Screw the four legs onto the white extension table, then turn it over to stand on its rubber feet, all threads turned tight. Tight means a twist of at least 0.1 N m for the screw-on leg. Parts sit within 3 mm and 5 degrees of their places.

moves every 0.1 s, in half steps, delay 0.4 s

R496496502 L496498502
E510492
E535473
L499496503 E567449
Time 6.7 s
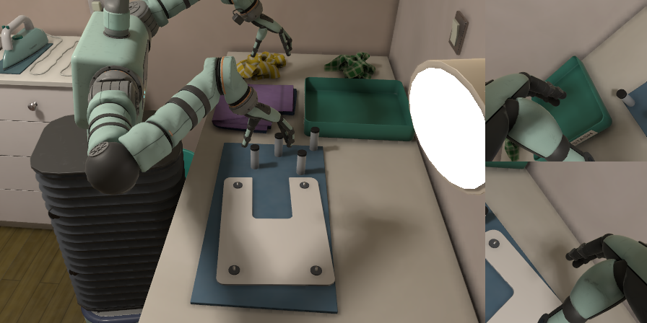C536 R512646470500600500600500509080t513490603i518589604m503590605e441618412 L519631560500600500400500491081t513510603i518411604m503410605e482592631

E593430
E600425
E586435
E555458
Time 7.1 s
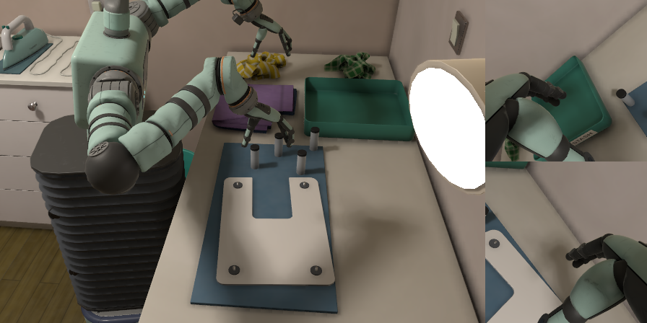C536 R512646470500600500600500509080t513490603i518589604m503590605e441618412 L518631560500600500400500491081t513510603i518411604m503410605e482592631

hold
hold
hold
hold
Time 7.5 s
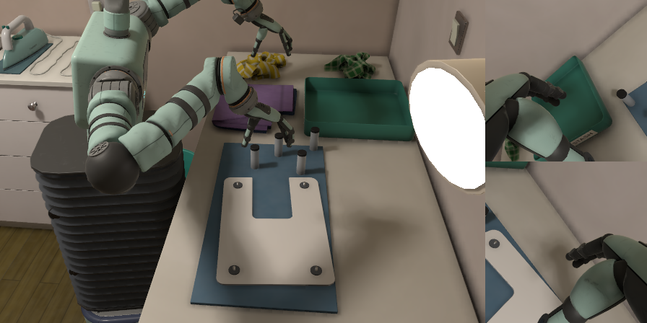C536 R512646470500600500600500509080t513490603i518589604m503590605e441618412 L519631560500600500400500491081t513510603i518411604m503410605e482592631

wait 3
B497495499
B491487497
B484478495
B477470492
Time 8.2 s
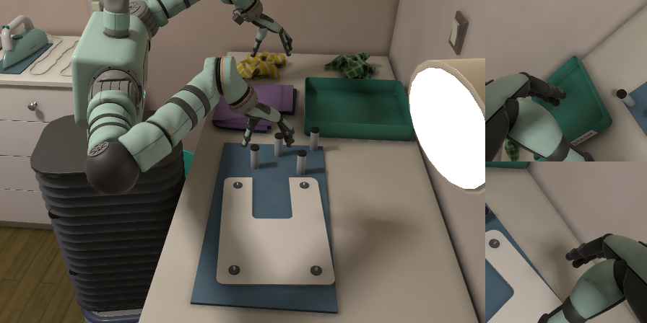C536 R512646470500600500600500509080t513490603i518589604m503590605e441618412 L519631560500600500400500491081t513510603i518411604m503410605e482592631

B472462490
B468456489
B465451488
B463449487
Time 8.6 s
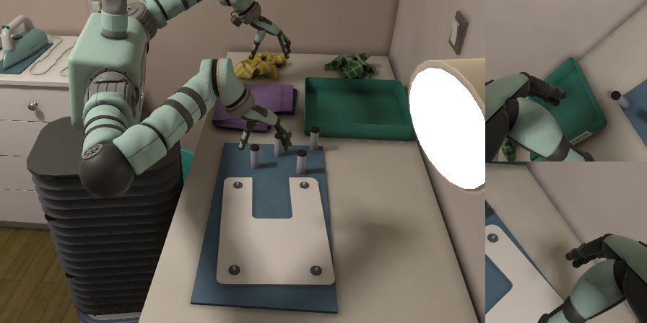C536 R509645465499600500600501509080t513490603i518589604m503590605e437619407 L516631555500600499400499491081t513510603i518411604m503410605e479592625

B461447487
B461448487
B463450488
B467454489
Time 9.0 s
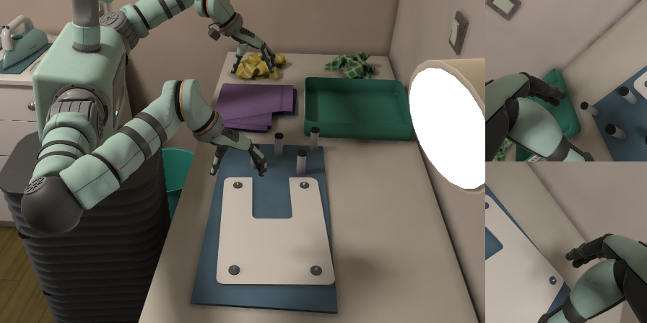C536 R493645441500600500600500505080t513490603i518589604m503590605e420619386 L504630530500600500400500495081t513510603i518411604m503410605e470592603

B470458490
B475465491
B480473493
B486481495
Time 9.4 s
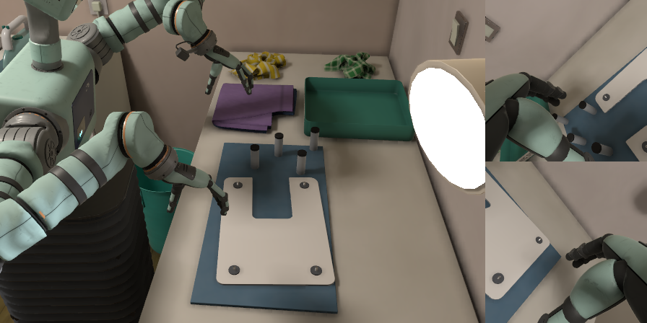C536 R474646412500600501600500501080t513490603i518589604m503590605e400618361 L488630501500600500400500499081t513510603i518411604m503410605e457592576

B493490497
hold
hold
hold
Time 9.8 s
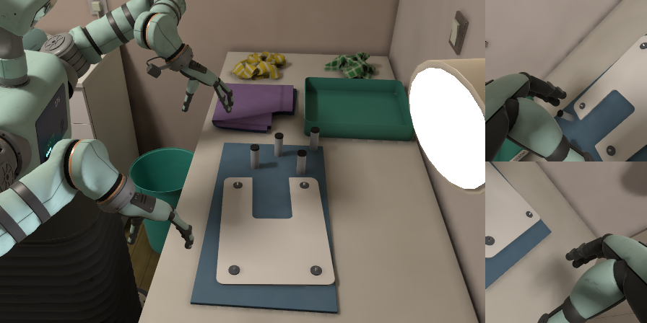C536 R460646392500600501600500499080t513490603i518589604m503590605e383617343 L476630481500600500400500501081t513510603i518411604m503410605e447593556

L494496498
hold
hold
hold
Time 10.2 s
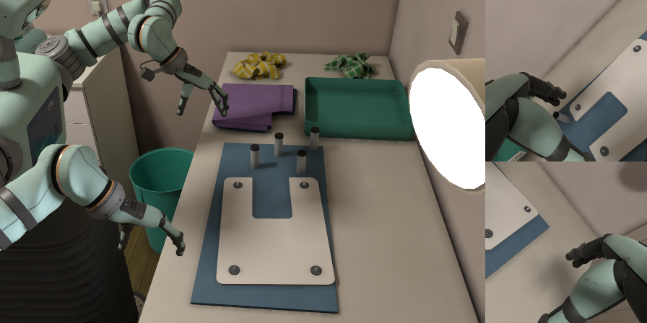C536 R459646392500600500600500498080t513490603i518589604m503590605e382618342 L476631480500600500400500502081t513510603i518411604m503410605e447593555

hold
hold
hold
R498496500502500500500
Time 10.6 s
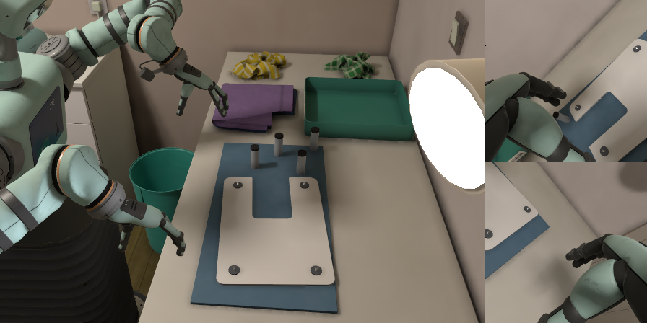C536 R459646391500600501600500498080t513490603i518589604m503590605e382619342 L475630479500600500400500502081t513510603i518411604m503410605e447592555

R510494496508500498500
R530492493518502494500e512532498
R554494489528502489500e524554500 Le502504500
R578496488538500487500e538576503
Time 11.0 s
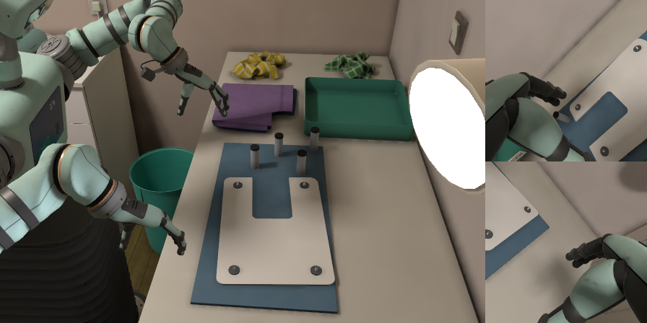C536 R459646391500600500600500498080t513490603i518589604m503590605e382618342 L476631480500600500400500502081t513510603i518411604m503410605e447592555

R600504496546498485500e556588513
R620514514550494483500e581596528
R639524541548490483500e607598550
R654534583544484481500e632588575
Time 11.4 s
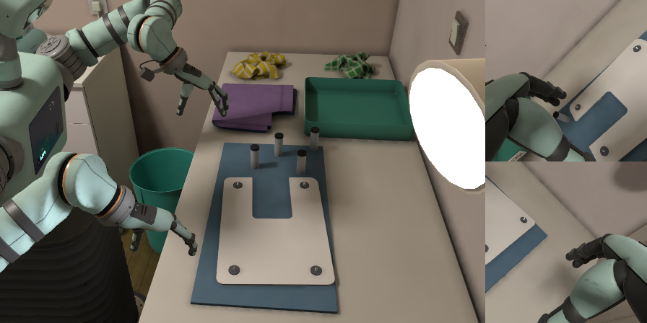C536 R468645390505598517600496497080t513490603i518589604m503590605e387629342 L476631480500600500400500502081t513510603i518411604m503410605e447593555

R661538635536478481500e644566601
R652534683524474482500e648538625
R630522725510472480500e643508645
R601510750496472476500e627480660
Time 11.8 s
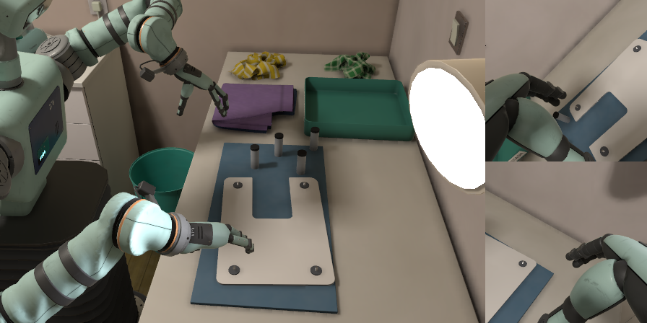C536 R492648394511587548599488499080t513490603i518589604m503590605e402644348 L475631479500600500400500502081t513510603i518411604m503410605e447593555

R569498755485470470500e605458666
R539486739477472466500e579444660
R516480710471476465500e553438649
R503476672471480465500e531440629
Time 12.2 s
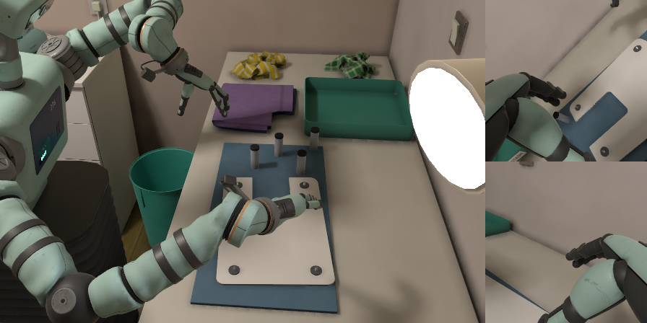C536 R525656431509575565596475515080t513490603i518589604m503590605e434652374 L476631480500600500400500502081t513510603i518411604m503410605e447592555

R495474630475486468500e514448606
R492478590482490476500e504462578
R493484550488494484500
R494492518
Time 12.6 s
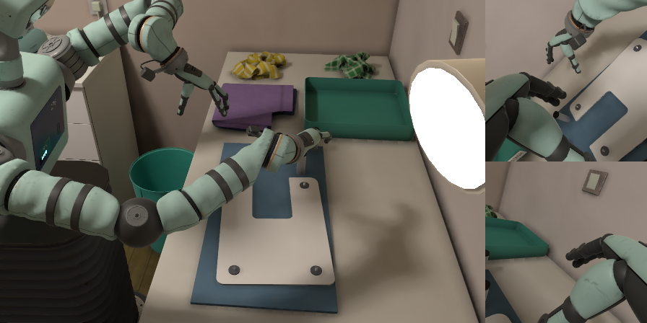C536 R536654486514583553580458543080t513490603i518589604m503590605e453638414 L476631480500600500400500502081t513510603i518411604m503410605e447592555

hold
hold
hold
hold
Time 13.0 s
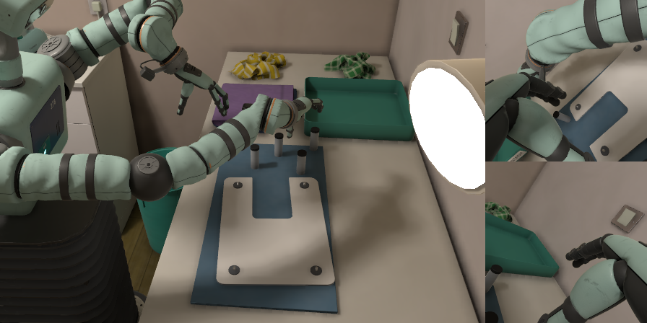C536 R536651503523586544570453554080t513490603i518589604m503590605e453632424 L475631480500600500400500502081t513510603i518411604m503410605e447592555

hold
R494496498
R492494496
R492494496
R492494498
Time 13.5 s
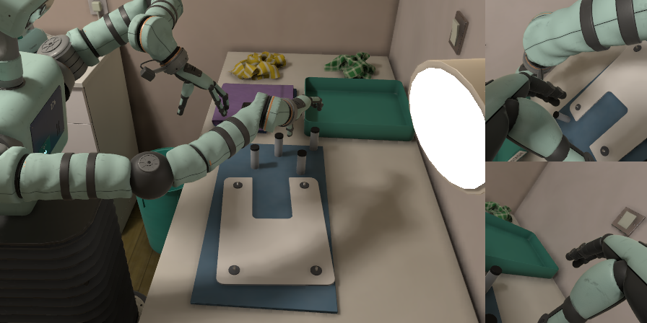C536 R536651503524586544570453554080t513490603i518589604m503590605e453632424 L476631480500600500400500502081t513510603i518411604m503410605e447592555

hold
hold
Rt500501501i500499501m500498500 L507498528500498500500t500499500i500501500m500502500
Rt500507501i500493501m500493500 L515498560t500493501i500507501m500507500
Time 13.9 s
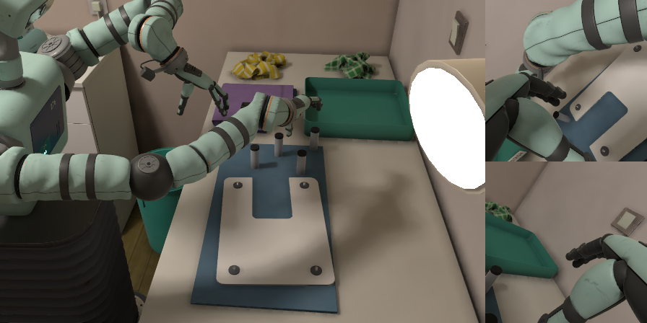C536 R536651503524586544570453554080t513490603i518589604m503590605e453632423 L476631480500600500400500502081t513510603i518411604m503410605e447592555

Rt500511501i500488501m500488500 L524496588500496500500t500489501i500512501m500512500
R492496504498500500500t500508501i500490500m500488500 L530496607500494500500t500492501i500507501m500512500
R474498519490494502500t500506500i500494499m500495500 L532496615500494500500t500494500i500505500m500505500
R455500537478490508500t500504500i500500499m500497500 L530496613500494500500t500499500i500501500m500499500
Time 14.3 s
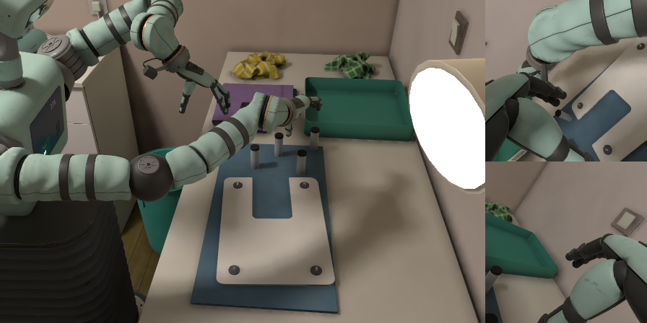C536 R536651503524586544570453554080t513491604i518588605m503589605e453632423 L477631484500600500400500501081t513510603i518412605m503411605e446593557

R435502555468486513500t500505500i500499500m500498500 L532498613502494500500t500488501i500508501m500502500e455534573
R421500568460482515500t500516500i500491500m500493499 L532498615502494500500t500498500i500501500m500502500e455536565
R417502572458480517500t500506500i500497500m500498500 L532496615502494500500t500490500i500505500m500504500e455526553
R419502568460482517500t500497500i500502500m500501500 L532496613502494498500t501477497i500514499m500508499
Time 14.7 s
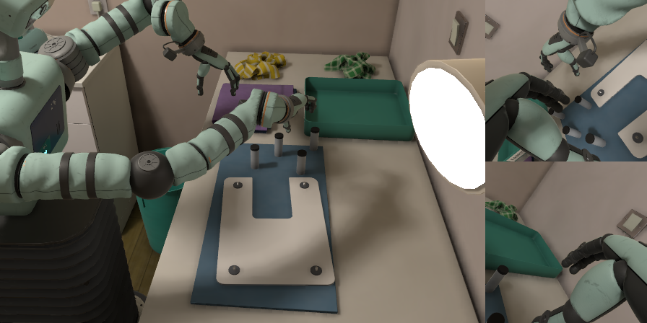C536 R531651507520590538569460560063t513501604i518576606m503577605e453630426 L485631510500600499400500497064t513499605i518422606m504422605e436599580

R433502553468486513500t500492500 L532498611500494498500t500499500i500500499m500502500
R453498535476490508500 L532496611500494500500t500509499i500495499m500498500
R472498515488494506500 L534496611502494500500t499516500
R488498500496498502500 L534496609502494498500
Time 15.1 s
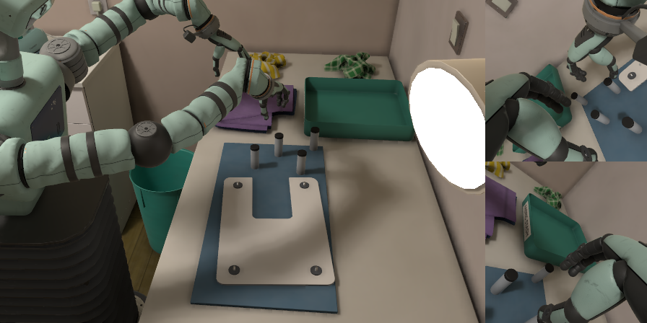C536 R514653522505599511563488577051t513509605i518572606m503574605e450622443 L493631536500600500400500492048t513488605i518429606m504426605e425605593

L532496605502494498500
L530498601502494500500t500501500
L522496584
L515496558500498498500
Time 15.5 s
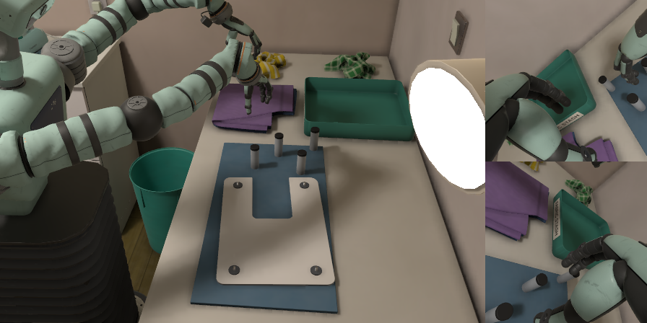C536 R508653527500600500559500581060t513503605i518576606m503576605e446618453 L499631559500600499401499489057t513495604i518425605m504425605e419607598

L507496528
L500496506
L498496496502498500500
hold
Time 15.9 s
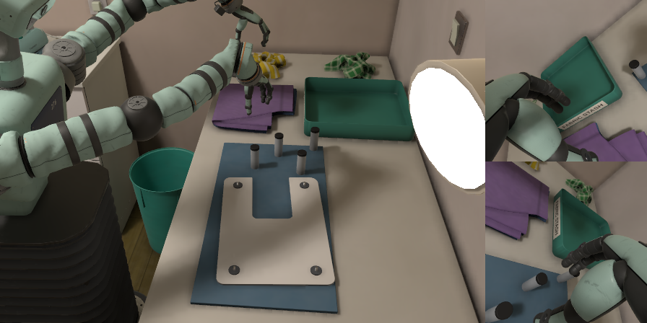C536 R508654527501600500559500581060t513503605i518576606m503576605e446618453 L506631581500600499401500485060t512497604i518425605m504424605e415609600

hold
hold
hold
L496494496
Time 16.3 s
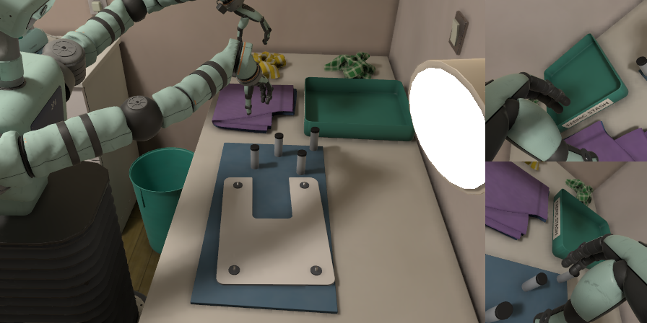C536 R508654526501600500559500581060t513503605i518576606m503576605e446618453 L506631582500600500401500484060t512497604i518425605m504424605e416609600

R494496494 L496492494
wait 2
L496496498
L496496498
R496498496 L498498498
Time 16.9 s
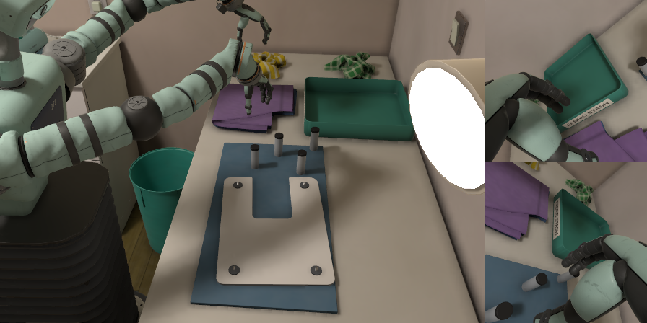C536 R508653527501600500559500581060t513503605i518576606m503576605e446618453 L506630582500600500401500484060t512497604i518425605m504424605e416608600

R496510496e500514504 L500510496e508516500
R496528496e512542498 L500526496e512536502
R498544496500500502500e520564494 L502542498500500502500e512550504
R500554496e524578492 L502552500e512558504
R500550496e524578492 L502550498e510558506
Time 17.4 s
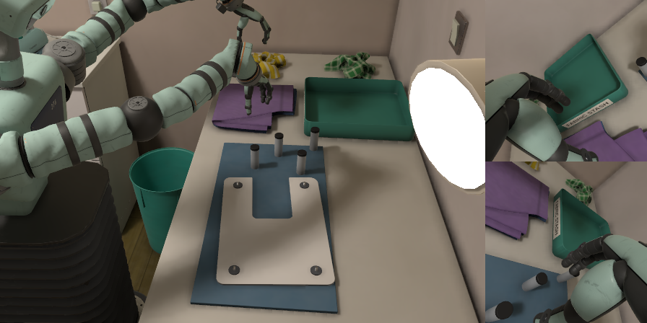C536 R508654526501600500559500581060t513503605i518576606m503576605e446620452 L506631581500600500401500484060t512497604i518425605m504424605e416609600

R496540498e522568492 L498540498e508552506
R494536498e522564494 L494534498e508548504
R494534496e522564496 L494534498e510550504
R496534496e522564496 L496534498e512550504
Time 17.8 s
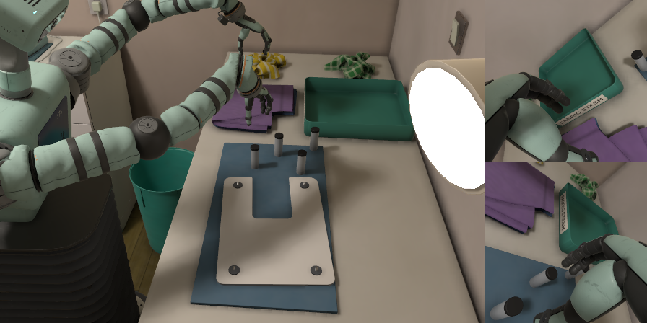C536 R508664526499600500559501581060t513503605i518576606m503576605e450631450 L507640581499600500401499485060t512497604i518425605m504424605e417618601

R496536498e522566498 L498534498e510552504
R494532498e522566500 L496530496e510552504
R494516498e522556500 L492516498e510548502
R492498496500500498500e512530504 L490498498500500498500e506528502
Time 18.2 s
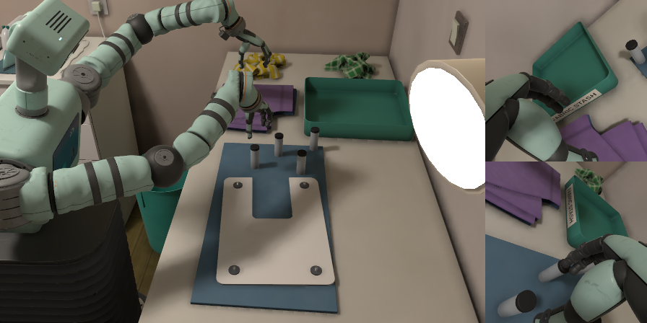C536 R508674526500600500559500581060t513503605i518576606m503576605e457650447 L507651581499600500401499485060t512497604i518425605m504424605e418631603

R494490496
L494490498
hold
hold
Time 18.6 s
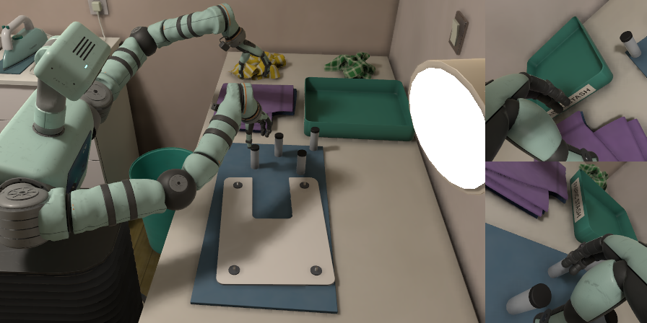C536 R508681526500600500559500581060t513503605i518576606m503576605e461662446 L506658581499600500401499484060t512497604i518425605m504424605e419640604

R498526498502500502500m500498500
R494546496t500504500i500496500m500495500
R494546494
R494538496m500495500
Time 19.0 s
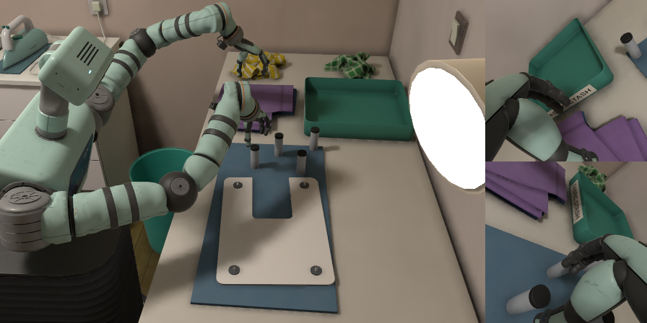C536 R507679526501600500559500581060t513503605i518576606m503576605e461662447 L506656581500600500401500484060t512497604i518425605m504424605e418640604

R496534498t500503500i500496500m500495500
R498530498t500503500i500496500m500495500
R498516498t500504500i500496500m500495500
Ri500496500m500495500
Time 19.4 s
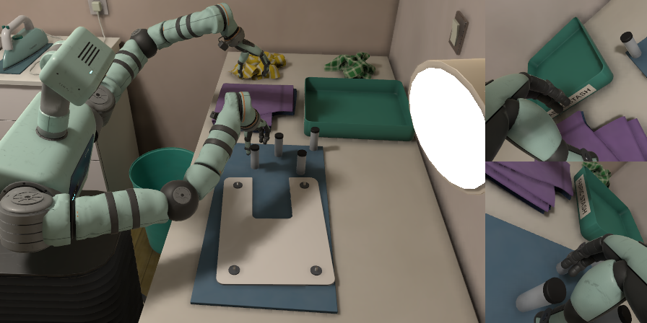C536 R507688526500600501559499581053t513506605i518573606m503571605e461669445 L506657581500600500401500484060t512497604i518425605m504424605e419640604

Rt500504500i500495500m500495500
Rt500504500i500495500m500495500
Rt500504500i500495500m500495500
Rt500505500i500494500m500495500
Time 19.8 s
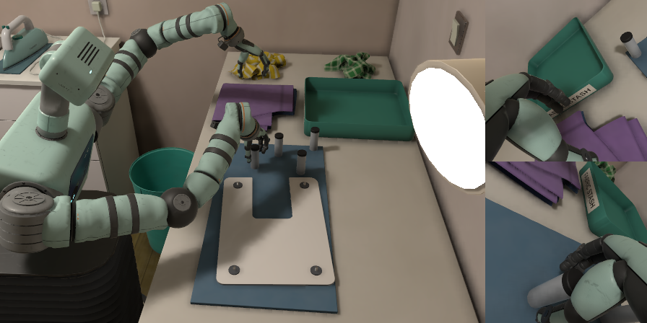C536 R507694526500600501559500581046t513509605i518569606m504566605e460671444 L506657581500600500401500484060t512497604i518425605m504424605e419640604

Rt500505500i500494500m500495500
Rt500505500i500494500m500495500
Rt500505500i500494500m500495500
Rt500505500i500494500m500495500
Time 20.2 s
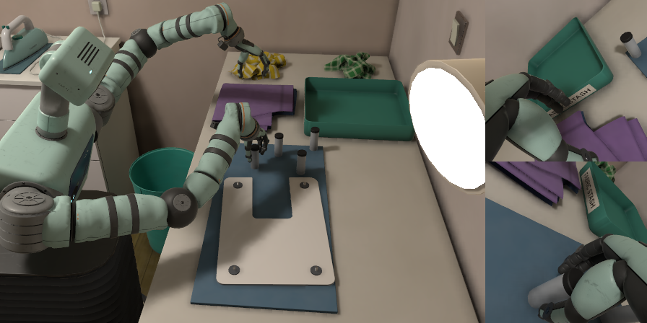C536 R507694526500600501559500581035t513513605i518563606m504560605e460671444 L506657581500600500401500484060t512497604i518425605m504424605e419640604

Rt500506500i500493500m500495500
Rt500501500i500493500m500495500
Rt500505499i500496499m500499500
Rt501512497i500494497m500498498
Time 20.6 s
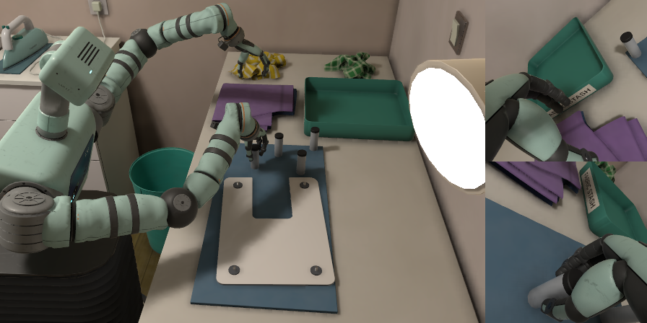C536 R507694526500600501559500581023t513519605i518555606m504554605e460671444 L506657581500600500401500484060t512497604i518425605m504424605e419640604

R498500498t501519495i500492496m500497498
R500500498t502520495i499490496m500496498
Rt502519495i499488496m500495498
Rt502518495
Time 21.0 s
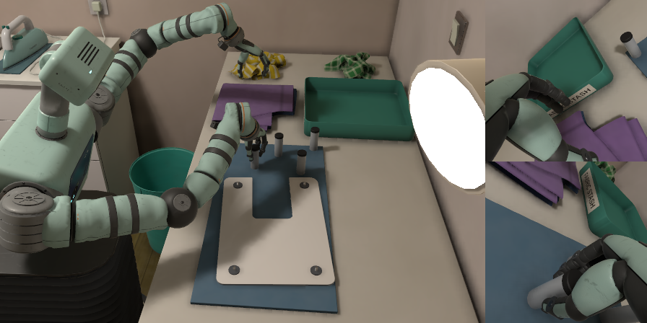C536 R507694526500600501559500581019t513519605i518551606m504550606e460671444 L506657581500600500401500484060t512497604i518425605m504424605e419640604

hold
hold
R498468498500492500500
R496438492500482500500
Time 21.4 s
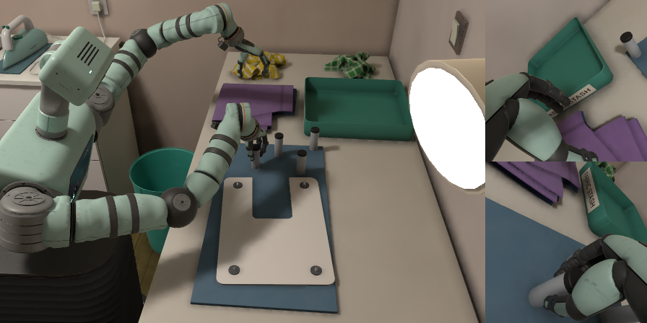C536 R507694526500600501559500581017t513522605i518552605m503551605e460671444 L506657581500600500401500484060t512497604i518425605m504424605e419640604

R491424466500472500500
R489428436500468500500
R486454406500468500500e521502428
R484482384500472500500e518514398
R482496376500474502500e512520392
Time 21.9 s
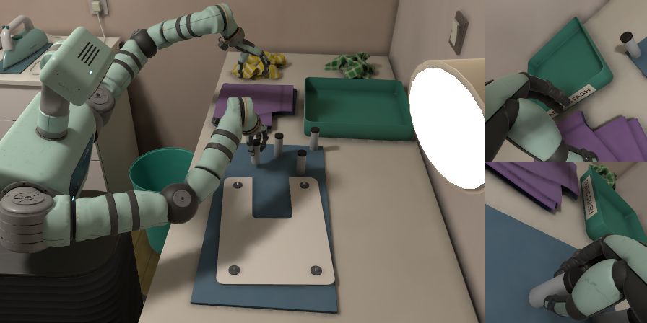C536 R507688526500600500554500584017t513522605i518552606m503551605e461668445 L506657581500600500401500484060t512497604i518425605m504424605e419640604

R480498378500472502500
R480498380498472502500
R482496378498474502500 L500496496
R482496376498474502500 L509506472500488500500
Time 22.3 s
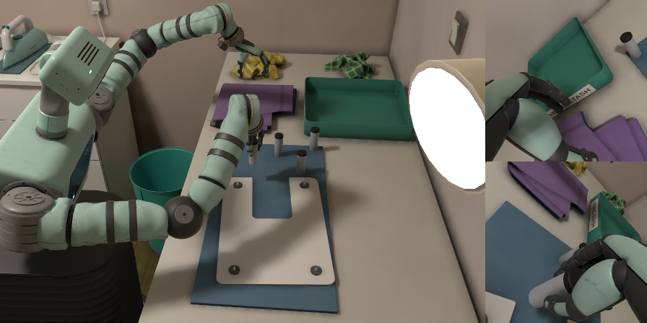C536 R504678504501600501531499595017t513522605i518552606m503551605e465669422 L506657581500600500401500484060t512497604i518425605m504424605e418639604

R482498376498472502500 L521516446500474500500
R482500376498472502500e475508424 L534524421502462500500
R482498378500474502500e473506429 L544532403502456500500
R482498378500474502500e469496429 L548534397500452500500
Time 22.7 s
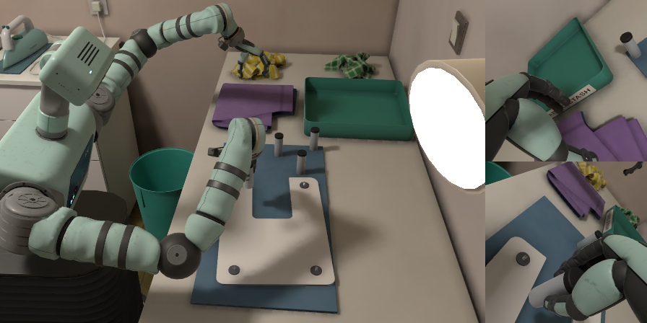C536 R500678478500600501511499599017t513522605i518552606m503551605e463672401 L507657580500600500401500483060t512497604i518425605m504424605e421640603

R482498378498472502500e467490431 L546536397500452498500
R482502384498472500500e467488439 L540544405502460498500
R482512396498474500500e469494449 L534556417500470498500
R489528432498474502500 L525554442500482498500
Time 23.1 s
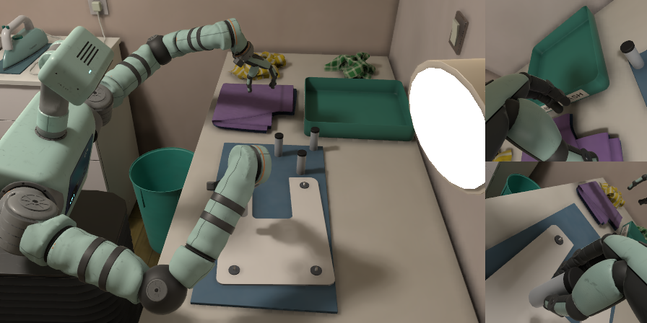C536 R497678452500600501491499600017t513522605i518552606m503551605e456673384 L515664563499600500411499455060t512497604i518425605m504424605e440644593

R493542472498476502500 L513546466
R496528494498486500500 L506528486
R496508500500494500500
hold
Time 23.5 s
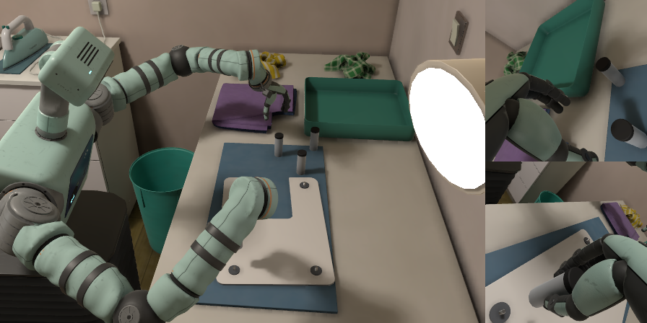C536 R494679431501600501474499596017t513522605i518552606m503551605e451672374 L524673545499600500425500434060t512497604i518425605m504424605e452646580

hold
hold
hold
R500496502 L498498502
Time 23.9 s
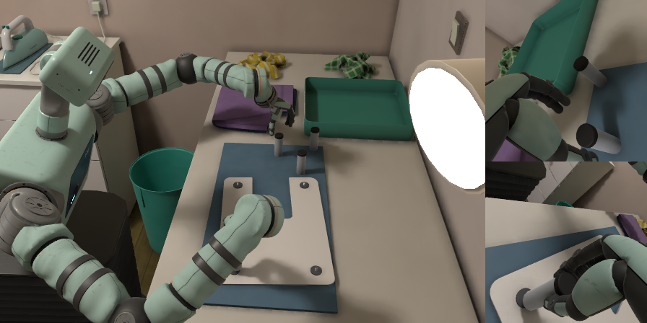C536 R493686427500600501463499593017t513522605i518552606m503551605e449674373 L526680540500600501427500432060t512497604i518425605m504424605e456649577

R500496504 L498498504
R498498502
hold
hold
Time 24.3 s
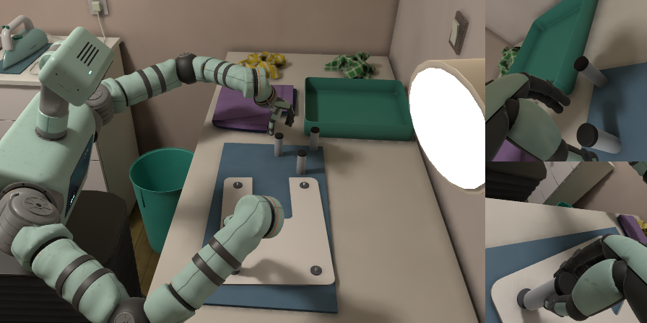C536 R493686427500600501462499593017t513522605i518552606m503551605e449674373 L526680540500600500427500432060t512497604i518425605m504424605e456649577

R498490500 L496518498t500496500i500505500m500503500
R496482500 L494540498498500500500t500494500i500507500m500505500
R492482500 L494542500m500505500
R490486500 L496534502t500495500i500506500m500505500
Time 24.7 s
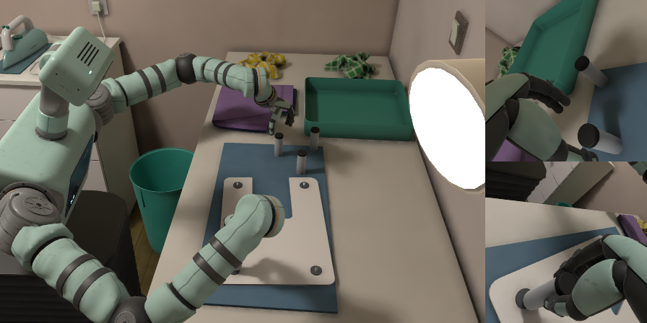C536 R494686427500600501462499593017t513522605i518552606m503551605e449674373 L526680541500600500427500432060t512497604i518425605m504424605e455649577

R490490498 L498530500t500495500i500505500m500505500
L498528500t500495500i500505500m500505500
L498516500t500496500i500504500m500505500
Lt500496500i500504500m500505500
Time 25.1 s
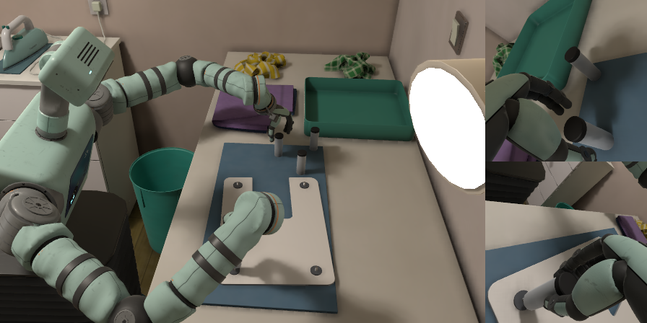C536 R493684427500600501462499593017t513522605i518552606m503551605e450673373 L525687540500600500427500432051t513492604i518430605m504428605e455652578

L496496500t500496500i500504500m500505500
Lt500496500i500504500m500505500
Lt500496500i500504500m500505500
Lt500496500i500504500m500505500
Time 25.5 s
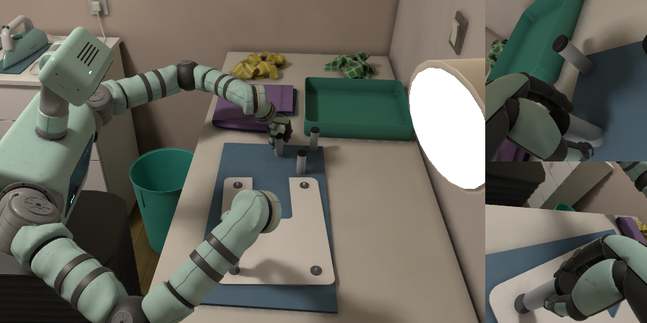C536 R492683427500600501462499593017t513522605i518552606m503551605e449672372 L526694541500600500427500432040t513487604i518436605m504434605e455655578

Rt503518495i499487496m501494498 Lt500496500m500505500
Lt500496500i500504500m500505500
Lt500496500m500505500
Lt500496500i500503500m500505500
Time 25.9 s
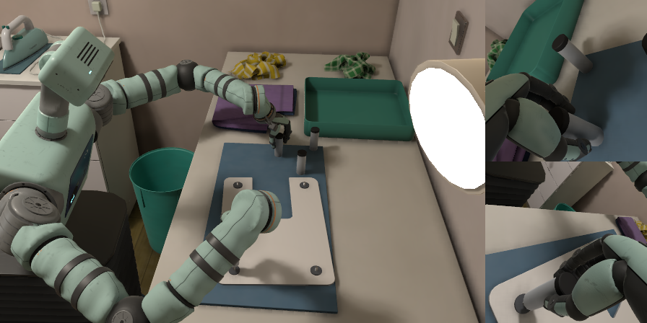C536 R492683427500600501462499593017t513522605i518552606m503551605e449672372 L525693540500600500427500432029t513483604i518441605m504441605e455655578

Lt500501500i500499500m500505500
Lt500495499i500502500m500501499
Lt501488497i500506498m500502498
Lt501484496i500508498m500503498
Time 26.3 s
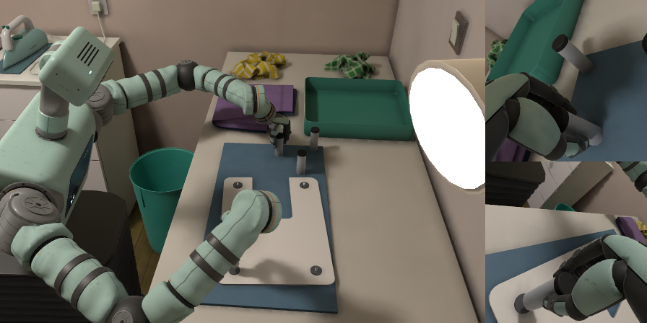C536 R492683427500600501462499593017t514522605i518552606m504551605e449672372 L525693541500600500427500432021t513479605i518445605m504446605e455655578

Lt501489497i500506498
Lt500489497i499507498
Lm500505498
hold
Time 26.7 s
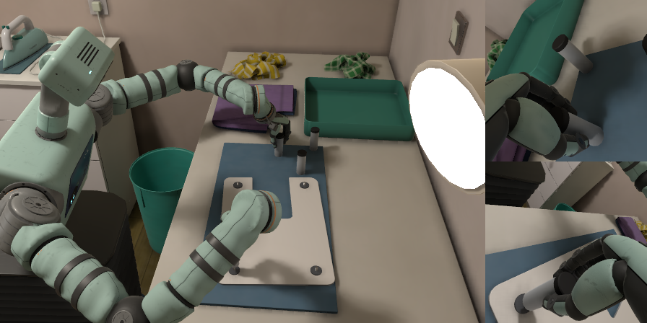C536 R492683427500600501462499593017t514522605i518552606m504551605e449672372 L525693541500600500427500432019t513478604i518446605m504447605e455655578

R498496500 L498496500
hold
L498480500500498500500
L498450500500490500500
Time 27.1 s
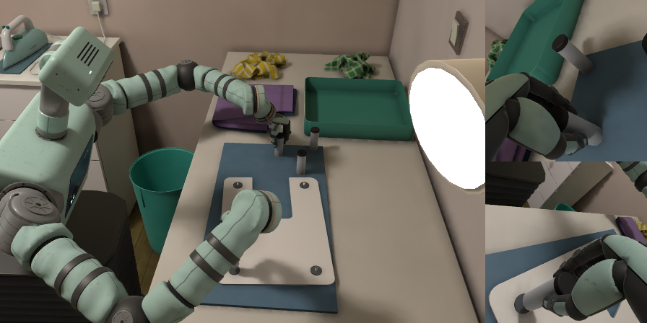C536 R492683427500600501462499593017t514522605i518552606m504551605e449672372 L525694540500600500427500432018t513477604i517446605m503447605e455655578

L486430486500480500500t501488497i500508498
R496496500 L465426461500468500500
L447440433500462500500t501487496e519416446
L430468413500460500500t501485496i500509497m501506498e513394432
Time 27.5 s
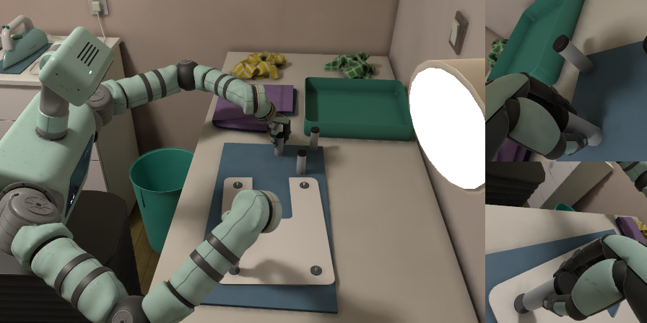C536 R492683427500600501462499593017t514522605i518552606m504551605e449672372 L526691541500600500428499431018t513477604i517446605m503447605e455653577

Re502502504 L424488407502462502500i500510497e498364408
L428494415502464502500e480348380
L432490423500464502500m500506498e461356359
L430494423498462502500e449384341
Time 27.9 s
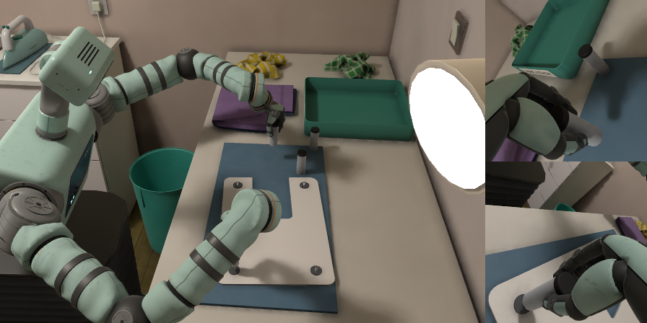C536 R492682427500600501462499593017t514522605i518552606m504551605e449672372 L519679533500600499443499418018t513477604i518446605m503447605e458640571

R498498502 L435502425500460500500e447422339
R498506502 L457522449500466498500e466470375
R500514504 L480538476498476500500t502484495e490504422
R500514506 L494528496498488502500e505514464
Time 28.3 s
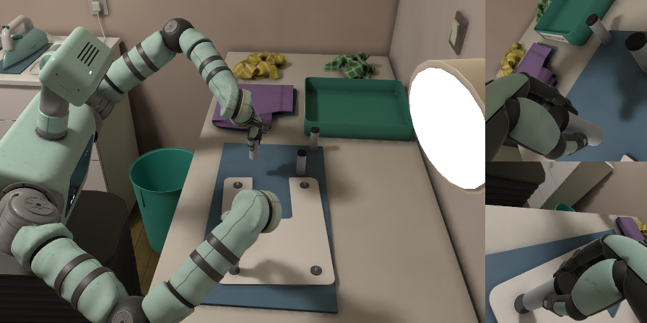C536 R492683427500600501462499593017t514522605i518552606m504551605e449672372 L502678512499600500471500404018t512477604i518446605m504447605e450603539

R500512506 L498506504500496500500
R496510504
R494508502
R496504500
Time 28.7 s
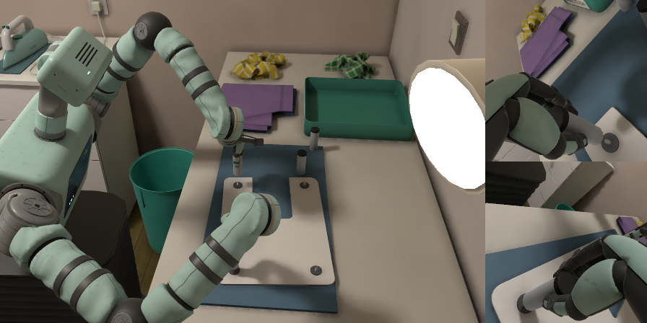C536 R492685427500600501462499593017t514522605i518552606m504551605e449674372 L494683502500600500492500400018t512477604i518446605m503447605e445599521

hold
hold
L498498500
L498500500
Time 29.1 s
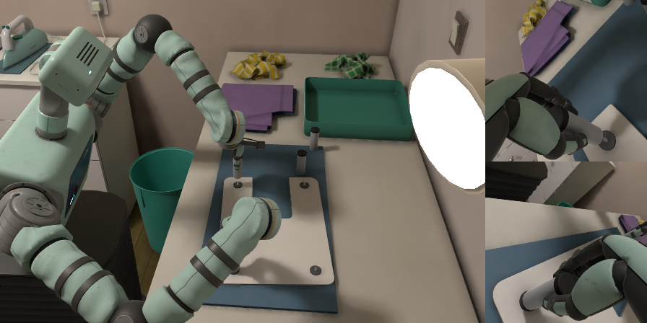C536 R492687427500600501462499593017t514521605i518552606m504550605e448676373 L494684502500600500494500400017t512477604i518446605m503447605e445599519

L498512502
Rt501518495m500495498 L498522502
L498522502
L498516500
L498514500
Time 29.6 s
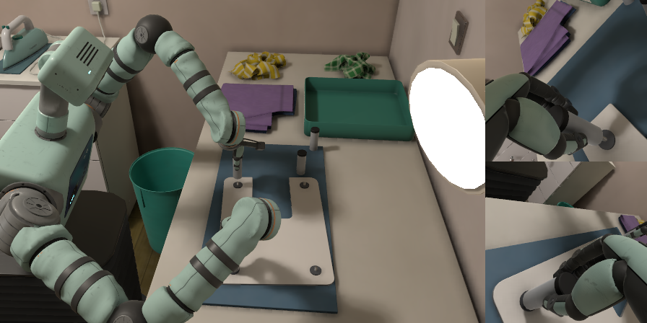C536 R492687427500600501462499593017t514522605i518552606m504550605e448676373 L494684502500600500494500400017t512477604i518446605m503447605e445600519

L498512502e506510492
L498506502
Lt503485496
hold
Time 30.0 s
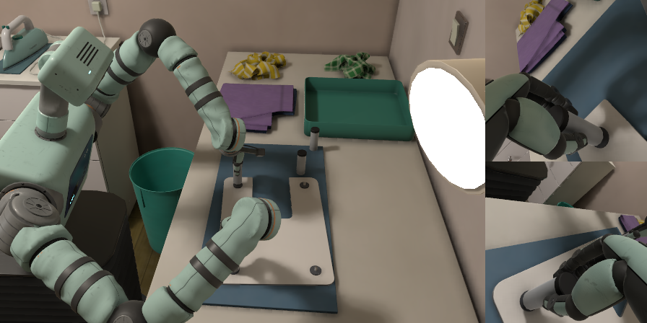C536 R492687427500600501462499593017t514522605i518552606m503550605e448676372 L494689502500600500494500400017t512477604i518446605m503447605e447602519

hold
R500500502498524500500 L498500500500524500500e509502526
R500498502498550500500 L496500498500550500500
R500498502498580500500e468534477 L496500500498580500500
R500498502498604500500 L496500500498606502500e514504606
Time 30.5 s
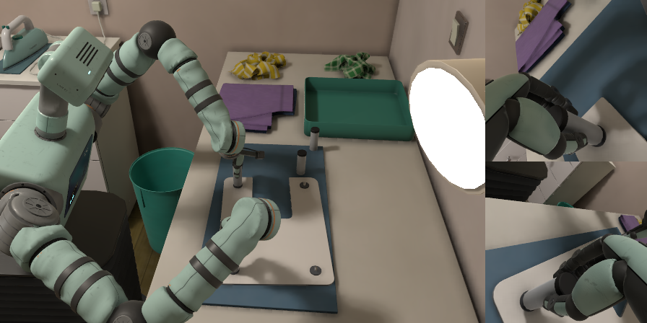C536 R492687427500600501462499593017t513522605i518552606m503550605e449676372 L494691502500600500494500400017t513477604i518446605m503447605e447602517

R500498502498614498500 L496500500498616502500e519522634
R502498502500616498500e465502467 L498500502498618500500
R500498500502616498500 L498500502498618500500
R500498500500614498500e496462482 L498500502498618500500
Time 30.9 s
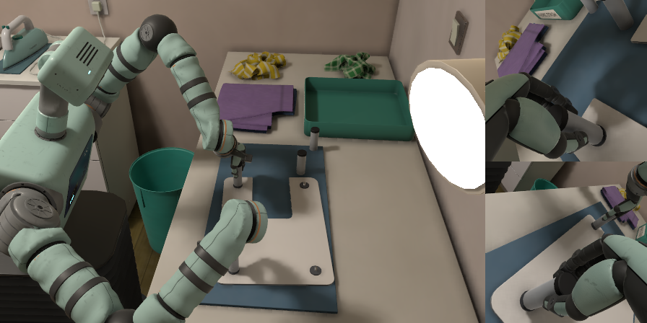C536 R492687427500600500497500600017t513521605i518552606m503550605e444680369 L494691502500600500460500408017t514476604i519446605m503447605e447600526

R502498498500614500500 L500498502498620500500
R502498498502614500500 L500498504498618500500
R500498496500606498500 L500498504498608498500
R500496496500594498500 L500498502498596498500t499486495i498511496
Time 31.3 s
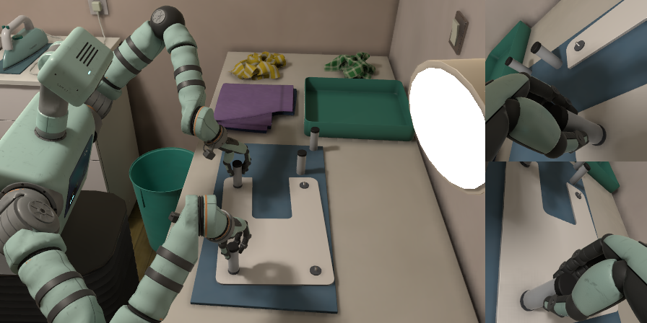C536 R493687427500600499574501567017t513521605i518551606m503551605e437679361 L494691502499600500404499472017t514476604i519445605m503447605e448606555

R500496494500592500500 L500498500498594500500e507566538
R502492490500594500500e537392547 L498498500498598500500e521598534
R504490488500592500500e525362558 L496498502498598500500
R502492492500578500500e511346568 L496498504496580500500
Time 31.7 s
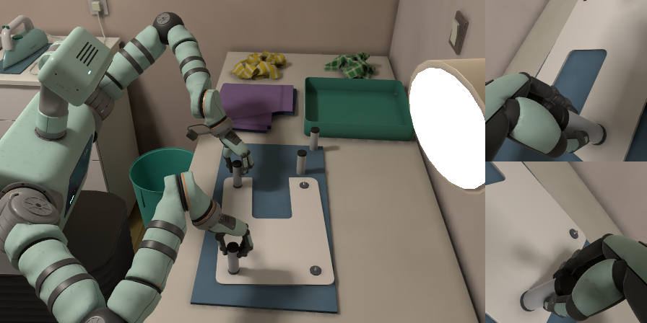C536 R493687427500600500599500490017t512521605i518551606m503550605e442664362 L494691502499600501416499555017t515476604i519445605m503447605e444618577

R498492496500562500500e494336590 L496498504498562500500t498488496i500513496m501507497
R496490498500554500500e482348606 L496498504500554500500
R498488500500550500500e482384612 L498498504500552500500
R498494504500556500500t501520494m501498499e484412624 L500498504500564498500
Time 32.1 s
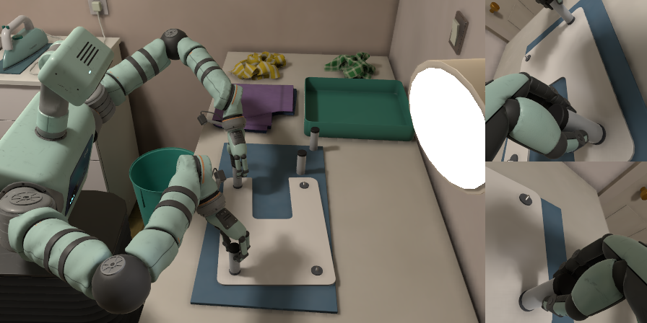C536 R494687425499600500565500424017t514520605i518551606m503549605e450631376 L494691502500600500480500598017t515475604i517444605m503447605e448636582

R492504506500566500500e487434646 L500500504500582498500e545546447
R492506508500556498500e490466620 L500502504500574500500e541552449
R496500506e497490560 L500500502500538500500
R496500502502506500500
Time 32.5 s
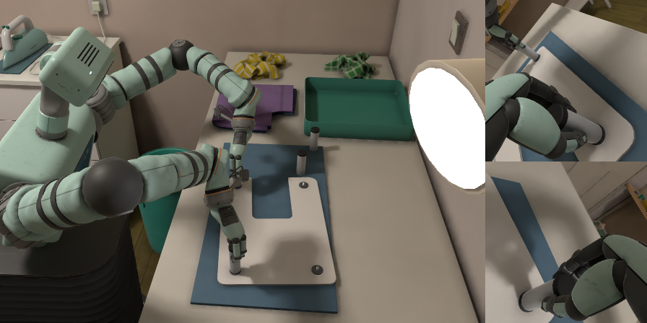C536 R494687425499600499534500406017t514520605i518550606m503549605e447609393 L494691502499600500516501599017t514475604i518444605m504446605e452640579

hold
R498500502
Rt501510498i499494498m500498499 Lt500493499i500505499m500503499
R498500504500498500500t500499500i500499500m500499500 Lt500499500i500499500m500500501
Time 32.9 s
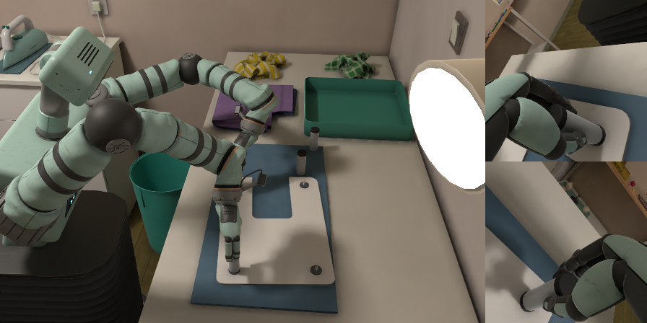C536 R493687426500600499498499400017t513521605i518551606m504551605e443599416 L494691502500600499558501581017t513476604i518445605m504446605e459647571

R498500506i500501500m500501500 L496500502502498500500t500501500m500499500
R498500504500496500500t500498500i500501500m500501500 L496500502502496500500t500501500i500498500m500498500
R498500504500482500500t500497500i500501500m500502500e506508484 L498500500500484500500t500502500i500498500m500498500
R498500504500462500500t500497500i500502500m500503500e507512452 L498498500500462500500t500502500i500497500m500497500
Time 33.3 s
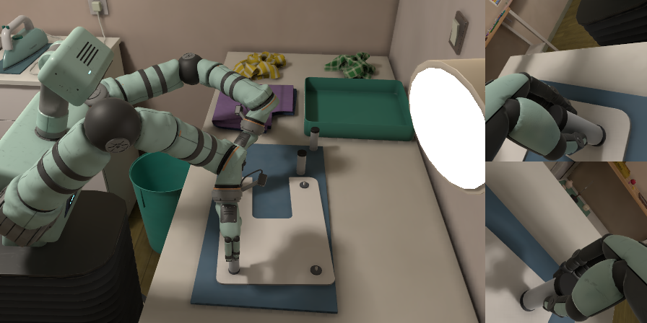C536 R493688426500600500498500400018t513521605i518552606m504551605e444599416 L494691502500600499559501581019t513477604i518445605m504446605e459647571

R498500504502436500500t500496500i499508499m500508500e508522418 L496496498500436500500t500503500m500497500
R498500502502408500500t500499500m500509500e504536384 L496494496500410500500t500501500i500499500
R498500500502392500500t500501500i499506498m500508499e493550368 L496496496500394500500t500501500m500497500
R498498498502386500500i500501500m500502500 L496496496500390500500i500499500
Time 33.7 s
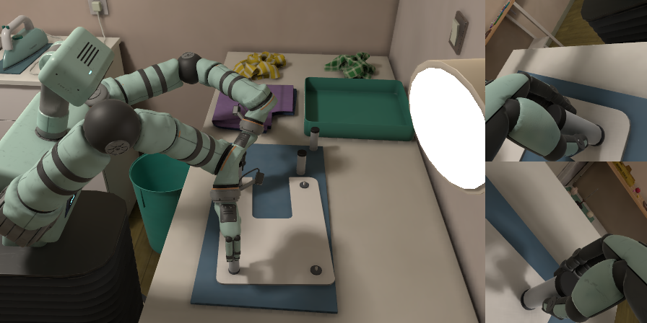C536 R493688427500600499508499400023t513519605i519555606m504554605e443599415 L494691502500600500551500586023t512479604i518443605m503444605e458647572

R498500498502386500500i500499500m500499500 L496494496500390498500t500501500
R498500498502388498500 L498494496500392498500
R498500498502390498500m499498500 L500496498500394500500
R498498498502388500500i500499500 L502496500500392500500
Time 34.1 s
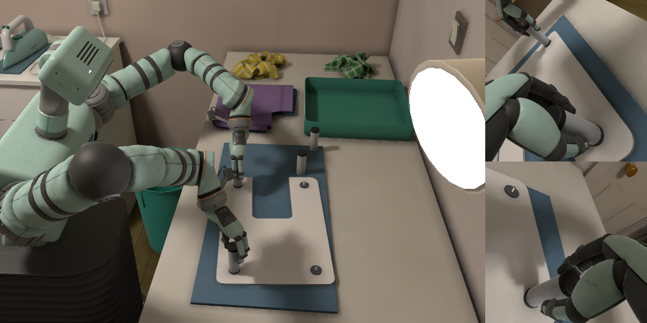C536 R493688427499600500578501437032t513518605i518562605m504563605e441608385 L494691502499600501473499596027t512480604i518441605m503440605e448638584

R500498500500388500500 L504496502500392498500
R500498500502396498500 L502496502500398498500
R500498502502402500500e496538478 L500496502502402498500
R498498502502400500500e514552486 L500496500502400500500
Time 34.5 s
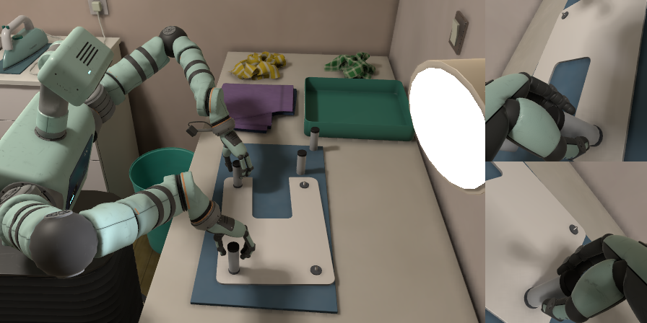C536 R492689427499600499599501516030t513518605i518561605m503561605e431621363 L494691502499600500412499547028t512481604i518440605m503440605e447628580

R496500502502394500500 L500498500502396500500
R498500500502388500500 L500496500504392500500
R498500500502388502500 L500494502504390500500
R498500500502400502500 L496498502502402502500e488452372
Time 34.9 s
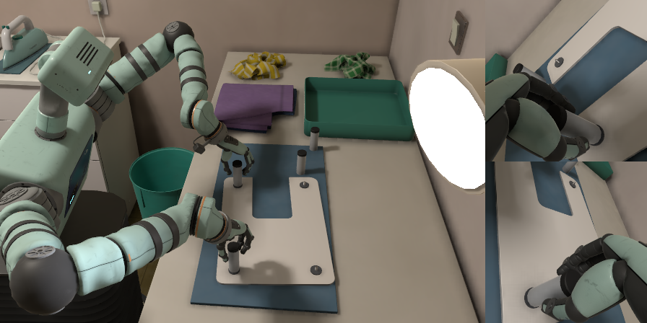C536 R492689427499600498567502574029t513518605i518560605m503560605e428626358 L494691502499600499401499483028t512481604i518440605m503440605e452622569

R498500502502420500500e555534537 L496500502502420502500e472450373
R496498502500452500500 L498494500502454498500e478472414
Re516516512 L498492498500484498500
L496496502
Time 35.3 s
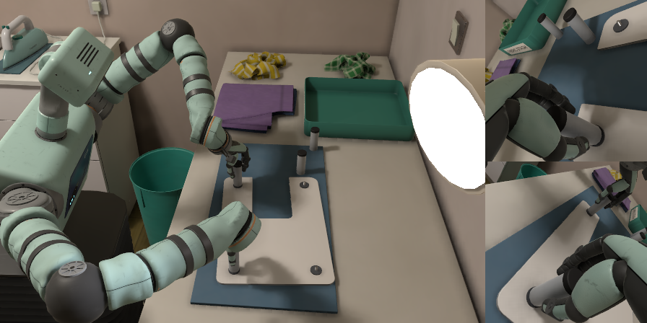C536 R492690426500600499492501600029t513518605i518560605m503560605e437636361 L494691502500600499444499417029t512481604i518440605m503440605e455611545

R498498504500500500500
hold
hold
R498496500500502500500t500503500i500498500m500498500 L500496502t500499501i500501501m500503500
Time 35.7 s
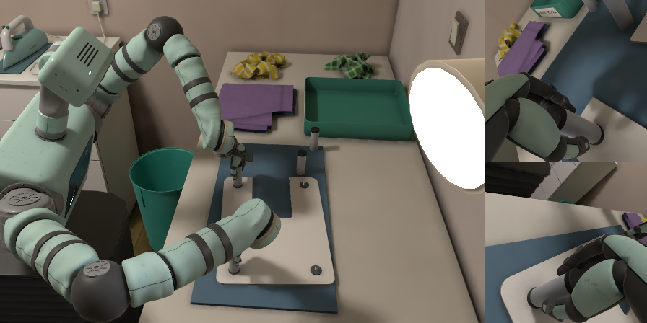C536 R492690426500600500463500593029t513518605i518560605m503560605e443641365 L494691502500600499470499405029t512481604i518440605m503440605e450603528

R498496500500504500500t500506500i500495500m500495500 L500498504500502500500t500496501i500504501m500505500
R498496502500506500500 L500498504500506500500i500504500m500505500
R498498502500508500500t500505500i500495500m500495500 L498498502500510500500t500495500i500505500m500504500
R498496502500516498500t501511497i500494498m501497499 L498496502500516500500t501489497i500508498m500504499
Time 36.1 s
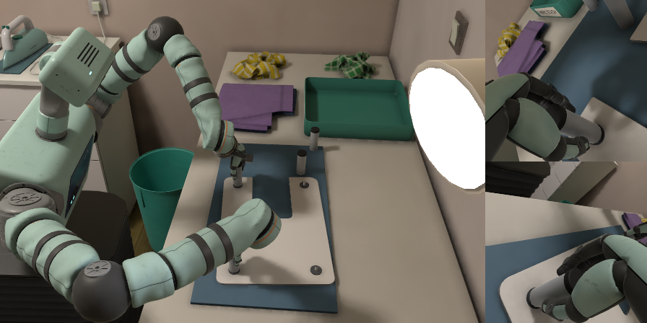C536 R492690426500600500463500593029t513518605i518560605m503560605e443641365 L494691502500600500470500405028t512481604i518440605m503440605e450604528

R498496502498530498500t502523491i499486495m501493497 L498496502500530500500t502477492i499515495m500508497
R498496504498566500500t503525490i499485495m501493497 L496498502500564500500t503470487i499519492m500510495
R498496504500600500500i499485495m500491497 L496498502500598500500t502475490i499517494m501509496
R496494504500612498500i499484495m500491497e445464471 L496496502498610500500t502477491
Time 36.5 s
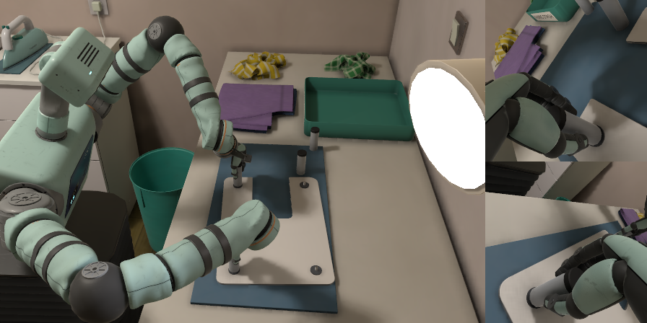C536 R492690427500600500470500595019t513523605i518555605m503555605e442641364 L495691502500600500463500407020t513477605i518445606m503445606e450604530

R498494504500612498500t503525489i499482493m500490496 L496496504498612500500t501480492i499514495m501508497
R500494504502606500500t503524490i499483494 L498496504498608500500t501482494i499512496m500506498
R500496502502604500500t502521492i499486495m501492497 L498498504498604500500t500485496i499510497
R500496500500604500500t502519493i499487496m501493497 L500496504498602500500t500487496i500509497m500505498
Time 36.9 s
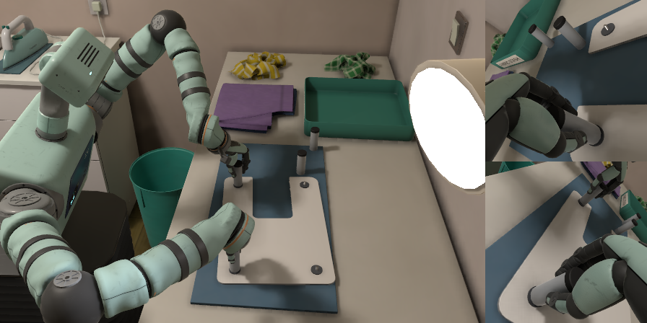C536 R492691427500600499524501597016t513526604i518555605m503555605e435639359 L494691502499600500420500439017t513475604i518446605m503446605e450604541

R500494500498606498500t502517494i499489496 L500496502500604500500t500488497i500508498m500504499
R500494500500604498500t501514495i500490497m500494498 L500496502498604498500t499490497i500507498
R500496500500600498500t501513496i500491497m500495498e555464563 L498496502498598498500t499491497m501503499
R498496500500598500500i500490497 L498496502498594500500t498492498i499507498e509568532
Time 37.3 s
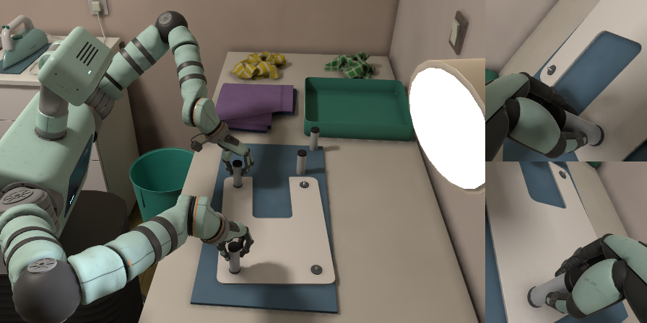C536 R492690427499600500586501550016t513526604i518555605m503555605e428631357 L494691502499600500401499515017t513476604i517446605m503446605e448614567

R498496498500602500500t501516495i499489497m500494498 L498496502498600500500t498491498
R500496500498608500500t501519493i499488496m500493498 L498498502498606502500t499487496i499510497m500505498
R500494498498612500500t501520493 L496498502498610502500t500485496i499511497m500506498
R498496498498610500500t501519493m501495498e521424644 L496498502496612502500t500486496
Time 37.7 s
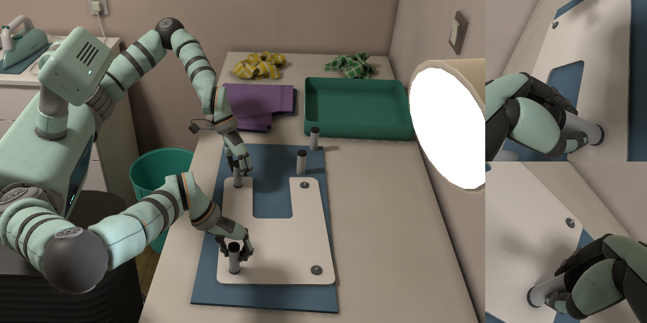C536 R493690427499600500597501476017t513525604i518555605m503555605e437625366 L494691502500600501438499579018t513476604i518446605m503446605e444623580

R496498498498600500500t501518494i499490497e497410670 L498498500498602500500t500487496e553554443
R496496498498586498500e489440660 L498498500498586500500t500489497i500509497e547554443
R496496500500556498500e494478602 L496498500500556500500t500490497m500505498
R498496498500522498500 L498498498500522500500t500491498i500507498e514520480
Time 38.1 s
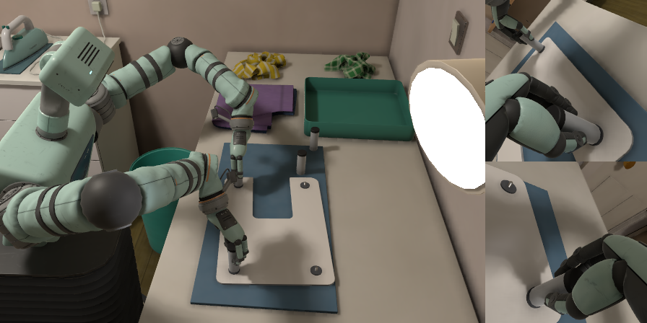C536 R493691427498600500550501413017t513524604i519554605m503554605e447614386 L494691503500600501513499599017t512475604i518445606m503445605e451638581

Rt503517495
R496498498 Lt501488497i499508498
Rt503515495i499491497 Lt501489497i499507498
Rt501507498i499496499m500498499 Lt500495499i500503499m500502499
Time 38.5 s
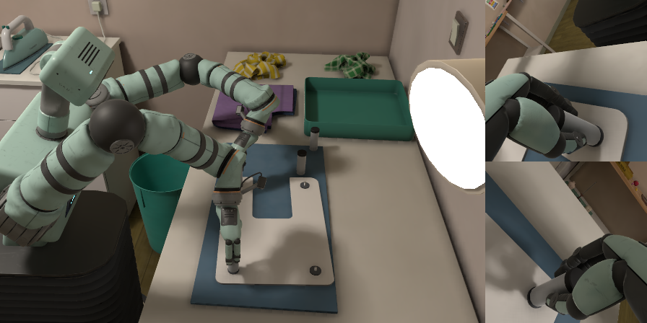C536 R493690427500600500498500400017t512525604i519554605m504555605e445600417 L494691503500600499562501578018t512476604i518446605m503445605e459648570

Rt499500500i500501500m500501500 Lt500501500i501500500m500499500
R498496500500498500500t499499500 L498498500500498500500i500499500
R498498500500496500500t500498500i500501500m500502500 L498498500500494500500t500502500i500498500m500498500
R496498500500480500500t500498500i500502500m500502500e506506478 L496496500500480500500t500502500i500498500m500498500
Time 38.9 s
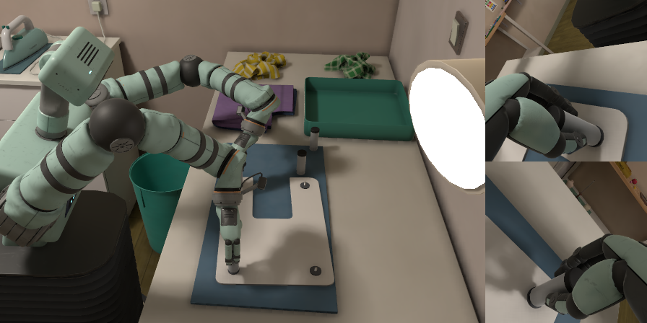C536 R493690427500600500498500400017t513525604i519554605m504555605e445600417 L494691503500600499562500578018t512476605i518446605m503445605e459648570

R496498500500458500500t500496500i500504500m500504500e507512446 L496496498500458500500t500504500i500496500m500496500
R496496500500430500500e502518414 L498496498502430500500i500496500
R496498500502404502500m500502500e500536382 L498496498502406500500t501503500
R498496498502390500500 L498494496500394500500t501501500m501499500
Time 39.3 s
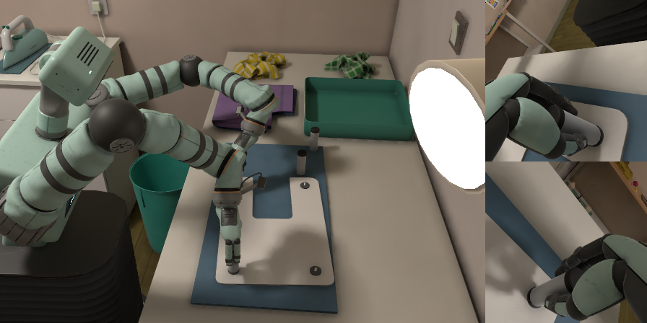C536 R493691427500600499505499400022t512522605i519557605m504557605e445600415 L494691503500600500556501583022t512478605i518444605m503443605e458648572

R498496496502388498500i499500500 L500494496500390498500
R496496496502388500500 L500496498500392498500
R498496496500390500500 L500496498498394500500
R500498496500390500500 L500496498498392500500
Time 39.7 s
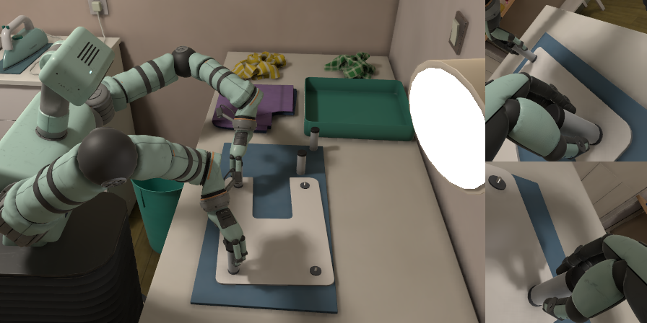C536 R492690427499600500566500425028t512519605i519560605m504560605e443605392 L494691502499600501494499600029t512482605i518440605m503440605e450643583

R500498498502388500500 L502496500500390500500
R500496500502390500500 L502496500500394498500
R498496500502400500500 L502494500500402498500
R498496502502406500500e498544478 L500496502502406498500e534454421
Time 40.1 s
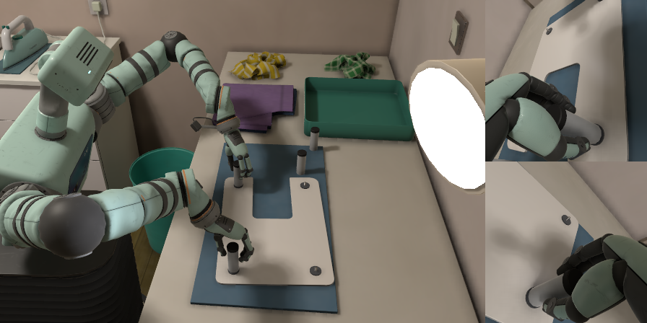C536 R492690427499600499600501499028t512519605i518560605m504560605e434617368 L494691502499600500424499564029t512482605i518440605m504440605e446633583

R498498502502402502500e518556486 L500496502502402500500
R498500500502394502500 L500496500502396500500
R498498500504388502500 L500496500504392500500
R496498500504388502500 L500496502504392500500
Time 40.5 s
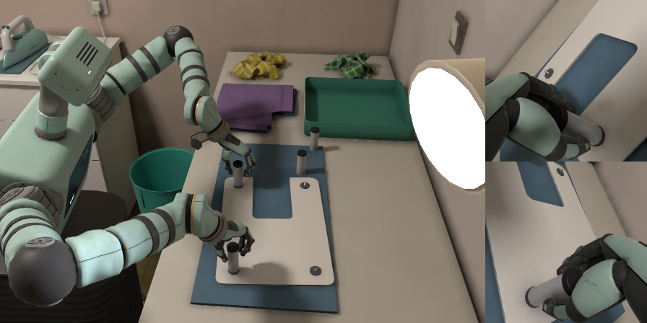C536 R492690427500600498572501569028t512519605i518560605m504560605e428626359 L495691502499600499400499495029t512482605i518440605m504440605e452624571

R498498502502402500500 L496498500502404502500e494454380
R498498502500422500500e555538537 L494498500502424502500e476448378
R496498502500456500500 L496494502502456500500e478466420
hold
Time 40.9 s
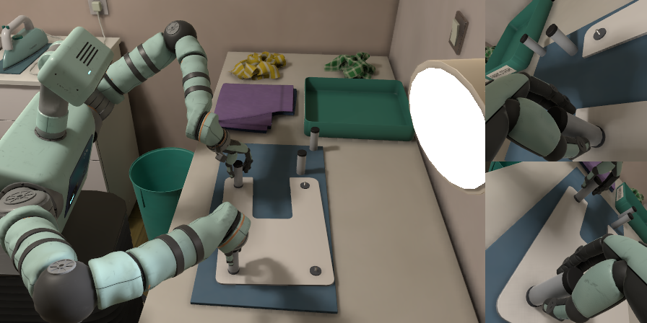C536 R492690426500600500499500600028t512519605i518560605m504560605e437636361 L495691502500600499434500425029t512482605i518440605m504440605e456613547

L498496502
hold
hold
hold
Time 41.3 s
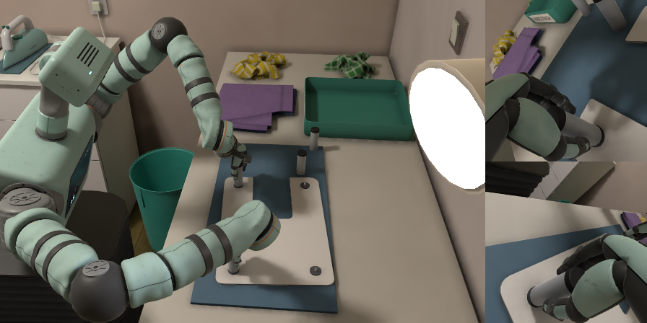C536 R492690426500600501463499593028t512519605i518560605m504560605e443641365 L495691502500600500465500406029t512482605i518440605m504440605e452605532

R498496500t501505500i500495500m500495500 Lt500494500i499505500m500505500
R498496502498502500500 L496496502500502498500
R498496502498506500500t501505500i500495500m500495500 L498496502500506498500t500494500i500506500m500505500
R498496502500510498500t500503499i500498499m500499499 L498498502500510500500t500496499i500502499m500500499
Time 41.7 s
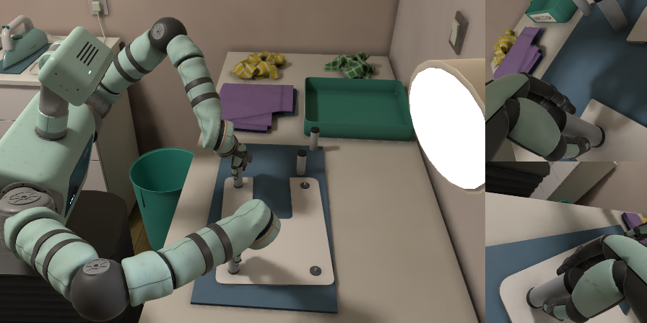C536 R492691427500600500463500593028t512519605i518560605m504560605e443640365 L495691502499600500465500406029t512482605i518440605m504440605e451605531

R498496502500516498500t501516495i499490497m500496498 L498498502498516500500t502484495i500509497m500503498
R498496502500530500500t503528488i499482493m500492496 L498496502498530500500t503474490i499515494m500506497
R498496504500564500500t505533484i499478491m500489496 L496496502500564500500t503469486i499519492m500509496
R496496504500598500500t505532484i499477490m500488495 L496496502500596500500t503467483i499522490m500511496
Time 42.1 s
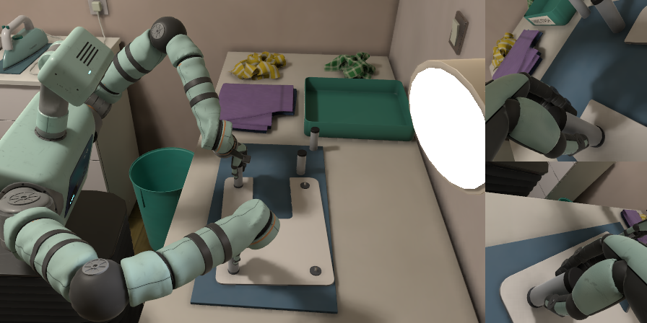C536 R492690426500600500467500594020t513523605i518556605m504556605e442640365 L495691502500600500461500408021t513478605i518445605m504445605e451605532

R496494504500612498500t505534482i499474489m501486495 L494496502500608500500i499523490
R498494504500612498500t505533483i498476489 L496496504498608500500m501512496
R500494504500608500500t505530485i497479491m501488495 L498496504498606500500t503470486i499522491m501511496
R502494502500604500500t505526488i498482493m500490496 L500496504498602500500t502474488i497518493m501510496
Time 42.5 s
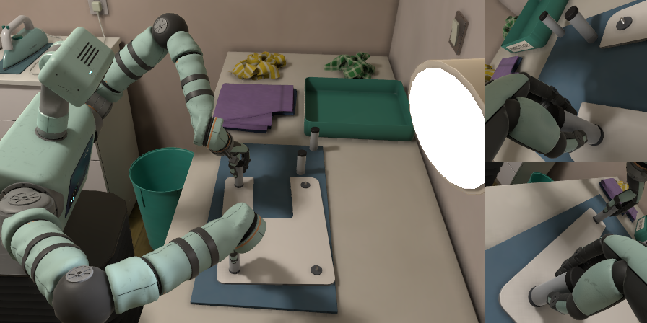C536 R492691427500600499502501600016t512527603i518555605m503556604e438639361 L495691502500600500431500427017t514474604i517445605m503445604e451605538

R502494500500604498500t505521492i497487495m500493497 L500496502498602500500t502478491i496514495m500508497
R500496500500606498500t505517494i496490496m500494498e533472533 L498496502498604500500t501484494i494508497m500506498
R498496500500606498500t504512496i497491497m500495498 L498496504498602500500t501490497i497506498m500504499
R498496500500602498500t503511497i498491498 L500496502498598498500t500492498i498505498m500503499
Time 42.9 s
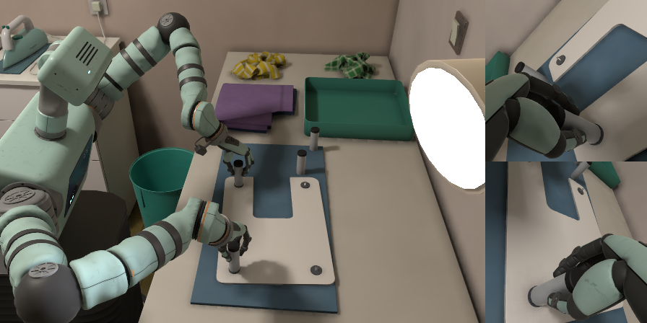C536 R492690427499600499575502566015t511526604i521553605m504556605e429633356 L494691502499600500400499499015t513474604i523449604m504445605e450613564

R498496500500602498500t501513496i498488497 L500496500498596498500m501504498e513572528
R498496498500608500500t501518493i498486495m500494498 L498496500498604500500t500487496i498510497m501506498
R500496500500614500500t501520493i499485495 L496498502498610502500t500482494i498512496m501507497
R500494498498612500500t501522492i499484495m501493498e540448615 L496498502498610502500t501477491i498516494m501509496
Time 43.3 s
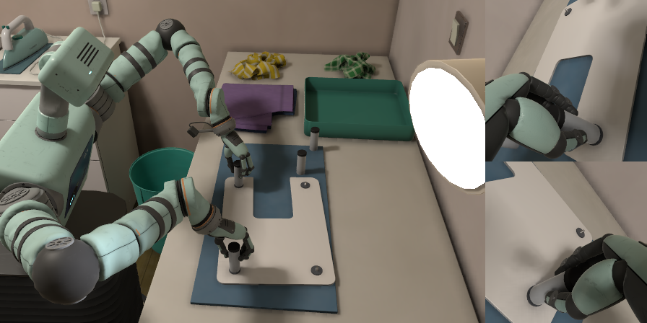C536 R492690427499600500599501485017t514525604i519556605m503555605e437625366 L494691502500600501434499575017t514475604i519446605m503445605e445625581

R498496498498606500500t501525491i499483494m501493498e517422648 L496496500498606502500t501476490i499518493m501511496
R498496498498596500500t501524491i499485494e495414668 L496496500498596500500e549542443
R496496498498582498500t501521492i499486495m500494498e489444654 L496498500498582500500
R496498500500552498500t501518494i499488496m500495498e496480596 L498498500500550500500t501477491i499516494m501510496
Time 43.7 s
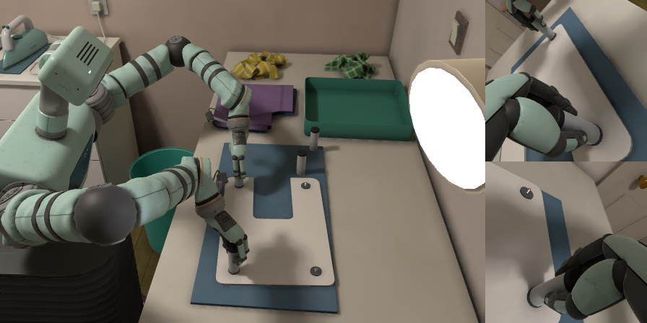C536 R493691427499600500555501417017t514525604i518554605m503554604e447613387 L494691503500600501507499600016t514474604i517446605m503444605e451640580

R498498500500520498500t501516495i499490497 L498496498500518500500t501479492i499514495e514514480
Rt502514496i500491497m501495498 Lt500481493i499513496m501509497
Rt502513496 Lt500483494i499511497
Rt502512497m501496499 Lt500484494m500508497
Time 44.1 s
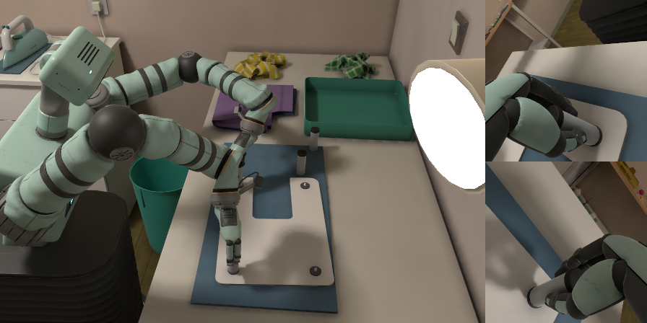C536 R493691427500600500499500400017t513525604i517554605m503555605e445600417 L494691503500600499561501579016t513474604i518447605m503444605e459646571

Rt501513496 Lt500486495i499509497m500507497
Rt501516495i499489497m500495498 Lt499487496i499508497
Rm500494498 Lt499487496m501506498
Rt502517495 Lt500485495i499509497
L498496498t500482494i498511496m501507497
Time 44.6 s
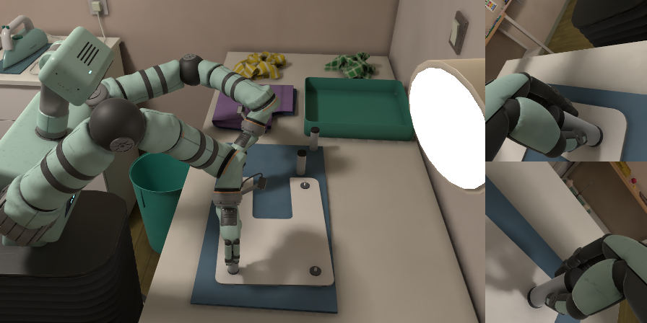C536 R493691427500600500498500400017t513525604i518554605m504555605e445600418 L494691503500600499562501578017t513475604i519447605m503445605e459647570

Rt501516495 Lt501480493i498512496m501508497
Rt501514495m500495498 Lt501479492
R498498498t501509498i499494498m500497499 Lt500487496i500508498m500505498
Rt500501500i500499500m500499500 Lt500498500i500501500m500501500
R498498498500498500500t500499500i500501500m500501500 Lt500501500i500499500m500499500
R498498498500496500500t500499500i500502500m500502500 L498498498500496500500t500502500i500498500m500498500
R498498500500488500500t500499500i500502500m500503500 L498498498500486500500t500502500i500498500m500498500
R498498500500468500500t500498500i500503500m500503500e505508460 L498496498502468500500t500502500i500497500m500497500
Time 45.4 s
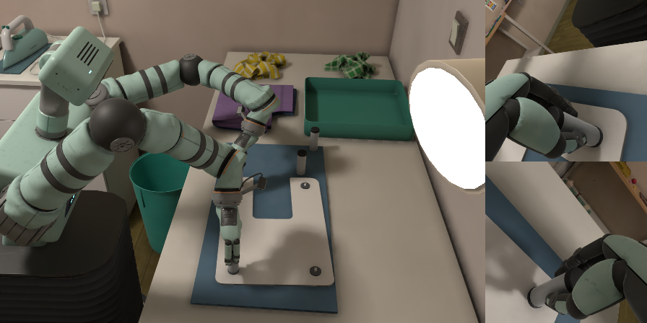C536 R493691427500600500498500400018t513525604i518555605m503555605e445600418 L494691503500600499562501579017t513475604i518447605m503445605e459647570

R496496500500442500500t500495500i500504500m500504500e506518420 L496496498502444500500t500503500i500497500m500497500
R496496498502414502500t500496500m500502500e502530386 L496496496500414500500m500499500
R496496498502394500500e491540370 L498496496500396500500i500498500m500499500
R496496498502388498500 L498494496500390498500i500498500
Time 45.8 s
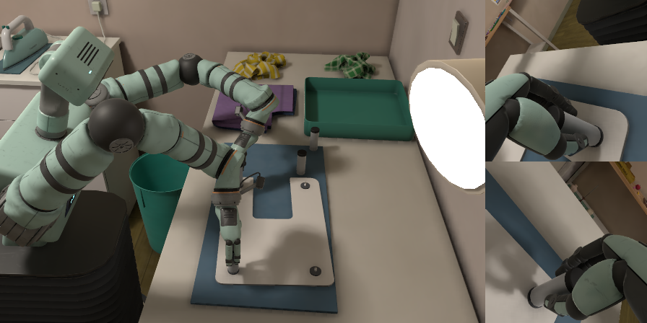C536 R493691427500600499511499401023t513522605i518558606m503558605e445600414 L494691503500600500552500586023t513479604i518444605m503442605e458647573

R496496498502388500500 L498494498500390498500t500501500
R498498498500392500500i500499500 L500494498498394500500
R498498496500394500500 L502496498498398500500
R500498498502394500500 L502498500500396500500
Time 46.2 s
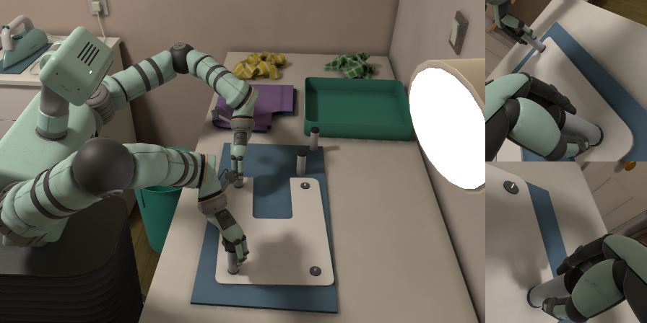C536 R492690427500600500575500434029t513519605i518561606m503560605e442607388 L494691502500600501481499598027t513481604i518441605m503441605e449640583

R500498498502394500500 L502496500500394500500
R498498500502398500500 L502496500500398498500e531460437
R498496500502404500500 L500496502502406498500
R498496502502404502500e506550480 L498496502502404500500
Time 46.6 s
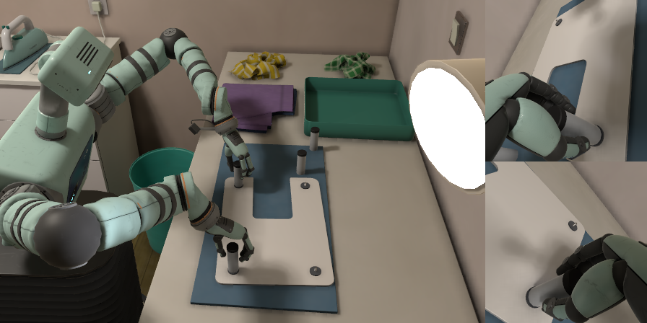C536 R492690427499600499600501499029t513519605i518560606m503560605e435616370 L494691502499600500423499564028t513481604i518440605m503440605e446632584

R498498502502398502500 L498498502502398500500
R498500500502392502500 L500498500504394500500
R498498502504388502500 L500494500504390500500
R496498502504394502500 L498496500502396500500e502460382
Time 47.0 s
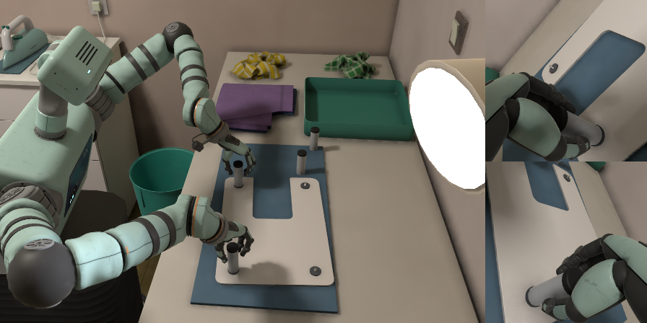C536 R492690427500600498573501568029t513519605i518560606m503560605e428624359 L495691502499600499400499495029t513481604i518440605m503440605e451623572

R498498502502410500500 L496498500502412502500e486456378
R498498502500434500500e547538531 L496496502502436502500e476460394
R496496502500468500500 L498494502500468498500
hold
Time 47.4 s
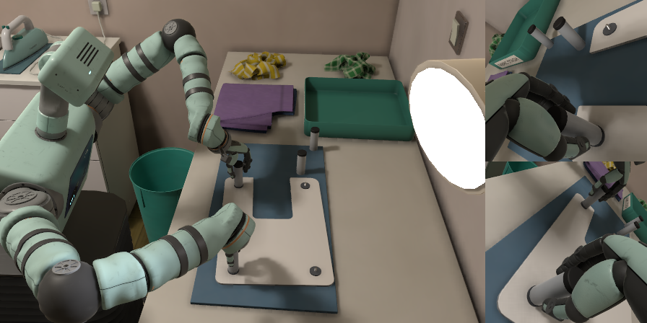C536 R492691426500600499501501600029t513519605i518560606m503560605e435635360 L495691502500600499434499425029t513481604i518440605m503440605e455613549

R498496504
hold
hold
hold
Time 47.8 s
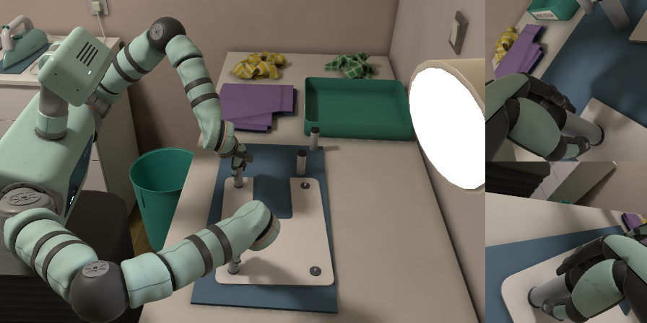C536 R492691426500600501462499593029t513519605i518560606m503560605e443641365 L495691502500600499468500405029t513481604i518440605m503440605e451605530

hold
hold
Rt500503500i500497500m500497500 Lt500498500i500502500m500502500
R498498502498502500500t500505500i500494500m500495500 L498498504500502500500t500495500i500505500m500504500
R498498502500506500500t500505500m500495500 L498498502500506500500m500504500
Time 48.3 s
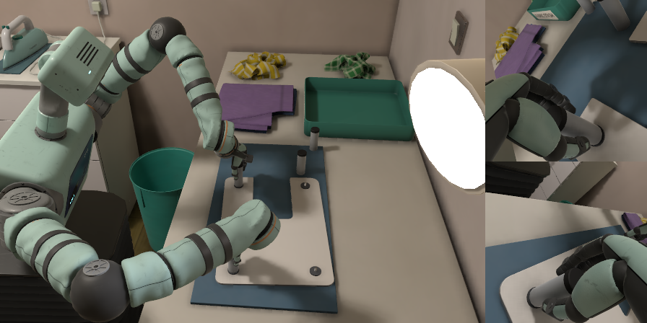C536 R492691426500600500463500593029t513519605i518560606m503560605e443641365 L495691502500600500467500405029t513481604i518440605m503440605e451605530

R498496502500510498500t500501500i500498500m500499500 L498496502500510500500t500495500i500505500m500504500
R498496502500516498500t501511497i499492497m500497498 L498496502500516500500t500496499i499502499m501500500
R498496502500530500500t502520493i499486495m501494497 L498496502500530500500t502481494i499511496m500504498
R498496502500566500500t501516495i499489496m501495498 L498498502500564500500t504468485i499520491m500509496
R498494504498598500500t502518494i499487496m501495499 L496498502500596500500t504464481i499524489m500511495
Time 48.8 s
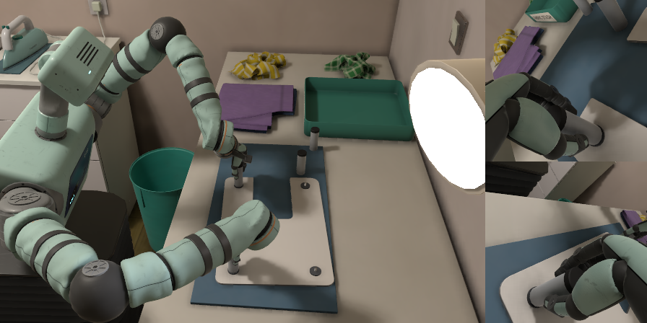C536 R492691426500600500466500594021t513522605i518556606m503556605e443641365 L495691502500600500464500407022t513478605i518444605m503444605e451605530

R496494504498612500500t503521492i499485495m500493498 L494496502498610500500t504463480i499526488m501512495
R498494504500612498500t504525489i499482493m500491497 L496496504498610500500t504465481m501512495
R500494504502608498500t505528488i499481492m500490496 L498496504498606500500t503467483i498524489
R502494502502604498500t505530486i498478491m500488496e494468508 L498496504498602500500t503471486i499521492m501510496
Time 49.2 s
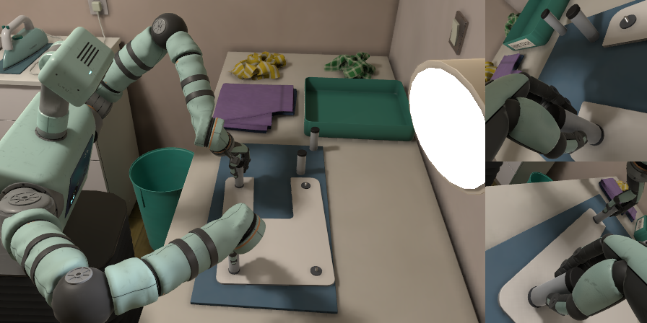C536 R492691427499600499513501599017t512525604i518554605m504556605e435638359 L495692502500600500426500433016t514474604i519446605m503446604e451605542

R502494500500604498500t505528488i497480492m501489496 L498496504498602500500t502474489i499518493m501509497
R500494500500606500500t504525490i497483494m501491497 L498496504498604500500t501478492i499516495m501507498
R500496500500606498500t503519493i498487495m501494497 L500496502498604500500t500483494i498512496m500506498
R500496500500600498500t501515495i501488496m500495498e555464563 L500496502498598498500t499485495i500511497m500504499
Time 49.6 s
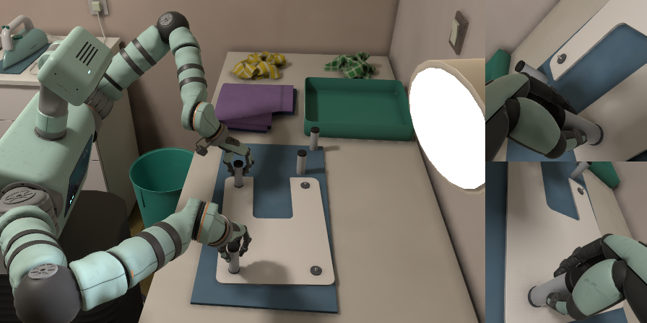C536 R492691427499600499575501566016t512526604i520554605m503555605e428633356 L495691502499600500400499497016t513474604i517445605m503446604e450612562

R498496500500598500500t501512497i499491498m500496499 L498498500498594498500t499487496i500510497e509570532
R498496500500604500500t501510497i499492498m500497499 L496498502498600500500i499511497
R498496500498612500500 L496498504498610502500t500486495
R500494498498614500500t500509497i499494498m500498499 L496498502498614502500t500483495i499513496m500506498
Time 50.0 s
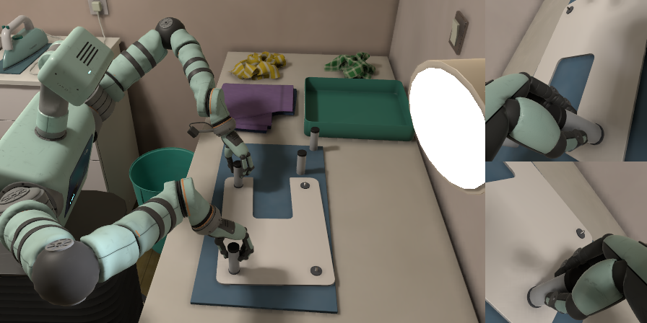C536 R492691427500600500600500494017t514525604i518554605m503554605e434627362 L494691502499600501426499568017t514475604i518445605m503446605e445622579

R500496500498612500500t500511497i499493498e519424648 L496498500498612502500t500481493i499516494m501507497
R498498500498600500500t500515496i499492497m500497499e495412674 L496498500498600500500t501479492i499517494m501508497
R496496498498584498500t502520494i499488496m501495499e487442656 L498498502498582500500e543540443
R496496500500552498500t502522493i499486495m501494498e494478594 L498498500500550500500
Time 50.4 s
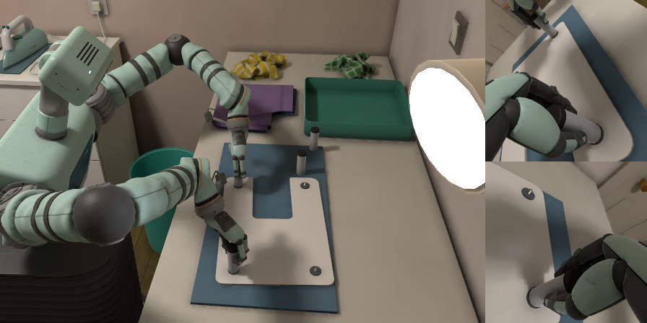C536 R493691427499600500557501418018t514523604i518554605m503554605e447614387 L494691503500600501506499600018t513475604i518444605m503445605e451639581

R498496498500520498500t503523492 L498498498500520500500
Rt502516495i500489497m500494498
R496498498t502512497i500492498m500496499 Lt502480493i500515495m500507497
Rt501510498i500494498m500497499 Lt501483494i500513496m500506498
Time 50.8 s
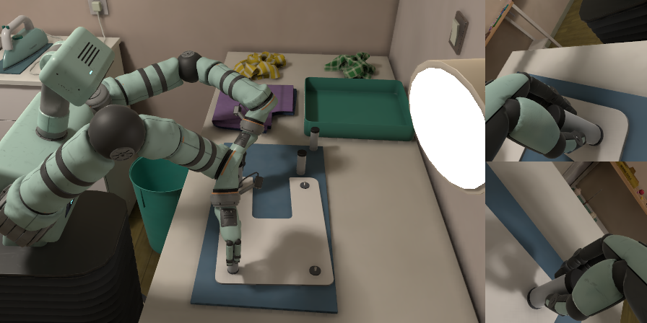C536 R493691427500600500502500400017t512524604i517554605m503554605e445601413 L494692503500600499559501581017t512475604i517445605m503445605e458645572

Rt500504499i499497499m500499499 Lt500493498i500505499m500503499
R498498498500498500500t499500500i499500500m501500500 L496498500502498500500t500501500i499500500m501500500e504514496
R498498500500496500500t500499500i499501500m500501500 L496498500502496500500t500501500i499499500m501499500e504518498
R496496500500494500500t500499500i500502500m500502500 L498498500500494500500t500501500i499498500m500498500e502516500
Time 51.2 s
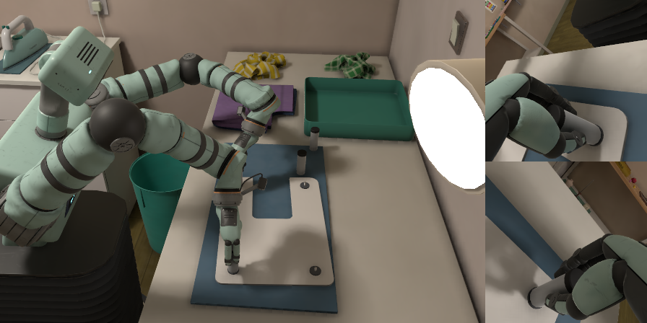C536 R493691427500600500498500400017t513524604i518554606m503555605e445600418 L494692503500600499563501578017t512475604i517445605m503445605e459646570

R496496500500478500500t500498500i500502500m500503500e504506476 L498498500500478500500t500501500i500498500m500497500
R496498500500456500500t500496500i500505500m500505500e507514444 L498496498500456500500t500503500i500496500m500496500
R496498500500428502500m500503500e506524408 L496496498500428500500m500496500
R498496500502402500500m500502500e500536378 L496496498500402500500t501504500m500499500
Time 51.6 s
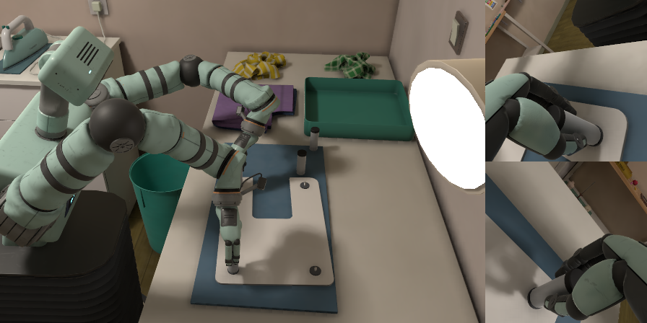C536 R493691427500600500500500400021t513522605i517556606m503556605e445600417 L494692503500600500560500580021t512477604i517443605m504444605e459649571

R496496500502390500500 L498494496500390500500
R496496498502388500500 L498494496500388498500i501500500
R496498498502388500500 L500496498500392498500
R498498496502390500500 L500496498498394500500m500499500
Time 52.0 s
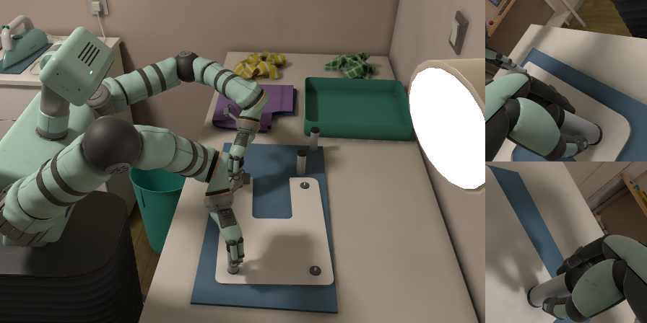C536 R492691427499600499551500414029t512519605i517560606m503560605e444603398 L494692503499600501512499599028t512480604i517440605m503440605e452646581

R500498496502390500500 L500496498500392500500
R500498498502386500500 L502496500500388500500
R498498498502392500500 L502494500500392498500
R498496500502402500500 L500496500500402498500
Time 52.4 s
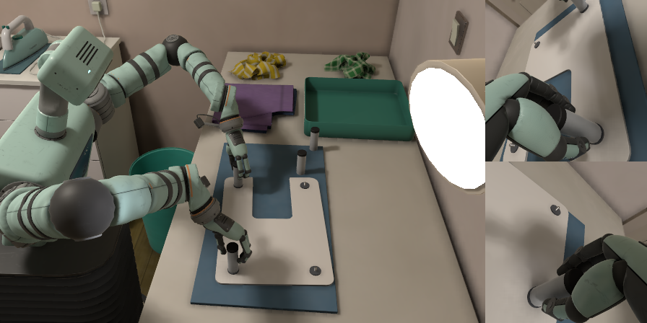C536 R492690427499600499598501480029t513518605i517561606m503560605e436614372 L494692502499600500436499577029t512482604i518440605m503440605e446636585

R500496502502406500500e500544478 L500496502502406498500
R500496502502400500500 L500496502502400500500e530442397
R496498500502394502500 L500496500502394500500
R496498500502388502500 L500494500504390500500
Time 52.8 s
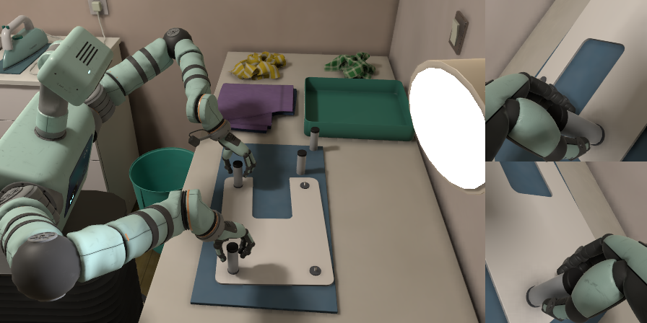C536 R492690427499600499587501549029t513518605i517561606m503560605e429622361 L495691502499600499401499517030t512482604i518440605m503439605e450630578

R498498502502390500500 L498496500504392502500e506452376
R498498502504404500500e561540537 L496500502502406502500e483442368
R498498502502424500500e553546533 L496498502502426500500e470444375
R496498500500458500500 L498492500502458498500
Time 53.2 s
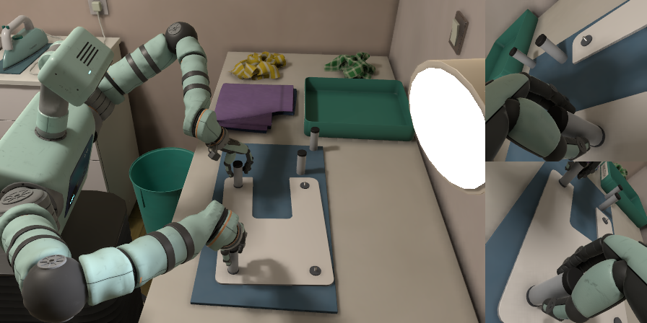C536 R492690426500600498528502596029t513518605i517561606m503560605e431631358 L495691502500600499417499444030t512482604i518440605m503439605e455618559

Le495496474
hold
R498498504
hold
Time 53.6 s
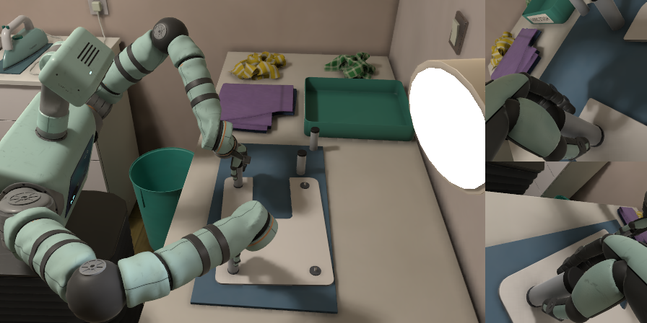C536 R492691426500600501464499593029t513518605i517561606m503560605e442640364 L495692502500600500466500406030t512482604i518440605m503439605e452606532

Rt500502500i500498500m500499500
Rt500507500i500493500m500495500 Lt500496500i500505500m500505500
hold
R498496502498504500500m500495500 L498496504498504500500t500496500i500505500
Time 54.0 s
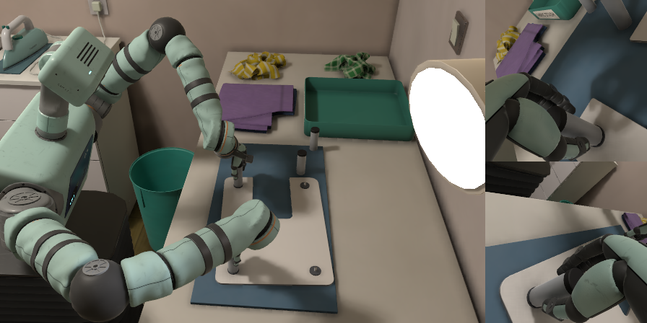C536 R492691427500600500463500593029t513518605i517561606m503560605e443641365 L495692502500600500468500405030t512482604i518440605m503439605e451605529

R498496502500508500500t501508498i500494498m500498499 L498496502498508500500t500496500i500504500m500504500
R498496502500514500500t502519493i500486495m500495497 L498498502500514500500i500503499m500501500
R498496502500522500500t503524490i499484494m500493497 L498498502500522500500t502480494i499512496m500505498
R498496504500550500500t502520492i499486495m500494498 L496498502500550500500t504467485i499521491m500510496
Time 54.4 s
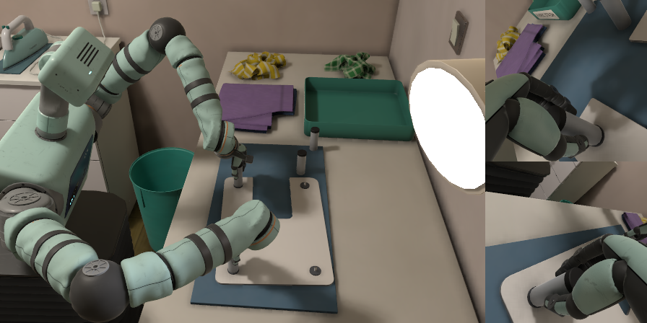C536 R492691426500600500463500593020t513523605i517556606m503556606e443641365 L495692502500600500468500405023t512479604i518444605m503443605e451605529

R498494504498588500500t503521493i499485495m501492498 L496496502500586500500t504465482i499523489m500511495
R498494504498608498500t503522492i499483494 L496496502498606500500t503470486i499522491m501511496
R498494504500612498500t503523491m501492497 L496496504498610500500t503469485i498523490m501512495
R498494504500610498500t502519493i499486495m500493497 L496496504498608500500t502473488i500520492m501510496
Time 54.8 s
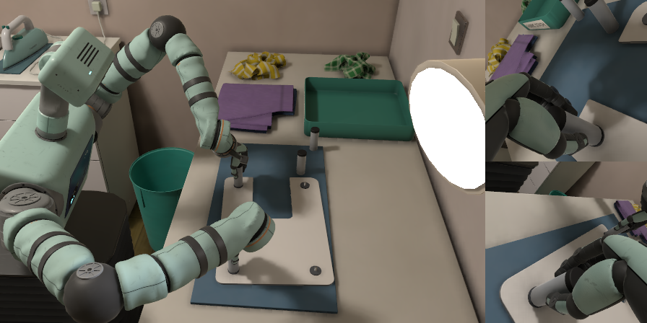C536 R492691427500600500478500598017t513525604i518555605m503555605e441640363 L495692502500600500453500412018t513476604i518446605m503446605e451604532

R500494502500606498500t502516495i500488496m500494498e486462504 L498498504498604500500t499477491i503518494m501507498
R502496500500604498500t502514496i500489497m500495499 L498498504498602498500t497483494i502513496m501505498
R502496500500604500500t502513496i500490497m501496498 L500496504498604498500t496487496i502511497m501503499
R500494500500606498500t501512496i499491497m501496498 L500496502500604500500t495491497i500508498m501502499
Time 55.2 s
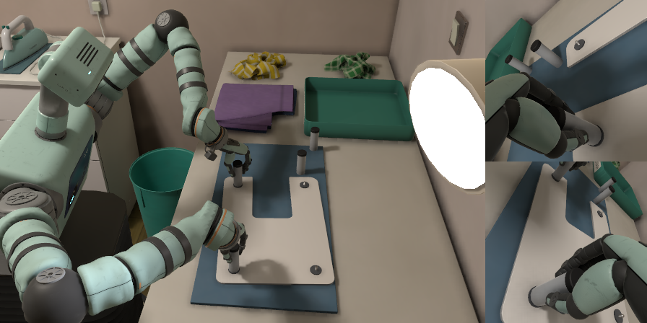C536 R492691427499600499554501584017t512525604i517555605m503555605e430635357 L494691502499600500405499470016t515475604i515446605m503447604e451608553

R500494498500602498500t501511497i499492498m500497499 L500496502500600500500t496494498i499506498m501502499
R498496498500598498500i499491498 L498498500498594500500e503562536
R498496498500600500500t501516495i499488496m500495498e556454585 L498498502498598500500t498491498i499509498m500504499e517584528
R498496500500608500500t501517495 L496498504498608500500t499484495i499513496m500506498
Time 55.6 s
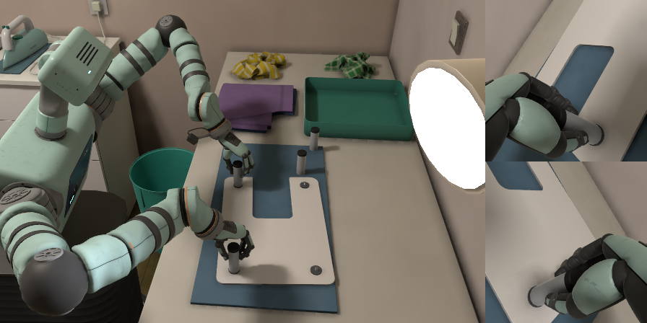C536 R492691427499600499598501521017t513525604i518555605m503555605e431628359 L494691502499600500411499546017t514476604i518446605m503446605e446619575

R500494500498614498500t500516495i499489496 L496498504498614502500t501476491i499518493m500510496
R500496498498614500500t500515495i499490497m500497499e531436633 L496500502498612502500t501478491
R500496498498606502500e503416664 L498498500498604502500t501481493i499515494m501509496
R496496498498592500500t501517495e489430666 L498498500498590500500i499514495m501508497e547542441
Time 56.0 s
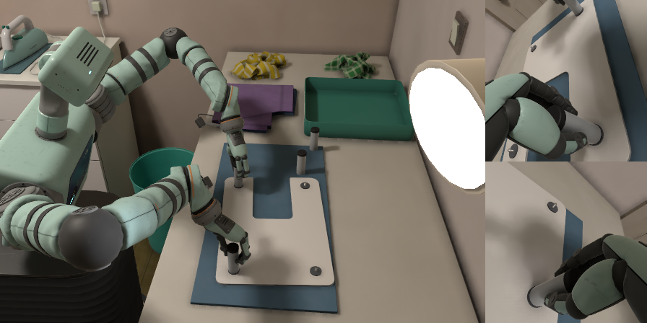C536 R492691427499600501585501447017t514524604i518554605m503554605e441621373 L494691502500600502466499594018t512476604i518445606m503445605e446631583

R496496498498566496500t502518495i500490497m500496499e490466622 L498498502498566500500t502482494
R496496498500532498500t502518494 L498498500500532500500
R496498498t503517495 Lt502484495i499511496m500507497
Rt503515495i499491497 Li499512496
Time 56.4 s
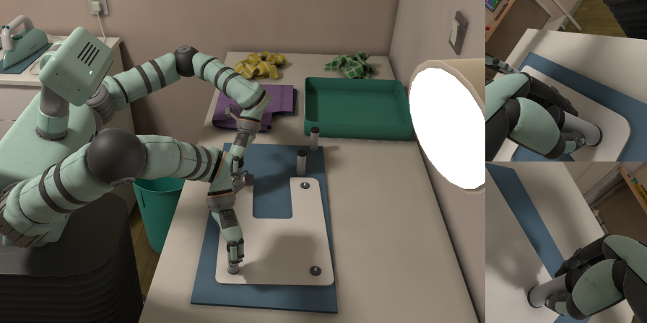C536 R493691427498600500520500402017t512524604i517554605m503555605e447605402 L494692503500600500544500590017t511475604i518447605m503445605e455643576

Rt502513496i499492497m501496498 Lt502485496i499511497m500506498
Rt501507498i499495499m500498499 Lt501492498i500506498m500503499
R498496498500498500500t500501500i500499500m500499500 Lt500499500i500501500m501500500e504514496
Rt500499500i500501500m500501500 L498498500500498500500t500501500i500499500m500499500
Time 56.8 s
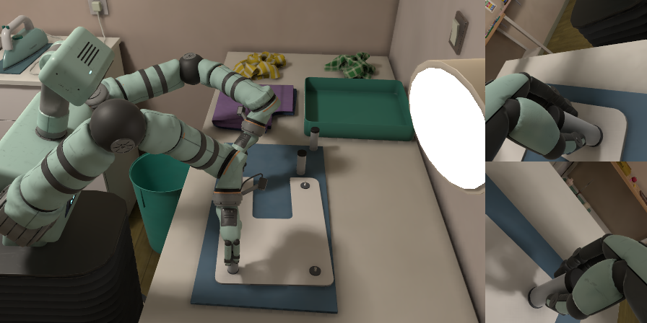C536 R493691427500600500497500400017t512524604i518554605m503555605e445600417 L494692503500600500563500578017t511476604i518447605m503445605e459646570

R498498500500496500500t500499500i500501500m500502500 L498498500500496500500t500501500i500498500m500498500e502516500
R498498500500484500500t500499500i500502500m500503500 L496498498500484500500t500502500i500498500m500498500e498512506
R496498500500464500500t500498500i500503500m500503500e503506462 L496498498500464500500t500502500i500498500m500497500
R496496500500440500500t500495500i500505500m500504500e504516422 L498496500500440500500t500504500i500497500
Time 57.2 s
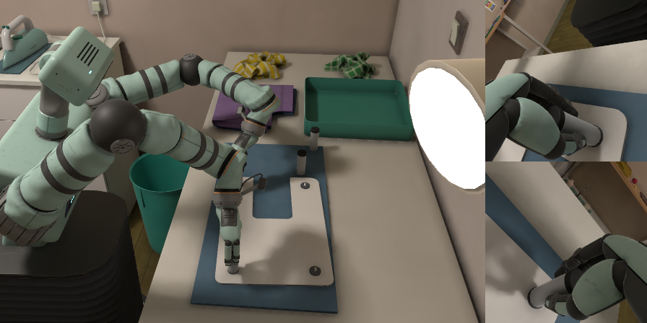C536 R493691427500600500498500400019t512523605i518555606m503555605e445600417 L494692503500600500562500578019t511477604i518446605m503445605e459647570

R496498500500412500500t500496500i500504500m500502500e504534384 L498496498500414500500m500498500
R496496500502394500500t501498500 L498494496500396500500t501502500i500497500
R496496498502388498500 L500494496500390500500m500499500
R496496498502388498500 L500494496500392500500t502500500
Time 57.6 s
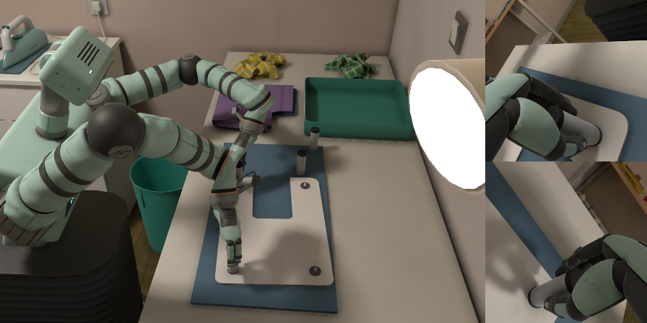C536 R492691427499600499525500403025t512520605i518558606m503559605e445601408 L494692503500600500539500592025t511480604i518443605m503441605e456648576

R496498498502388500500 L500496498500394500500
R498498496500390502500 L500496498500396500500
R500498496500388500500 L502496500500394498500
R500498498502390500500 L502496502500392498500
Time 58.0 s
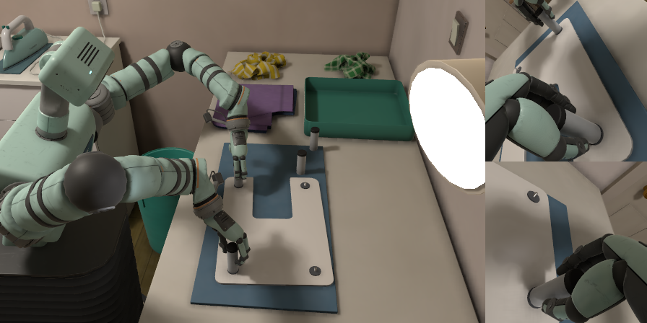C536 R492691427500600500583500444029t513518605i518561606m503560605e442607388 L495692503500600501470499595029t511482604i518440605m503440605e449642584

R498496500502398500500 L500496500500400498500
R500496502502406500500e494534478 L500496502500408498500
R500496502502402500500e512556482 L500496502502406500500
R496498502502396502500 L498498500502398502500e528438391
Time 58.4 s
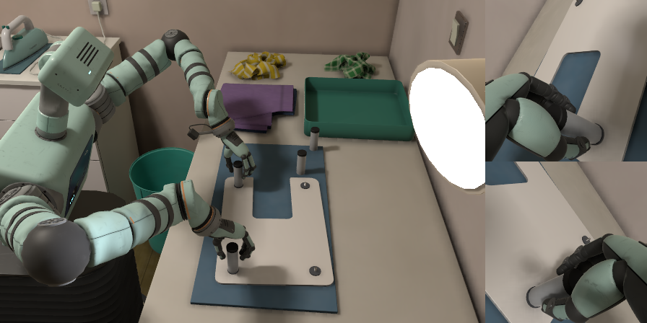C536 R492691427499600499597501525029t513518605i518561606m503560605e432619365 L495692502499600500411499545029t513482604i518440605m503440605e447633583

R496500500502392502500 L498498500504394500500
R498498500502388502500 L500494502504390500500
R498498500502396502500 L498496500502400500500e502456384
R498498502502414500500e557540537 L496498500502418502500e482446378
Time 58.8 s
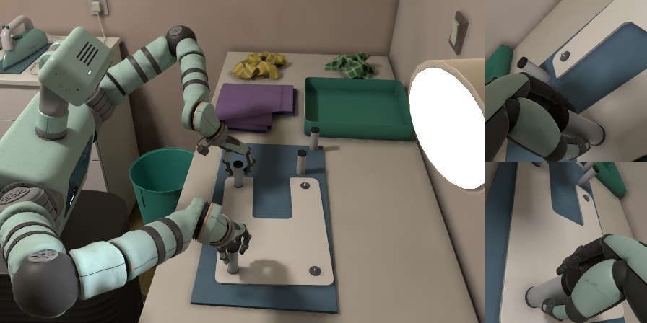C536 R492691427500600498554502584029t513518605i518561606m503560605e429628358 L495692502499600498403499475029t513482604i518440605m503440605e454625569

R496498502502446500500 L496496502502448500500e478458408
R496498500500478500500 L498492502502478498500
L498494502500496500500
hold
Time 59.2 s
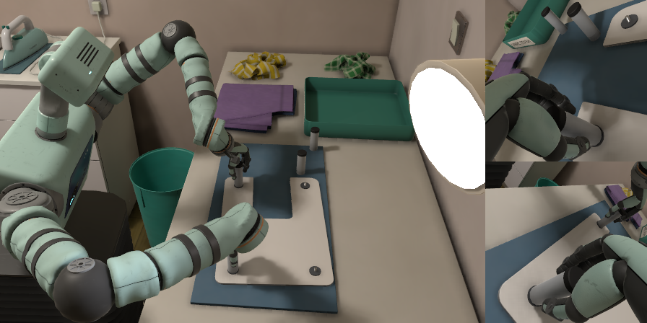C536 R492691426500600500479500598029t513518605i518561606m503560605e439636362 L495692502500600499448499415029t513482604i518440605m503440605e455612544

hold
L498498500
Rt500505500i499495500m500496500 Lt500496500i499504500m500504500
R498496502500502500500t500506500i500494500m500495500 Lt500495500i499505500m500505500
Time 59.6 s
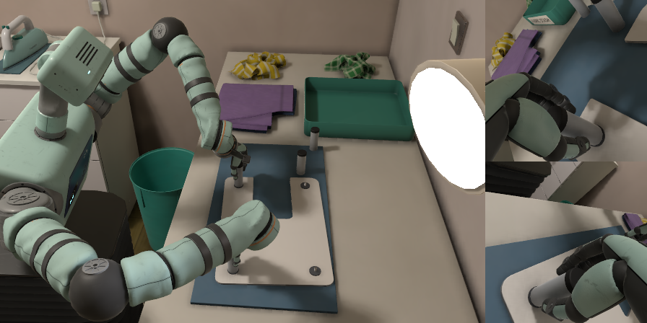C536 R492691426500600500462500593029t513518605i518561606m503560605e443640365 L495691502500600500462500407029t513482604i518440605m503440605e452606533

R498496502500504500500t500506500i500494500 L498498502500504500500i500505500
R498496502500506500500t500503499i500497499m501500500 L498498502500506500500t500496500i500504500m500504500
R498496502500510500500t501512496i499491497m501497498 L498498502500510500500t501490498i500507498m500503499
R498496502500518500500t502523491i499484494m501493497 L498496502500518500500t502475491i499516494m501507497
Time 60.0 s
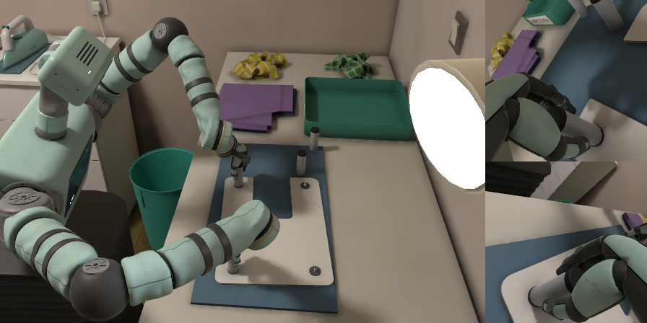C536 R492691426500600500463500593023t513521605i518557606m503557605e443640365 L495692502500600500462500407024t513479604i518443605m503443605e452606533

R498496502498536500500t503529487i499480492m500491496 L498496502500536500500t504465482i499523489m501511494
R496496504498572500500t504531485i499478491m500490496 L496496502498570500500t503468485i499521491m501510496
R496494504498602498500t505532484i498477490m500489496 L496496502498598500500t503470486i499521491m500511496
R498494504500612498500t506533483 L494496502498608500500t502472487i499520492m500510496
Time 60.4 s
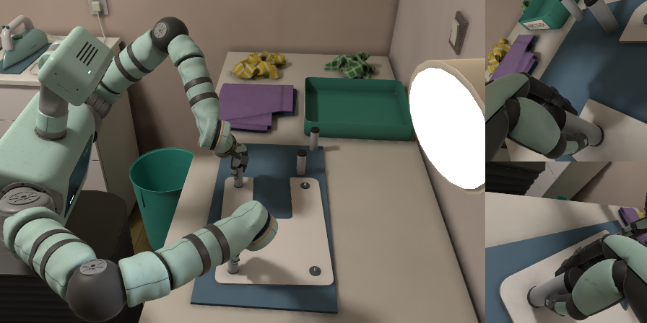C536 R492691427500600500469500595018t513524604i518555605m504556605e442640365 L495692502500600500456500410019t513477604i518446605m503446605e452606534

R498494504502612498500t506530485i495481491 L496496504498608500500t502476491i500517494m500509497
R500494504502608498500t507525489i491486494m501493497 L498496504498604500500t501481493i501515495m501506498
R502494504500604500500t509517494i492490496m501495499 L498498504498600498500t500486496i501511497m501504499
R502496502500604500500t509511497i496491497m501497499 L498498502498600500500t499490497i501508498m501503499
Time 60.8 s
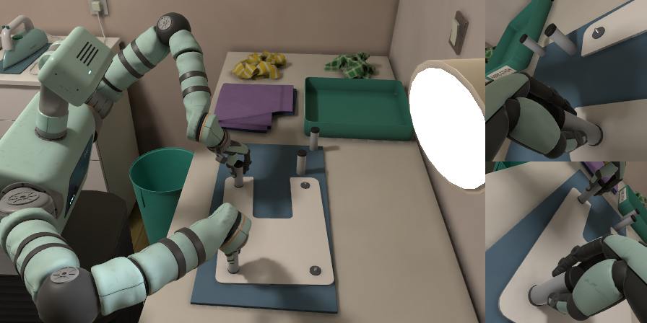C536 R492691427500600498528502596014t511526603i524552605m503555604e434637359 L495692502499600500414499448016t513475604i516446605m503446605e452608547

R500496500500606498500t508509497i496492497m501498499 L500496502500602500500t498493498i500507498m501502499
R500494500498604498500t506508498i497492498e551466553 L498496500498602500500t498493498i500505498
R500494500498602498500t503508498i498492498 L498496500498598500500i499506498e499552532
R498496500498602500500t502515495i499486496m501497499 L498496500498596500500t500487497i499509498m500504499e512574524
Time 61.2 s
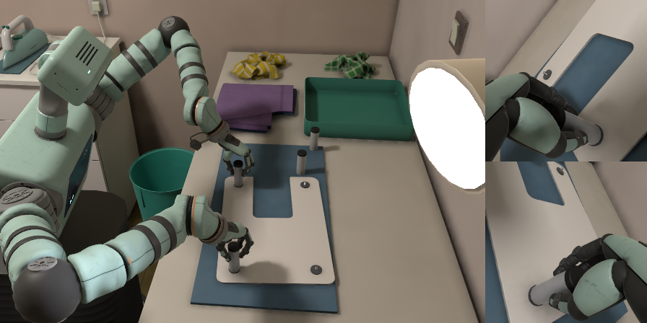C536 R492691427499600500588501547016t510527603i520555605m503555605e428630357 L495692502499600500403499523017t514476604i518446605m503446605e449619571

R498498500498608500500t502525490i499481493m501493498 L496498500498604500500t501480494i499513496m500507498
R500496498496614500500t502528487i499479491m500492497 L496498500496610502500t502476491i499516494m500508497
R500494498496614502500t502529487i498479491m500492497e536438627 L496498500496612502500t501479493i499515495
R498496498496608504500t501528488i498480492e511416662 L496498500498606502500t501485495i500512496m501506498
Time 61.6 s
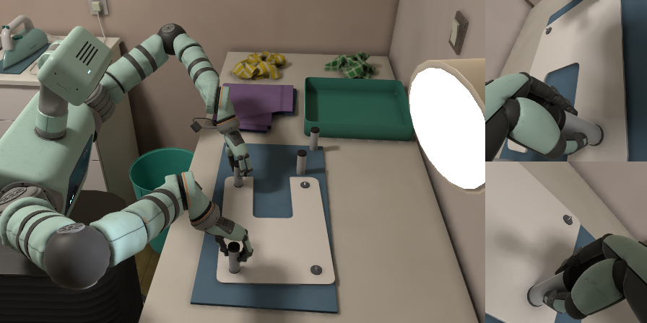C536 R492691427500600501596501471018t516525604i518556605m503555604e437624367 L495691502500600502445499583018t513477604i518446605m503446605e445628582

R496496498496596500500t501526489i498481493e493422672 L496498500498592502500t500487496i500510497
R496496498498576496500t499524490i500483494m501494498e491456640 L496498500500574500500t500489497i500509498m501504499e539532445
R496496498500542498500t499522492i500484495m501495499 L496498498500542500500t500491498i499507498
Rt499520493i500486496m501496499 L498498498t501492498m500504499
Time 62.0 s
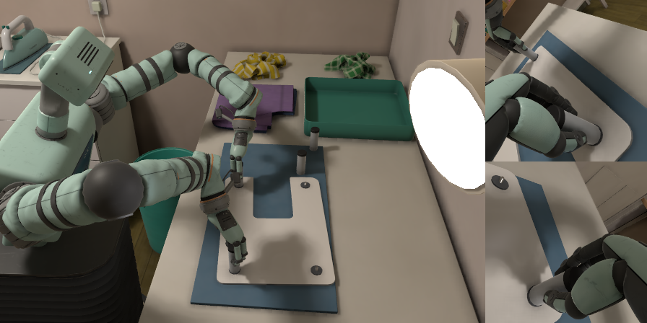C536 R493691427499600501543501410016t516525604i517555605m503553604e447612390 L494692503500600500523500597017t513475604i517446605m503446605e452642580

Rt499517494i500487496 Lt501493498i499506498m500503499
Rt498515495i499489496m501497498e504504508 Lt501494498i500505499
Rt497512496i500491497m501498499 Li500504499
Rt497510497i500492497m501499499 Lt501491497i500506498m501504498
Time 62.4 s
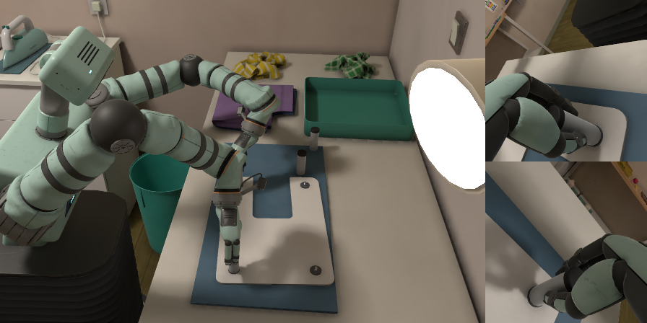C536 R493691427500600500498500400016t515525604i518555605m503554605e445600417 L494692503500600499563501578018t512476605i518446606m503445605e459647570

Rt498507498i500495499m500499500 Lt501492498i499505498m500503499
Rt501502500i499499500m500499500 Lt500498500i500502500m500501500
Rt502500500i499501500m499500500 L496498498500498500500t500501500i500499500m500499500
R498498498500496500500t501499500i499501500m500501500 L498498498500496500500t500502500i500498500m500498500
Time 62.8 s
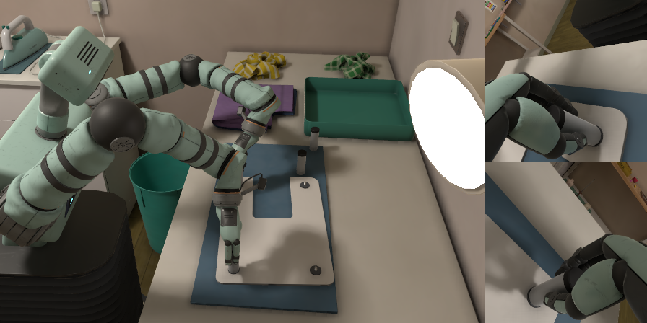C536 R493691427500600500498500400017t514524604i518554605m504554605e445600418 L494692503500600499562501578018t512476604i518446605m503445605e459647570

R498498498500490500500t501499500i500502500m500502500 L498498500500490500500t500502500m500497500
R496498500500472500500t500498500i500503500m500503500e505508468 L498496500500472500500t500502500i500497500m500497500
R496498502500448500500t500497500i500505500m500504500e507516432 L496496498502448500500t500503500i500496500m500496500
R498496500500418500500i500503500e504528396 L496496496502418500500
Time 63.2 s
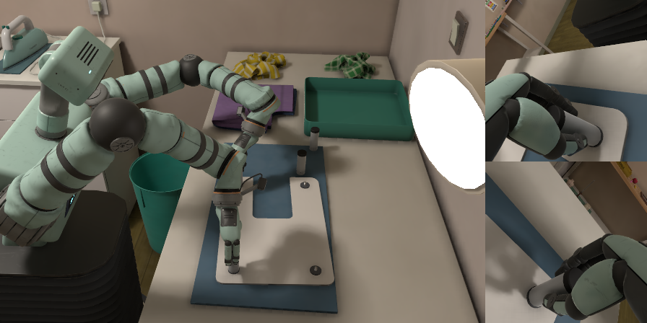C536 R492691427500600500499500400020t514522605i518556605m503555605e445600418 L494692503499600499562501579021t512478604i518445605m503445605e459647570

R498496500500398500500e496536374 L498494496500394498500i500497500
R498496500502390498500t499499500m500501500 L498494498500384498500i500499500
R496496498502388500500 L498494498500384500500
R498498496502390500500t498499500m500501500 L500496498500388500500t501500500
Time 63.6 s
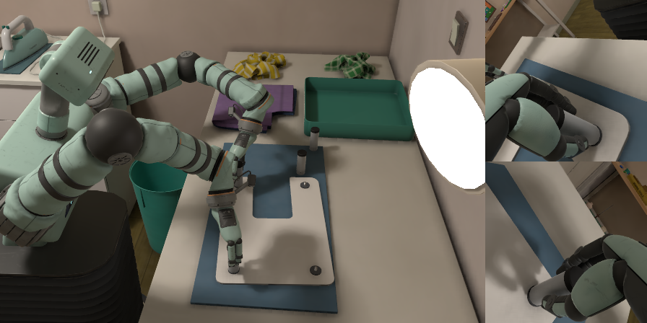C536 R492691427499600499528500404026t515520605i518559605m503558605e445601410 L494692503499600501536500593027t512480604i518441605m503441605e457647575

R500498496502394500500 L502496498500392500500
R500498498500394500500 L502496500500390498500
R500498500500392500500 L502496502500388498500
R498498500502396500500 L500496502500392498500
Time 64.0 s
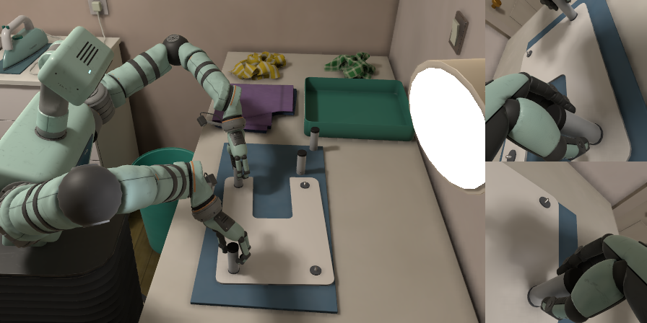C536 R492691428499600499590500457028t514519605i518560605m503559605e441609383 L494692503499600501452499588029t512481604i518440605m503440605e447637585

R498496500502402500500 L500496502502398498500
R500496500502402502500e504556476 L500496500502398500500
R498498502502398502500 L500496500502392500500
R496500500504392502500 L500496500504388500500
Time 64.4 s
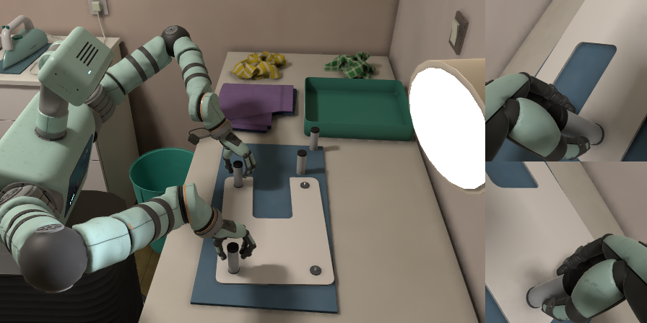C536 R492691427500600498590501544029t513518605i518560605m503560605e429622361 L495692503499600499401499515029t513481604i518440605m503439605e450626576

R498496500504388502500 L500494502504386500500e507450370
R498498502502392502500 L496496502504388502500e483436348
R498498504502406500500 L494498502504400502500e465438337
R498498502502432500500e547536531 L496494500502424500500e465464369
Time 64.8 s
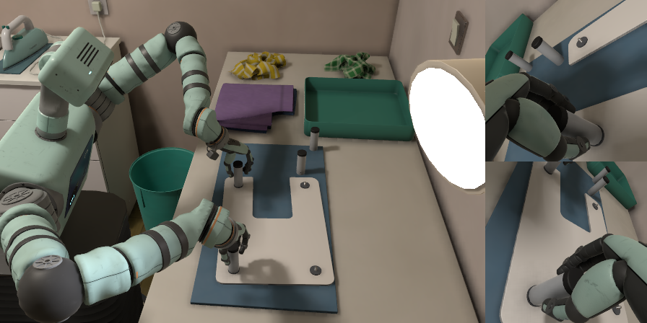C536 R492691427500600498534502594029t513518605i518560605m503560605e432633358 L495692503500600498420499440029t513481604i518440605m503439605e455616554

R496498502500466500500 L498494500500460498500
hold
R498496504
R498496502 L498496502
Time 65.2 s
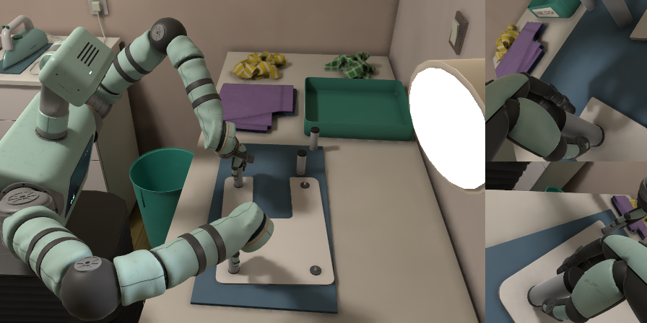C536 R492691427500600500471500596029t513518605i518560605m503560605e441637364 L495692503499600500475500403029t513481604i518440605m503439605e451605530

Rt500505500i500495500m500496500 Lt500496500i500505500m500505500
Ri500494500
R498496502500504500500t500505500i500494500m500496500 L498498502500502500500t500496500i500505500m500505500
R498496504500506500500t500502500i500499500 L498498502500506500500t500499500i500504500m500504500
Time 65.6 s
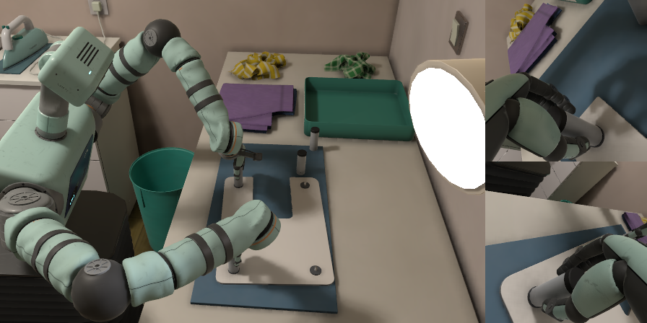C536 R492691427500600500463500593029t513518605i518560605m503560605e443641365 L495692503500600500486500401029t513481604i518440605m503439605e449603522

R498496504500510500500t501508498i500494498 L498498502500512500500t500493499i499505499m500502499
R498496502500520500500t502521493i499486495m500494498 L498498502500520500500t502480494i499512496m501505498
R498496502498540498500t504532485i499478491m500491496 L496496502500540500500t503472489i499517493m501508496
R498496504498576498500t504531485m501491496 L496496502500576500500t502475490i499516494
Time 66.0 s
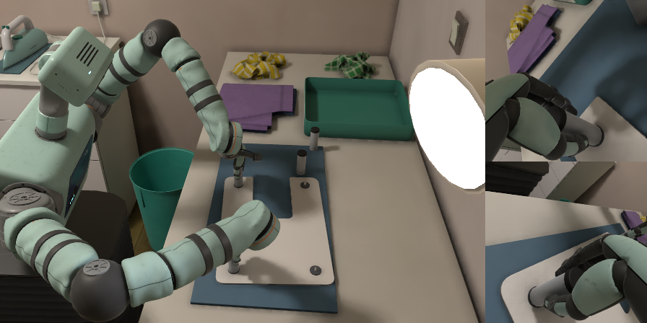C536 R492691427500600500465500594021t513522605i518556606m503556605e443640365 L495692503500600500484500401021t513479604i518445606m503445605e449603522

R496494504500604500500t504532485i499476490m501489496 L496496502498604500500t502473488i499519492m500510496e510508604
R496494504500612500500t504531485 L494496500498612500500t502472488i499520492
R498496504500606498500t504528487i499479491m500490496 L498498502498610500500
R498496502502592498500t504524490i499482493m500492497 L498498504498606500500t502475490i499517493m501509497
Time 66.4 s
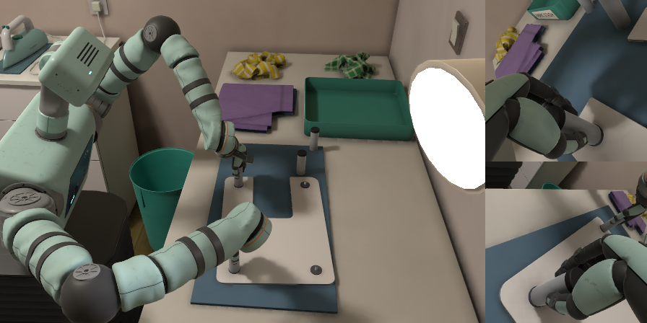C536 R492691427500600499489501599016t513526604i518555605m503555604e440640363 L495692502499600500460500408017t513476604i518446605m504446605e448602525

R498498500502572498500t503519493i498486495m500494498e494474506 L498498504498588498500t501479493i499514495m501507498
R500496500500538498500t503514496i497490497m500496499 L498498504500548498500t501483494i499511496m501505498
R500496500500512500500t503511497i499491498m501497499 Lt500486496i500509497m500504499
Rt502509498i499492498 Lt499489497i500508498m500503499
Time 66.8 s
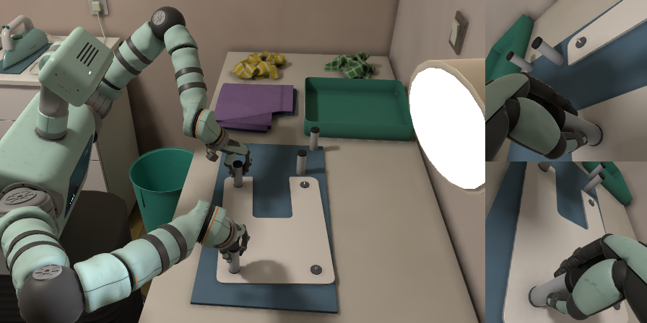C536 R492691427500600500569500572016t512526604i520553605m503555605e428632356 L495692502499600500403499476016t513476604i518447605m503447605e449607556

Rt502508498i499493498 Lt498490497i500507498
R498498498498510500500t501508498i499492498m500497499 L498498502498510500500i500508498
R498498498498542500500t501509497i499491497 L498498502498542500500t499488496i499509497
R498498500500560500500t501512497i499489497m500496499 L498498502500560500500t500484495i499511496m500505498
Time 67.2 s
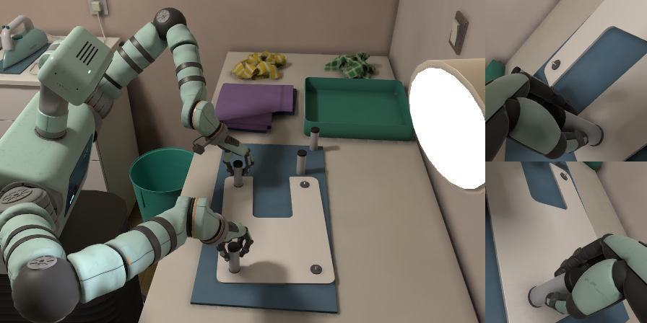C536 R492691428500600501581500559018t513525604i518555606m504556605e428630357 L495692503500600500400500497018t514476604i518446605m503446605e448610563

R498498500500540500500t501514495i499487496m500495498 L498496504500540500500t500481494i499512496m500506498
R498496500t501518494i499486495m500494498 Lt500480493i499513495m501507497
Lt500480493i499514495
hold
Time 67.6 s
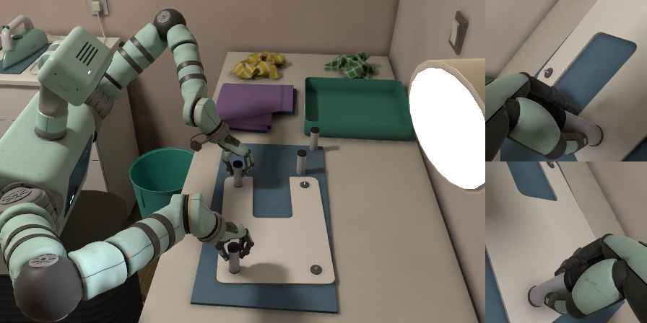C536 R492691427500600500591500542018t514525604i518555606m503556605e429629358 L495692502500600500401500517018t513477604i518446605m503446605e447612567

R498498498498510500500 L498498502500510500500t500479493
R498498498498542500500 L498498502500542500500
R498496500500560500500 L498496502500560500500t500480493
R498496500500540500500 L500496504498540498500t500482494i500513496m500506498
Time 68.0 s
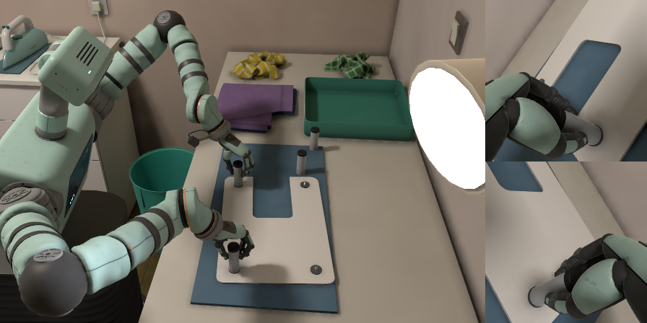C536 R492691428500600500595500531017t514525604i518555605m503555605e430628359 L495692502500600500404500528017t513476604i518446605m504446605e446614571

Lt500483494i500512496
Lt499484495
Rt500517494i499487496 Lt499485496i498511497m500505498
Lt499486496i498510497
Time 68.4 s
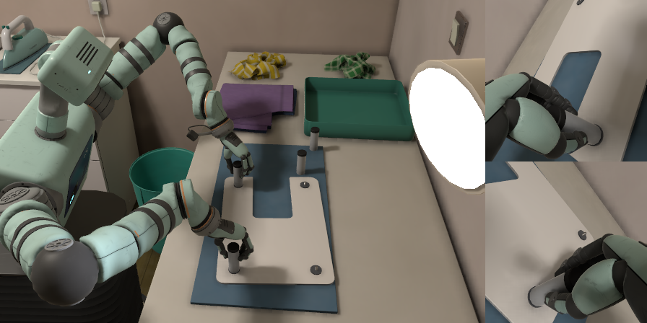C536 R492691428500600500600500503017t514525604i518555605m503555605e434627362 L494692502500600500416500554017t513476604i518446605m504446605e445617576

Lt499487496
R498498500500510500500t500516495 L498498504502510500500t499489497i499508498m500505499
R498498500500542500500 L498498504502542500500t499490497
R500496500500560500500e537472549 L498498504500560500500t499491497m500504498
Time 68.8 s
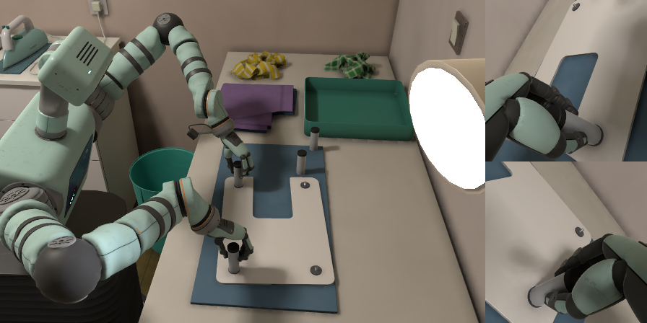C536 R492691427500600500600500501017t514525604i518555605m503555605e434626363 L495692502500600499417501556017t513476604i518446605m503446605e444618577

R500496500498540500500t500515495i499488496m501496498 L500498504498540500500t499492498i500508498
Rt500515495i499489496
Rt500514496i499490497 Lt499490497i499510496m501505498
Rt500515495 Lt500486496i499512496m501506498
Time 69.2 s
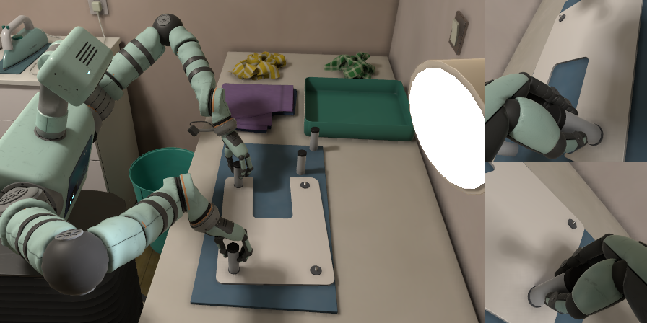C536 R492691427500600500598500481017t513525604i518555605m503555605e437625366 L494692502500600500430500572018t513476604i518445606m503445606e444619578

Rt500517494i499488496m500495498 Lt500485495i499513496m501507498
Lt500483494i499514495
R498498500500512500500t500518494i499487496 L498498502500512500500t500481493i499515494m500508497
R498498500502544502500 L498498502502544500500t500482494i499515495
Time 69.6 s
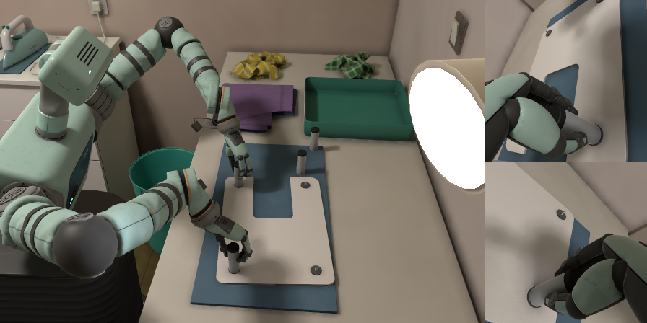C536 R492691427500600499595499470017t513524604i518554605m504555604e440622370 L495692502500600499439500579018t513476604i518445605m503445605e444622580

R498496500500558500500t501519493 L498498504500558500500i499514495
R498496500498536500500 L498496504498538500500
R498496500500512500500t501518494 Lt501484495i498513496
Lt501485495m501507497
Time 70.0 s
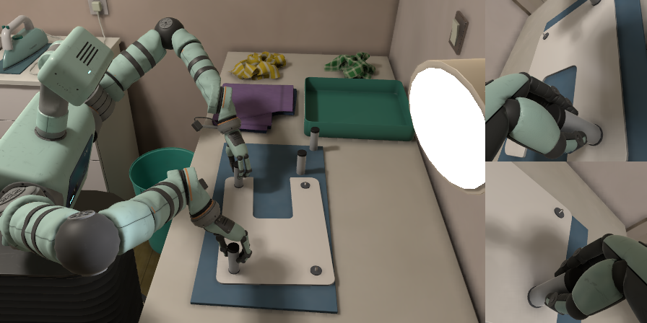C536 R492691427500600500592500462017t513525604i518554605m504555604e440621371 L494692502500600500446500584017t513475604i519446605m503445605e444623580

Lt501486496i498512496
R496496498500506500500t501517494i499489496 L498498500500512500500t501487496i498511496m500507498
R498498498500522500500 L498498502502544500500t501488496
R500498500500530500500t501516495m500496499 L498498502500560500500m500506498
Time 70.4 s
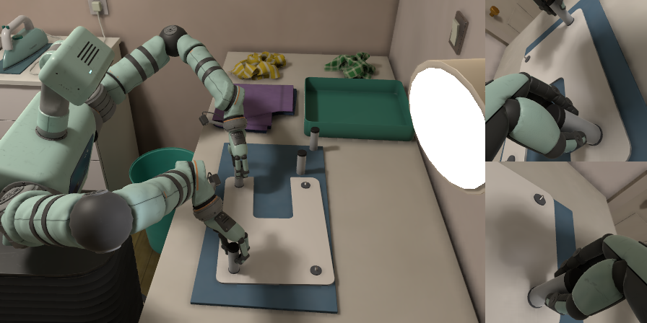C536 R493691427500600500581500441017t513524604i518554605m504555604e444618378 L494692503500600499467501594017t512475604i519446605m503445605e446629582

R498496500500520500500t501518494 L498498502498538500500t500487496i499512496
Rt502520493i499489496m500496498 Lt501484495i500514496m501507497
Rm500495498 Lt501481494i499516495m501508497
hold
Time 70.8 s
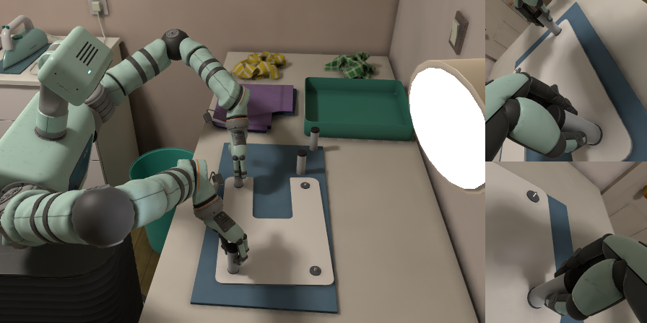C536 R492691427500600500574500433017t513524604i518553605m504554604e445617380 L494692503500600500487500599017t513475604i518445605m503445605e448632582

Ri499488496 Lt501482494i499515495
R498496500500506500500 L498496502502508500500t501485495i499512496m500507497
R498496500500522500500 L498498502502524500500t501487496i499511496m500506498e516508484
R498496498500530500500 L498498502500530500500t501489497i499510497
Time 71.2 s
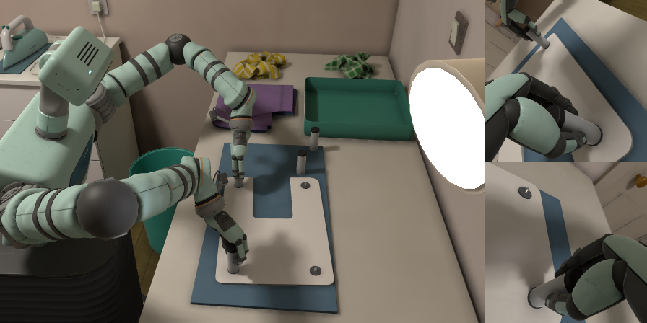C536 R492691427500600500570500429017t513524604i518554605m503554604e446615383 L494692503500600499497501600017t513475604i518446606m503445605e449635581

R498498498500518500500 L498498502500520500500i500510497
R498496500 Lt500490497
hold
Li499510497
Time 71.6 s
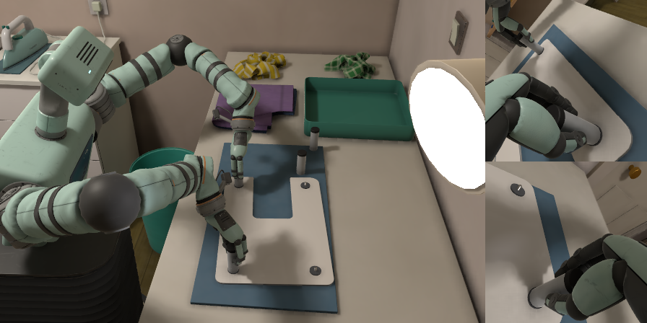C536 R492691427500600499562499422017t513524604i518554605m503554604e447614385 L494692503500600500508500600017t513475604i518445605m503445605e450636580

R498496498500514500500 L498496500500512500500t501490497
R496498500500544502500e507472560 L498496500500544500500t501489497e528542475
R498498500502558502500e500446596 L498498502500560500500i499511497e535558469
R500496500500536500500 L500498504500538500500t501488497
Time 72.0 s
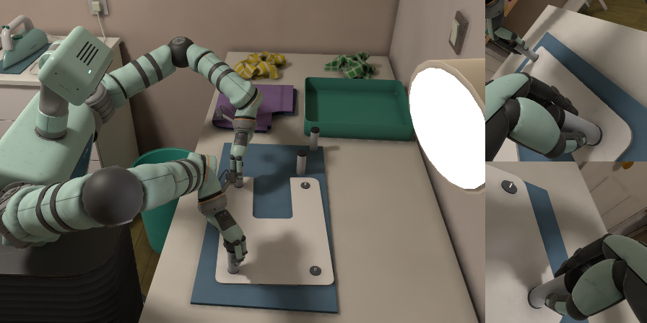C536 R492691427500600499558499418017t513524604i518554605m503554604e447613388 L494692503500600500514500599017t512475604i519446606m503445605e452637579

R498496500500510498500
L496498498
Rt502518494 Lt500490497i499510497
R498496498 Lt500491497i499508497m501505498
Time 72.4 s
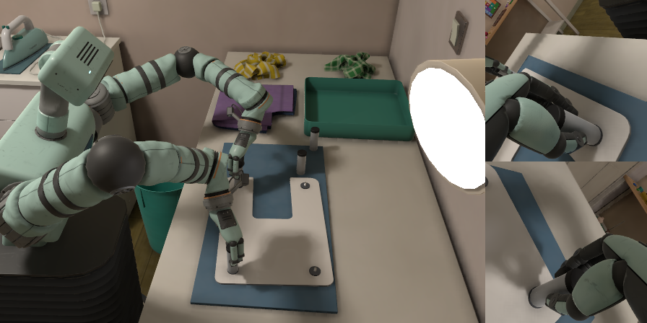C536 R493691427500600500530500405017t512524604i518554605m503554604e447605401 L495692503500600499544501590017t513475604i518446606m503445605e456644575

Lt500492498m501504499
R498498498500512502500i500489496e501492530 L498496502500512500500
R496498498500544502500e496474588 L498496502500544500500t500488497i499510497m501505498e525532466
R498496500500558500500e494478602 L498498502500558500500t501483495i499513496m501507497e533556453
R500496500500536498500 L498498502500536500500t500484495
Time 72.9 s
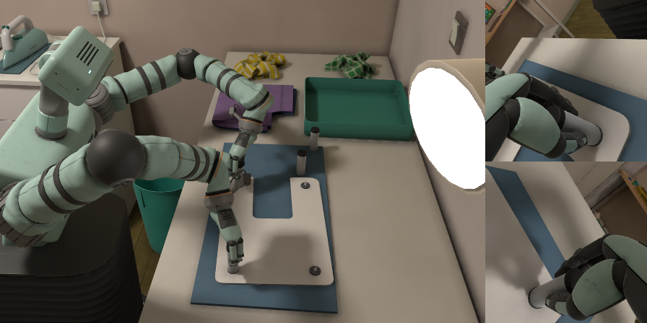C536 R493691427500600500530500404017t512524604i518554605m503554604e447605402 L495692503500600500544500590018t513476604i518446606m503446605e456644575

Lt499485495
L496496498502502498500t499486496
Rt504519494 Lt498486496i500513496
hold
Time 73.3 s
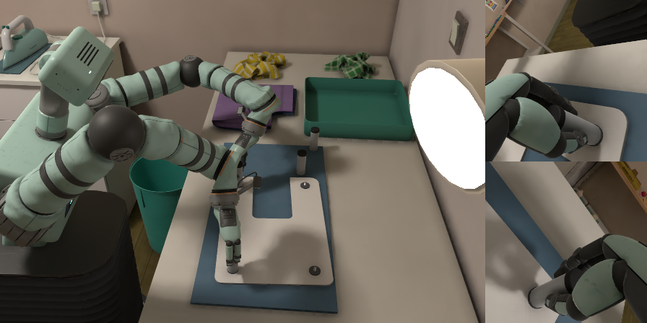C536 R493691427500600500500500400017t512524604i519553605m503554604e445600417 L495692503499600499568501573017t514475604i518445605m503446605e461651569

Rt503512497i499494498m500497499 Lt499492498i500507498m500504499
Rt500502500i500499500m500499500 Lt500498500i499501500m500501500
Rt500499500i500501500m500501500 L498498500500498500500t500501500i499499500m500499500
R498496500500496500500t500499500i500502500m500502500 L498498500500496500500t500501500i499498500m500498500
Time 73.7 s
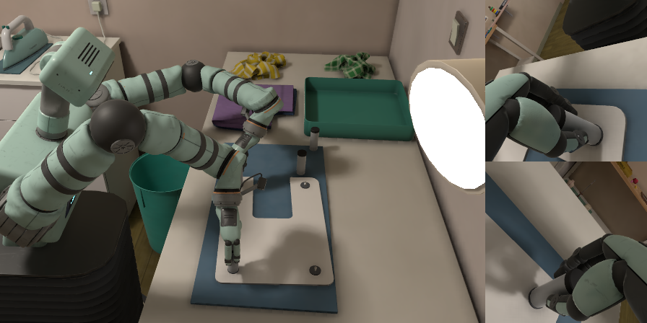C536 R493691427500600500498500400017t511524604i519553605m503554605e445600417 L495692503500600500569500572017t514476604i518446605m503446605e461651568

R498498500500486500500t500499500i500502500m500503500 L496498500500488500500t500502500i500498500m500498500
R496498500500466500500t500498500i500503500m500503500e505508464 L496496500500468500500t500503500i500498500m500497500
R496498502500442502500t500497499i500503500m500503500e507516428 L498496498500442500500t500504500i500496500m500496500
R496498500500416502500i500503500e504528396 L498496498502418500500
R496496500500402500500t501498500i500503500e496538376 L496496498502400500500t499502500
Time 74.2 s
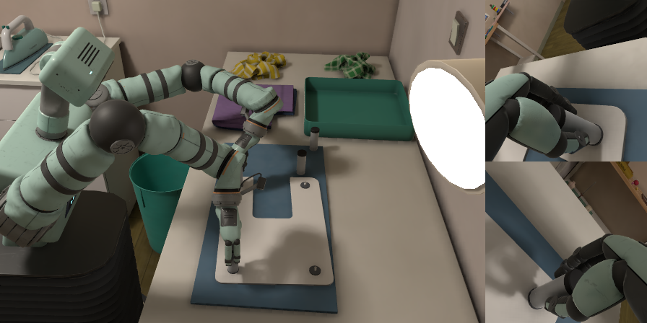C536 R493691427500600500501500400021t511521605i519555605m503556605e445600417 L495692503500600500567500574021t515477605i518443606m503444606e461651569

R496496500502396498500i499502500m500501500 L498496498500394500500e457482553
R496498498502400498500 L498496498498400500500
R496498498502414500500t501500500 L498496498498414498500t499500500i500501500
R498498498500436500500 L498496498498438498500
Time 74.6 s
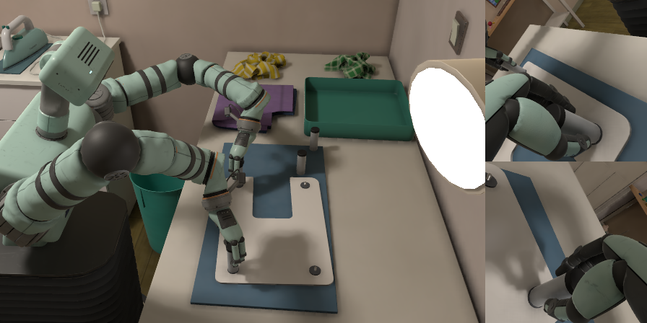C536 R492691428499600499550500413027t511519604i519558605m503559605e445602403 L495692503500600501524499597028t514481605i518440606m503440606e456650577

R498498498500468500500i500501500 L500498500498468500500
hold
hold
hold
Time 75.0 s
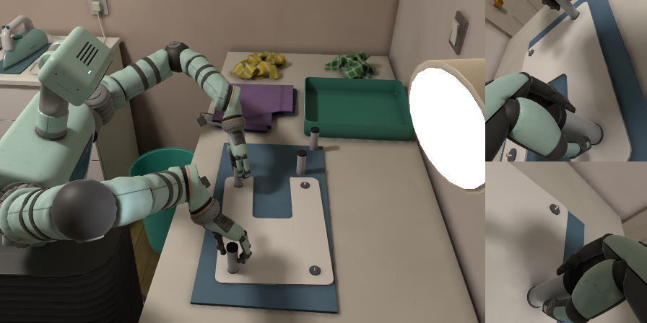C536 R492691428500600499594500465029t512518604i518560605m503560605e439612378 L495692503500600500456500590029t514481605i518439606m503440606e447644586

Rt500504500i500496500m500496500 Lt499495500i500506500m500505500
R496498500500502500500 L496496500500502500500m500506500
R498498500500506500500t500504500i500496500m500496500 L498496500500506500500t500495500
R498498500500510500500t500504500i500496500m500496500 L498498500500510500500t500495499i500505499m501501499
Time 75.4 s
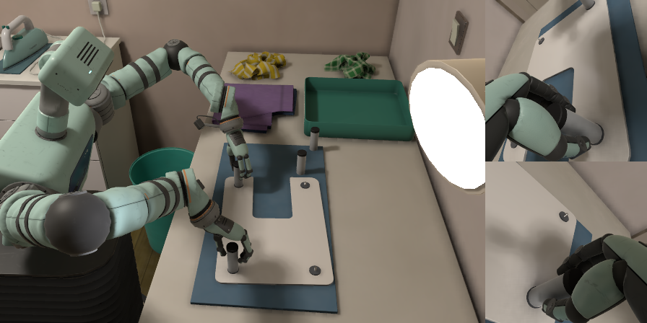C536 R492691428500600499596500473029t512518604i518560605m503560605e438614374 L495692503500600499448500586029t513481605i517440606m503440606e446642587

R498496500500516500500t500501500i500498500m501500500 L498498500500518500500t501486495i500511496m501503498
R498496502500524500500t501514496i499491497m501497498 L498496500500524500500t502477491i499517494m501506497
R498496502500528500500t503528489i499482493m501492497 L498496500500526500500i499516494
R498496500500526498500t506537480i499475488m500487494 L496496500500526498500t502475490i499519493m500507497
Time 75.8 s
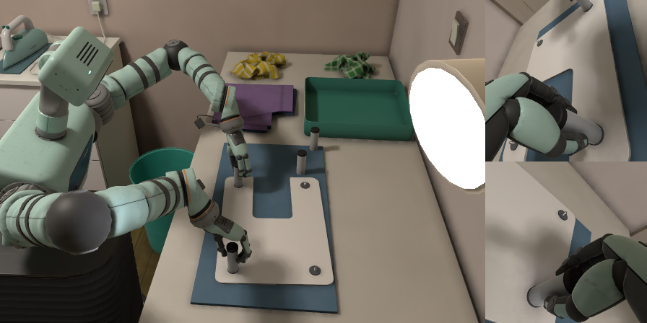C536 R492691427500600499595500469021t513522604i518556605m503555605e438613375 L495692503500600499452500588020t513477605i518444606m503445606e447643587

R498496500500516498500i499476489 L496496500500516498500t501474489i500520492m500507497
Rt508536481i499475489m500486495 L498496500500506500500
Rt508534482i499476489 Lt499476490m500506498
Rt507531485i498478491m501488496 Lt498478491i499518493m500505498
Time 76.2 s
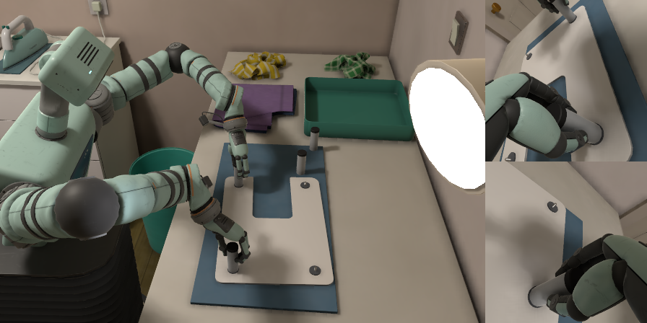C536 R492691428500600500589500454017t511525604i518554605m504555604e440611379 L495692503500600499467500594017t515475604i517444605m504446604e447644586

R498498498500504500500t506526489i499482494m501491497 L496496500500504500500t497481493i499515495m500504499
R498496498500522500500t505519493i501487496m501494498 L496496500500524500500t497483494i499514495m501503499
R498496498500540500500t504514496i501490497m501496498 L498496500500540500500t496485495
R498498500500530500500t504510498i500493498m501497499 L498498500500530500500t496486495i500514496m501503499
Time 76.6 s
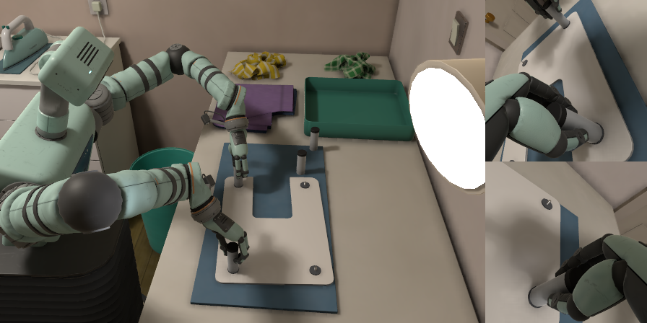C536 R492691428500600500586499450016t511525604i517554605m502554605e441610381 L495692503500600499472501596016t516475604i518445605m503447604e448645586

R498496500500512500500t504507498i499495498m500498499 Lt495486495i500513496
Ri499496499 Li500514496
Rt505511497i499494498m500496498 Lt496482493i499516494m500504498
Rt506517495i499490497m501494498 Lt496480492i499517494
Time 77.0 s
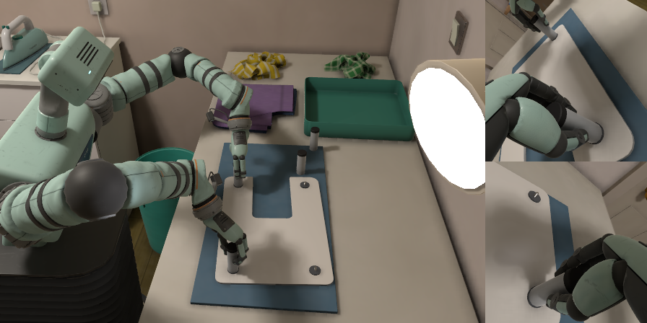C536 R492691428500600500575500434018t511524604i518554605m503554605e443608387 L495692503500600499491501600017t516475604i517444606m503446605e450648584

Rt507525491i499484495m501492497 L498496500t496479492i499518494m500505498
R498496500500510500500t507529487i499482493m501490496 L498496500500512500500t497475490i500521493m501507498
R498498500500528500500i499482493m500490496 L498496500500528500500i500521492
R500498500500530500500t507527489 L498496500500530500500e516506482
R500496500500516500500t508525490i499484494m500491497 Lt495479492i498517494m500505498
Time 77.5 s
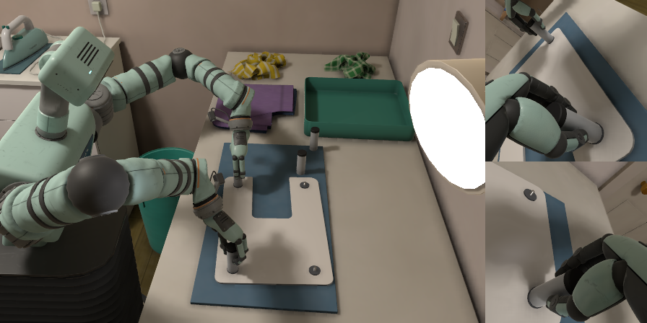C536 R492691427500600500574500433018t511524604i518554605m503554605e443608387 L495692503500600499491501600017t515475604i517444605m503447604e450648584

Rt509523492i500487495m500492497 L496496500502506500500t492484494i498514495m500503499
Rt509519494i500490497m500494498 Lt491487495i499512496m500501499
Rt508516496i500492498m500495499 Lt491490497i500511497
R498496500500512500500t507512497i499495498m501497499 L498496500500510500500t492492498i500509498m501500500
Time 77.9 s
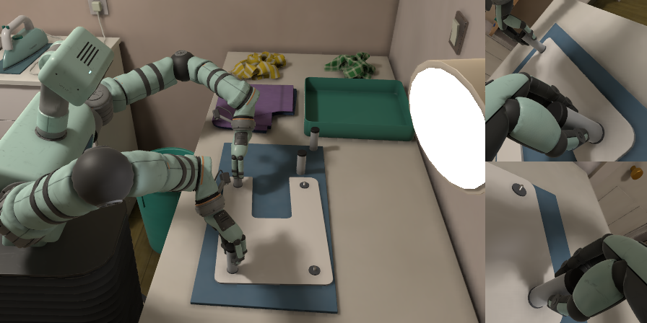C536 R492691428500600500564500423016t510524604i517553605m503554605e444606392 L495692503500600499506501600016t517474604i519444606m504447605e452649582

R498498500500528500500t507510498i499496499 L498496500500528500500t492490497i500512497m501501500
R498498498500530500500t506507498i499497499m500498499 L498496500500532500500t492488496
R498496498500516500500t506508498m500497499 Lt493489496
Rt506512497i499495499m500496499 Lt493491497i499509497
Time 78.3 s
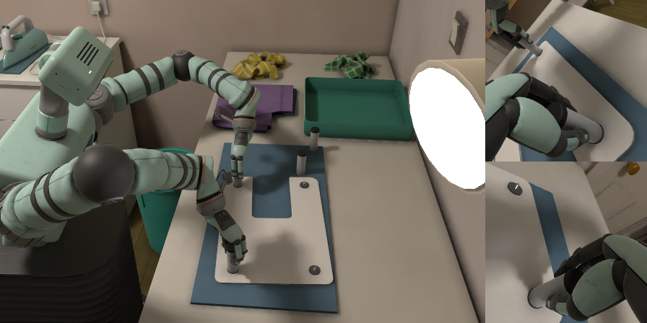C536 R492691428500600500562500422017t511523604i518553605m503554605e444606393 L495692503499600500508500600017t516475604i518444606m503447604e452649582

Rt506517495i499492498m500494498 L496496500500502498500
Rt507521493i499490496m500493497 Lt494491497
Rt507520494i499491497 Lt493489496i500511497
R498498498500512500500t507517495i499492497m500495498 Lt493487495i500512496m501504498
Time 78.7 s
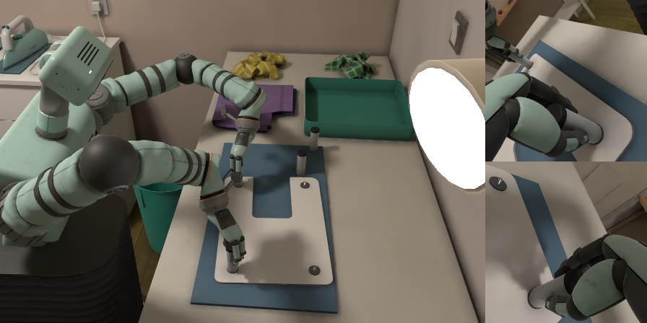C536 R492691428500600500549500413018t511523604i518554605m503554605e445605397 L495692503499600500524500597017t515475604i518444606m503446605e454650579

R498498498500530500500t507518494 Lt493486495i500513496
R498496498500530500500t507517495 Lt493485495i499514496
R498496500500516500500i499493498 Lt494482493i499515495m500505498
Lt494481493i499516495m500506498
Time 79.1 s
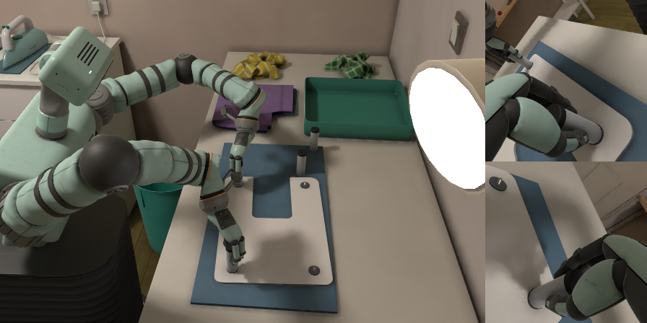C536 R492691428500600500549500413017t512523604i518552605m503554605e445605397 L495692503500600500524500597018t515475604i518444606m503446605e454650579

hold
hold
R498498498500520498500t508515496i499494498e505496528 Lt493483493i499514495m501505498
R498498498500536500500t509515496e503488554 Lt493484494i499513495
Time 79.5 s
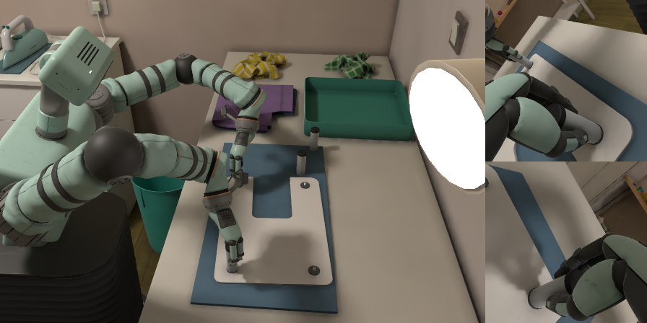C536 R492691428499600500534500406017t511523604i518553605m503554605e446604402 L495692503500600500524500597017t515475604i518445606m503446605e454650579

R498496498500526500500 Lt493486495i499512496m501504499
R498496498
L498496498t493485495i499513496
hold
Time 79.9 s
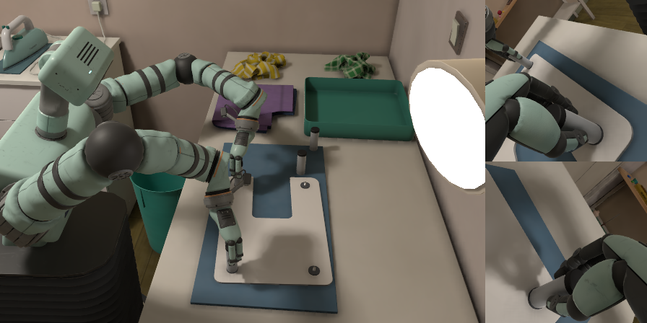C536 R492691428500600500521500402017t511523604i518552605m503554605e446602407 L495692503500600500524500597017t514475604i518445606m503446605e454650579

hold
L496496500500504500500t493481493i499515495m501506498
L496496500500508500500t496470486i499523491m501510496
L498496500500522500500t497467484i499525489m501511495
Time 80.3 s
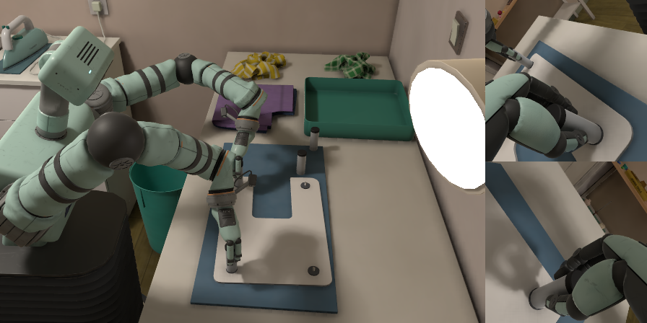C536 R492691428500600500518500402017t512523604i518552605m503554605e446602409 L495692503500600500524500597017t514475604i518445605m503446605e454650579

L498496498500532500500m501512495
L496496498500524500500t496470486i493517493
Rt508514496 L496496498t497473487i498517493
Ri499495499 Lt497476489i500515494m502510496
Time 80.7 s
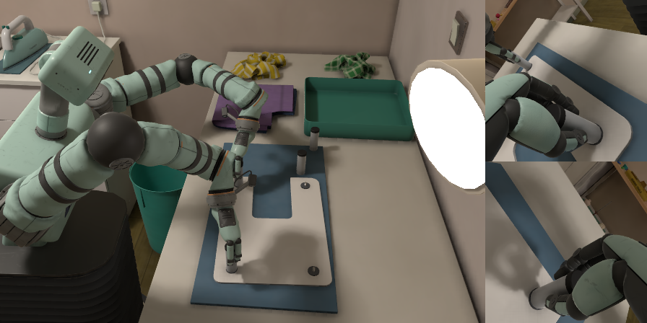C536 R492691428500600500518500402017t512523604i518552605m503554605e446602409 L495692503500600499531501595013t514474604i524450605m503446605e455651578

Rt505512496 Lt496479492i500513495m502509497
Rt501508498i499496499m501495499 Lt497486495i500509497m501506498
Rt498501500i500499500m500498500 Lt499495499i499503499m500502499
Rt497498501i500501500m500501500 Lt499500500i499499500m499500500
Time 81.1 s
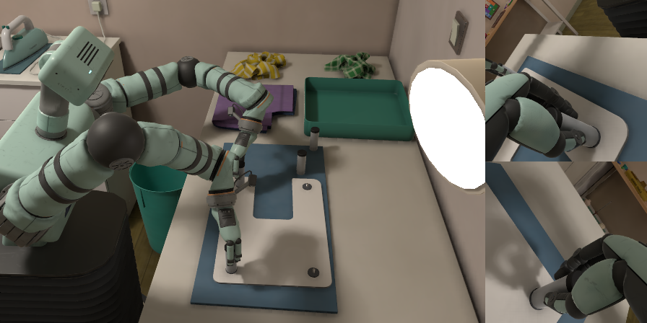C536 R492691427500600500518500402015t516525604i518552605m502555605e446602409 L495692503500600499541501591015t512474604i517448605m503445605e456651576

Rt498497501i500502500m500501500 Lt500501500i499498500m500499500
Rt498497500i500502500m500502500 Lt500501500i499498500m500498500
Rt499497500i500503500m500502500 Lt500501500i500498500m500498500
Rt499493500i500506500m500506500 Lt500506500i500494500m500494500
Rt498489500i500512500m501511499 Lt500512499i500488500m501490499
Rt497484500i500516500m501515500 Lt500516499i500484500m501486499
Rt497485500i500516500m501514500 Lt500516500i500484500m501485500
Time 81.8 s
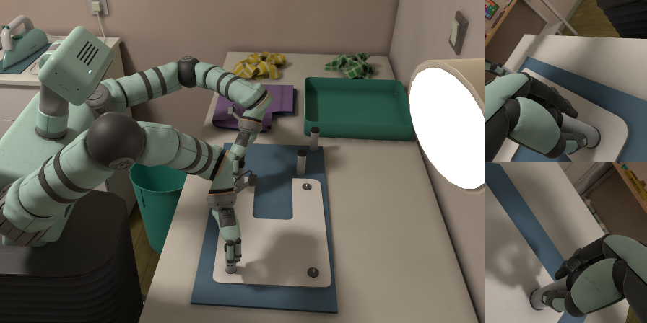C536 R492691427500600500517500402018t517524605i518554605m502557606e446602409 L495692503500600499541501591020t512477605i517446605m502443606e456651576

Lm501491500
hold
Lt500502500
hold
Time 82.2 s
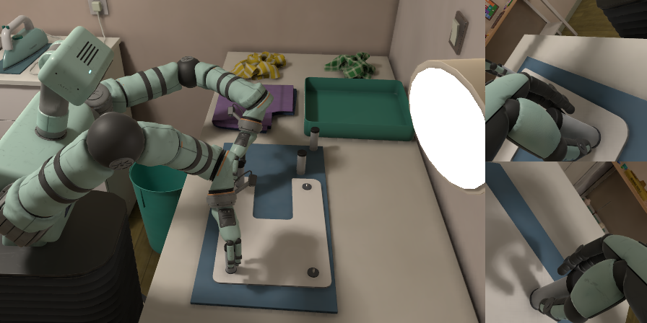C536 R492691427500600500517500402039t515514605i518565605m503567605e446602409 L495692503500600499541501591040t512487604i517435605m503433605e456651576

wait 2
R498492500 L498492500
R498468500 L498466500
R498440500 L498436500
R498414506e478480488 L498408506502498500500
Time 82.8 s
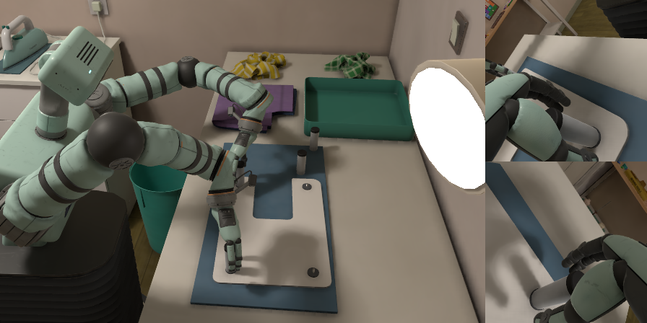C536 R492691427500600500517500402059t513503605i518575605m503576606e446602409 L495692503500600499541501591060t512497604i517425605m504424605e456651576

R502404518500494500500e478482490 L500396522502488500500
R511430550500460500500e492494500 L507418554500454500500
R520464586498426500500e512510504 L514450588500418500500e429464575
R524486608498414500500 L516468610500404500500
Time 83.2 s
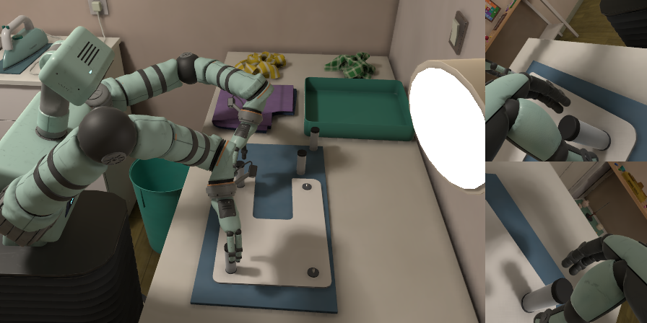C536 R492680428500600500517500402059t513503605i518575605m503576606e441597407 L495680504500600500541500591060t512497604i517425605m504424605e456645575

R524494612502412500500 L516472616500400500500
R524498612502410500500 L516474616500400500500
R526498610502410498500 L518474614500400500500
R526496612504410498500 L518474612500400500500
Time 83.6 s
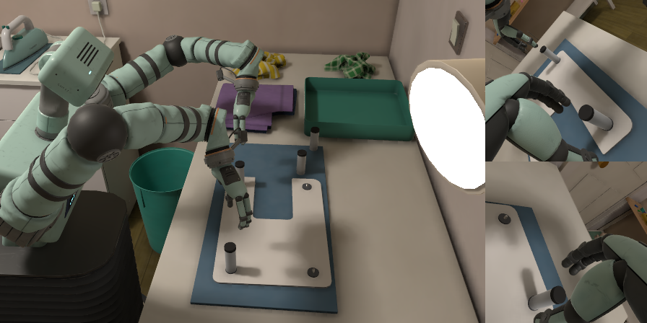C536 R496670444499600499558499419059t513503605i518575605m503576606e441597408 L498667521500600500490500599060t512497604i517425605m504424605e442636589

R526498612504410500500 L518474612502400500500
R526498612502410500500 L516474612502402500500
R526498612502410500500 L516476606502408500500
R526498612504412500500 L514480584502426500500
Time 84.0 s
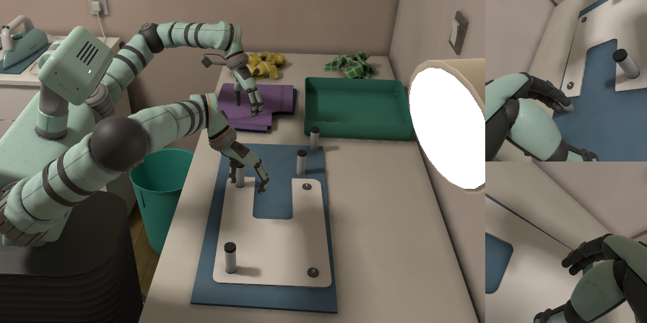C536 R502669469500600499596500473059t513503605i518575605m503576606e449606409 L502662547500600499424500565060t512497604i517425605m504424605e424633600

R526500610504412498500 L509484558502446500500
R526504606504418498500 L503490530502470500500
R522510598504432500500
R515520576504460498500 L498496498
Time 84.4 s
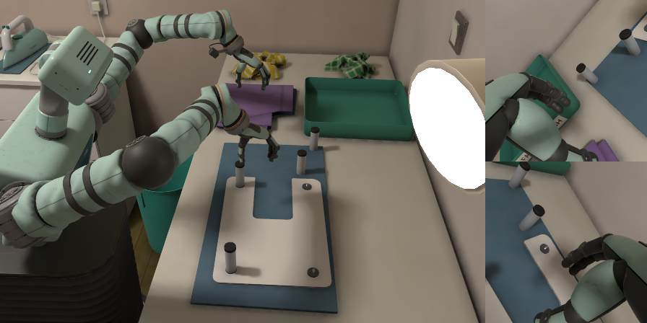C536 R507669491499600498595502531059t513503605i518575605m503576606e457617413 L505658568500600499400500509060t512497604i517425605m504424605e417631602

R509526550502486498500
R502518524
hold
hold
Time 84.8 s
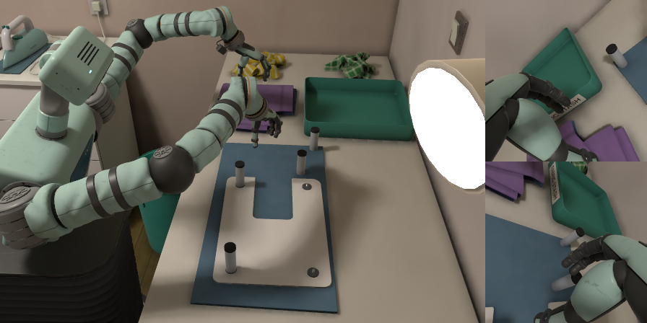C536 R513671513499600499565502576059t513503605i518575605m503576606e463632429 L506657574500600499401500490060t512497604i517425605m504424605e417631602

hold
hold
hold
hold
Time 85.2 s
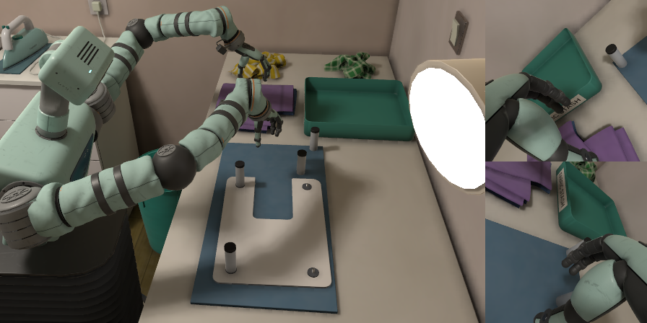C536 R514674518500600499563501577059t513503605i518575605m503576606e462637436 L506657574500600500400500490060t512497604i517425605m504424605e417631602

L498496496
hold
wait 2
B504500500
B514500500
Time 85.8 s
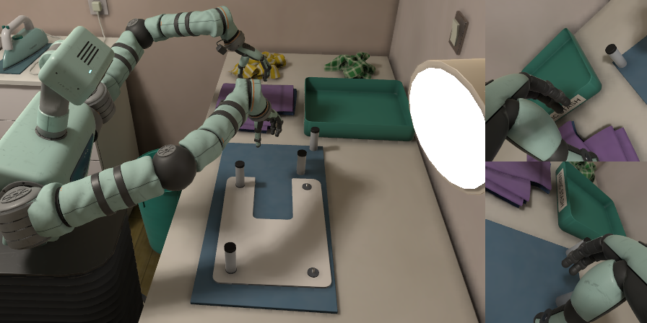C536 R514674518500600499563501577059t513503605i518575605m503576606e463637436 L506657574500600500400500490060t512497604i517425605m504424605e417631602

B528501500
R508504498 B539502500
B544502501
B543501501
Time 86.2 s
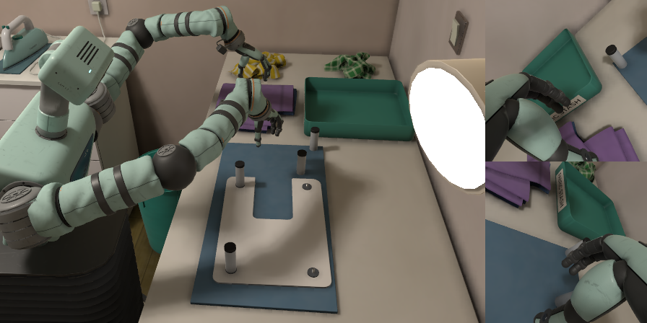C536 R515674518500600499563500577059t513503605i518575605m503576606e463637436 L507656573501600500400501490060t512497604i517425605m504424605e418631602

B535501500
B522501500
hold
hold
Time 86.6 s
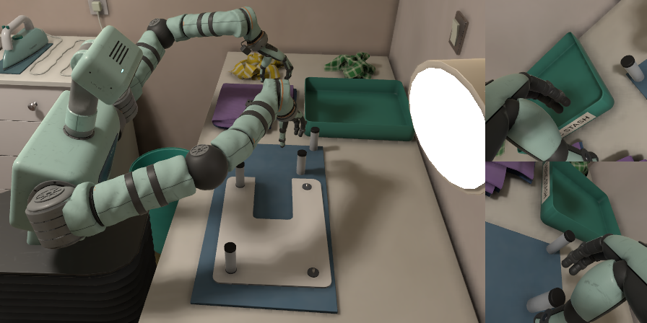C536 R536675519499600499563501577059t513503605i518575605m503576606e483637437 L528658574499600499401499490060t512497604i517425605m504424605e438631602

R490494498
hold
hold
L504500498
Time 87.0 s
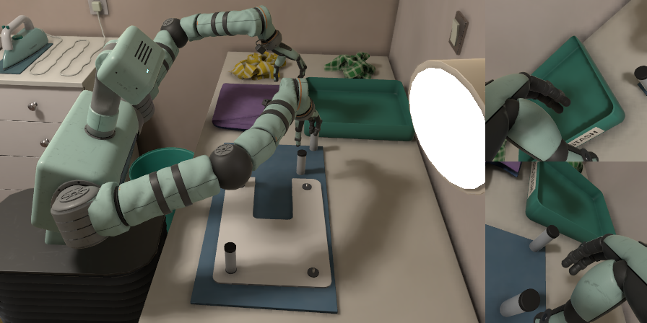C536 R541674519500600499563501577059t513503605i518575605m503576606e489636436 L533657574500600500401500490060t512497604i517425605m504424605e443631603

hold
hold
hold
hold
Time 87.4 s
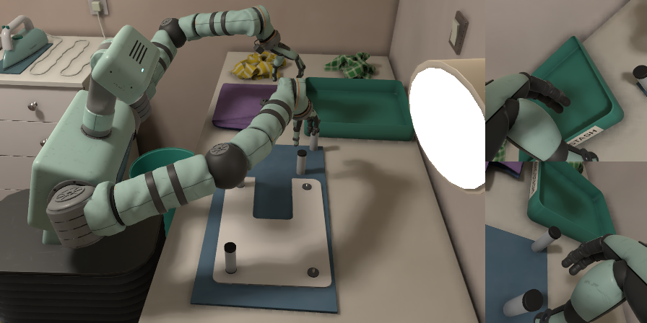C536 R540675519499600499563501577059t513503605i518575605m503576606e488637437 L533657574500600500400500490060t512497604i517425605m504424605e443631602

R498520496t500503500i500496500m500496500
R496542494t500504500i500495500m500495500
R494552494i500495500m500495500
R494552496502500500500t500504500i500495500m500495500
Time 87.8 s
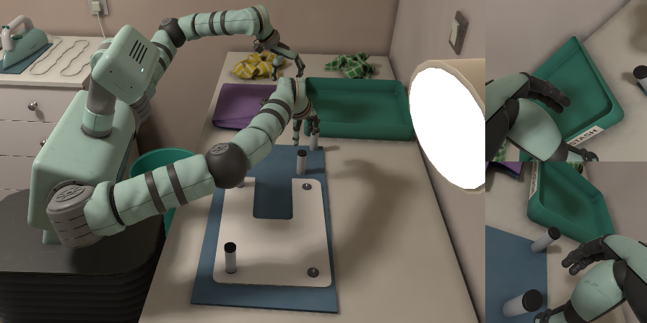C536 R540674519500600499563501577059t513503605i518575605m503576606e489637437 L532657574500600500401500490060t512497604i517425605m504424605e443631603

R496544496i500495500m500495500
R496532498t500503500i500495500m500495500
R496528498t500503500i500495500m500495500
R498524498t500504500i500495500m500494500
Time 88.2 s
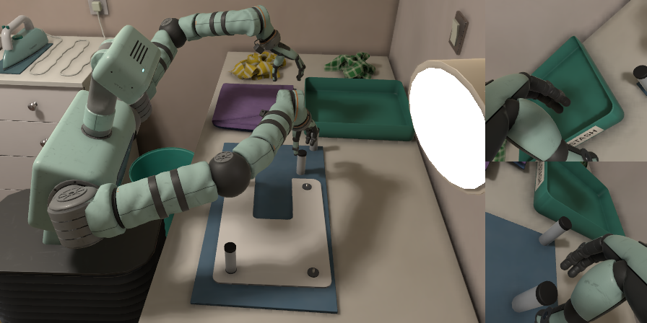C536 R540684518500600500563500577051t513507605i518571605m503571606e490641435 L532657574500600500401500490060t512497604i517425605m504424605e443631603

R498514498t500504500i500495500m500494500
Rt500504500i500495500m500494500
Rt500505500i500495500m500494500
Rt500505500i500495500m500494500
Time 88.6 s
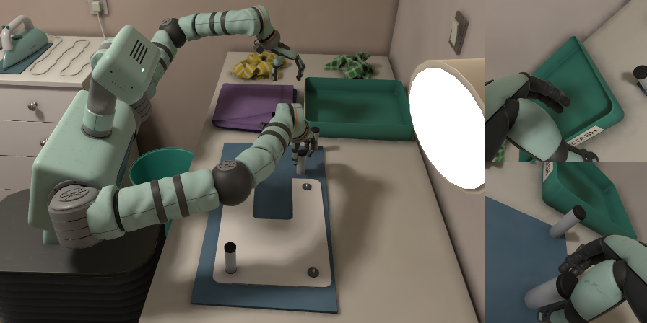C536 R540693518500600500563500577040t513511605i518564605m503564606e491647434 L532657574500600500401500490060t512497604i517425605m504424605e443631603

Rt500505500i500495500m500494500
Rt500505500i500495500m500494500
Rt500506500i500495500m500494500
Rt500506500i500495500m500494500
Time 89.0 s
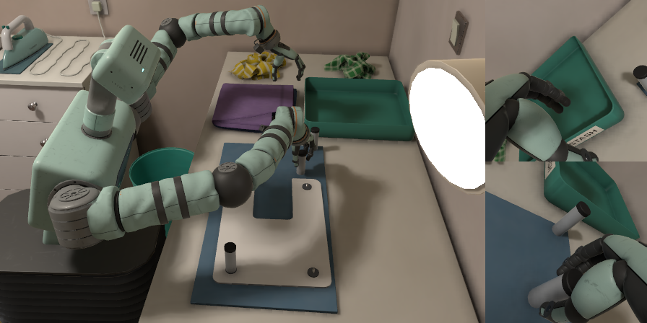C536 R540693518500600500563500577030t513515605i518559605m503558606e491647434 L532657574500600500401500490060t512497604i517425605m504424605e443631603

Rt500501499i500497500m500499499
Rt500508498i500497499m500497498
Rt501514496i500493497m500496497
Rt501519495i499490496m500494497
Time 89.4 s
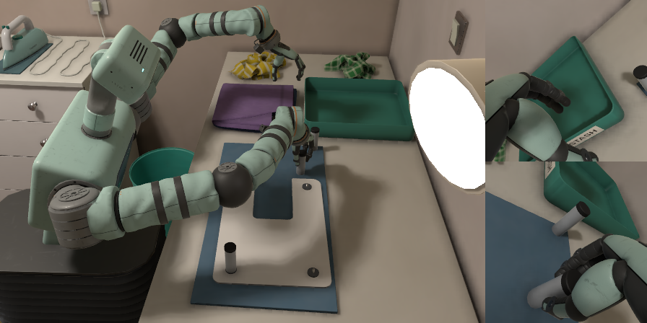C536 R540693518500600500563500577020t513520605i518553605m503551606e491647434 L532657574500600500401500490060t512497604i517425605m504424605e443631603

R496496496
Rm501494498
R498496496t501515496i500491497m501495498
Rt501512497i500493498m501496499
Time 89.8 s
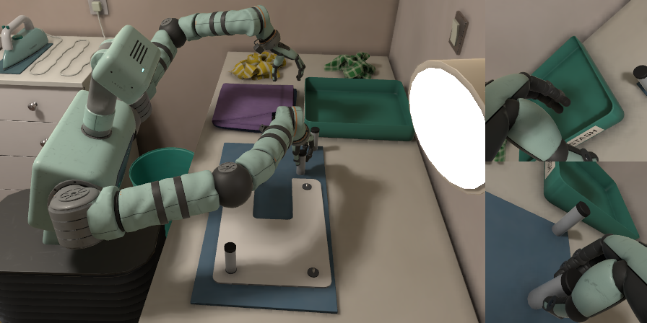C536 R540693518500600500563500577018t513521604i518552605m503551605e491647434 L532657574500600500401500490060t512497604i517425605m504424605e443631603

hold
hold
R496468498500492500500m500495498
R496440494500484500500
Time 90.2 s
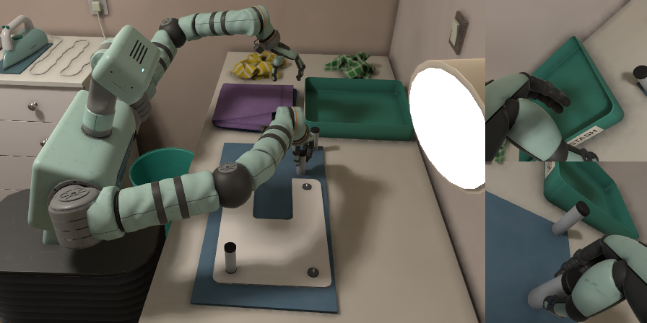C536 R540693518500600500563500577017t513521604i518552605m503551605e491647434 L532657574500600500401500490060t512497604i517425605m504424605e443631603

R495426470500476498500
R495428444500470500500
R494452414500472500500t500513497e507492428
R494482392500474500500t501515496i500491497m501494498e506506406
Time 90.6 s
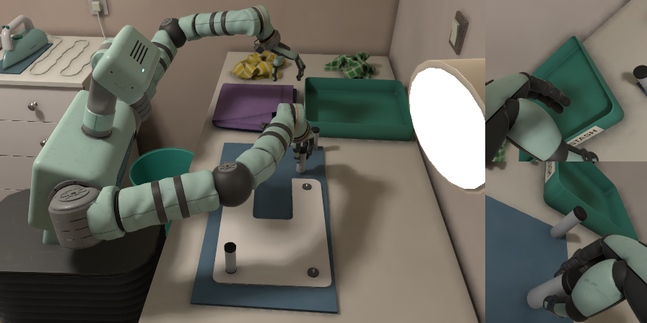C536 R540689518500600500560500580018t513521604i518552605m503551606e491646434 L532657574500600500401500490060t512497604i517425605m504424605e443631603

R494494382500474502500t501516496i500490497e500518402
R494496382500474502500t501517495i499489496m500493497e494522408
R494496384500474500500
R494498382498476502500 L498498496500498500500
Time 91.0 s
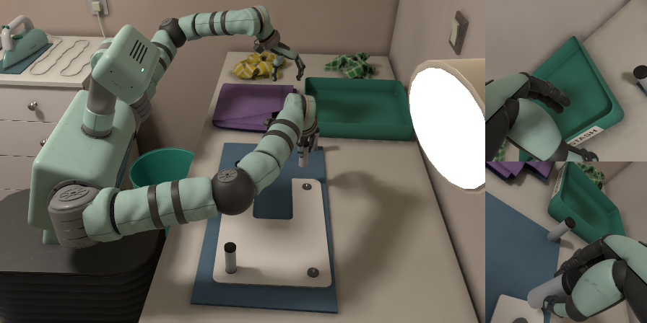C536 R539677504501600500543500590018t513521604i518552605m503551606e492642423 L532657574500600499400500490060t512497604i517425605m504424605e443631603

R494498382498476502500 L510504482500486500500
R494498382500474502500 L523514466502474500500
R494498382500474502500 L539524447502462500500
R494498382498476502500 L547532435500452500500
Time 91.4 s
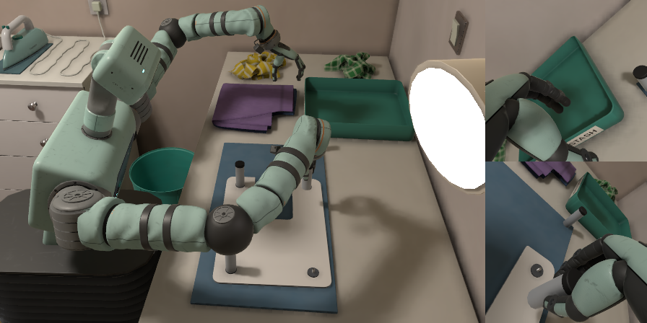C536 R538677476501600500523499597017t513521604i517552605m503550605e489647397 L532657574500600499401500489060t512497604i517425605m504424605e443631603

R494498382498476500500 L551536431500446500500
R494498384498474500500e477500462 L549538433502448498500
R494502388498474502500e482498472 L543546439502460498500
R494510400498476502500e486504480 L535554449500476498500
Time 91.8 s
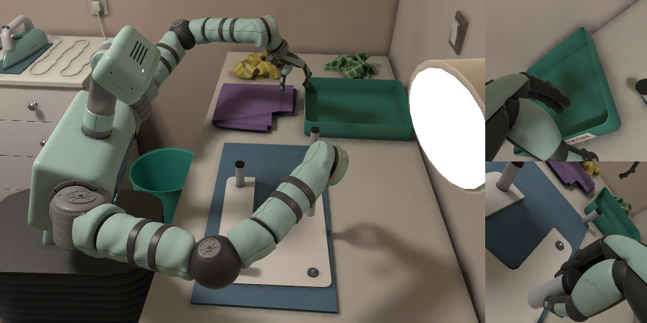C536 R537677454500600501506499600017t513521604i517552605m503550605e485650386 L539662566499600500405499467060t512497604i517425605m504424605e452631599

R495528436498476500500 L525552464500488498500
R496538474498478500500 L516540478
R496526494498486502500t500514496i500491497m501495498 L506522492
Rt500512497i500493498m501496498 L500504498
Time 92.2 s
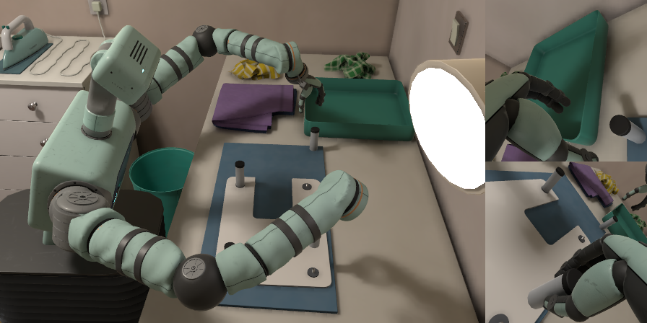C536 R537678428500600501485499599017t513521604i517552605m503550605e479650375 L551673551500600500422500437060t512497604i517425605m504424605e473632583

R496498500
hold
hold
hold
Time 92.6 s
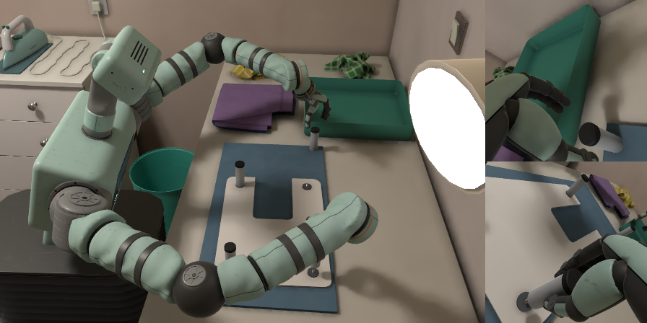C536 R537684424500600500474500597017t513521604i517552605m503550605e479653375 L553680548500600500424500435060t512497604i517425605m504424605e476634580

R498498502
R498498502 L498496502
hold
R498496500
hold
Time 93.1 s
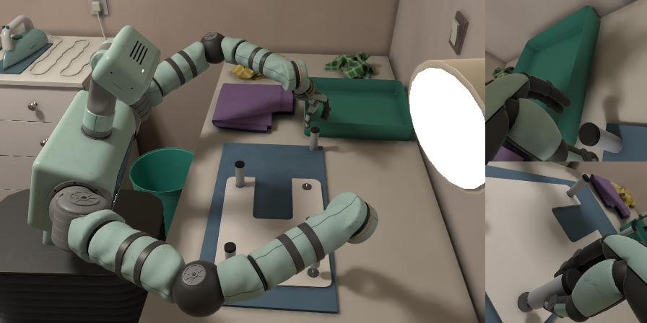C536 R537684424500600500474500597018t513521604i517552605m503551605e479653375 L553679548500600500424500436060t512497604i517425605m504424605e476634580

hold
R496510504 L496520500t500495500i500505500m500505500
R496524506 L496542500
R498524504 L498546500t500495500i500505500m500505500
R498516502 L498538500500502500500t500495500i500505500m500505500
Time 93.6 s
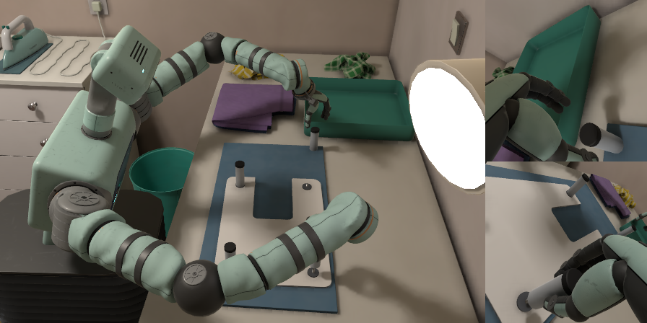C536 R537684424500600500474500597018t513521604i517552605m503551605e479653375 L553679548500600500424500436060t512497604i517425605m504424605e476634581

R496512502 L496532500t500495500i500505500m500505500
R496510500 L496526500500500500500i500505500m500505500
R498504500 L498516500t500496500i500505500m500505500
Rt501513497i500492497 Lt500496500i500505500m500505500
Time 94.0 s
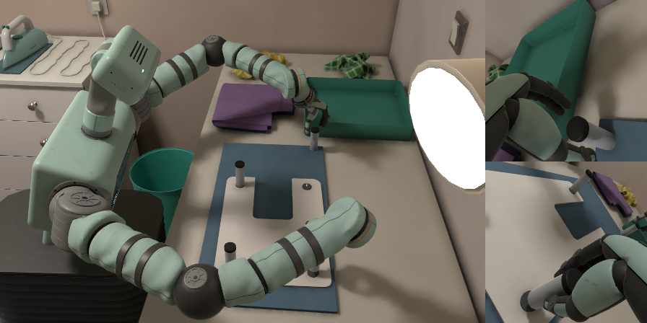C536 R537689425500600500474500597018t513521604i517552605m503551605e479656375 L553688548500600500423500436050t512493604i517430605m504429605e477638581

Rt501515496i500491497m500495498 L498498500t500496500i500505500m500505500
Rt501516496i500490497m500494498 Lt500496500i500505500m500505500
Rt501517495 Lt500496500i500505500m500505500
Lt500496500i500505500m500505500
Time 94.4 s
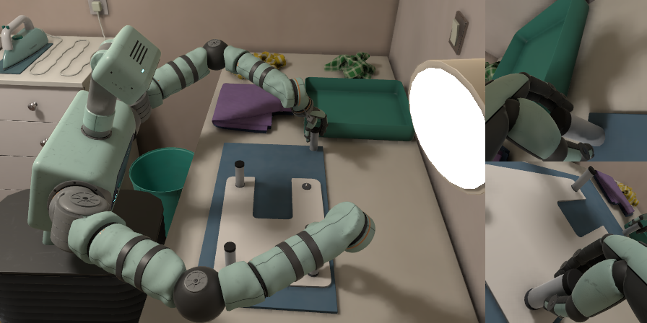C536 R537690425500600500474500597017t513521604i517552605m503551605e479657375 L553693548500600500423500436040t512488604i517436605m504436605e477640581

Ri499490496 Lt500496500i500505500m500505500
Lt500495500i500505500m500505500
Lt500495500i500505500m500505500
Lt500495500i500505500m500505500
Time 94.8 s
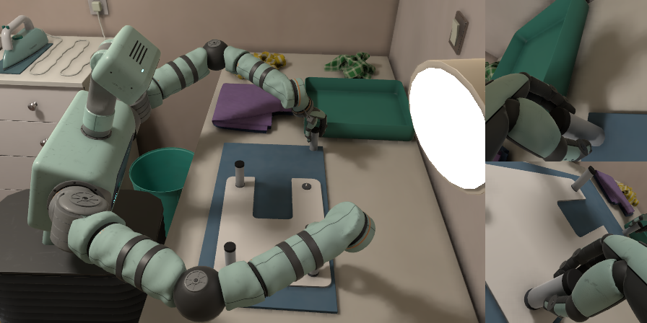C536 R537690425500600500474500597017t513521604i518552605m503550605e479657375 L553693548500600500423500436030t513484604i517441605m504441605e477640581

Lt500501500i501500500m500505500
Lt500496499i500503499m500501499
L498492500t501488497i500507497m500502498
L498468500500492500500t502482495i499510497m500503498
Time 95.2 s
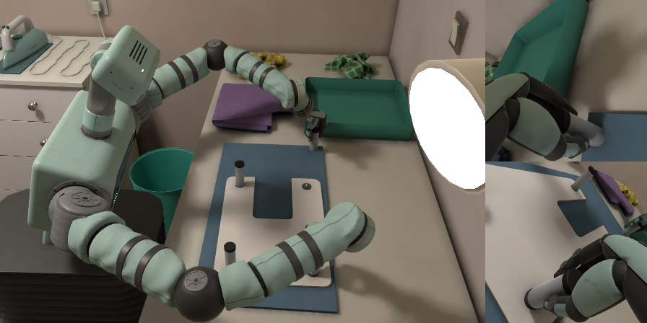C536 R537690425500600500474500597017t513521604i518552605m503550605e479657375 L553693548500600500423500436021t512480605i517446606m504447605e477640581

L498440494500484500500
L491426468500472500500i499510497e519456456
L485428436500462500500m500505498
L478452406500456500500t502484496i500512496
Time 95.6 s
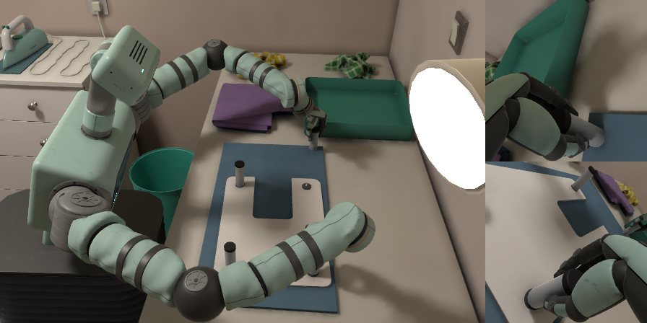C536 R537690425500600500474500597017t513521604i518552605m503550605e479657375 L553692548500600500424500435019t512479605i518448605m504448605e477640581

L474480386500454500500
L472492380502454500500
L472496382500454500500e524466362
L470500387500456502500e505460348
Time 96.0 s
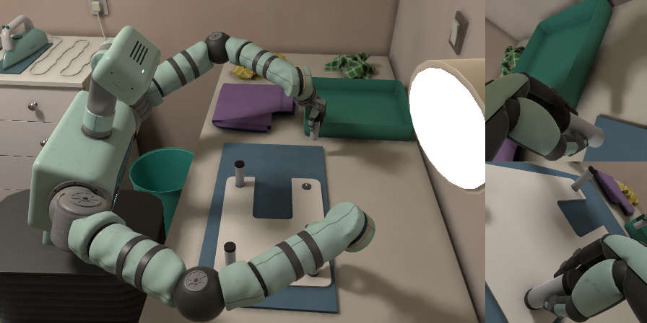C536 R537690425500600500474500597017t513521604i518552605m503550605e479657375 L551678539500600500441500419018t513478604i517447606m504448605e480631573

L472504396500458500500e489464340
Rt501515496i499491497m501495498 L483522432500464498500e486490378
Rt501516496i499490497 L493534470498474498500e495510422
Rt502517496m501494498 L496526494498486500500e503516460
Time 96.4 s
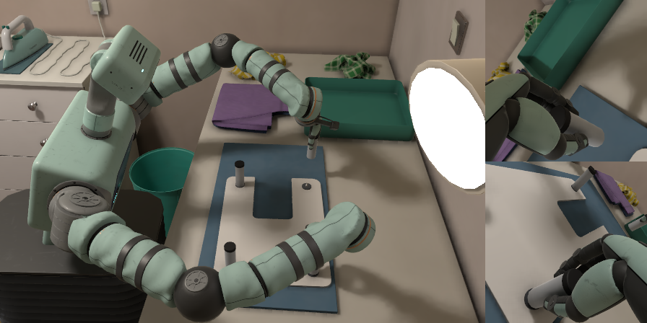C536 R537690425500600500474500597017t513521604i518552605m503550605e479657375 L545677513500600500472500404018t513478604i519447606m504448605e487622547

hold
Ri499489496
L498498502
L498502502
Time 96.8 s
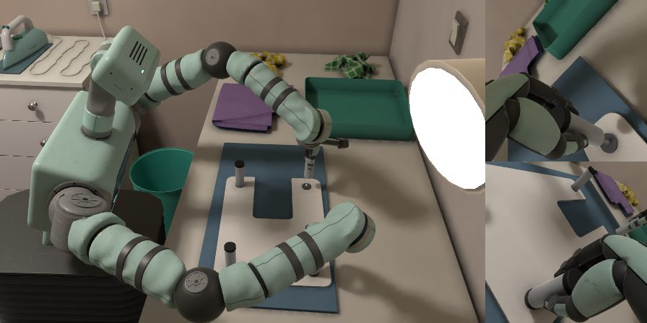C536 R537690425500600500474500597017t513521604i518552605m503550605e479657375 L543683500500600500496500400017t513478604i519447606m504448605e484617521

L496514504
L494524504
L496524504
L498518502
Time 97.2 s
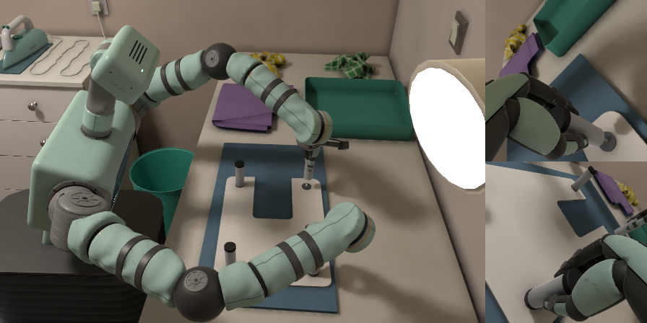C536 R537690425500600500474500597017t513521605i517552605m503550606e479657375 L543683500500600500496500400017t513478604i519447606m504448605e484618520

L498514502
L498512502
hold
L498502502
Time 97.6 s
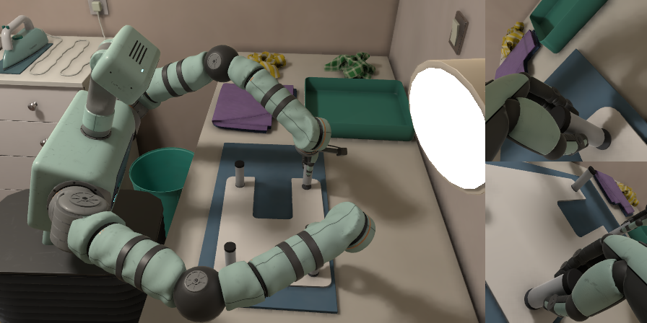C536 R537690425500600500474500597017t513521605i517552605m503550606e479657375 L542689500500600500496500400017t513478604i519447606m504448605e485620520

hold
hold
R498500500500524500500 L498500500500524500500
R498500500500550500500 L498500500500550500500
R500498500500580500500 L498500500500580502500
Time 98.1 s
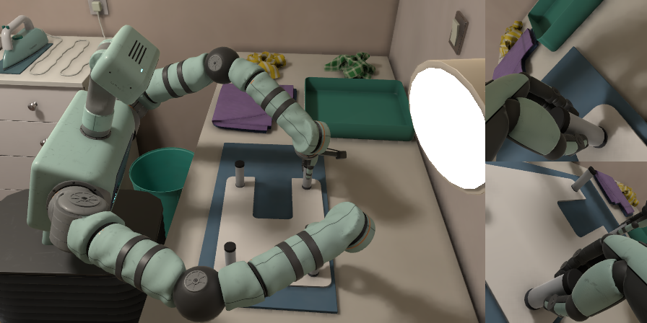C536 R537690425500600500474500597017t513521605i517552605m503550606e479657376 L542690500500600500496500400017t512478604i519448605m504449605e485620520

R500498502500606500500 L498498498498606502500
R500498502500616498500 L498498498498616500500
R500498500500618498500 L498500498498618500500t503484495i498513495e496514616
R500498500502618500500 L498500498498620500500
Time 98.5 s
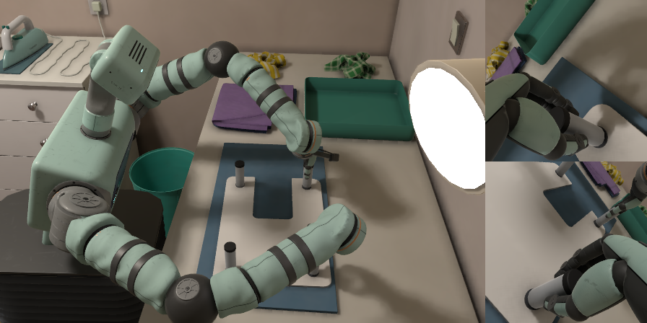C536 R537690425500600500500500600017t513521605i517552605m503550606e476657371 L542690500500600500471500404017t512478604i519448605m504449605e485618524

R502498498502618500500 L498498498498620500500
R502498498502620498500 L498498500498620500500
R500498498500620498500e541466545 L498500500498618500500
R500498498500614498500 L496498498498614500500
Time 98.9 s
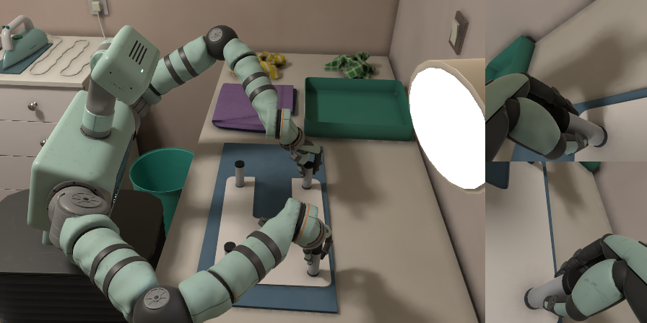C536 R537690425499600499583501556017t513521605i517552605m503550606e465649361 L542690500499600500405500470017t513478604i517447605m503448605e483618553

R498498498500610498500 L496498498498610500500e507582540
R498496496500612500500 L496500498498612500500
R500496496498614500500 L494500498498614500500t502483495i500512496
R500494496496602500500 L494498498496602500500
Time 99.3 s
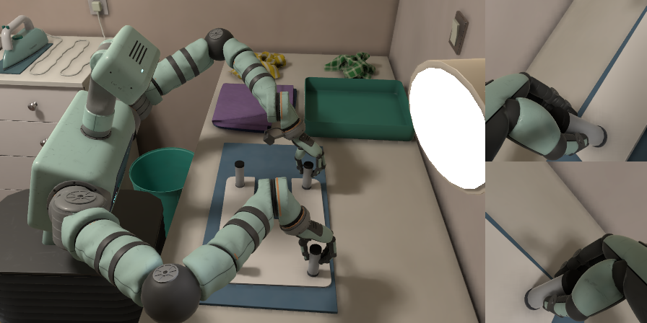C536 R538690424499600501598501482017t513521605i517552605m503550606e470644365 L542690499499600501411499545017t513478604i517447605m503449605e481627568

R498494498498582500500e524440588 L494500500496582500500
R498494498498570500500e506410608 L494500500500570500500
R498494498498570500500e498408632 L494498500502574500500e531542431
R494498500498574500500e496436642 L496498502500586500500e536554405
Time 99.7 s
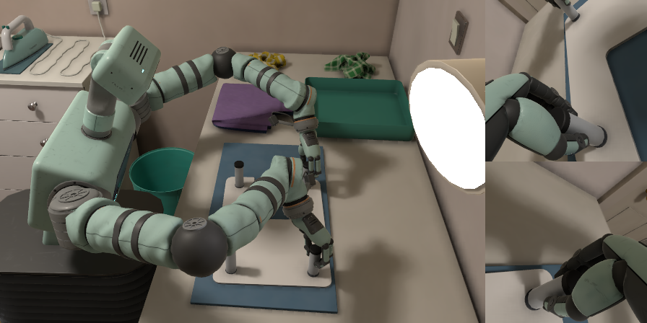C536 R538690424500600501554501416017t512521605i517551605m503550606e480635381 L542690499500600501473499596017t514478604i517448605m503449605e484643572

R494500502500564498500e498470622 L498500502500580500500t500483495e530540399
R496500502500534498500 L496500500502546500500
R498498500500510498500 L496500500
R498500500 L498500500502502498500
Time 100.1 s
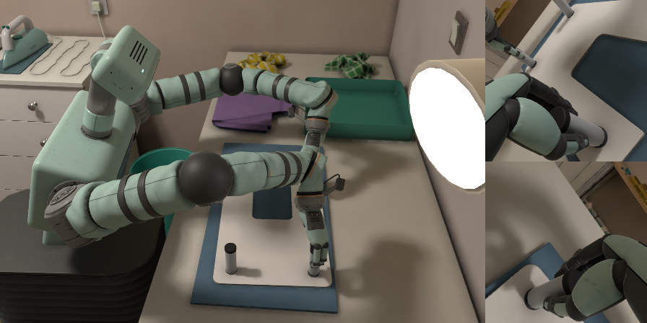C536 R537690424499600500502500400017t513521605i517552605m503550606e482618403 L541690499500600500530501595017t513478604i517447605m503449605e489651563

hold
L498500500502500500500
hold
hold
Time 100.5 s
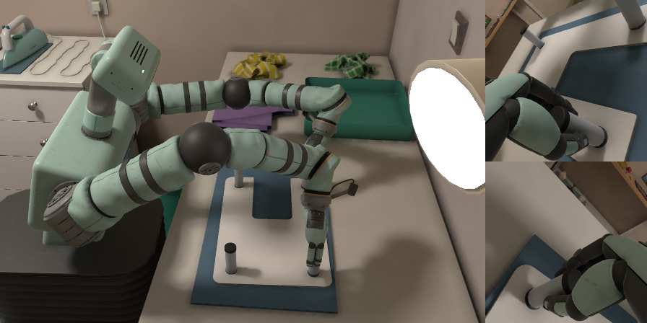C536 R537690424501600501479501402017t513522605i517552605m503551606e481613419 L541690499500600499557501582017t513478604i517447605m503449605e493656551

R498500502t501510497i500494498m500496498 L498500502t500490498i500508498m500503499
R500500504500498502500t500502500i500499500m500499500 L500500504502498500500t500498500i500501500m500501500e502510488
R500500504500496502500t500499500i500501500m500501500 L500500504502496500500t500501500i500499500m500499500e502514490
R498500502500492500500t500498500i500501500m500501500 L500500504502492500500t500502500i500499500m500499500e500510496
R498500504500474500500t500498500i500501500m500502500e502504474 L500500502502474500500t500502500i500498500m500498500
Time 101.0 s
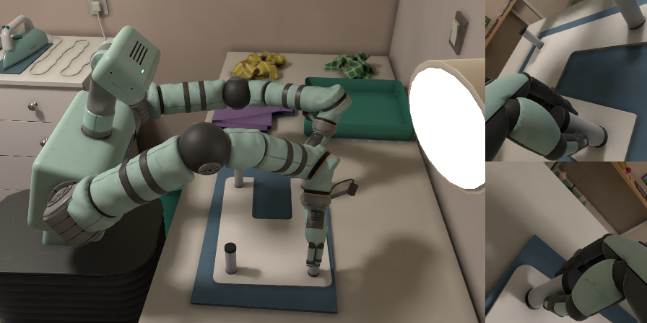C536 R537690424501600500479501402017t513522605i517552605m503551606e481613419 L541690499500600499557501582017t513478604i517447605m503449605e493656550

R498498504500450500500t500497500i500502500m500502500e499504446 L498500502502450500500t500503500i500498500m500498500
R498498502500420500500t500496500i500505500m501509500 L496498500502420500500t500503500i499495500m500493500
R498498502500396500500t500498500i500505500m501509499 L496496500502396500500t500502500i500495499
R496494502500386498500m501506499 L494494502500386498500i500497499
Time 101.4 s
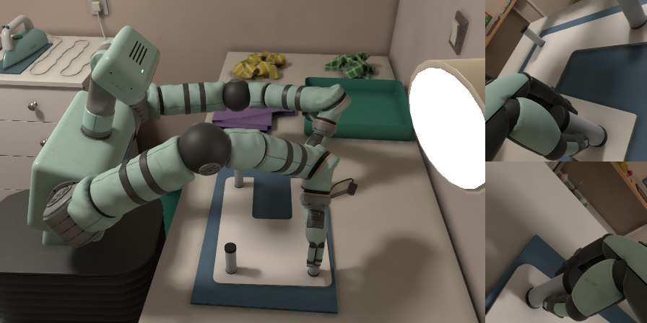C536 R537691424500600500482500402020t513520605i517555605m503552606e481613419 L541691500500600500555501584021t513479604i518445606m503447605e493658550

R494494498502382498500t500501500i500501500 L494494500500382498500
R496496496502384500500m500499500 L498494498500384498500
R500500494500384500500 L500496498498386498500
R500500494500384500500 L500498500498386498500t500499500
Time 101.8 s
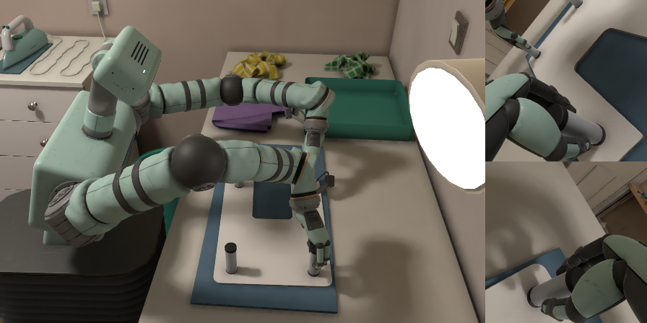C536 R538691425500600500537500407029t513517605i518559605m503559606e478611404 L542691500499600501502499600028t513482604i517441606m503441605e488660566

R500498496502384500500 L500496500498386500500
R500496498502390500500 L500494500500390500500
R500496498502396500500e491556462 L500494500502396500500
R498498498502396500500e508574472 L500496500502396500500
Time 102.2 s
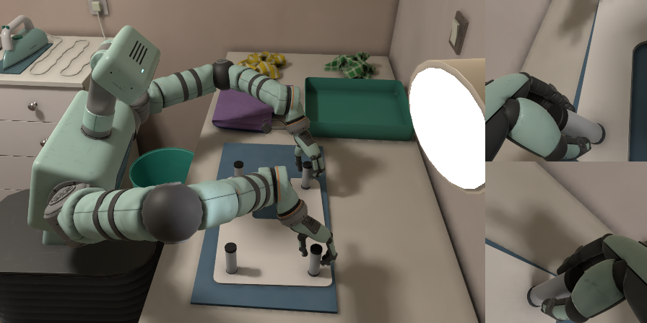C536 R537691425500600499598500481030t513518605i518561605m504561605e467620373 L541691500499600501418499557030t513482604i518440605m503440605e483651575

R496500500502392500500 L498496500502394500500
R496500500502388500500 L498496500502390500500
R498498500502386502500 L498494502502386500500
R496498500502394502500e563562551 L496498502502396500500e498444378
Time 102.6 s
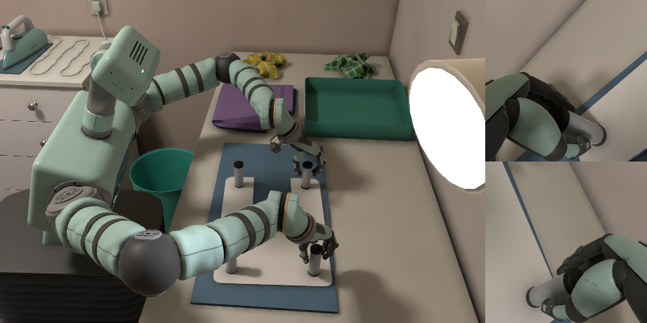C536 R537690425500600499586501551030t513518605i518560605m504560605e464628365 L542691500499600500401499489029t513481604i518440605m503440605e487643566

R496498502502410500500e559566557 L494500500502412502500e482434370
R496500500500440500500 L496492502502440500500
R496500500498474500500 L498488502500474498500e489484452
hold
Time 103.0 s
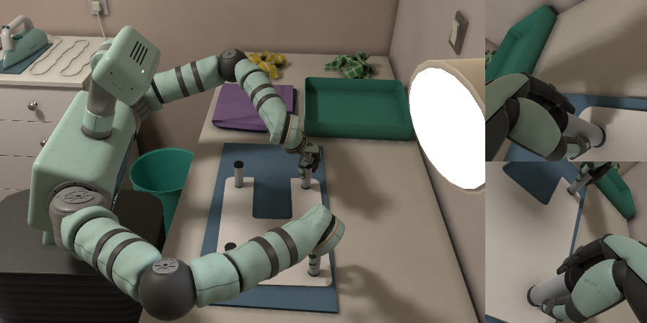C536 R537690424500600499510501599030t513518605i518560605m504560605e473645369 L542691500499600499448499414029t513481604i518440605m503440605e490629539

hold
hold
L498498500
Rt500504500i500496500m500497500 Lt500497500i500502500m500504500
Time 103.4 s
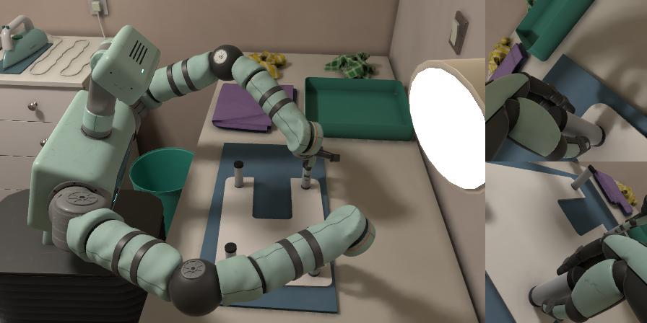C536 R537691424500600500474500597030t513518605i518560605m504560605e478650374 L542691500500600500482500402029t513481604i518440605m503440605e487621527

R498496502500502500500t500506500i500494500m500495500e508516508 L498498502500502500500t500495500i500504500m500505500
R500496502500504500500m500495500e506518506 L498498502m500505500
R498498502500506500500t500505500i500495500m500495500e504514504 L498498502500506500500t499496500i500504500m500505500
R498496502500510500500t500505498i500496498m500499499e500512500 L498496502500510500500t499501500i500504500
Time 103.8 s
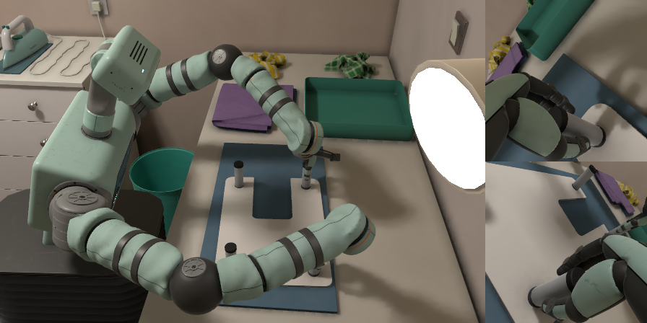C536 R537691424500600500474500597029t513518605i518560605m504560605e478650374 L542691500500600500482500402029t513481604i518440605m503440605e487621527

R498496502500518500500t502520492i499486495m500494497 L498496502500518498500t499500500i500502501m500501500
R498498502500532500500t504532484i499478491m500489495 L498498500500532500500t501483495i500508498m500505498
R498496502500568500500t505534483i499477490m500488495 L496496500500568500500t503468486i499517493m501510495
R496494504500602500500t505535481i499476489m500488495 L496496502498602500500t505462480i499523489m501513493
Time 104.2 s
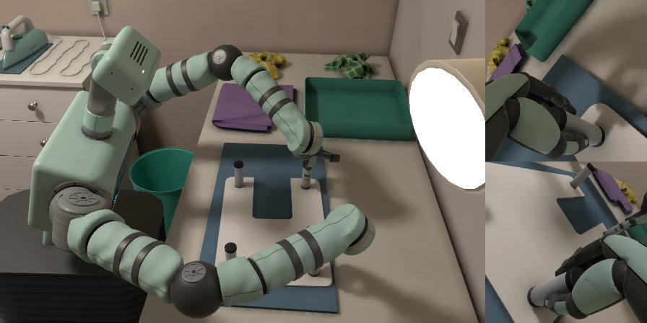C536 R537691424500600500478500597020t513523605i518556606m504556606e478653374 L542691500499600500479500402021t513478605i518444605m503445606e487621528

R496494504500616498500t505536480i498474488m501486494 L496496504498614500500t504467484i499520491m501513494
R498494504500618498500t504534482i499475489m501487495 L498494504498618500500i499521491
R498494502500616500500t504531484i498477490m501488495 L498496504498618500500t502469486i499520492
R500496502500616500500t504528487i498480492m500489496 L500498504498618500500t501472488i500518493m501511496
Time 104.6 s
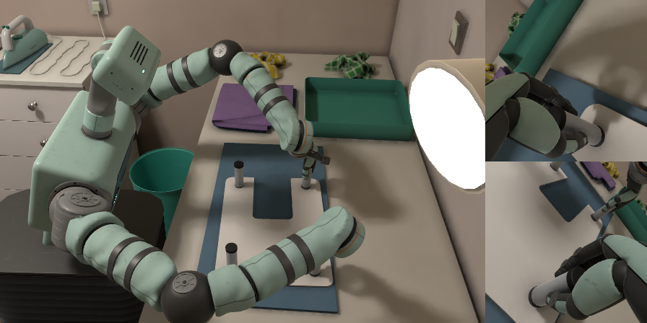C536 R537691424500600500507500600016t513526604i518554605m503555605e473652368 L542691500500600500452500413017t513475604i518446605m503446605e487620535

R500496500500618500500t503525490i498483494m500490497e522466528 L500498504498618500500t499476491i501515495m501509497
R500494500500618498500t504521492i495487495m500492497 L500496504498616500500t498480493i499512496m500507497
R500494500500616498500t504518494i497488496m501493498 L498496504498616500500t497484495i500510497m500506498
R498496500500614498500t503514496i498491497m501496498 L498498504498614500500t496489497i499507498m500505498
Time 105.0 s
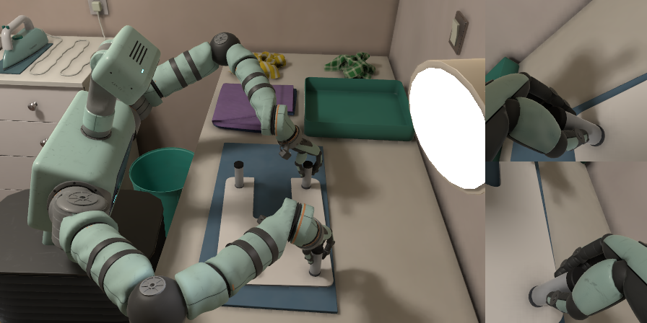C536 R537691425499600500581501559016t513526604i519554605m504555605e464644361 L542691499499600500402499481016t516475604i516446605m503447605e485627560

R498496498498616500500t501513496e554448593 L500498502498614500500t496491497i499506498m501504498
R498494498498616500500t500514496 L498498502496614500500m501505498
R500492498498606500500t500519493i499488496m500495498 L496498502496606502500t497489497i500508498m501506498
R500494500498596500500t501524491i499485495m500493498e528460602 L498498502498598502500t498484495i499513496m500509497
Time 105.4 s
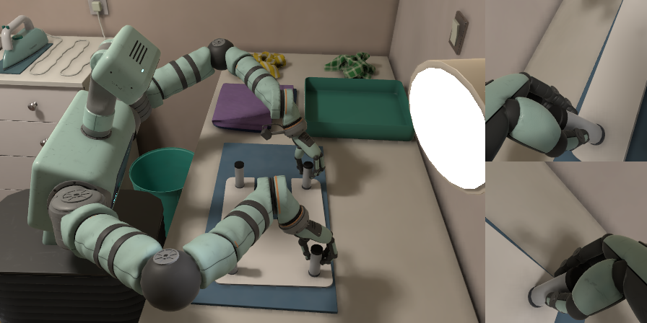C536 R537691425500600501597501475017t514525604i518554605m503555605e471637369 L541691500499600501423498564017t516475604i518445605m503446605e481638574

R496498500498592502500t502527489i499484494e512432634 L498496500498592500500t501475490i499518493m500512495e538538409
R492500498498592500500t503528488i498482493m500491497e501430660 L496496500500590500500t501476490e536540391
R494496498500574496500t503527489e496462634 L496500502500574500500i499516494
R498496498500538498500t502525490i498483494 L496500500500538500500t501478492i499515495e513508438
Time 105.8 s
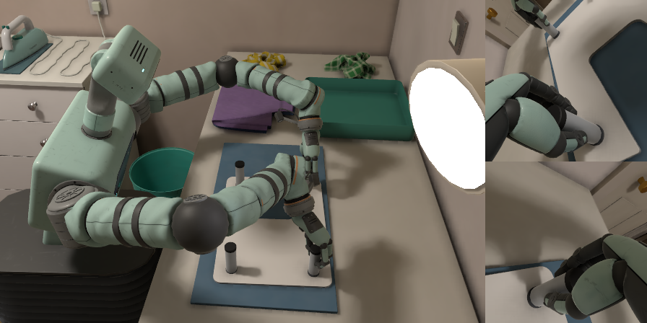C536 R538691425499600501546501411017t514524604i518554605m504555604e481626389 L542691500500600500496500600018t513475604i518445605m503445606e486650569

R498496498500510500500 L496496498t501479492i499514495m502511496
Rt502522492i500485495m501493498 Lt500481494i500512496m502510497
Rt502520493i500487496m501494498 Lt500487496i500508497m501508497
Rt501518494i500488496 Lt499488497i500507498m500507498
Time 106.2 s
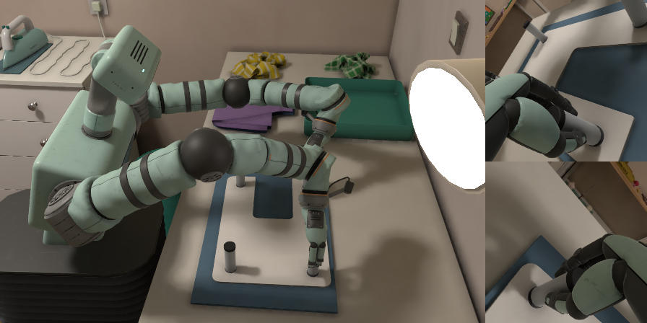C536 R538691425501600500480500402016t513525604i517554605m503554605e481613419 L542691501500600499560501580016t513475604i518446605m502446605e493656549

Rt501516495i500489497m501495498 Lt500489497
R496496498t500514496i500490497 L492498500t500489497i499506499
R494496498m501496498 Lt500489497i499505499
R496496498t500514496i500491497
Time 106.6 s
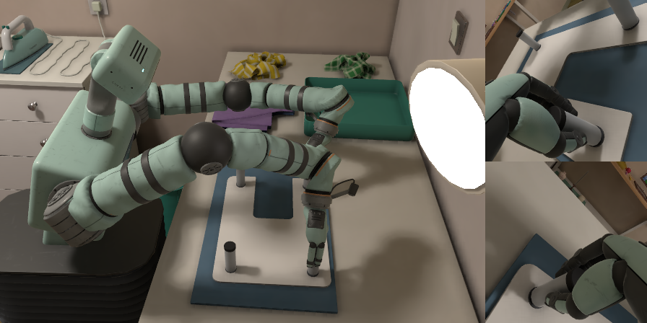C536 R537691425500600500479500402017t513525604i517554605m503555605e481613419 L542691500500600499561501580017t512476604i518446605m504446606e493656548

Li500506498
Rt501517495i499490497 Lt501488497
Rt501514496i499492498m500496499 Lt501490497i500505498m501505498
Rt500505499i500497499m500498500 Lt500496499i500502499m500502499
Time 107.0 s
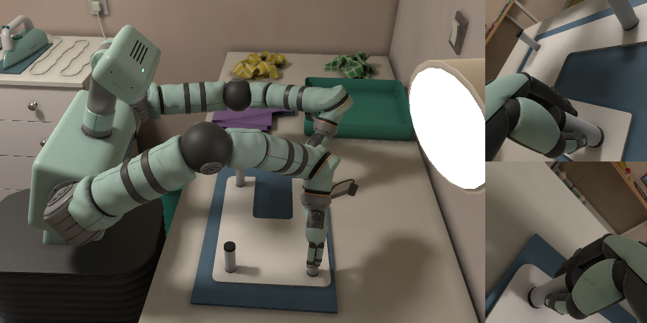C536 R537691424500600500479500402017t513524605i518554605m504555605e481613419 L542691500500600500560500580018t512476605i518446605m503446606e493657549

R496496498500498500500t500499500i501500500m500501500 L496498500502498500500t500501500i500499500m500499500
R496496498500496500500t500499500i500501500m500501500 L496498500502496500500t500501500i499498500m500499500e502512490
R498496498500494500500t500498500i500502500m500502500 L496496500500494500500t500502500i499498500m500498500e500518494
R498498500500476500500t500498500i500503500m500503500e502506474 L496496500498476500500t500502500i500498500m500498500
R496496502500454500500t500496500i500505500m500505500e501506450 L496498500500454500500t500505500i500495501m500494500
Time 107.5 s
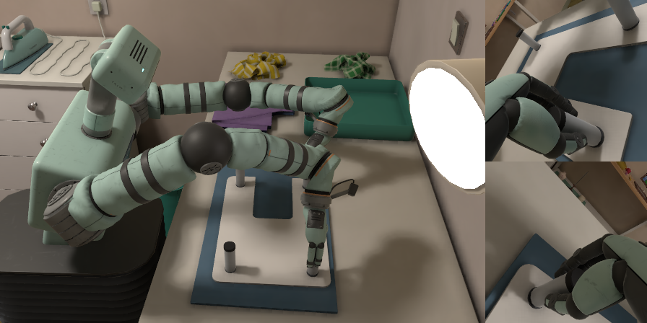C536 R537691424500600500479500402018t513523605i518554605m504555605e481613419 L542691500500600500560500580019t512477605i518446605m503445606e493657549

R494496502500424500500m500503500 L496496498500424500500t501504500
R494496502500398498500t500498500m500502500 L496494498500398500500t501502500i500497500m501497499
R494494502500386498500 L498494500500386500500
R494494500502384500500 L500496498500382498500
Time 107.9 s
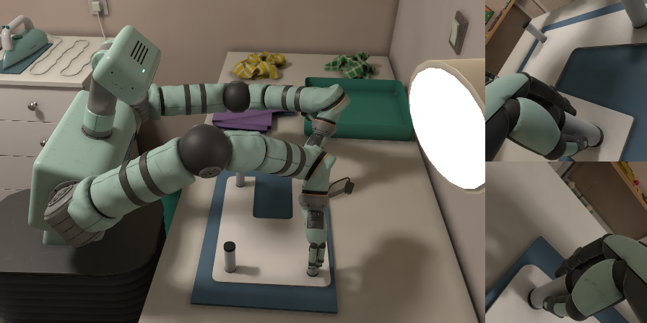C536 R537691424500600500493500400024t513521605i518556606m504557605e480612416 L542691500500600500548500587023t512479605i517443605m503443606e493660551

R498498496502384500500 L500496498500382498500
R500500494500384500500 L500496498498384500500
R500498496500384500500 L500496498498384500500
R500496496502386500500 L502496500500384498500
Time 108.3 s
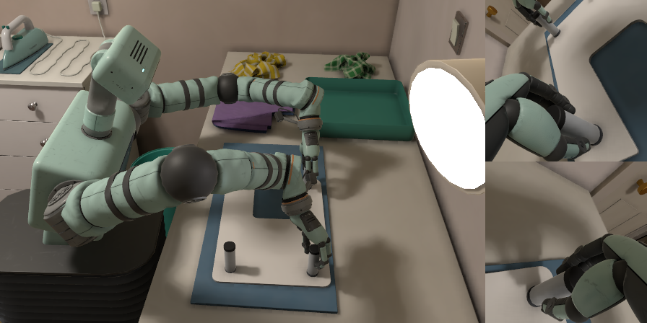C536 R536690425500600500564500423029t513518605i518560606m504560605e476611398 L542691500499600501474499597030t513482605i517440605m503439605e486662569

R498496496502390500500 L500494500500388498500
R498498498502396498500e489556460 L500494500500394500500
R500498500502396500500e506572472 L500496502502394500500
R498500500502392502500 L498496502502392500500e526444408
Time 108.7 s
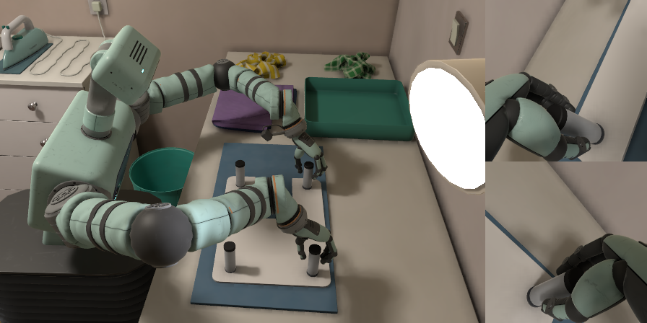C536 R536690425499600499600501500029t513518605i518560606m504560605e467620373 L542691500499600500409499542030t513482605i518440605m504439605e483654575

R498502500502388502500 L500496500502388500500
R498498500502386500500 L500492502502384500500
R496498502502392500500e563562549 L496496502502392502500e500438376
R496498504502408500500e561566555 L494500500502408502500e482426366
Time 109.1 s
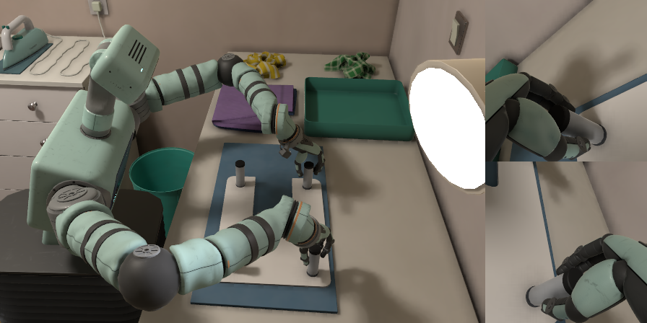C536 R536690424500600498569501573029t513518605i518560606m504560605e463632363 L542691500499600499407499463030t513482605i518440605m504439605e488644563

R496500502500436500500e545552547 L496494500502436498500e476444390
R496500500498472500500 L498488502500470498500
hold
R498496504
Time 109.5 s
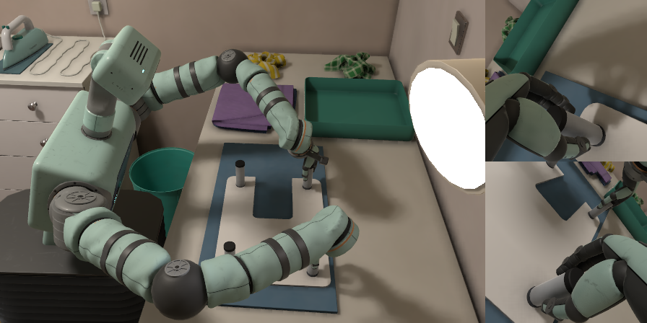C536 R536690424501600500494500600029t513518605i518560606m504560605e473644368 L542692500499600500463499407030t513482605i518440605m504439605e491630540

R498498502500500500500
R498498502
hold
hold
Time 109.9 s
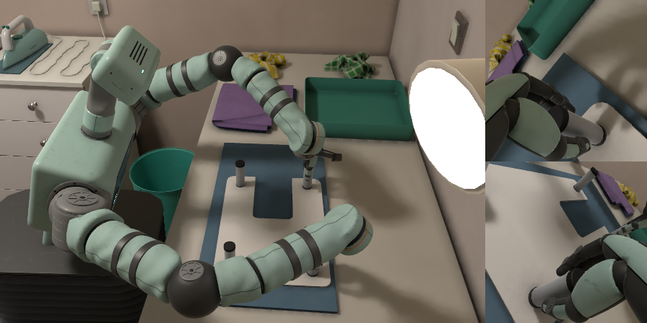C536 R536691424501600500475500597029t513518605i518560606m504560605e478650373 L542691500500600499484499401030t513482605i518440605m504439605e487622526

hold
R498496504 L500498504
R498496504
hold
hold
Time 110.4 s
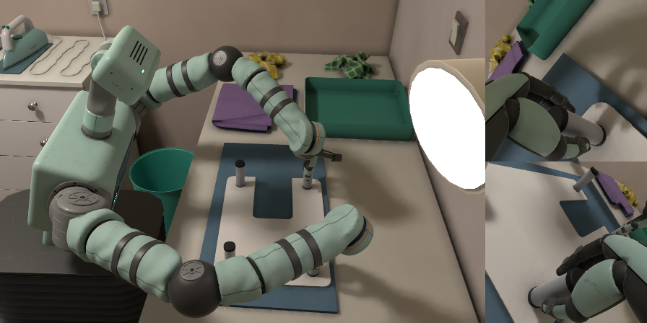C536 R536691424501600500474500597029t513518605i518560606m504560605e478650373 L542691500499600500484500401030t513482605i518440605m504439605e487622526

Rt500507500i500494500m500495500 Lt500494500i500505500m500505500
R498496502500502500500e506512506 L496496502500502498500
R498496502500506500500t500507500i500494500m500495500e504516504 L496496502500506498500t500494500
R498498502500510500500t500504499i499497499m500499500e502514500 L498496502500510500500t500500499i500504500m500505500
R496498502500516500500t501515495i499491497m500497498e496508494 L498496502500518500500t501490497i500505498m500502499
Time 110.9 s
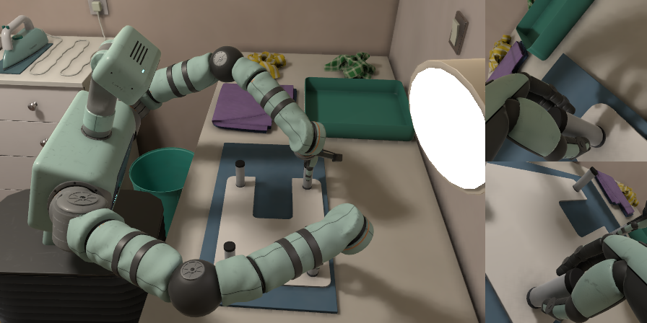C536 R536691424501600500474500597027t513519605i518559606m504559605e478650374 L543691500499600500483500401028t513481605i518440605m504440605e487622526

R496496502500530500500t503524490i499484494m500493497 L498498502500530500500t502475490i500515494m500506497
R498496504498566500500t503526489i499484493m500492496 L498496502500564500500t504462481i499523490m500510495
R498496504498600500500t504529487i499481492m500490496 L496496500500598500500t505462480i499524489m500511495
R496494504500614500500t504530486i499479491 L494494502498614500500i497524489m501512495
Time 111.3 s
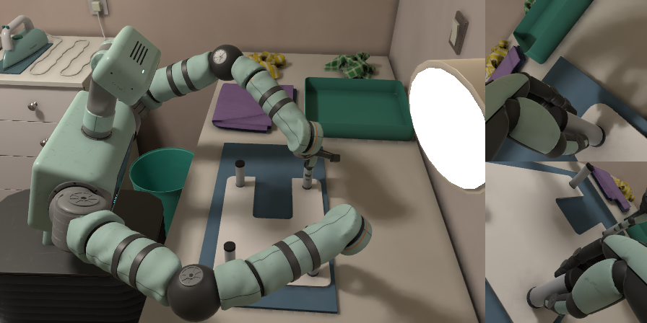C536 R536691424500600500482500598019t512524605i518554605m504556605e477652372 L542691500500600500475500403020t513478604i518445605m504446605e487622528

R498494502502616498500t505530485m501490496 L496494504498618500500i496525489m501513495
R500494502502616498500t505529486i497481492 L498496504498618500500t504466482i498524489m501512495
R500494502500616500500t505525489i493489496 L498496504498618500500t504469485i496521491e482548600
R500494500500618500500t505522491i493492497 L498496504498618500500t503472488i498518493m501510497
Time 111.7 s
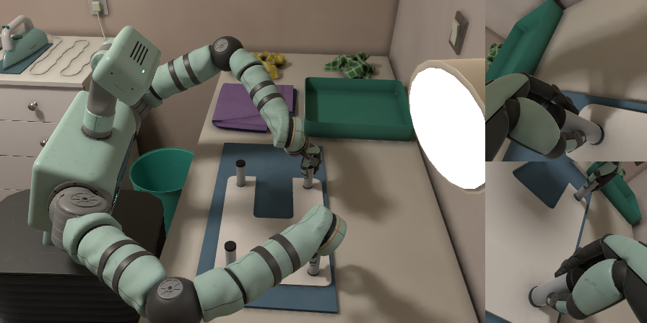C536 R536691425500600499536501593016t512526604i519554605m503555604e470650365 L542691500500600500429500430016t513474604i519446605m503446604e487621540

R502494498500620498500t505519492i495491496m501491497 L498496506498616500500t502475490i501516494m501507497
R500496498500618498500t505516494i496491496m501493498e551468561 L498498506498614500500t497478492i503515495m501505498
R500496498500614500500t504513496i496492497m501494498 L500498504498614500500t495484494i500512496m500503498
R500494498500614500500t502513496i497491497m501492498e554450591 L498498504498614500500t494487496i500511497
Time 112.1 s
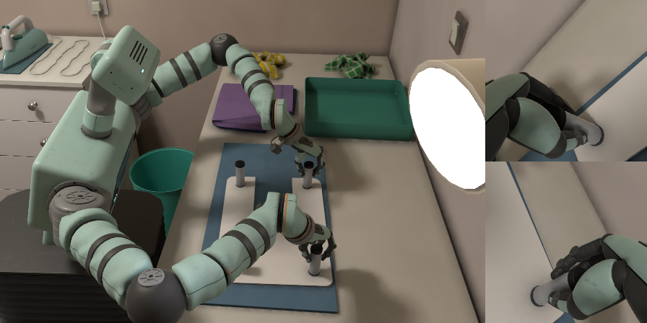C536 R536691425499600500598501521014t512527603i521551605m503557605e466640363 L542691499499600500403499522016t517475604i514445605m503447604e483631569

R498494498500616500500t500516494i498489496m501492497 L498498504498614500500i499514495
R500492498498608500500t500518493 L498496504498606500500t497482493i499517494m501508497
R500492498498594500500t499519492e530462599 L496496502498596502500t500477490i498520492m501510496
R496496500498588502500t499521491i499490496e514438624 L496498500498592502500t502473487i499522491m501512495e536540413
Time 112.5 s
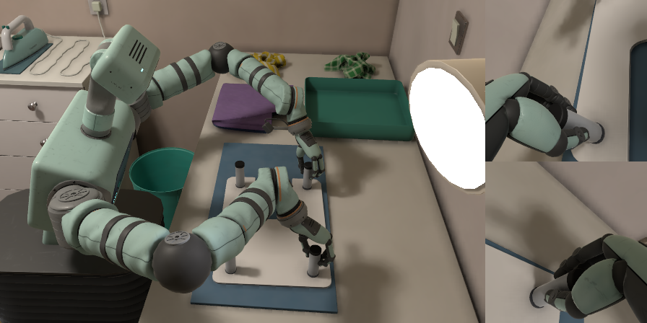C536 R537691425499600501579501439015t516526604i518552605m503556605e476631378 L542691500500600501453499588017t515474604i518444605m503445605e483643574

R492500498498588500500t500523491i499489496m501493497e503430654 L496496500500592500500t503471487i499522491e538546393
R494496498498580498500t501524490i499487495m501491496e497458644 L496498502500580500500t503471486e530536389
R498494500500546496500t501526489i499485494m501489496 L496500500500546500500t503472487i496519492
Rt501525489i499486494m501490496e504506528 Lt505474489i494514494
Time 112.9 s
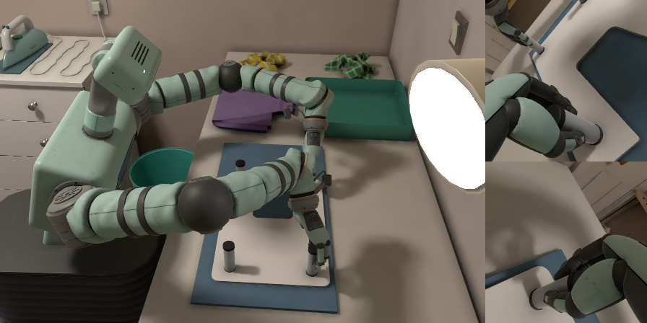C536 R537691425498600500516501401014t515526604i518551604m503555605e482619401 L542691500500600500526500596017t512474604i518445605m503445605e490653562

Rt502524490 Lt506477491i493511495m501511496
Rt502522491i500487495 Lt506479492i495510496m501508497
Rt502521491 Lt506483494i497509497m501506498
Rt501513496i500492498m500494498 Lt503489497i499506498m500504499
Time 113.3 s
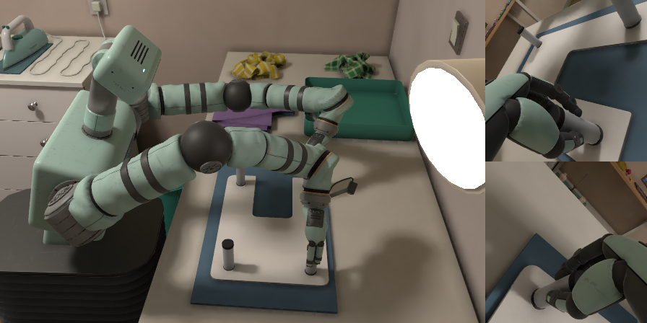C536 R537691425501600500479500402014t513527604i517551604m503556605e480612420 L542691501500600499560501580014t509474604i522450604m503444605e493657549

Rt500502500i499499500m500499500 Lt499498500i500502500m500501500
Rt500499500i498501500m500501500 Lt498500500i501500500m500499500e502508486
R496496498500496500500t500499500i499501500m500501500 L496498500500496500500t498501500i501499500m500498500
R496498500500486500500t500499499i499502499m500502499e508510486 L496498500500486500500t499501499i501499499m500498499
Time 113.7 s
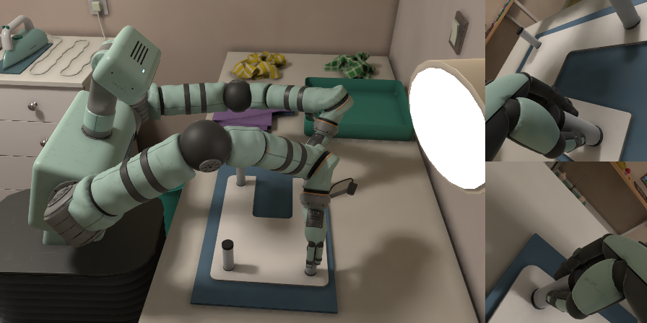C536 R537691425501600500479500402014t514527604i519551604m504556605e480612420 L542691501500600500560500580017t512475604i519447605m503444605e493657548

R496498502500468500500t500498500i500502500m500502500e503508460 L496496500500466500500t499502500i500498500m500497500
R496496500500442500500t500496500i499504500m500504500e499504440 L496496498500442500500t500506499i499494500m500495500
R494496500500412500500 L496496500500414500500t502505500i498494501e475530574
R490494502500392500500t500497500i500502500m500501500 L498496500500394500500t502503500m500499500
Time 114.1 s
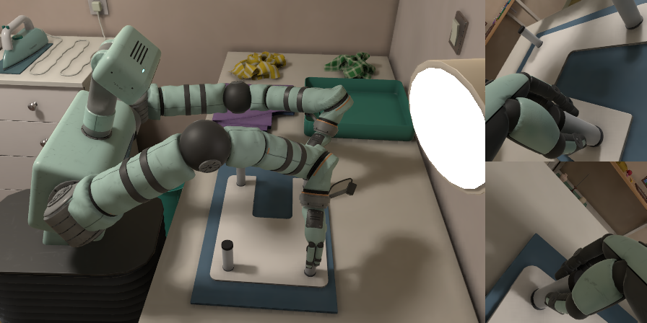C536 R537691425501600500482500402019t514525604i517554605m503558605e480612420 L542691500500600500558500581020t511477605i520446605m503443605e493658548

R488494500500386500500t499497500i501501500m500498500 L498496498500388500500i499499500
R490496498502384500500i501501500 L500496498500386500500t501500500i499500500
R496498496502384500500i501501500 L500496498500386498500
R498498494500384500500 L500496498498388498500
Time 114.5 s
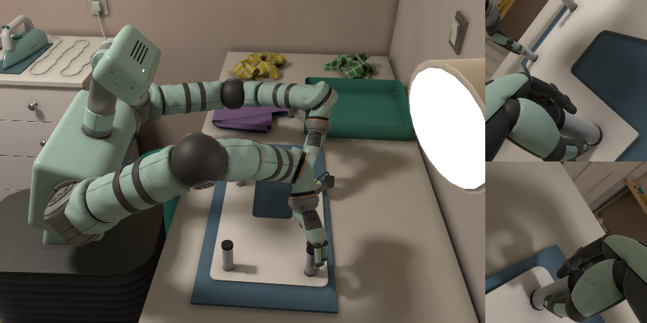C536 R536691425500600500534500406025t514522604i517558605m503562605e478611407 L542691500500600501510499599030t511482604i519440605m503438605e490662561

R498498496500384500500 L500496500498388500500
R500498496502388500500i500501500 L500496500498390500500
R500498496502394500500 L500494500500396498500
R500498500502400500500e491552466 L500496502502400498500
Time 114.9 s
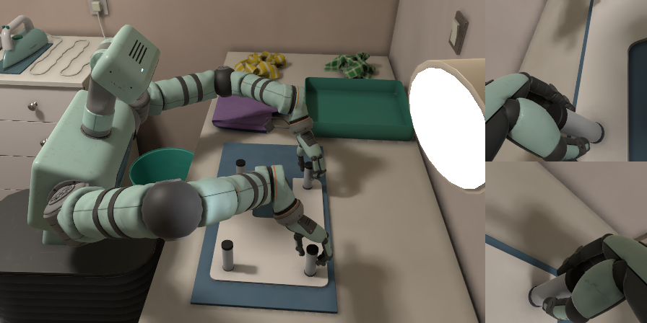C536 R535691425500600499597500477027t513519604i518559605m503560605e468618376 L542691500500600501424499565030t512482604i518440605m503439605e483657575

R500498500502398500500e510574474 L500496502502398500500
R498498500502392500500 L500496500502394502500e526444410
R496498498502388502500 L500494500502390500500
R496500500502386502500 L498494502502388500500
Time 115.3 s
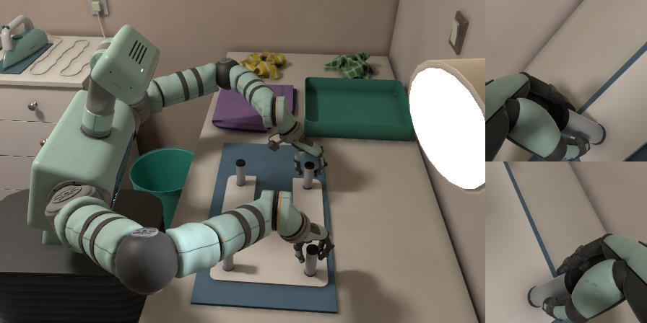C536 R535690425500600499584501555028t513519604i518560605m503560605e462628364 L542691500500600500400500492030t512482604i518440605m503439605e487648567

R498498502502396500500e563562549 L496496502502400500500e500442390
R498498504502414500500e557564553 L494498500502418502500e486428384
R496500502500448502500 L496494502500448500500e486450414
L498490502500480498500
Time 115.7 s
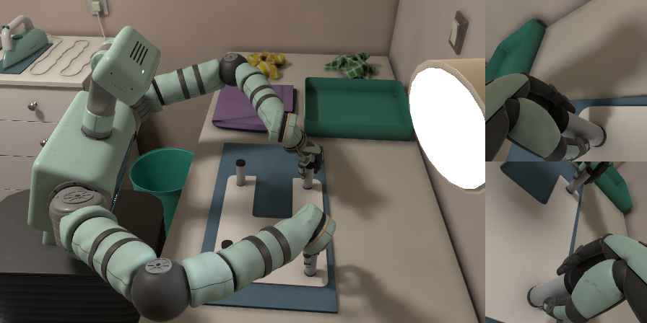C536 R535691424500600499527501596028t513519604i518560605m503560605e467639364 L543691500500600499430499429030t512482604i518440605m503439605e491639553

hold
R498496504498500500500
hold
R498498500500500500500
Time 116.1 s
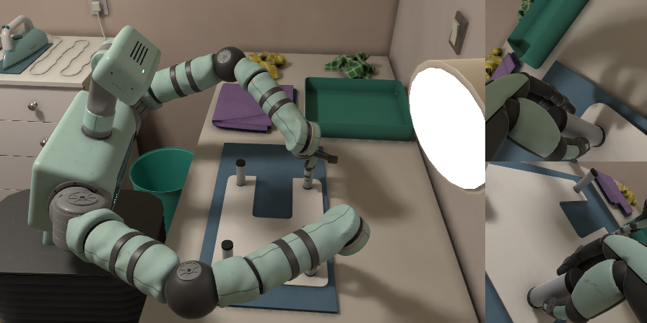C536 R535691424500600501475499597028t513519604i518560605m503560605e477649372 L543691500500600500474500403030t512482604i518440605m503439605e489625531

hold
Rt500503500i500497500m500496500e506512506 Lt500497500i500504500m500503500
R498496502500502500500t500504500i500496500m500495500 L498496502t500496500i500505500m500504500
R498498502500504500500 L498496500500504500500i500505500
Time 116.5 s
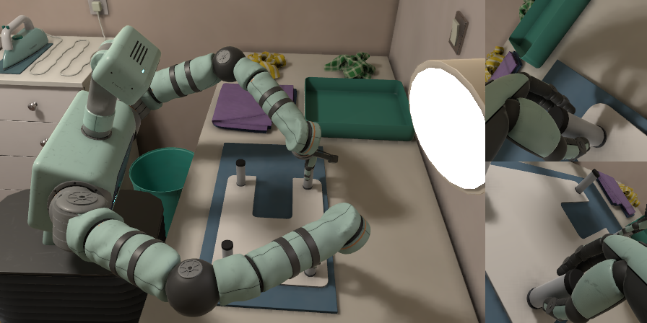C536 R535691425500600500474500597028t513519604i518560605m503560605e477649373 L543691500500600500474500403030t512482604i518440605m503439605e489625531

R498496502500506500500t500503500i500496500m500496500e502514502 L498496500500506500500t500501500i500505500m500504500
R496496502500510500500t500498500i500496500m501500500e500516500 L498496502500510500500i500503500m500504500
R498496502500518500500t501510497i500494498m500496498 L498496502500520500500t501496499i500503499m501500500
R498496502500540500500t503526490i499485494m500491496 L496496502500540500500t502482495i499511496m501503498
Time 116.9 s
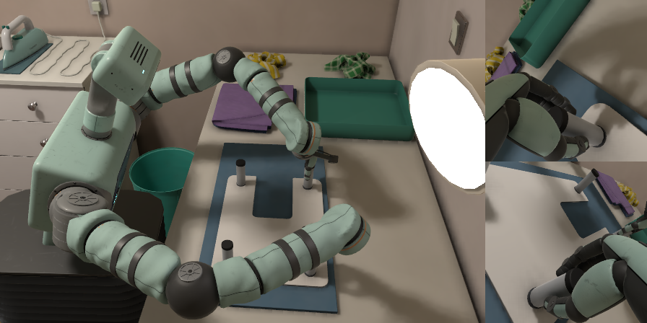C536 R535691424500600500476500597022t513522604i518557605m503556605e477650372 L543691500500600500473500404024t512479604i518444605m503443605e489625531

R498498504498578500500t504534484i499479491m500488495 L496498502498574500500t502477493i499513495m500504498
R498494504498606500500t503528488i499483493m500491496 L496496502498604500500t501481495
R498494504500616498500t504530486i498481492m501489496 L496496504498616500500t502478493i500516494m500505499
R500494504500616498500t505533484i497479491m501487495 L496496504498616500500t502475490i500519492m501506498
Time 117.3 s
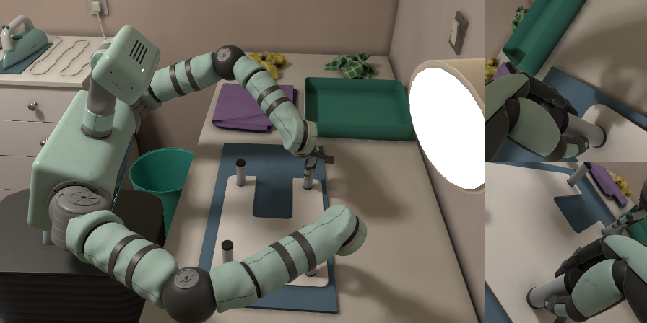C536 R535691425500600500487500599019t513523604i518554605m504555605e476652371 L543691500499600500461500408021t513479604i518446605m504445605e489624533

R502494502502616498500t505534482i498478489 L498496504498616500500t503471487i499521491m501507497
R502494500502618498500t505533483i500478490 L498498504498618500500t503469485i498523489m500509496
R502494500500618500500t504530485i499480491m501488495e529464534 L498498504498618500500t503466483i499525488m500510496
R502494500500620500500t503527488i495484494m500489495 L498498504498618500500t502467483m500509496
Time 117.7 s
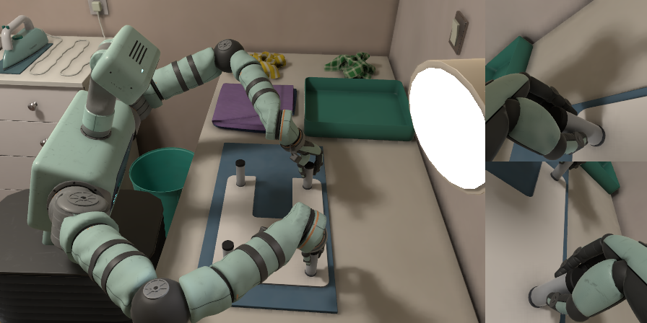C536 R535691425499600499569501572016t513525603i516554604m503554605e464644360 L542691500499600500404499471017t513476604i519446605m504446604e487631559

R500494500500620498500t503525490i494487495 L498498504498618500500t502469485i499524489m501508496
R500496498500618498500t503522491i497487495m500491496 L498498504498616500500t501472487i499520491m501507497
R500496498498618500500t502520492i497488495m501492497e556450599 L498498504498616500500t500475489i499519492
R500494498498612500500t501519493i498489496 L496498502496612500500t500477490m500507497
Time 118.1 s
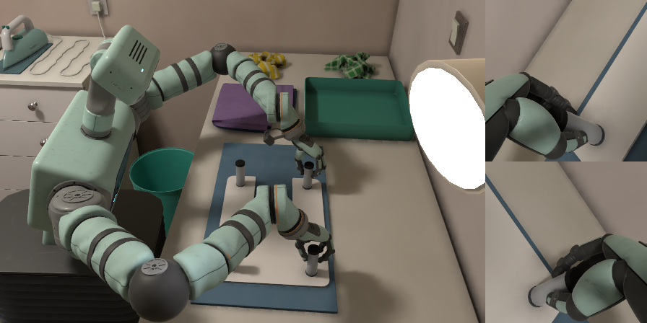C536 R536691425499600501600501492015t513526603i520552604m503555605e468637366 L542691500499600501417498556016t514475604i518446605m503447604e482642574

R502492498498600498500 L496498502496600500500t500477491i499520492
R500492498498588500500t501521492m501493497e524460598 L496498502498588500500
R496498500500586502500i499488496e508432632 L496496500500582500500e534516407
R494500498500590500500t501523491i499487495m501492497e499436660 L498496502502580500500t504476490m501509497e530522393
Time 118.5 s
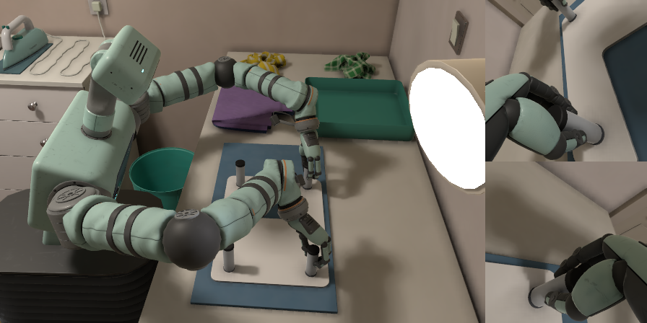C536 R536691425499600501566501425016t514525604i518553604m503554605e477629380 L542691500500600501478499598017t513475603i519445605m504445604e484651573

R496498498500570498500t501525490i499485494m501491496e500472630 L496500502500560500500
R500496500500534498500t502528488i499483493m501490496 L496500500500528500500
Rm501489495 L496498498502506500500
Rt502521492i499487495m501491496 L496498498
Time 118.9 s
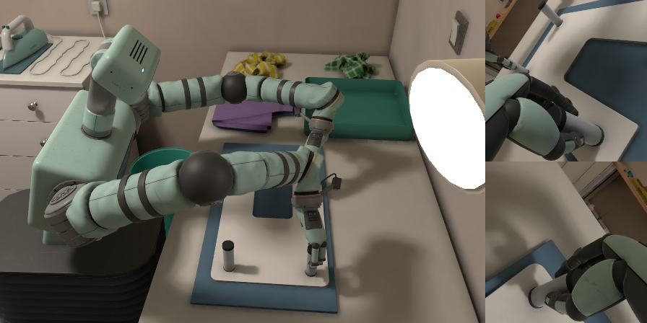C536 R536691425499600500502500400016t514525604i518553604m503554605e481617403 L542691500500600500543500590017t510475603i519447605m503445604e491656558

Rt502517494i499490497m501492497
Lt506476490
R496498498t501516494
R496498496i499490496m501493497
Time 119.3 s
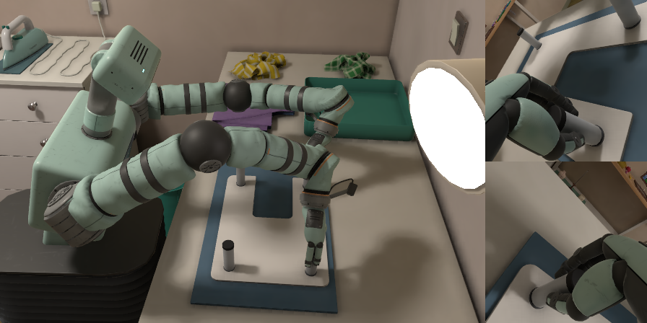C536 R537691425500600500478500402016t512525604i518553604m503555605e481612420 L542691501500600499561501580017t511475603i519447605m504445604e493657548

R496498494
Rt501521493i499489496m501492497
Rt503529487i499485494m501490496
Rt504534483i499481492m501488495
Rt503528488i500485494m501490496 Lt504481494i498514495m500506498
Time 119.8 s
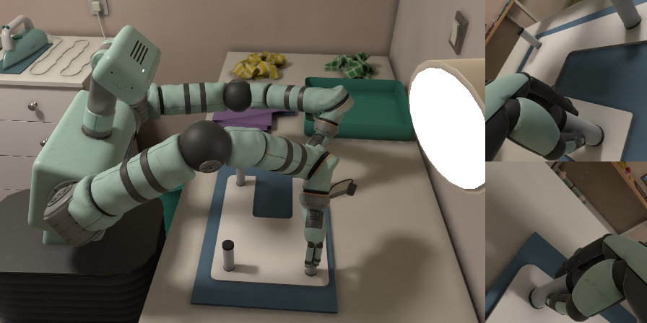C536 R537691425500600500479500402017t513524604i518553604m503555605e481612420 L542691501500600500560500580017t511475604i519447605m504445604e494657548

Rt501510497i501494498m500497499 Lt501493498i499505498m500502499
R496496498500498500500t500499500i502500500m500501500 Lt500501500i500499500m500499500
R498498498500496500500t500498500i501501500m500502500 L496498500500496500500t500501500m500499500
R498498498500492500500t499498500i500502500m500502500 L496498500500490500500t500502500i501499500m500498500
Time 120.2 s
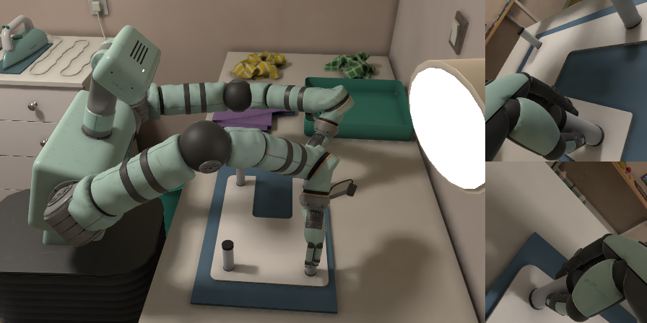C536 R537691424500600500479500402016t513525603i516552604m503554604e481612419 L542691500500600500560500580017t511475604i519447605m504445604e494657548

R498498500500474500500t499498500i501503500m500503500e504506472 L496498500500474500500t501502500i500498500m500498500e496518520
R498496502500450500500t500498500i500503500m500503500e501508442 L496496500500452500500t501503500i500497500m500496500
R496496502500420498500i500501500 L496496500500420500500i500497500
R492496502500398498500i500501500 L496496500500396500500t500503500m500498500
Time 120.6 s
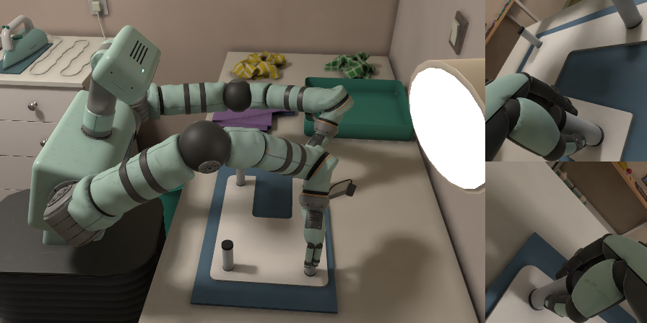C536 R536691424500600500481500402020t513522604i517553604m502555605e480612419 L542691500500600500559500581021t511477604i519445605m504444604e493657549

R490494504500386500500i500501500m501501500 L498494500500386500500t501502500i499498500m500500501
R494494502500384500500t500499500i500502500m501501500 L498494498500386500500
R498496498502384498500i500502500 L500496498500386498500
R498498496502384500500i500501501 L502498498500386498500t500500501
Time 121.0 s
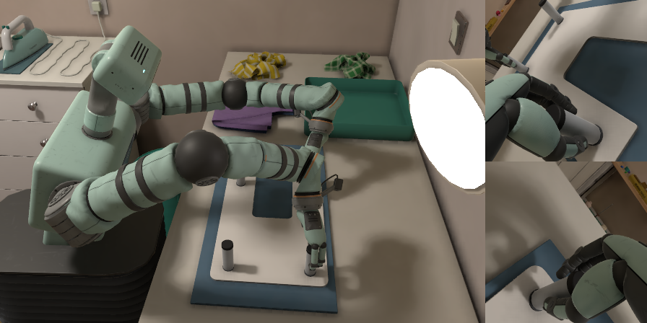C536 R536691425500600500528500404025t513520604i517556604m502558605e477610403 L542692501500600501516499599027t512480604i519442605m504440604e488661565

R500498494500384500500 L500496498498384500500
R500498496500386500500i500501501 L500494500498386500500
R500498498502392500500m500501500 L500494502500392498500
R500498498502400500500t500500501 L500496502500398498500m500499500
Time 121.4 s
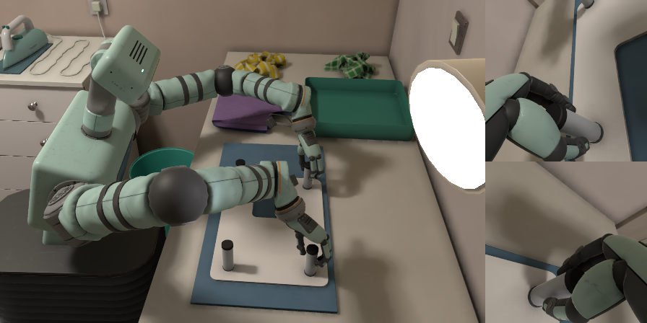C536 R535691426500600500587500450027t513519604i517558604m503559605e471614384 L542691501499600501443499582029t512481604i518440605m504440605e483657575

R500498498502400500500m500501501e506568472 L500496502500398500500
R498498500502394500500 L500496500502394500500
R496500498502388502500 L500496500502390500500
R498500500502386502500 L498496500502386500500
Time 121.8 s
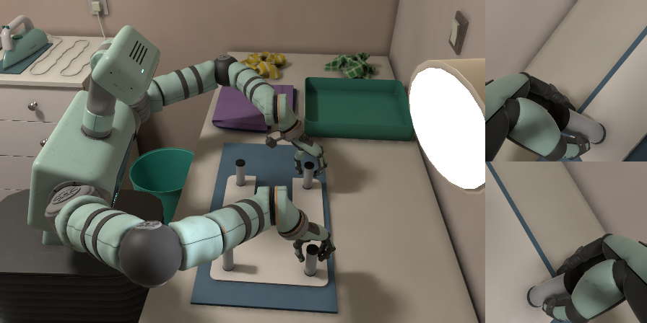C536 R535691425499600499591501542028t513519604i517560605m503560605e463627365 L542691501499600500400499503029t512481605i518440605m504440605e487646568

R498498504504392500500e563564547 L496496500502394502500e506450382
R498498504502408500500e561566553 L494500500502410502500t501500500e488434376
R498500500500438500500e545552545 L496496502502436500500e480444396
R496500500500472500500 L500488502500470498500
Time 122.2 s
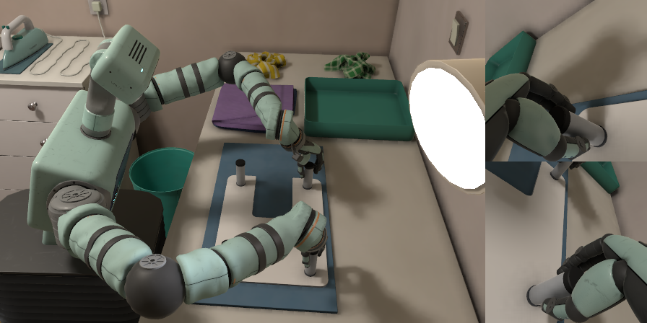C536 R535691424500600498543501590029t513519605i517560605m503561606e466638364 L543691501500600499421499438029t512482605i518440605m504439605e490638553

hold
hold
hold
hold
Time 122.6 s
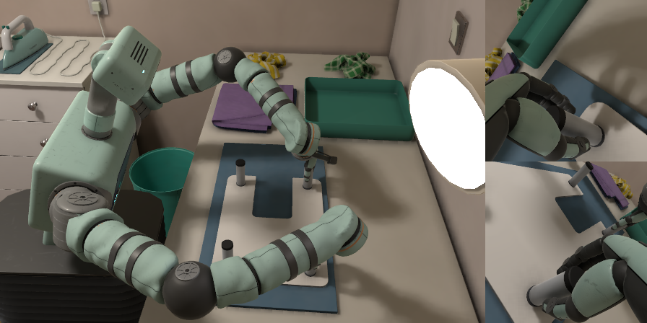C536 R535691424501600501477499597028t513519605i517560605m503561606e476650372 L543692500499600500476500403029t512482605i518440605m504439605e488624530

hold
R498496502498500500500
R498496504
L498498502
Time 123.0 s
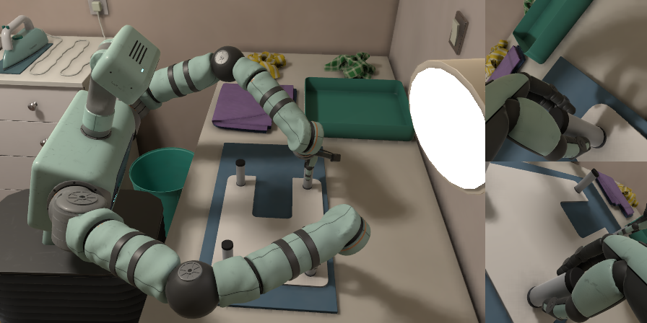C536 R535691425501600501475499597028t513519605i517560605m503561606e477650373 L543691500500600500479500402029t513482605i518440605m504439605e488624529

hold
hold
Rt500504500i501497500m500496500 L496496500t500496500i500502500m500503500
R496496500500502500500t500506500i501494500m500494500e504512504 L496496500500502500500t500494500i500504500m500505500
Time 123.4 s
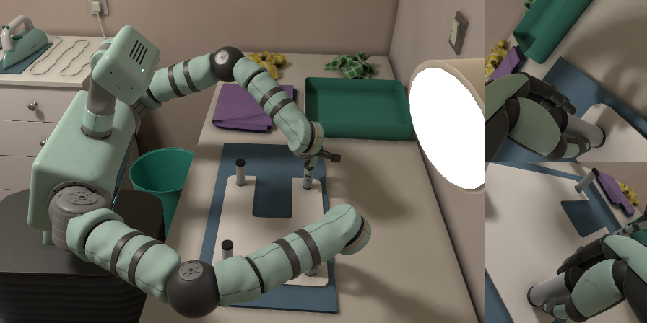C536 R535691425501600500475500597028t513519605i517560605m503561606e477650373 L543691500500600500479500402029t513482605i518440605m504439605e488624529

R496496500500506500500t500506500e502516500 L498496500500506500500
R496498502500510500500t500504499i500497499m500498499e500514498 L498498502500510500500t500499500i500504500m500505500
R498498502500516500500t501515495i499490497m500496498 L496498502500516500500t500498499i499500500m499500500
R498496502500530500500t503526489i499483493m500492496 L496496502500530498500t501483495i499508498m500504498
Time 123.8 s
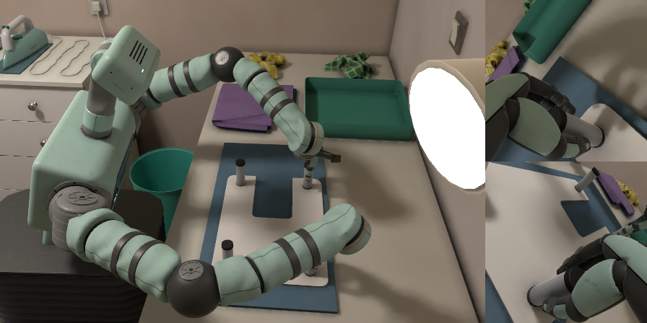C536 R535691425500600500475500597027t513519605i517559605m503560606e477650373 L543691500500600500479500402028t513481605i518440605m504440605e488624528

R498496502500564500500t504533484i499478491m500489495 L498496502500564500500t503468487i499518493m500509496
R498496504500598500500t505534482i499476489m501487495 L498496502498598500500t505461479i499525488m501513494
R498494504500614500500t506535481i497475488m501486494 L496496504498614500500m501513494
R498494504500618498500t507534482i496476489 L496496504498618500500t504464480i498525489m501514494
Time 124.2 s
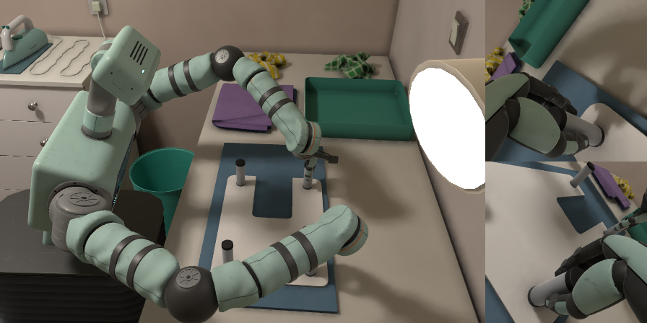C536 R535691424500600500482500598019t512524604i518556605m503556605e476652371 L543691500499600500471500404021t513479605i518444605m504445605e488623530

R500494502500618498500t506532484i500477491m501487495 L498496504498618500500t503466482i497523490
R502494502502618500500t506528487i498480492m501488496 L498496504498618500500t502469484i497521491m500513495e478546596
R502494500502618500500t505524490i498483494m501491497 L498496504498618500500t501473488i497517493m499510496
R502494498500618498500t503520492i502485495m501493497 L498496504498618500500t501478491i496514495m499508497
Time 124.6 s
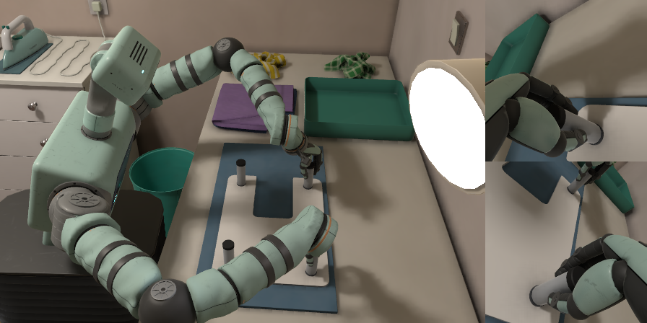C536 R535691425499600499546501589016t511526604i517555605m503555605e467648362 L543691500499600500419500441016t514474604i520446605m504445605e488625549

R502494500498618498500t501516494i499488496m500494498e553464563 L498496502498618500500t502482494i493508497m500507498
R500496500498618498500t500513496i499490497m500496499 L498496502498618500500t501486495i496508497m501506498
R500496500498618500500t499513496e558452597 L498498502496618500500t500488496i498508498m501507498
R500494498500616500500t500516495i498488496m501495498 L496498502496616500500
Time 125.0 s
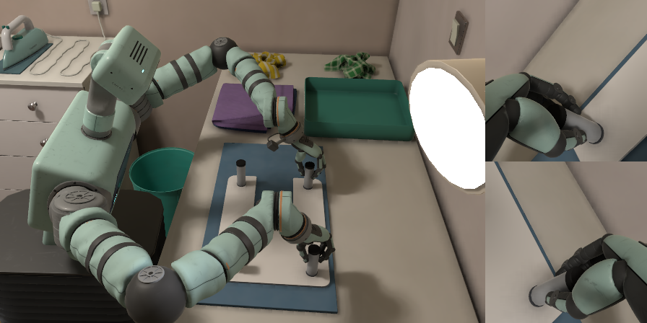C536 R536691425499600501598501521016t514526604i519555605m503555605e465640362 L542691500499600501403499526014t513474604i524449604m504445605e483635570

R500492498498606500500t501519494i498487496m501494498 L496498500496606500500t500484494i499513496m501508497
R500492498498594500500t501520493e528458602 L496498498498594502500t501479492i498516494m501510496
R498496500498588502500t502522492i499487496e512434630 L496496500500588500500t501478491i498517494m501511496e536534409
R496500498500590500500e501432658 L496496500500584500500t501477491e534536393
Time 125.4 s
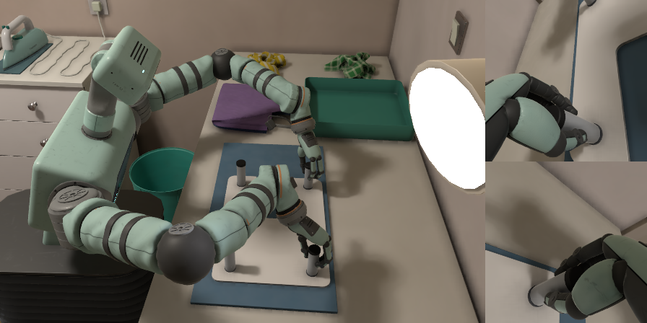C536 R536691425500600501578501437017t514525604i519555605m503554605e476631378 L542691500500600501459499591017t514474604i518445605m503444605e483646574

R496498498500578496500t502520493e498464640 L496498502500570500500i499517494e526524398
R498496500500542496500 L496498500502538500500
Lt500479492i500515495m502510496
Lt500481493i500513496m502509497
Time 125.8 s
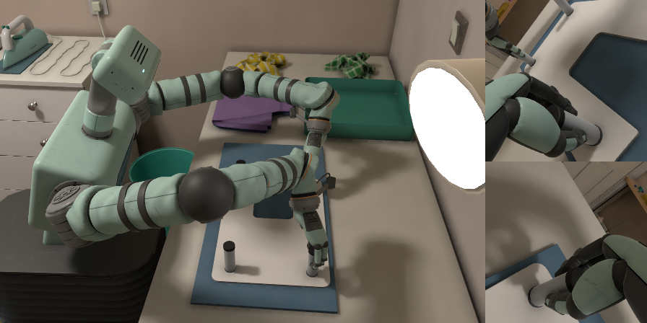C536 R537691425498600500515500401017t513525604i518554605m504554605e482618402 L542691500500600500532500595016t514474604i518446605m503445605e490655560

Rt501518494i499488496 L496498498i499512496m501508497
Lt499488497i498507498m501505498
Rt501517494
R496496496 Lt499488496
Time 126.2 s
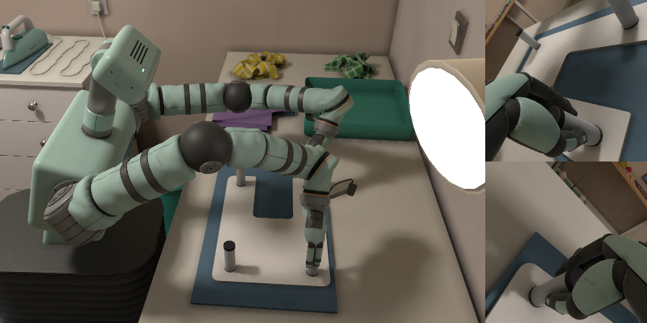C536 R537691425501600501479501402017t513525604i518554605m504555605e481613419 L542691501500600500561500580016t514474604i518446605m503445605e493657548

Lt499486495i499508497
Lt500485495i499509497m501506498
Rt501519494 Lt500482494i499511496m501508497
Lt501477491i499515494m501510496
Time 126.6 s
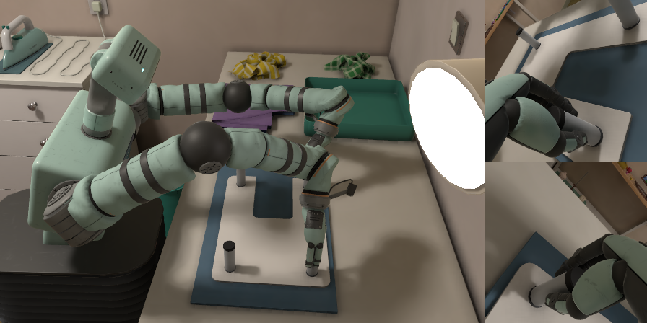C536 R537691425501600500479500402017t513524604i517554605m504554605e481613419 L542691500500600500560500580017t513475605i518446605m503445605e494657547

Rt501517495i500490497m500495498 Lt501478492i499513495m501509496
Rt500507498i500496499m500498499 Lt500491498i500505499m500504499
Rt500499500i500501500m500501500 Lt500501500i500499500m500499500
R496498498500498500500t500499500 L496498500500498500500t500501500i500498500e502512492
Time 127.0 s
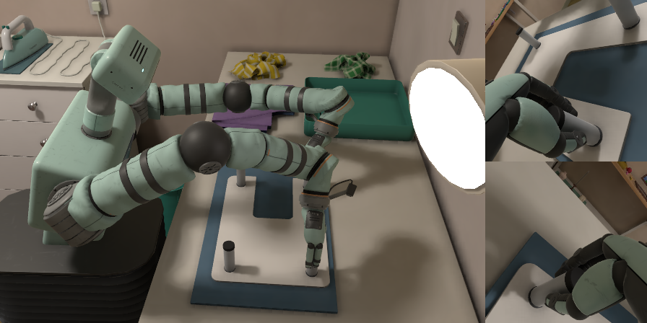C536 R537691424500600500479500402017t513524604i517554605m504554605e481612419 L542692500500600500560500580017t512475604i518446605m503445605e494657547

R496498498500494500500t500499500i499502500m500502500 L496498500500494500500t500502500i500498500m500498500e500516494
R498496500500476500500t500499500i500503500m500503500e504506478 L496496500500478500500t500502500i500498500m500498500
R496496502500456500500t500496500i500505500m500505500e501506454 L496496498500456500500t500504500i500496500m500496500
R496498500500428500500 L496496498500426500500i499496500m500496500
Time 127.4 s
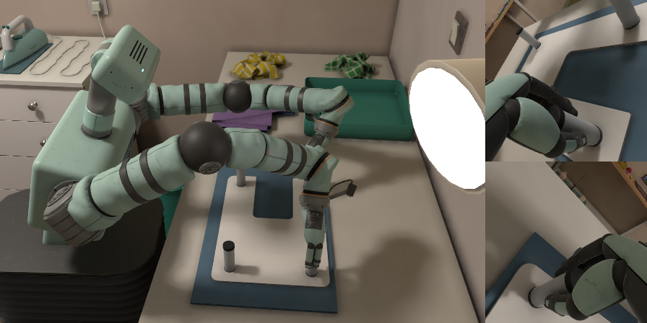C536 R536691424500600500480500402020t513522605i518555605m503555605e481612419 L542692500500600500560500580020t512477604i518445605m503443605e494658548

R496496500500400500500i500502500 L498496498500398500500m500498500
R494494502500386500500t500499500 L498494498500386498500i500499500
R494494500500384498500 L500494498500382498500t501501500
R496496498502384498500 L500496498498382500500
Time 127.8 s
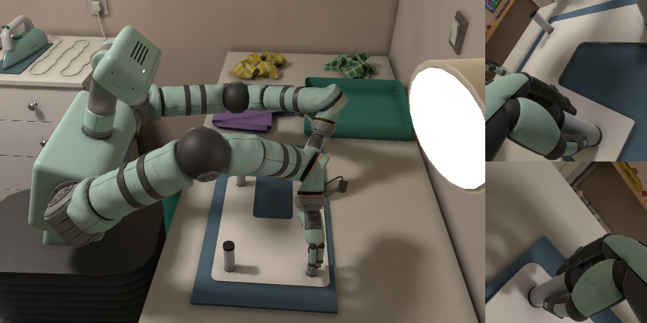C536 R536692424500600500513500401027t513519605i518560605m503559605e479611409 L542692500499600501530500595027t512480604i518441605m503440605e491663558

R500498496502384500500 L500498498498384500500
R500498494500384500500 L500498498500384500500
R500498496500384500500 L502496500500382498500
R500498498502390500500 L502494502500386498500
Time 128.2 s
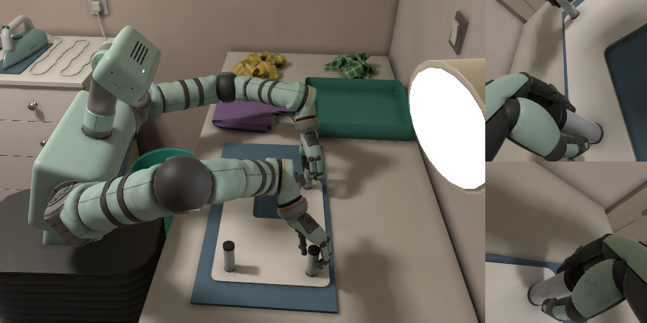C536 R536691425500600500578500437029t513518605i518560605m503560605e474612392 L542691500499600501455499589029t512481604i518440605m503439605e485662571

R500496498502396500500e487554458 L500494500500394498500
R500496498502396500500e501570468 L500496500500394500500
R498500500502394500500 L498496500502390500500
R498502500502390502500 L498496502502388502500
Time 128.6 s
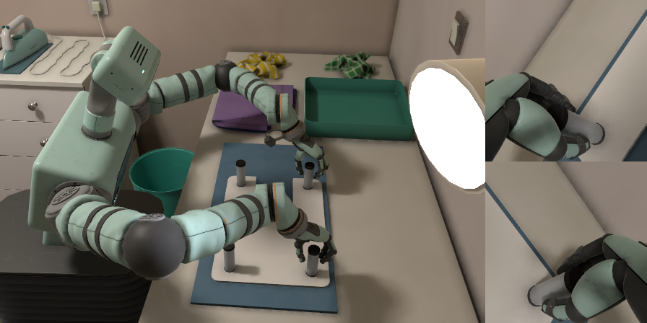C536 R536691425499600499598501520029t513518605i518560605m503560605e465622370 L543692500499600500403499522029t513481604i518440605m503439605e485653573

R498498500502386502500 L502490502502384500500
R496498502504392500500e559560545 L498494502504390502500e500426374
R496498502502414500500e555560547 L494498500504406502500e480414362
R496498502500436500500e549552547 L494496502502422500500e470432367
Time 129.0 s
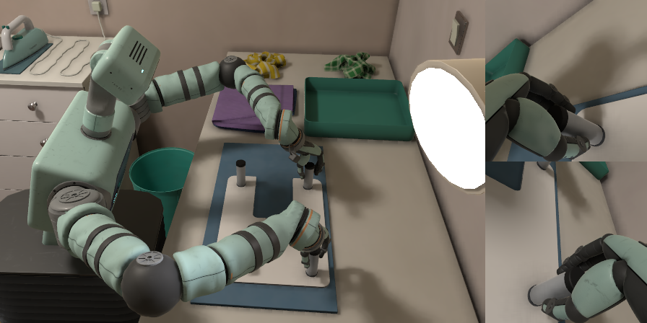C536 R536691424500600498545502589029t513518605i518560605m503560605e466638364 L543691500499600499423499436029t513481604i518440605m503439605e491640553

R496500502500462500500 L498490502500452496500e476470414
Le493498466
R498496504498498500500
hold
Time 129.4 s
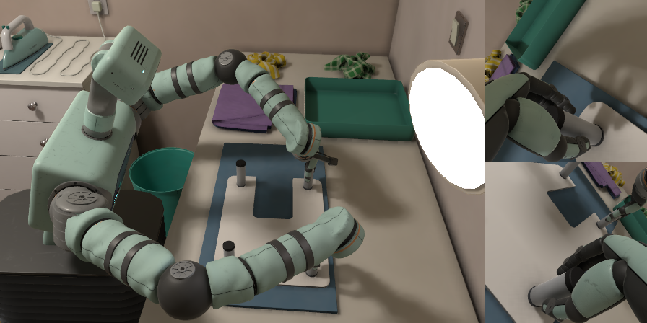C536 R536691424501600500485500599029t513518605i518560605m503560605e474647370 L543692500499600500478500402029t513481604i518440605m503439605e490627532

hold
hold
hold
hold
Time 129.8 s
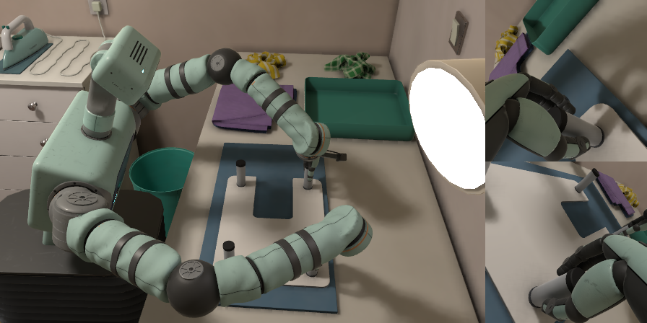C536 R536691424500600500474500597029t513518605i518560605m503560605e477650373 L543691500500600500492500400029t513481604i518440605m503439605e486622521

R498496506
hold
hold
hold
R496496500500502500500t500506500i500495500m500495500e506512506 Lt500495500i500504500m500505500
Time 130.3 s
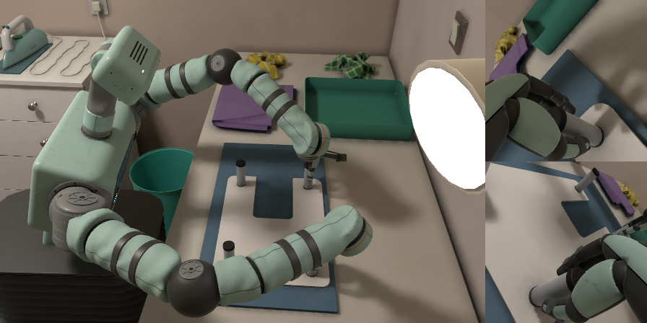C536 R536691424500600500474500597029t513518605i518560605m503560605e477650373 L543691500500600500492500400029t513481604i518440605m503439605e486622521

Re504516504 L496498502500502500500
R498498502500506500500t500506500i500494500m500495500 L496498502500506500500t500495500m500505500
R498498502500510500500t500504499i500497499m500499499 L498496502500510500500t500501500i500504500m500504500
R498496502500516500500t502518494i500488496m500494498 L498496502500516500500t500497499i500501500m500501499
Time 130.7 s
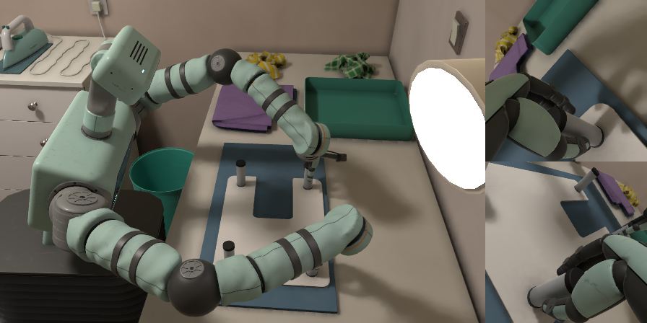C536 R536691424500600500474500597029t513518605i518560605m503560605e478650373 L543691500500600500492500400029t513481604i518440605m503439605e486622521

R498498502500530500500t504532485i499479491m500489495 L496496502500530500500t501484495i499508498m500504498
R498496504500566500500t505537480i499475488m500487494 L496496500498564500500t502475491i499513495m501507497
R498494504498600500500t504531485i499479491m501489496 L496496500498598500500t502472489i499517494m501509497
R498494504500614500500t504534482i499475489m501487495 L496494502498614500500t502472488i499518493m501510496
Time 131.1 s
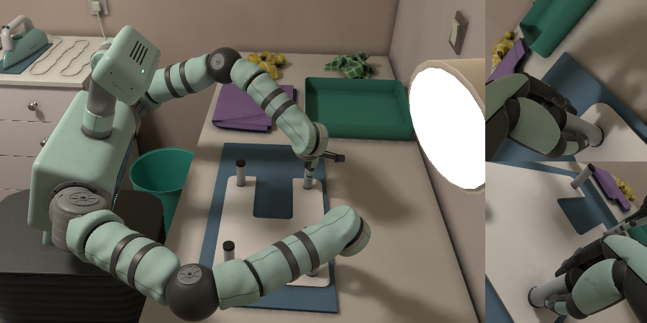C536 R536691424500600500482500598019t513524604i518555605m503556605e476651372 L543691500500600500484500401021t513479605i518445605m503445605e486621523

R498494504500616498500 L496494504498618500500t503469485i499521491m500511495
R500494502500616498500t504531484i496479491m501488495 L496496504498618500500t503466482i499523489m500512494
R500496502502618500500t504526488i497483493m501489496 L498496504498618500500i500522490
R500496500502618500500t504522491i497486494m501492497 L498496504498618500500t502469485i499521491m501511496
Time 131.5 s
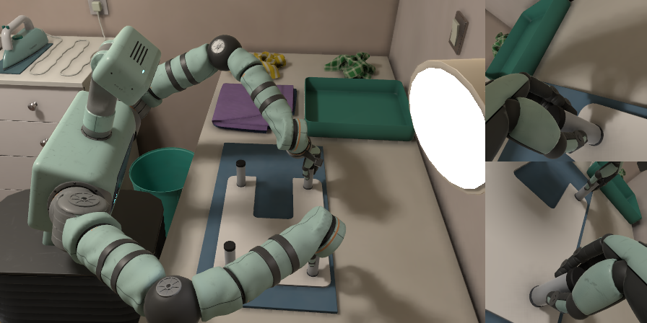C536 R536691424499600499546501589015t513526604i521553605m503555605e467647362 L543691499499600500428500431017t514475604i518446605m504446605e486618540

R502494500500618498500t504518494i496488496m500493498 L498496506498618500500t501471486i500520492m501510496
R500494498498614498500t503516495i497489497 L500496506498614498500t499473488i504519493m502508497
R500496498498610500500t502515495i498489497m500494498 L500496506498608498500t497475489i504517494m502507497e501572538
R498496500500612500500t501515495i498490496e556458589 L498498504498610500500t495477490m501506497
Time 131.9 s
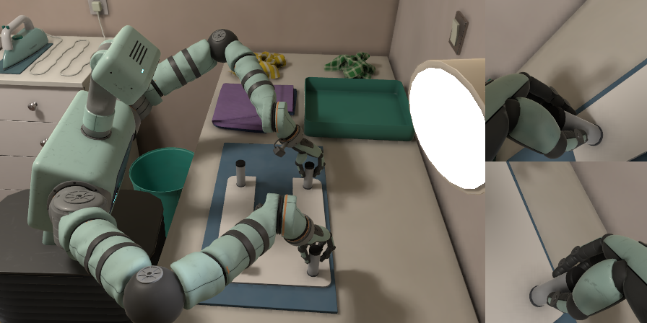C536 R536691425499600501595501531015t512526604i521553605m504556605e464640361 L542691499499600500400499502016t515474604i514446604m502446604e484624560

R498496500500614500500m500496498 L496498504498614500500t495478491i501516494
R500494498498608500500t501518494i499489496m500495498 L496496502496608500500t496479492
R500492498498598500500t501523491i499486495m501494497e532460603 L496498502498598502500t498480492m501509497
R498496500498590500500t502530487i499481493m501491497e516436628 L496498500500596502500t501479491e539546417
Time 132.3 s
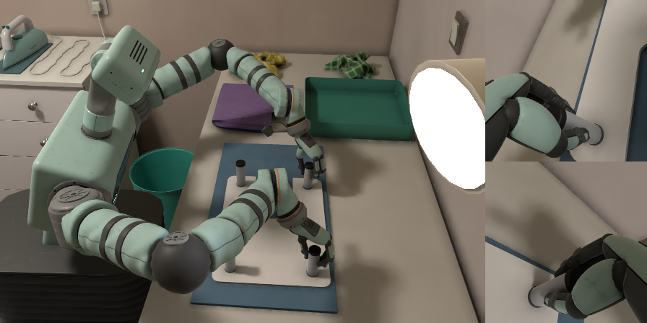C536 R537691425499600501586501449017t514525604i518554605m503554605e473634372 L542691500500600501435499576016t517474604i516445605m503446605e481637574

R494500498498588500500e503430654 L496494500500606500500t502477490i500517494m501511496e544552387
R496498498500578498500t503530486i500480492m500490496e498460642 L496498502498598500500t503474489i500517493e538542373
R498496498500544498500t503528487 L498502500500558500500
Rt503527488i500482493m501490496 Lt504474489
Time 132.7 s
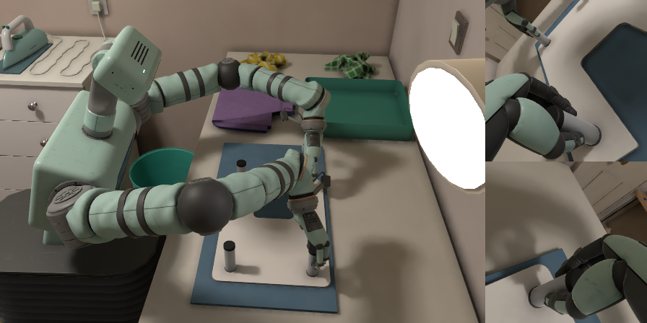C536 R537691425499600500525501403017t514525604i517554605m503554605e481624393 L542692500500600501509499600017t510474604i517446605m503444605e487649568

R496498496500502500500t503524490i497485494m501491496 L494496496502502500500t504475489i498515494
Rt503521492i496487495m501492497 Li498514495
Rt503519493i497488496
R496498500t502514496i498491497m500494498 Lt505475490
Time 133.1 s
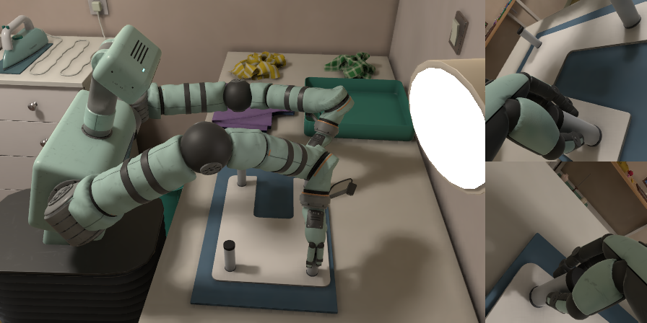C536 R537691425500600500480500402015t513526604i521552605m503555605e481613419 L543692500500600499561500580016t510475603i519448604m503445605e493657548

Rt502510497i499493498m500496499 Lt505478491i498513495m501510496
Rt500505499i500497499m500498499 Lt502490497i499506498m500504499
R496496500500498500500t500501500i501500500m501500500 Lt499500500i501500500m500499500e502510488
Rt500499500i500501500m500501500 L494496500500498500500t499501500i500499500
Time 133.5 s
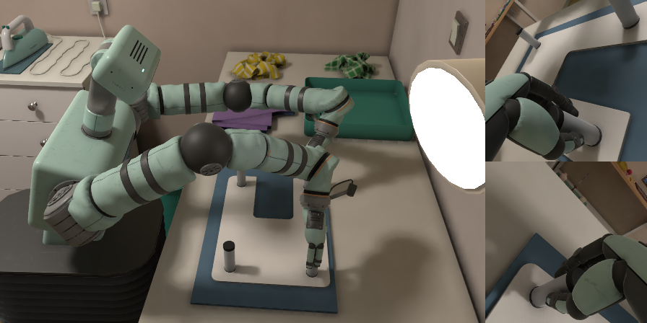C536 R537691424500600500480500402016t513525604i518554605m503555605e481613419 L542692500500600500560500580016t510474603i519447604m503445605e493657548

R498498500500496500500i500501500m500502500 L496498500500494500500t500501500i500498500m500498500
R498498502500480500500t499498500i499502500m500503500 L496496500500480500500t500501500i500498500m500498500
R496496502500458500500t499497500i500503500m500504500e497498468 L496496500500458500500t500503500i500496500m500496500
R496496500500428500500t500495500i500505500m500505500 L496498500500430500500e481528564
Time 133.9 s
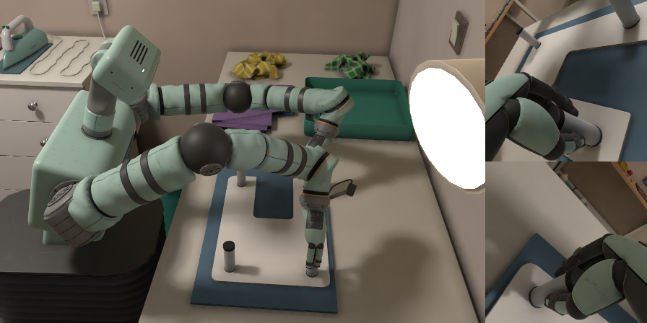C536 R537691424500600500481500402019t513524605i518555605m503556605e481613418 L542692500500600500560500580019t510476604i520446605m503444605e494658547

R496496500500402500500t500496500m500503500 L498496498502404500500t501503500i500498500m500499500
R494496500500388500500i500501500m501500500 L500496498500390500500t502502500i499499500
R494496500502382500500m500499500e476532370 L500496496498384498500i499499500
R496496498502384498500 L500496496500384498500
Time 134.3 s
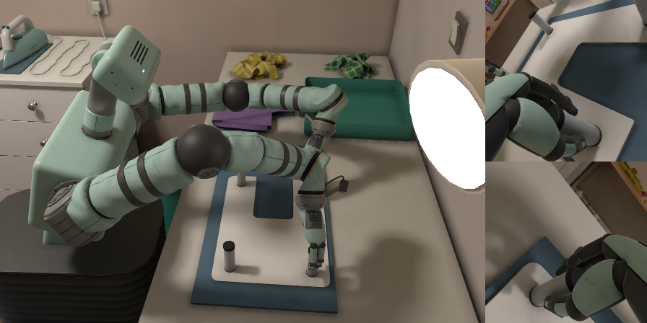C536 R537691425500600500513500401026t512521605i518559605m503560605e479611411 L542692500500600500532500595025t510479604i520442605m503440605e491661558

R500496492502384498500 L502496496500386500500i499499500
R500498494502382500500 L500494498498388500500m500499500
R500498496500382500500 L500496500498386498500t501501500
R498496496500390498500 L500496502500390498500
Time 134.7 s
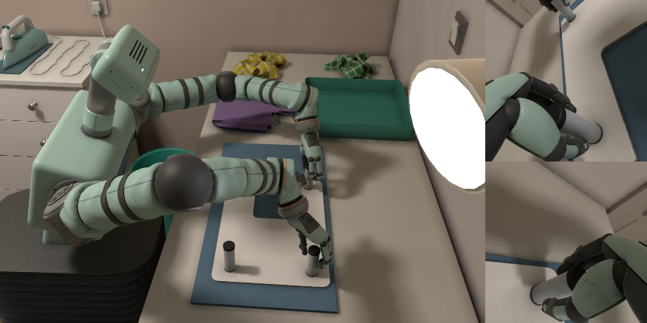C536 R536691425499600500578501437029t513518605i518560605m504561605e474612393 L543692500500600501459499591028t511481604i519441605m503440605e485662571

R500496498502398500500 L500496502500398500500
R500498498502404500500e506568472 L500496500500406500500
R498500498502406500500 L498498500502414500500
R496502498504422500500 L498498500502434500500
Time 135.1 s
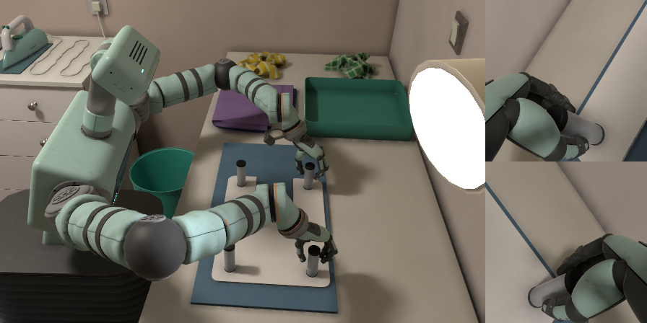C536 R536691425499600499598501521029t513518605i518560605m503561605e465622370 L543692500499600500404499529029t512481604i518440605m503440605e484653573

R496500502504456500500 L498496502502464500500
hold
hold
hold
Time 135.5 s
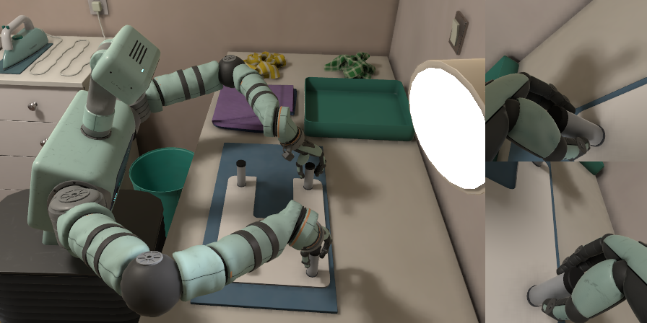C536 R536691424501600500556500583029t513518605i518560605m503561605e464636363 L543692499500600500409500459029t512482604i518440605m503439605e490643559

Rt500505500i500495500m500496500 L496498500500502500500t500497500i500502500m500504500
R498498500500504500500m500495500 Lt500496500i500503500m500505500
R498496502500506500500t500505500i500494500m500495500 L496498502500506500500
R498496502498510500500t500505500m500495500 L496496502500510500500t500497500i500503500m500505500
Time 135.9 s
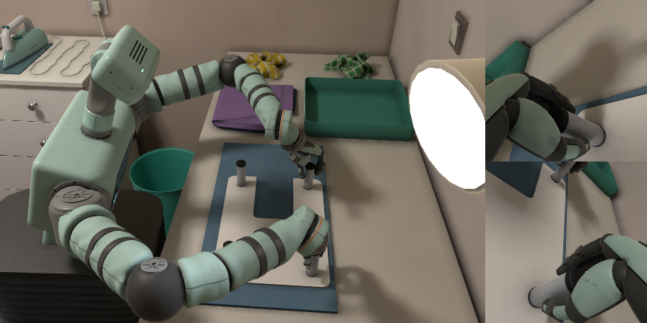C536 R536691424501600501551499586029t513518605i518560605m503561605e465638363 L543691500500600500411500454029t512482604i518440605m503439605e490642557

R498496502500516500500t501509498i499493498m500498499 L498496502498516500500t500502500i500503500
R498494502500528500500t502520493i499487495m500495497 L498496502498528500500
R500494502498558500500t503526489i499483493m501493496 L498496502500558500500t500500501i500499500m501500500
R500494502498588500500t503524490i499484494 L496496502500588500500t501484496i499508498m501504498
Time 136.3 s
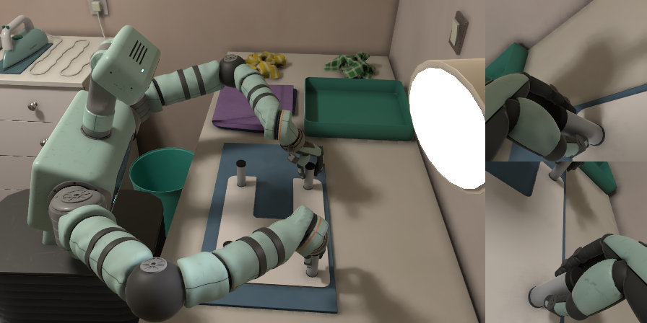C536 R536691424500600500554500584020t513523605i518556606m503556605e465637363 L543692500500600500409500458022t513479604i518443605m503445605e490643558

R500494504500602500500t504528488i499480493m501490497 L496496504498602500500t503469488i499518493m501509496
R500494504502606500500t504532485i498477491m500488496 L496496504498606500500t505462480i499525489m500513494
R500494502500608498500t505533484i498477490e537460557 L496496502498608500500i499526488
R500496500500614500500t505530486i496481492m500489496 L496498500498614500500t504464481i499527488m500514494
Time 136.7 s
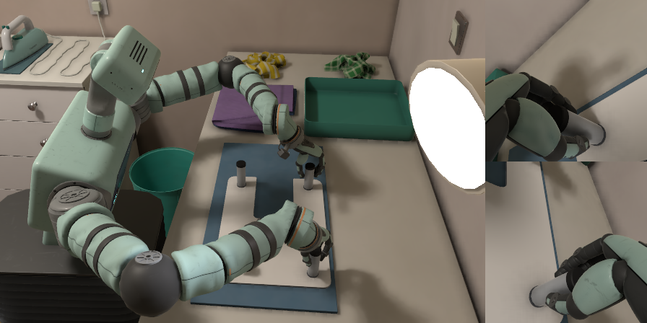C536 R536692424500600499578501562016t512525604i518554605m503555604e463633363 L543692499499600500401499490022t513480604i518444605m503447605e488646564

R498494500500618500500t507524490i495487494m500492497 L496498500498616500500t504466482m501513495
R498496502498618500500t507517494i497491496m501495498 L496498500498616500500t503469485i499523491m502510496
R498496500496618500500t506513496i498493497m501496499 L496498500498618500500t502474489i499520492m502507497
R498494500498620502500t504510497i498493498m501497499 L496496500500620500500t502480493i496516495m501505498
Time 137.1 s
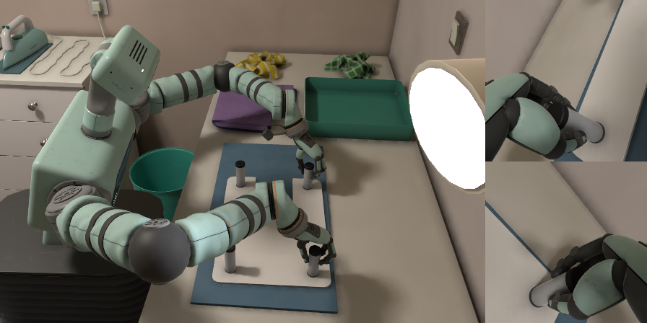C536 R536691424500600501599500487015t509525604i521551605m503555605e466625370 L542692500499600501424499565015t513474603i518444605m503449604e483655575

R498496500500616502500 L496496500500612500500t504488496i491511496m500502499
R496498498498610502500t501515495i499489497m500496499e526496626 L496496500500598500500t504493498i494510497m501501499
R496498498498582500500t502521493i499487496m500495498e514494616 L496496500500568498500t502497499i497509497m501499500
R498496502500538498500t503526490i498485494m500494497 L496496502502532498500t500498500i498510498
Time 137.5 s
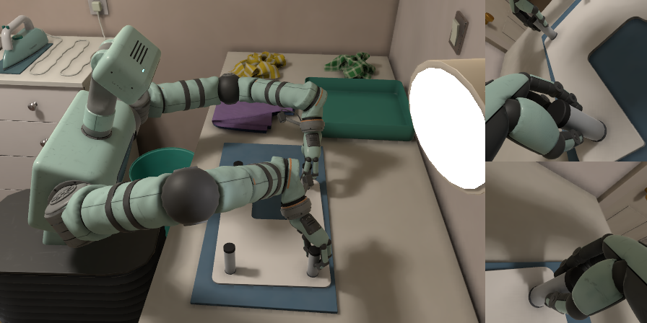C536 R537692424500600501542501409017t514524604i518554605m504554605e478615397 L542692500500600500513500599012t511472603i523444605m503451604e489662563

Rt506526490 Lt499495499i498516496m501500500
R496496498 Lt499487496i498520494m501502499
Ri499487495 Lt500480492i499523491m501504498
Rt508524491m501494498 Lt500482494i499521493m500503499
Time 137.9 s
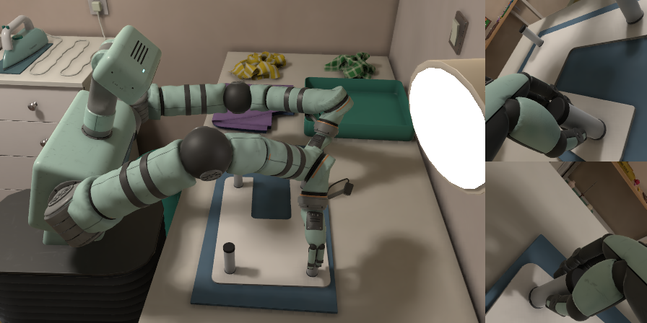C536 R537692424500600500485500401017t511524604i519552605m503554605e481613415 L542692500500600498560502580015t515473603i519441606m503451604e493659549

Rt504512497i500494498m500497499 Lt500492497i499510497m500501499
Rt499500500i499500500m500501500 L496498502502498500500t501501500i499499500m500499500
R498496498500496500500t500499500i500501500 L496498502502496500500t501502500i499499500
R498496498500494500500t500499500i500502500m500502500 L494496502502494500500t501502500i499498500m500498500
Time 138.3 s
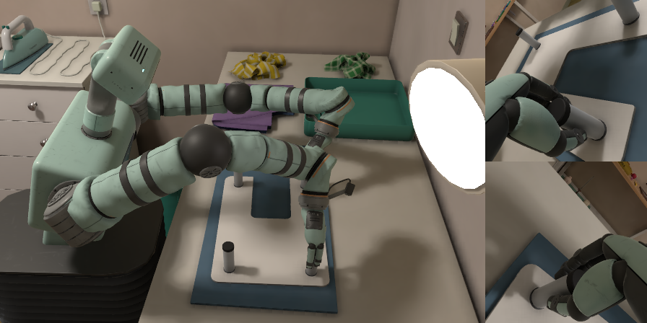C536 R537692425500600501484501401017t510524604i517552605m503554604e481613417 L542692500500600499561501579013t514473604i519442606m504451604e494658547

R496496500500482500500t501499500i500502500m500502500 L494496500500480500500t501503500i499498500m500497500
R496496502500462500500t501498500i500504500m500504500e499504464 L496496500500460500500t500504500i500497500m500496500
R494496502498434500500t502497499i500505500 L494496500502434500500t499505501m500490501
R494498502500410500500t502498499i500505500 L490496500500410500500i500500499m500492501
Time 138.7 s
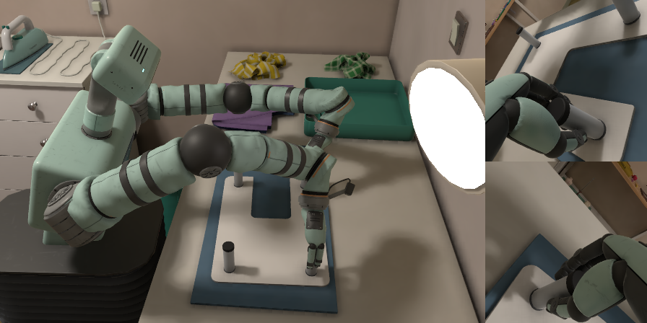C536 R537692424500600500486500401021t509520605i517553605m503556605e481613417 L542692500500600500559500581017t514475604i518440606m503450604e493658548

R494496502500398500500t502499500 L490496500500396498500t499503501i500502500
R494496502500394500500 L490496500500394498500t499502500
R494496500500404500500t501500501m500501501 L492496500498404500500
R496498498502420500500 L496498500498418500500i500501500
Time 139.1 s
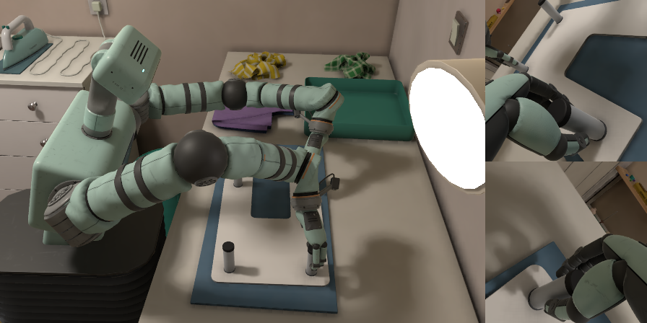C536 R537692425500600500523500403027t510519604i517558605m503559605e479611410 L542692500499600501525499597026t514479604i518437606m503444604e491661557

R498500496502446498500 L498498500498446500500
R500500498500476498500 L498496500498478500500
R500498500
hold
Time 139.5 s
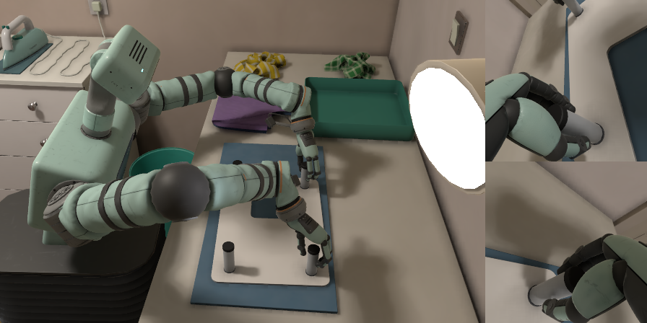C536 R536691425500600499583500444029t512518604i517560605m503560605e473613389 L540692501500600501453499588029t513481604i518439606m503440605e483660574

Rt500502500m501499500 L498498500i500502499
Rt500506500i500496501m501494500 Lt499495500i500506499m500504500
R496496500502502500500 L496498500i500506500
R498498500500504500500t500506500i500495500m500494500 L496496502500504500500m500504500
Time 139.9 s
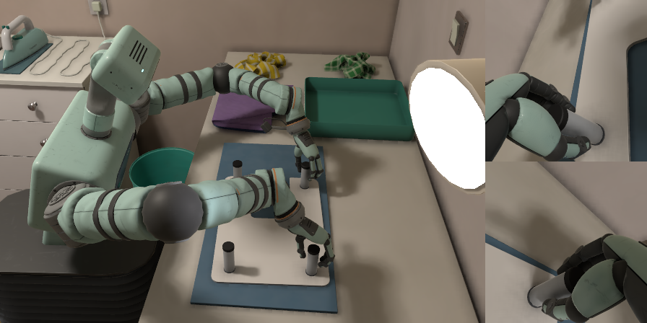C536 R536692425501600500591499459029t512518605i517560605m503560606e471616381 L541692501500600500439500579029t513481604i518439606m503440605e482657577

R498498500500508500500t501505499i500496499m500498499 L496496502500508500500t500498500i500499500
R498496502500514500500t502520493i500487495m500494497 L498498500500514500500t501488497i500508498m500503499
R498496500500522500500t504532485i499479492m500490495 L498498500500522500500t502481494i499513496m500505498
R498496500500526500500m500489495 L496496500500526498500t502480493i499514496
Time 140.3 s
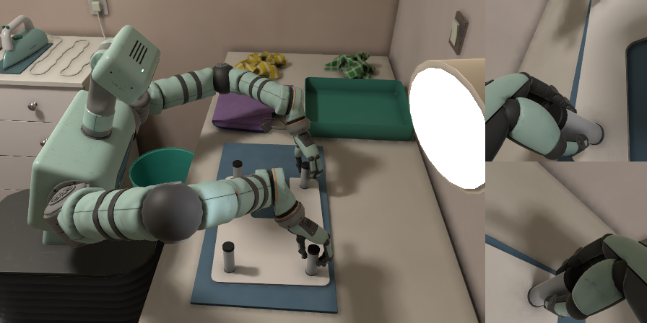C536 R536692425501600500591499458021t512523605i517557606m504555606e471616382 L540692501499600500440500580021t512478605i518443606m503444605e482658577

R498496500500528500500t505531486i499479492 L498496500500526498500t503478491i499516494m501506497
R498496500500520500500t507530486i500480492 L498496500500520500500t503475489i499519493m501507497
Rt508528488i501481493m501490496
R496496498500502500500t509525490i501485495m501491497
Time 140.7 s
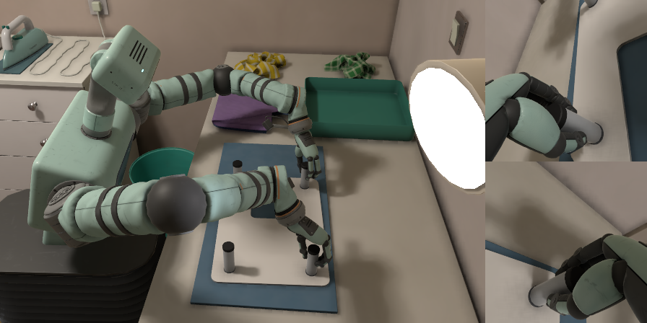C536 R536692425500600500585500447017t510525604i517555605m503554605e472615384 L540692501499600500450500587018t513475604i518444605m503445604e482659576

Rt508521493i500487496m501493498 Lt502476490
R498496500t507517494i498490497m500494498 Lt502478491i500518494
Rt506515495i498491497 Lt502479491i500517494m500506498
Rt507512497i498493498m500495499 Lt502480492i500516494
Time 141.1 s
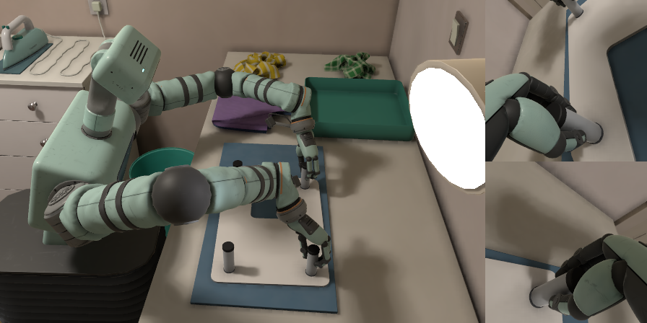C536 R536692425500600500578500438016t509525604i518554605m503554605e473613388 L541692501500600500460500592017t513474604i517444605m503446604e483660575

Rt507512497i499493498 L496494500t501481492m500505498
Rt507515495i499491497m500494498 Lt501481493i499515495
Rt507517495 Li499514495
hold
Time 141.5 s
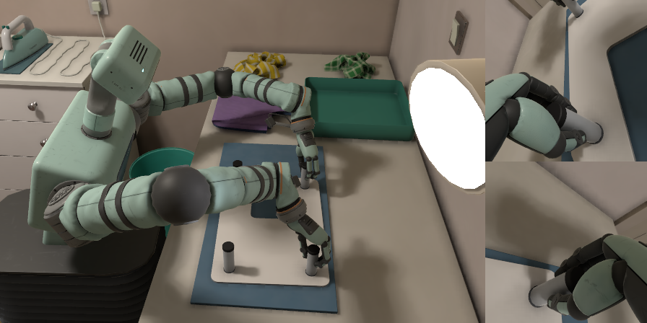C536 R536692425500600500578500438017t510524604i518555605m504555605e473613388 L541692501500600500460500592017t513474604i518444605m503446604e483660575

Rt507519493i499489496m500494497
R498496500500506500500t507521492i499488496m500493497 L498496500500508500500
R498496500500528500500t508522492i499487496 L498496500500540500500
R498496500500542500500t508525491i499486495m500492497 L498496500500562500500t503480492i499515495
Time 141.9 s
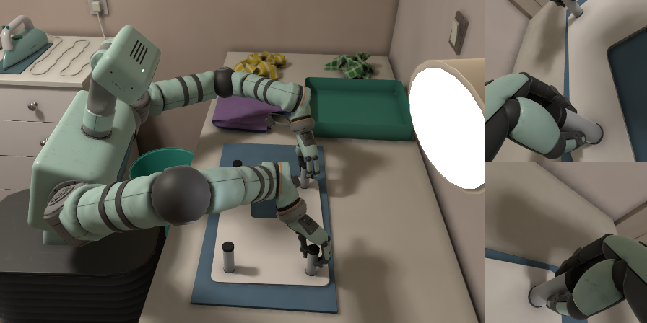C536 R536692425500600500578500438017t511524604i518554605m503554605e473613388 L540692501500600500460500592017t512474604i518444605m503446604e483660575

R498496500500528500500t508526489i499484494 L498496500500542500500t503478491i499517494m501506498
Rt508526490i499485495 L496494498500514498500t503474489i499519493m501507498
Rt509524491i499486495m501492497 Lt503476489i499518493
Rt509523491i499487495 Lt502476490
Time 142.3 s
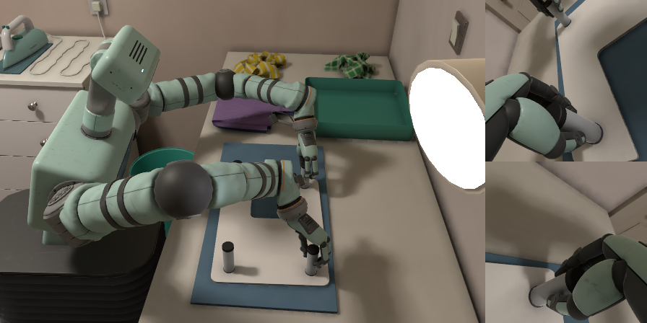C536 R536692425500600500567500425017t511524604i518554605m503554605e475612393 L540692501499600500485500599017t512474604i518444605m503446604e485662571

R498498500500502500500t509521492i499488496m501493497 L498496500t503473488i499519493m500507497
Rt508519493i498489496 Lt502476489i499518493
R498496500500512500500i498489497m500493498 L498496500500522500500t502480492i499515495m500505498
R498496500500530500500t509519494 L498496500500554500500t502481493
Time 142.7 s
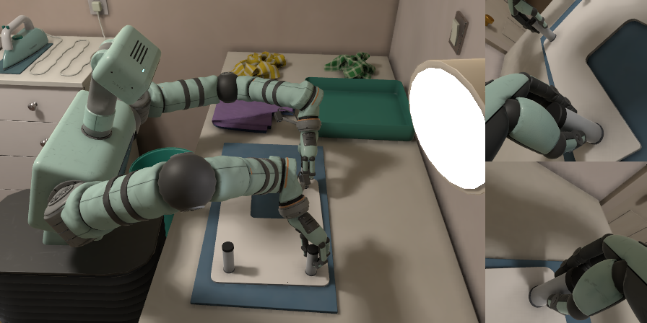C536 R536691425500600500564500423017t511525604i518554605m503554605e475612394 L540692501500600500491500600017t513474604i518444605m504446604e486662570

R498496498500530500500t509520493 L498496500500554500500i499514495m501504498
Rt510520493 L496496500500528500500
Rt511518494i499491497m500494498 L496494500t500478491i500517494m501505498
Rt512516495i499493498m500495498 Lt500474488i500521492m501507497
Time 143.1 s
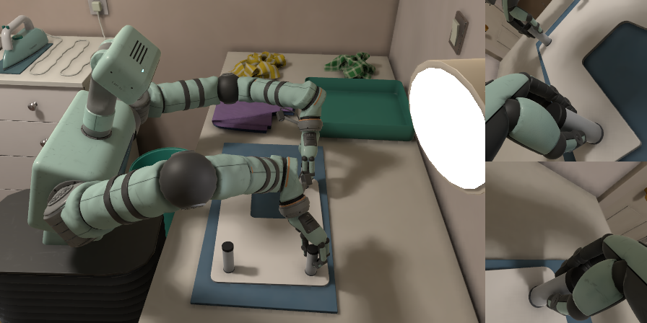C536 R536691425500600500559500419017t510524604i518554605m504555605e475612395 L540692501500600500503500600017t513474604i518444605m503446604e486662569

R498496500500502500500t511515496 Lt501469484i499524489m500509496
R498498500t510513496i499494498m500496498 Lt501468483i498525489
L496496500500504500500t501466483i496525489m500511496
Rt510512497i499494498 L496496500500520500500t502468484i492520492m501512496
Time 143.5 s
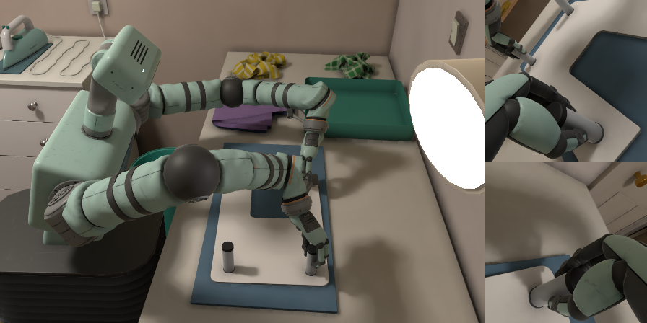C536 R536691425500600500551500414017t509524604i518554605m503554605e476611399 L540692501500600499522501598017t515474604i518444605m504446604e489662563

Rt511517495i499491497m501493498 L498496500502532500500t503470486i494520492m502512496
Rt511523491i499486495m501491497 L498496498502524500500t504473488i499521492m502511496
Rt511526490i499485495 Lt503476490i502518493m502509496
Rm500491496 L496494500t501480492i502515495m502507497
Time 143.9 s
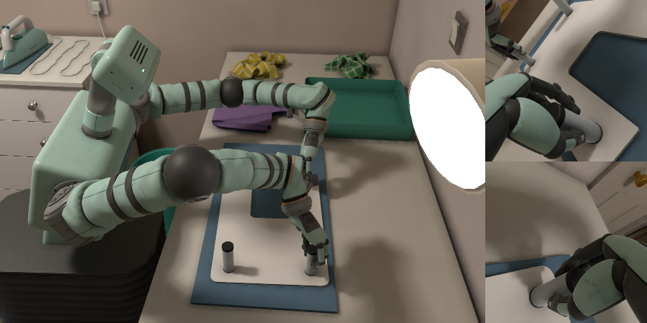C536 R536692425500600500550500414018t509524604i518554605m503555605e477611399 L540692501500600499525501597015t512473603i520446605m502445605e489662563

Rt511525490 Lt500483494i501512496m502506498
Rt511523491i499487496m500492497 Lt499485495i499511497m502505498
R498496498t512522492i499488496
Rt512520492i499489496m501493497 L496496500500506500500t499483494i498512496m501506498
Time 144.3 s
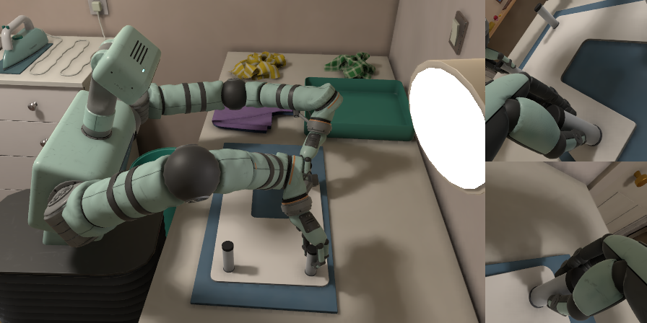C536 R536692425500600500550500414017t510525604i518554605m503555605e476611399 L541692501499600500538500593016t513474604i518446605m502446605e491661558

Rt512519494i499490497m500494498 L496496500500524500500t499481494i498513496
Rt510517494i499492497 L496496500500532500500t499479492i498515495m501507497
Rt510517495m500495498 L496496500500520498500t499478491i499516494
Rt510516495 Lt498479492
Rt510518494 Li499516494
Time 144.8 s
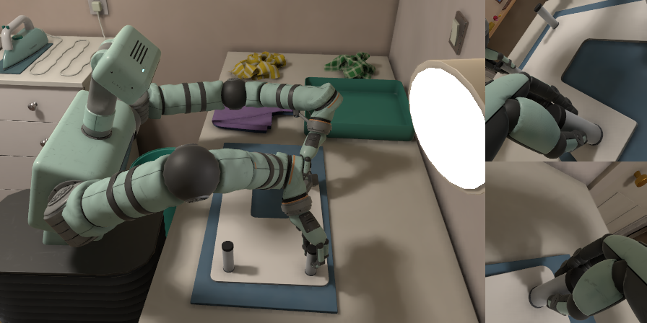C536 R536692425500600500550500414017t510524604i518554605m503554605e476611399 L541692501499600500539500592017t514475604i519445605m503446605e491661558

Rt511520493i499490497m500494498
Rt511523492i499488496m500493497 Lt498488496i499509497m501504498
Rt511524491i499487496m501492497 Lt500498500i500502500m500501500
L496496500500500500500t500501500i501500500m500499500
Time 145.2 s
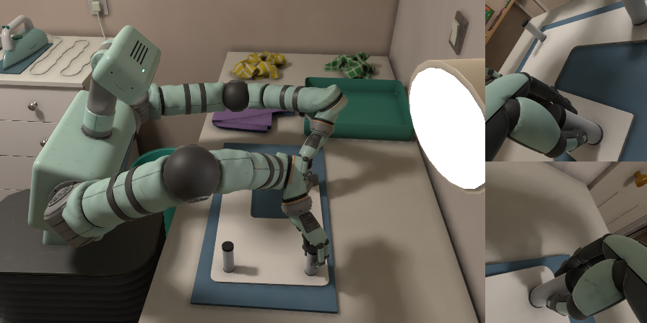C536 R536692425500600500551500414017t511524604i518554605m503554605e476611399 L541692501500600500552500585016t514474604i518445605m502446605e492660554

Rt511523491 L496496500500496500500t500501500i500499500m500498500
Rt511522492m500493497 L496496500500488500500t499502500i500498500m500498500
Rt511521492i498488496 L496496500500468500500t499502500i500498500m500497500
Ri498489496 L496496498500444500500t499505500i500496500m501495500
Rt511520493m500494498 L496496500500418500500t499504500i500498500m501496500
Ri499490497 L498496500500400500500
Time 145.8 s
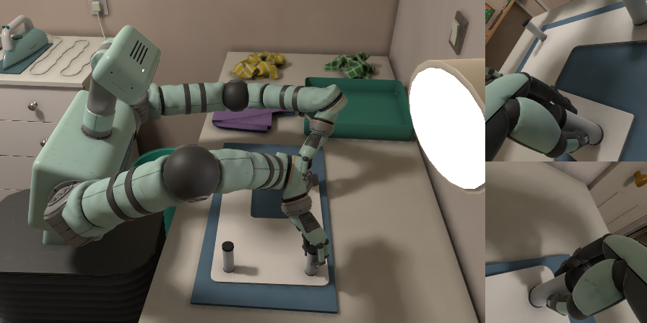C536 R536692425500600500550500414017t511524604i518554605m504554605e477611399 L541692501500600500550500587020t515477604i518443606m502445605e492660555

L498496498500394500500
L498496498498400500500
Rt511519494 L498496498498414498500
Rt511518494i499490497 L498496500498436498500t499500500e492474514
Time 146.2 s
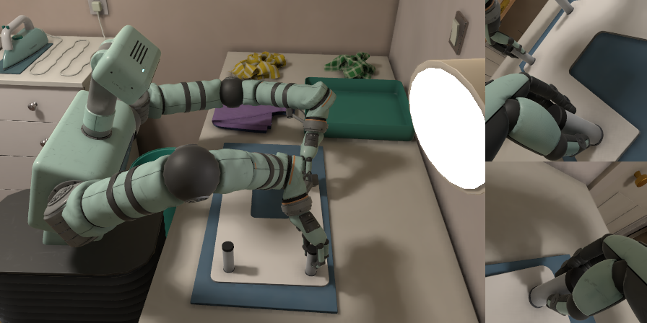C536 R536692425500600500551500414017t511524604i517554605m503554605e477611399 L540692501500600501502499600028t514481604i518440606m503440605e486662569

L498496500498468500500
Rt510517494i499491497
L498498500
hold
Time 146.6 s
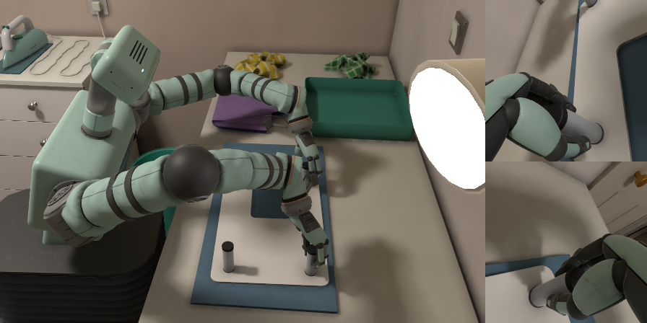C536 R536692425500600500551500414017t511524604i517554605m503555605e477611399 L540691501500600500438500578029t513481604i518440606m503440605e482656577

Rt511519494i499490497
Rt511520492i499489496 Lt500498500i499503500m501502500
Rm501493497 Lt500495500i499506500m501505500
Lt500495500i500506500
Rt511522492i499487496m500492497 L498496498502504500500t500495500i500506500m500505500
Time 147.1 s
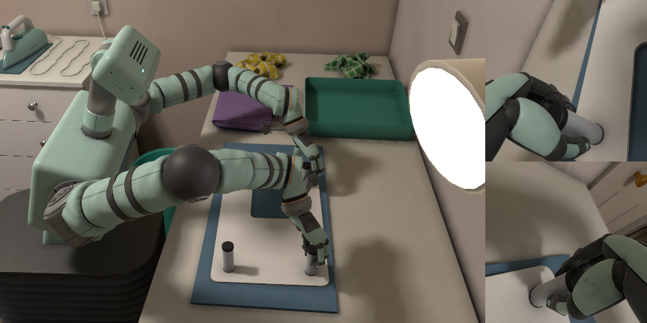C536 R536692425500600500551500414017t511524604i517554605m503555605e477611399 L541692501500600499432500573029t513481604i518440606m503440605e482656577

Rt511526490i499485495m500491497 L498496500502508500500t500496500i500501499m500504500
Rt511527489 L496498500500516500500t501488497i499510497m500503499
Rt512525490 L496498500500524500500t503473489i499520492m500507496
Rt512523491i499487496m501492497 L496496500500526500500t504468484i499525490m500510495
Rt512521492i499488496m501493497 L498496500498526500500t502473488i499522491m500508496
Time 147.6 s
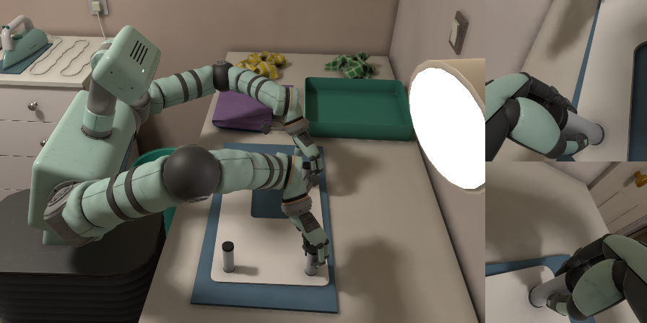C536 R536692425500600500551500414017t511524604i517554605m504554605e477611399 L541692500500600500433500574021t513478605i518444606m504444605e482656577

Rt511520493i499489496 L498496498498518500500t502469485i499526489m501510496
Rt511518494i499490497m500494497 Lt501469484i499527488m501511496
Rt510518494 Lm501510496
Lt500471486i500524490m501509496
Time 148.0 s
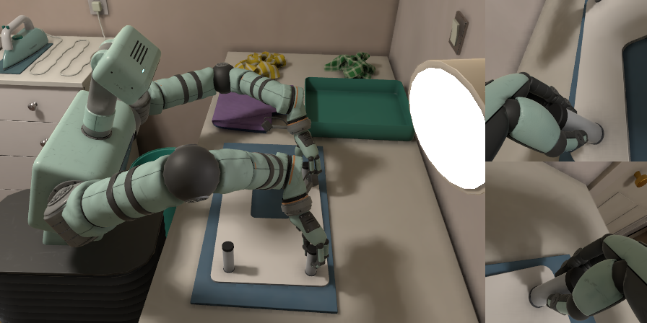C536 R536692425500600500551500414017t511525604i517554605m503554605e477611399 L541692501500600500445500583016t515474604i518444606m503446604e482657576

Rt511519493 L496496498502502500500t498474489i498521492m501508497
Rt511521492i499488496m500493497 L496496500502520500500t498477491i499519494m500506498
Rt511522492m500492497 L496496500500540500500t497478492i500518494
Ri499487495 L496496500498534500500t496481493i500517494m500505498
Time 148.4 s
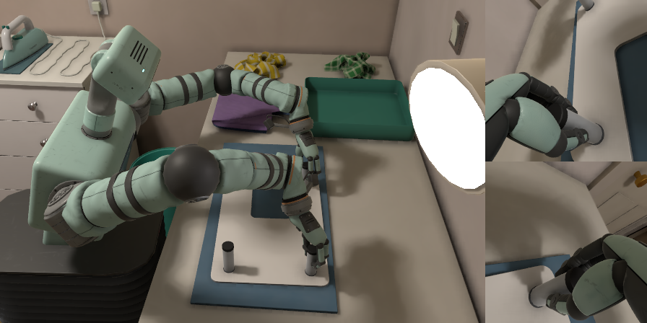C536 R536692425500600500551500414017t511524604i517554605m503555605e476611399 L541692501499600499451500587016t516474604i519445605m503447604e483658576

Rm501492497 Lt495484494i499515495m501504498
L496496498500504498500t494486495i500514496m501502499
Rt511523491i499487496 Lt494485495i500515495
Rt511524490 L496496500500502500500t494481493i500517494m501504498
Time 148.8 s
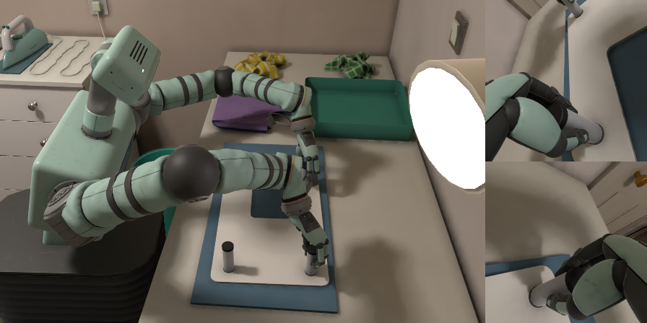C536 R536692425500600500551500414017t511525604i517554605m503554605e477611399 L541692501499600500468500595016t516475604i518445606m503447605e484660574

Rt511525490i499486495 L496496500502516500500t495478492i499518493m501505498
Rt511524490 L496496500502532500500t495476491i499519493
L498496498500528500500t494475490i499521492m501506498
Rt512523491i499488496
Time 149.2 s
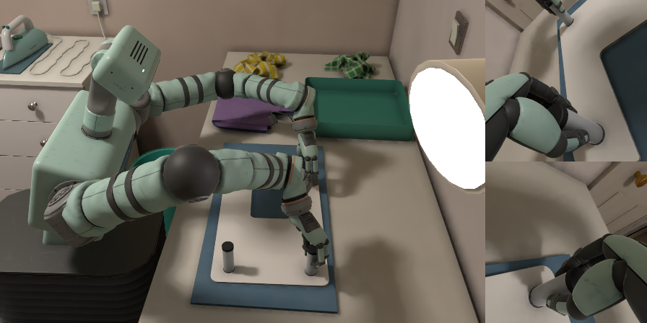C536 R536692425500600500551500414017t511524604i517554605m503554605e476611399 L541692501500600499471501596017t516476604i518445606m503447605e484660574

Lt491477490i500520492m501504498
Lt490479491i500518493
R498496500500504500500t512521492i499489496m500493497 Lt488481492i500517494m500502498
R498496500500518500500 Lm501502499
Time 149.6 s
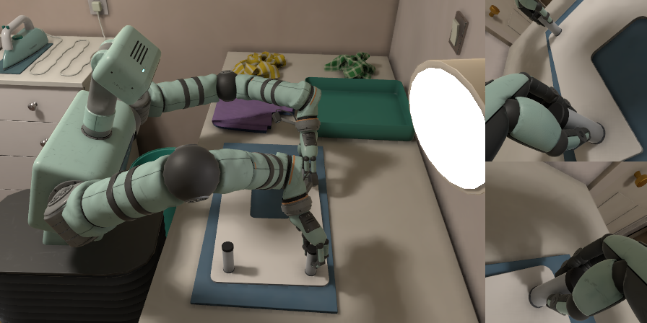C536 R536692425500600500551500414017t511525604i517554605m503554605e477611399 L541692501500600500485500599016t518475604i517445606m503448604e485661571

R498496498500532500500t511520493 L496496500t488479492i500518494m501503499
R498496500500528500500t510521492 Lt489478491i500520493m501504499
Rt508523491i499488496m501491497 Lt488478490
Rt501518493i500490497 Lt488479491i500519493
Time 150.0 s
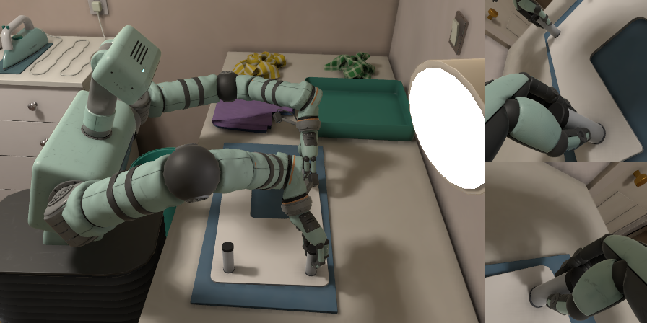C536 R536692425500600500549500413017t511525604i517554605m503554605e477611399 L541692501500600500486500599016t518475604i517445606m503448604e486661571

Rt492506498i501494498m501495499 Lt489479492i499517494m501503499
Rt492484506i501507503m500503502
Rt492485506 Lt490481493i499516495
Rt494488504
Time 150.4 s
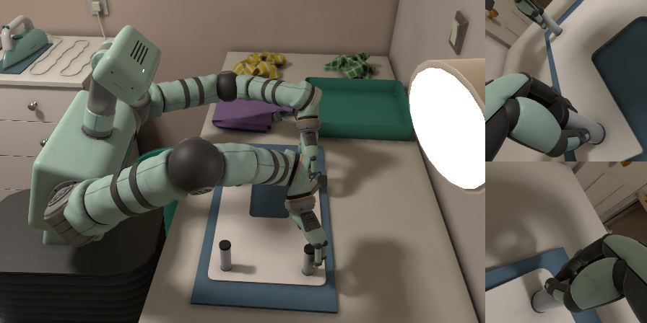C536 R536692425500600500535500406000t522541599i516546603m503550604e478611404 L541692501500600500486500599016t517475604i518445606m504448605e485661571

Lt491482494i500515495m500503499
Lt492484494i499514495m500502499
Li499513496
Lt493485495i499512496
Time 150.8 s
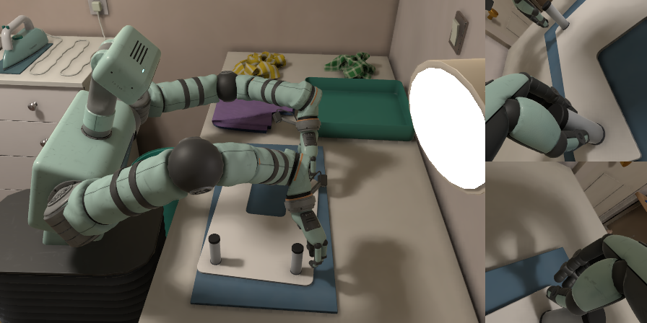C536 R536691425500600500535500406010t515529604i517552605m503552605e478611404 L541692501500600500486500599017t515476604i518445606m504447605e485661571

Lt493484494i499513495
R498488498500498498500t500496500i500503500m500503500 Lt495489497i500509497
R498464498500488498500t500490500i500509500m500509500 Lt499498500i500502500m500501500
R494442500500474500500t500487500i500512500m500512500 L496496500500500500500t500501500i500499500m500499500
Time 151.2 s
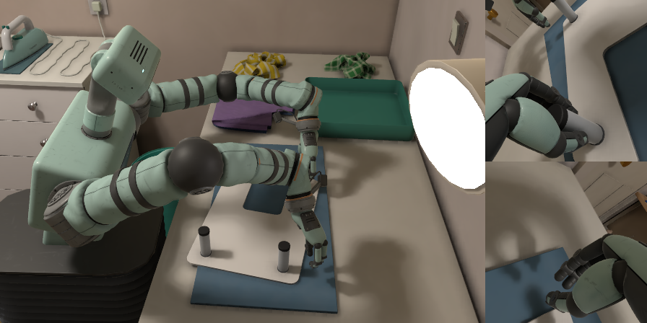C536 R536692425500600500535500406014t513526604i517553605m503553605e478611404 L541692501500600500486500599017t514476604i518445606m504447605e485661571

R482434502500454500500 L496496500500498500500t500501500i500499500m500498500
R472442504500436500500 L496498500500490500500t500502500i500498500m500497500
R460468505500420500500 L496498498500470500500t500502500i500498500m500497500
R454492505500410500500 L498500498502446500500t499506500i500494500m500494500
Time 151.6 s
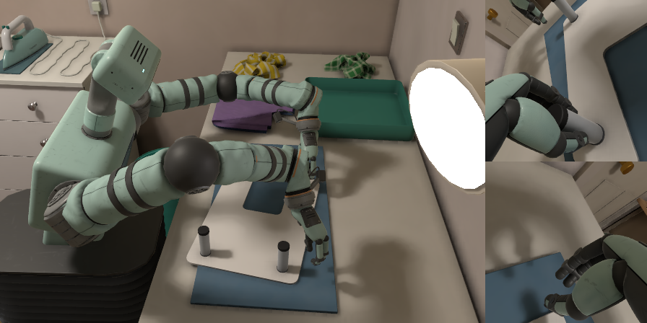C536 R536687425500600500541500409024t513521604i517558606m503558606e476610402 L541692501500600500486500599019t514477605i518444606m503447605e486661571

R452502507500410500500 L498502500502420500500t499504500i500496499
R454502507500418500500 L498504498500406500500
R462502505500436500500 L498502498498414498500
R474502502500456502500 L498500500498434498500
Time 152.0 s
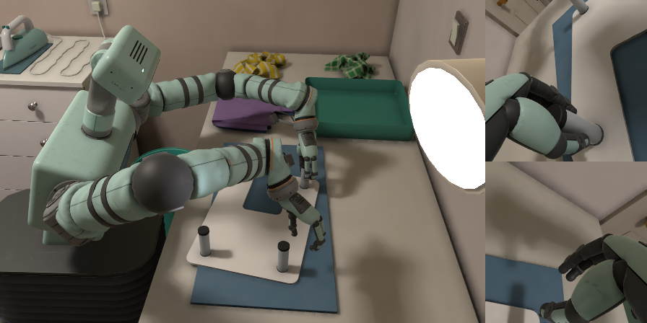C536 R528678427501600500586500449039t513513604i517565606m503565606e465608381 L540692501500600500464500593025t514479605i518441606m503442605e484660574

R488500502500478502500 L498498502500464500500i500501500
L498498500500488500500
hold
hold
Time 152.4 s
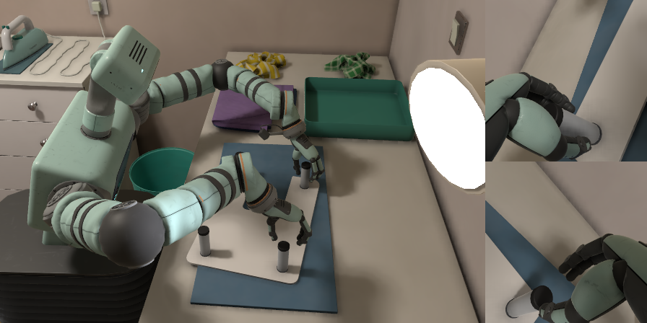C536 R521678427501600500600499493040t513513604i517565606m503565606e458615369 L540693500500600500420500559031t513482605i518438605m503439605e482655577

R496522500t500502500i500499500m500499500
R496544500502500500500t501510499i500494499m500496499
R498548502t500503500i500497500m500498500
R498540502t501510499i500493499m500496499
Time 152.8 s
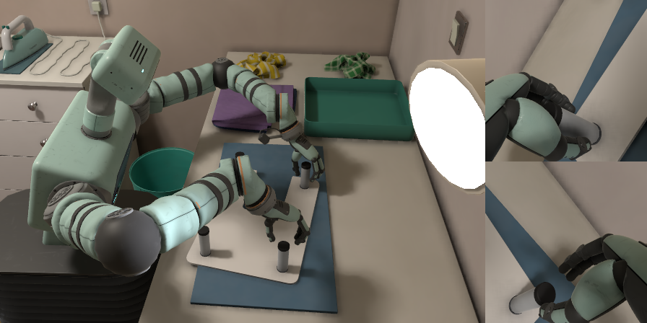C536 R520679428500600500600500499040t513513604i517565606m503565606e457616367 L540693500500600500414500551031t513482605i518439605m503439605e482653577

R498534502t499497500i500501500m500500501
R496528500m500501500e516510510
R496516500m500501500
R498504500
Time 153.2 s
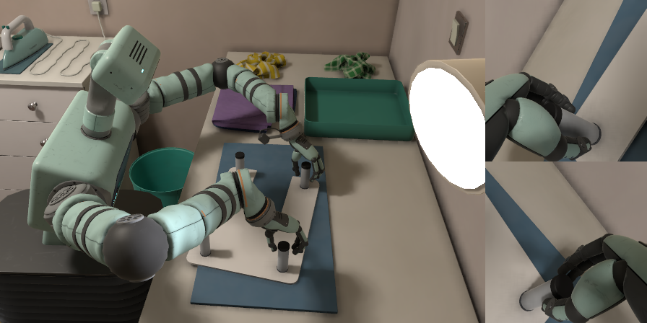C536 R520688428500600500600500499031t513518604i517562605m503563605e459619367 L540693500500600500414500551031t513482605i518439605m503439605e482653577

hold
hold
Rt500502500i500498500m500497500 Lt500496500i500502500m500503500
Rt500508500i500493500m500495500 Lt500494500i500504500m500505500
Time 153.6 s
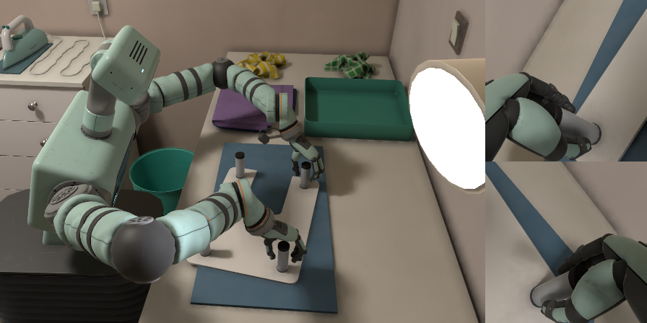C536 R520693428500600501600500499034t512516604i517562605m503563605e461621367 L540693500500600500414500551031t513482605i518439605m503439605e482653577

Rt500510500i500491500 Li500504500m500505500
Rt500504500i500496500m500495500 Lt499495500i500504500m500505500
Rt500498500i500496500m500495500 Lt499500500i500504500m500504500
Rt500499500i501500500m500498500 Lt500493498i499504499m500502499
Rt502515496i500491497m500497498 Lt502477492i499513496m500506497
Rt503525492i499485495m500495498 L498496502t504465483i499521491m501510495
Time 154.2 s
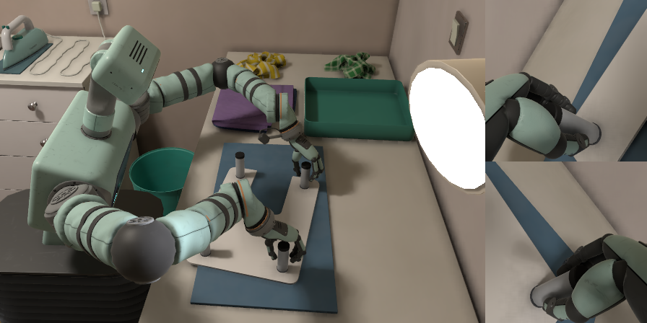C536 R520693428500600501600500499024t512521604i517557605m503559605e461621367 L540693500500600500414500551023t513478605i518442605m503443605e482653577

Rt502519494i499488496m500497498 Lt505464481i499522490m501511495
Rt502521493i499486495m500495498 Li499524490m501513495
Rt502524490i500482493m501494497 Lt504467483i499523490
Rt503527488i499480492m501492497 Lt504468484i502523491m500512495
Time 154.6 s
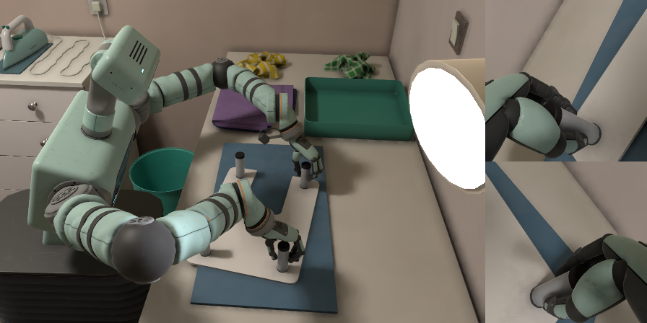C536 R520693428500600501600500499020t513522604i518554605m503555605e462621367 L540693500500600500414500551018t513476604i518445605m503445605e482653576

R500496498t503531485i499477490m501491496 Lt504470487i503520493m500511496
R510496498500494500500t504533483i498475488m500489496 L498496502500494500500t503474489i503517494m501509497
R526496494500488500500t504535481i500474487m500489495 L496496502500486500500t503478491i502515495m501508497
R540496491500482500500t504533483i500475489 L492496500500480500500t501482494i500513496m501506498
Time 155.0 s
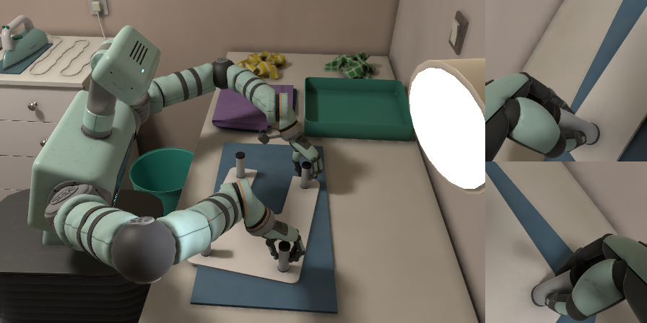C536 R520693428500600501600500499017t513525604i518554605m504554604e462621367 L540693500500600500414500551017t512475604i514445605m503446605e482653577

R550496489500476500500t503530485i498477490m501491496 L490496498500478500500t501485495i499510497m501505498
R544494491500478500500t503528487i498479491 L492496500500480500500t501486496i499510497
R532496493500484498500t502526488i499481492m501493497 L494496500500484500500i499509497
R516496498500492498500t502525489i501482493 Lt501483495i500511497m500506498
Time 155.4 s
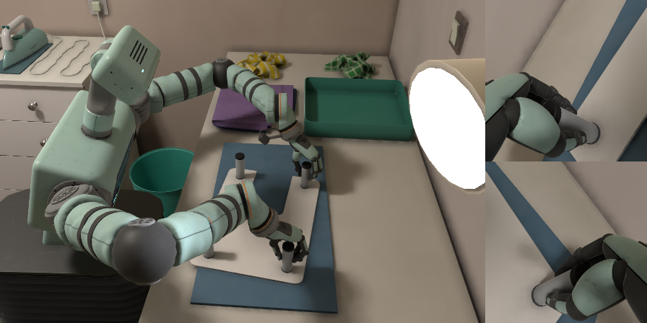C536 R523693427500600501600500503016t513525604i519554605m503554604e462622367 L540693501500600500412500547017t513474604i518445605m503445605e482653576

R504496498t503524490m500494498 Lt501479492i499514495m500507497
Rt502524490 Lt501478492
Lt501479492
Rt502526489i498481492m500493497 Lt502475490i499517494m501509497
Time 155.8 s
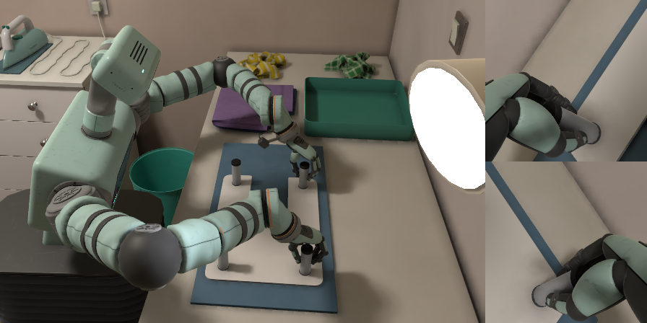C536 R533693426500600501598500519017t512525604i516554605m504554604e464625367 L539693500500600500405500533018t513475605i518445605m504445605e483651575

Rt502527488i497480492m501492497 Lt503470486i499520492m501510496
R498496502500502500500 L500496500i499521492m501511496
Ri498479491
Lt503470485
hold
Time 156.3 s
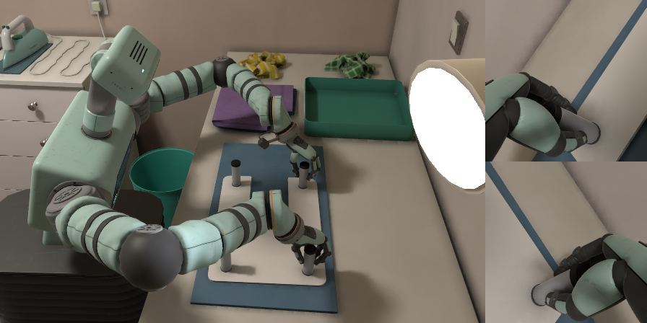C536 R534693425500600501598500519016t513525604i520554605m503554604e464625367 L539693501500600500405500533017t513475604i517445605m503446605e483651575

R496494500t502527488i493484493m500491496
R496486500498500496500 L496486502500500496500
R496476500498500490500t503529487i492485493m500487495 L496476502500500490500
R494462498500500482500t505529487i495481492m501486495 L496464502500500484500
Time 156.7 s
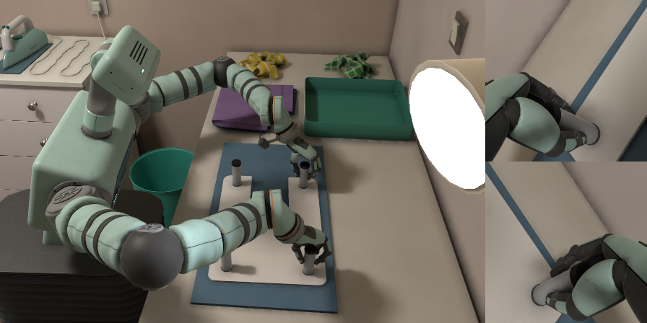C536 R534693426500600501598500518013t513526603i526548604m504555604e464625367 L539693500500600500406500533017t512475604i515445605m503446605e483651575

R494452498498500476500 L494452502500500476500
R494440498497500470500e480490490 L492440504497500470500
R492432500497500466500 L494432504497500466500
R492432500497500464500 L494432502497498464500t502470486i502522491
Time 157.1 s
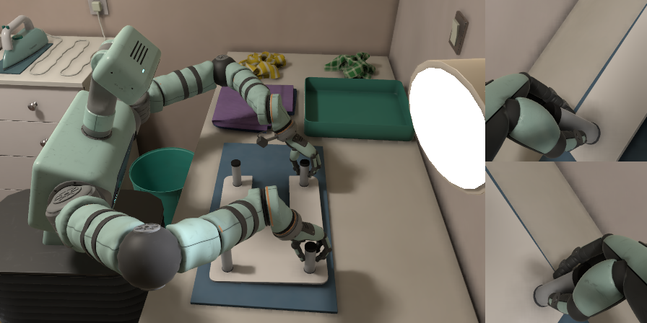C536 R534690426505600500598495518015t510526603i519552604m502556605e463624367 L539690500505600499406505533017t513474604i515445605m503446605e483651576

R494436498497500464500t505529486i492482491m501486494 L494436500497498462500
R494438500497500462500 L494438500497500462500
R494442500497500462500 L492442500497500462500i496518493
R494446500497500464500 L492446502497500464500e492498510
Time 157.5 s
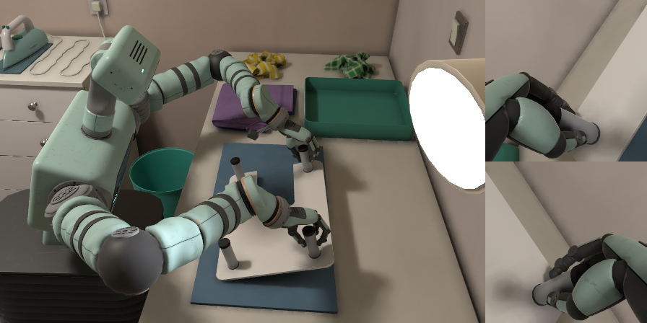C536 R534678426529596498594472519013t513526604i524549604m503555605e457622363 L539678501528596498410527533017t513475604i515445605m503446605e480648579

R494448500497500464500 L492450502497500464500
R494452500497500462500t507530486i495480490 L494454502497500462500
R494460500497500462500 L494460502497500462500
R494464500495500462500e506510500 L494464502497500462500i497519492
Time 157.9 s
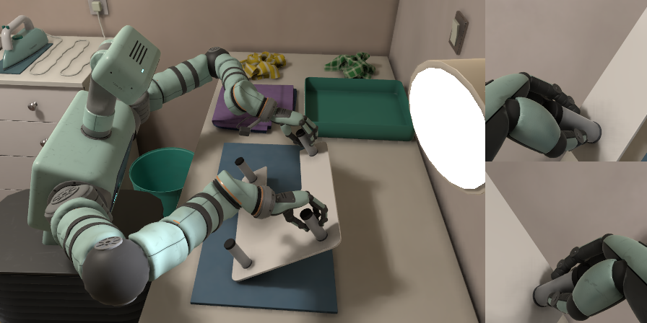C536 R534664426557582496581445520014t511526604i521550605m503555605e452624359 L539663500557582496423555531016t514475604i520446605m504446605e477646582

R496466498497502464500e508506502 L496466502497500464500
R496466498497502464500 L496468504497500464500
R496470498497500462500 L496470504497500462500
R496476498497500462500 L498476504497500462500e500524500
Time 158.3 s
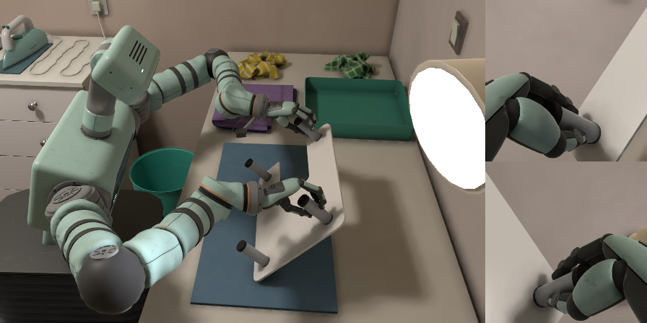C536 R533655426576565495565427521014t511526604i520550605m503555605e451626358 L539655500576565494439573530016t514475604i520446605m504446605e477648583

R498482498497502462500t508531485 L498484502497498462500e502524498
R500492498497502462500 L500492502497498462500i500521491
R502500498497502462500 L500498504497500462500
R502506498497502462500 L500506504497500462500
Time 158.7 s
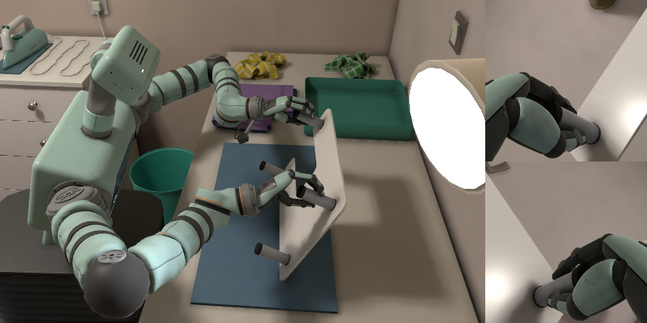C536 R533648426591541494542412523014t511525604i520550605m503555605e453628358 L539648500591541493462588529016t513475604i517445605m504446605e477653584

R500508498495502462500 L502510502497498462500i495517493
R500512498495500464500e534534515 L502514502497500462500e506534488
R502514498497500464500e534534517 L500514502499500464500
R500512498497502466500e532538517 L500514502499500468500i495519492m500511495
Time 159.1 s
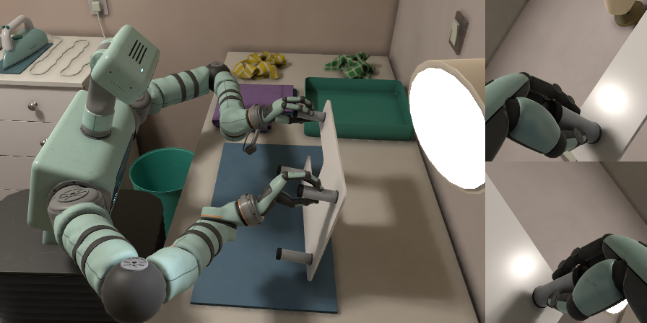C536 R534646426599514493515404524014t511525604i520550605m503555605e458633359 L539646500599514492488596526015t514474604i523447605m504447605e477660584

R500512498497502470500t509531486m501486494e528536518 L500514502500500472500
R500512498500500478500 L500512502500498476500
R500512498500500484500 L500512504498498482500
R500514498 L500514504
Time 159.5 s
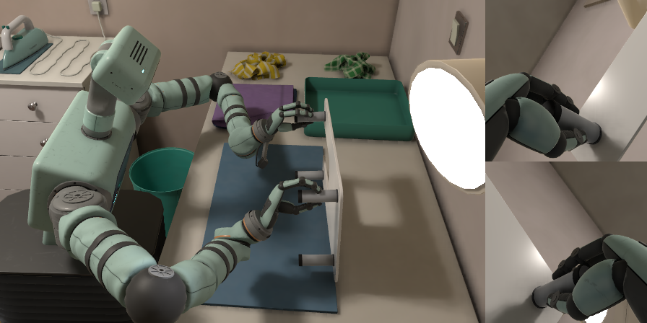C536 R534648426598484493486405527014t512525604i520550605m503555605e466643362 L540649500598484492517595524016t514474604i520446605m504446605e478669581

R500516498500502500500 L500514504500500500500i500521491
R500514498500502504500 L500514504500500504500
R498510498 L498512504500500504500
R498508496 L498510504500498504500
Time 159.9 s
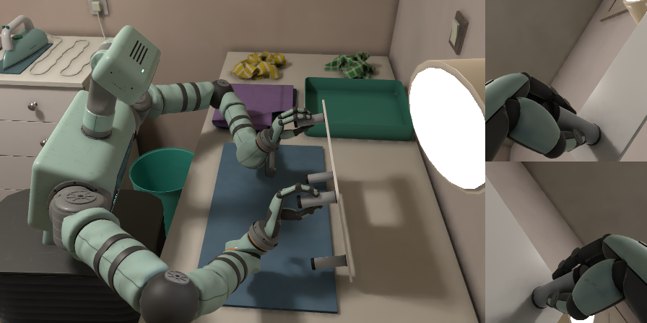C536 R534651426596472494474407527014t512526604i520550605m502555605e469647364 L540651500596471493529593524016t513474604i516445605m503446605e479672579

R500508496502502502500 L500508504
R500506496502502504500 L500504504500500502500
Rt510531485i497478489m502485493 L500504504500500502500
R500500498
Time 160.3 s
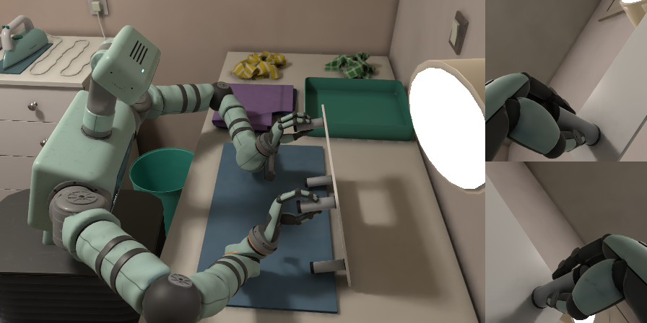C536 R534654426596473494476407528014t512526604i520551605m502554605e469649364 L539655500596474493527593524016t512474604i515445605m503446605e478674579

R502500498500500500500
Ri498479490m501486493
hold
Rt508524490i498484493m501489495 Lt502478491i501517494m501509496
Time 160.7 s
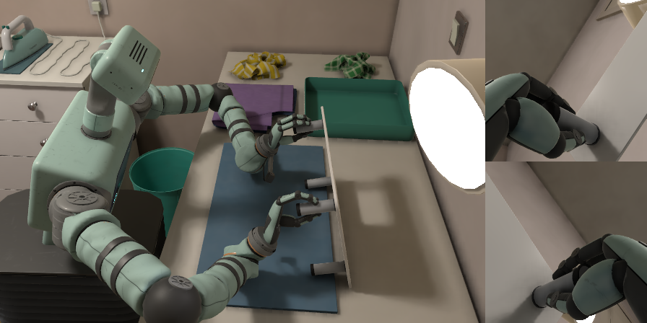C536 R534655426596475493477406527015t512525604i519551605m503554605e469650364 L539655500596474493527593524016t512474604i515444605m503446605e478675579

R500498496t503508498i499495498m501496499 Lt501492498i501506499m500503499
Rt500499500i499500500m501500500 Lt500501500i500499500m500499500
Rt500499500i500501500m501501500 Lt500502500i499499500m500499500
Rt500498500i499501500m500502500 Lt500502500i499499500m500499500
R500498498t500498500i499502500m500502500 Lt500503500i499499500m500498500
Rt501494500i499505500m500505500 Lt500507500i499496499m500495499
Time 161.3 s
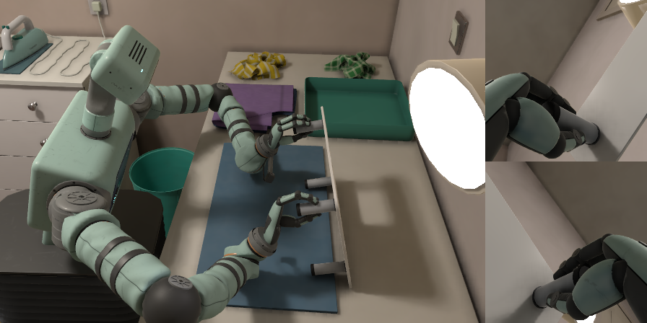C536 R534656426596475494477407527016t512525604i519552605m502555605e469650364 L539655500596474493527593524018t512474604i517443605m502445605e478675579

Rt501489500i499513500m500510500 Lt500512500i500489499m501489499
Rt501487500i499518499m501513500 Lt500513501i501484499m501488500
Rt501491500i499513500m501508500 Lt500510500i502489500m501492500
Ri500505500 Li502498500
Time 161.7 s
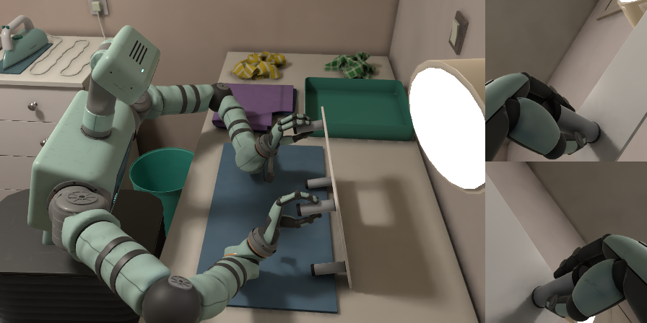C536 R534655426596474494477407527021t511522604i519554605m503557605e469650364 L539656500596474493527593524022t512476604i516441606m502443606e478675579

Li501504500
hold
Ri500499500
R494498500 L494498500
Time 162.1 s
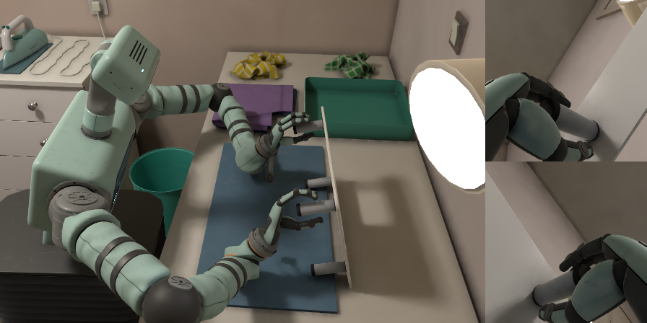C536 R534656425597475493477406527046t512511604i518570605m503569606e469650364 L540656500597475493526593524048t512489605i517427605m503431605e478675579

R474502502 L474502502
R454508505e496510496 L454508505
R448508505e496508496 L448508505
R454508505 L454508503
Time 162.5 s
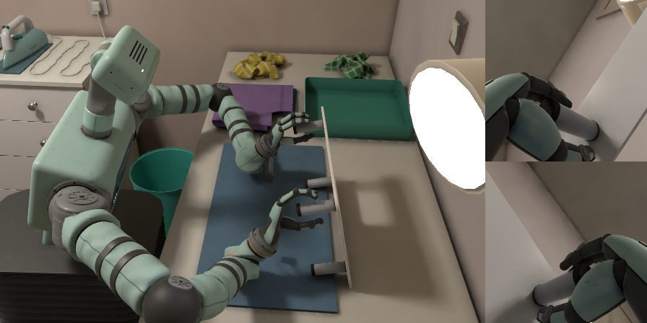C536 R534656425597475493478406527048t513509604i518570605m504570606e469650364 L540656500597475493526594524048t512491604i518430605m503430605e478675579

R472504502 L472504502
hold
hold
hold
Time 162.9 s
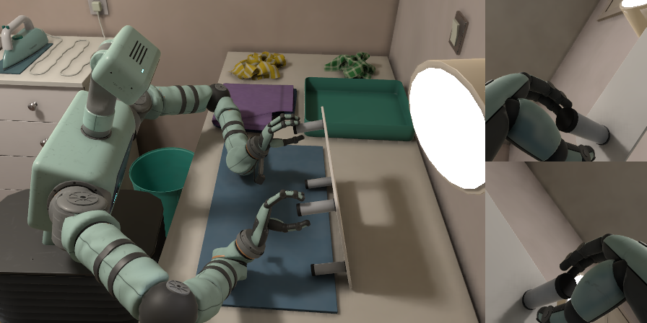C536 R527658426597475493478406527048t513509604i518570605m504570606e468651362 L532658501597475493526594524048t512491604i518430605m503430605e475677581

B499500500
B491500500
B477500500
B463500500
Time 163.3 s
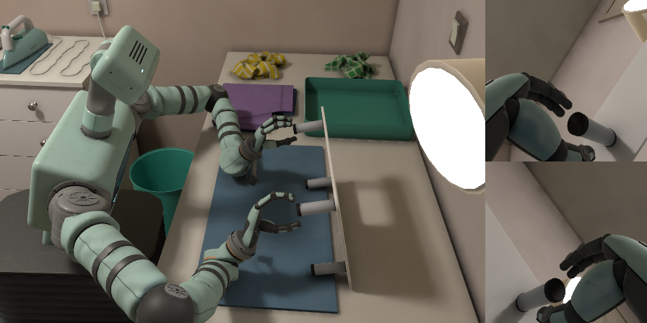C536 R523659426597475493478406527048t513509604i518570605m504570606e467652362 L529659501597475493526594524048t512491604i518430605m503430605e474678582

L484488500 B452500501
R490494500 B447500501
B449500500
B457500500
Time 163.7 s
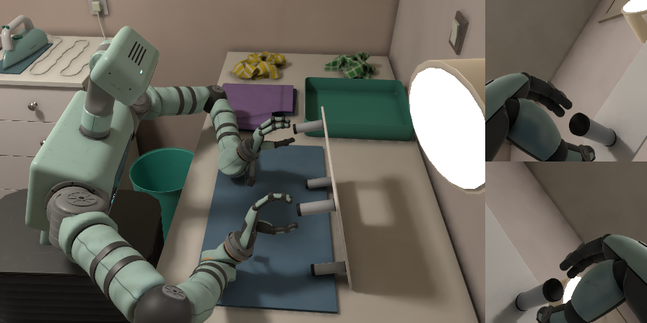C536 R518659426597475493478406527048t513509604i518570605m504570606e458652362 L523660501597475493525594524048t512491604i518430605m503430605e465678582

B470500500
B486500500
hold
hold
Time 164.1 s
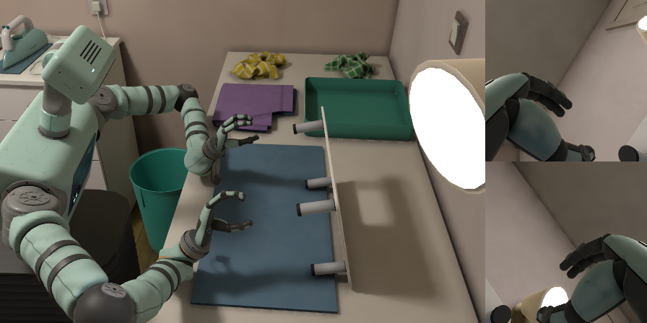C536 R496658427596474493477407527048t513509604i518570605m504570606e441652362 L501658502596474493527593524048t512491604i518430605m503430605e448678583

hold
hold
hold
hold
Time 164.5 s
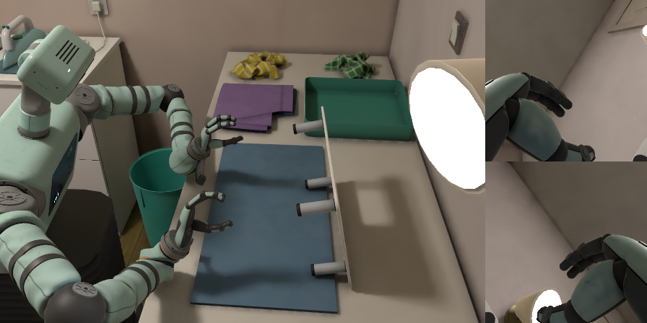C536 R489659427597475493477406527048t513509604i518570605m504570606e433652363 L494659502597475493526594524048t512491604i518430605m503430605e440678582

hold
hold
hold
R494476484500500506500 L512478488496502514500t500498500i500502500m500501500
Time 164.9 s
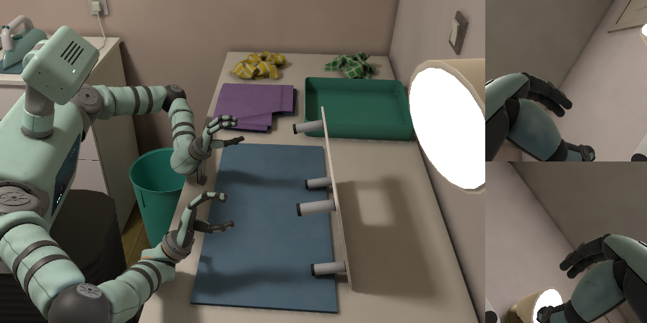C536 R489658427597475493477406527048t513509604i518570605m504570606e433652362 L494658502597475493526593524048t512491604i518430605m503430605e440678583

R491456466500500514500 L530458472490504530500t500495500i500503500
R487438450502500520500 L541440457487504542500t501486499i500508500m500504500
R485428440502500526500 L551428449483506552500t500496500i500502500m500501500e543464451
R485424438502500526500 L559422445481508558500t500503500i500499500e549450439
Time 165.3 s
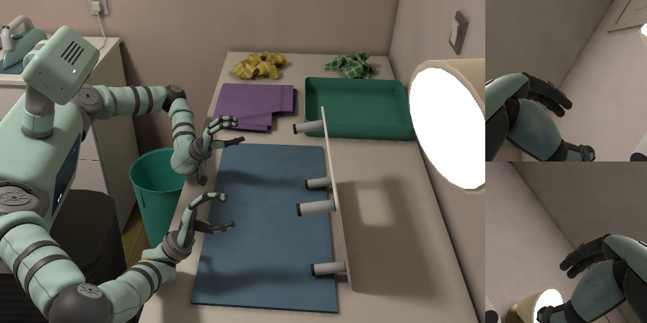C536 R489659427597475493478406527048t513509604i518570605m504570606e433652362 L495659502597475493526594524048t512491604i518430605m503430605e440678583

R487428442502500524500 L561426445481508558500e547446435
R489442454500500520500 L567440445483510560500e541444429
R491458468500500514500 L575452445481510560500e535442425
R494476484500500508500 L581466445481508560500e531442422
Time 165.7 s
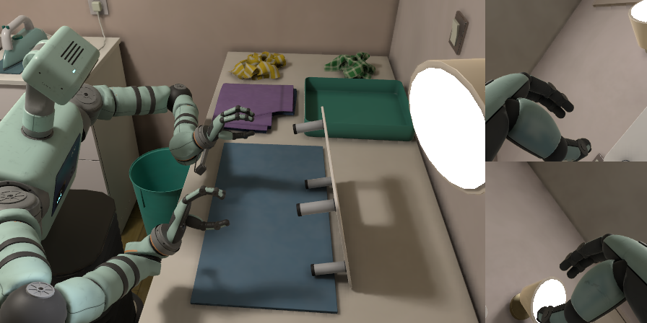C536 R488647417599490493492404526048t513509604i518570605m504570606e417640353 L504648494600504491498599514035t513482604i518436605m503433605e447673575

L583480445481508560500e525444418
L583486449481508558500e517444416
L577486453483508552500
L561490463487506540500
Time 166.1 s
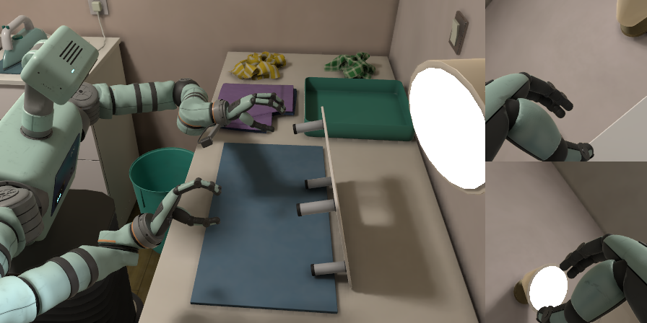C536 R486636406600505493506403525048t513509604i518570605m504570606e396634348 L520637481588544482456590502044t512489604i518433605m503432605e456661560

L542492473488504528500
L520494488494502516500
hold
L498496504
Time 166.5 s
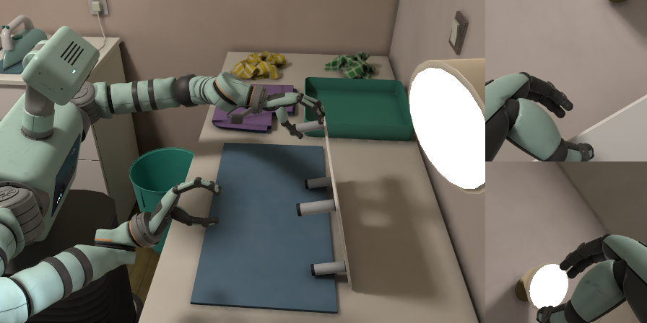C536 R486635406600506493508404525048t513509604i518570605m504570606e394634347 L537636469560574470422562496044t512489604i518433605m503432605e460649542

hold
L498496502
hold
R498496502 L500506502t500495500i500505500m500505500
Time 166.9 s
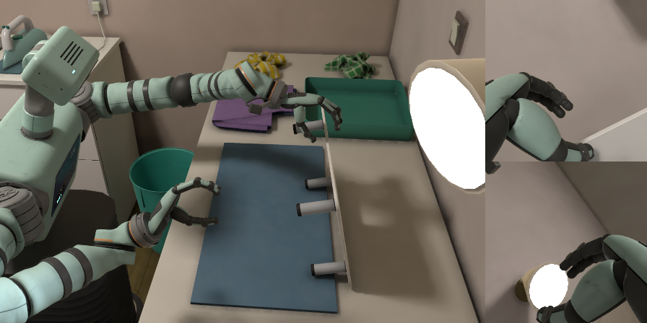C536 R485635406600506493508404525048t513509604i518570605m504570606e394634347 L543635465549580465414550495044t512489604i518433605m503432605e460644533

L504524502498500500500
L506536502m500505500
L506536502t500496500i500504500m500505500
L504530502t500497500i500504500m500505500
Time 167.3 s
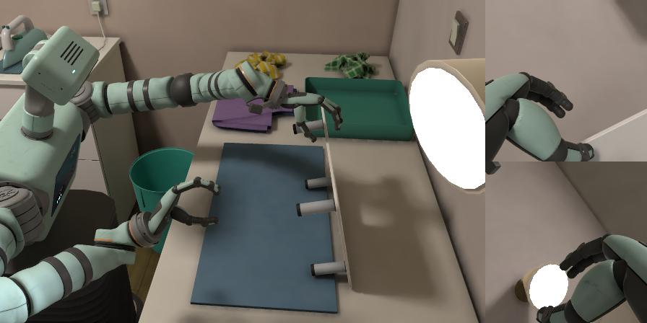C536 R485635406600506493508404525048t513509604i518570605m504570606e394634347 L543635465549580465414551495044t512489604i518433605m503432605e460644533

L504528500500502500500t500497500i500504500m500505500
L502518500t500497500i500504500m500505500
L500508502t500497500i500504500m500505500
Lt500496500i500504500m500505500
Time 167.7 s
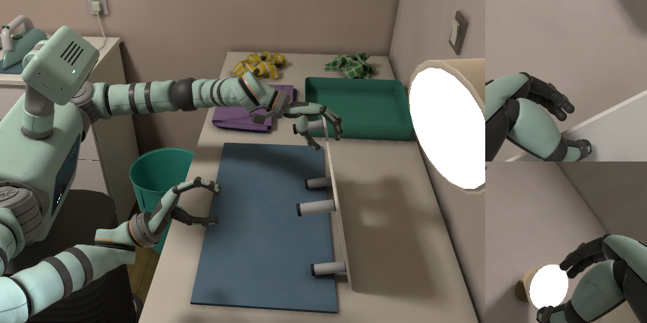C536 R486635406600506493508404525048t513509604i518570605m504570606e394634347 L545642465549580464414551494034t513484604i518438605m503438605e460648533

Li500504500m500505500
Lt500496500i500504500m500505500
Lt500496500i500504500m500505500
Lt500496500i500504500m500505500
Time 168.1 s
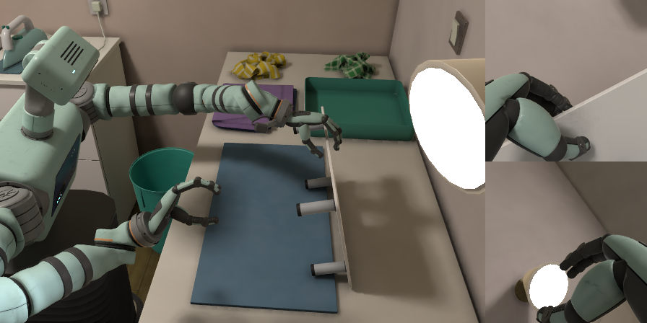C536 R485635406600506493508404525048t513509604i518570605m504570606e394634347 L546647464549580464414551495025t513481604i518443605m503444605e460651534

Lt500496500i500504500m500505500
Lt500496500i500504500m500505500
Lt500496500i500504500m500503500
L496496502t500496500i500504500m500500499
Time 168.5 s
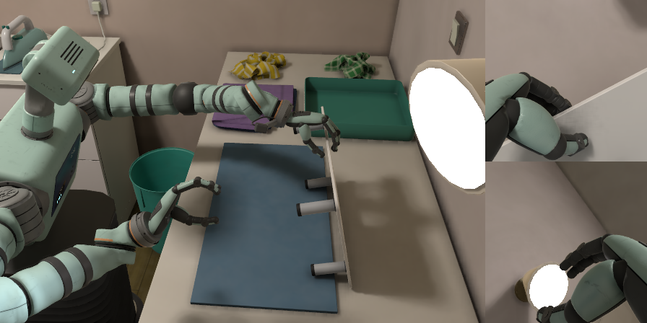C536 R485635406600506493508404525048t513509604i518570605m504570606e394634347 L546647464549580464414550495016t513477604i518448605m504450605e460651534

Lt500496500i500505500m500499499
Lt500496500i500505500
Lt500497499i500503499m500502499
Lt501487495i499509495m500506498
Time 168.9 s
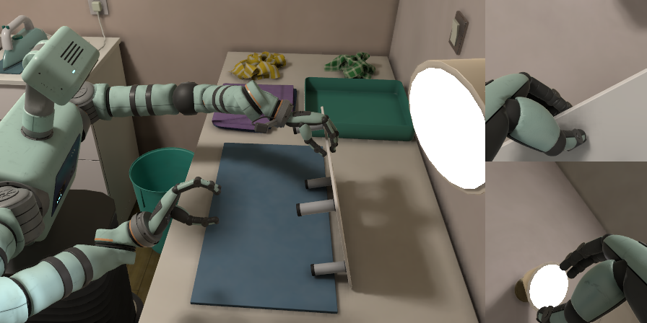C536 R485635406600506493508404525048t513509604i518570605m504570606e394634347 L546647465549580464414550495007t513472604i518452605m503454606e460651534

Lt502478490i499515492m500509496
Lt503475488i499516491
L496496506i500517492m501509496
Lt504477489
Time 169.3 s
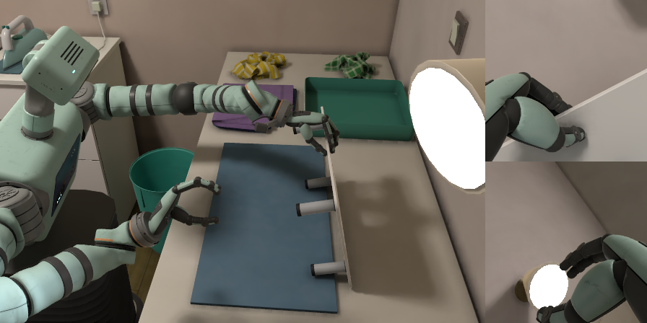C536 R485635406600506493508404525048t513509604i518570605m504570606e394634347 L546647464549580464414550495004t513470605i518454606m503453605e460651534

hold
L496496504
hold
Le500492500
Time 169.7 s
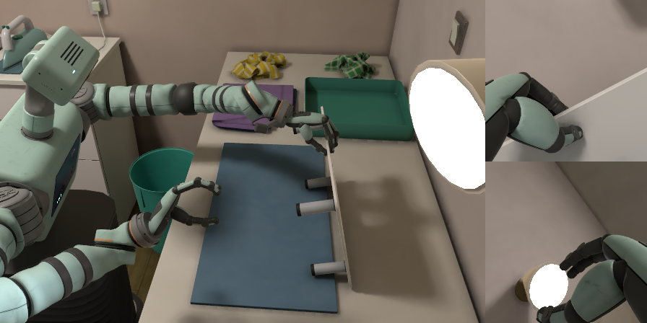C536 R485635406600506493508404525048t513509604i518570605m504570606e394634347 L546647464549580464414550495000t512468603i515455605m502455605e460651534

L496496502e498478506
Le496466508
Le496460506
Le494460506
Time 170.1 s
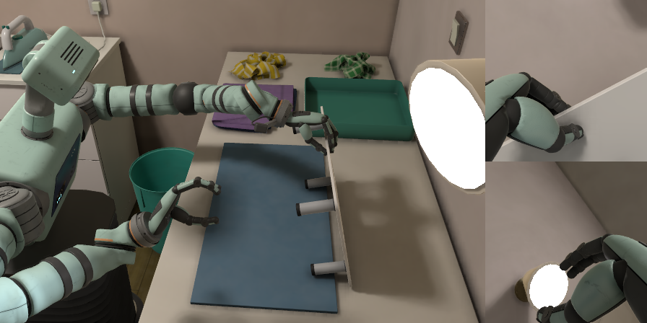C536 R485635406600506493508404525048t513509604i518570605m504570606e394634347 L546647465549580464414550495000t513468604i517455605m503455605e460651534

L496496504e496468502
Le498484498
hold
hold
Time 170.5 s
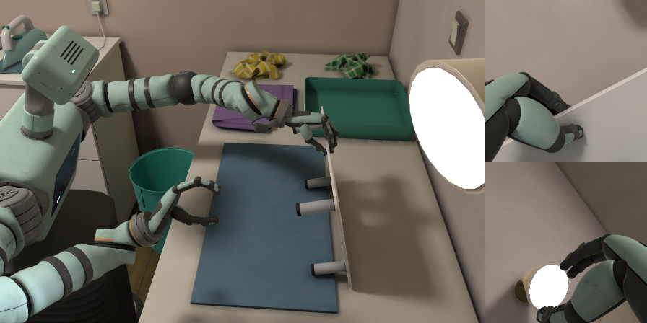C536 R485635406600506493508404525048t513509604i518570605m504570606e394634347 L546647465549580464414551495000t513468603i517455605m503455605e460644536

L490496504500500498500
L478496504500500494500
L466494505500502492500
L454496507500504490500
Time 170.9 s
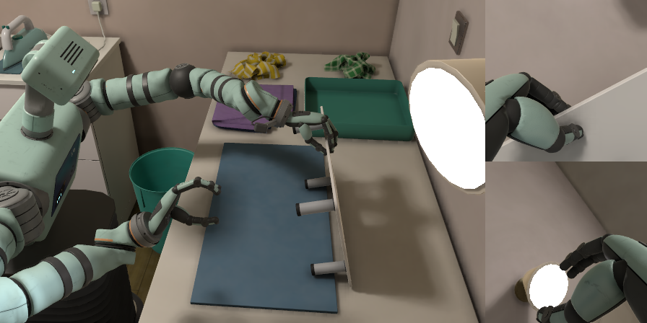C536 R485635406600506493508404525048t513509604i518570605m504570606e394634347 L546647465549580464414550495000t513468603i517455605m503455605e459640537

L438500507500504486500
L426504507502506484500e495512548
L422510507502506484500e493514548
L422514505502506482500e495520540
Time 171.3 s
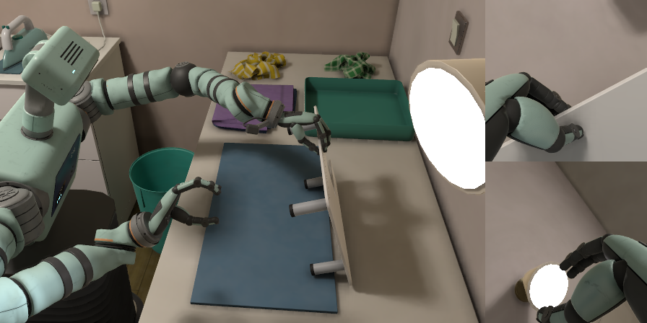C536 R486635406600506493508404525048t513509604i518570605m504570606e394634347 L540647465553577464417555496000t513468604i517455605m503455605e459641544

L424520505504506482500e495526534
L426526505504506482500e494528530
L428532505504506482500
L430536505504506484500
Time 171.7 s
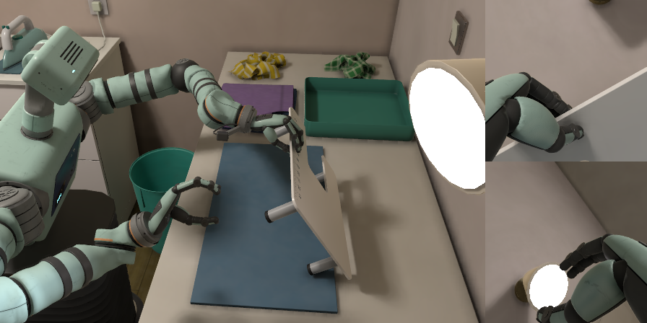C536 R485635406600506493508404525048t513509604i518570605m504570606e394634347 L526648466560571462424565500000t513468604i517456605m503455605e458643552

L432542503504504484500
L436546503506504482500e498544508
L440550503506504482500t502475488i499514493e498544506
L444554503506502482500e498548502
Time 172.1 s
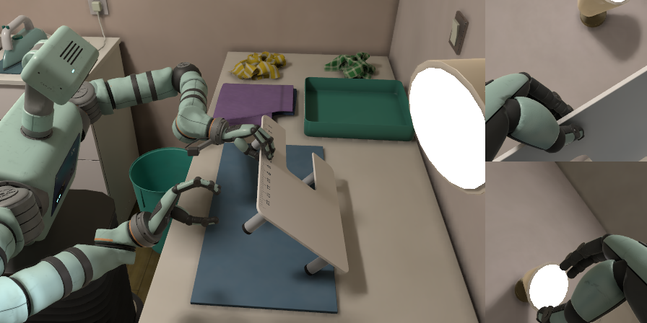C536 R485635406600506493508404525048t513509604i518570605m504570606e394634347 L510655467568562461434575505000t513469604i517457605m504456604e456649559

L448558503506502482500
L452560503506502482500t502475488i498512494m500506497
L460556501506502486500
L470550500506502488500e494534496
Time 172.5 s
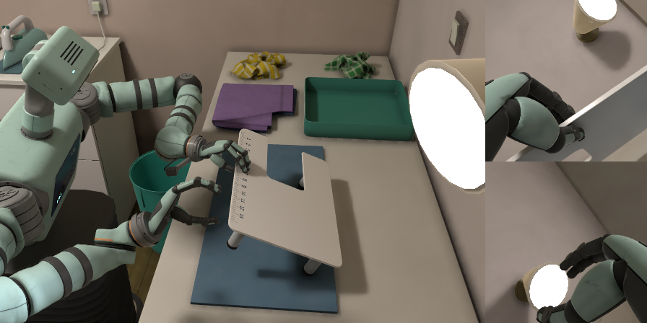C536 R485635406600506493508404525048t513509604i518570605m504570606e394634347 L496666468576553462447584510000t513470604i519458604m504457604e456661562

L478540502504500492500e496522496
L484532502504500494500
L488524502
L490516502502500500500i502514493
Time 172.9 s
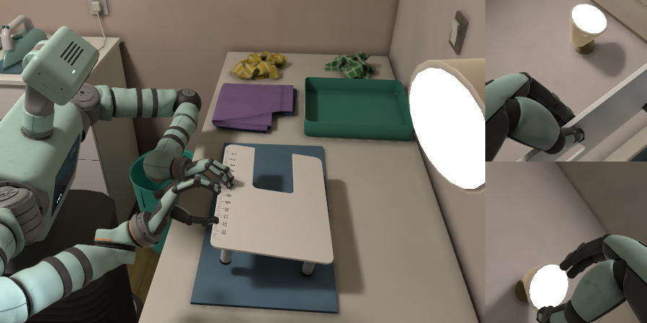C536 R485635406600506493508404525048t513509604i518570605m504570606e394634347 L488677468581545463457589513001t512471604i515457604m503456604e454671561

L494512502
L496508502502500502500
hold
hold
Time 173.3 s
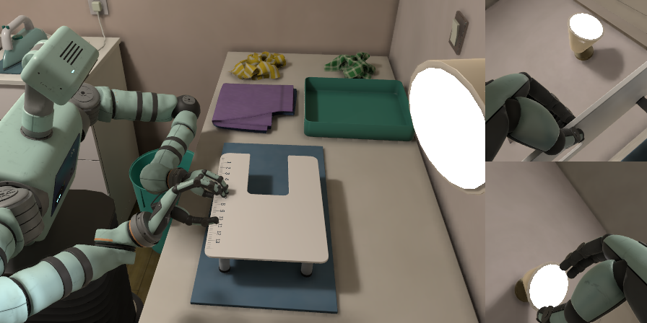C536 R485635406600506493508404525048t513509604i518570605m504570606e394634347 L485684468584539463463592515002t512471604i514457604m502455604e453676561

Lm501510495
hold
Lt502481493i500512495m501508497
Lt501494498i500504499m501503499
Lt500501500i499500500m501500500
L498504500t500501500i499499500m500499500
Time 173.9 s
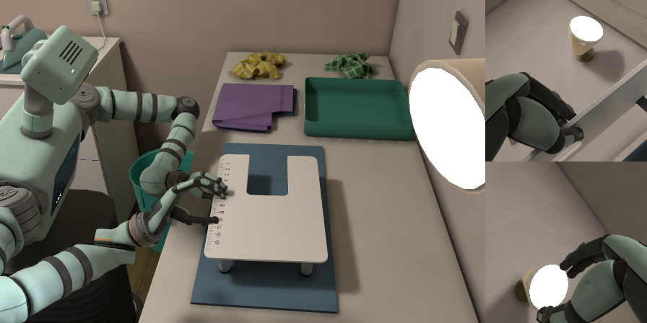C536 R485635406600506493508404525048t513509604i518570605m504570606e394634347 L485684468585538463465593515002t512469604i517455605m502453605e453677561

Lt500502500i500499499m500499499
Lt500503500i500500499m500499499
Lt500506500i500495499m500494499
Lt500512500i500488499m500488499
Lt500509500i501486499m501487499
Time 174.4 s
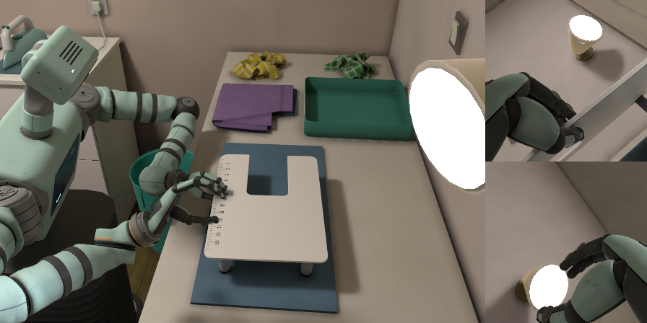C536 R485635406600506493508404525048t513509604i518570605m504570606e394634347 L484685469584539463464592515006t512470604i517452606m502451606e453677561

Li501489500m501492501
Li501497501m501499501
Lt500501501i500502501
hold
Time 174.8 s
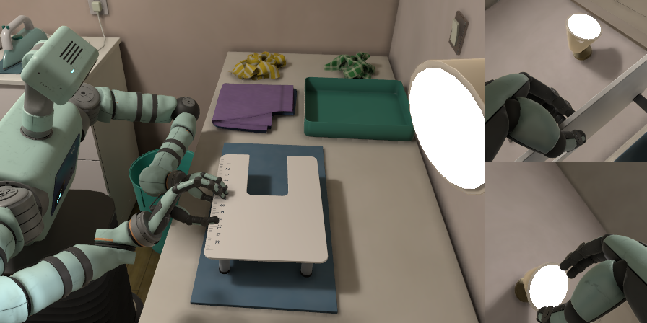C536 R485635406600506493508404525048t513509604i518570605m504570606e394634347 L484686468584540463463592516017t512476604i517446605m502445605e453677561

hold
hold
hold
B496500500
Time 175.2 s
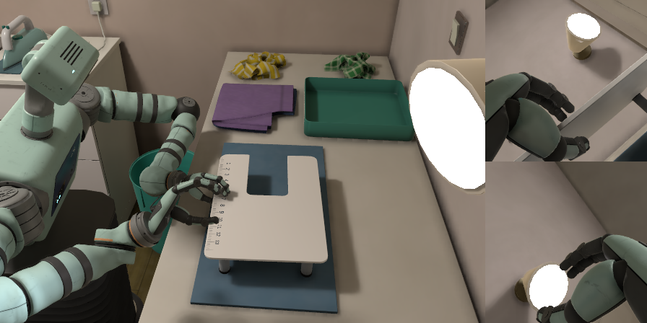C536 R485635406600506493508404525048t513509604i518570605m504570606e394634347 L484686468584540464463592516031t512482604i518437605m503438605e453677561

B483500500
B468500500
B456500500
B451500500
B454500500
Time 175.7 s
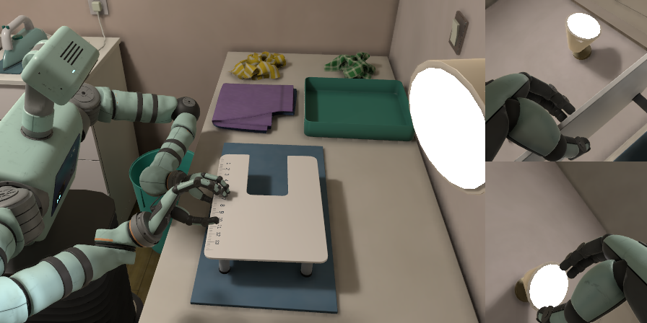C536 R485635406600506493508404525048t513509604i518570605m504570606e393634347 L484686468584540464463592516030t512482605i517439605m503439605e452677561

B465500499
B481500499
hold
hold
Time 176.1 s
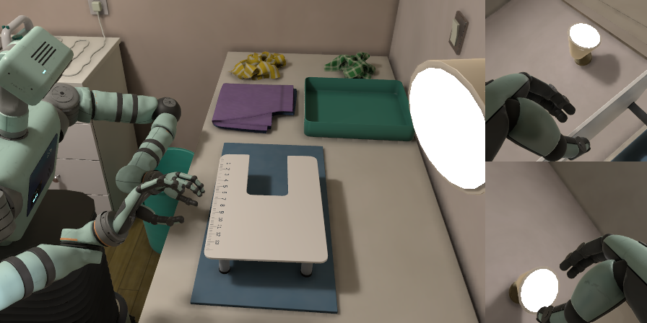C536 R466634406600506493507404525048t513509604i518570605m504570606e375634347 L466685469584540464464592516030t512482605i517439605m503439605e435677561

hold
hold
hold
hold
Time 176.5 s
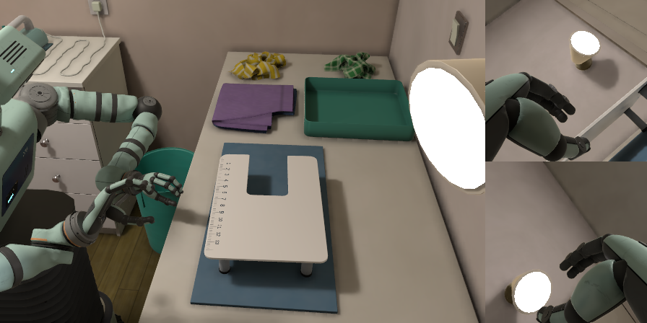C536 R458635406600506493508404525048t513509604i518570605m504570606e367634348 L457686468584540463463592516030t512482605i517439605m503439605e426677561

hold
hold
hold
hold
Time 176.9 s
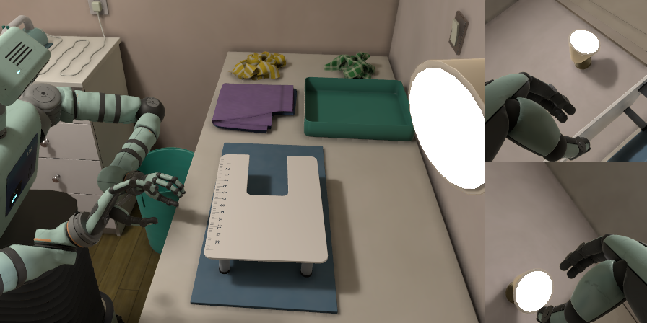C536 R458635406600506493508404525048t513509604i518570605m504570606e366634348 L457685469584540463463592516030t512482605i517439605m503439605e426677561

hold
hold
hold
hold
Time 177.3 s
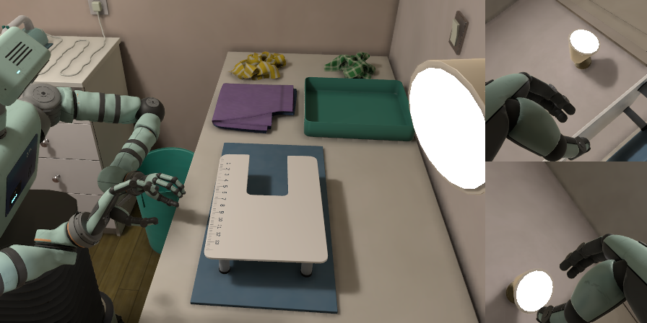C536 R458635406600506493508404525048t513509604i518570605m504570606e366634348 L457686469584540463463592516030t512482605i517439605m503439605e426677561

hold
hold
hold
hold
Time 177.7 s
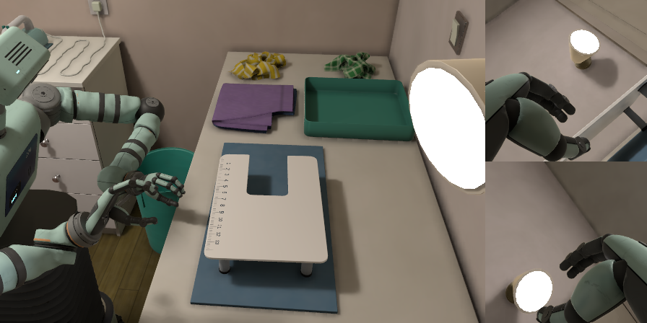C536 R458635406600506493508404525048t513509604i518570605m504570606e366634348 L457686469584540463463592516030t512482605i517439605m503439605e426677561

hold
hold
hold
hold
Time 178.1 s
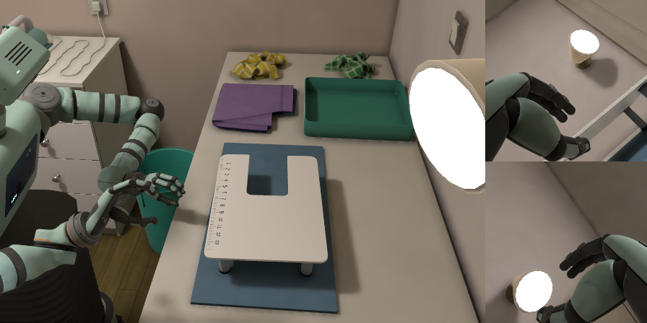C536 R458635406600506493508404525048t513509604i518570605m504570606e366634348 L457686469584540463463592516030t512482605i517439605m503439605e426677561

done
